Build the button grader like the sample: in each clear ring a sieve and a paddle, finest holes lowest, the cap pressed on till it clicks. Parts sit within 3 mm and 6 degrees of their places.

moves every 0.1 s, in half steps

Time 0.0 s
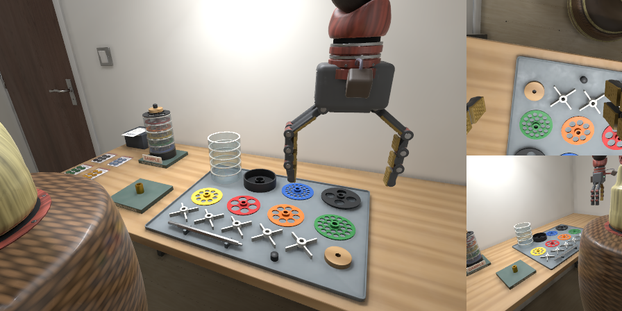C524 R539553347499600500403499526132e468408330

R497496500500500500460
R497498505500500500460
R495502517500502500460
R490508539
R482516565502502499500
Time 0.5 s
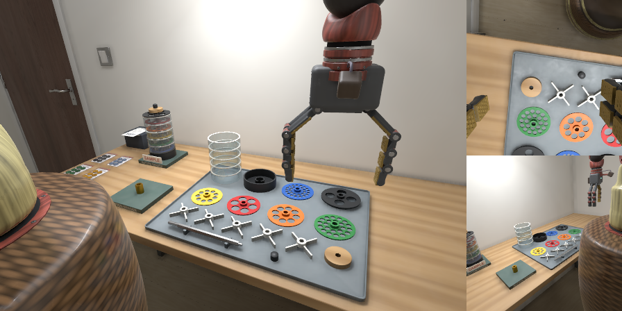C524 R538554353499600500404499527123e469409332

R478524586502504499460
R477528597500506500460
R478528601500506500460
R476530603502506499460
R475530601504506499460
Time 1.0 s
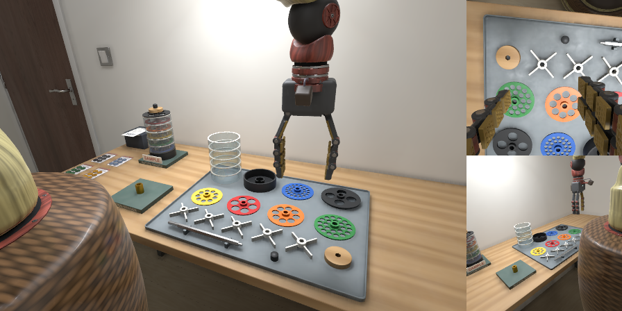C524 R533562376500600499405500532082e471414345

R474530602503504500464
R476528603503504500500
R476530603502506499500
R475530601502506499500
R475530604503506500500
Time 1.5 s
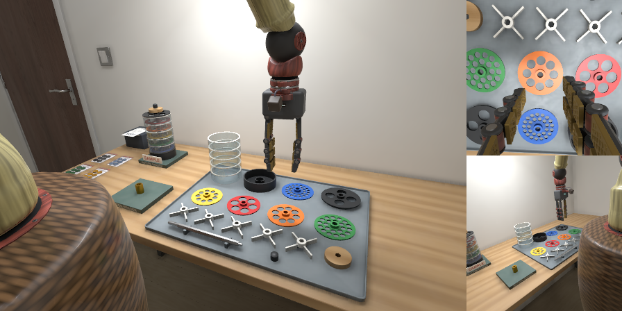C524 R526571406500600499407500537046e472422361

R476528603503506500500
R476528603503506500500
R476528603
R476530603502504499500
R476530603502506499500
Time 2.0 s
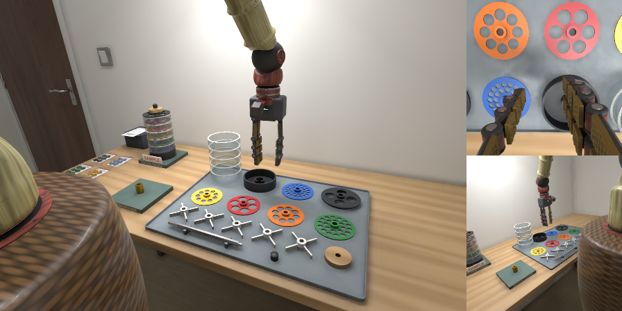C524 R521580433500600499409501541046e472433378

R476530603503506500500
R481540586504504499500
R485558562504504499500
R490558533
R497542512
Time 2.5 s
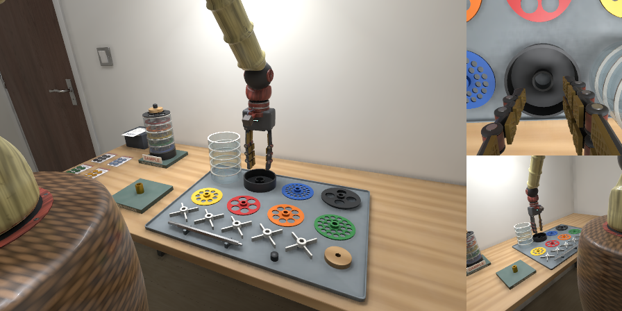C524 R517592450500600500410500544046e472447391

R500520500502500499500
R498506497
hold
hold
hold
hold
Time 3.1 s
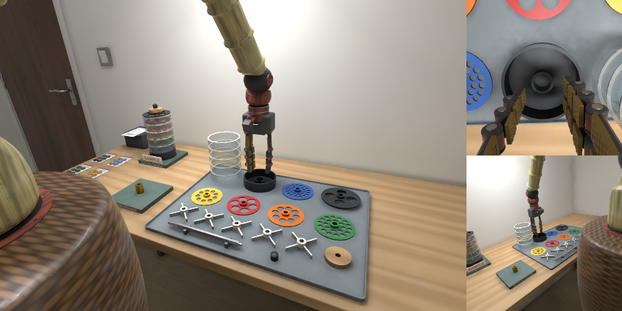C524 R517596450500600500410500544046e473449392

hold
R498492497
hold
R498494497
hold
hold
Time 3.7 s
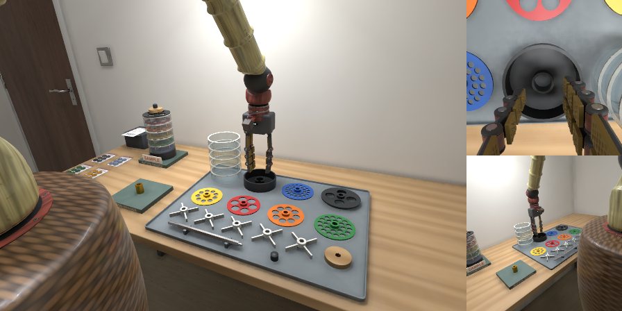C524 R517595450500600500410500544046e473449392

R498508497
R498520494
R497532492
R498536494
R498532494
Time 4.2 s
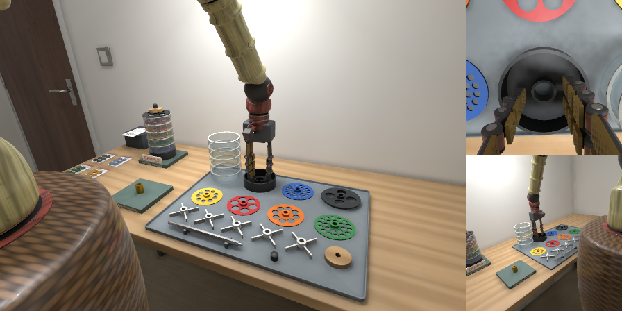C524 R517603449500600500410500544046e474453393

R498524497
hold
hold
R499496498
R498496497500500500460
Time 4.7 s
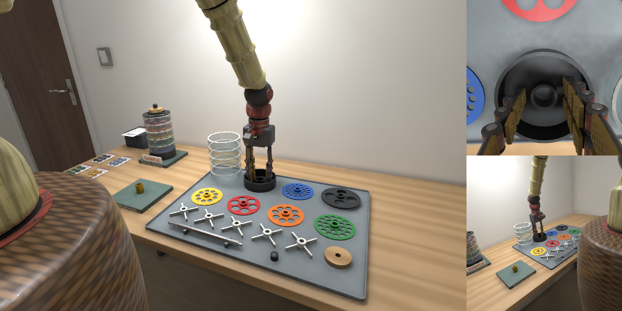C524 R517605449500600500410500544046e475455394

R499496498500500500460
R499496498500500500460
hold
hold
R497496500500500500460
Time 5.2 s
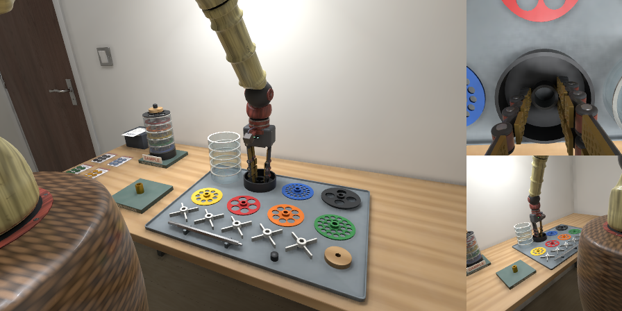C524 R517605449500600500410500544031e475456394

hold
hold
hold
hold
R498494497
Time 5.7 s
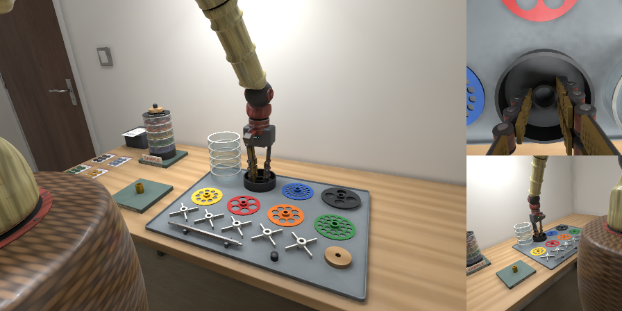C524 R517605449500600500410500544030e475456394

R498482497
R499466498
R498436501
R497410500
R495390497
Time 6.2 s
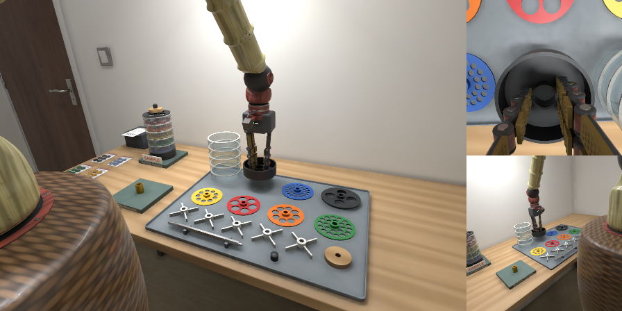C524 R517591449500600500410500544030e472447391

R493382495
R491380492
R487382490
R478384485
R467388478
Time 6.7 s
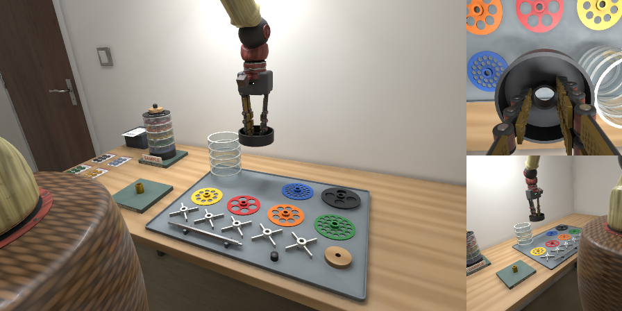C524 R513562446500600501410500544030e464428381

R453398466
R440412456
R424442445
R411474438
R402508437
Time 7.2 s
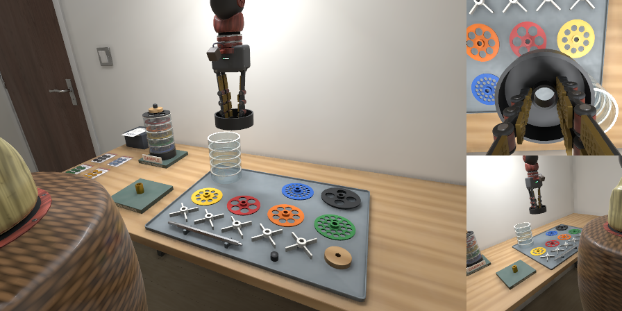C524 R496547433501600501410500545030e451411368

R402524447
R399536462
R395538483
R394538504
R394536520
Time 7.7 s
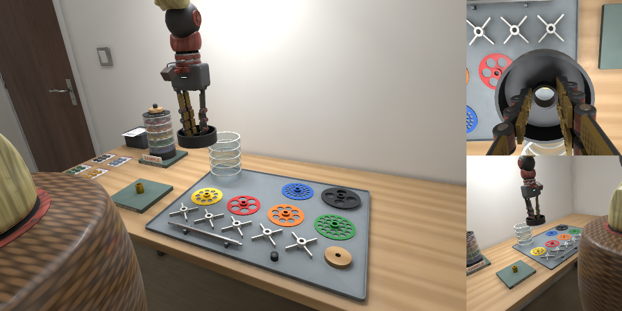C524 R472556428501600500410501545030e439408365

R395536532
R400536541
R405540544
R412546546
R424566539
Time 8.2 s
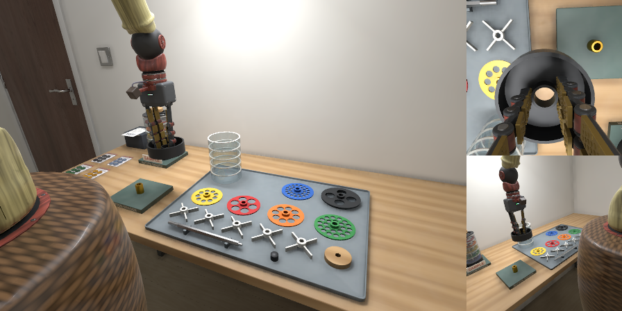C524 R444569439501600499410501544030e430414377

R439582533
R464592518
R483588511
R496566501
R502540499
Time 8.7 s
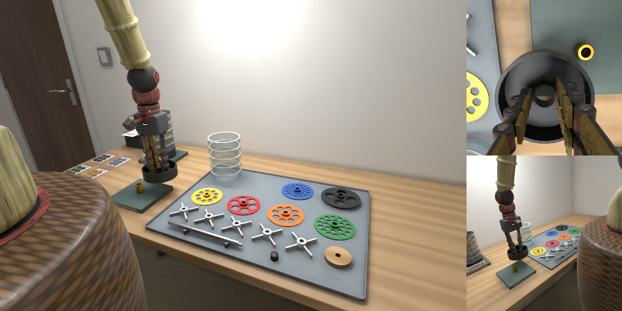C524 R437590443500600499410501544030e428429392

R502516499
hold
hold
hold
hold
R503496498
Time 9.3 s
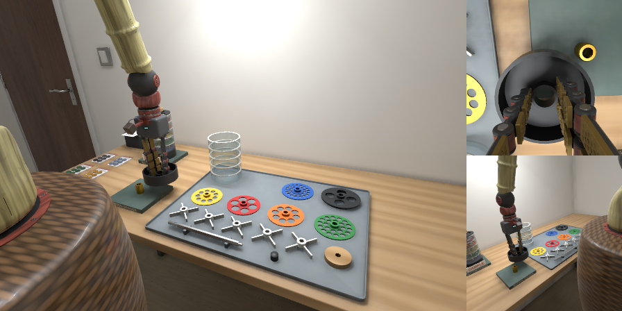C524 R437592443500600500410500544030e428430393

R506496498
hold
hold
hold
R488498494
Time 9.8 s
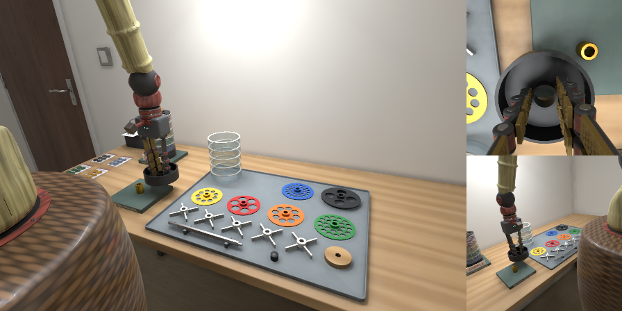C524 R437592443500600500410500545030e429430393

R471498489
R445498485
R428496483
R426498484501500502500
R440504486
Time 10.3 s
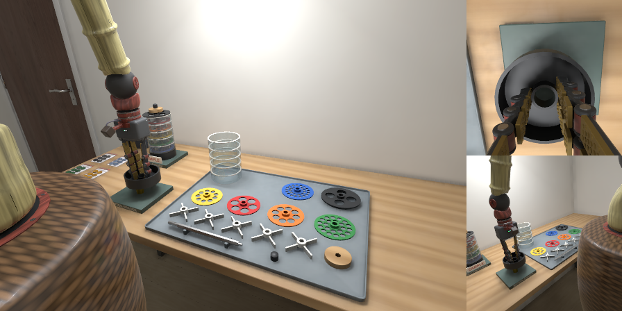C524 R421592440501600500410501544030e420429392

R467514490
R491524495
R502532499
R502536496
R500530497
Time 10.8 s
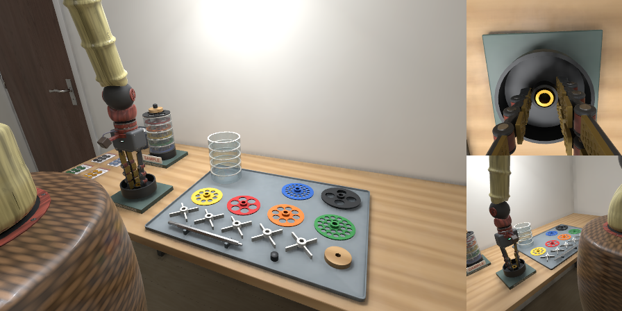C524 R419601439500600500410500545030e418435396

R502518499
R500506497
hold
hold
R502500496500500500512
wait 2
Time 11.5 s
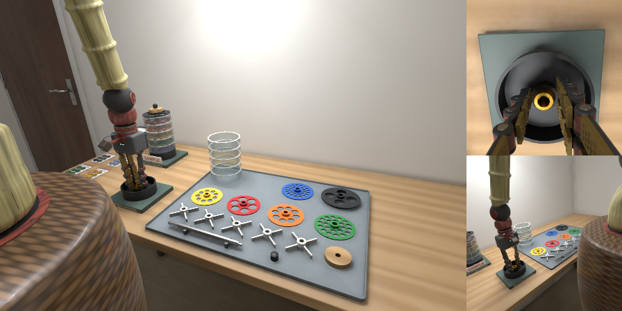C524 R418602439500600500410500544030e418437397

hold
hold
hold
hold
hold
R502490499500498500500
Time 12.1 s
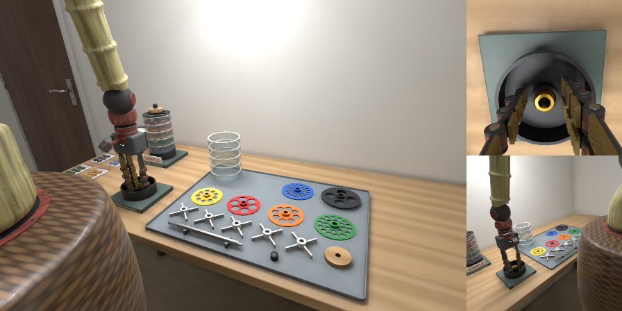C524 R419603439500600500410500544042e418437397

R502478499502496499500
R503458495502490499500
R509436488502480499500
R522430480503472500482
R538446468504468499500
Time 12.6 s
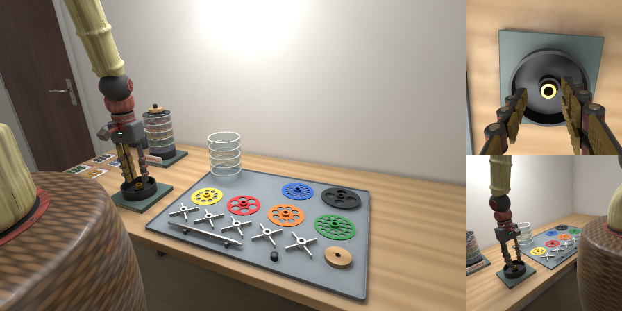C524 R420591437501600502405500532042e419427390

R551470458504464499500
R558488451503462498500
R563498448503462498500
R562502443502462499500
R562500443503464500500
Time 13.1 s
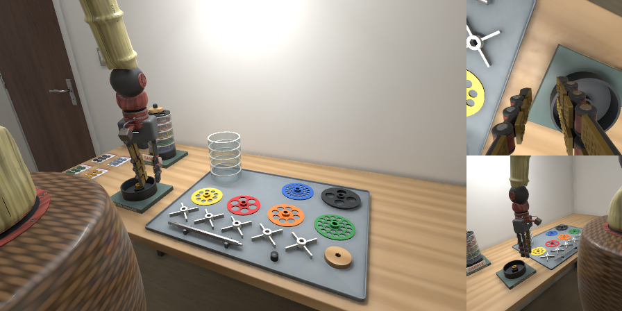C524 R435588425500600505400500499027e428422381

R562498446504464499500
R562500443504462499500
R562500446504460499500
R564500445504462499500
R564500445503462500500
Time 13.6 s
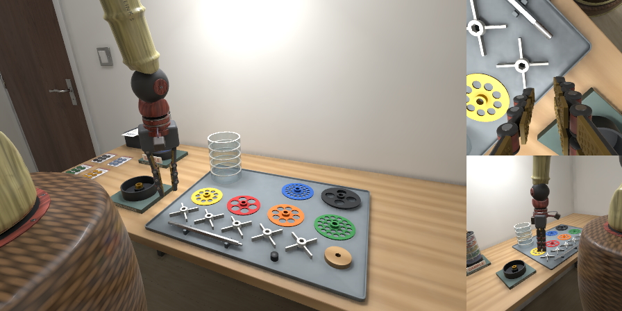C524 R451589411496599509406500466024e438422369

R562500443503462500500
R561500445502462499500
R561500445502462499500
R562500446503462500500
R562500446503462500500
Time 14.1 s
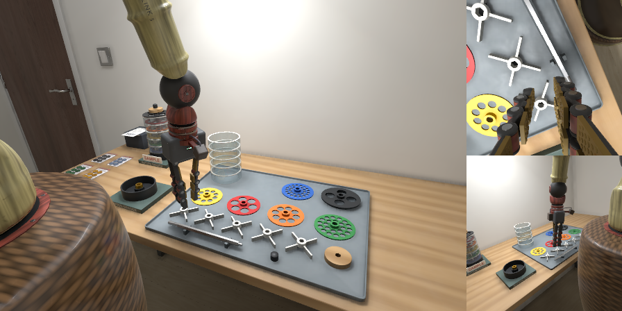C524 R467589398491599511422500437024e446426356

R561500445501462502500
R561500445501462502500
R561500445501462502500
R554514450500466500500
R542540459500472500500
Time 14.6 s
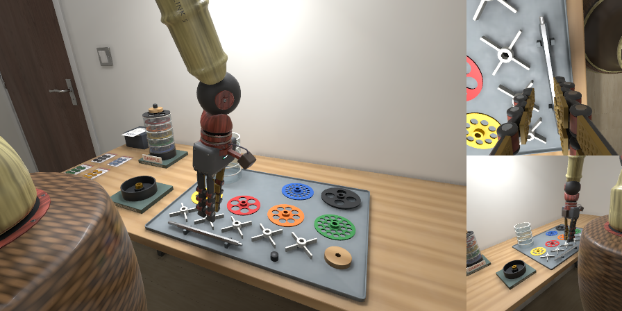C524 R483591384485598510447501415024e455429348

R526550475500482500500
R510542487499492498500
R502524496
R497510500499498498500
R496500498
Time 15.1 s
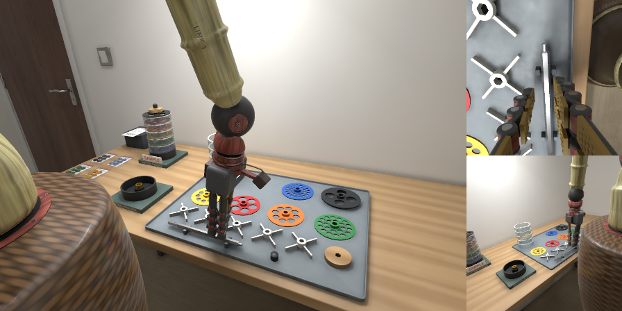C524 R487600381485598508454500411024e462437350

hold
hold
hold
hold
R496496501
R493496501
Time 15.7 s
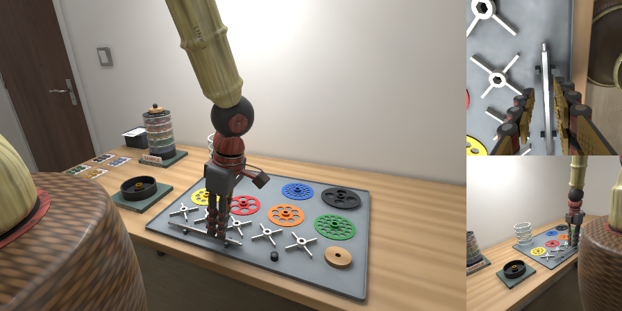C524 R487600381484598508455500411024e462437350

hold
hold
hold
R493502501
R487508503
R482520504
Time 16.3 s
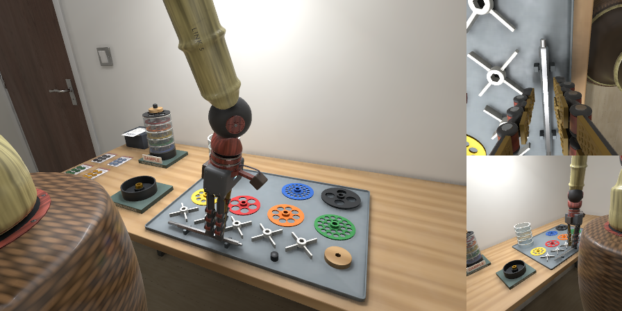C524 R486600381484598508455500411024e461437351

R484526502
R490524500
R494518499
hold
R499502498
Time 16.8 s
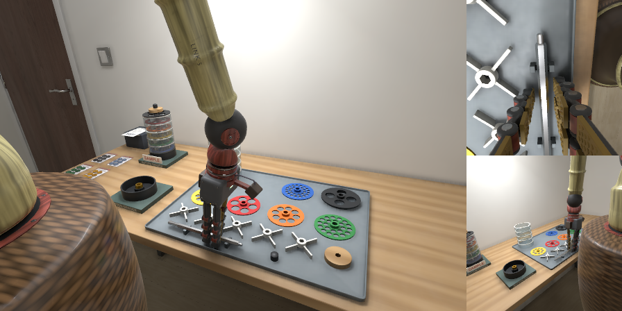C524 R483606382484598508455500411024e462441353

R499502498500498500476
hold
hold
hold
hold
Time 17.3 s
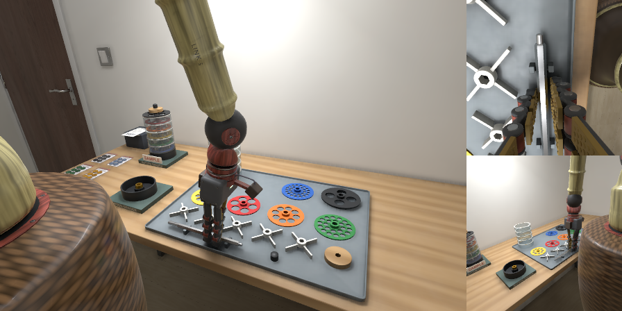C524 R483607382484599507455499411012e463441353

hold
hold
hold
hold
hold
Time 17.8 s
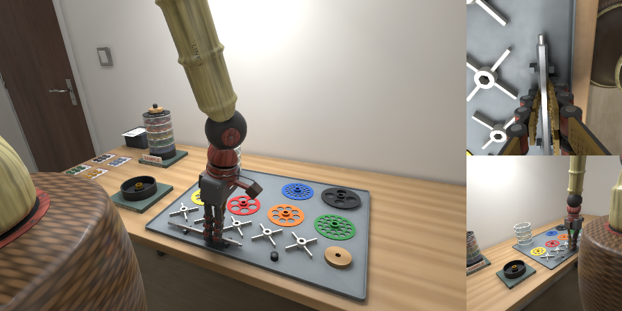C524 R483607382484599507455499411010e463442353

R498492501
R498480501
R492462503499498496500
R481446512496492488500
R469442519492486481500
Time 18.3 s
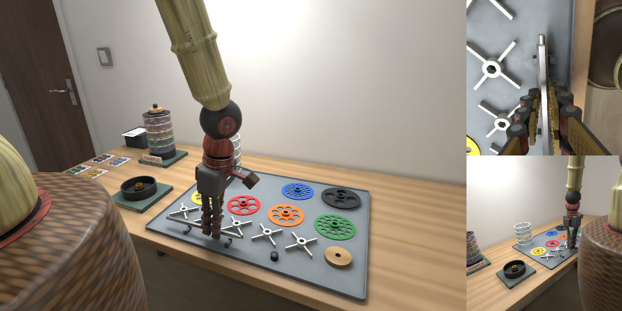C524 R482601383488599506457500409010e458436352

R461446528489482476500
R456452532489480473500
R458452533491480472500
R458452531491480472500
R458452531492480471500
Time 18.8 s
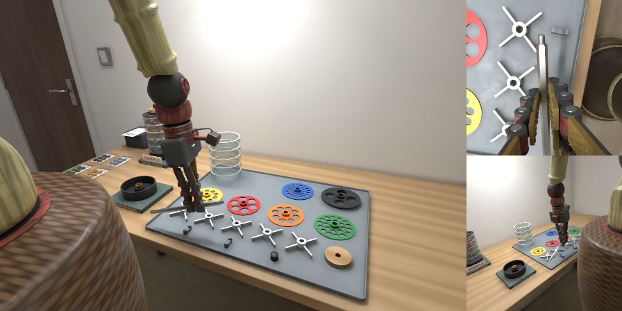C524 R472589390511599497473500404010e438425354

R459454532494480469500
R459456535496480470500
R459458535496480470500
R457462536498480471500
R456466535498480471500
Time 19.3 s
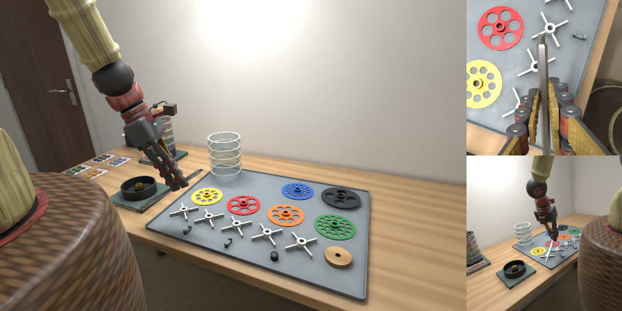C524 R460577400542591497493500400010e421427346

R454470536499480470500e462510510
R453472537501478469500e461508525
R451476538502478470500
R450478540503480472500
R451480538505480471500
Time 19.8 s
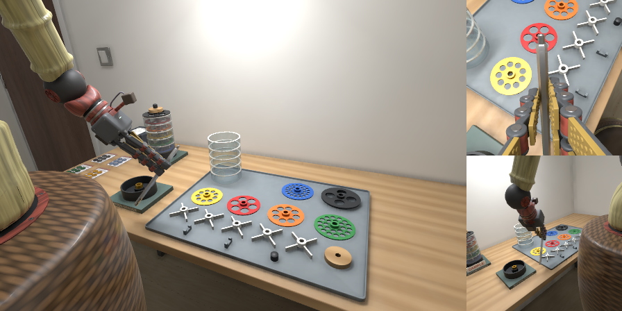C524 R447571411565575508512500401010e410430350

R451478541506478469500
R450478540506478469500
R448478541508480471500
R450478540508480471500
R451478541511478471500
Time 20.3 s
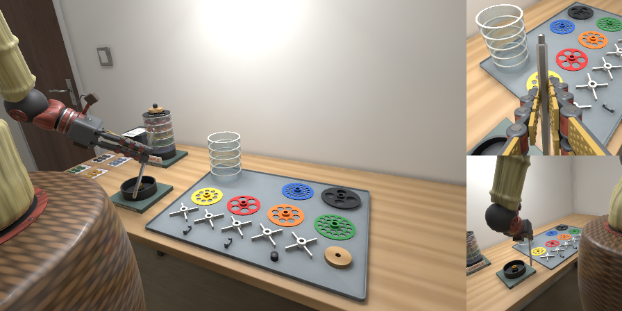C524 R434566422581554525530500405010e399438356

R450478540512478470500
R451478538513478472500
R450478540513478472500
R451478538513480474500
R456480535514482476500
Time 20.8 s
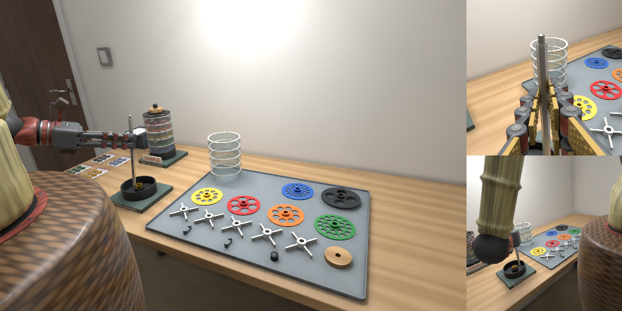C524 R421561432584530544546500411010e388448361

R467490526512486483500
R483504514507490489500
R495510504
Re466492547
R502498499500500500500
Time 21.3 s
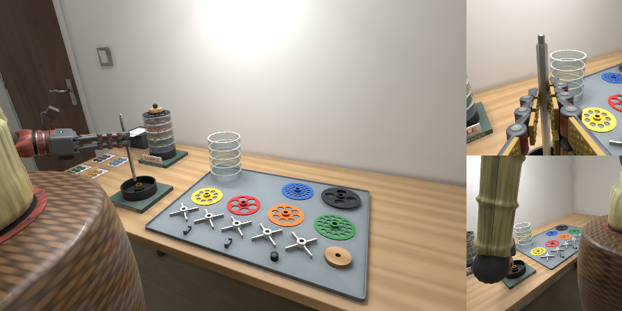C524 R415561437583517553554500416010e383454364

hold
hold
R506502498
R512510499
R510514500
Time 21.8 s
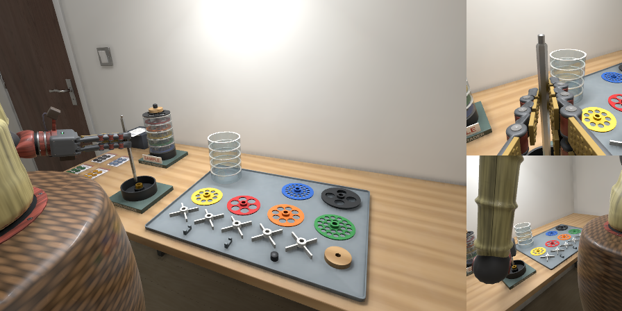C524 R416563438583517553554500416010e383455365

R506516501
R502518499
R500518497
R500522497
R500524497
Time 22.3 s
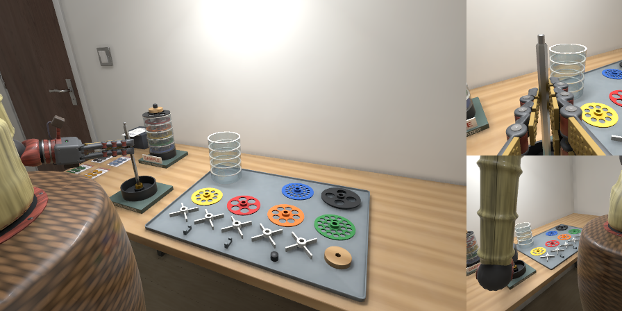C524 R417568438583517553554500416010e382460368

R500520497
R500512497
R500504497
hold
hold
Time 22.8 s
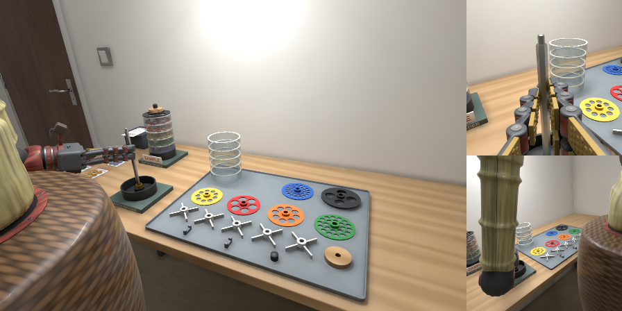C524 R417572438583517553554500416010e381463369

R500498497500500500518
Re478488530
Re482488529
Re488490520
hold
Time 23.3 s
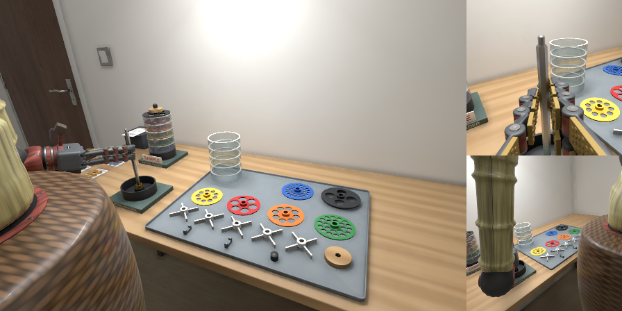C524 R416572438583517553554499416015e379462372

hold
R503496498
R503496498
R500496497
R491492492498500504500
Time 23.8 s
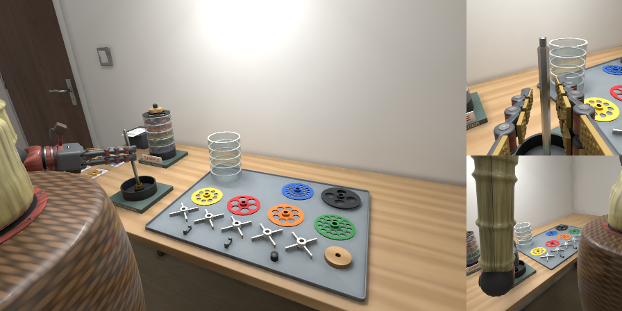C524 R416572438583517553554500416028e379462372

R482488484498500507500
R475478479495506509500
R475470479493514513500
R482460486492524516500
R493458491492532516500
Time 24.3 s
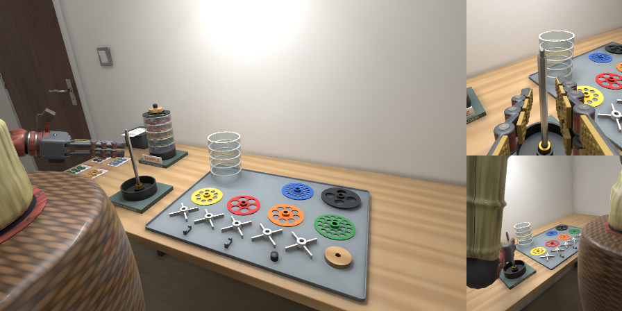C524 R411566434586529542544500410028e378452368

R498454494492536516500
R498454494494536518500
R497452492495536519500
R497452492495536519500
R498452491496536518500
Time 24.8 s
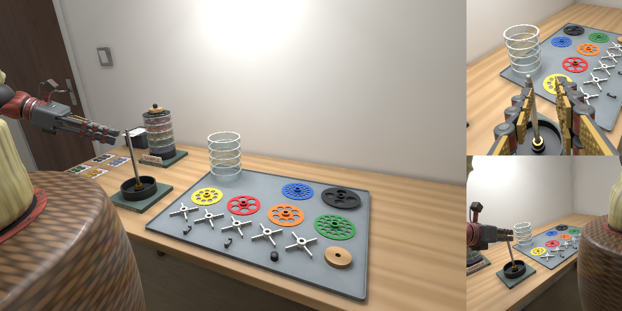C524 R410555432588545512514500401028e382441369

R498454491499536518500
R501460494501536517500
R503466495501536517500
R509478495501536517500
R512488499502534519500
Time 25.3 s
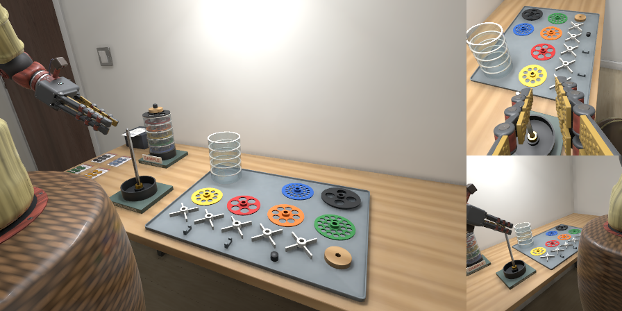C524 R410547432580559485482500402028e388435372

R514496499504534518500
R517496499505534516500
R517496499508534517500
R514496499508534517500
R514496499508536517500
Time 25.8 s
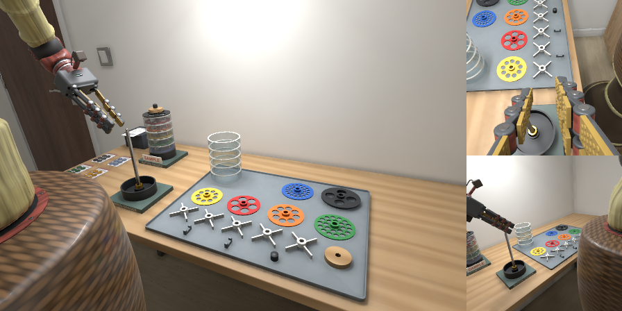C524 R413547432564570468455500411028e396433376

R514496499510536515500
R516496500511534514500
R514496499511534514500
R516496500513534513500
R516496500513534513500e528500501
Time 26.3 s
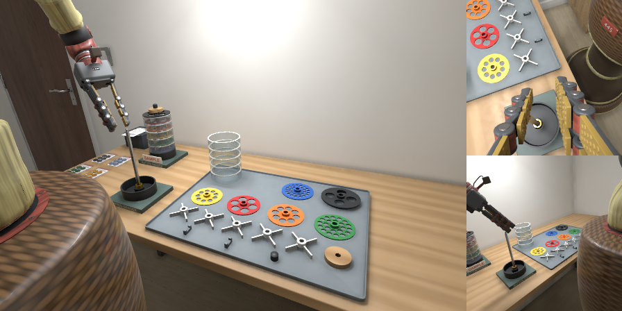C524 R417547433540582458427500432028e404430377

R514496499514534512500e528500496
R514496499514534512500e529496495
R514494502515534509500
R516496500515534509500
R514498502516534508500
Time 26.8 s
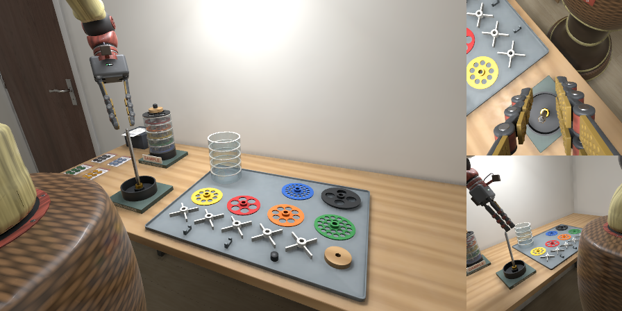C524 R420547434521589459411500455028e412428373

R516496500516534508500
R514494502518534506500
R517496502518534504500
R517496502518534504500
R514496502518536504500
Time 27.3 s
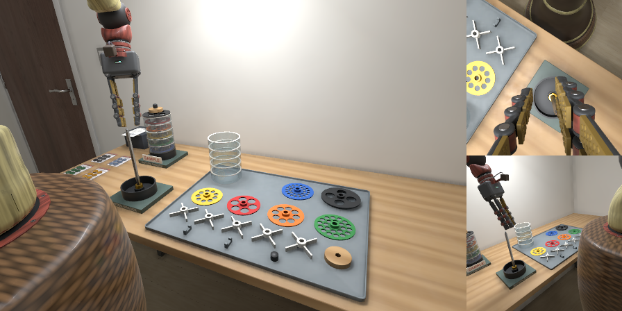C524 R424546435504596471401500488028e417424367

R516496500517536502500
R517494502517534499500
R515494503517534499500
R515496503519534498500
R516496500518534496500
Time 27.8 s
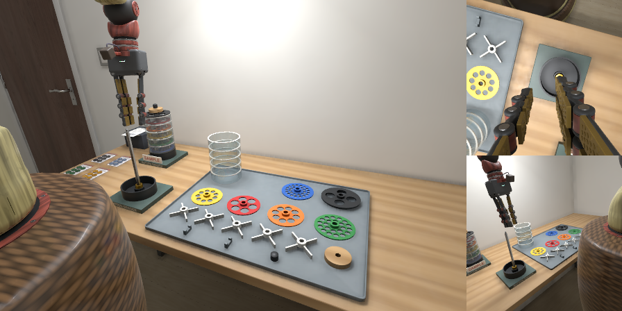C524 R428546436497599487402500520028e420421358

R516494500518534496500
R516494500516532495500
R516496500513528494500
R511496501510520497500
R507498499506512498500
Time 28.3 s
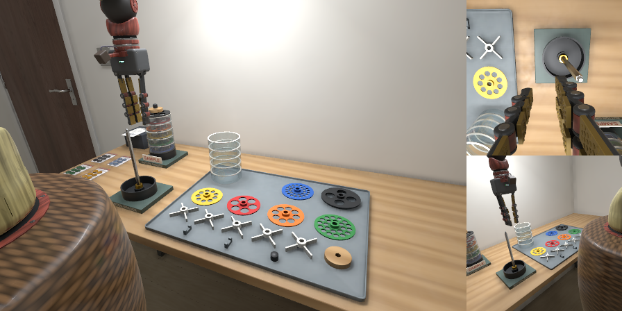C524 R431546437499600499410500543028e420419351

R504496499503506498500
R502496499
hold
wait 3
R503498495
hold
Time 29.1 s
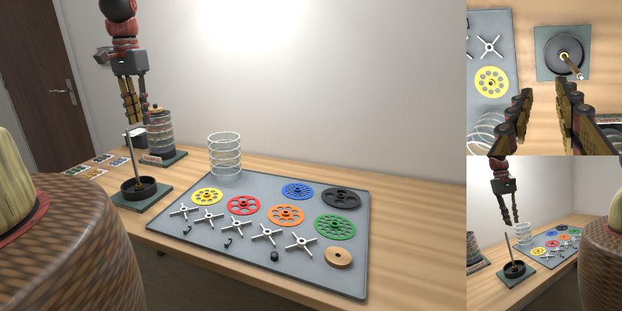C524 R431546437500600500410500544028e420419350

R505496496
R503496498
hold
hold
R510498497500500500510
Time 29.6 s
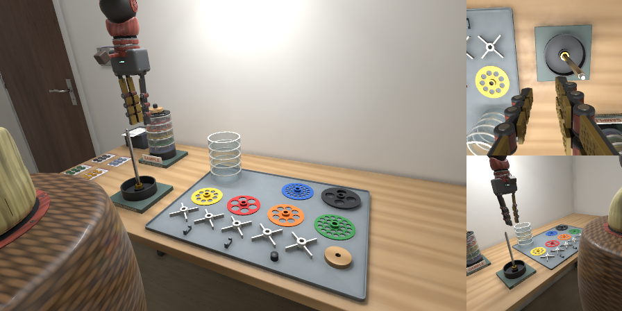C524 R432546437500600500410500544028e420419350

R523502497
R549514497
R572526497
R590536495
R600542495
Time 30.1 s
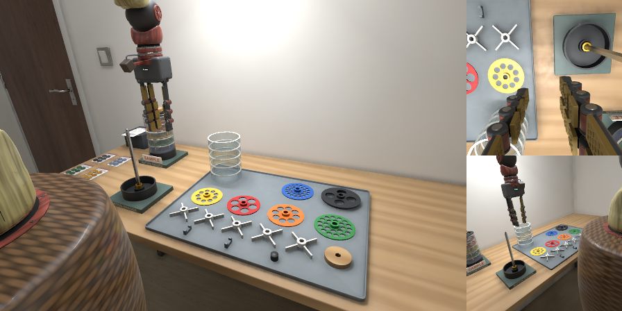C524 R448552437500600499410500544038e425421354

R603542495
R603540495502500499500
R600540495
R600542495
R603542495
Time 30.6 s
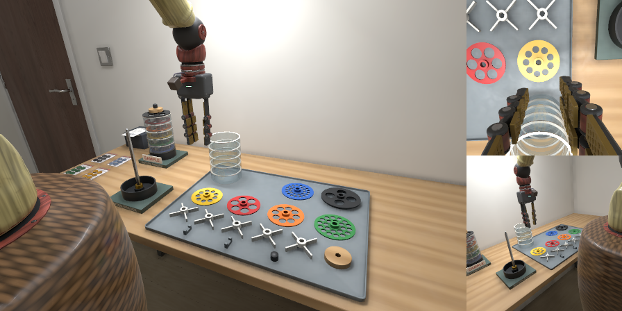C524 R474564436499600500410499544038e437428362

R603542495
R602540496
R602540496
R602540496
R602542496
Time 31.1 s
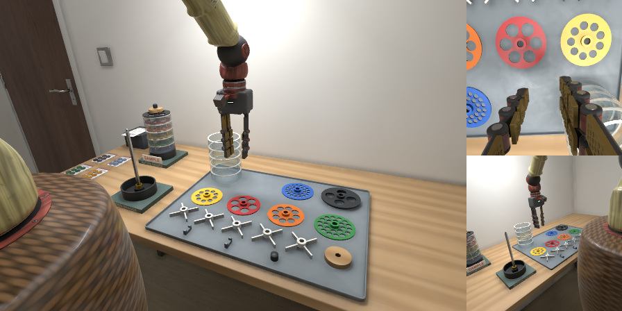C524 R501576436499600500410499544038e453439370

R602540496
R599542496
R600540498
R600540498
R600540498
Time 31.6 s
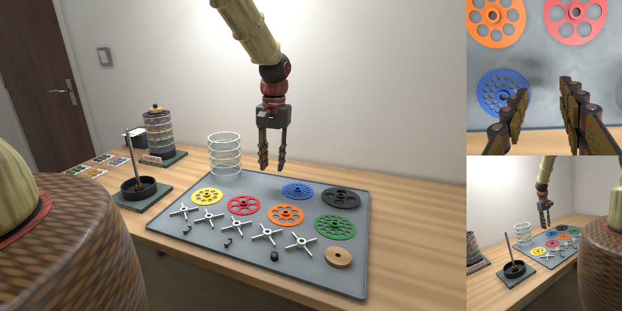C524 R525587436499600500410499544038e469452375

R596540496
R586536496
R570530498
R543526499
R516520500
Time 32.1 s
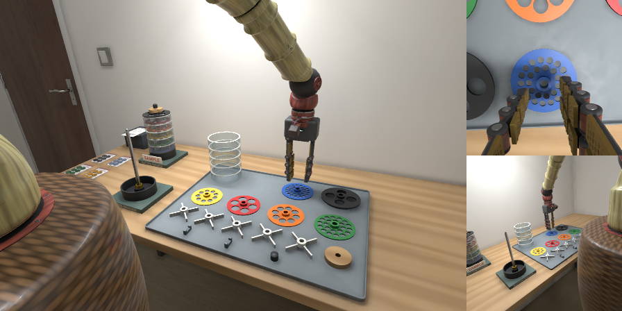C524 R546598435499600500410499544038e482466377

R502510499
hold
hold
hold
R497498500
R496498501
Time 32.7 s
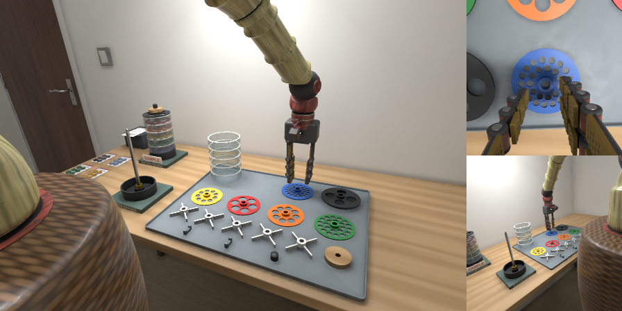C524 R546599435500600500410500544038e483467378

R494496502
hold
R494496499
hold
hold
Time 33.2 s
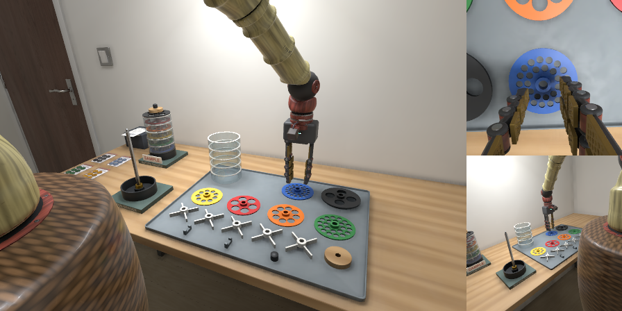C524 R545599436500600500410500544038e482467378

R498502497
R499510496
R498522494
R496528495
R496524495
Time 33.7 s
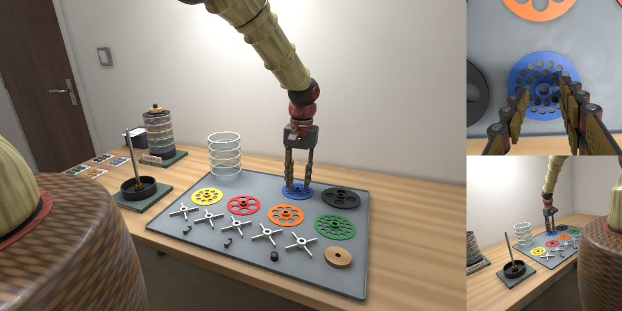C524 R545604435500600500410500544038e483470378

R498516497
hold
R497500500
hold
R496496498500500500462
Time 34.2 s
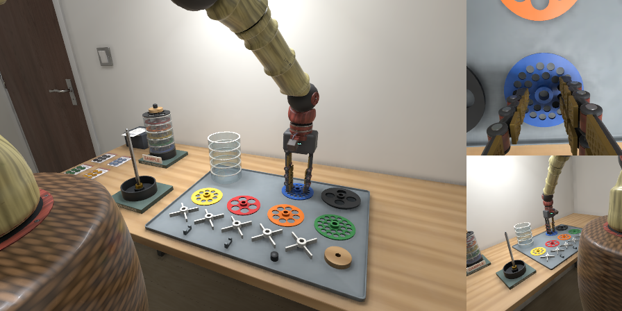C524 R545606435500600500410500544038e484472379

hold
hold
R499496498
hold
Re488530494
Re488530494
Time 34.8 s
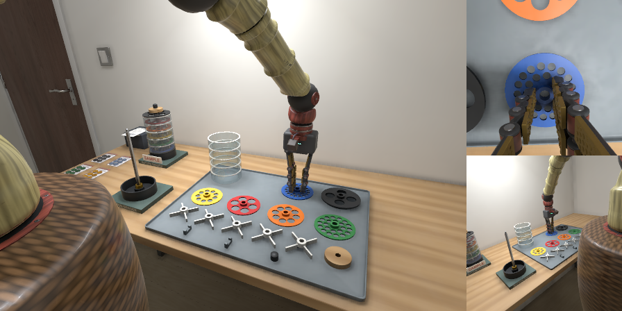C524 R545606435500600500410500544020e483473378

hold
hold
hold
R499494498
R499482498
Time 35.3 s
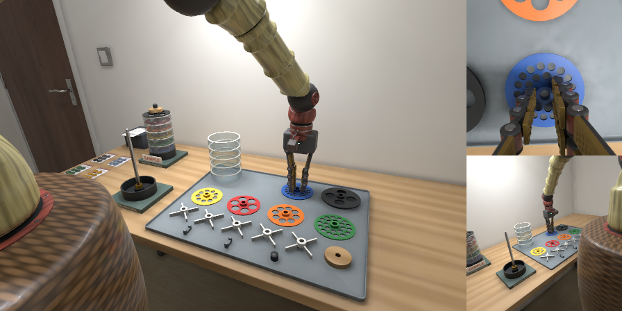C524 R545606435500600500410500544019e483474378

R497466500502500499500
R494438499e489472493
R492414499502500499500e483460488
R485396504503500498500
R473390511503500498500
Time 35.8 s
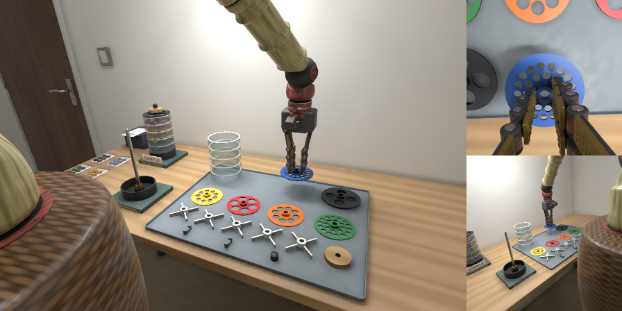C524 R544587436502600503410500544019e478463374

R456396522504500499500
R441406529504500499500
R427422537
R415434544504500499500
R406452546504500499500
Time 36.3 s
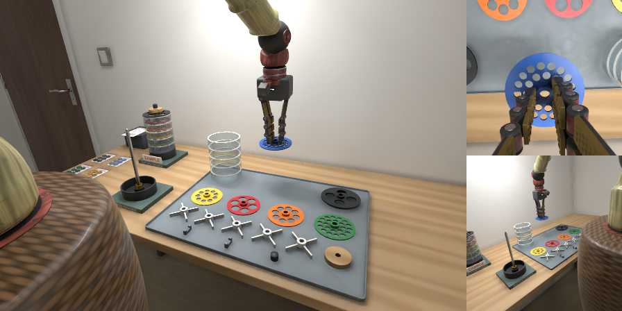C524 R526567445504600507411500545019e465446372

R402462547504500499500
R402466549504500499500
R402468549504500499500
R400470548504500499500
R400474548504500499500
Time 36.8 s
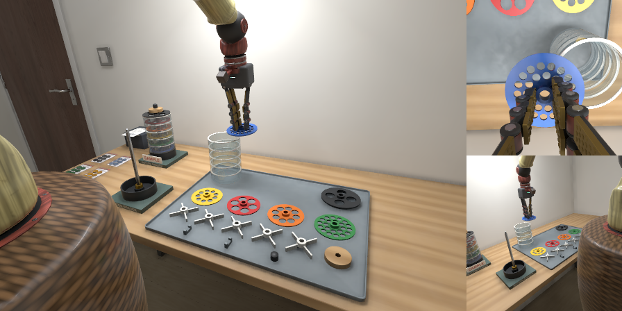C524 R501559458506599510411501545019e451438373

R411490545506500501500
R427508537
R458522521503500500500
R485524507
R500516497
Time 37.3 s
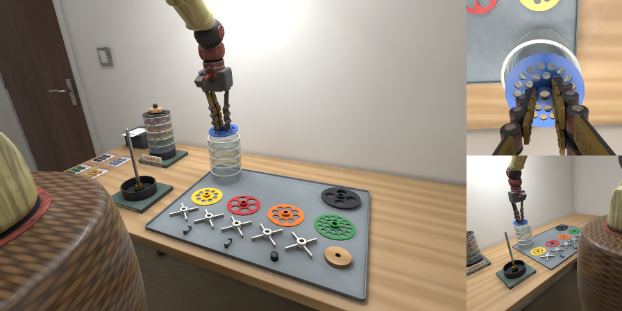C524 R488563465507599512411501545019e444438376

hold
hold
hold
hold
hold
R500498497
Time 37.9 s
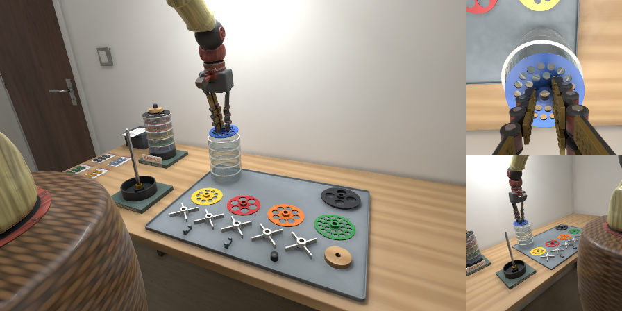C524 R488563465506599512411500545019e444439376

R502496496
hold
hold
hold
R498504491
R496512488
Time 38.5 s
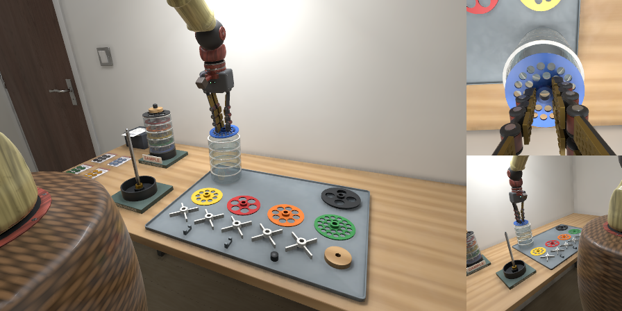C524 R489564464506599512411500545019e444438376

R497516490
R498512494
R498508494
R498508494498500501500
R499510496495500504500
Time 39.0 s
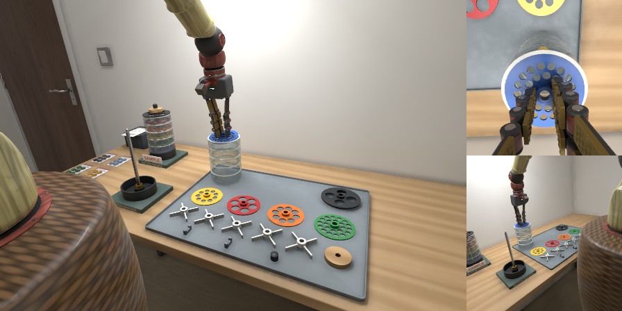C524 R488568462506599512411500545019e445440376

R500512500492500503500
R501512502491500505500
R501512502491500505500
R501508502491500505500
R502510499491500505500
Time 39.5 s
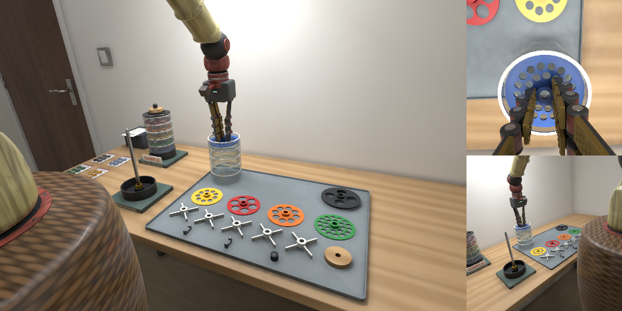C524 R488571463502600505411500545019e448444382

R500510500492500503500
R499512498
R499506498
Re501522504
R500498497500500500500
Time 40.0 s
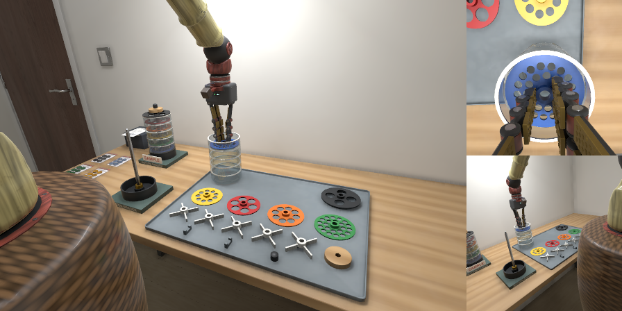C524 R489574463500600500411500545019e449447384

hold
R499498498500500500511
hold
hold
hold
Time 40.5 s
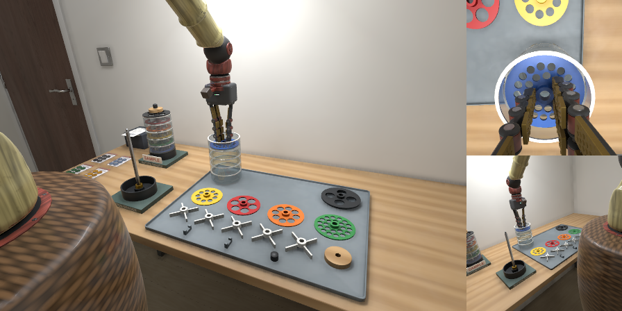C524 R489574463500600500411500545023e449448384

hold
hold
R500494497500500500520
R500484497
R499472498500500500540
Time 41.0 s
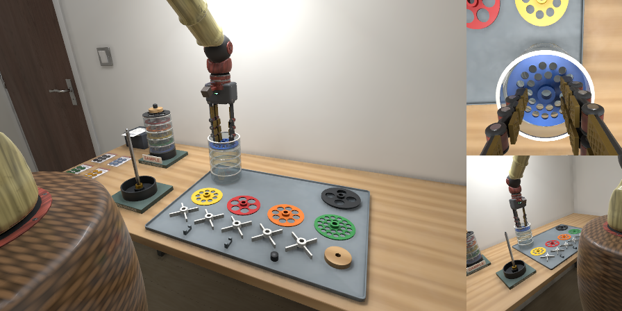C524 R489573463500600500411500545045e449447384

R499462498497500502540
R499462498491500505540
R500474500485500507540
R500486500483500508540
R499494498483500508540
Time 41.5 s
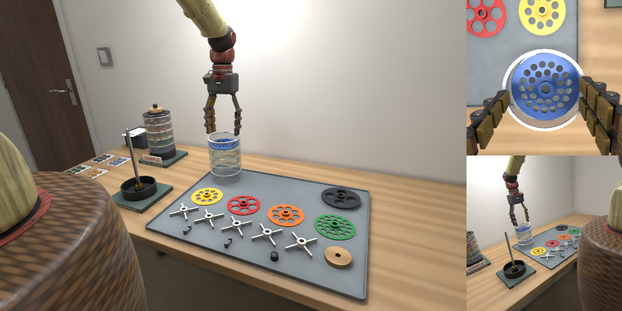C524 R489567464495599490411500545089e450447387

R499492498483500508540
R499492498483500508500
R499494498485500510500
R499502498488500507500
R500510497491500505500
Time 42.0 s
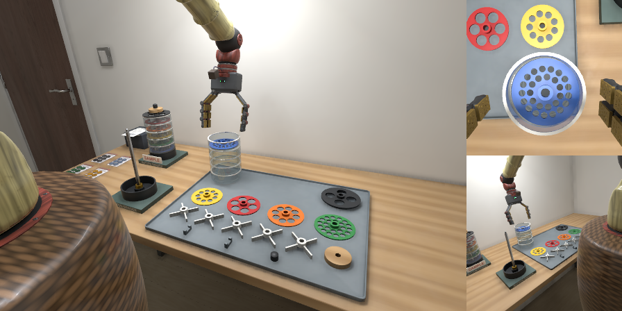C524 R489567464488596477410500545124e454453394

R499514498
R498514497500500500504
R499508498
Re502524509
R500496497500500500500
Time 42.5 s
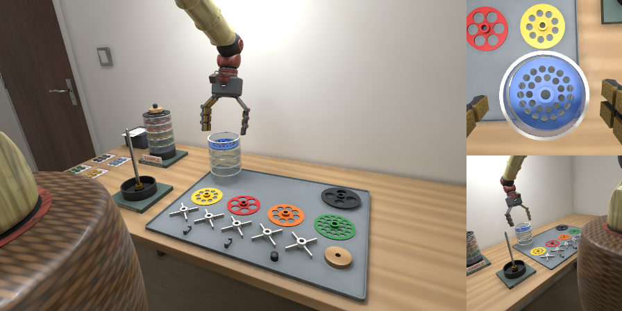C524 R489570464488596476410500545129e455456396

hold
hold
R498498497
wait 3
R499506498
R498518497
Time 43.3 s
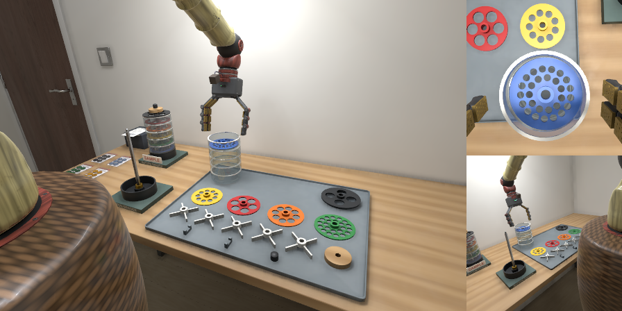C524 R489571464488596476410500545128e455457396

R498524497
R498520497
R500510497
hold
hold
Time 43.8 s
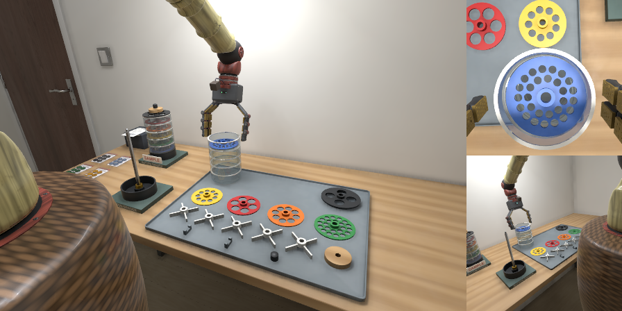C524 R489575464488596475410500545128e455459397

R499496498500500500460
R499498498500500500460
R499498498500500500460
hold
R498496497
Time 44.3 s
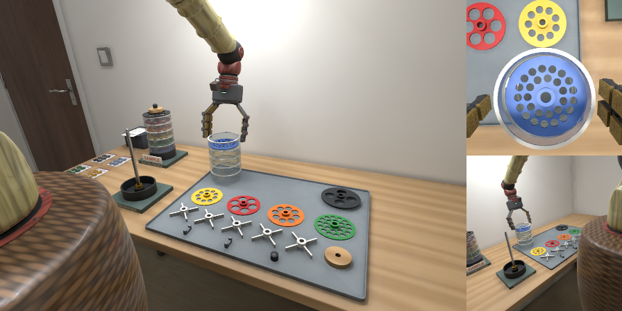C524 R489575464487596475410500545119e455459397

R498496497500500500460
R499496498500500500460
R499496498500500500490
R499496498500500500490
R498496497500500500490
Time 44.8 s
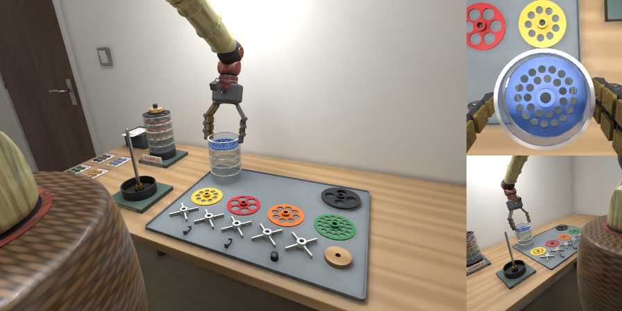C524 R489575464487596475410500545109e455459397

hold
R498486497
R495474497
R478458492e487486493
R456450483
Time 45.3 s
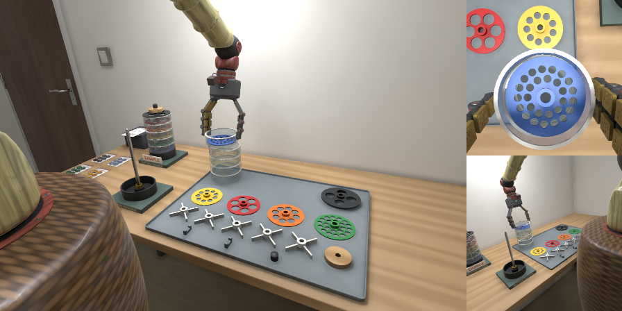C524 R486570463488596476411500545108e454456395

R433446476
R418446473
R411450471
R411450471
R414450471
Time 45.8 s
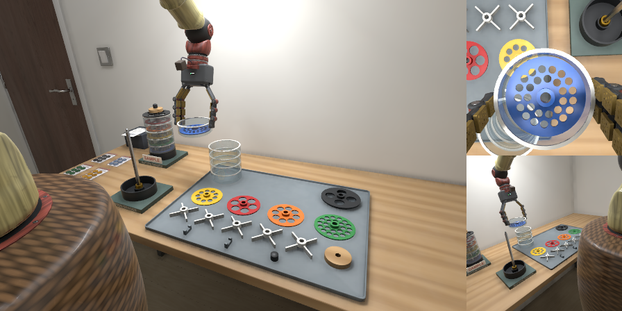C524 R464557456488596476410500544108e442442386

R414450471
R414450471
R414450471
R421454473
R433462476
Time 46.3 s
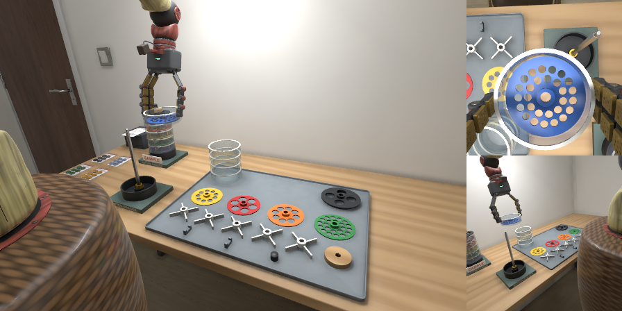C524 R444547450488596476410500544108e430430376

R456478483
R477494490
R492500496
hold
hold
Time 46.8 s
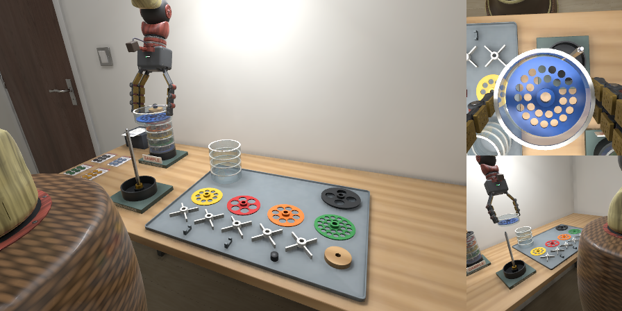C524 R438545448488596475410500545108e427428374

hold
hold
hold
hold
R505496496
hold
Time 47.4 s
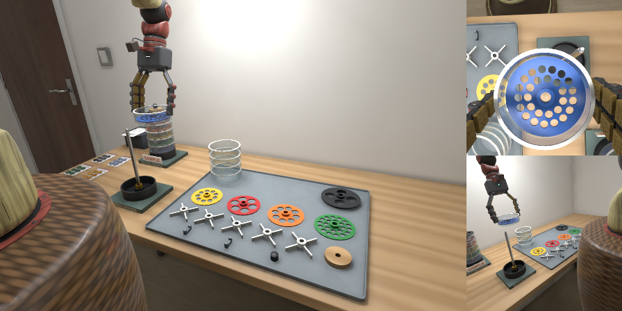C524 R438545448488596475410500545108e427428374

R502496496
hold
hold
R489498493
R473500485
R446502474
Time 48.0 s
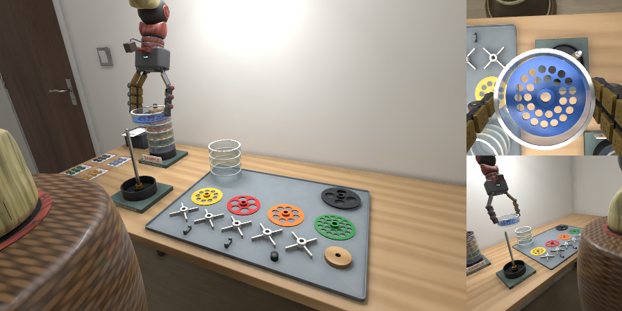C524 R435545446488596475411500545108e426427373

R427504468
R426506467
R438508473
R465518482
R489530493
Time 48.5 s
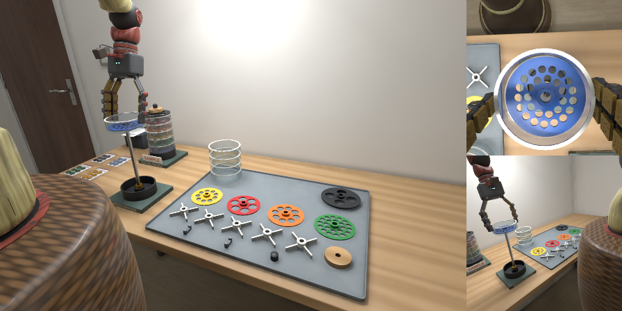C524 R419548440488596475410501544108e420425368

R502538499
R502544499
R500564497
R499584496
R499602496
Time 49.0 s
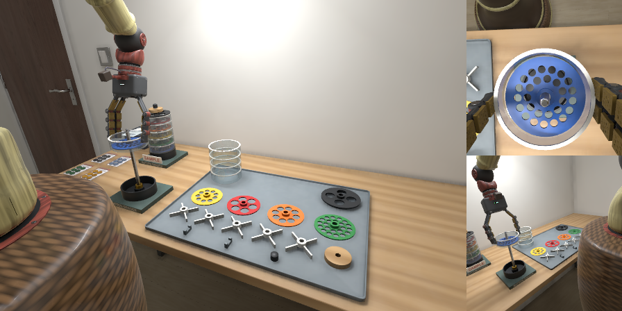C524 R419562440488596474410500545108e420432375

R502606499
R500606497
R500592497
R500566497
R500540497
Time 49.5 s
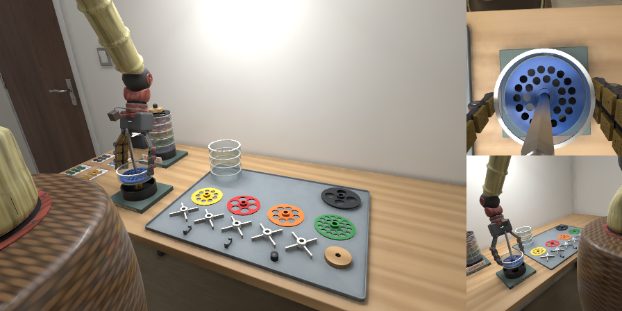C524 R419588440488596474410501545108e421446386

R500516497
hold
hold
hold
hold
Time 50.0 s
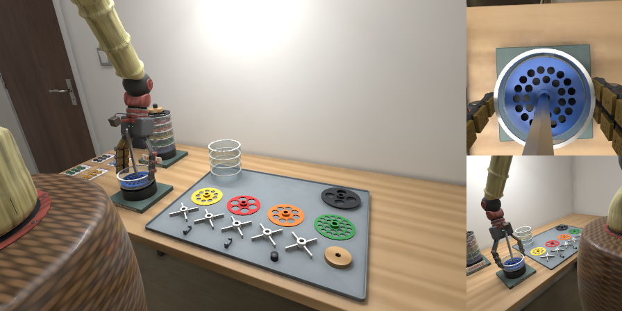C524 R419592440488596475410500545108e421447387

R503496500
hold
hold
R500496497
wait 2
R502500499
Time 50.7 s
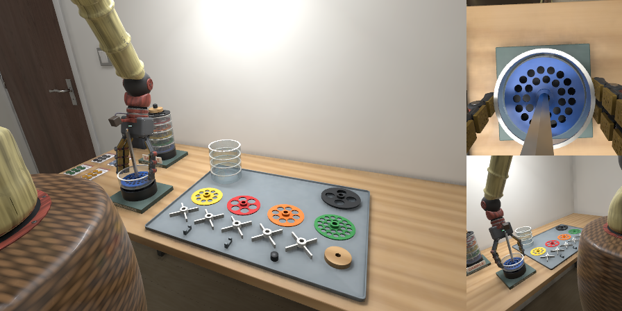C524 R419592440488596475410500545108e421447387

R500504497
R500508497
R500510497
R502508499
R502506499
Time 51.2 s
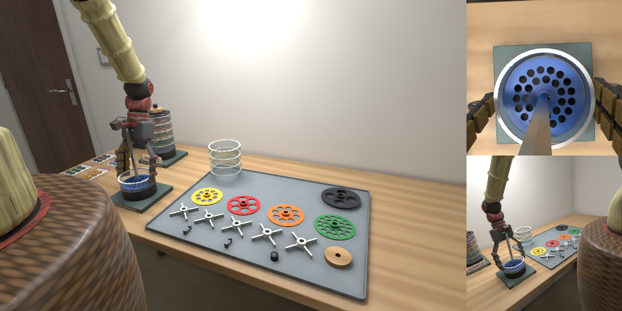C524 R419595440488596475410500545108e421449388

hold
R500500497502500499500
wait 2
R502498496
R502498496500500500514
R502496496
hold
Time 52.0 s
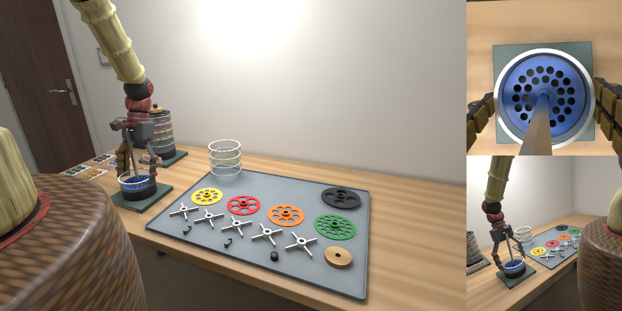C524 R419595440488596475410500544108e421449388

hold
hold
hold
hold
hold
hold
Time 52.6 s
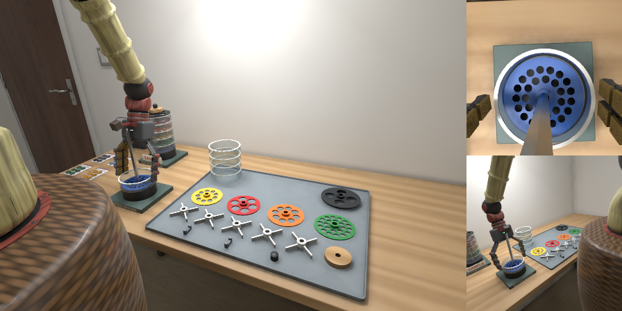C524 R419595440488596475410500544123e421449388

R503486498
R503470500
R507448509
R517438522
R541450539500494500500
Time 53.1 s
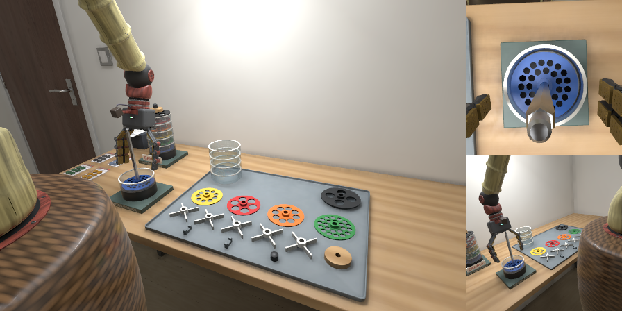C524 R421585444488596476410500544123e422444386

R564472546500486500460
R579492519500476500460
R580500483500468500460
R575502453502464499500
R568502444502462499500
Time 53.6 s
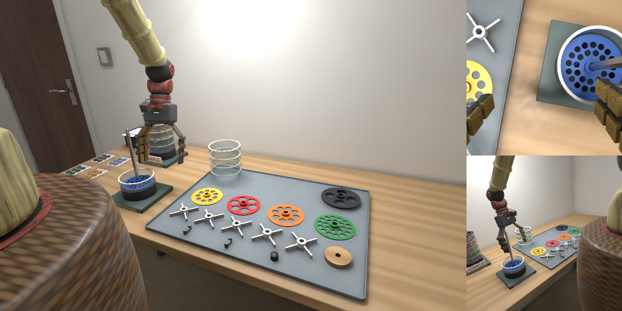C524 R440584443494596474402499520113e429444387

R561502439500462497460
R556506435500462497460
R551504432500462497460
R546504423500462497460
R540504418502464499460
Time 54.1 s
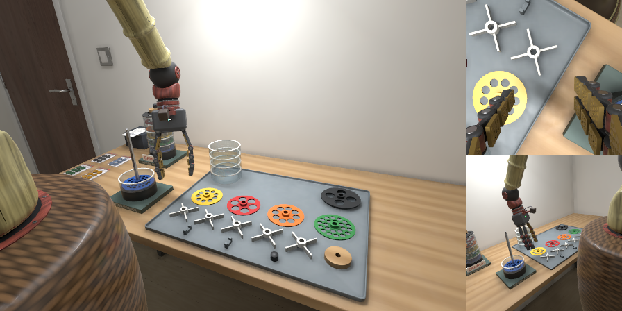C524 R453586428503597474401500489073e432440378

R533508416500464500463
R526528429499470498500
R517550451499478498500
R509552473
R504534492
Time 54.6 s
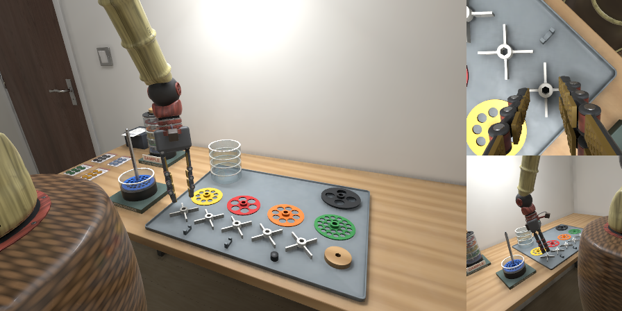C524 R459595413508597475406500467036e435441374

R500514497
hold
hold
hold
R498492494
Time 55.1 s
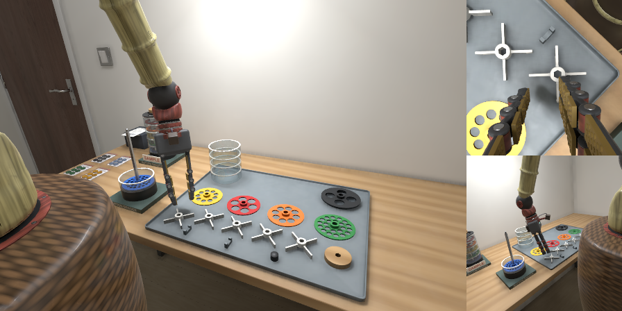C524 R459597413509597475405500467036e435442375

R496488488
R491486472
R486490460500498500500
R487498464
R493504478
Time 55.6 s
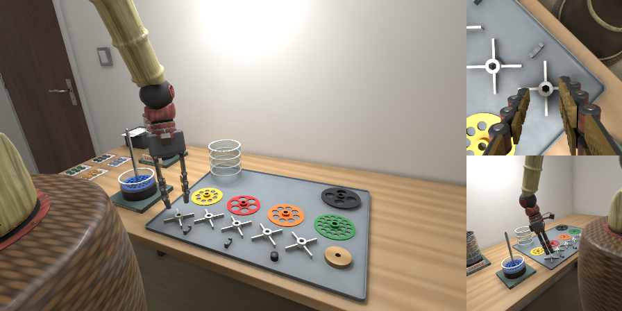C524 R456595406509597476406500467036e433439371

hold
hold
hold
hold
hold
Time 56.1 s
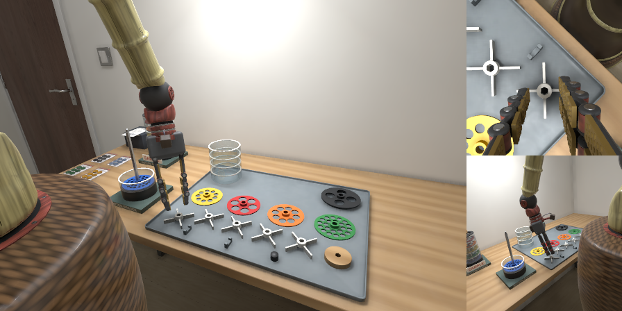C524 R456596405509597475406500467036e433439371

R500498497
hold
R500500497
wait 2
R500496497
hold
R500500497
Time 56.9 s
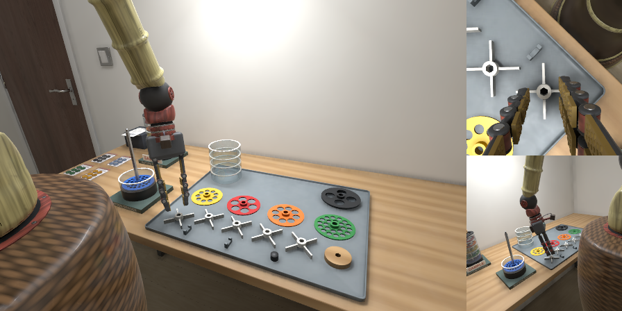C524 R456596405509597475406500467036e433439371

R500508497
R502520499
R502530499
R502530499
R500524497
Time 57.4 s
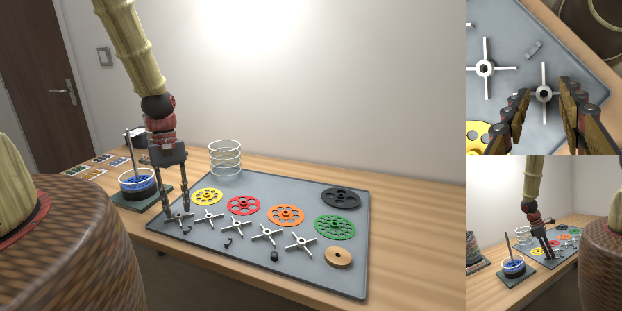C524 R456602405509596475406500467036e434443374

R500512500
R499504498
hold
hold
R502498499500500500464
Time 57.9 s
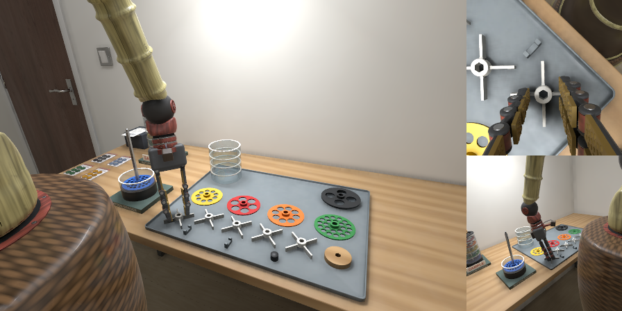C524 R456604405509597475406500467036e434445375

hold
hold
hold
hold
R500496497
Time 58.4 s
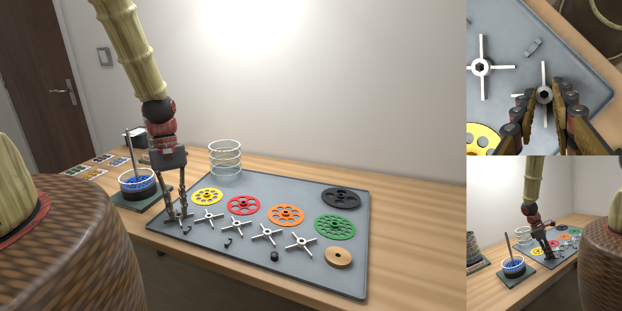C524 R456604405509596475406500467020e434445375

hold
hold
hold
hold
R500490497
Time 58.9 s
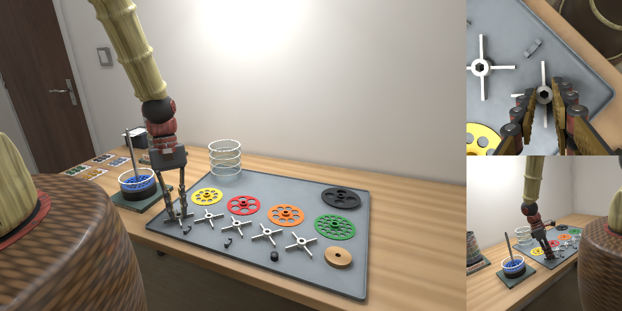C524 R456604405509596475406500467019e434445375

R499478498
R495458507501508502500
R486436518500518500500
R478418530500526500500
R468410538498532501500
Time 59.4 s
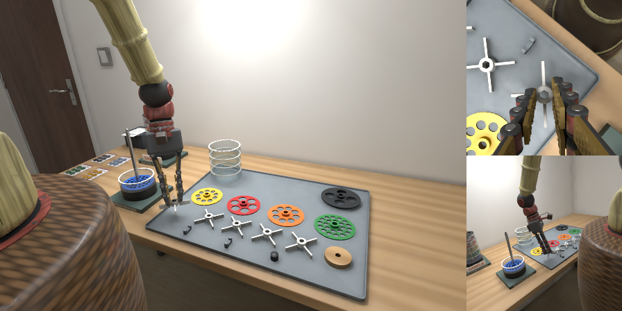C524 R453592409507597475403501477019e432437371

R463406544500536503500
R463406547498538501500
R465404546498540501500e487468487
R463404544500540503500e484472487
R463404544501540502500e489476489
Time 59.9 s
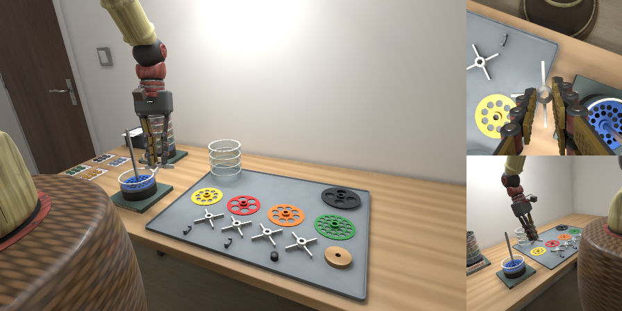C524 R444568421498597474401500511019e427427366

R465404546500540500500
R466410544498538501500
R469414542500534503500
R476436531500528503500
R485464520501518502500
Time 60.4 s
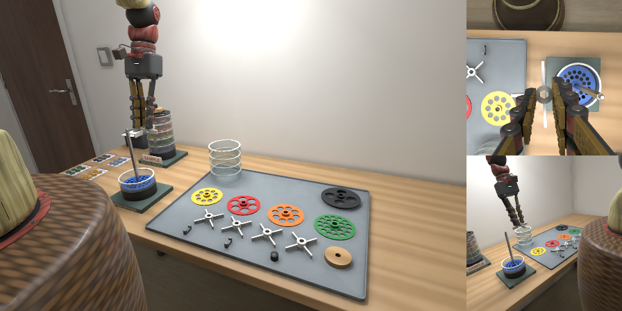C524 R435547432490597477409500541019e425420363

R492488506500508500500
hold
R502496499
hold
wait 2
R491498502500502500500
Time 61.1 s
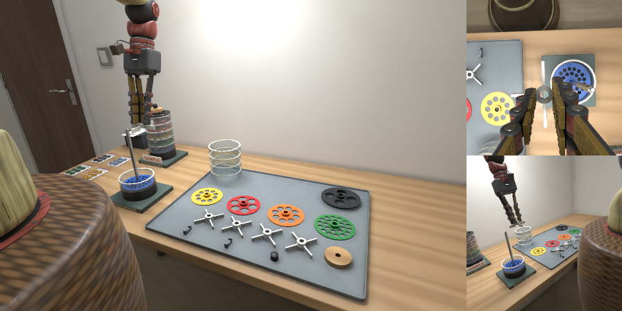C524 R434545433489597477410500544019e425420364

R479498506
R464498516
R453500521501502502500
R446500525
R449502522
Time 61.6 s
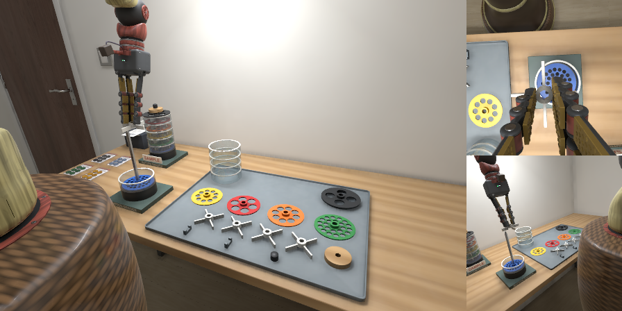C524 R424546438489597477411500545019e421421367

R466508514500502503500
R484518505
R497520500
R502518496
R502514496
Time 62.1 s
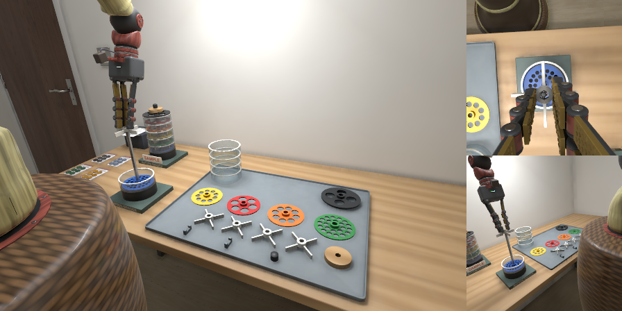C524 R419551441487596476411500546019e420423371

R500510497
hold
hold
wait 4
R503496498
hold
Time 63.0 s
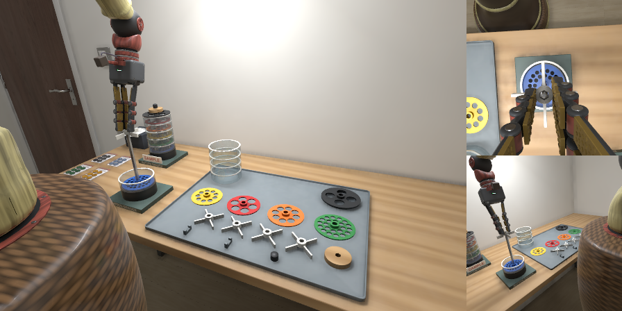C524 R419552441487596477411500546019e420424371

hold
hold
R500510497
R500526497
R502550496
R502570499502500499500
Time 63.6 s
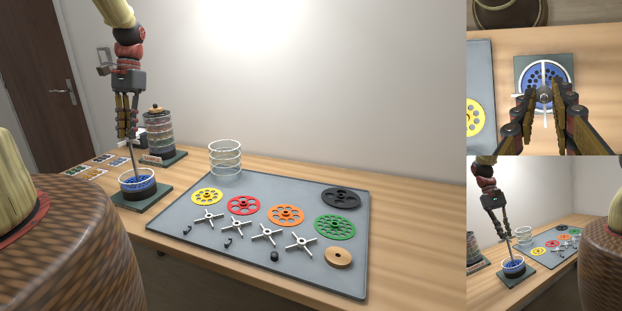C524 R419558441487596476411500546019e420427374

R502584496
R500586497
R501586494
R500584497503498500500
R501572494
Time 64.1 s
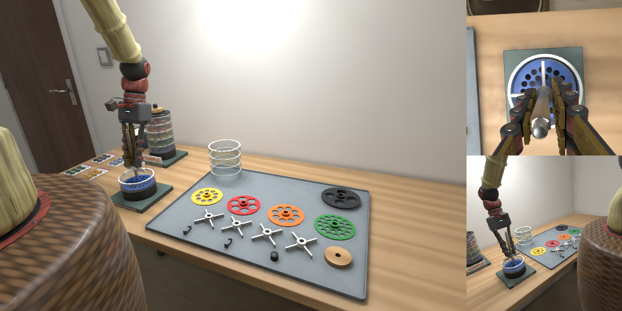C524 R419583440488596476411500545019e421438384

R500556497
R502536499
R502524496500500500500
R500510497
hold
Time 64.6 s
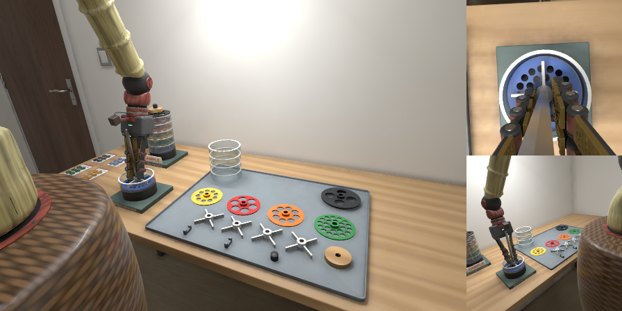C524 R419591440488596477411500545019e422444388

hold
hold
R502496499500500500515
hold
hold
hold
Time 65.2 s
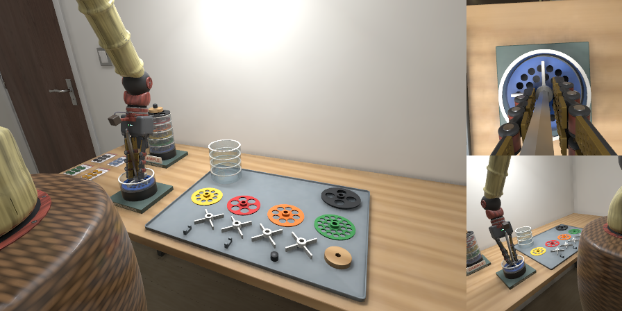C524 R419591440488596476411500545025e421444388

hold
hold
R502496496
R502486496
R503470500
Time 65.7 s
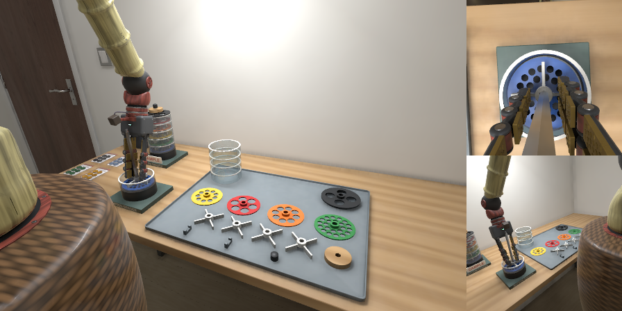C524 R419591440488596476411500545034e421444388

R508448514
R519436528
R548450536
R577476533502500499504
R598498505504500499500
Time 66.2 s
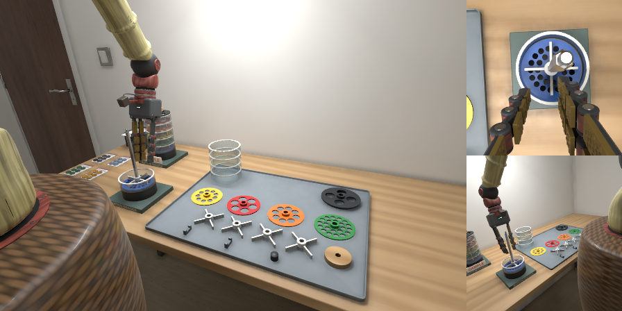C524 R428580447488597477411500545034e426440387

R603506472506500498500
R604508451505500496500
R603508447506500495500
R604510448506500495500
R606512450505500496500
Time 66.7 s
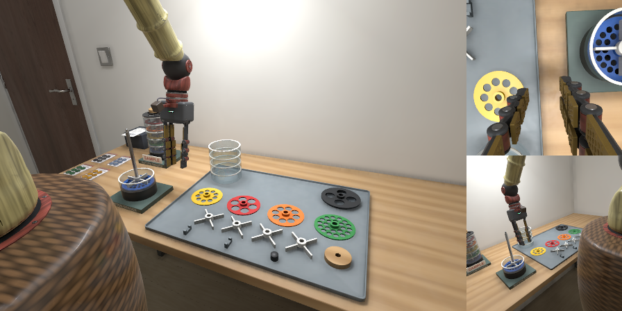C524 R455582438490598482411499546038e438438381

R607512452505498496500
R606512450505498496500
R604510448505500493500
R603510447505500493500
R603510450
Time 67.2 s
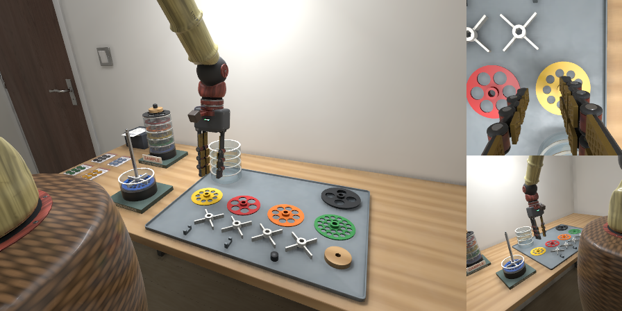C524 R482586426492599487411499545038e451439375

R603510450505500496500
R604510451506500495500
R603512450505498493500
R603510450503498495500
R603510452503500495500
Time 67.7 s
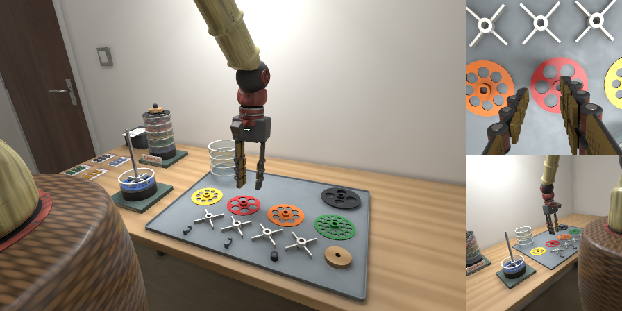C524 R510589413495599491411499545038e465442368

R601510451506500495500
R601510451506500495500
R601508451503500495500
R601508451503500495500
R601510451503500495500
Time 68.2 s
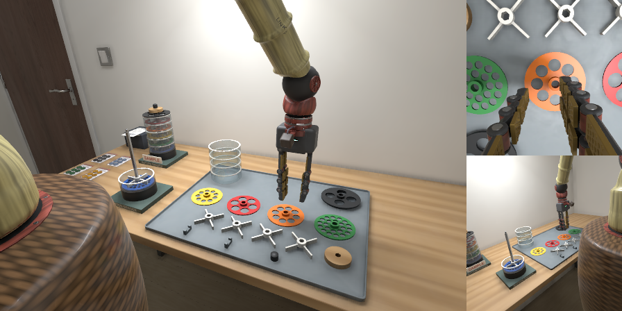C524 R537593401497600496411499545038e479448362

R600510452506500495500
R589510455
R579508461503498495500
R550514476
R521518488502500496500
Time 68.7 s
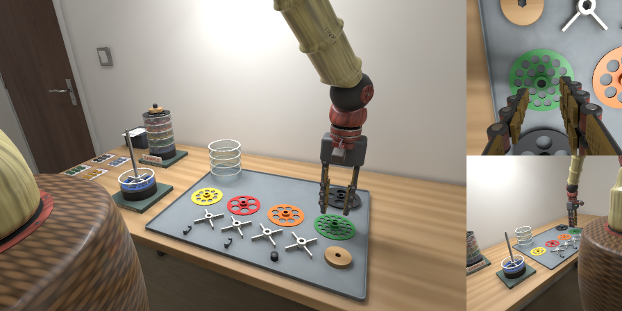C524 R559596391499600500410499544038e491455356

R502514496
hold
hold
hold
hold
hold
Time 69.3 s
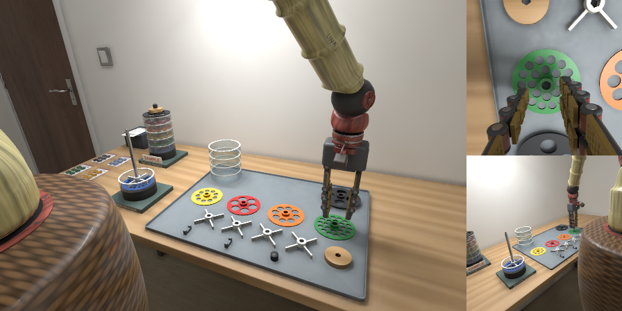C524 R560598391500600500410500545038e491457356

R496496501
R494496502
hold
hold
hold
R498504497
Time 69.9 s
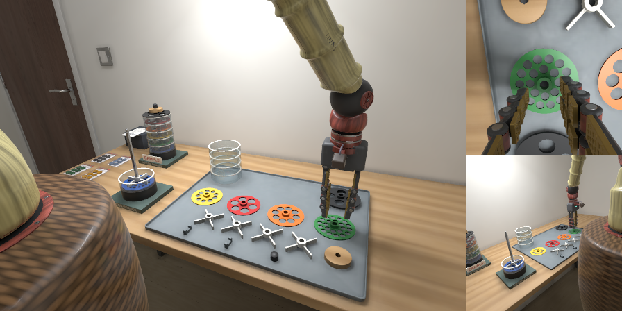C524 R559598391500600500410500545038e491456356

R496512495
R495524497
R496528498
R496526498
R498516497
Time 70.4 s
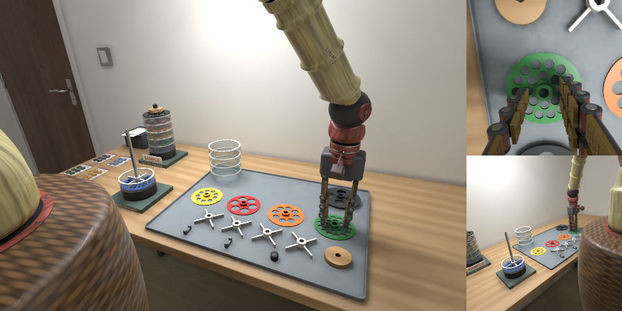C524 R559605391500600500410500545038e493461357

R498506497
hold
hold
R497496500500500500462
hold
hold
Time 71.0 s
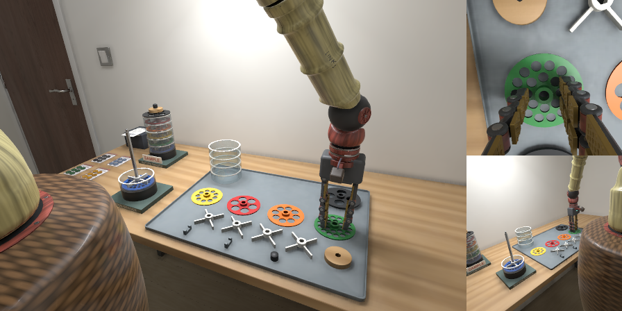C524 R559606391500600500410500545038e493462357

hold
hold
hold
hold
hold
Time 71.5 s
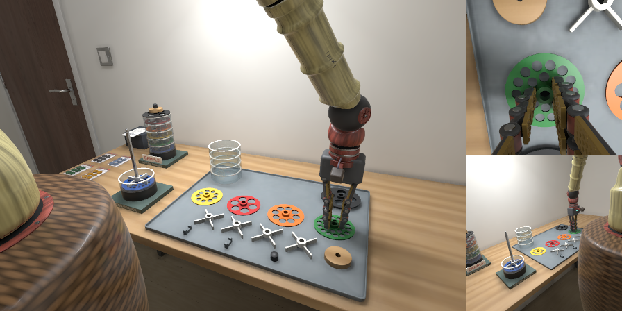C524 R559606391500600500410500545020e493462357

hold
hold
hold
hold
R499488498
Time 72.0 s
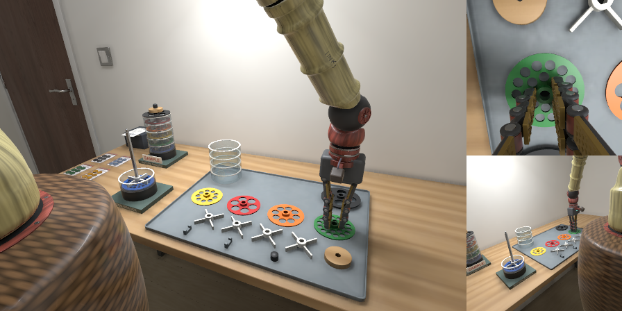C524 R559606391500600500410500545019e493462357

R499476498
R494452502502500499500
R488428507
R475412523502500499500
R455416543503500500500
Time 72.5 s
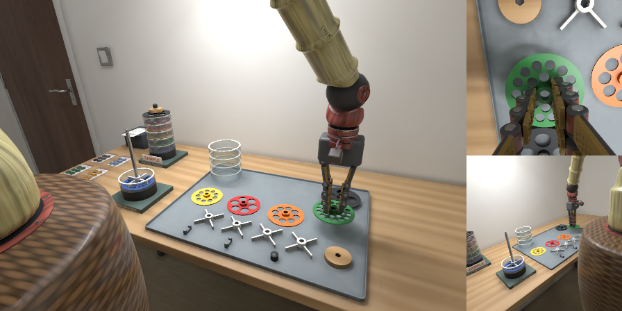C524 R557593393501600501411500545019e488451356

R436434561503500500500
R426452574504500499500
R422466579
R422470579504500499500
R421470577504500499500
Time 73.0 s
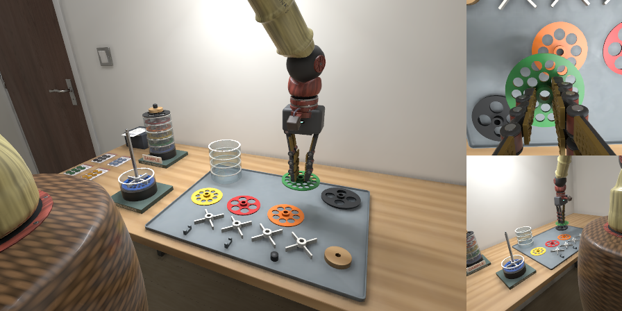C524 R541582409503600503411501545019e475441362

R420468576504500499500
R419468579504500499500
R419468579506498501500
R421470577506498501500
R421468577504500499500
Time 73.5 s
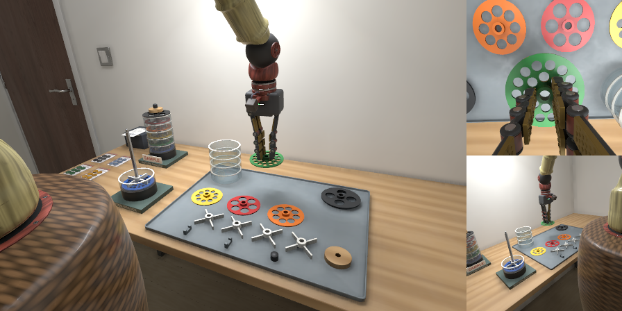C524 R518574432504600507410501544019e462435368

R421470577504500499500
R421468580504500499500
R422468579506500501500
R422466579504500499500
R426478571504500499500
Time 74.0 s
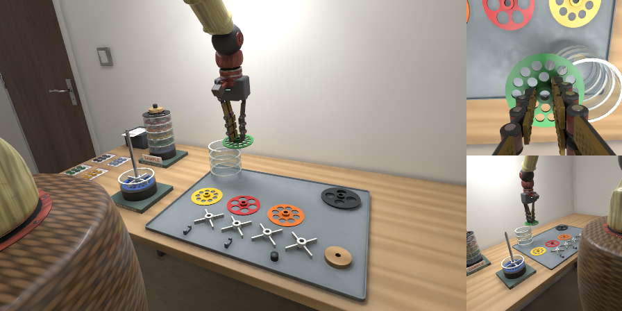C524 R498567453506599510411501545019e451432375

R433498563504500499500
R453516544
R479524522
R497520505
R502510496
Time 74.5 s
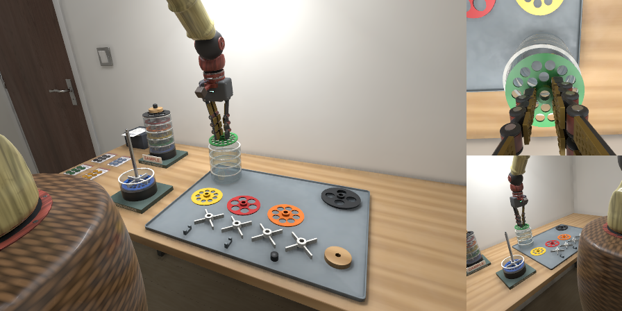C524 R488570463506599512411500545019e447435381

Re491540482
Re489538483
Re491540482
Re491540482
hold
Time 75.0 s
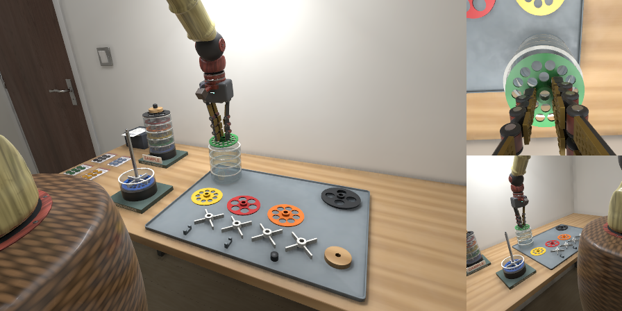C524 R488571463506599512411500545019e447435381

hold
R500496497
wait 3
R500506497
R500514497
R500516497502500499500
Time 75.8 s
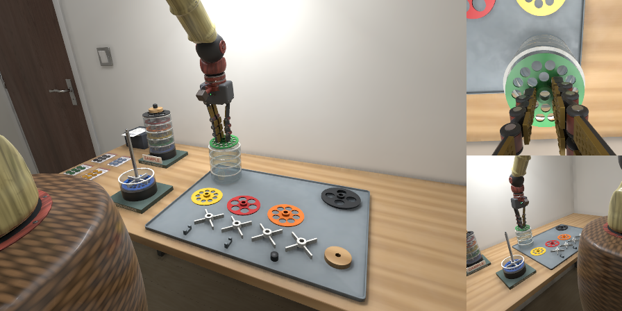C524 R488573463506599512411500545019e448436382

R500510497
R498508494500500500500
R497508492498500501500
R499510496495500504500
R500514500492500503500
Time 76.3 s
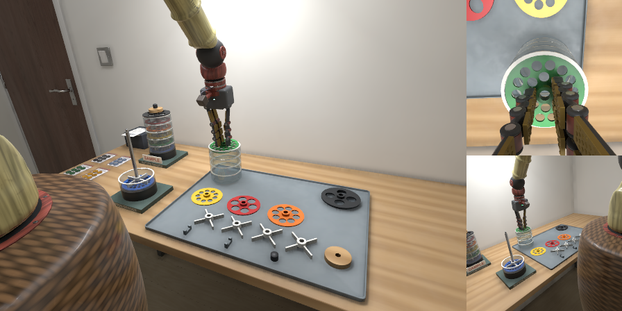C524 R488576462505599511411500545019e449438383

R501514502491500505500
R501510502491500505500
R501506502489500506500
R500508500491500505500
R500510500492500503500
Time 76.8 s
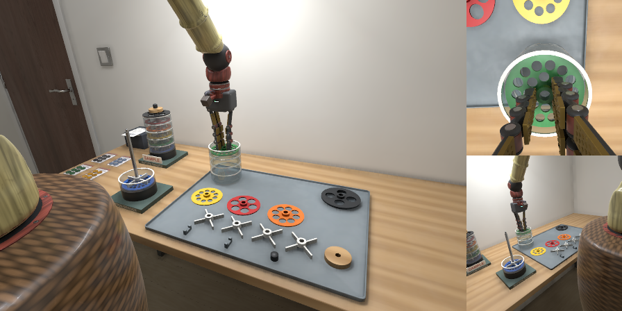C524 R488580463501600502410500545019e451443389

R499512498
R499506498
hold
R500498497
hold
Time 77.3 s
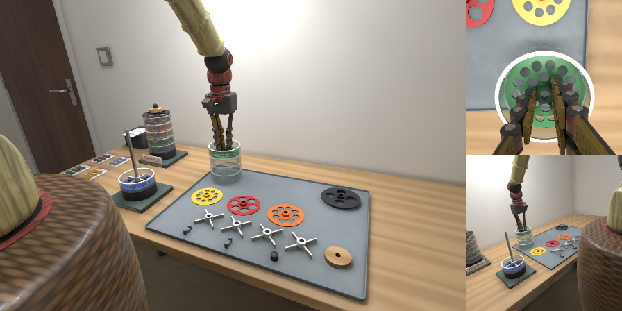C524 R489582463500600500411500545019e452445390

R499498498500500500511
R499498498
hold
hold
hold
hold
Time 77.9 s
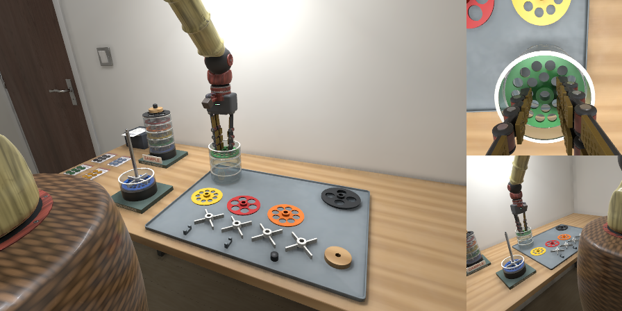C524 R488582463500600500410500545030e452445390

R500494497500500500520
R500484497
R500470500500500500540
R500462500497500502540
R499460498491500505540
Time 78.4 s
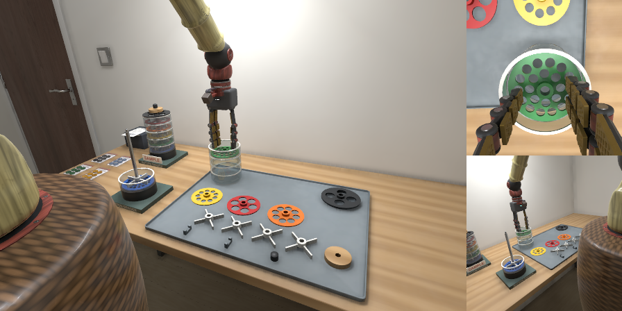C524 R489577463500600499410500545058e452443389

R499474498485500507540
R500486500483500508540
R500496500482500509540
R500494500483500508540
R499494498483500508500
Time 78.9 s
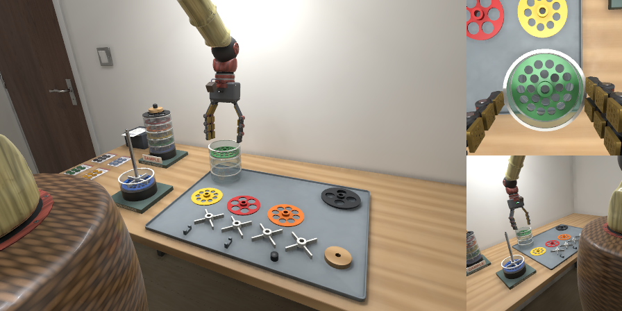C524 R489574464493599485410500544102e454447395

R499494498483500508500
R499502498488500507500
R499512498492500503500
R498516497
R499512498500500500504
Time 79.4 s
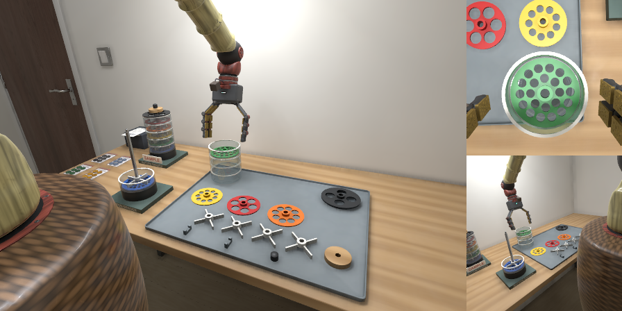C524 R489575464488596475410500544124e457454400

R498508497
hold
R499496498
hold
hold
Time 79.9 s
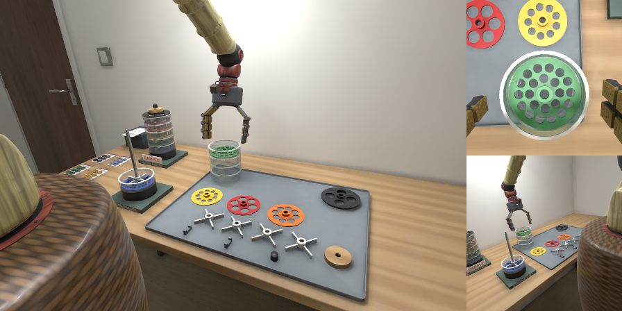C524 R489577464488596476410500544128e457455400

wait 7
R499506496
R498516494
R496524495
R499522498
R499512498
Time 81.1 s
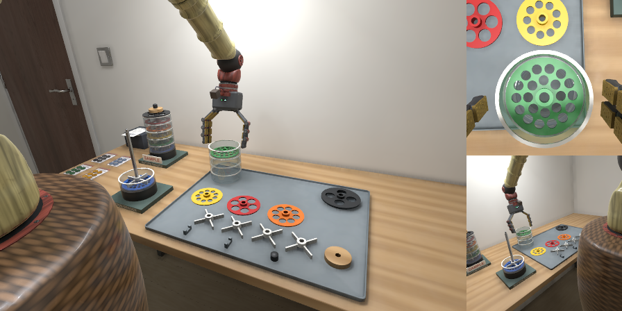C524 R488582464488596475410500544128e457457401

hold
hold
R499496498500500500460
R499498498500500500460
R499498498500500500460
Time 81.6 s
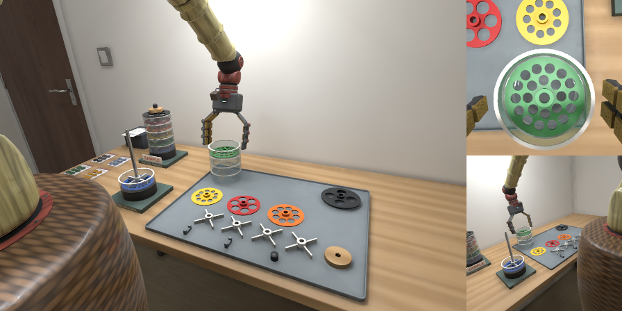C524 R488582464488596475410500544128e458458401

hold
R499496498500500500460
R499496498500500500460
R499496498500500500460
R500496497500500500490
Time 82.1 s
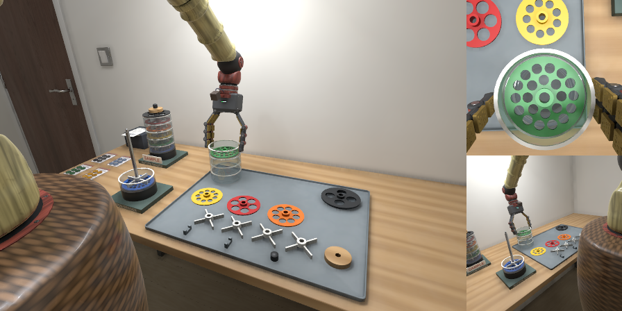C524 R488582464488596475410500544109e458458401

R500496497500500500490
R499496498500500500490
R498494497
R498484497
R495472497
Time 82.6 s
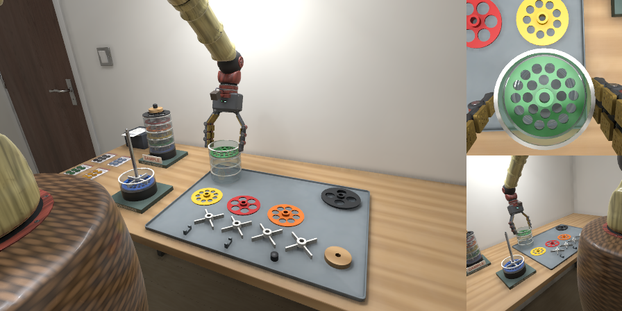C524 R488582464488596475410500544108e457457401

R475456491
R451444483
R431436478
R418436473
R414438471
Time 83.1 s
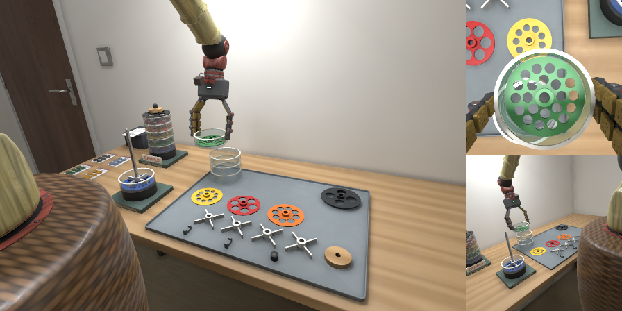C524 R476569460488596476410500544108e449443395

R412438470
R414440471
R414440471
R414438471
R417438472
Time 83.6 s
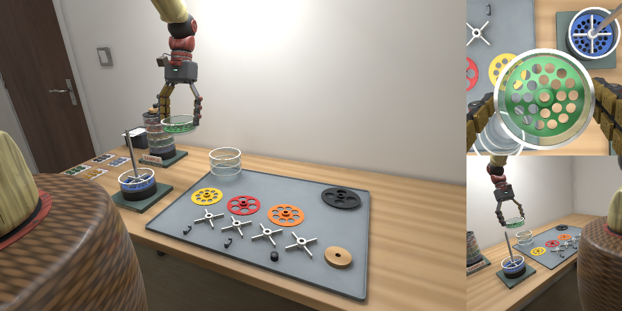C524 R453553452489596476410501544108e436428385

R422444472
R432452475
R454470483
R474488490
hold
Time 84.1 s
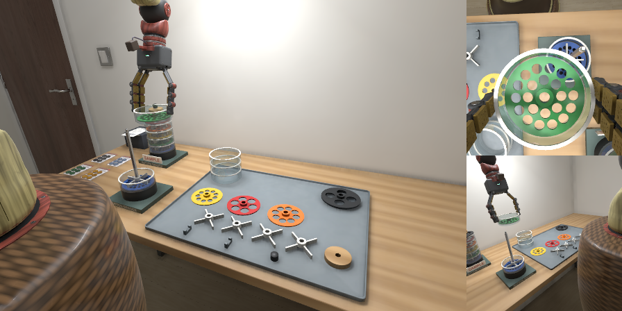C524 R438544448489596475410501544108e428420378

R499498498
hold
hold
hold
hold
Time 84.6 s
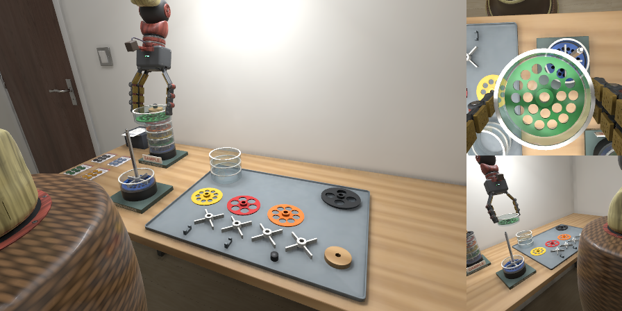C524 R438544448488596475410500544108e428420378

R503498498
R505498496
hold
hold
hold
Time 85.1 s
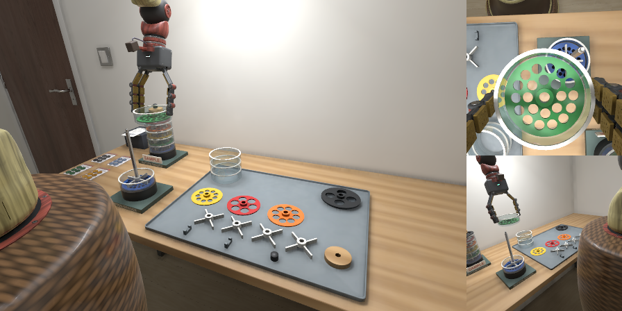C524 R438545447488596475410500544108e428420378

R489498493
R474500487
R447502475
R427502468
R424504468
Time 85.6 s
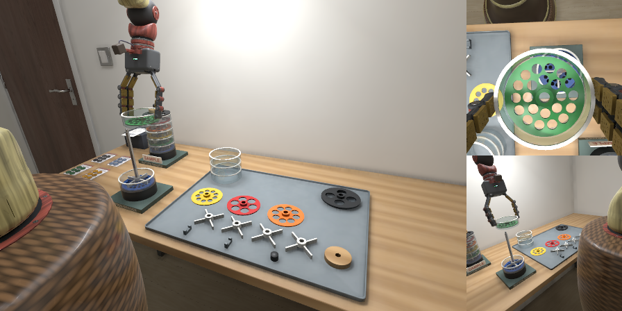C524 R430546444488596475410501544108e424418375

R438506473501500502500
R464518483
R487528493
R499536496
R503542498
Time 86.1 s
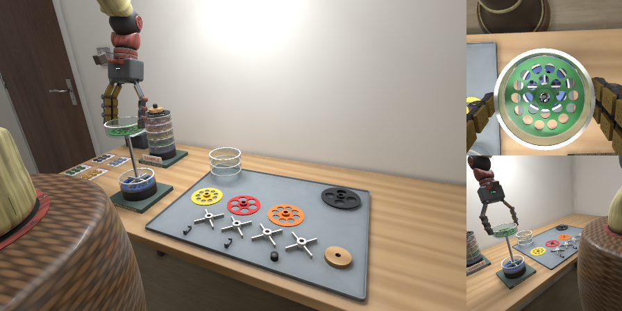C524 R419552440488596475410500544108e420420375

R500558497
R499580496
R500598497
R502602499
R503592498
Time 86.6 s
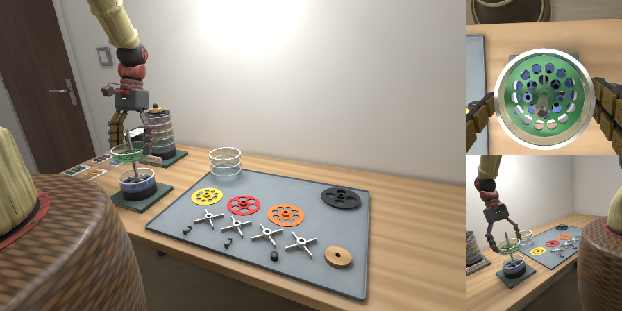C524 R419574440488596474410500544108e421431386

R503572498
R502546496
R500526497
R502514499
R500512497
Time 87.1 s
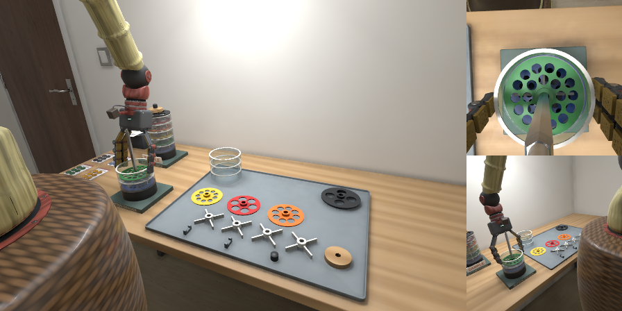C524 R419587440488596475410500544108e422438391

hold
hold
hold
R502500499500500500514
Re499514496
hold
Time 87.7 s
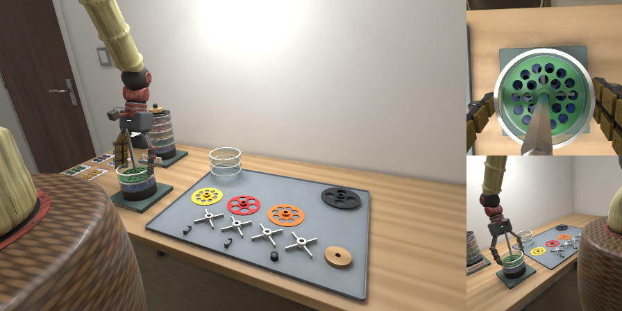C524 R419588440488596475410500544108e422439391

hold
hold
hold
R502494496
hold
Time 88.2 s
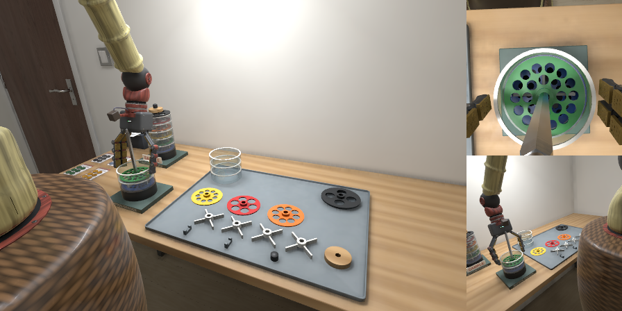C524 R419588440488596475410500544123e422439391

R500490497
R500480497
R500458497
R502432496
R494424479e496458460
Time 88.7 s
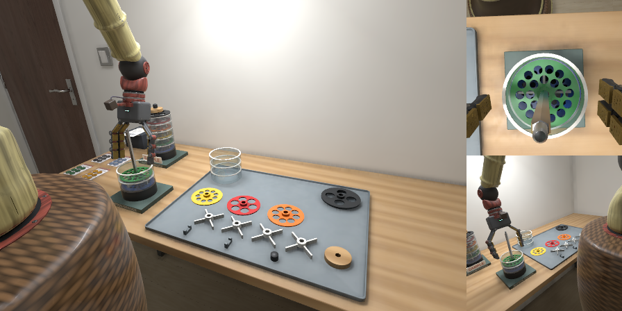C524 R419578440488596476410500544123e421434387

R482436445500498500500e490456445
R496464424502490499460e494462444
R534488427506480498460e507474454
R573510437508472497460e522488467
R593520450510468497500e529496475
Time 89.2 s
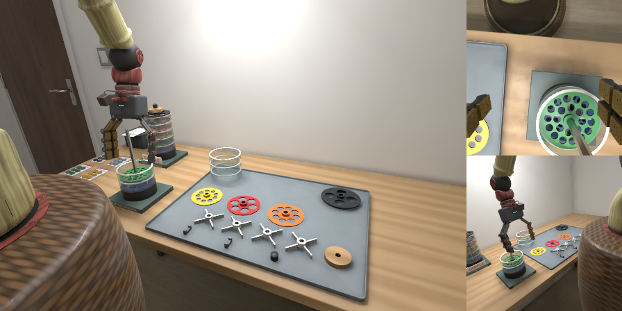C524 R426574423493598479405499530121e422425373

R599520458510466497500e534498478
R599522458511464494460e534500478
R599520458512464496460e535502477
R598520456512466496460e538504478
R598520456512466496460e540506479
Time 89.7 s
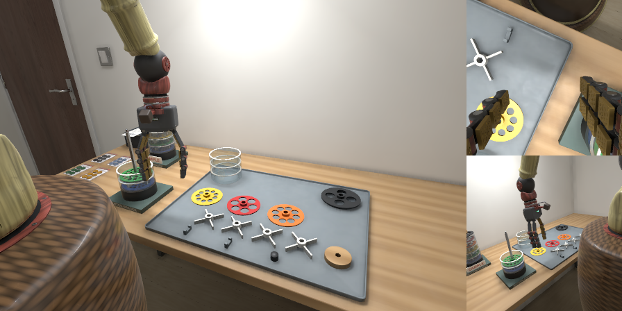C524 R451580413499599489400499499081e431424365

R599520458513466497460
R599522458512466499460
R599524461510466500500
R584536464510470500500
R563552473507478499500
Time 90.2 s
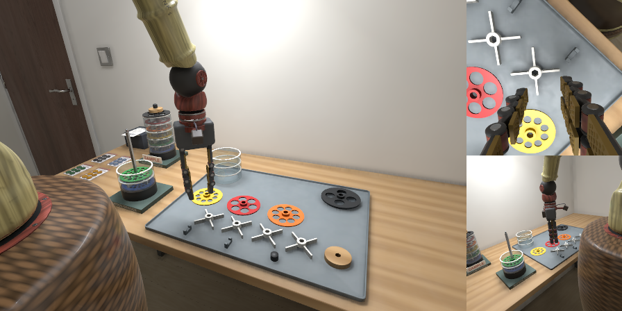C524 R473586404499600498404499473040e444427361

R538556483504486499500
R515544493
R502524499
hold
R499498498
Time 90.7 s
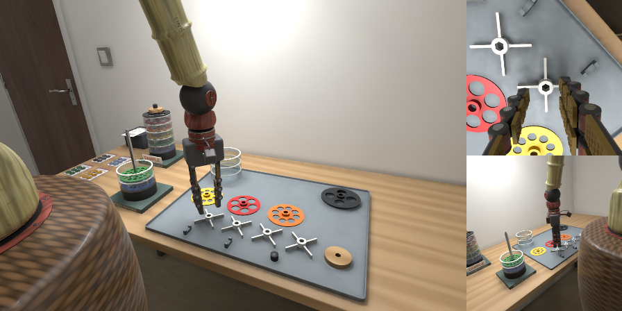C524 R478596402499600500406499467037e450433364

hold
hold
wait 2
R497498500
hold
hold
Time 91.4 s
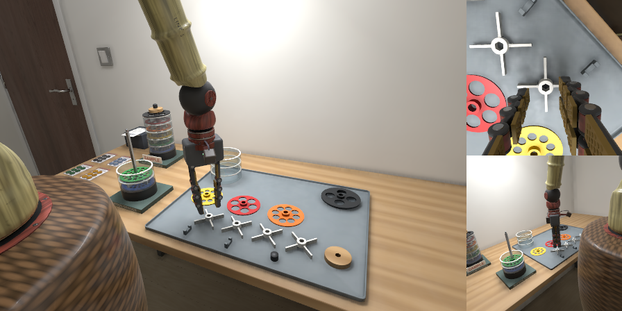C524 R478596402500600500406500467037e450433364

R500496500
hold
R499498498e507498512
R496504498e507502515
R496512501e507510515
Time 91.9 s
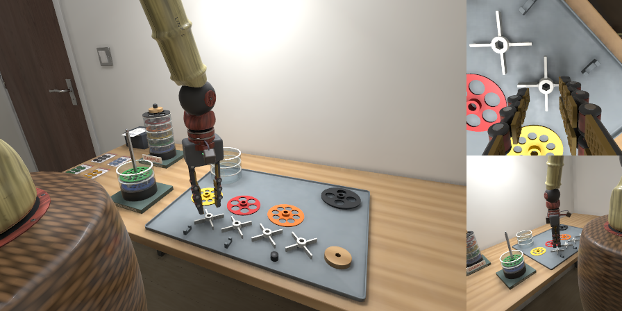C524 R478597402500600500406500467037e451433365

R494524499
R497528500
R497526500
R499518498
hold
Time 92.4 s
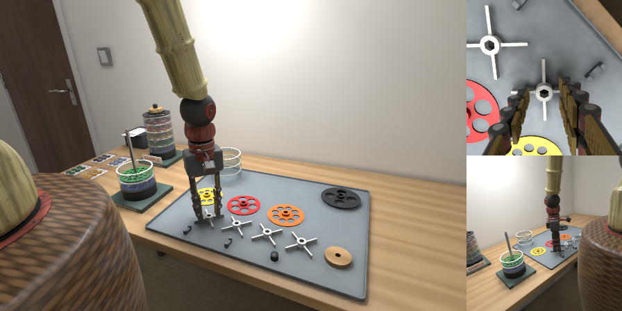C524 R477604402499600500406499467037e453438369

hold
R499496498
R499498498500502500463
hold
hold
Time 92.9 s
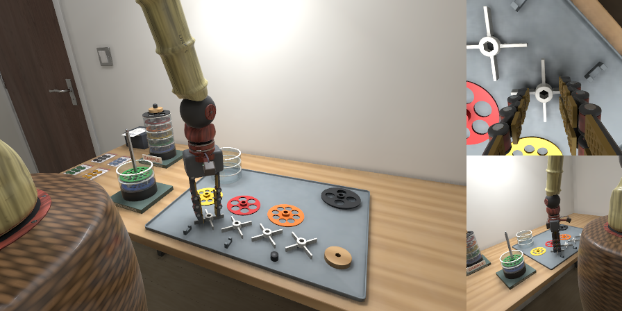C524 R477604402499600500405499468037e453438369

hold
R499496498
hold
hold
hold
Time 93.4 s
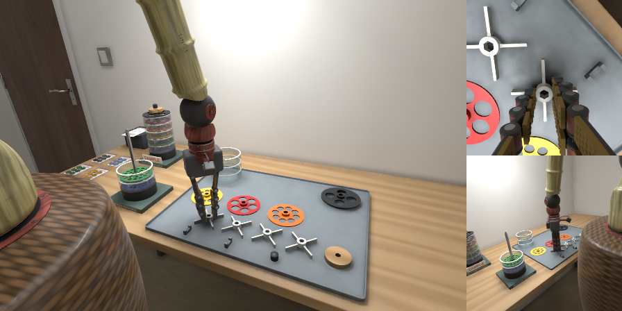C524 R477604402499600500405500468020e453438369

hold
hold
hold
hold
R499494498
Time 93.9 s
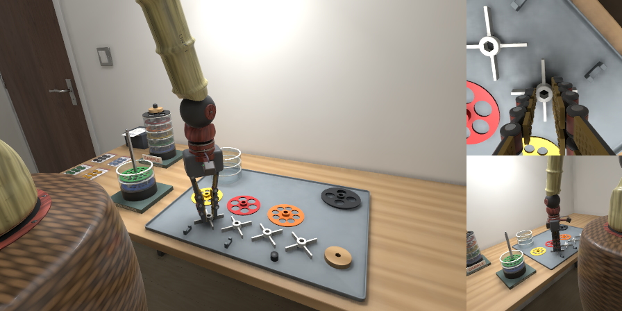C524 R477604402499600500405499468019e453438369

R499484498
R497468500
R488444504500504500500
R476424511500510500500
R460416527500520500500
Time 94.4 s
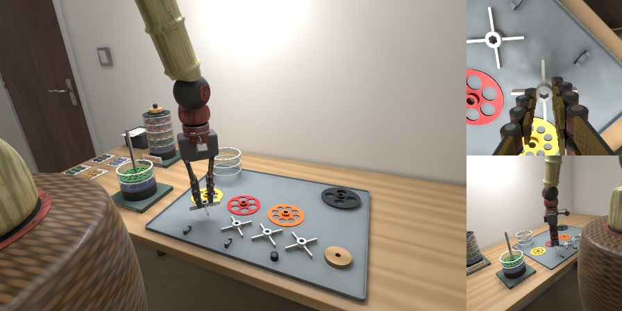C524 R474591404500600501404500472019e448431364

R443418537500528500500
R432420543498534501500
R429422546500534503500
R429422546500534503500
R429422543500534503500
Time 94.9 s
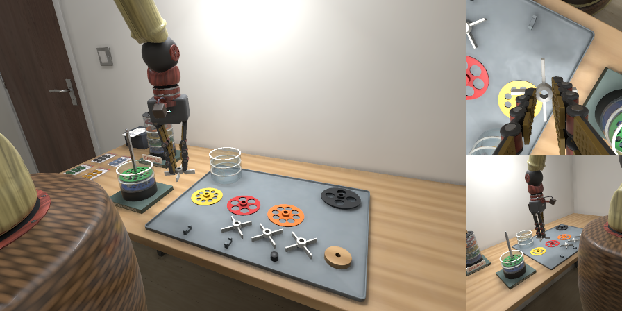C524 R457571416501600500400501502019e434418359

R431420544501536502500
R431422544501536502500
R431422544500534503500
R433422545500534503500
R438426544501532504500
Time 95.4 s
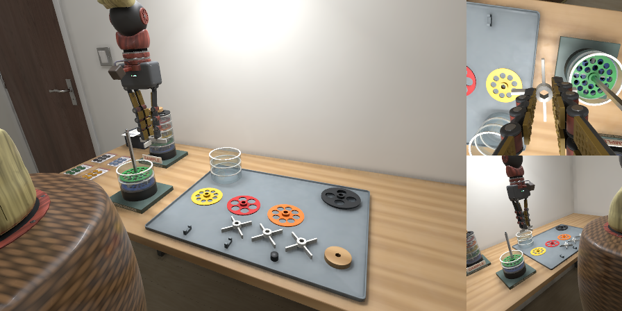C524 R439552428501600500405501532019e424410354

R444436536501530504500
R460460524500520503500
R478484515501512502500
R492496506
hold
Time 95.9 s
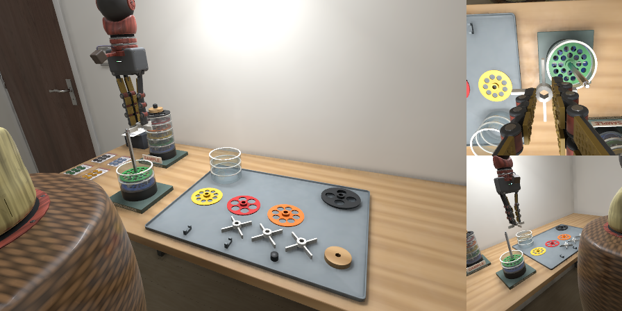C524 R432545433500600500410500544019e420408353

R500496497500500500500
hold
hold
hold
hold
R505496496
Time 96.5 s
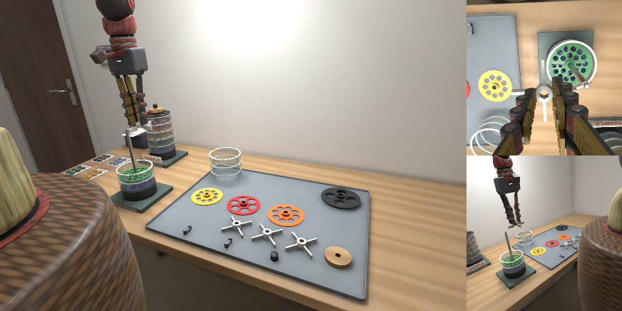C524 R432545433500600500410500544019e420408353

hold
hold
hold
R493498501
R482498506
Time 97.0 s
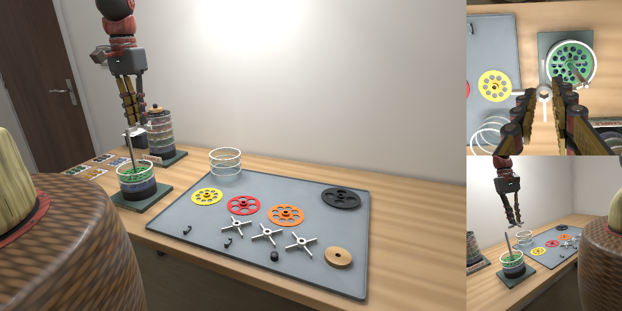C524 R432545433500600500410500544019e420408353

R467498516
R455498523
R450500524500502503500
R453502521
R471510512
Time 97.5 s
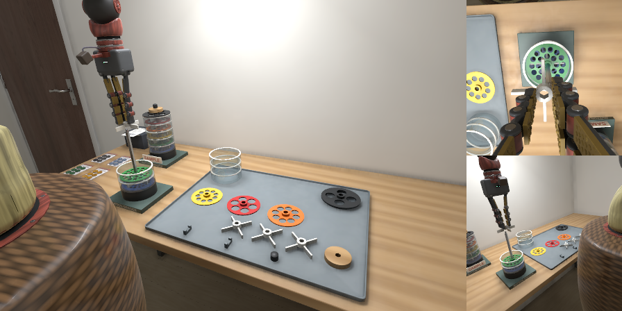C524 R419546439500600500411500545019e417409358

R487520503
R499520498
R502514499
R503512498
R502510496
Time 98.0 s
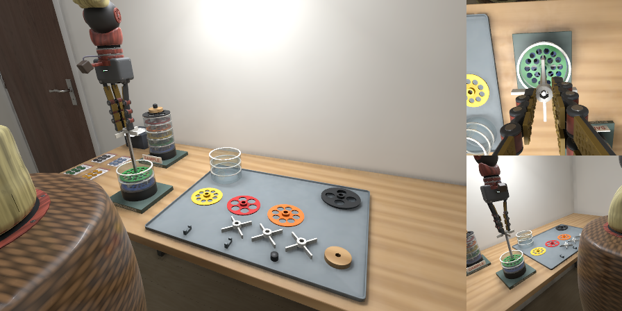C524 R419551440499600500411499545019e417412361

R500506497
hold
hold
hold
R503510498
R503528498
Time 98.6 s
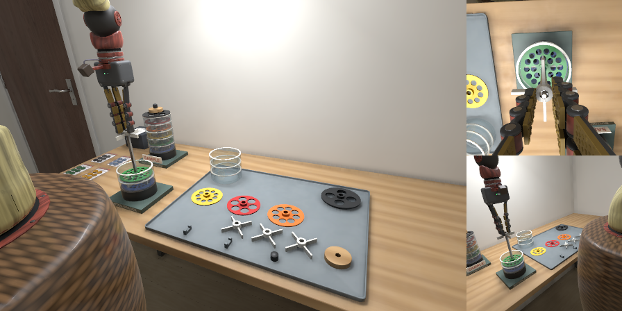C524 R418553440499600500411499545019e417412362

R503554498
R502574499
R502588496
R502590496
R502576496502500499500
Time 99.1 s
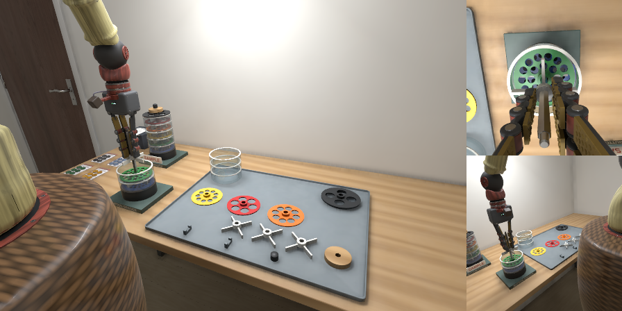C524 R419575440499600499411500545019e417422374

R502560496
R500540497
R500526497
R500512497
hold
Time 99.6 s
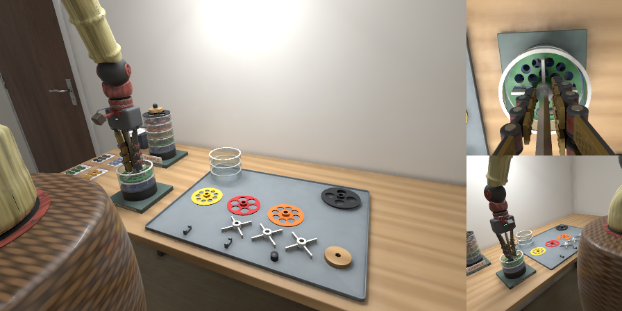C524 R419583440500600500411500545019e417428380

hold
R502496496500500500515
hold
hold
hold
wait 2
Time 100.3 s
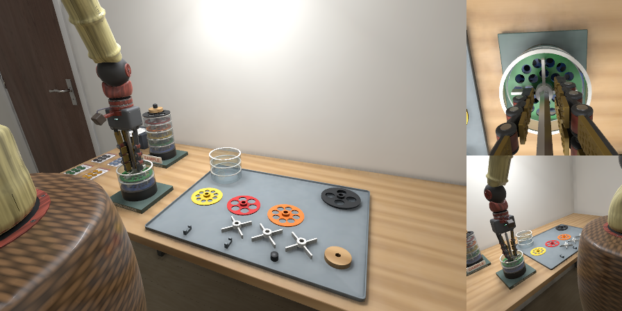C524 R419583440500600500411500545026e417428379

hold
R502498499
R502496499
R500486497
R502470499
R507448509
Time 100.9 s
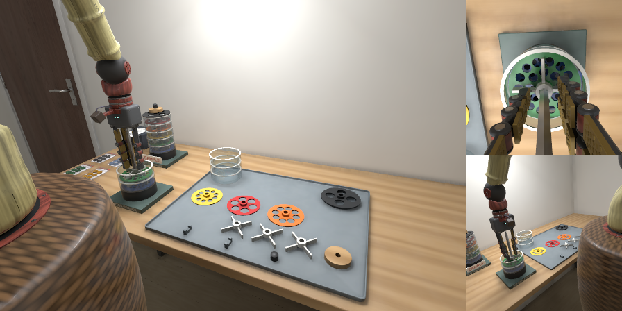C524 R419581440500600500411500545034e417426378

R519438524
R542454541
R569482545500500500504
R589512519
R598526489
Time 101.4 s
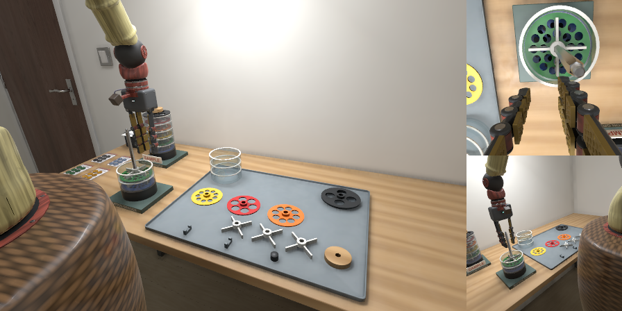C524 R429573448500600500411500545034e423425379

R600532465
R599530461
R597532462
R598534463
R598536463
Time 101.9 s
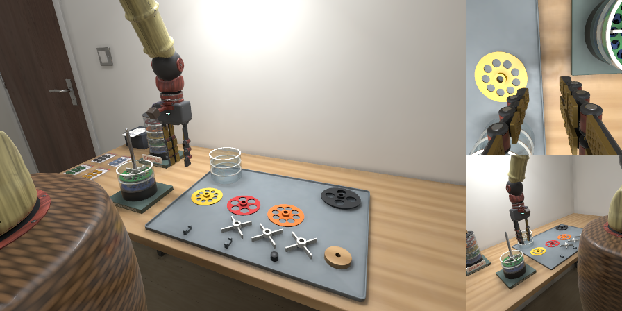C524 R457583440499600500411499545038e437430380

R595540466500498497500
R573552470
R548562480
R521554488
R506536495
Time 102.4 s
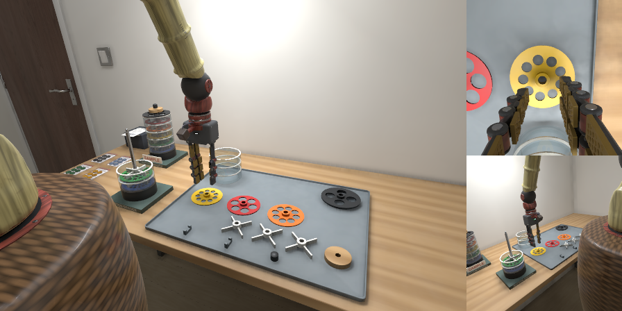C524 R474596435499600500410499545038e448439383

R499516496
hold
hold
hold
hold
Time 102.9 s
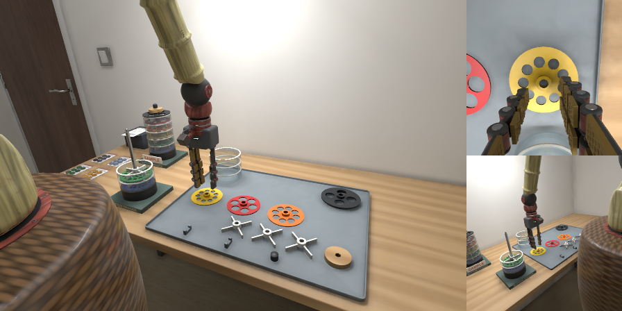C524 R474599434500600500410500544038e449440384

hold
R498498501
hold
hold
R499496498
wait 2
R498504494
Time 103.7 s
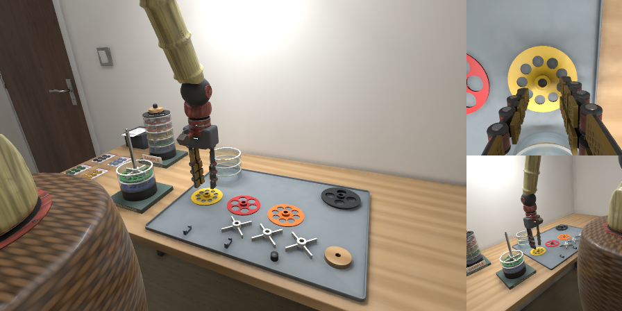C524 R473599435500600500410500545038e449440384

R498510491
R499522488
R499528493
R498526494
R500516497
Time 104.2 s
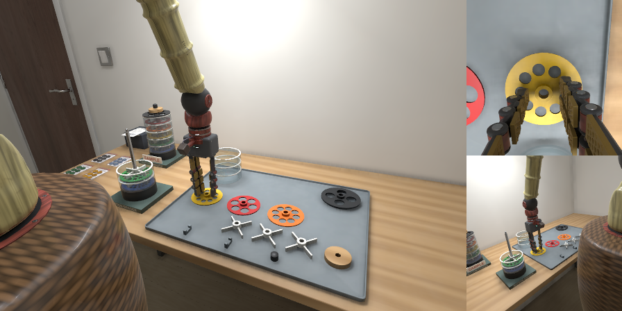C524 R473605433500600500410500544038e450444386

R500506497
hold
hold
R499498498500500500462
hold
hold
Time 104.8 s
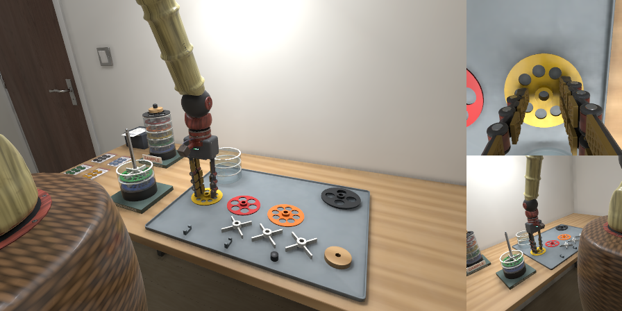C524 R473606433500600500410500544038e450445386

hold
hold
hold
hold
hold
hold
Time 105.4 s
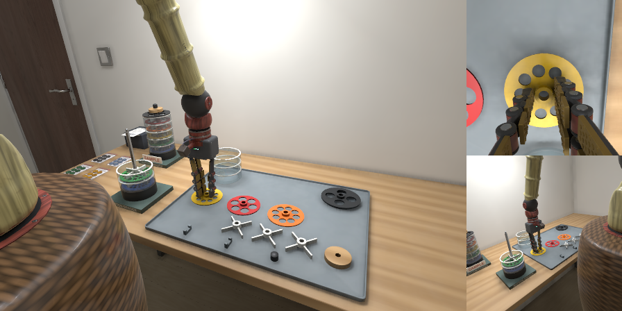C524 R473606433500600500410500544026e450445386

hold
hold
hold
hold
hold
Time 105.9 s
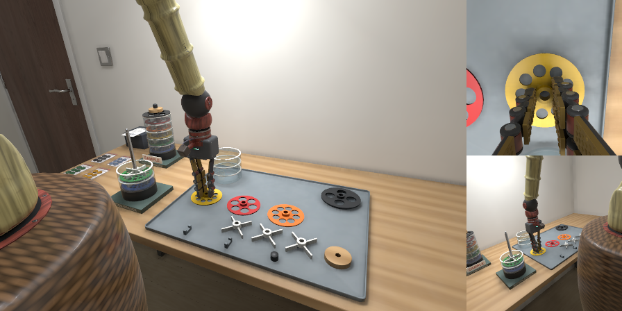C524 R473606433500600500410500544019e450445386

R499490498
R499478498
R502456499502500499500
R502432499504500499500
R501410502504500499500
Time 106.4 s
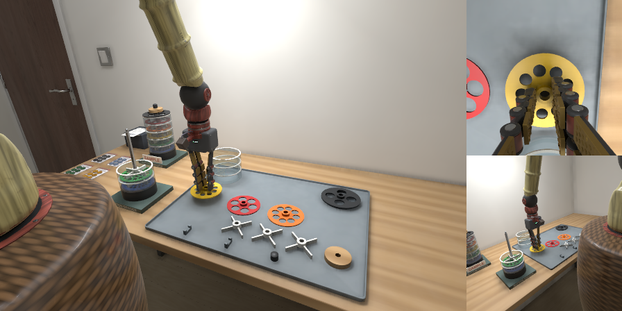C524 R473598433501600502410500544019e448439383

R502398506504500499500
R508396517503500498500
R515398529505500496500
R524412547505500496500
R535432567508500497500
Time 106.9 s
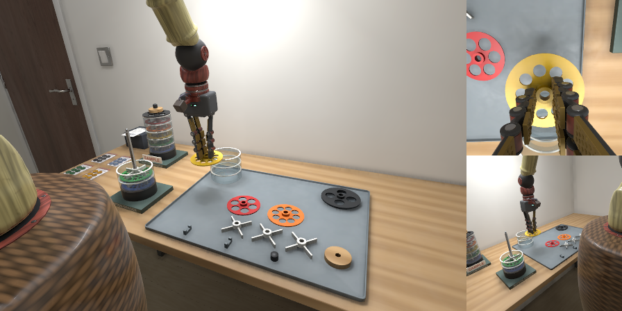C524 R476573439504600507410500544019e443425373

R542460582508500497500
R548486590508500497500
R543514583506500498500
R532538564506500498500
R520544538
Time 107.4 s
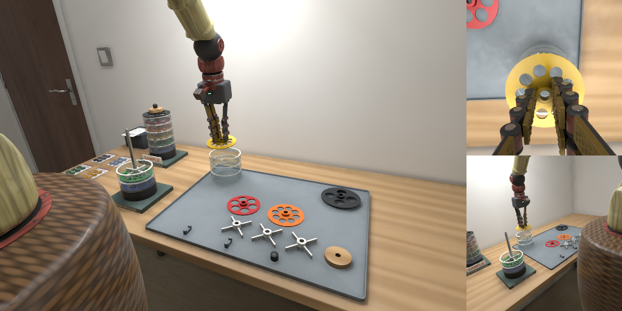C524 R487572461505599511410500544019e448432383

R508536514
R502520499
R498508494
R499498498502500499500
hold
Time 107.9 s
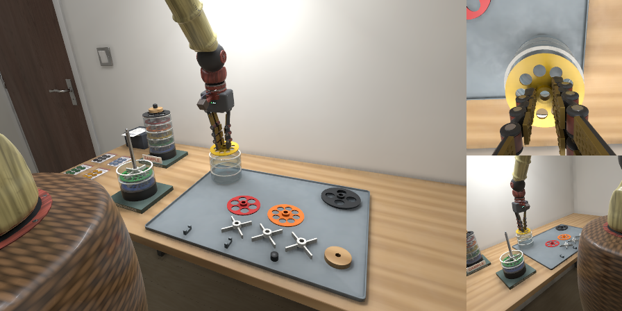C524 R488578463506599513410500544019e450436386

R499498498
R500502497
R500510497
R500514497
R500514497
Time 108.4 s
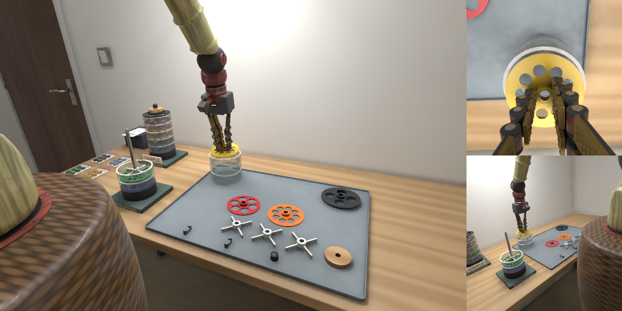C524 R488580463506599512410500544019e450437387

R499510496500500500500
R498508494498500501500
R498508497497500502500
R500512500494500502500
R501514502492500503500
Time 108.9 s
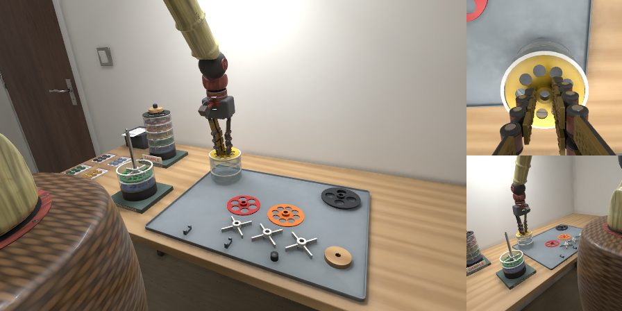C524 R488584463505599510410500544019e451440389

R500512500491500505500
R501508502491500505500
R501508502489500506500
R500510500491500505500
R500510500
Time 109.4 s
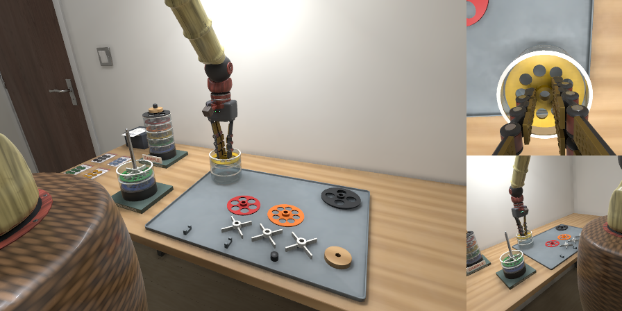C524 R489588463500600501410500544019e454446394

R499508498498500501500
hold
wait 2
R500498497500500500511
hold
hold
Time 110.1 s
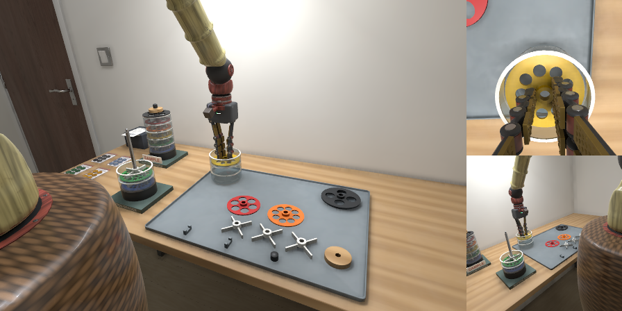C524 R489589463500600500410500544019e454447395

R499498498
hold
R499498498
hold
hold
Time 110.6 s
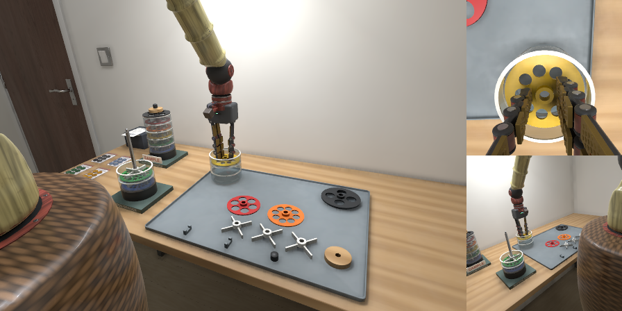C524 R489589463500600500410500544030e454447395

R499490498500500500520
R499480498
R499468498
R498458497
R499464498500500500540
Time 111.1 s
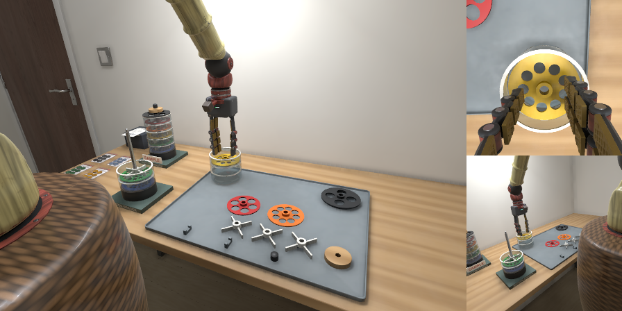C524 R488583463500600500410500544051e454444393

R499484498500500500540
R499506498500500500540
R500512500500500500540
R499510498500500500540
R499502498500500500540
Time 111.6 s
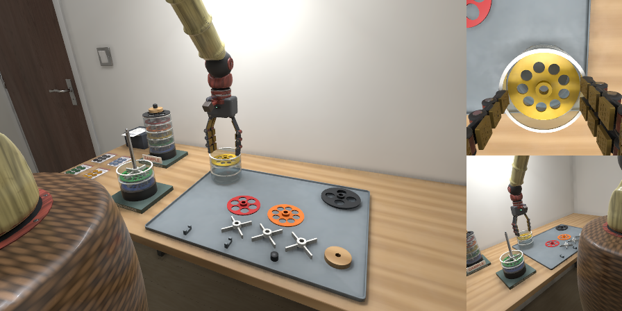C524 R488585463500600500410500544091e454444393

R498498497502500499540
R499494498502500499533
R500496497
hold
hold
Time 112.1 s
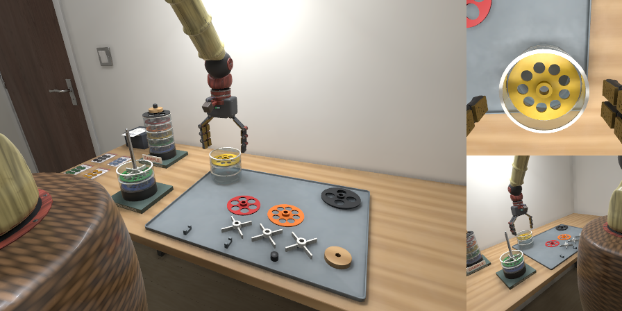C524 R488585463500600500410500544128e454444393

R499496498
Re497524500
hold
hold
hold
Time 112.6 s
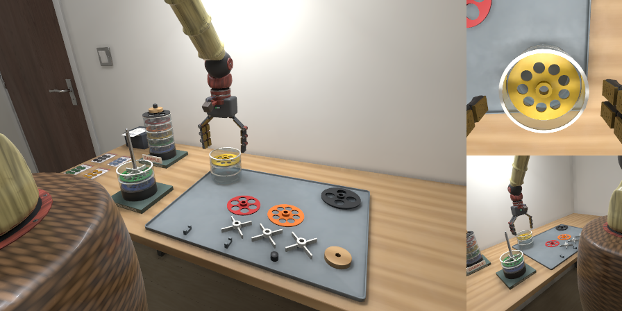C524 R488584463500600500410500544128e453445393

R500508497
R500518497
R499524496
R499520498
R499512498
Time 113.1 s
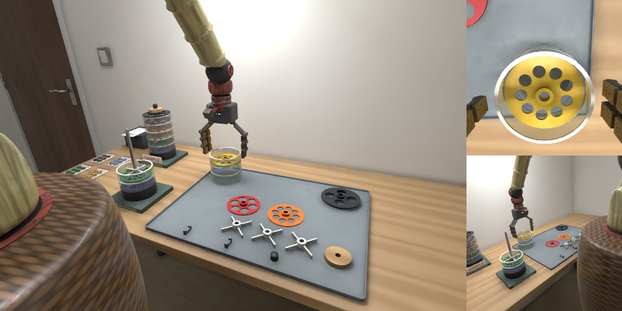C524 R488590463500600500410500544128e454448394

hold
hold
R498496497500500500460
R498496497500500500460
R499496498500500500460
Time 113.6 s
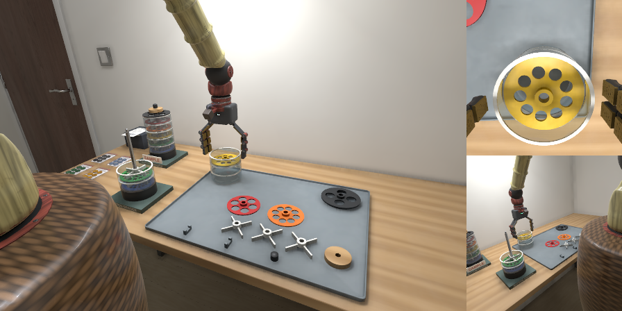C524 R488590463500600500410500544128e454448394

hold
hold
R500498497500500500460
R500498497500500500460
R500498497500500500490
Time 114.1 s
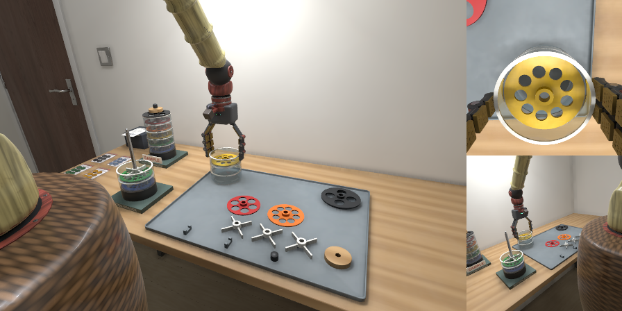C524 R488590463500600500410500544109e454448394

R499498498500500500490
R499498498500500500490
R498496497
R498484497
R493468495
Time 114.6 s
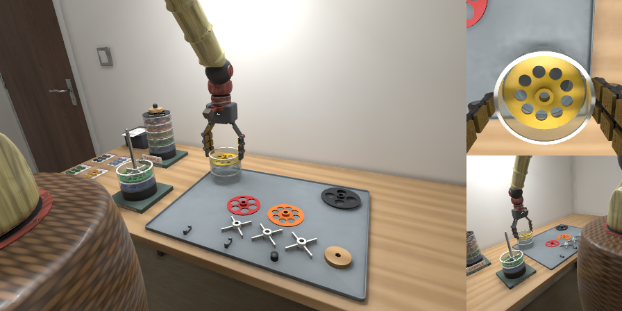C524 R488589463500600500410500544108e454448394

R471446489
R446434479
R425428470
R416426467
R410428466
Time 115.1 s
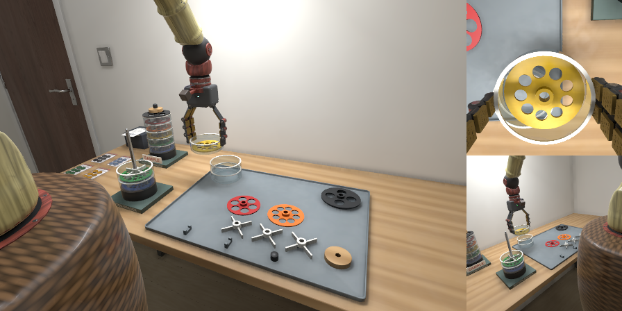C524 R472572457501600501410500545108e444433385

R410428466
R413428467
R413428467
R412428465
R414428466
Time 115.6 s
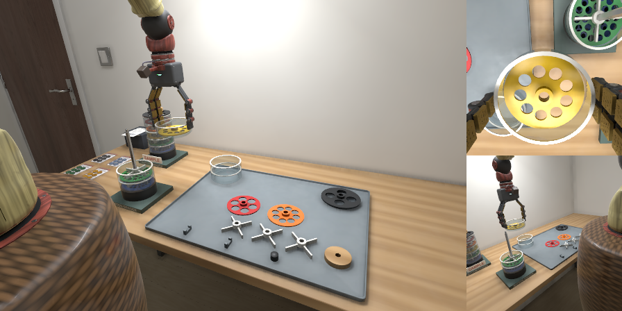C524 R449554448501600501410501544108e430418372

R418432467
R427440471
R448462480
R473482488
R491496495
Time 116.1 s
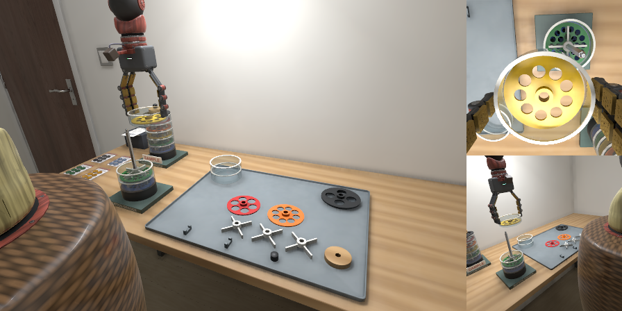C524 R435544443501600500410501544108e422410361

hold
hold
hold
hold
hold
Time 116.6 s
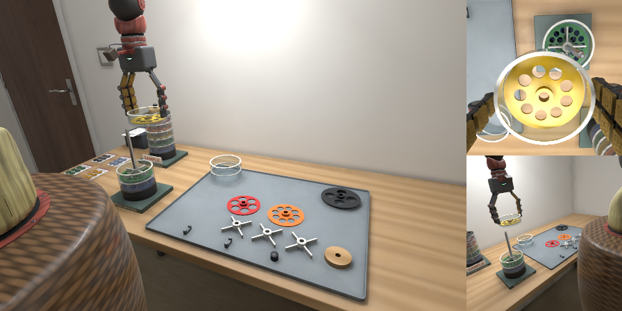C524 R435545443500600500410500544108e422410361

R502496496
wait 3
R491498495
R473500491
R448502485
R430504482
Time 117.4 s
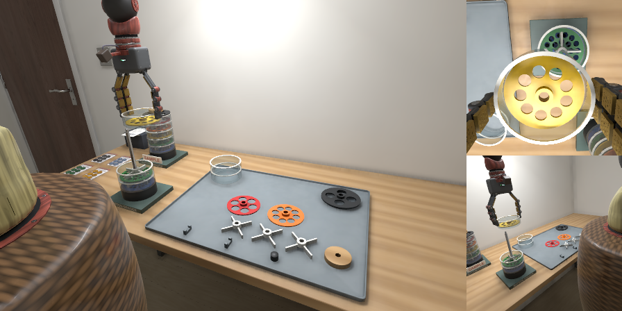C524 R429545442500600500410501545108e420410360

R434510484
R453514489
R478524495
R495532497
R502542496
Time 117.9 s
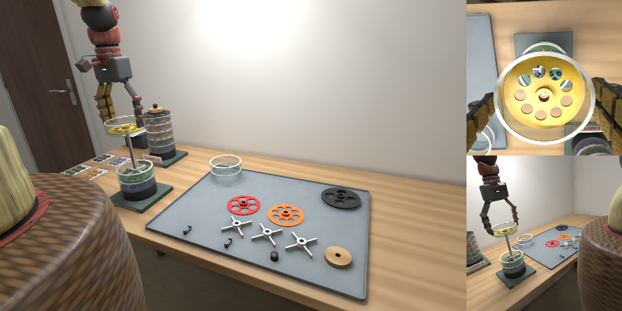C524 R418551440500600499410501544108e416411362

R503552498
R502572496
R500590497
R502588499
R502572499
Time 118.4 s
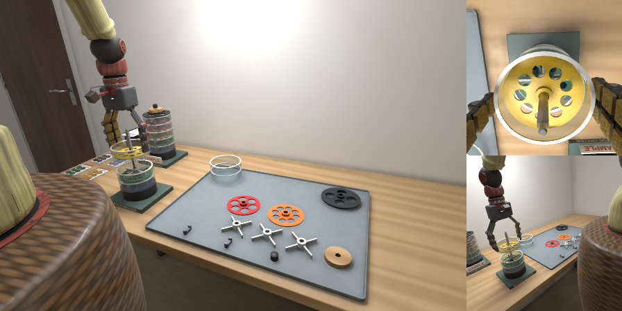C524 R418571440500600499410501544108e417421373

R503546498
R502526496
R502514496
R500512497
hold
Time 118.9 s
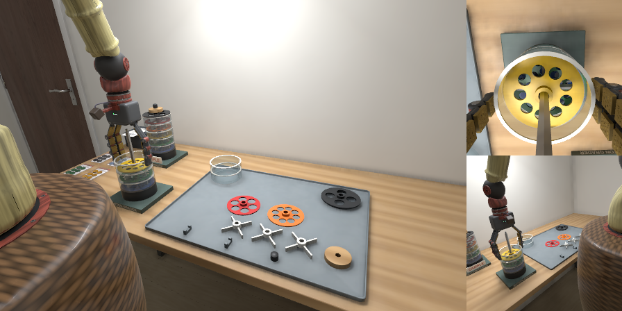C524 R419580439500600500410500544108e417425378

hold
hold
R502500496500500500514
hold
hold
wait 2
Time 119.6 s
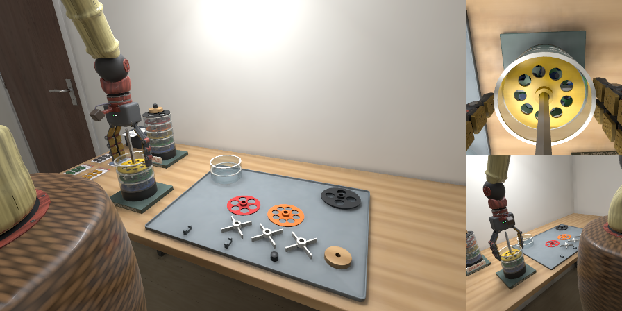C524 R419581439500600500410500544114e417426378

Re500512487
Re500512487
hold
R500488497
R502478499500498500500
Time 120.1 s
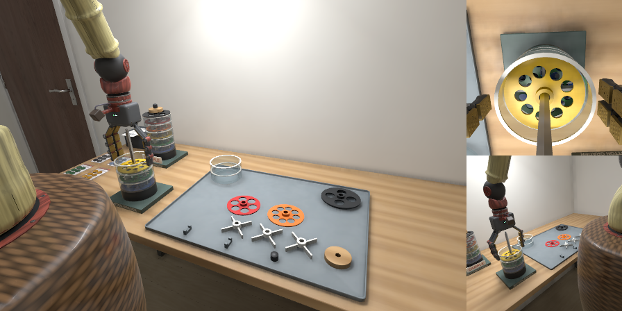C524 R419580439500600500410500544122e417427376

R505458493501494502500
R511436481501490502500
R523436459500484500460
R540462431499478498460
R552492411499476498460
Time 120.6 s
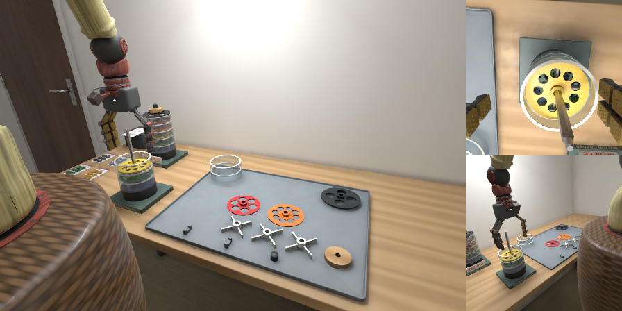C524 R423568432500600500406500534122e419418365

R557510404500478500500
R559518407499478498460
R564522409499478498460
R570522417499476498460
R577522424499476498460
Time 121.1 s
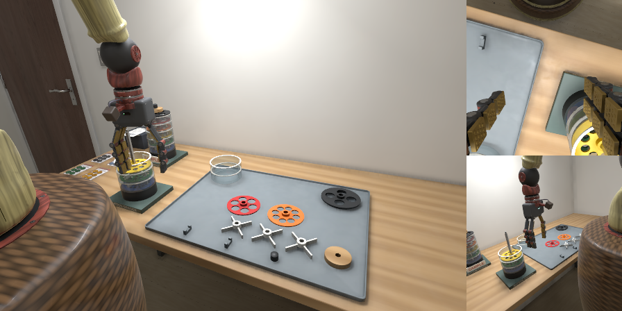C524 R439573408499600501401499513090e425415354

R586522435499476498460
R595524443499476498460
R601524456498476497464
R604522467498476497500
R607520477499476496500
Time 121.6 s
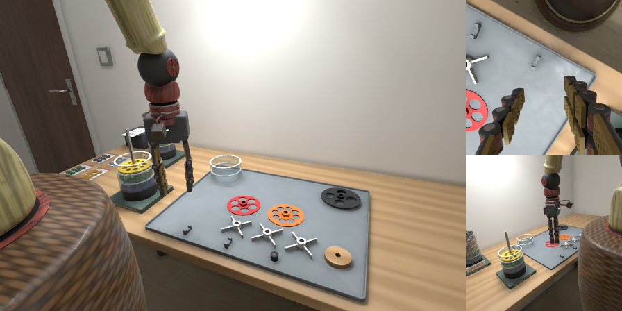C524 R463580396499600500400499491045e438418353

R610520485500476497500
R611520492500476497500
R610522495498478497500
R596532496498482497500
R572550497500486497500
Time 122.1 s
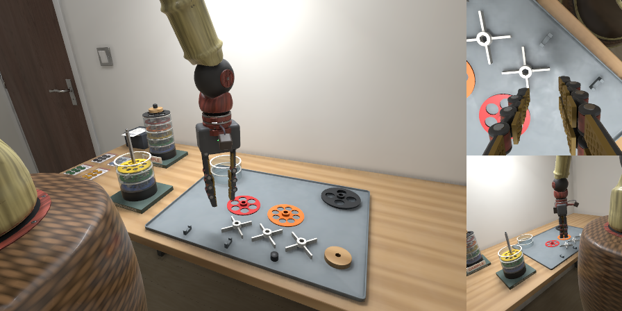C524 R490586393499600500404499471036e455426357

R542556498500490497500
R517544499
R503524500
R497508500
hold
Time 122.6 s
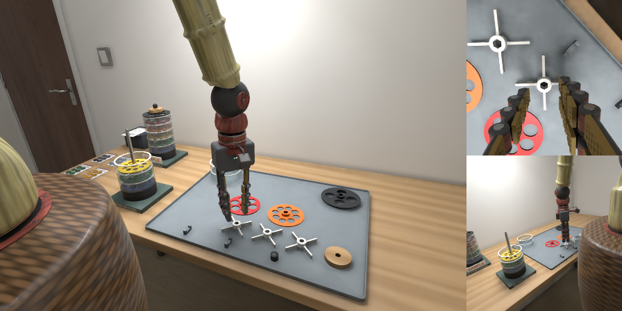C524 R496596393499600500406499467036e461434360

hold
hold
hold
hold
R496498501
hold
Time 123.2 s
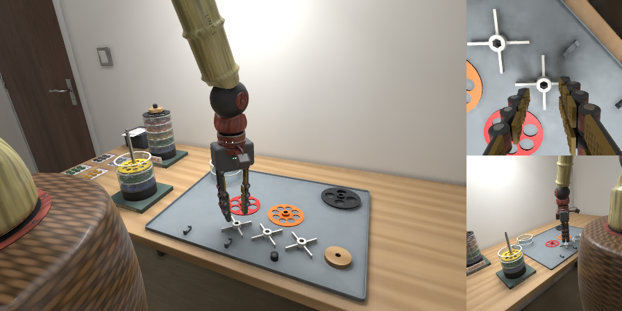C524 R496597393500600500406500467036e461434361

hold
hold
R500502497
R499510496
R499522496
R500528497
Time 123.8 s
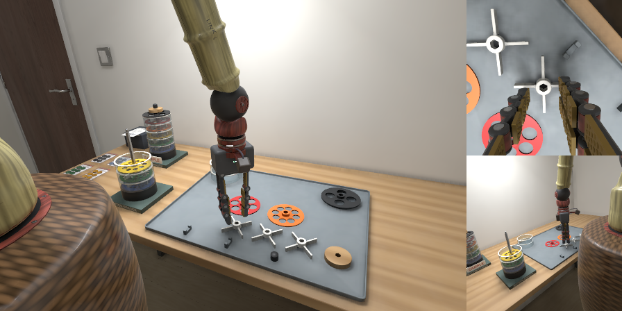C524 R496599393500600500406500467036e463436361

R500526497
R499516498
R496508498
hold
hold
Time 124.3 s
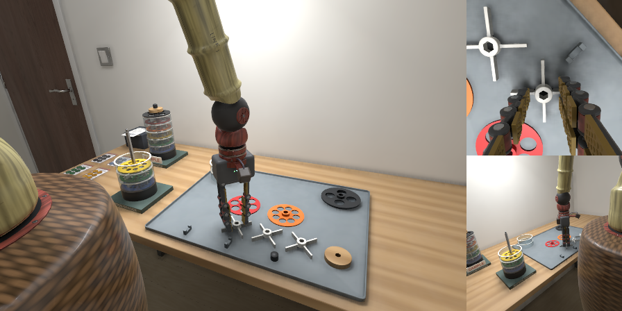C524 R496604393500600500406500467036e465439363

R499494498502500499464
R499496498
hold
hold
hold
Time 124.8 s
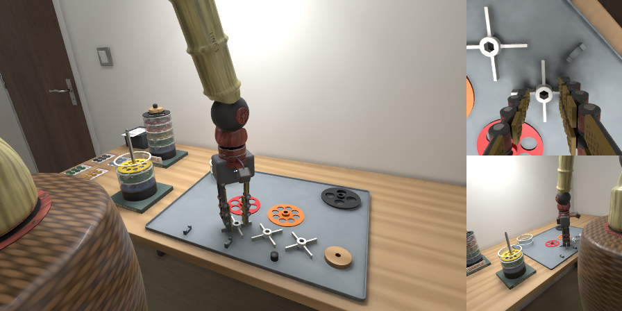C524 R496604393500600500406500467035e464439363

hold
hold
hold
hold
hold
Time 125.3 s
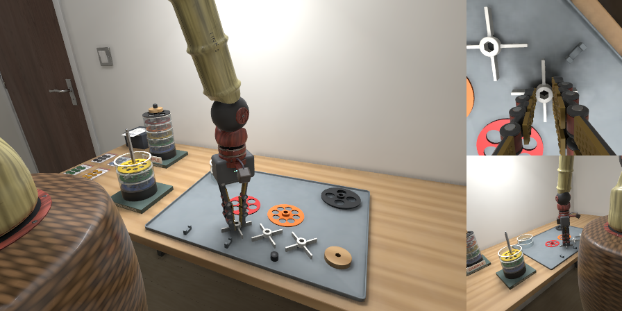C524 R496604393500600500406500467019e464439363

hold
hold
R499494498
R499482498
R496466501500502500500
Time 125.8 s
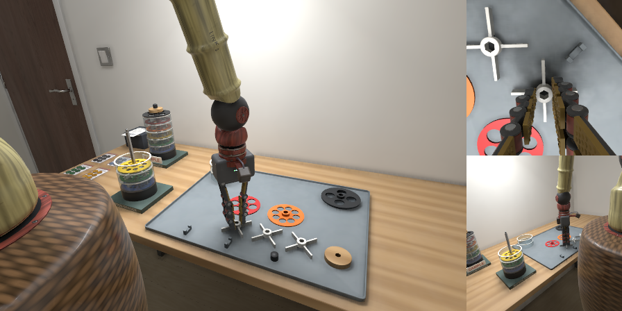C524 R496603393500600500406500467019e464438362

R483442508500506500500
R468424518500510500500
R445420530498518501500
R425426544498524501500
R417432550498528501500
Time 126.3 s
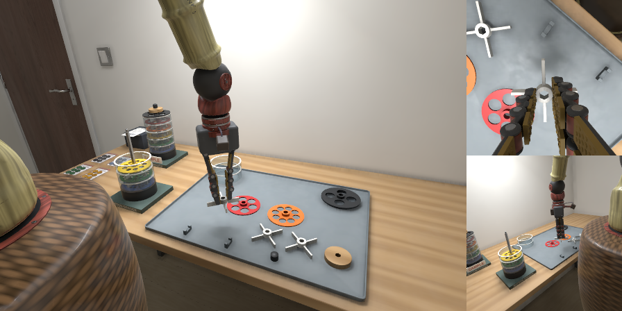C524 R486586399501600500402501479019e451426359

R416434551501530502500
R417434553502530503500
R417434550501530504500
R417432550500530503500
R416434548500530503500
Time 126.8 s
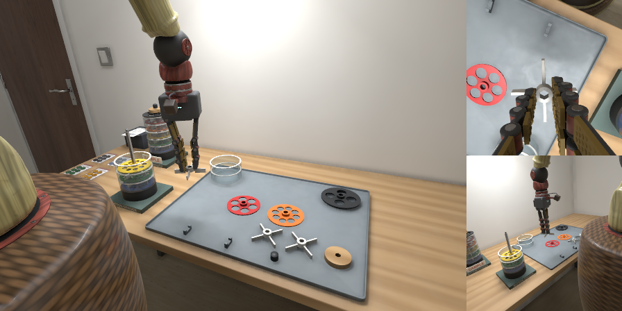C524 R465569412501600500400501506019e436416357

R416432551501528502500
R416434551502530503500
R418432552501530504500
R420434550501530504500
R423438548500528503500
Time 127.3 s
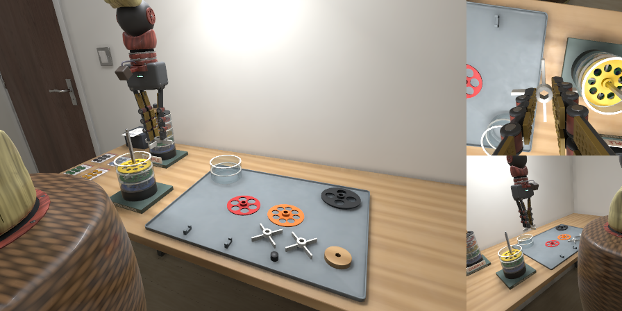C524 R443552426501600500405501532019e424409353

R431444542501524502500
R451464528501518502500
R472486517500510503500
R489498506500504503500
hold
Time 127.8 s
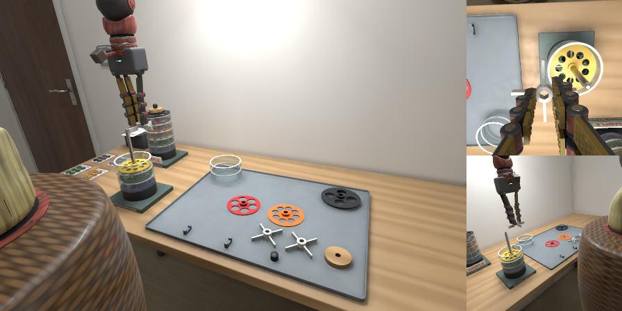C524 R432545433500600500410500544019e421407354

hold
hold
R500496497
hold
R503496498
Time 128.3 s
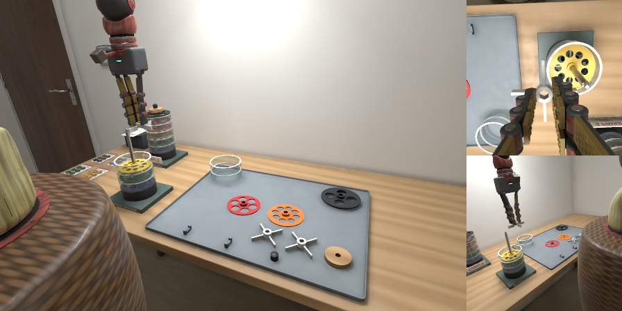C524 R432545433500600500410500544019e420407354

R505496496
hold
hold
hold
R492498503
R481498508
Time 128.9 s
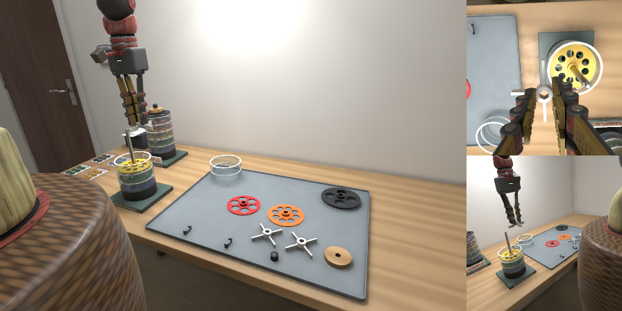C524 R432545433500600500410500544019e420407354

R466500514
R455500520
R450498524
R455500523501502502500
R470510513
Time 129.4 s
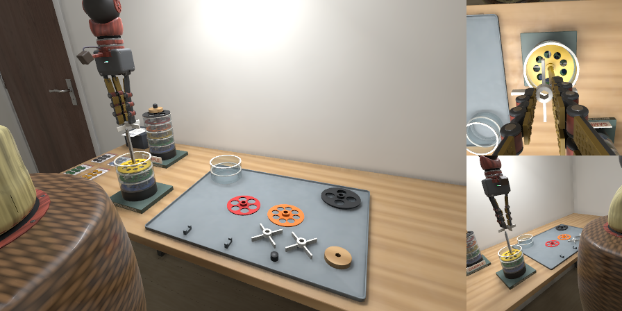C524 R420546439501600500411501545019e417409358

R488520504
R499520498
R502516496
R502512496
R500510497
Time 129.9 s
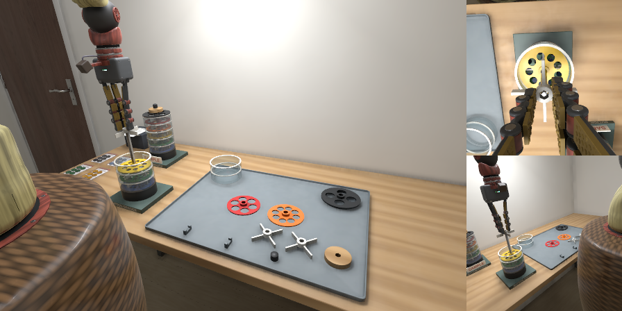C524 R419551440500600500411500545019e417411362

R502504499
hold
hold
hold
hold
R500506497
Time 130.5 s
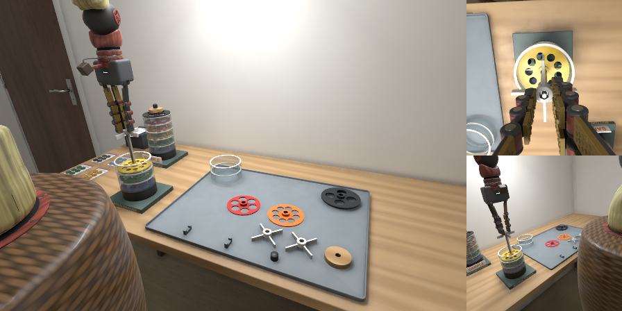C524 R419552440500600500411500545019e417411362

R500520497
R502542496
R503558498
R500568497
R500568497
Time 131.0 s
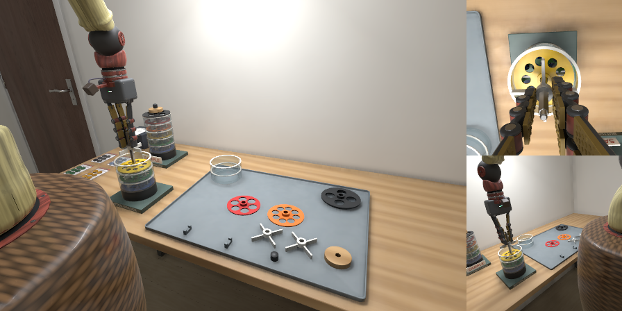C524 R418566440500600499411500545019e417417369

R500558497
R502542499
R502528496
R502518496
Re500526497
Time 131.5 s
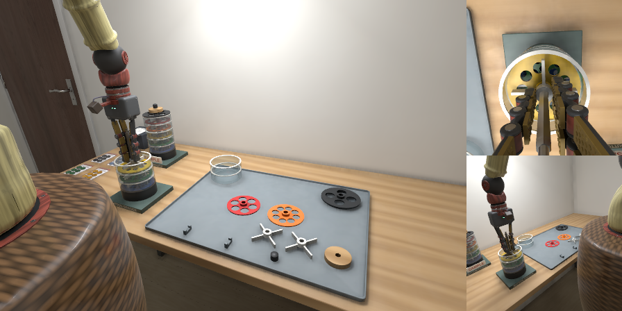C524 R418576439500600500411500545019e417423376

R502500499
hold
hold
hold
R500496497500500500515
hold
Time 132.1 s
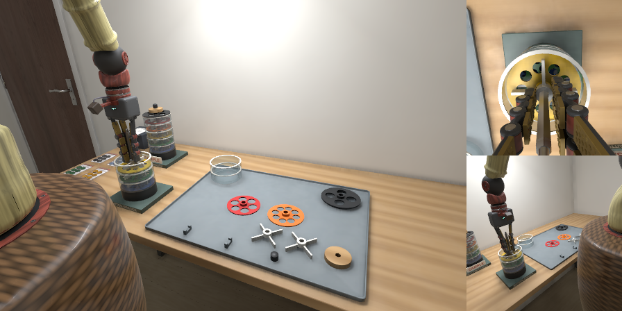C524 R418576440500600500411500545019e417424375

hold
hold
hold
hold
hold
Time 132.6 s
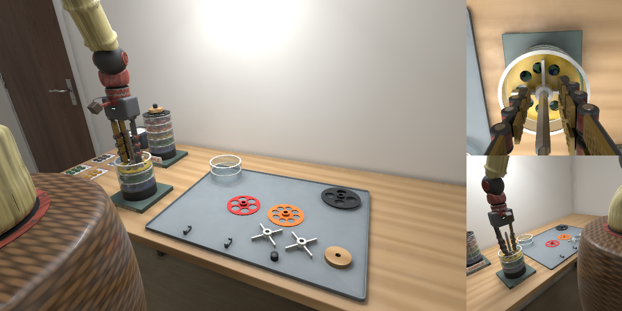C524 R418576439500600500411500545034e417424375

R502486499
R502470499
R503440498
R502414496
R500392497
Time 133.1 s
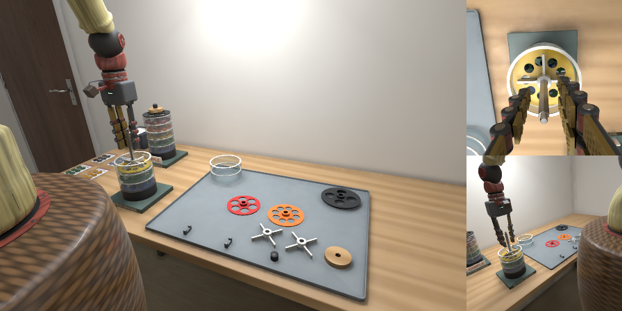C524 R419565440500600500411500545034e417418369

R502386499
R512396519
R527414540497500500504
R556458542
R582500527
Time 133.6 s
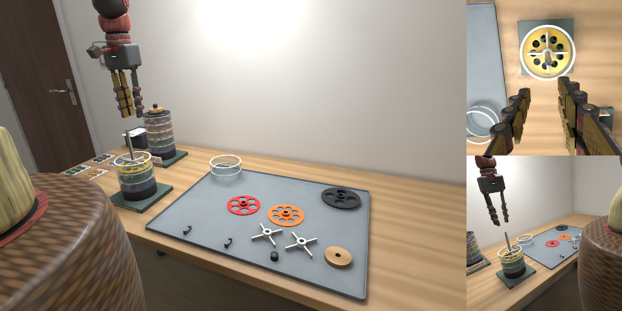C524 R426543446500600499411500545034e418410362

R599532493500500500500
R601540469
R598546453
R598546453
R599548455
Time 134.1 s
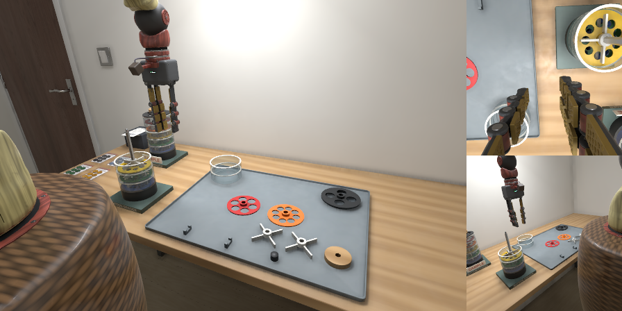C524 R449553440499600500411499545038e429414365

R598550456
R598548456
R598548453
R598548453
R598548453
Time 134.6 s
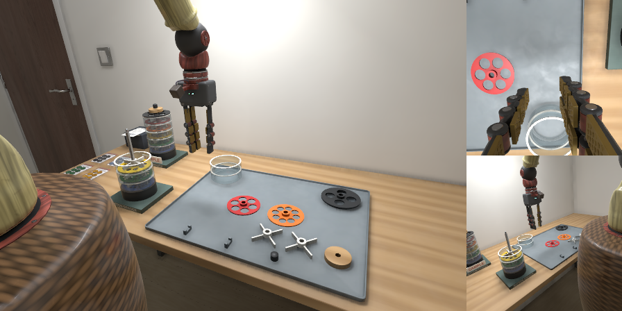C524 R477568428499600500411499545038e442420367

R598548456
R598548456
R597548455
R597548455
R597548455
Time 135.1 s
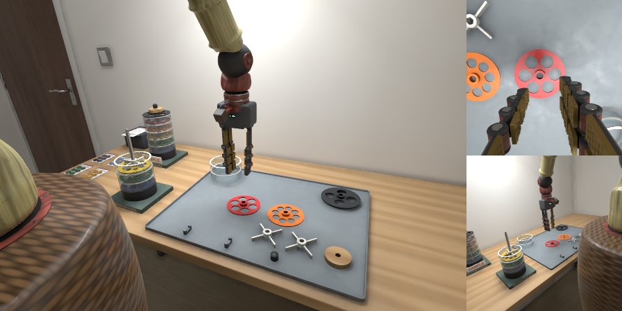C524 R502581417499600500411499545038e458428368

R597548455
R596548457
R595546456
R586542460
R572538466
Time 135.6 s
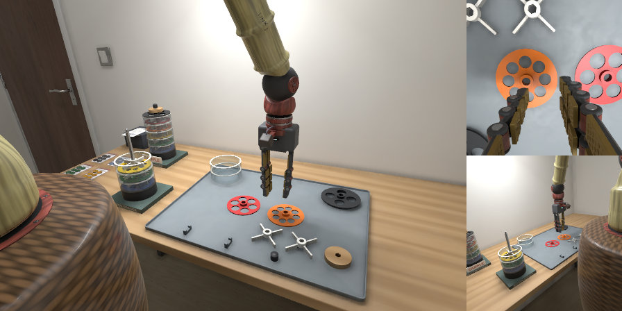C524 R526593407499600500411499545038e475440366

R545534477
R519528488
R502516496500498497500
hold
hold
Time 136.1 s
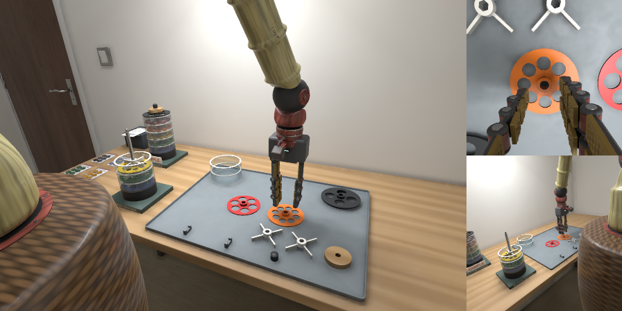C524 R531599405500600500410500544038e480445366

hold
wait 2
R497498500
Re488516497
hold
R497494500
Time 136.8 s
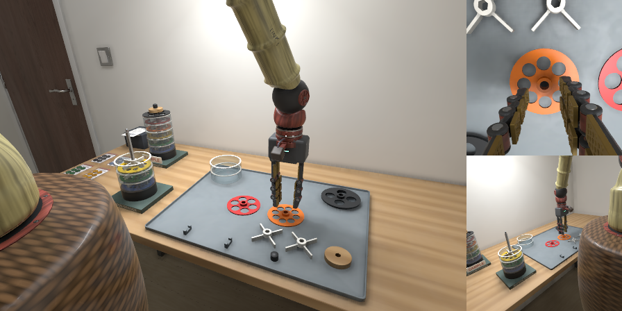C524 R531599405500600500410500544038e479446366

hold
R497498500
R498506497
R496514495
R496524495
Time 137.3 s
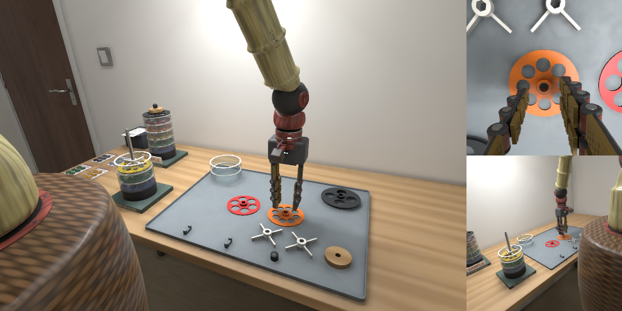C524 R530601405500600500410500544038e480447366

R498526497
R498522497
R498512497
hold
R496498498
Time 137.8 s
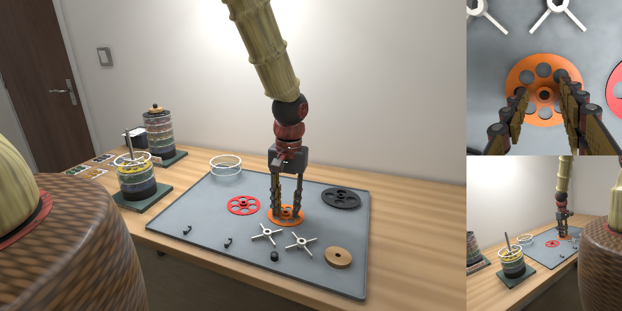C524 R530606405500600500410500544038e481451367

R497496500500500500462
hold
hold
hold
hold
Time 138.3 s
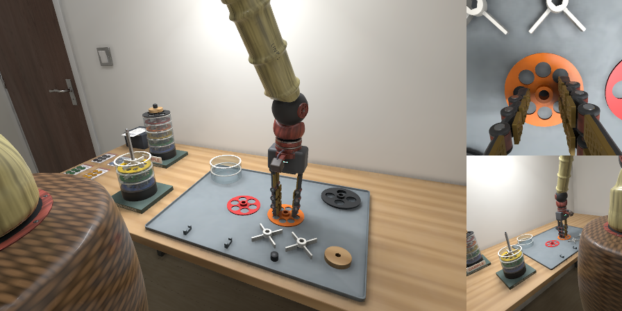C524 R530606405500600500410500544032e482451367

hold
hold
hold
hold
hold
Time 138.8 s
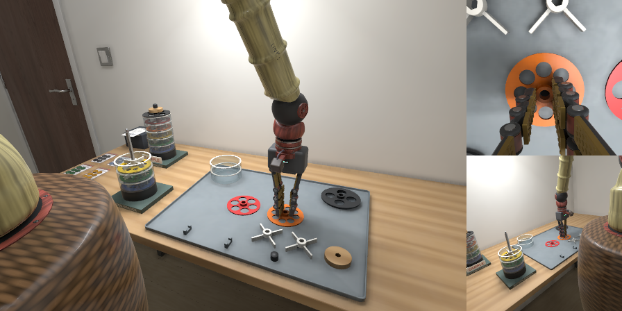C524 R530606405500600500410500544020e481451367

hold
R498486497
R497470500502500499500
R494442505
R486420514502500499500
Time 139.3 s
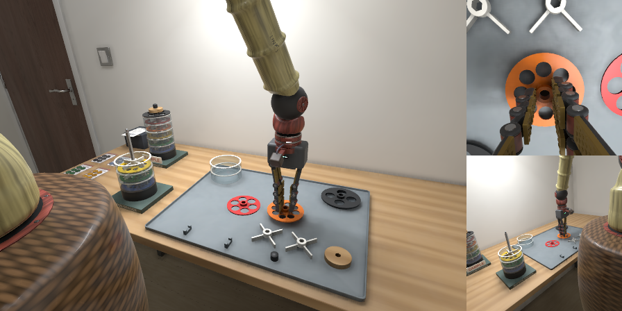C524 R530602405500600501410500544019e479447366

R470420539503500498500
R451436564505500496500
R439462581504500499500
R435480589504500499500
R434492590506500501500
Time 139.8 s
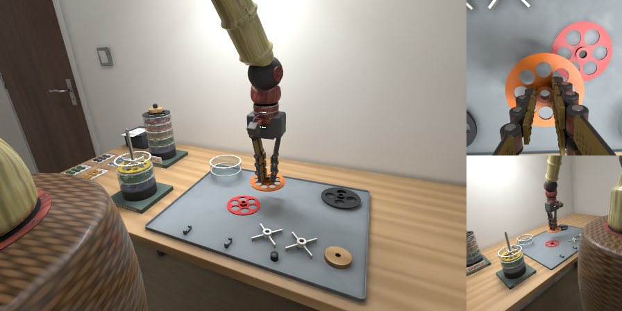C524 R518587422503600504410501544019e468438370

R432490589507500499500
R432488589509500498500
R431488590508500497500
R431490590506500498500
R434490590506500498500
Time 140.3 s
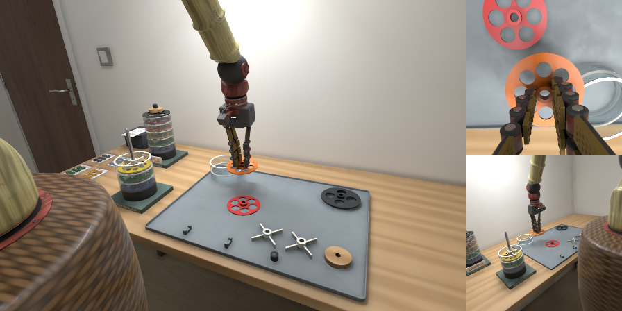C524 R501585446505600508411501545019e458438381

R437490585507500499500
R443492576
R460498552504500499500
R478504527
R491504507
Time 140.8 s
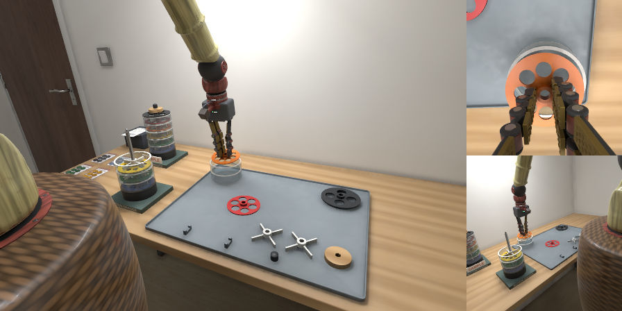C524 R488585463507599512411501545019e451441388

hold
hold
hold
hold
hold
R502496499
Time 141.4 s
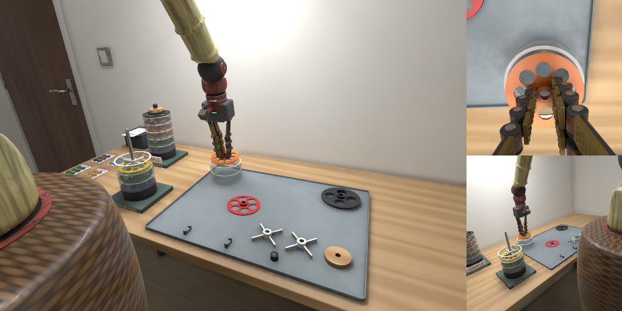C524 R488586463506599512411500545019e451441388

hold
hold
hold
R499506498
R499512498
R499514496
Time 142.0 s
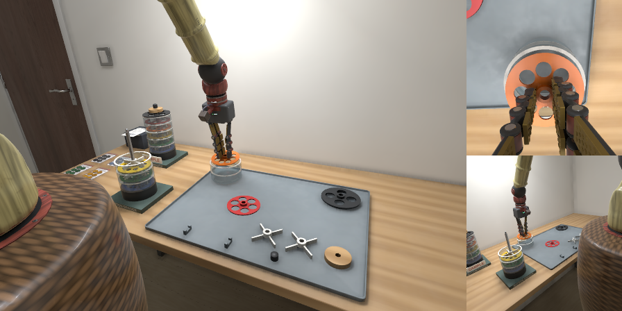C524 R488587463506599512411500545019e451442389

R499510496
R498508494
R498508497498500501500
R499510498497500502500
R500512500492500503500
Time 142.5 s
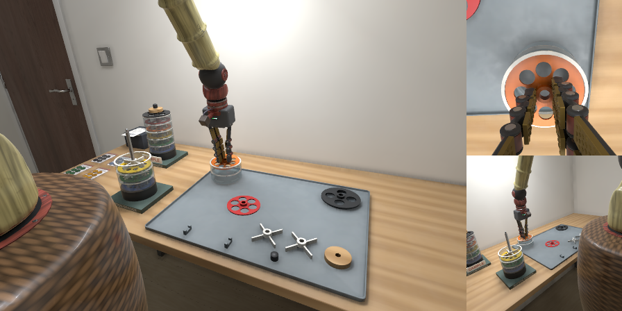C524 R488591462505599511411500545019e452445390

R500512500491500505500
R501510502491500505500
R501508502489500506500
R501508502491500505500
R500510500492500503500
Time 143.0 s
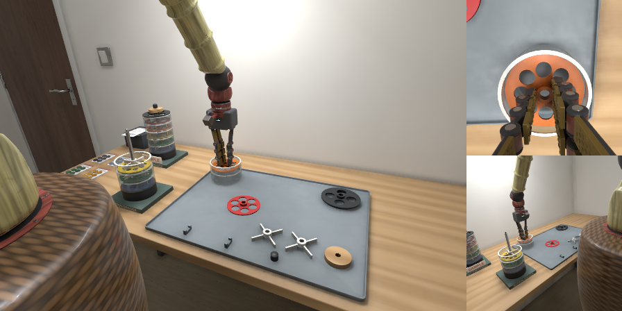C524 R489594463501600502411500545019e455450395

R499510498
R499506498
hold
hold
R500498497500500500511
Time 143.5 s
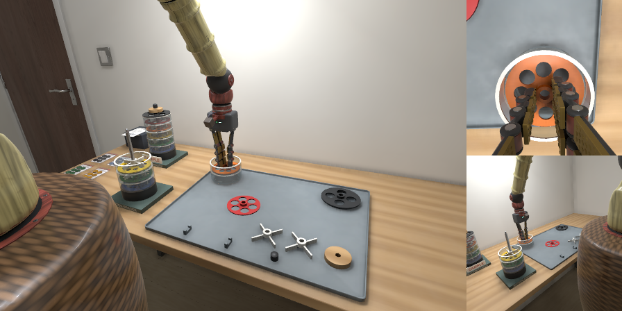C524 R489596463500600500410500545019e455452396

hold
hold
hold
hold
hold
hold
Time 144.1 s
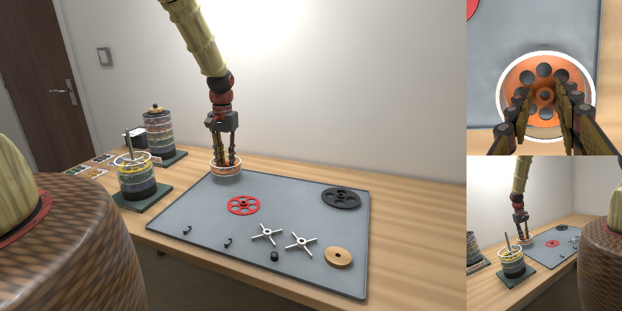C524 R489597463500600500411500545030e455452396

hold
R499494498500500500520
R499484498
R499472498
R499462498
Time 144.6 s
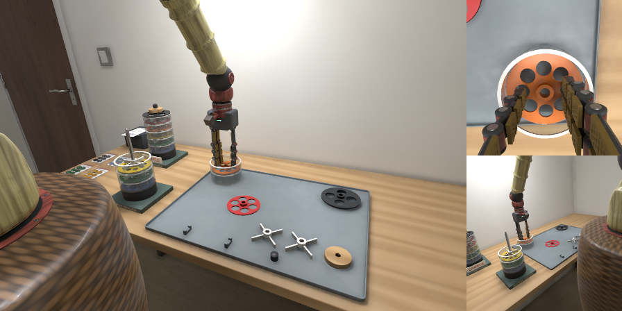C524 R489594463500600500411500545049e455451396

R498460497500500500540
R498476497500500500540
R499496498500500500540
R499512498500500500540
R500512500500500500540
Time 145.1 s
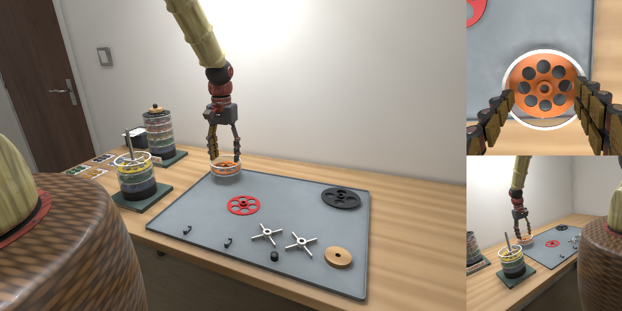C524 R488591463500600500410500545078e454448395

R499508498500500500540
R499500498500500500540
R499496498502500499533
hold
hold
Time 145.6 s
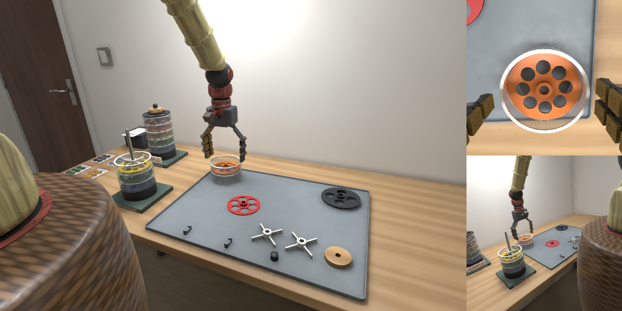C524 R488592463500600500411500545122e454449395

hold
hold
hold
hold
R498506497
R498516497
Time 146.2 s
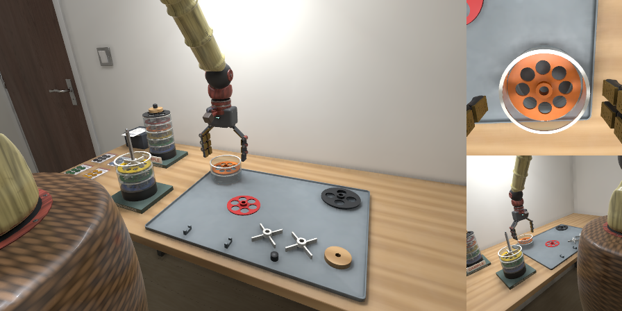C524 R488593463500600500411500545128e454449395

R499524496
R502522499
R500514497
R499502498
hold
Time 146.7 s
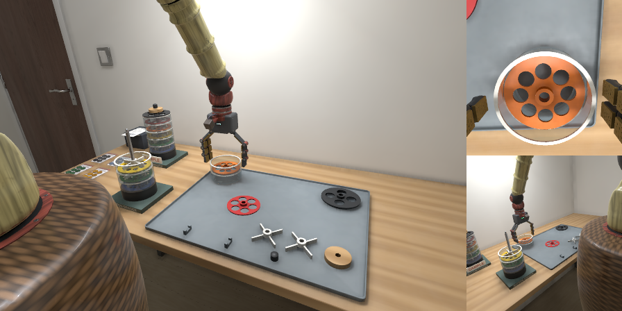C524 R488597463500600500411500545128e455453397

R498496497500500500460
R499496498500500500460
R499496498500500500460
Re500522497
R499498498501500502460
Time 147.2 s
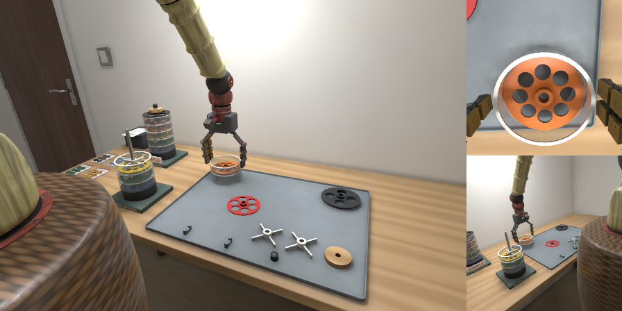C524 R488598463500600500410500545116e455453396

R499496498501500502460
R500496497500500500460
R500498497500500500490
R499498498500500500490
R499498498500500500490
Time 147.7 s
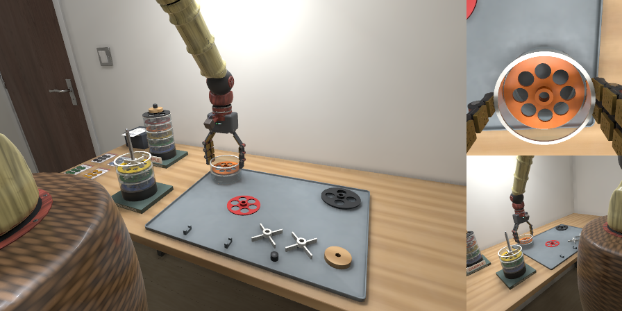C524 R488597463500600500410500545108e455453396

R499496498
R498486497
R493472495
R479450489
R459436484
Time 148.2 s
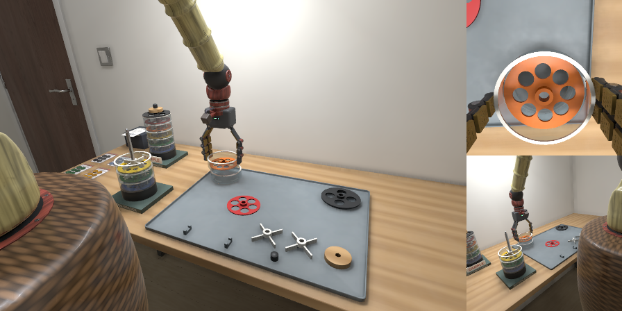C524 R486591462500600501410500545108e453449394

R439426477
R427424471
R422426469
R422428469
R424426471
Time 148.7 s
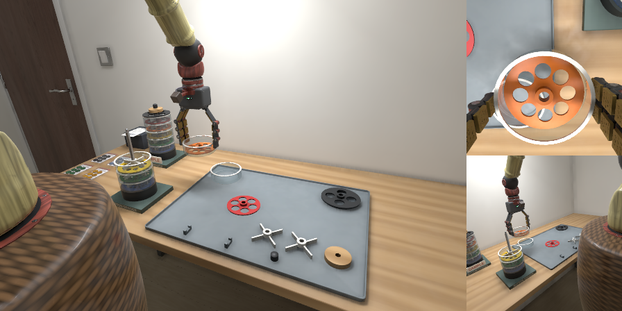C524 R467573455501600501410500545108e441432384

R424424471
R424426471
R424426471
R425426470
R425426470
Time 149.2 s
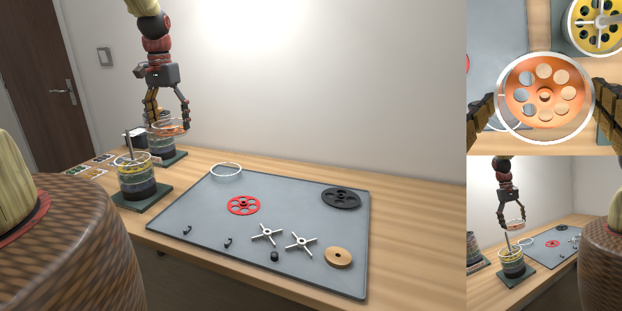C524 R447554447501600501410500545108e429417370

R429430472
R439440474
R458462482
R477484490
hold
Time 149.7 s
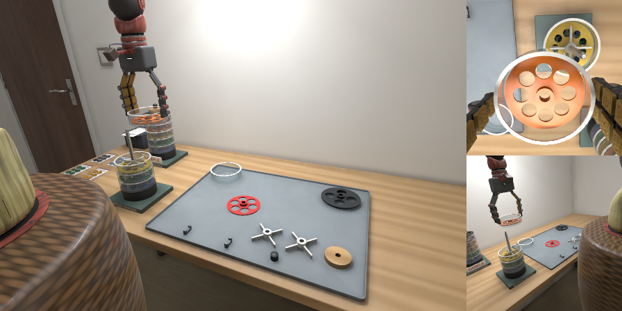C524 R435544443500600500410500544108e422410361

hold
hold
hold
hold
R500496497
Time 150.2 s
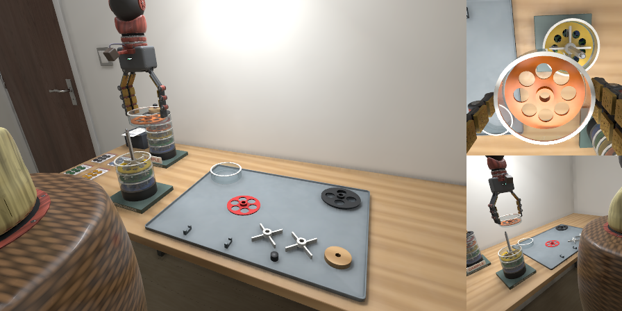C524 R435545443500600500410500545108e422410361

R495498497
R485498494
R466500489
R442502485
R434506484
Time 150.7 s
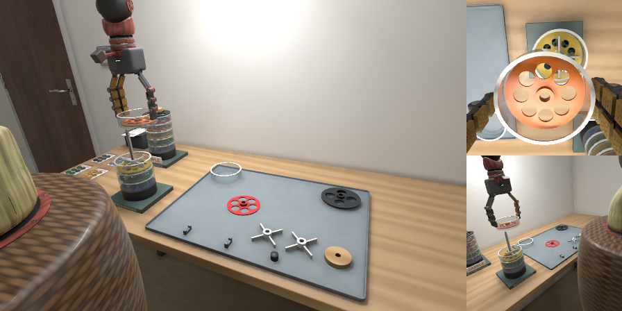C524 R426545441501600500410500545108e419410359

R439508484
R460514488
R482522494
R498532497
R503536498
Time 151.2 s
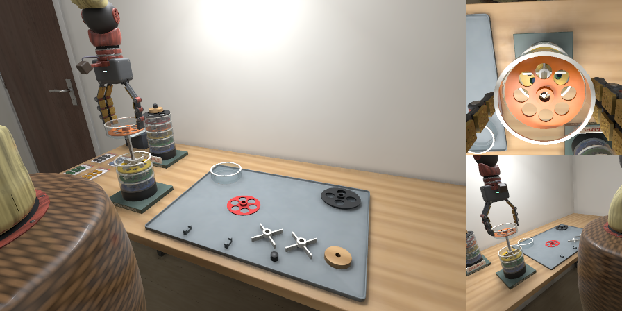C524 R418552439500600500410500544108e417411361

R503546498
R500560497
R500568497
R500562497
R500546497
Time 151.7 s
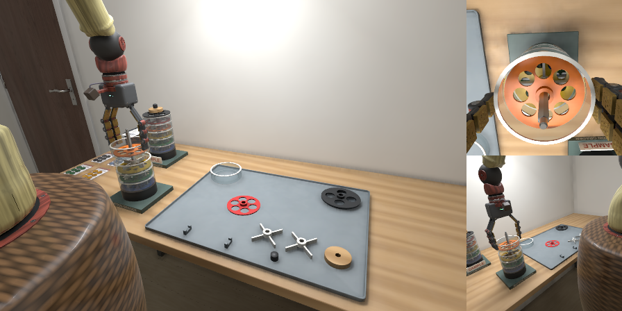C524 R418568439500600499410500545108e417419370

R502528499
R503516498
R502510496
R500506497
hold
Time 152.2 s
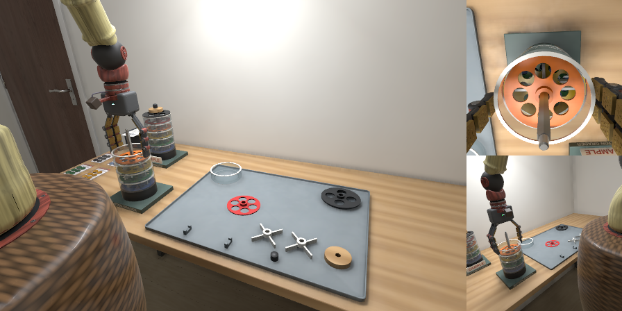C524 R418573439500600500410500545108e417422373

hold
hold
R503498498
R503498498500500500514
hold
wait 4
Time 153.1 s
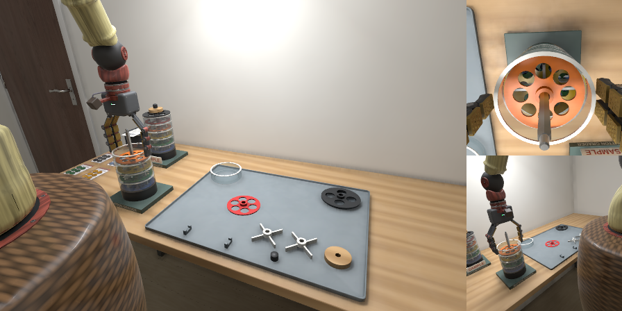C524 R419573440500600500410500544121e417422373

R500494497
R500482497
R500466497
R501440494
R499420486
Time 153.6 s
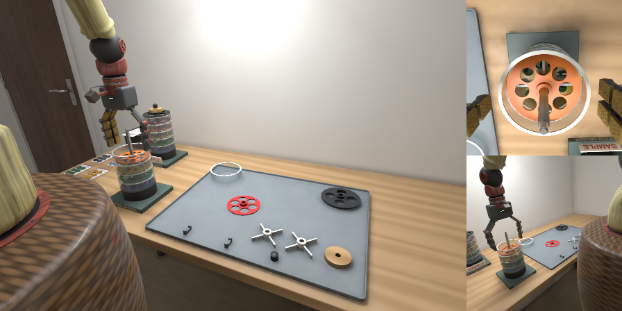C524 R418567439500600500410500544122e417418369

R490428455500498500500
R489454425500496500460
R524490417498488501460
R569514433498482501460
R598528446497478500500
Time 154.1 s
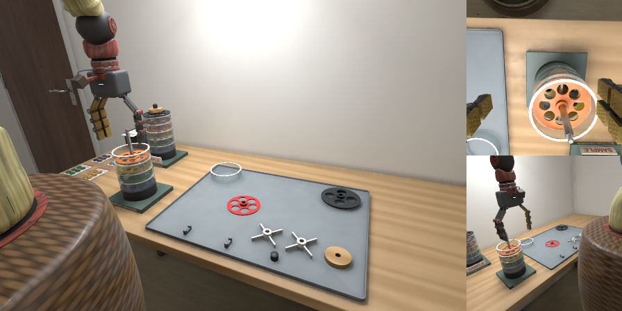C524 R423558424499600501407499537117e418410355

R604530454499478498460
R603530452499478498460
R601528451500478497460
R601526451499476496460
R603528452499476496460
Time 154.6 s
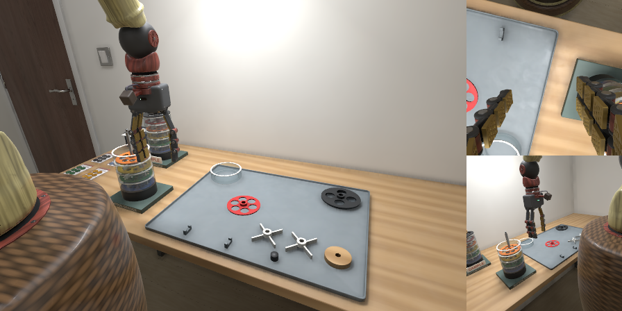C524 R449566413499600500402499517074e429412354

R604530454500478497463
R604530454500478497500
R604530451499478498500
R603528452499478496500
R604528454499478496500
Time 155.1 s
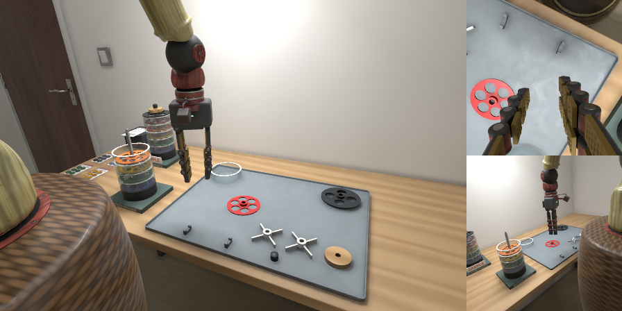C524 R476574401499600500400499497037e443417355

R602528455499476496500
R601530454499476498500
R601528454500478497500
R601528454499478496500
R597532455499478496500
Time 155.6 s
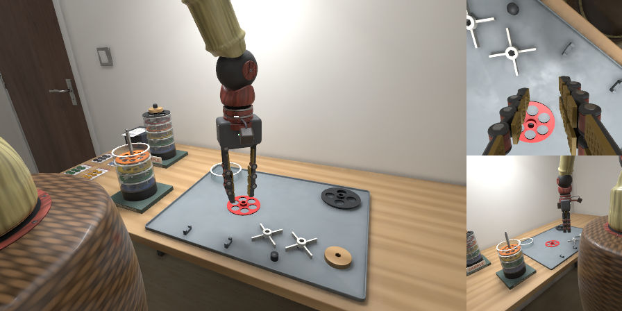C524 R502582390499600501403499477037e460424354

R578548464498482497500
R556560474499486498500
R529556488
R509538495
R497516500
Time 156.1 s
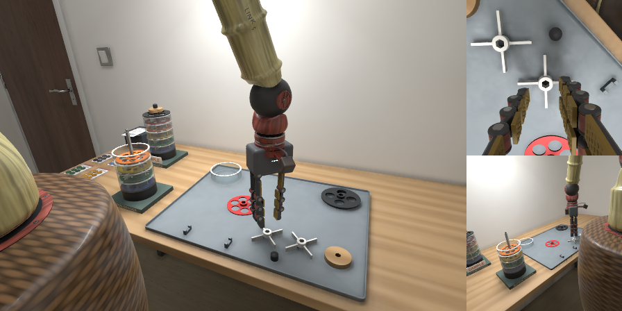C524 R515596384499600500405499467037e473435355

hold
R499496498500500497500
R499498498
hold
hold
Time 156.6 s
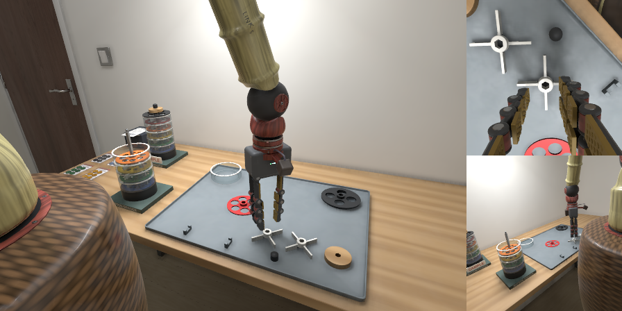C524 R515596384500600500405500467037e472436355

hold
R496496498
R494496499
hold
hold
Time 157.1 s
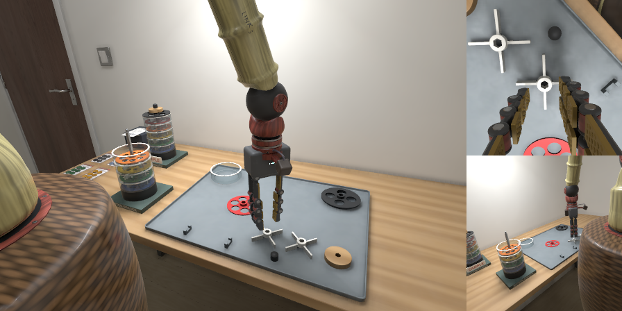C524 R515596384500600500405500467037e472435355

hold
R500504497
R499512496
R498522494
R496528495
R498526497
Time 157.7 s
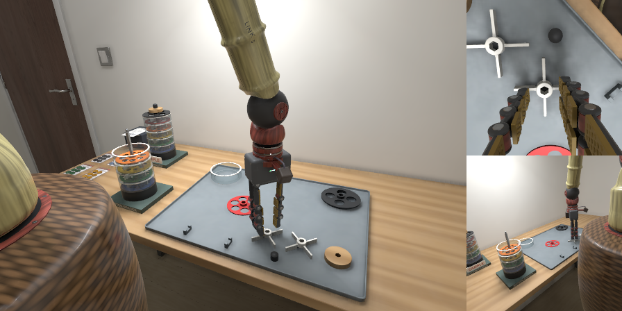C524 R515600384500600500405500467037e475439357

R499516498
R497506500
hold
hold
R499496498500500500463
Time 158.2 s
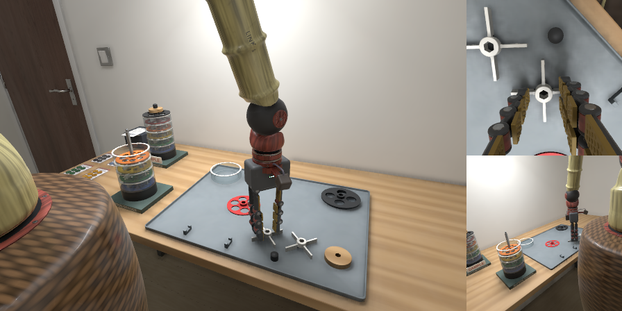C524 R515604384500600500405500467037e476441357

hold
hold
hold
hold
hold
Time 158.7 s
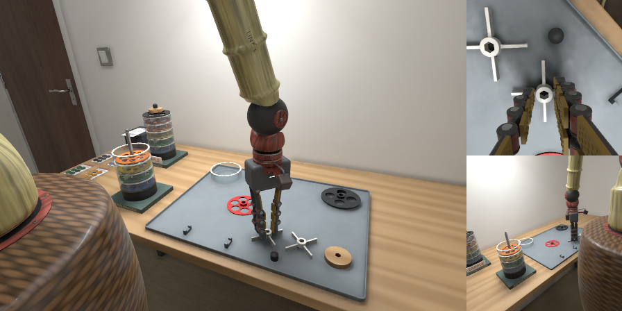C524 R515604384500600500405500467020e476441357

hold
hold
hold
hold
R499494498
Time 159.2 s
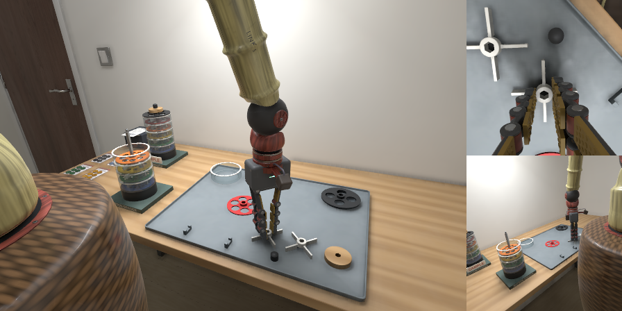C524 R515604384500600500405500467019e476441357

R497484500
R496470501
R485446507500504500500
R468428515500508500500
R447428529500514500500
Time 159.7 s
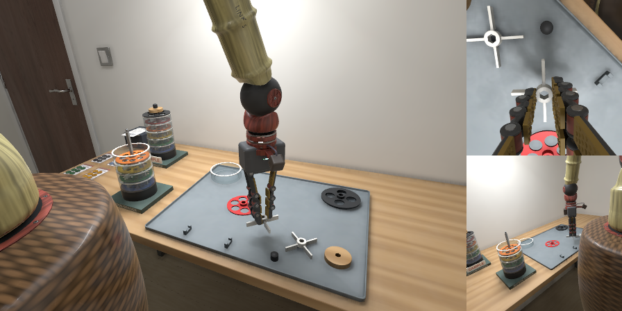C524 R511592386501600500404501471019e470433356

R425438541500518500500
R416446548500522503500
R414446550500524503500
R414446550501524502500
R413446548501522502500
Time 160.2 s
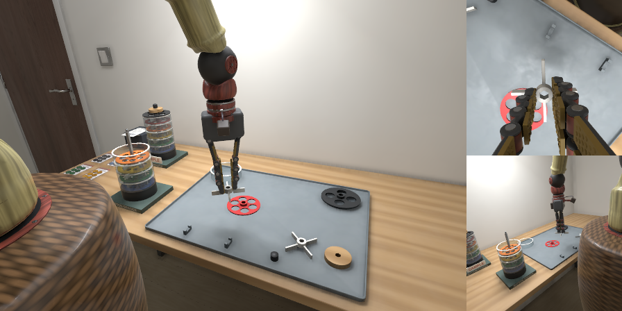C524 R490578399502600500400501491019e453422357

R413446548502522503500
R412448549502524503500
R413448551500524503500
R414446550500524503500
R414446550501524504500
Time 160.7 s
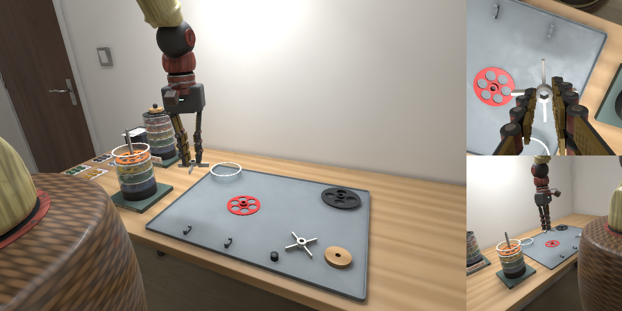C524 R467565412501600500401501512019e437413356

R414446550502524503500
R416446548501524502500
R416446548500522503500
R414448550500522503500
R417448550500524503500
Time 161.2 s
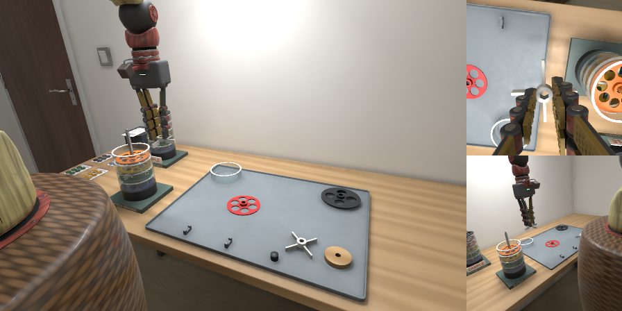C524 R445552425501600499405501532019e426408354

R422450546501522502500
R433456540502520503500
R453474527501514504500
R474492515500508503500
Re497526492
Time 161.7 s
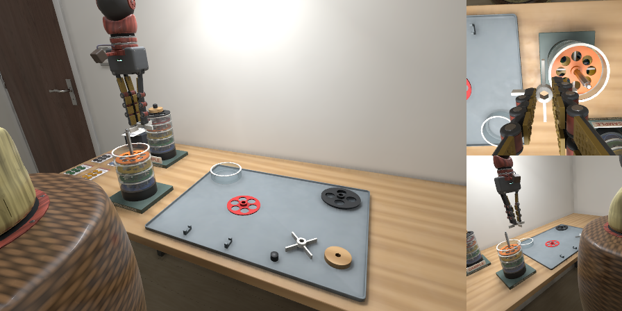C524 R432545433500600500410501544019e421406354

R499500498
R500496497
hold
hold
Re500518490
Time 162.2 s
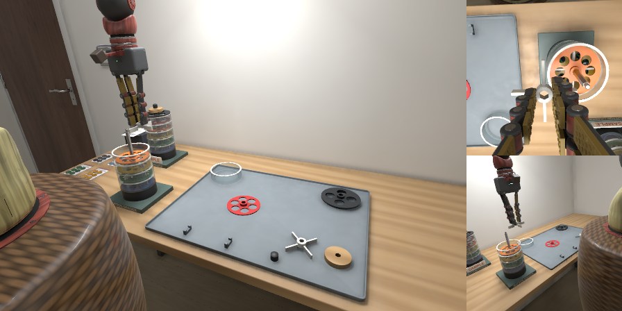C524 R432545433500600500410500544019e421407354

hold
hold
R493496501
R483498508
R467498516
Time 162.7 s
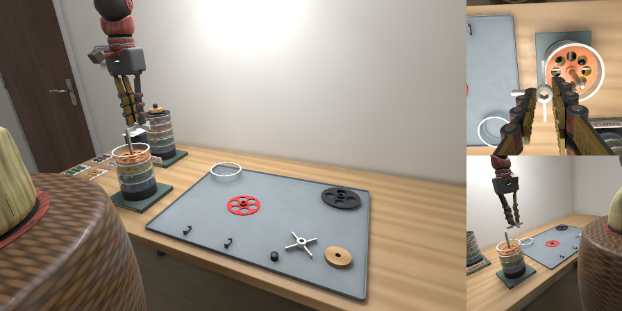C524 R429545434500600500410500544019e420408354

R456498522
R449498522501500502500
R453500521
R471510512
R488520504
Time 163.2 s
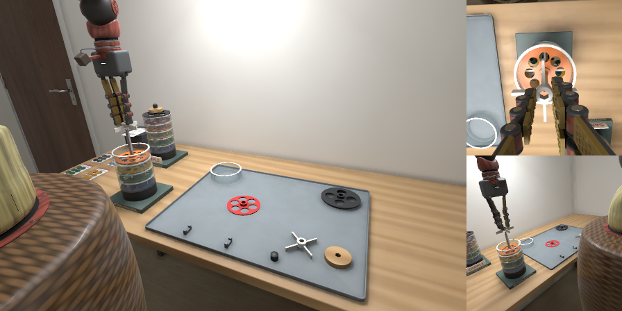C524 R419547439500600500410500544019e417410359

R499522498
R502514499
R502512496
R502510496
R500506497
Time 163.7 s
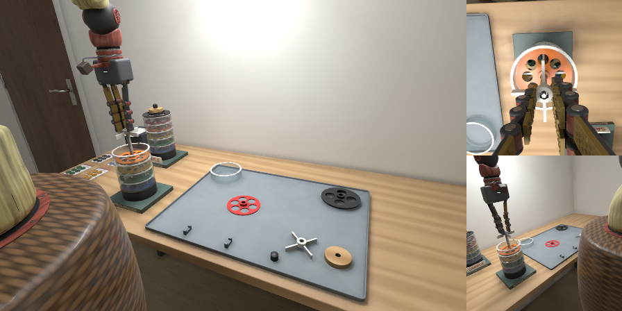C524 R418552439500600500410500545019e417412361

hold
Re500514503
hold
hold
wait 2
R505496496
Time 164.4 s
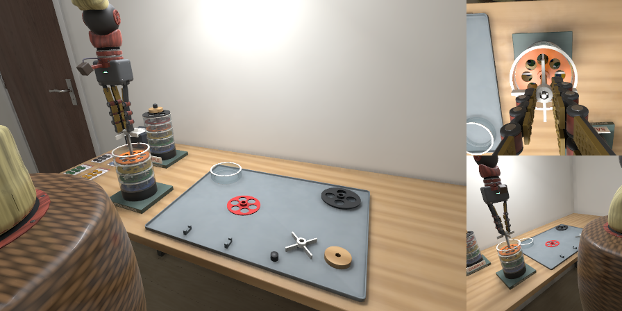C524 R418552440500600500410500545019e417412361

R506496495
hold
hold
hold
R500508497
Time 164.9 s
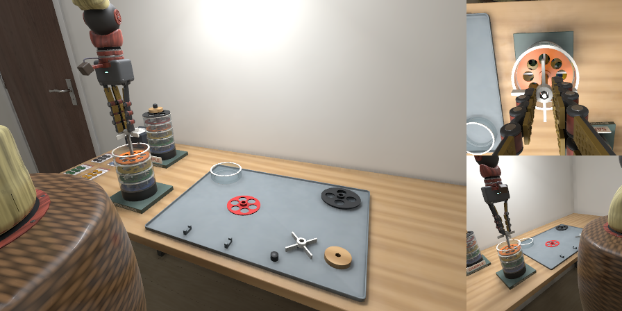C524 R419552439500600500410500545019e417412361

R500522497
R500542497
R503556498
R503554498500500500500
R502542499
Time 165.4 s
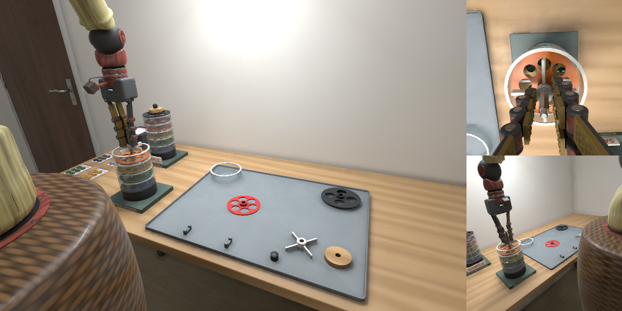C524 R419564440500600499410500545019e417417368

R500528497
R501522494
hold
hold
hold
R502498499500500500515
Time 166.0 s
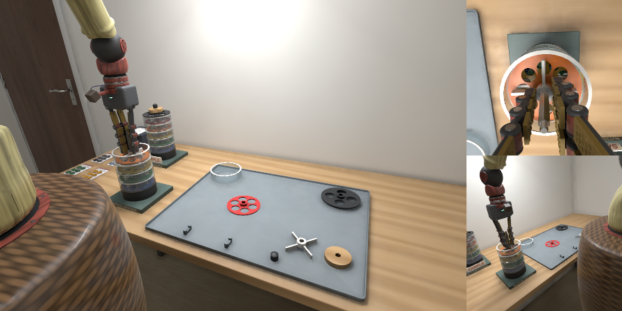C524 R419568439500600500410500545019e417420370

hold
hold
hold
hold
hold
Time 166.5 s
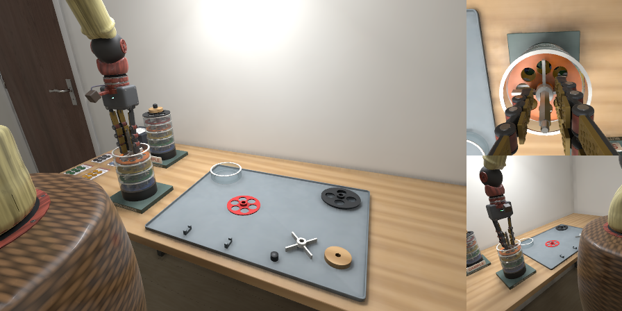C524 R419569439500600499410500544031e417420370

hold
hold
R502494496
R502484496
R500470497
R502446499
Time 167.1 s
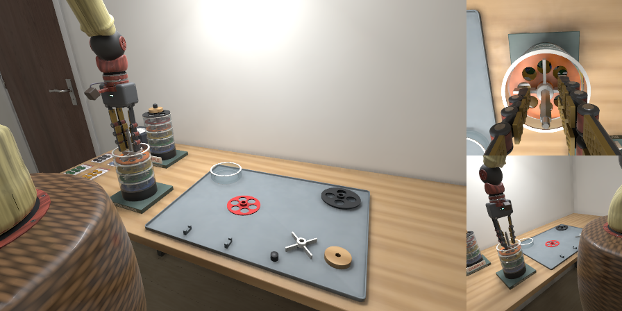C524 R419567439500600500410500544034e417419369

R505426503
R521430530
R540450555498500501504
R566488552
R586520534
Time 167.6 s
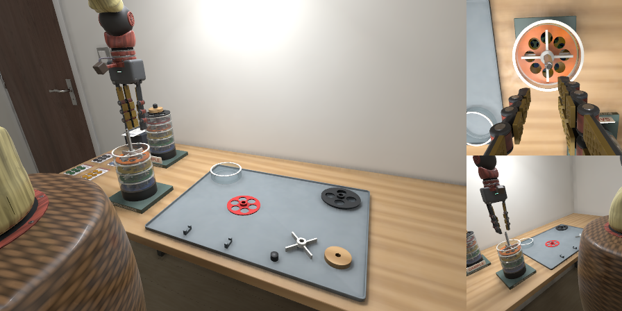C524 R426553448499600499410500544034e420416369

R595540507502500499500
R598544492
R596546480
R595548479
R594550477
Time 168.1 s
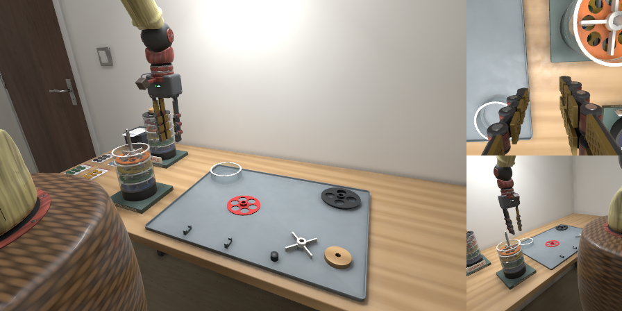C524 R451565448499600499410499545038e432422375

R593552473
R591550467
R589548461
R587548455
R584548449
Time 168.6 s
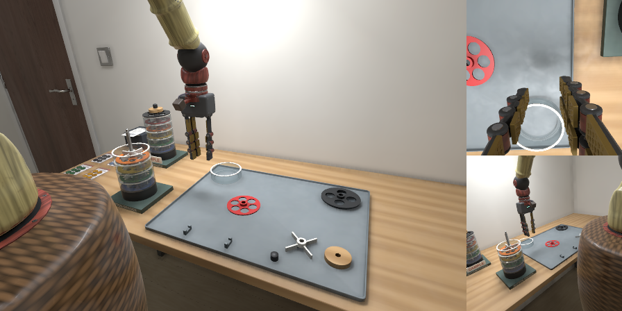C524 R474578440499600500410499544038e445429377

R581548444500500497500
R579546443
R577546439
R574544439
R565542446
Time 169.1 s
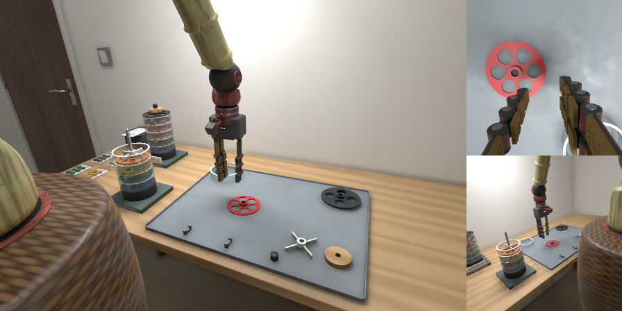C524 R493590427499600500410499545038e459437375

R552536456
R529530472
R511522489
R499512496
hold
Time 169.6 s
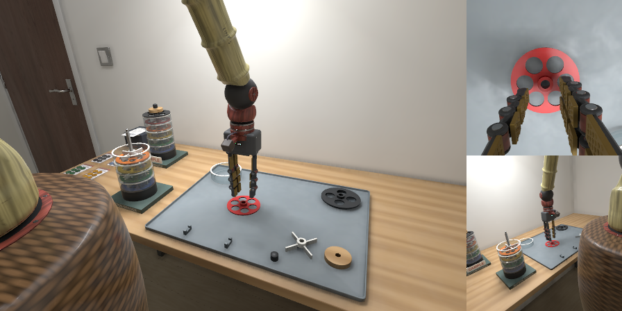C524 R503599420499600500410499544038e465442375

hold
hold
hold
hold
R496496501
hold
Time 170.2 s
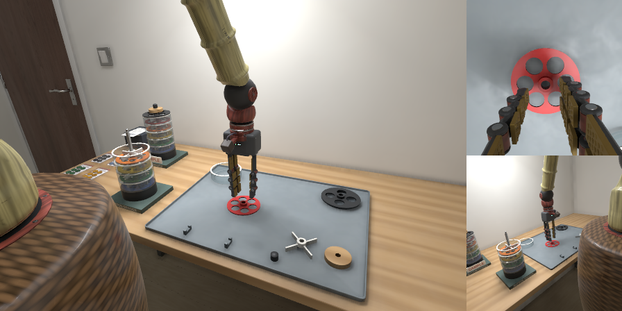C524 R502599419500600500410500545038e465442375

R496496501
hold
hold
R498504497
R496512495
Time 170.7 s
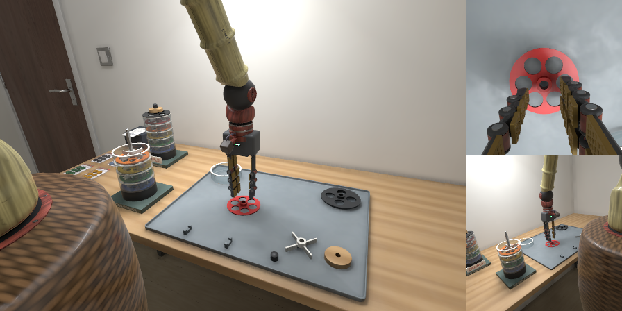C524 R502600420500600500410500544038e465442375

R497522492
R498528494
R496526495
R498518497
hold
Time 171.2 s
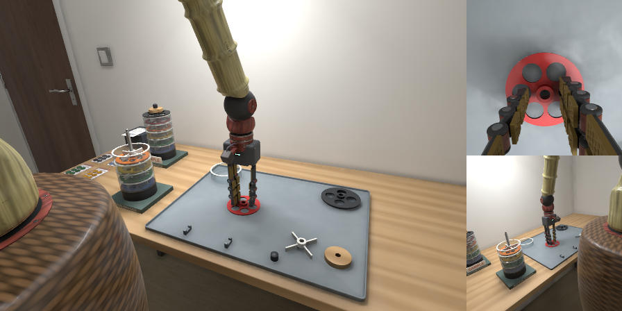C524 R502606419500600500410500545038e467447377

hold
R497496500
R497498500500500500462
hold
R499496498
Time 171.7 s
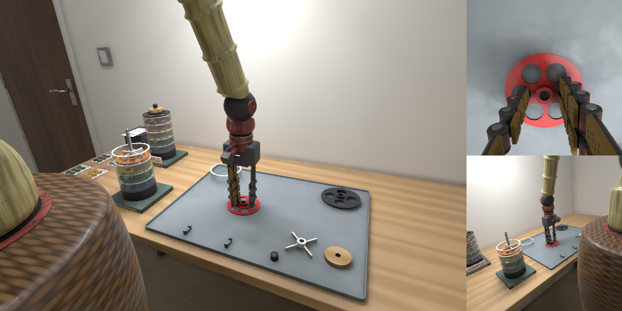C524 R502606419500600500410500544038e467447377

hold
hold
hold
hold
hold
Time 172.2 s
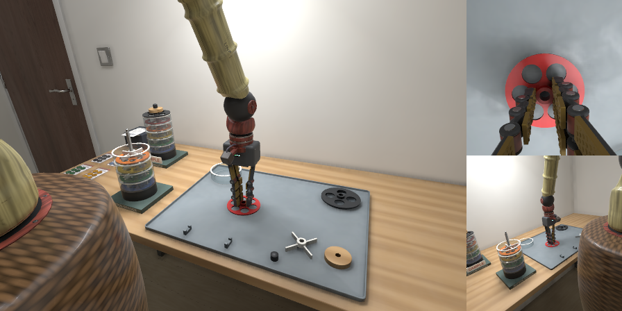C524 R502606419500600500410500544020e467447377

hold
hold
hold
hold
R497494500
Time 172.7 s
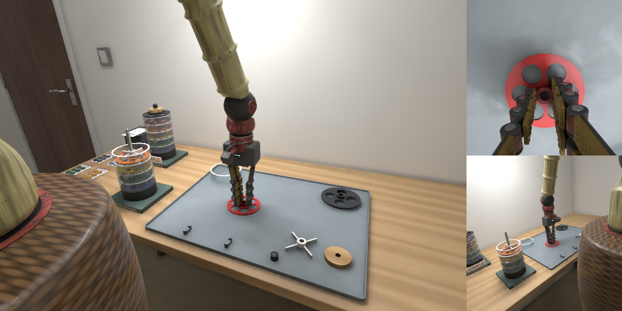C524 R502606419500600500410500544019e467447377

R497484500
R497470502502500499500
R492450516
R486436534503500498500
R478442566505500496500
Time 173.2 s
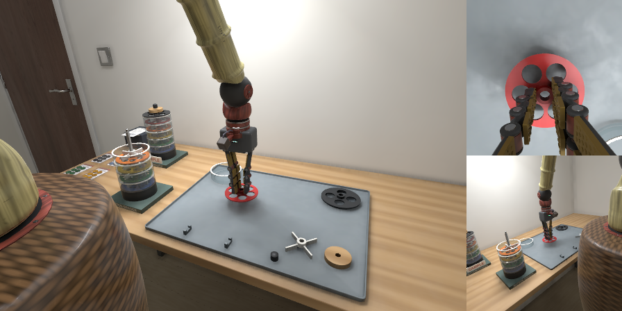C524 R500596424501600502410500545019e463441376

R471458589508500497500
R466470603508500497500
R465474601509500498500
R467472600510500497500
R467476597510500497500
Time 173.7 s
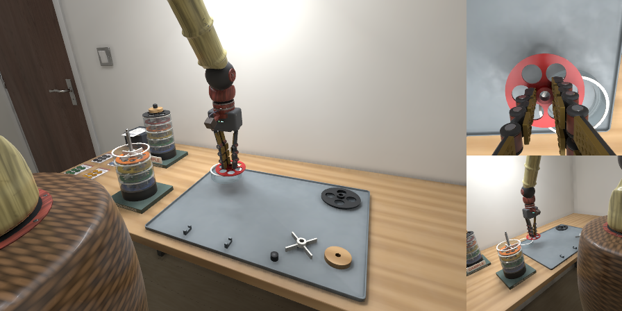C524 R492589450505600508411501545019e455440384

R471490586510500497500
R476510570508500497500
R487524538
R496524514
R500514497
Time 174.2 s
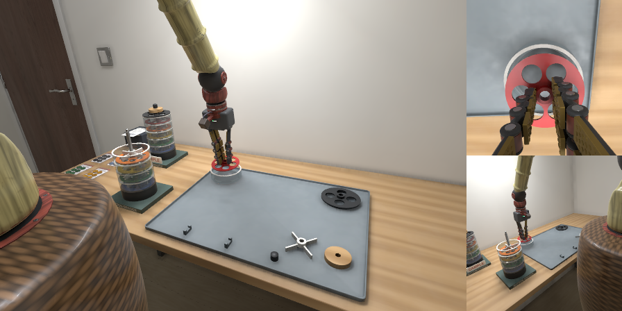C524 R488593463506599512411501545019e452446391

hold
hold
hold
R500506500
R500514500
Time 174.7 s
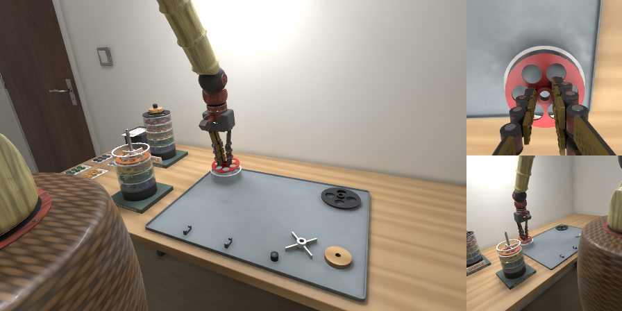C524 R488594463506599512411500545019e452446391

R500516497
R499512496
R498508494
R498506494498500501500
R499508496497500502500
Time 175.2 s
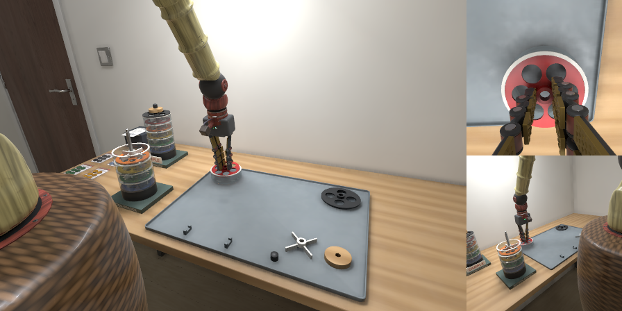C524 R488598462506599511411500545019e453449393

R500512500494500505500
R501514502491500505500
R501512502489500506500
R501508502489500506500
R501508502491500505500
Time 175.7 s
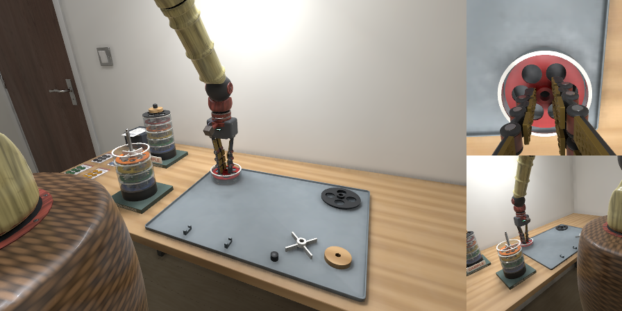C524 R488602463501600502411500545019e455454397

R500510500494500502500
R499512498496500501500
hold
hold
hold
R499498498
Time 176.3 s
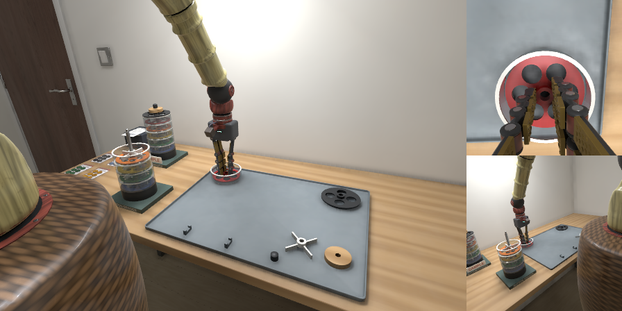C524 R488604463500600500411500545019e456457399

R499498498500500500511
hold
hold
hold
hold
hold
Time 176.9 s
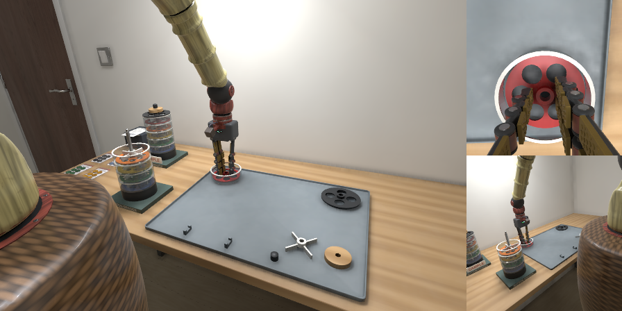C524 R488604463500600499411500545028e456458399

hold
hold
R500494497500500500520
R500486497
R499476498
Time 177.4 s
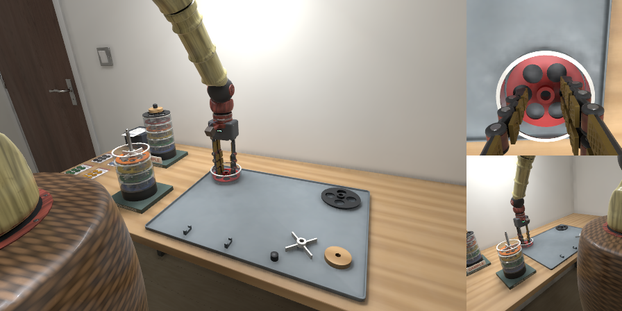C524 R489603463500600500411500545045e456457399

R499462498
R498458497500500500540
R499472498502500499540
R497494500500500500540
R497510500500500500540
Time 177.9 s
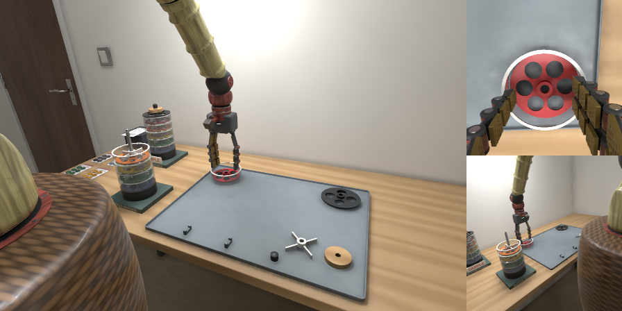C524 R488598463500600500411500545073e455453397

R500512500500500500540
R500508497500500500540
R500500497501500502540
R499494498501500502533
R499496498500500500500
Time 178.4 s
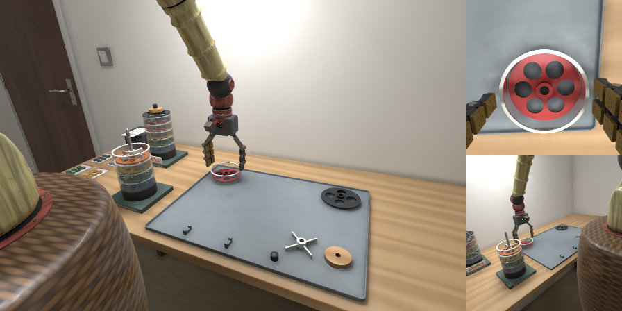C524 R488599463500600500411500545117e456454397

R499496498
hold
hold
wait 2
R499508498
R499518498
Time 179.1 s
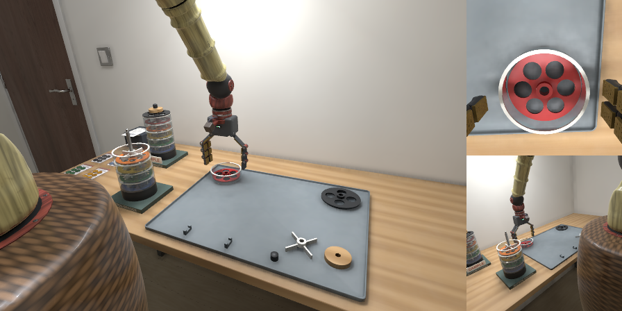C524 R488601463500600500411500545128e456455398

R499524498
R500520500
R499512496
R499502496
hold
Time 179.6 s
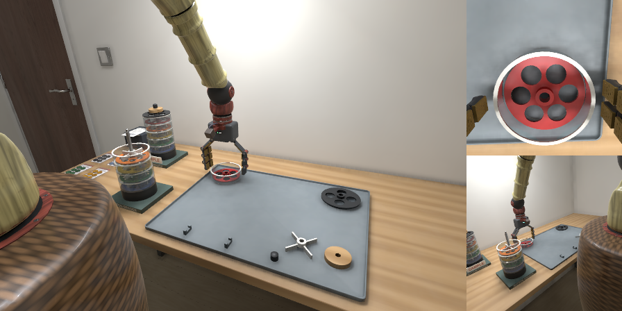C524 R488605463500600500411500545128e456458399

R499496498502500499460
R499496498500500500460
R499496498500500500460
hold
hold
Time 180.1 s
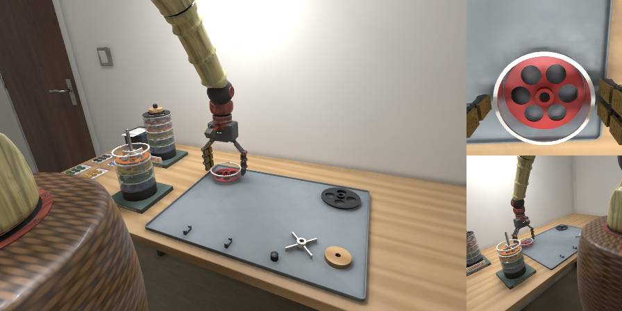C524 R488605463500600500411500545119e456458399

R499498498500500500460
R499498498500500500460
R499498498500500500490
R499498498500500500490
R499498498500500500490
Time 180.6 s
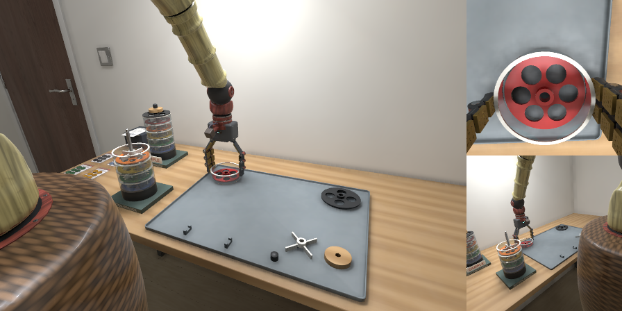C524 R488605463500600500411500545108e456458399

R500496497
R500484497
R498468497
R486440496
R472418487
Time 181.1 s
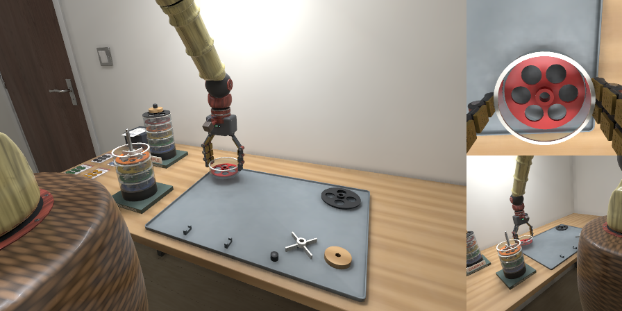C524 R487597463500600500411500545108e455453397

R450408478
R429414472
R420418469
R419420472
R420420469
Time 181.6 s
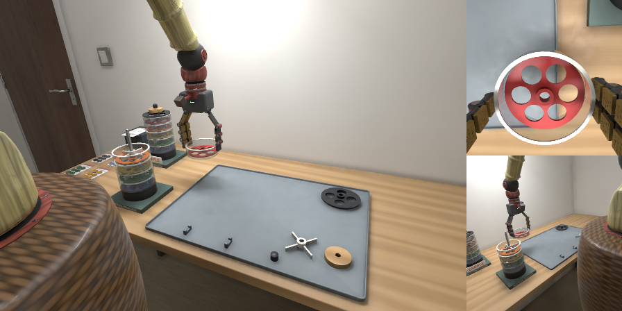C524 R468576456501600501411500545108e443433387

R421420468
R421418468
R421418468
R420420469
R421420471
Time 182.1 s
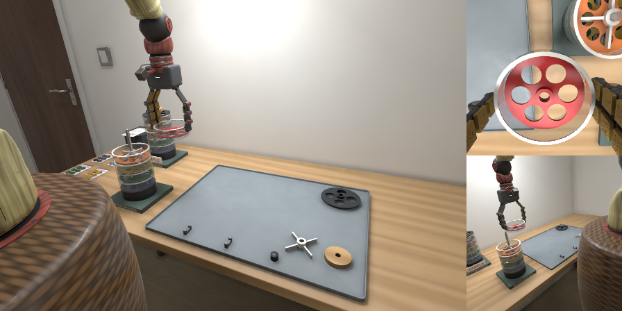C524 R448556448501600501411501545108e430417372

R425424470
R435434472
R456456479
R476480489
R491494495
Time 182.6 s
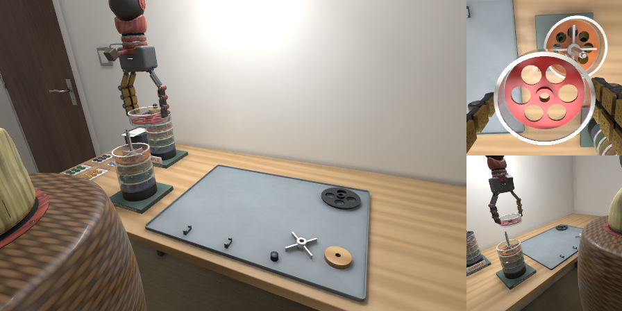C524 R435545443500600500410500545108e422410362

hold
hold
hold
hold
R500496497
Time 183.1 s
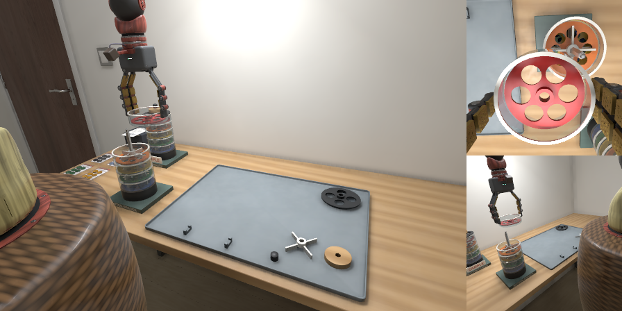C524 R435544443500600500411500545108e422409362

Re498520491
R503498498
hold
R502496496
hold
hold
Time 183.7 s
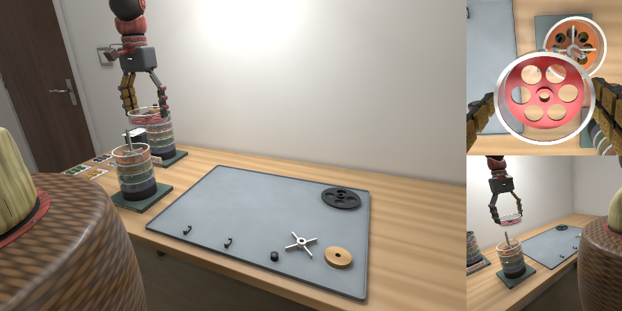C524 R435545443500600500411500545108e422411361

R491498495
R475498491
R450500486
R434504484
R434510484
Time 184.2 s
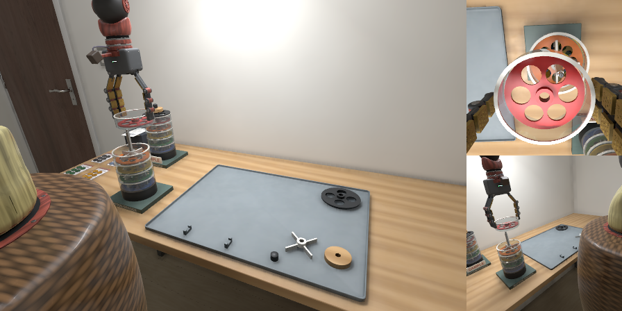C524 R424546440501600500411501545108e419410359

R449512487
R474520493
R492528496
R503536498
R503540498
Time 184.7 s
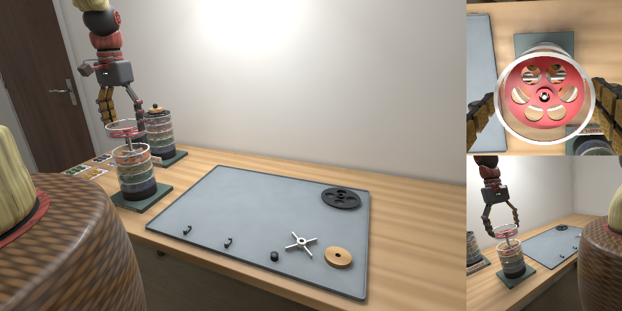C524 R419554439500600499411500545108e417412362

R500546497
R500548497
R500538497
R502522496
R502512496
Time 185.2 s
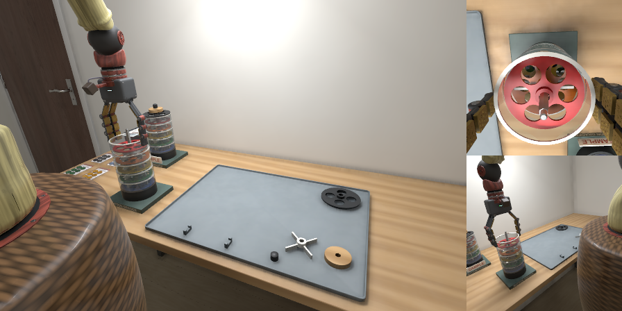C524 R419564439500600500411500545108e417417368

R502510496
R502506499
Re501514494
hold
hold
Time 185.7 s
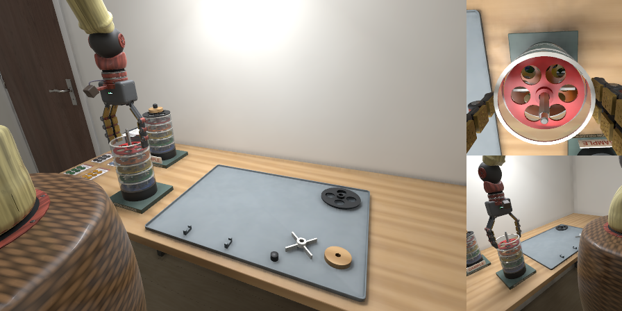C524 R419565439500600500411500545108e417419368

hold
R502498496500500500514
hold
hold
hold
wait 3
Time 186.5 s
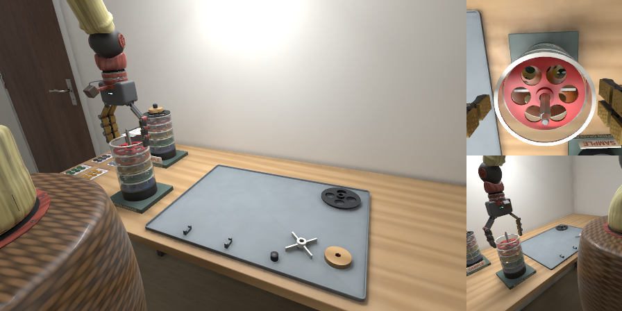C524 R419565439500600500411500545122e417419368

hold
R502490499
R502478499500498500500
R503456498500494500500
R507430492500492500500
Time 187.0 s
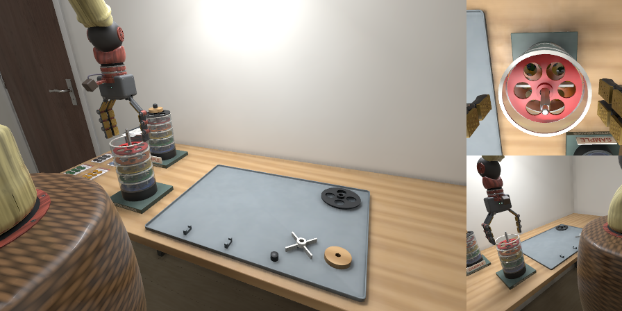C524 R419560439500600500409500542122e417417366

R525418483501488502460
R551424468500482500460
R577452455500480500460
R590486449499482498500
R595512446499482498460
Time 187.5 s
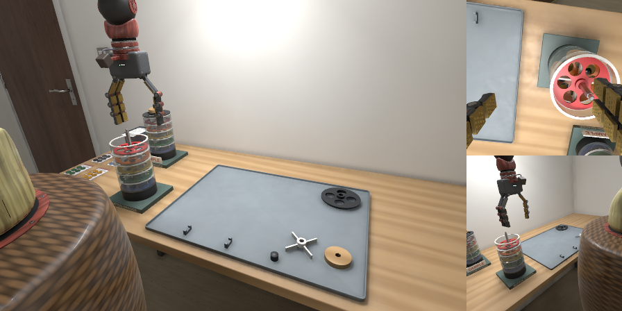C524 R435548430500600501404499528109e421409353

R596524445499482498460
R596526445499484498460
R597526442499484498460
R597526442499484498460
R597526442499484496460
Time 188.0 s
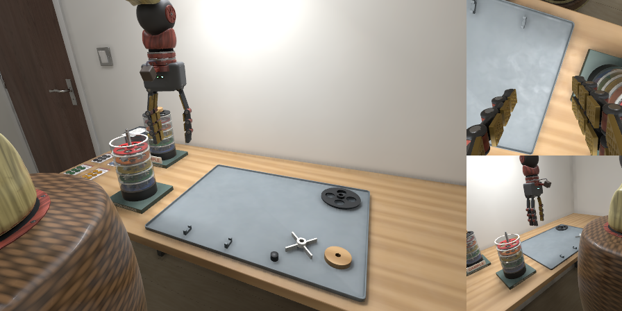C524 R457554417499600500401498514068e429410350

R596526445499484496468
R596528445499482498500
R596528445499482498500
R596528445500484497500
R595526443499484496500
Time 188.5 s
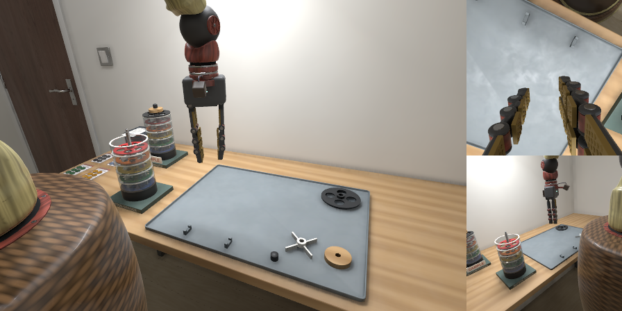C524 R485562402499600501400499498036e440413349

R594526441499482496500
R595526443498482497500
R596526445499484498500
R595526446499484498500
R594526444500482497500
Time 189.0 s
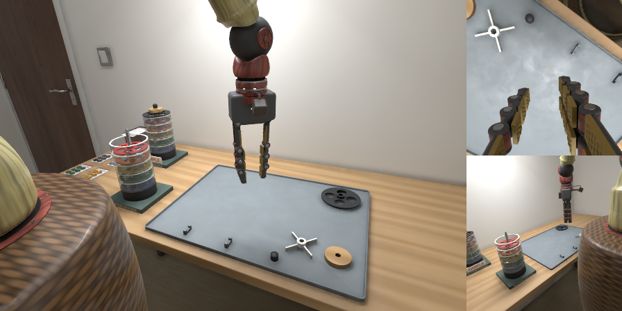C524 R509569388499600501402499482036e455418348

R594528444499482496500
R592530445499484496500
R583544450498486497500
R572564456499486498500
R552580466499490498500
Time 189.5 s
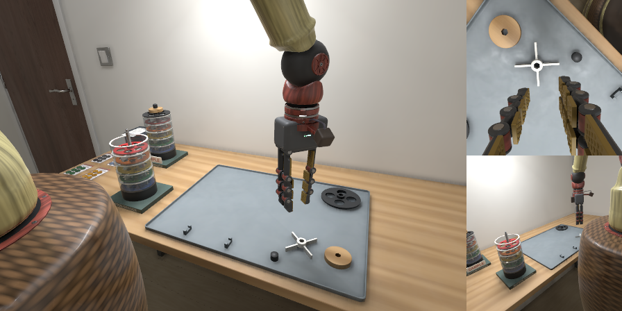C524 R530579377499600500405499470036e472428347

R531588481
R511576491499498496500
R502554496
R498528497
R496510498
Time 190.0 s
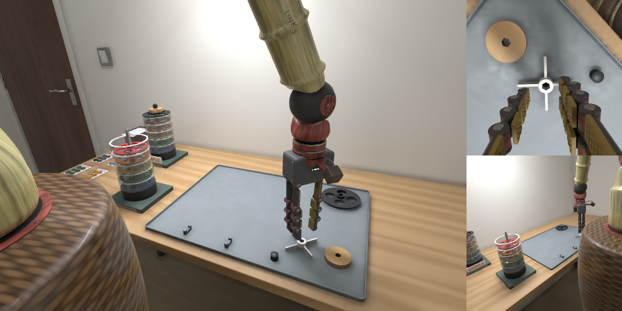C524 R534596374500600500405500467036e481439349

hold
R499498498500500500500
hold
hold
R497496500
hold
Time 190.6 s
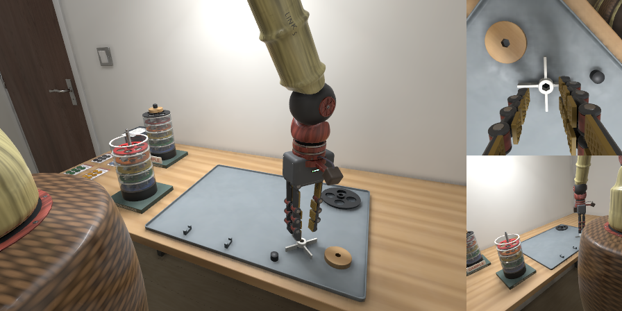C524 R534597374500600500405500467036e482440349

R494494502
hold
hold
hold
R498506497
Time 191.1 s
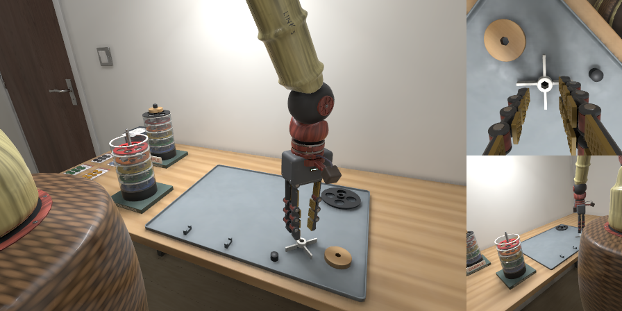C524 R534596375500600500405500467036e481439349

R498514497
R496524495
R498526497
R496524498
R499516498
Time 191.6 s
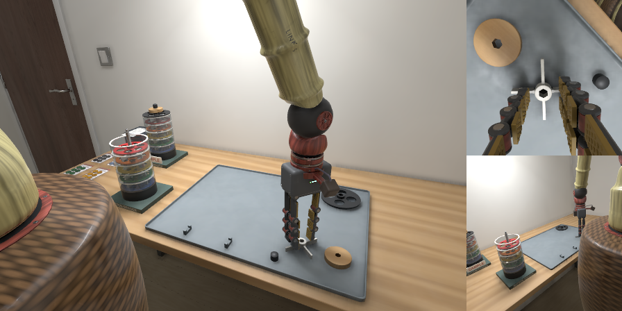C524 R533603374500600500405500467036e484444350

R499506498
hold
hold
R497496500500500500464
hold
R499496498
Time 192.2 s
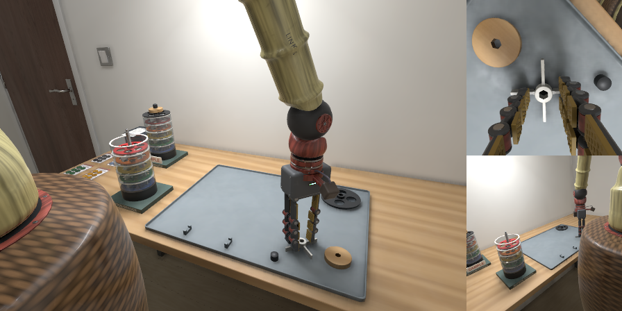C524 R533604374500600500405500467036e484445351

hold
hold
hold
hold
hold
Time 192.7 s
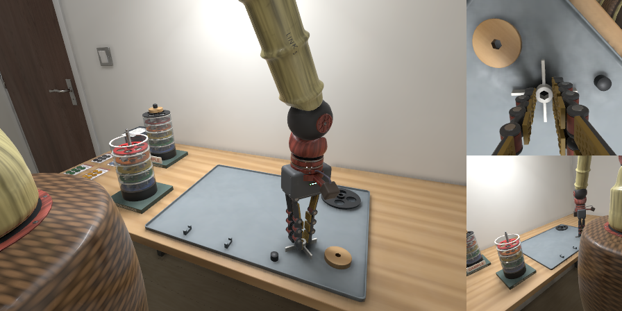C524 R534604374500600500405500467019e484445350

hold
hold
R497494500
R497484500
R496468501
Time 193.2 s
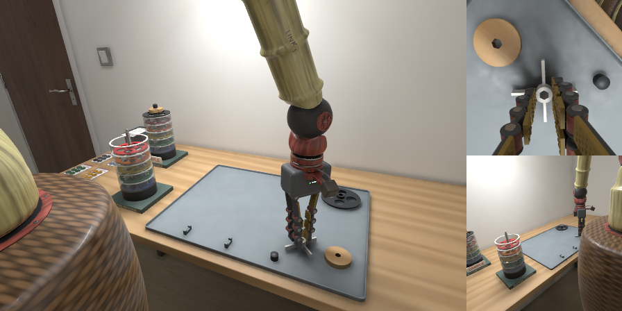C524 R533602374500600500405500467019e484444350

R482444509502504499500
R462426520500508500500
R435428534500512500500
R416442546501518502500
R407452553500520503500
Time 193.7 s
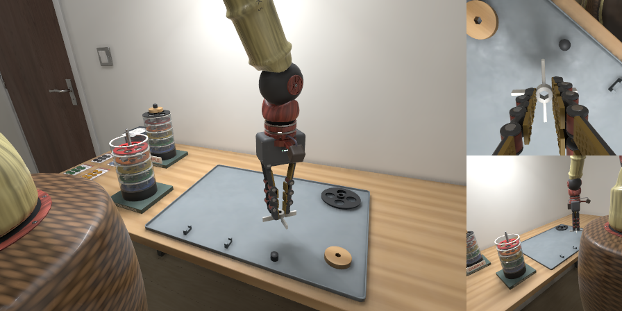C524 R519587382501600500402501478019e471431351

R407452553500520503500
R407452553500520503500
R404452553501522502500
R404452553501522502500
R404452553502520503500
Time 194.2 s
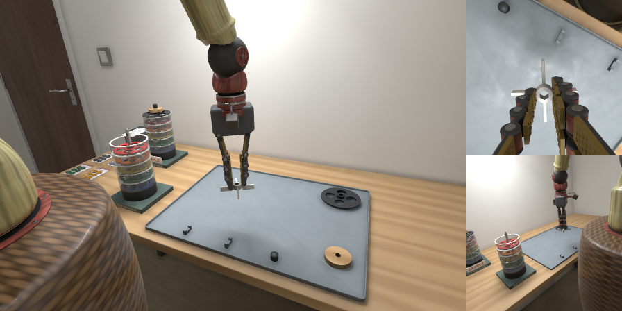C524 R495575396501600500400501497019e453420354

R404452553502520503500
R406452551500520503500
R407452553500520503500
R407452553501522504500
R405452554502522503500
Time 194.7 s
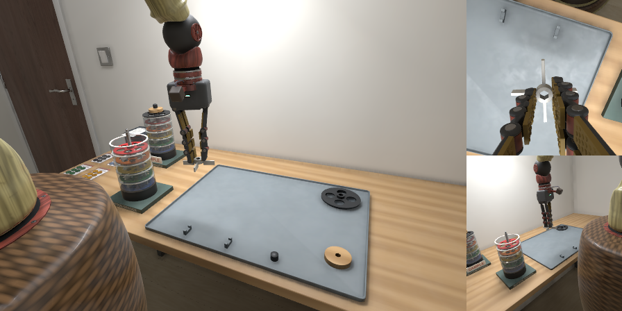C524 R471563410501600500401501516019e438413353

R407452553501520502500
R407452553501520502500
R407452553501522504500
R407450553501522504500
R408452552500520503500
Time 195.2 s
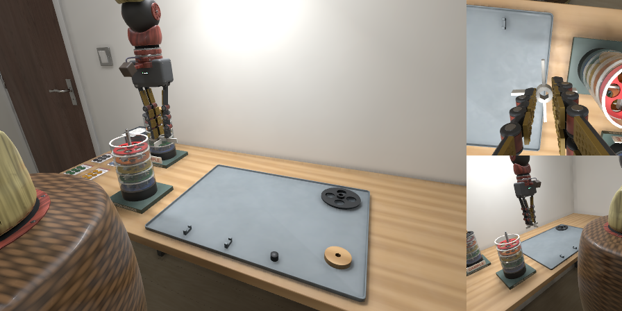C524 R449552423501600500405501532019e426408352

R414454550501518502500
R422460543500518503500
R445476530501512504500
R471494518501508502500
R489502506501504502500
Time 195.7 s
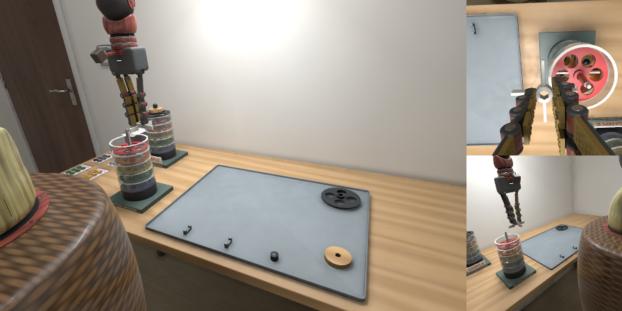C524 R432545433501600500411501545019e421406354

R498498501
hold
hold
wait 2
R503498498
R505498496
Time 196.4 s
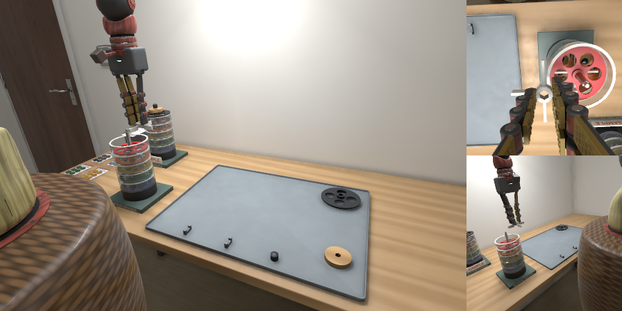C524 R432545433500600500411500545019e421407354

hold
hold
hold
R493496501
R482498506
R466498514
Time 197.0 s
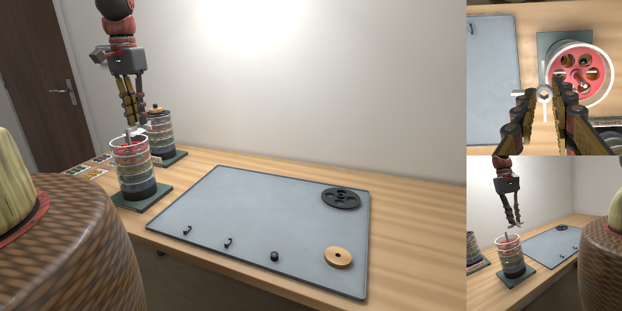C524 R431545434500600500411500545019e420407355

R453498521
R450498524
R453502521500500503500
R470510513
R488518504
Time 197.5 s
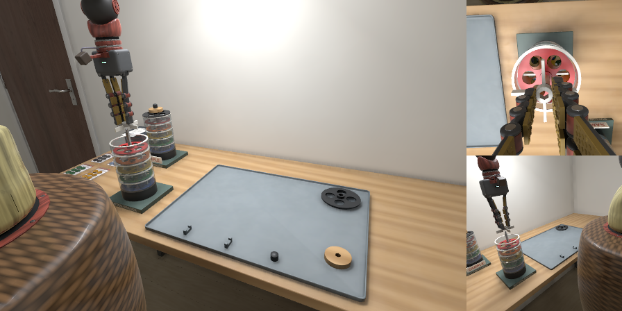C524 R419546439500600499411500545019e417409360

R500520497501502502500
R502516496
R502514496
R500510497
R500504497
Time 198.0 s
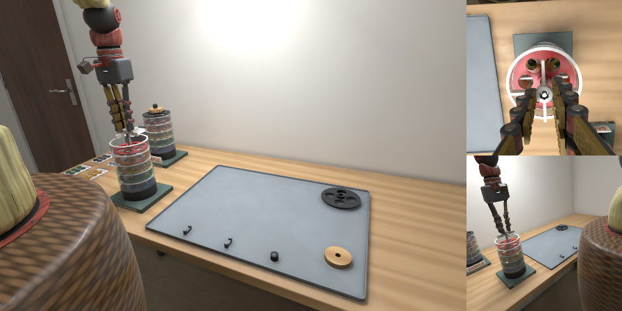C524 R419551439499600500411500545019e417410363

hold
hold
hold
hold
R502508499
R502520499
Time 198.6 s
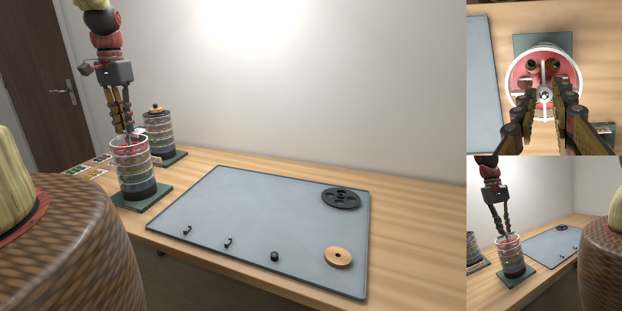C524 R419553439499600500411500545019e417411363

R502530499
R502532499
R502530496
R500520497
R500508497
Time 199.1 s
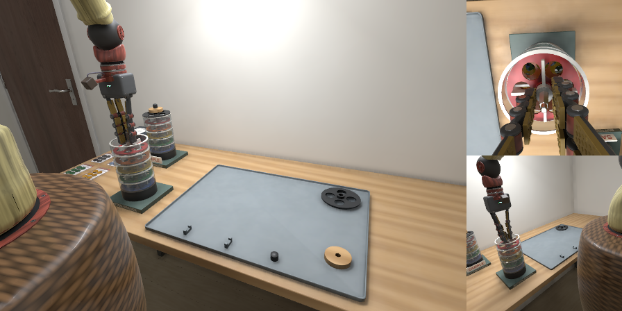C524 R418561440499600500411500545019e417414368

hold
hold
R503498498500500500515
hold
hold
hold
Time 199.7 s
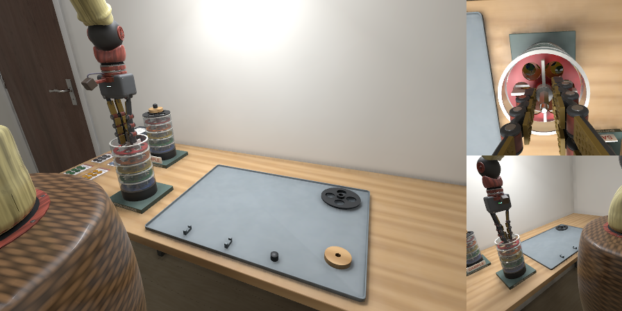C524 R419561440500600500411500545020e417415368

hold
R500496497
hold
hold
R500494497
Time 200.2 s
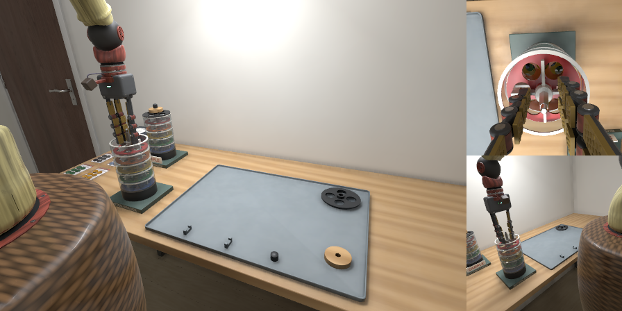C524 R419561440500600500411500545034e417415368

R502484499
R503468498
R503442498
R507422505
R525428531
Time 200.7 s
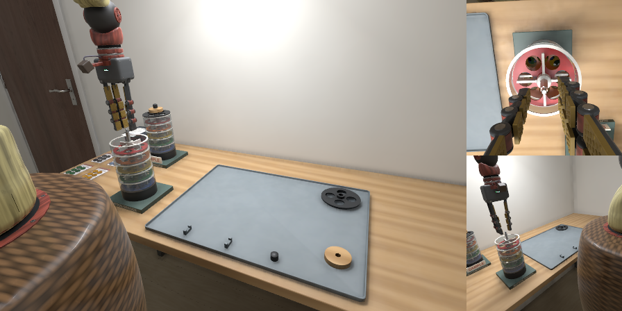C524 R419548441500600500411500545034e417410362

R549452556500500500504
R576488547
R596514519
R605528488
R608528476502498499500
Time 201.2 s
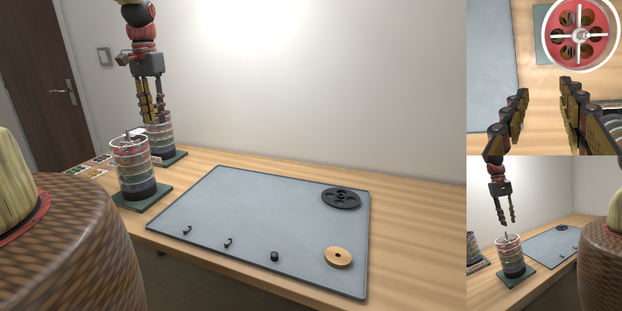C524 R441549448499600500411499545038e425412368

R606532473
R605532476
R604534477500500497500
R605534476
R607534474
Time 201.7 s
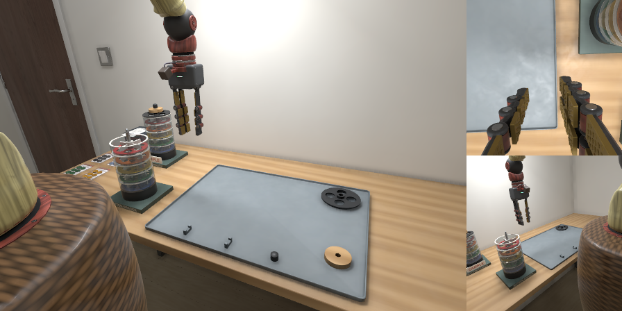C524 R468558442499600500411499545038e437417371

R607532474
R604532474
R604534474
R604534477
R604534477
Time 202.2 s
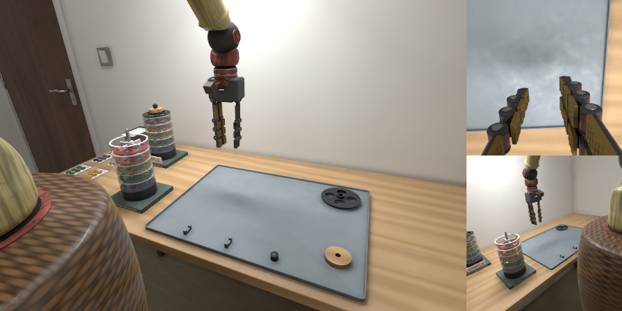C524 R496567437499600500411499545038e452424373

R604532477
R603532475
R603532475
R603532475500498497500
R601532476
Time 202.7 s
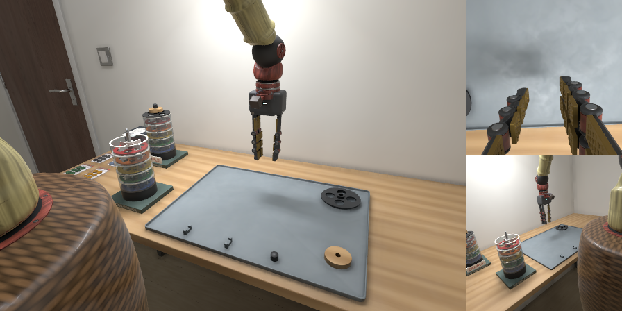C524 R523577431499600500410499544038e469435375

R601532476
R601532476
R602530478
R600530478
R601532476
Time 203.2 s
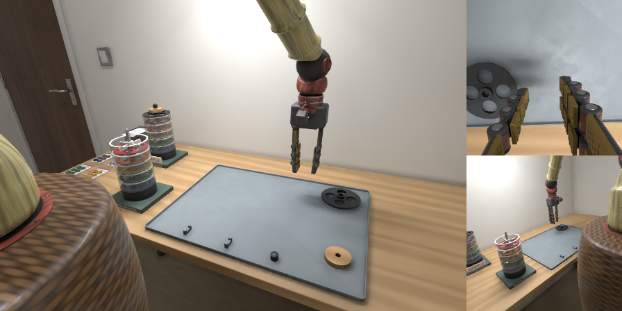C524 R548585426499600500410499544038e485449374

R601532476
R600530478
R589528481
R572526484
R543524489
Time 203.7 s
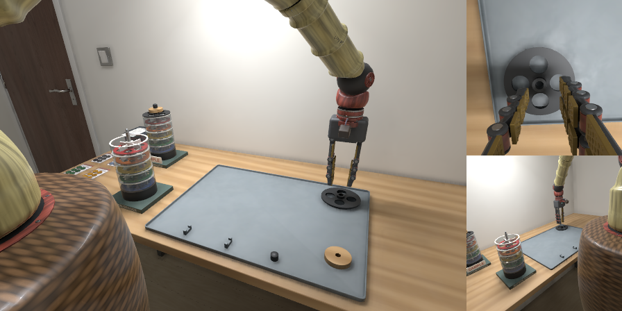C524 R574594421499600500410499544038e500466372

R516520495
R500510497
hold
hold
hold
hold
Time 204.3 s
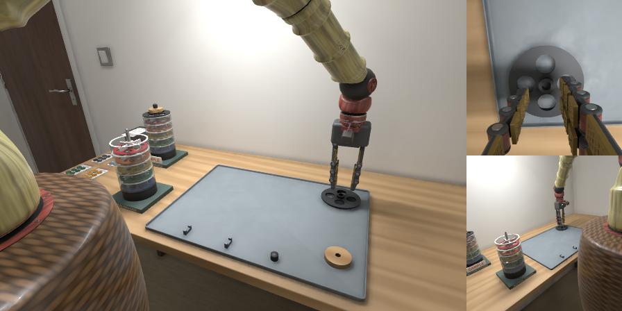C524 R575597421500600500410500544038e501469372

hold
R496496501
R493494501
R494494499
hold
hold
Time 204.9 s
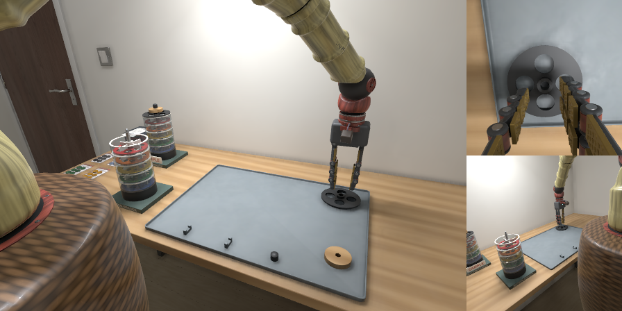C524 R574597421500600500410500544038e501469373

R496504498
R496512498
R495524497
R495528497
R495524497
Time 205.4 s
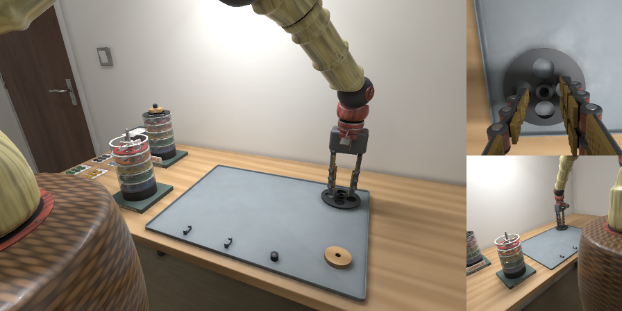C524 R574603421499600500410499544038e502472373

R498516497
R499504498
hold
hold
R497496500499500498462
hold
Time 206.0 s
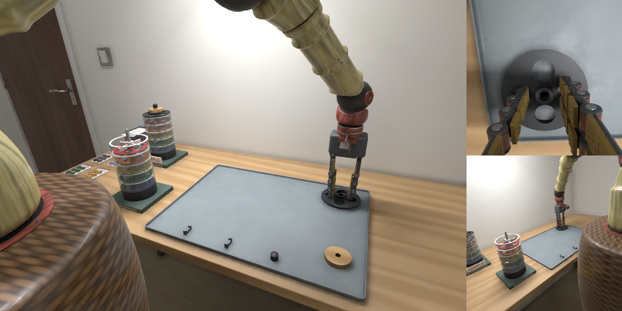C524 R574605420500600500410500544038e502474373

hold
hold
hold
hold
hold
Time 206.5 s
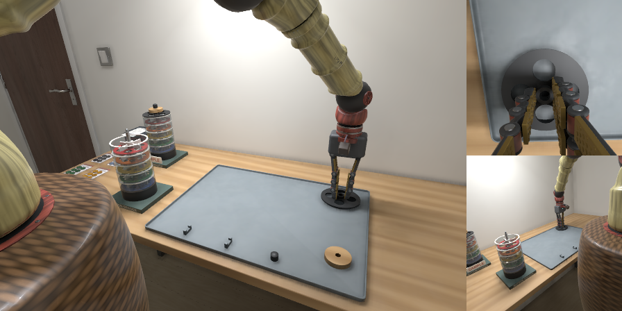C524 R574605421500600500410500544020e502474374

hold
hold
hold
R498494497
R498482497
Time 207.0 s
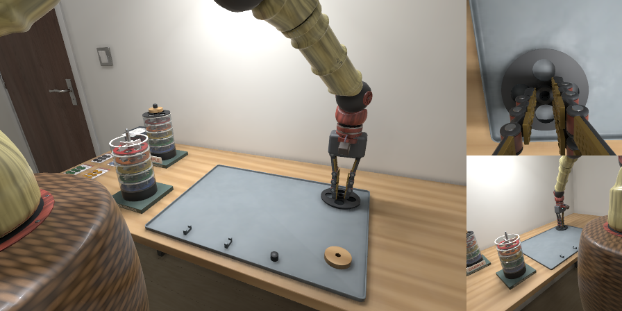C524 R574605421500600499410500544019e502474373

R494466499
R478442502
R457430503
R429430507e458436502
R403446510e448438502
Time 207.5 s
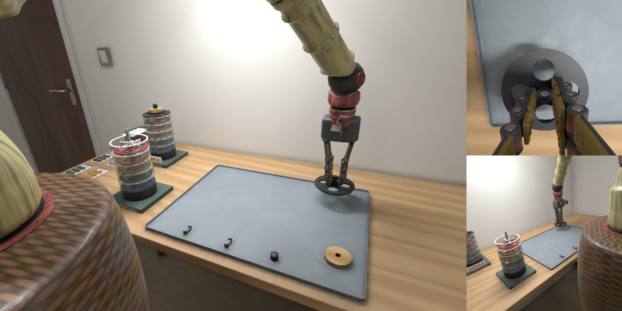C524 R566592421501600500410501544019e495460373

R392456511e444442506
R393456513
R395458512500500503500
R393458510
R392456511
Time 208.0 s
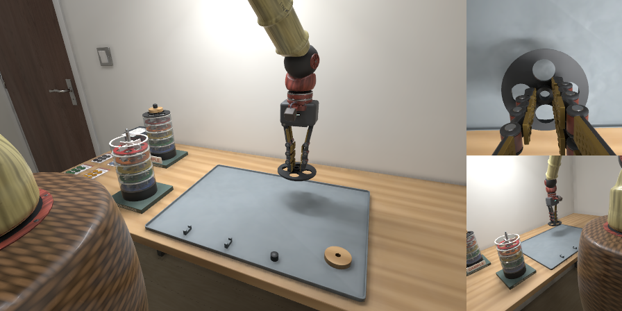C524 R539581425501600500410501544019e478442372

R392456511
R392456511
R392456511
R393456513
R395458512
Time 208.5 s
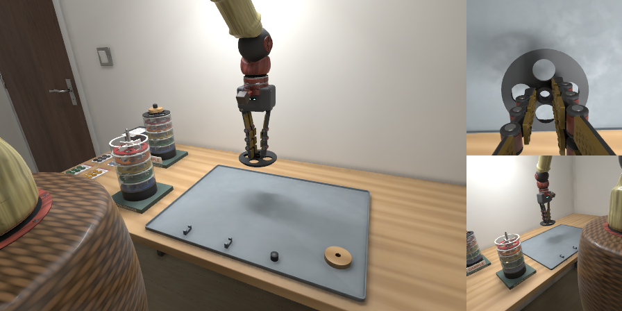C524 R511571428501600500410501544019e461428370

R395458512
R392456511
R392456511
R392456511
R392458511
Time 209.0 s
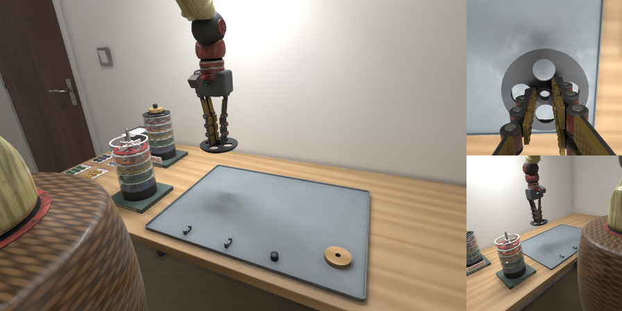C524 R486561430501600500410501544019e444417366

R393458513
R393456513
R395456512
R395456512
R395458512
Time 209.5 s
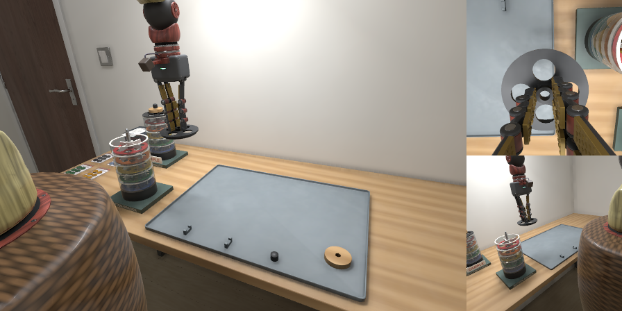C524 R458551434501600500410501544019e430410360

R400458512
R413464510
R439478507
R467494503
R488500501
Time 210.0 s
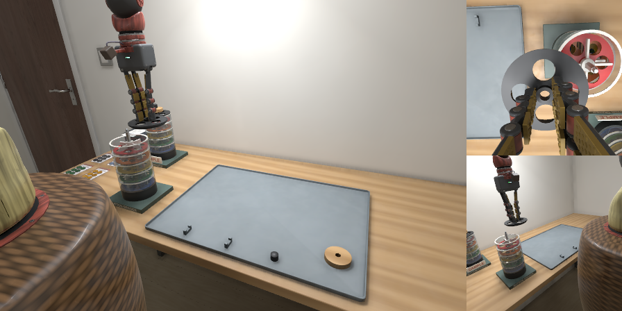C524 R436544436501600499410501544019e422407357

R498500501501502502500
hold
R500496497501500502500
hold
hold
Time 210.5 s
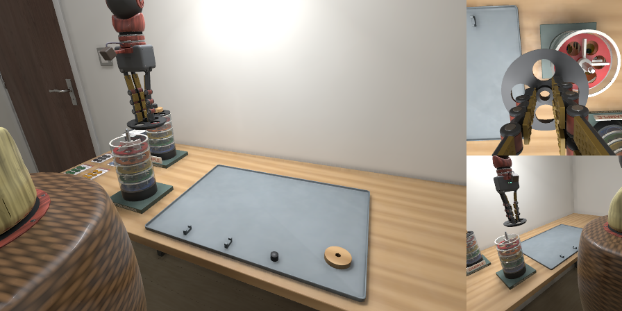C524 R436544436500600500410500545019e422407357

hold
hold
R505498496
hold
R505498496
hold
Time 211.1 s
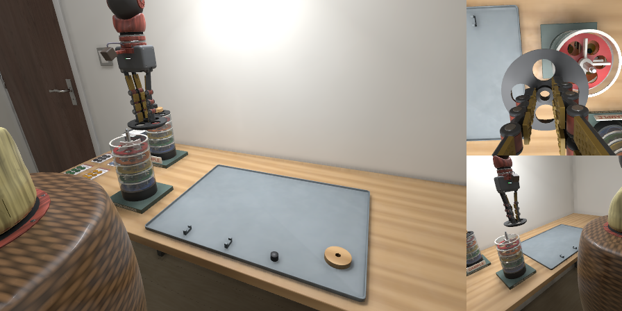C524 R436544436500600500410500544019e422407357

hold
hold
R492496499
R477498500
R460500504
R447502506500502500500
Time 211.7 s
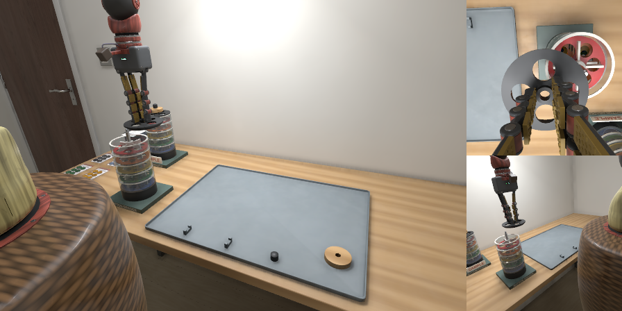C524 R432544437500600500410500545019e421407358

R441504509
R443504509
R457508506
R474512503
R490520497
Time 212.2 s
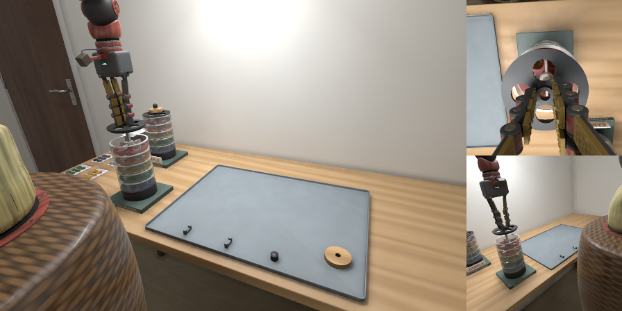C524 R419547439501600500411501545019e417408361

R500524497
R503528498
R502526499
R500522497
R502518496
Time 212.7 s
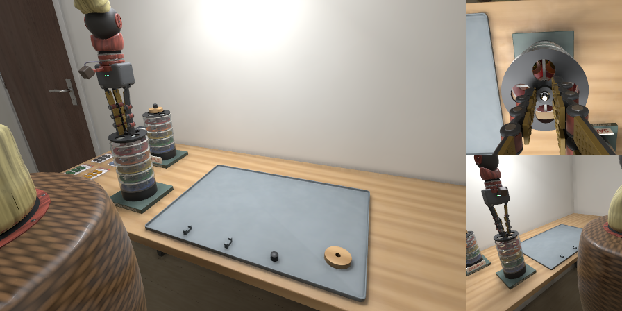C524 R419555440500600500411500545019e417411365

R502514496
R502510496
R500504497
hold
hold
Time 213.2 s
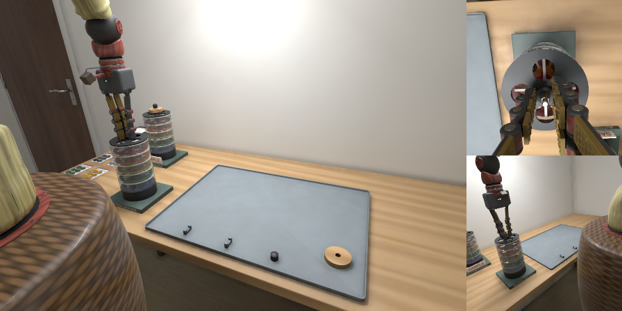C524 R419557439500600500411500545019e417413366

R503498498500502500515
hold
hold
hold
hold
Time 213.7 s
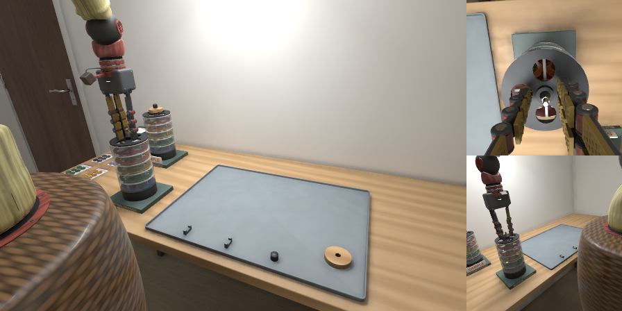C524 R419558439500600499411501546035e417413367

R500496497
R500494497
R500484497
R502468496
R508440491
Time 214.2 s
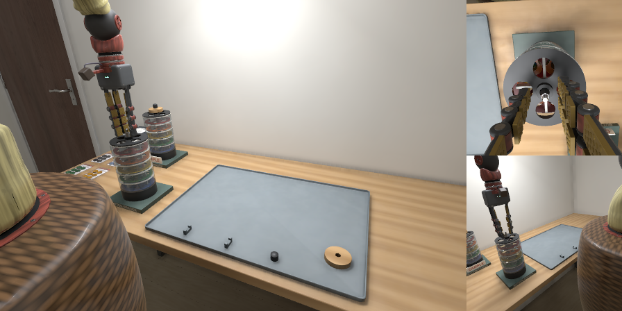C524 R419554439500600500411500546034e417411365

R517420479500498500538
R539432456e511472440
R560466430e517482441
R573504417e520492454
R575526418e521498468
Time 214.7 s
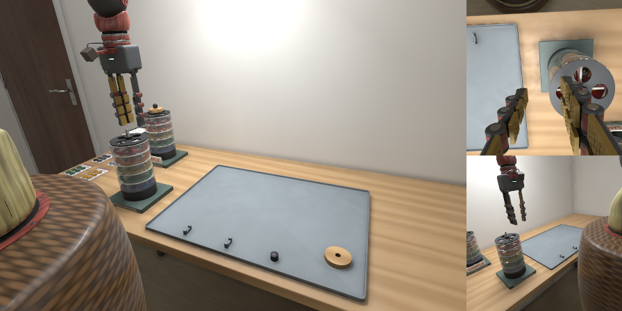C524 R432544425500600500411500545045e420405349

R575538418
R575538418
R574538416
R574538413
R576540415
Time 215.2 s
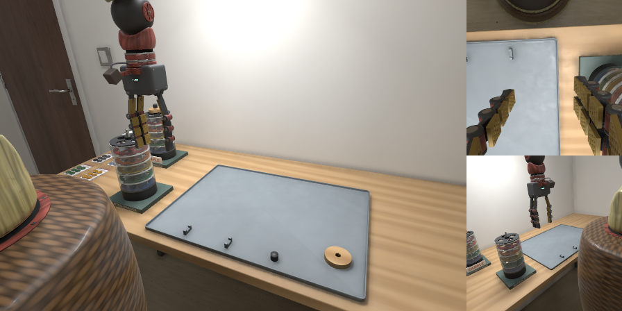C524 R451555404499600500411499545072e425405342

R577540417499498498500
R581540421
R583540424
R588540431
R592540435
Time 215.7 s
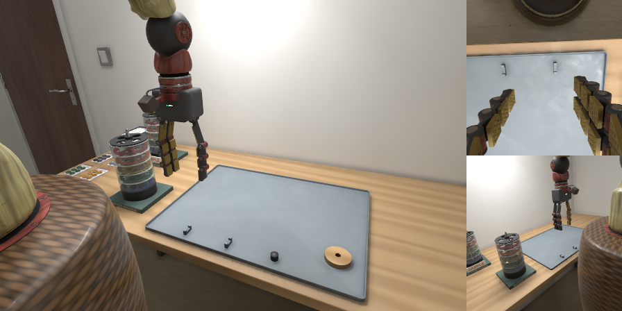C524 R472565386499600500410499545072e434408341

R595540443
R598542451499500496500
R602542458
R606540463
R606538467
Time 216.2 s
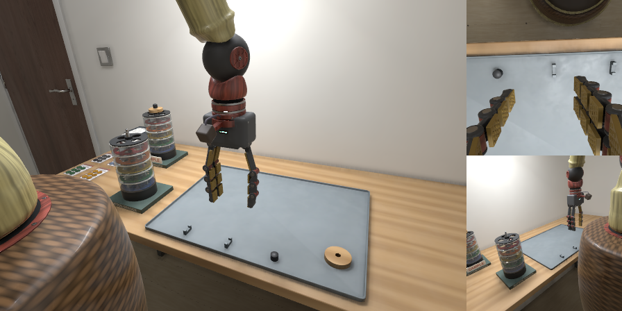C524 R498576375499600501410499544072e452416344

R606538473
R605538476498498497500
R605538476
R605538476
R605538476500500497500
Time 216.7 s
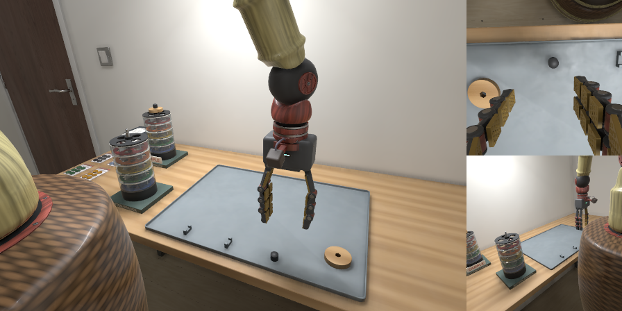C524 R523585369499600500410499544072e473428345

R607538474
R605538476
R592536478
R578532482
R549528487
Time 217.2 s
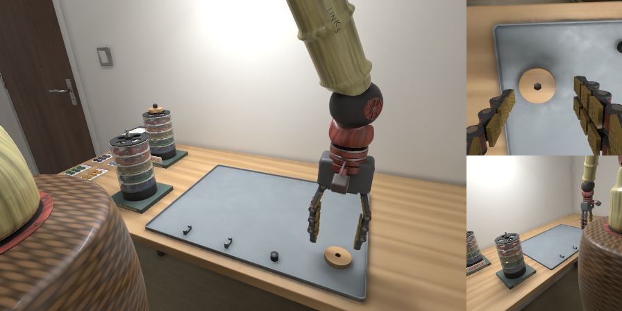C524 R549595364499600500410499544072e490442343

R521524494
R503514498
hold
hold
hold
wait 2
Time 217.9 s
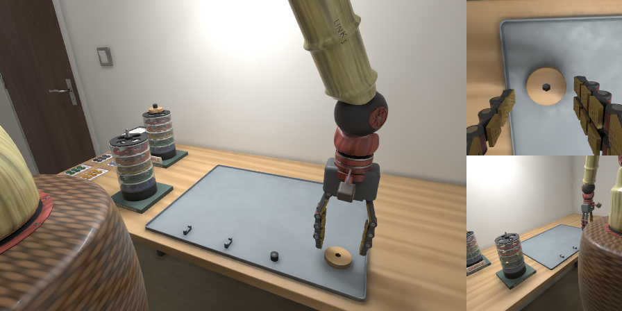C524 R552599364500600500410500544072e493445343

R494498499
hold
R494496499
hold
R497496500500498500500
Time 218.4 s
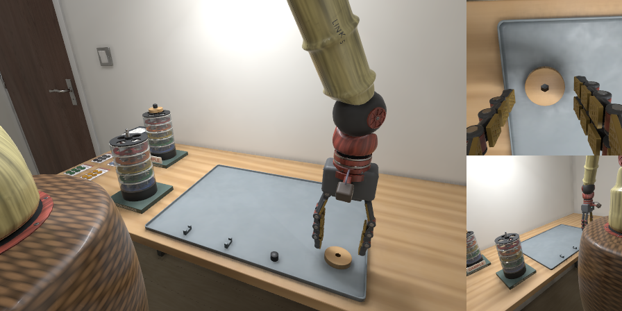C524 R551599364500600500410500544072e492445343

hold
R499500498
R497506500
R496516498
R496526498
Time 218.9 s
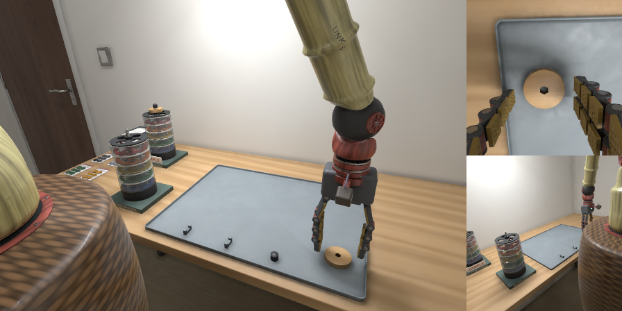C524 R551601364500600500410500543072e493446344

R499528498
R499522498
R497510500
hold
hold
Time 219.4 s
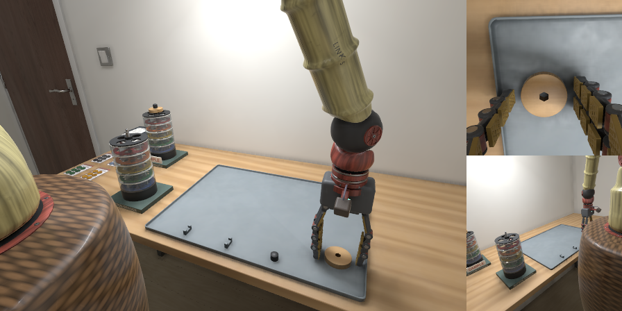C524 R551607364500600500410500543072e495450344

R499496498500500500460
R499498498500500500460
R499498498500500500460e493510498
hold
R499494498502500499460
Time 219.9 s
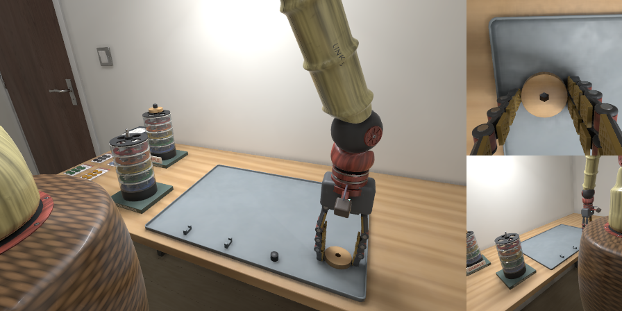C524 R551607364500600500410500543055e495451344

R497494500500500500460
R497496500500500500490
R499498498500498500490
R498496497500500500490
hold
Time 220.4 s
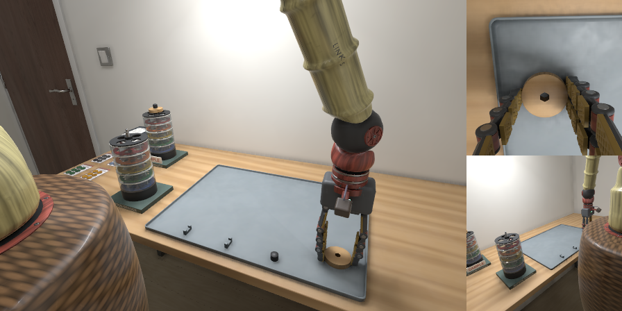C524 R551607364500600500410500543054e495451344

R497494500
R497484500
R496468501
R482444509
R463430521
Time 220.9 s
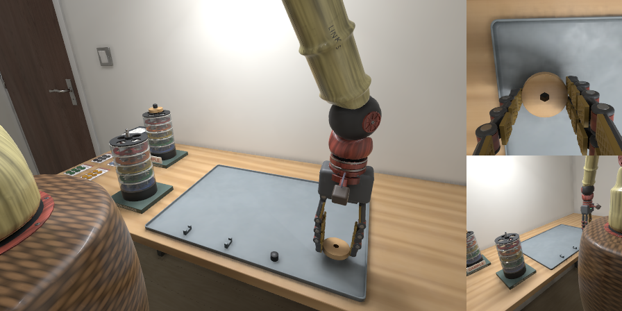C524 R550601364500600500410500543053e492446344

R440434537
R419448549
R409458556
R411458558
R409458556
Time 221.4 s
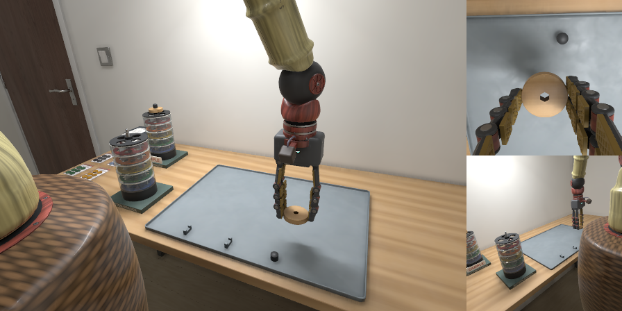C524 R528586378501600499410501543053e476432349

R406458556
R406458556
R408458557
R409456556
R409456556
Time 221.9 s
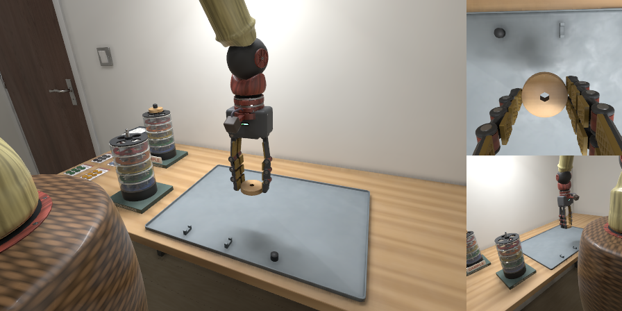C524 R504576393501600499410501543053e459422354

R408458557
R408458557501502502500
R408458557
R408458557
R408458557
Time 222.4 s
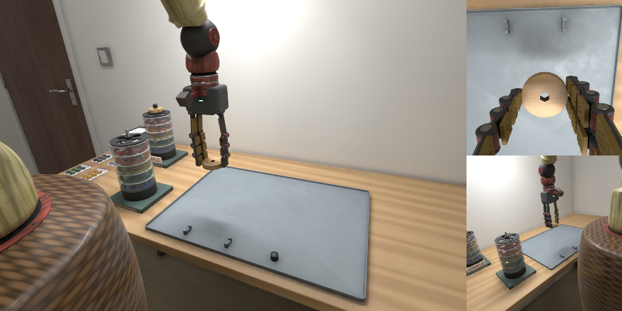C524 R481566408501600499410502544053e444415355

R411456558
R409458556
R409458556
R409456559
R409456559
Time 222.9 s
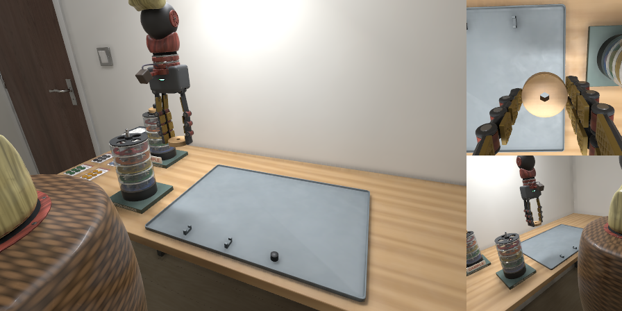C524 R457555423502600499410502544053e431410356

R411458558502502503500
R412458556
R417460553
R426464548
R448482534
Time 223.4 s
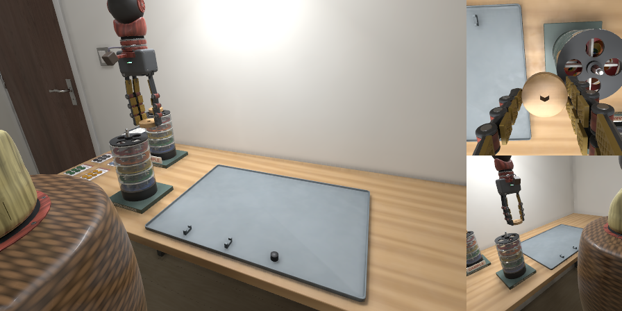C524 R437546436501600500411501545053e423408358

R472494519
R491500505
R500498500
hold
hold
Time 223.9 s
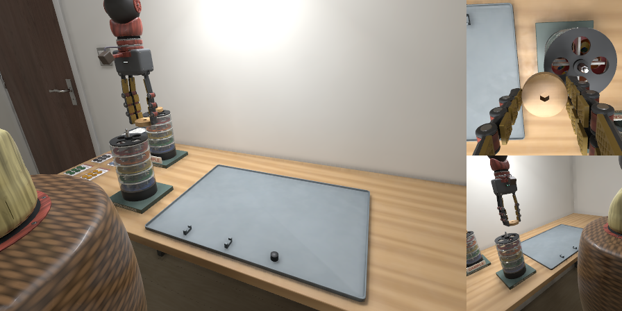C524 R434546438500600500410500545053e422408359

hold
hold
Re501512504
R505496496
hold
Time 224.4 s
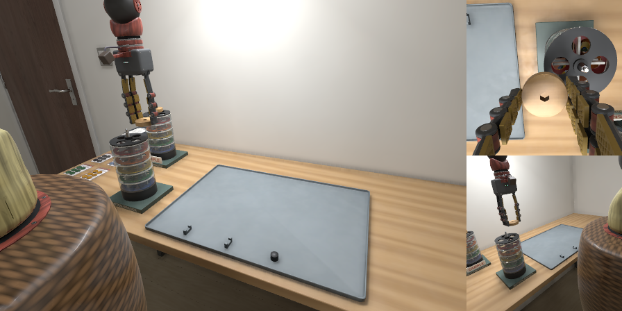C524 R434546439500600500410500545053e422409359

hold
hold
R489500499
R474502500
R454504500
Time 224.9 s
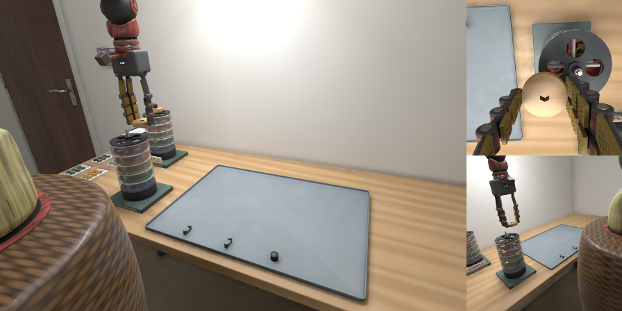C524 R430547439501600500411500545053e421409359

R442506500
R442508500
R453510499
R474514500
R493518498
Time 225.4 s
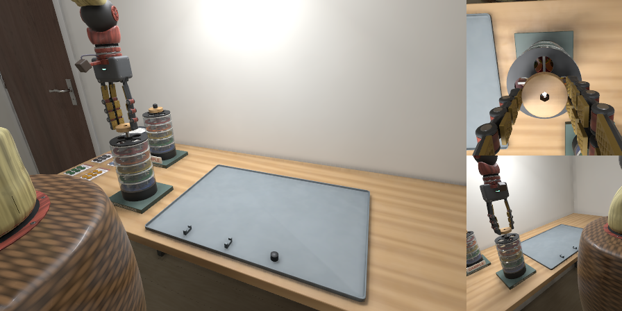C524 R418550439501600500410501545053e416410361

R503516498
R503512498
hold
hold
R500496497
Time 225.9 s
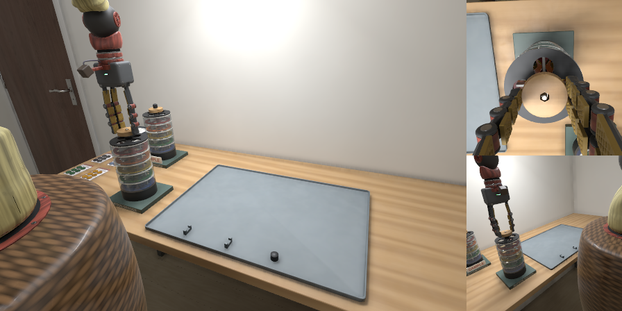C524 R419553439500600500410500545053e417411363

hold
hold
R502502499
R502506499
R502508499
R502506499
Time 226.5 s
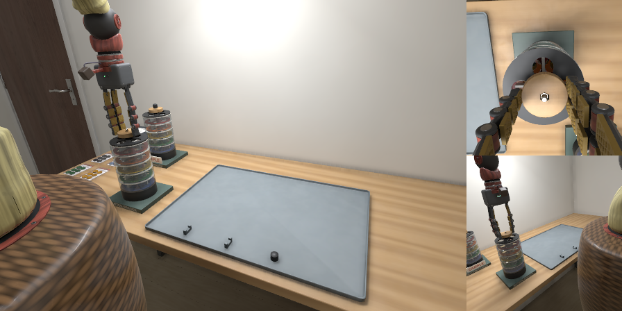C524 R419555440500600500410500545053e417412364

R502504496
R502500496
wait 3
R500498497500500500514
hold
hold
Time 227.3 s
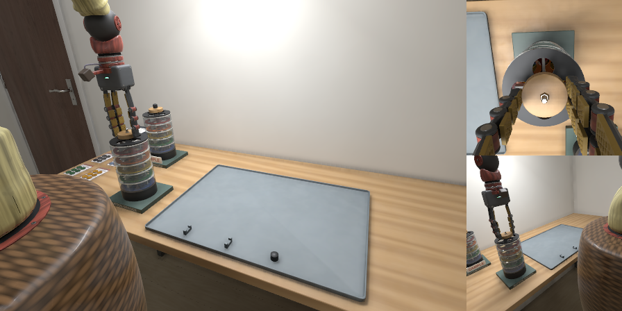C524 R419555440500600500410500545053e417412364

hold
hold
hold
hold
hold
R503494498
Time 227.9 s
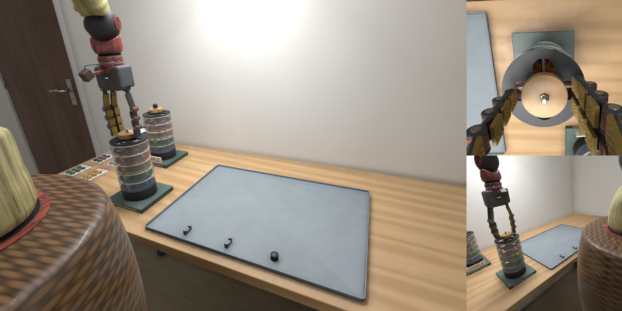C524 R419555440500600500410500545068e417412364

R503484498
R502470496
R505444493
R516426488500500500467
R541438468
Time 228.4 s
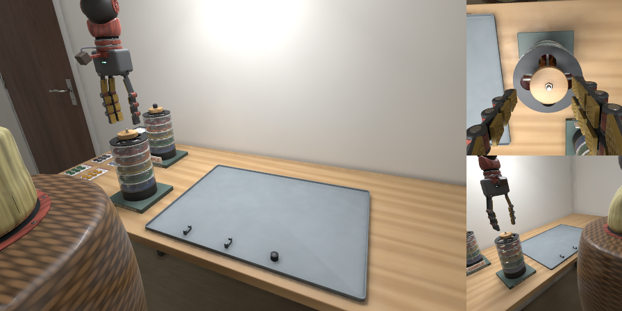C524 R421544438500600501410500545068e417408358

R566468448
R580506440
R583532440
R581548438
R580548440
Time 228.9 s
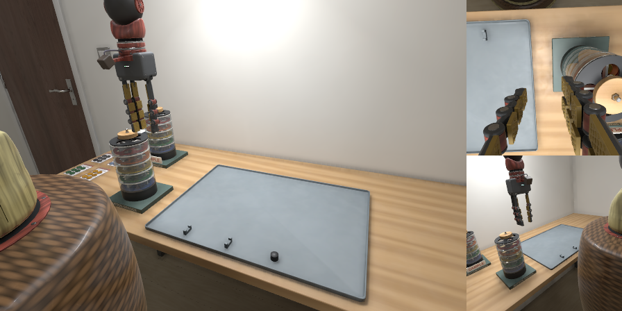C524 R439548425499600500410499545043e423406350

R579546438
R580546437
R582548436
R582548436
R581548439
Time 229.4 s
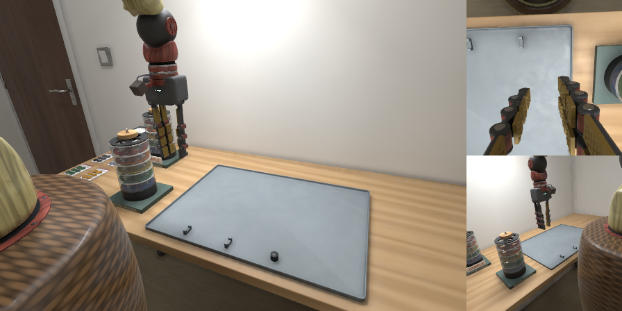C524 R461561408499600500411499545035e431409350

R580548440
R581548439
R580548437
R580548437
R579548438
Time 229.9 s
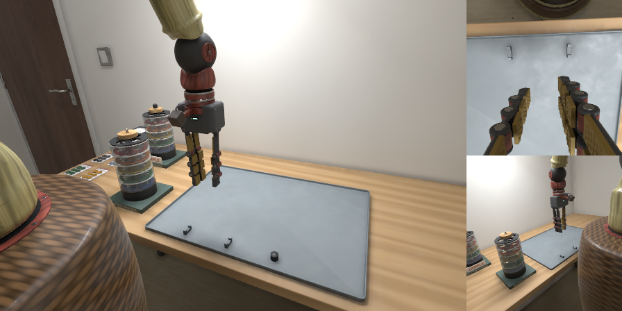C524 R482574392499600501410499545035e444415351

R580548440
R579548438
R579548438
R579548438
R579548438
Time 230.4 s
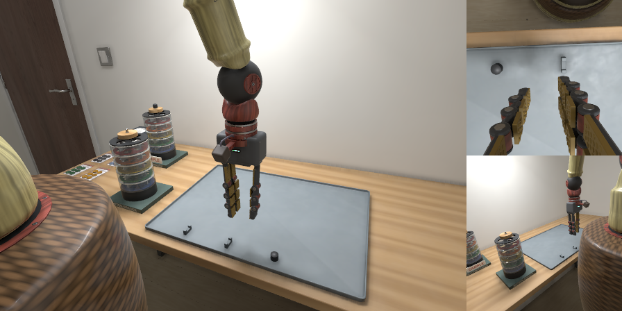C524 R503587377499600501410499545035e462424350

R577546439
R568542447
R555538457
R532532472
R513526487
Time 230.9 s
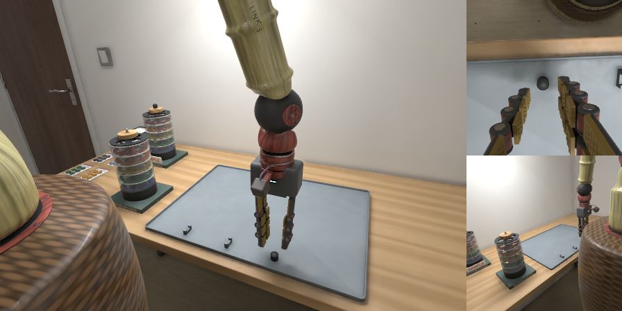C524 R517598366499600501410499545035e476434346

hold
R497502500
hold
R498498497
hold
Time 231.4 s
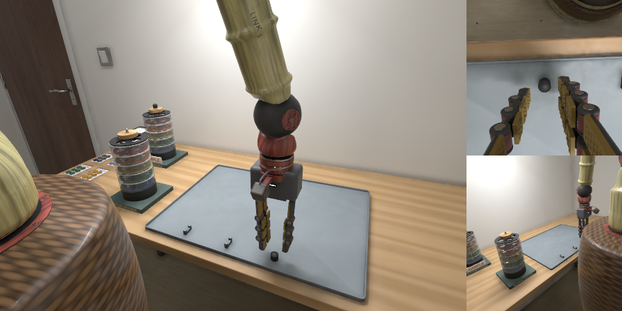C524 R517599366500600500410500545035e477435347

R499498498
R497498500
hold
hold
R497496500
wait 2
R498504497
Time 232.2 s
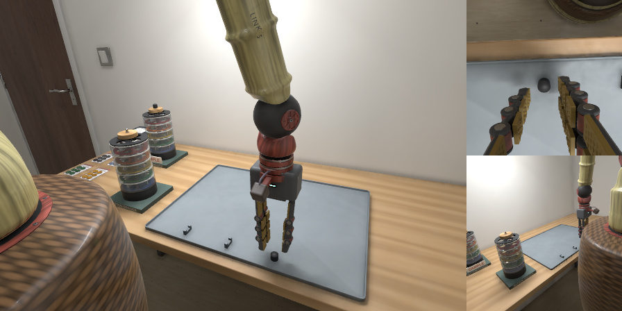C524 R517599366500600500410500545035e477435347

R498512497
R498522497
R499528498
R496526498
R496516498
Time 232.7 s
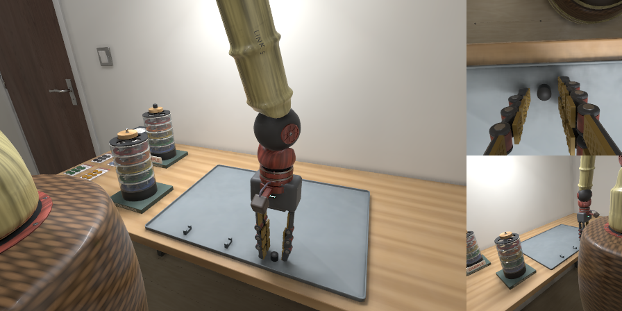C524 R517605366500600500410500545035e480440348

R497506500
R499500498
R499496498
R499496498500500500466
hold
hold
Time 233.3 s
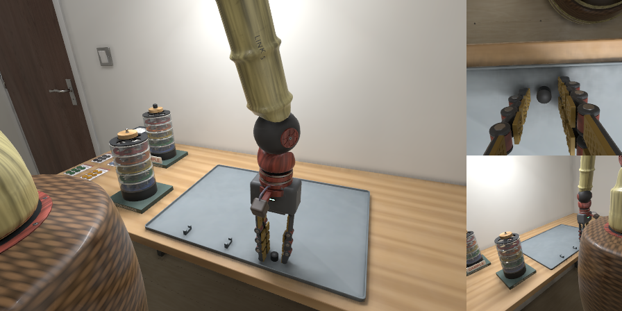C524 R517607366500600500410500545034e480441348

hold
hold
hold
hold
hold
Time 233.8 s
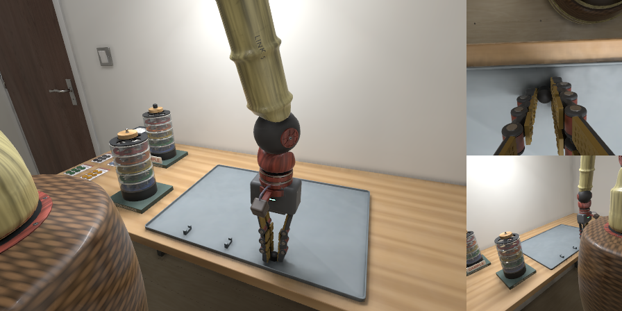C524 R517607366500600500410500545016e480441348

hold
hold
R499494498
R497484500
R496470501
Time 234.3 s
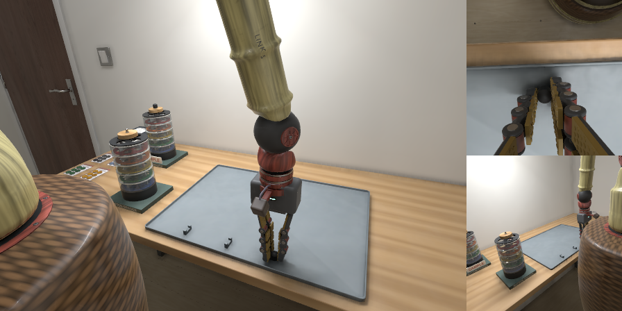C524 R517606366500600500410500545016e480440348

R485448507
R471430518
R449430535
R431440552
R422448559
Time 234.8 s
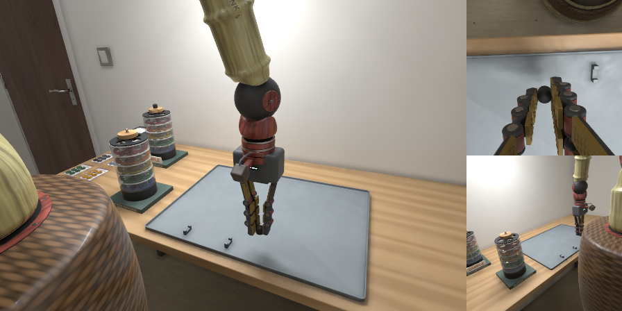C524 R507591373501600500411501545016e467428349

R420448560
R420450560
R419450559
R417450560
R419450562
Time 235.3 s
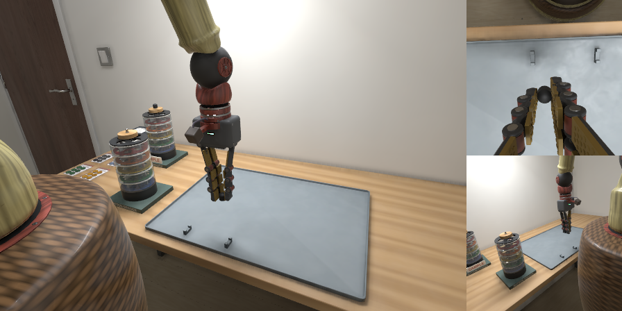C524 R487578389501600500410501545016e450418352

R419450562
R420450560
R419448559
R419450559
R420450560
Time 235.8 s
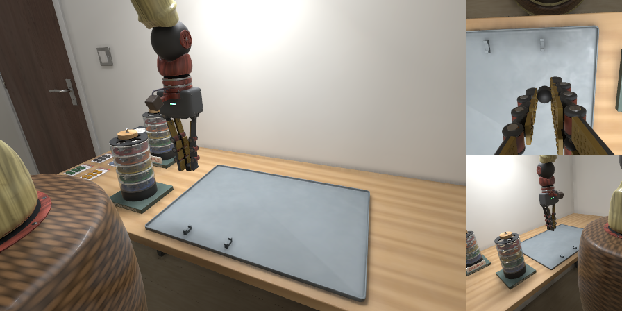C524 R467566405501600500410501545016e435411352

R420450560
R421450562
R420450560
R420450560
R422450559
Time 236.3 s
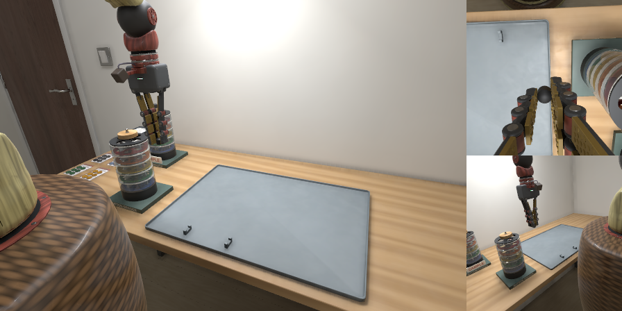C524 R446553420501600500410501545016e425407352

R428454554
R437458549
R456476535
R476492519
R491502505
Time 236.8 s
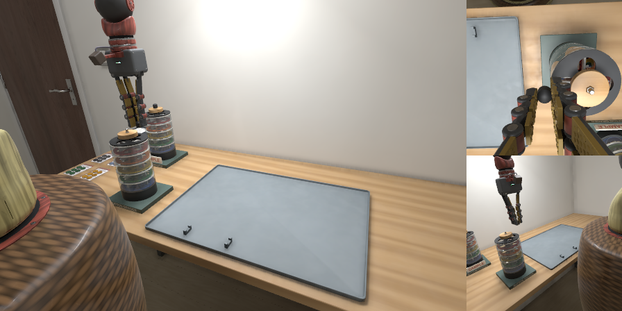C524 R432546431501600499410501545016e421406355

hold
hold
hold
hold
hold
R503496498
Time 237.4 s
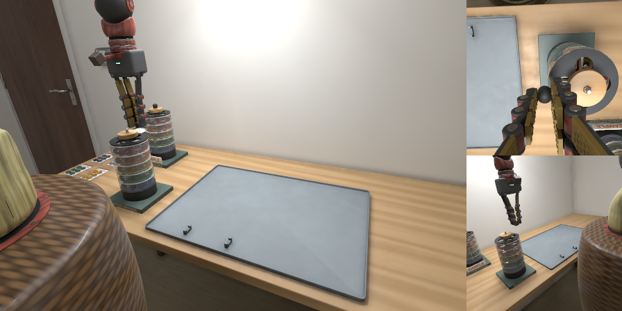C524 R431546431500600500410500545016e421406355

R505496496
hold
hold
hold
R489498506
R477500513
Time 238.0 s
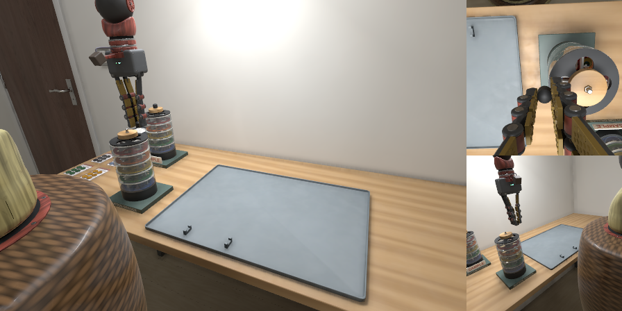C524 R431546432500600500410500545016e420406355

R460502524
R451504531
R452504530
R462502522
R480504510
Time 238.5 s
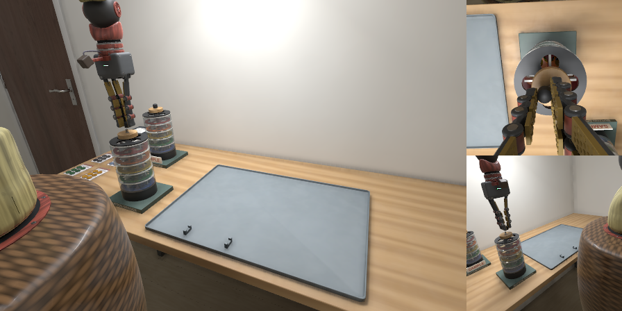C524 R420548439501600499410501544016e417408361

R494504502
R500508497
R502508496
R502510496
R500508497
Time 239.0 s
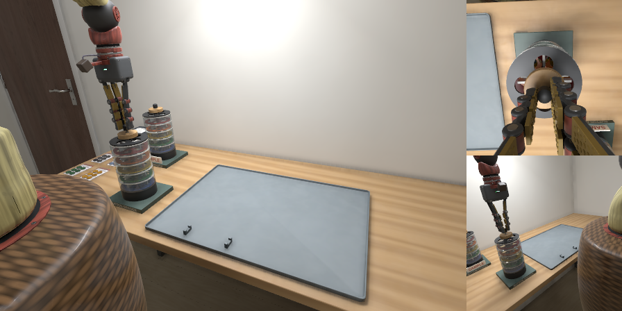C524 R419550440500600500410500545016e417409363

R500504497
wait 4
R503498498
hold
hold
hold
R502504496
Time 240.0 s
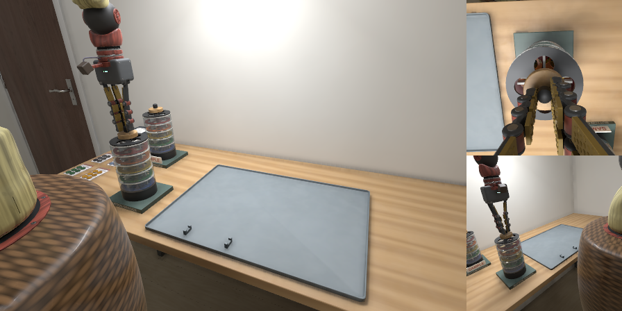C524 R419551440500600500410500545016e417410363

R501510494
R499514493
R501518494
R502518493
hold
hold
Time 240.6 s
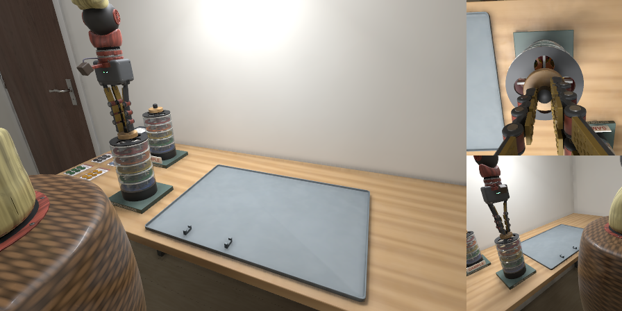C524 R419552440501600500410500545016e417410364

R499514493
R501508494
R501502494
R502498496501500502520
Re499516493
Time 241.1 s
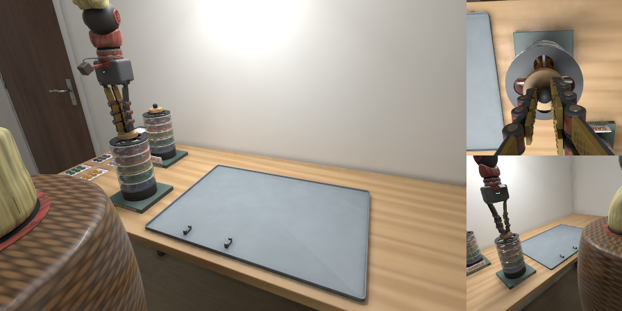C524 R419552440500600500410500545016e417410364

hold
hold
R500496497500500500500
hold
hold
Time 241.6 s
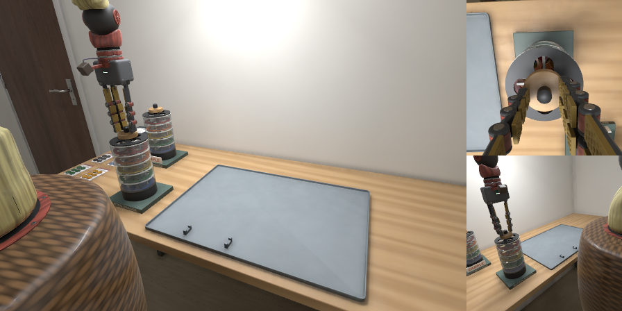C524 R419552440500600500410500545036e417410363

hold
R502494496
R503482498
R500466497
R498440491
R492418481
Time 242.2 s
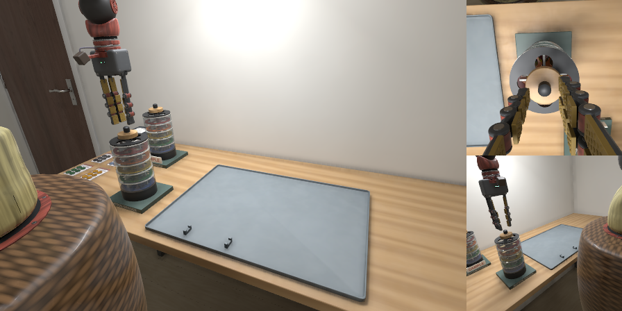C524 R418543439500600500410500545036e416408359

R481412456
R470420432
R464434422
R465448426
R474466444
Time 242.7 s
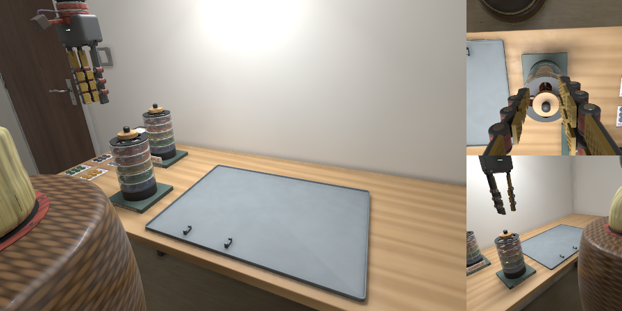C524 R410526422501600501410500545036e414399336

R486478466
R494490482
hold
hold
hold
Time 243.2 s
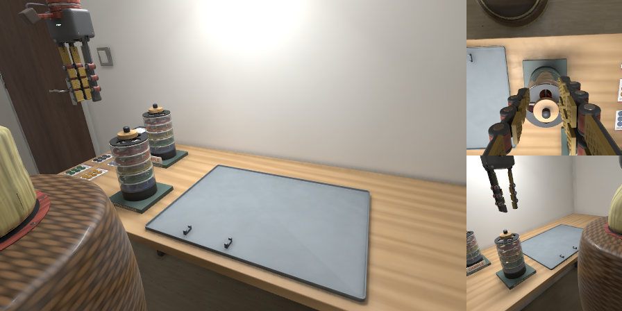C524 R409524420500600500410500544036e414398331

hold
hold
R502496496
hold
hold
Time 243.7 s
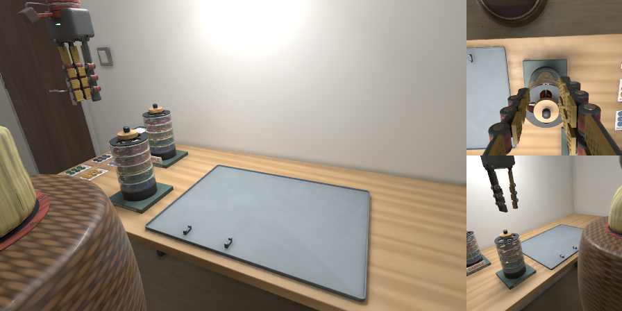C524 R409524419500600500410500545036e414398331

hold
hold
hold
hold
hold
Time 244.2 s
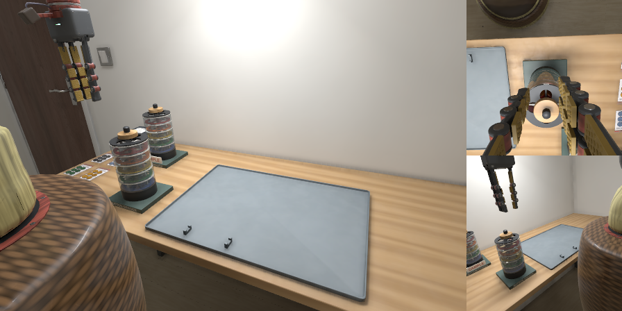C524 R409524419500600500410500545036e414398331

done
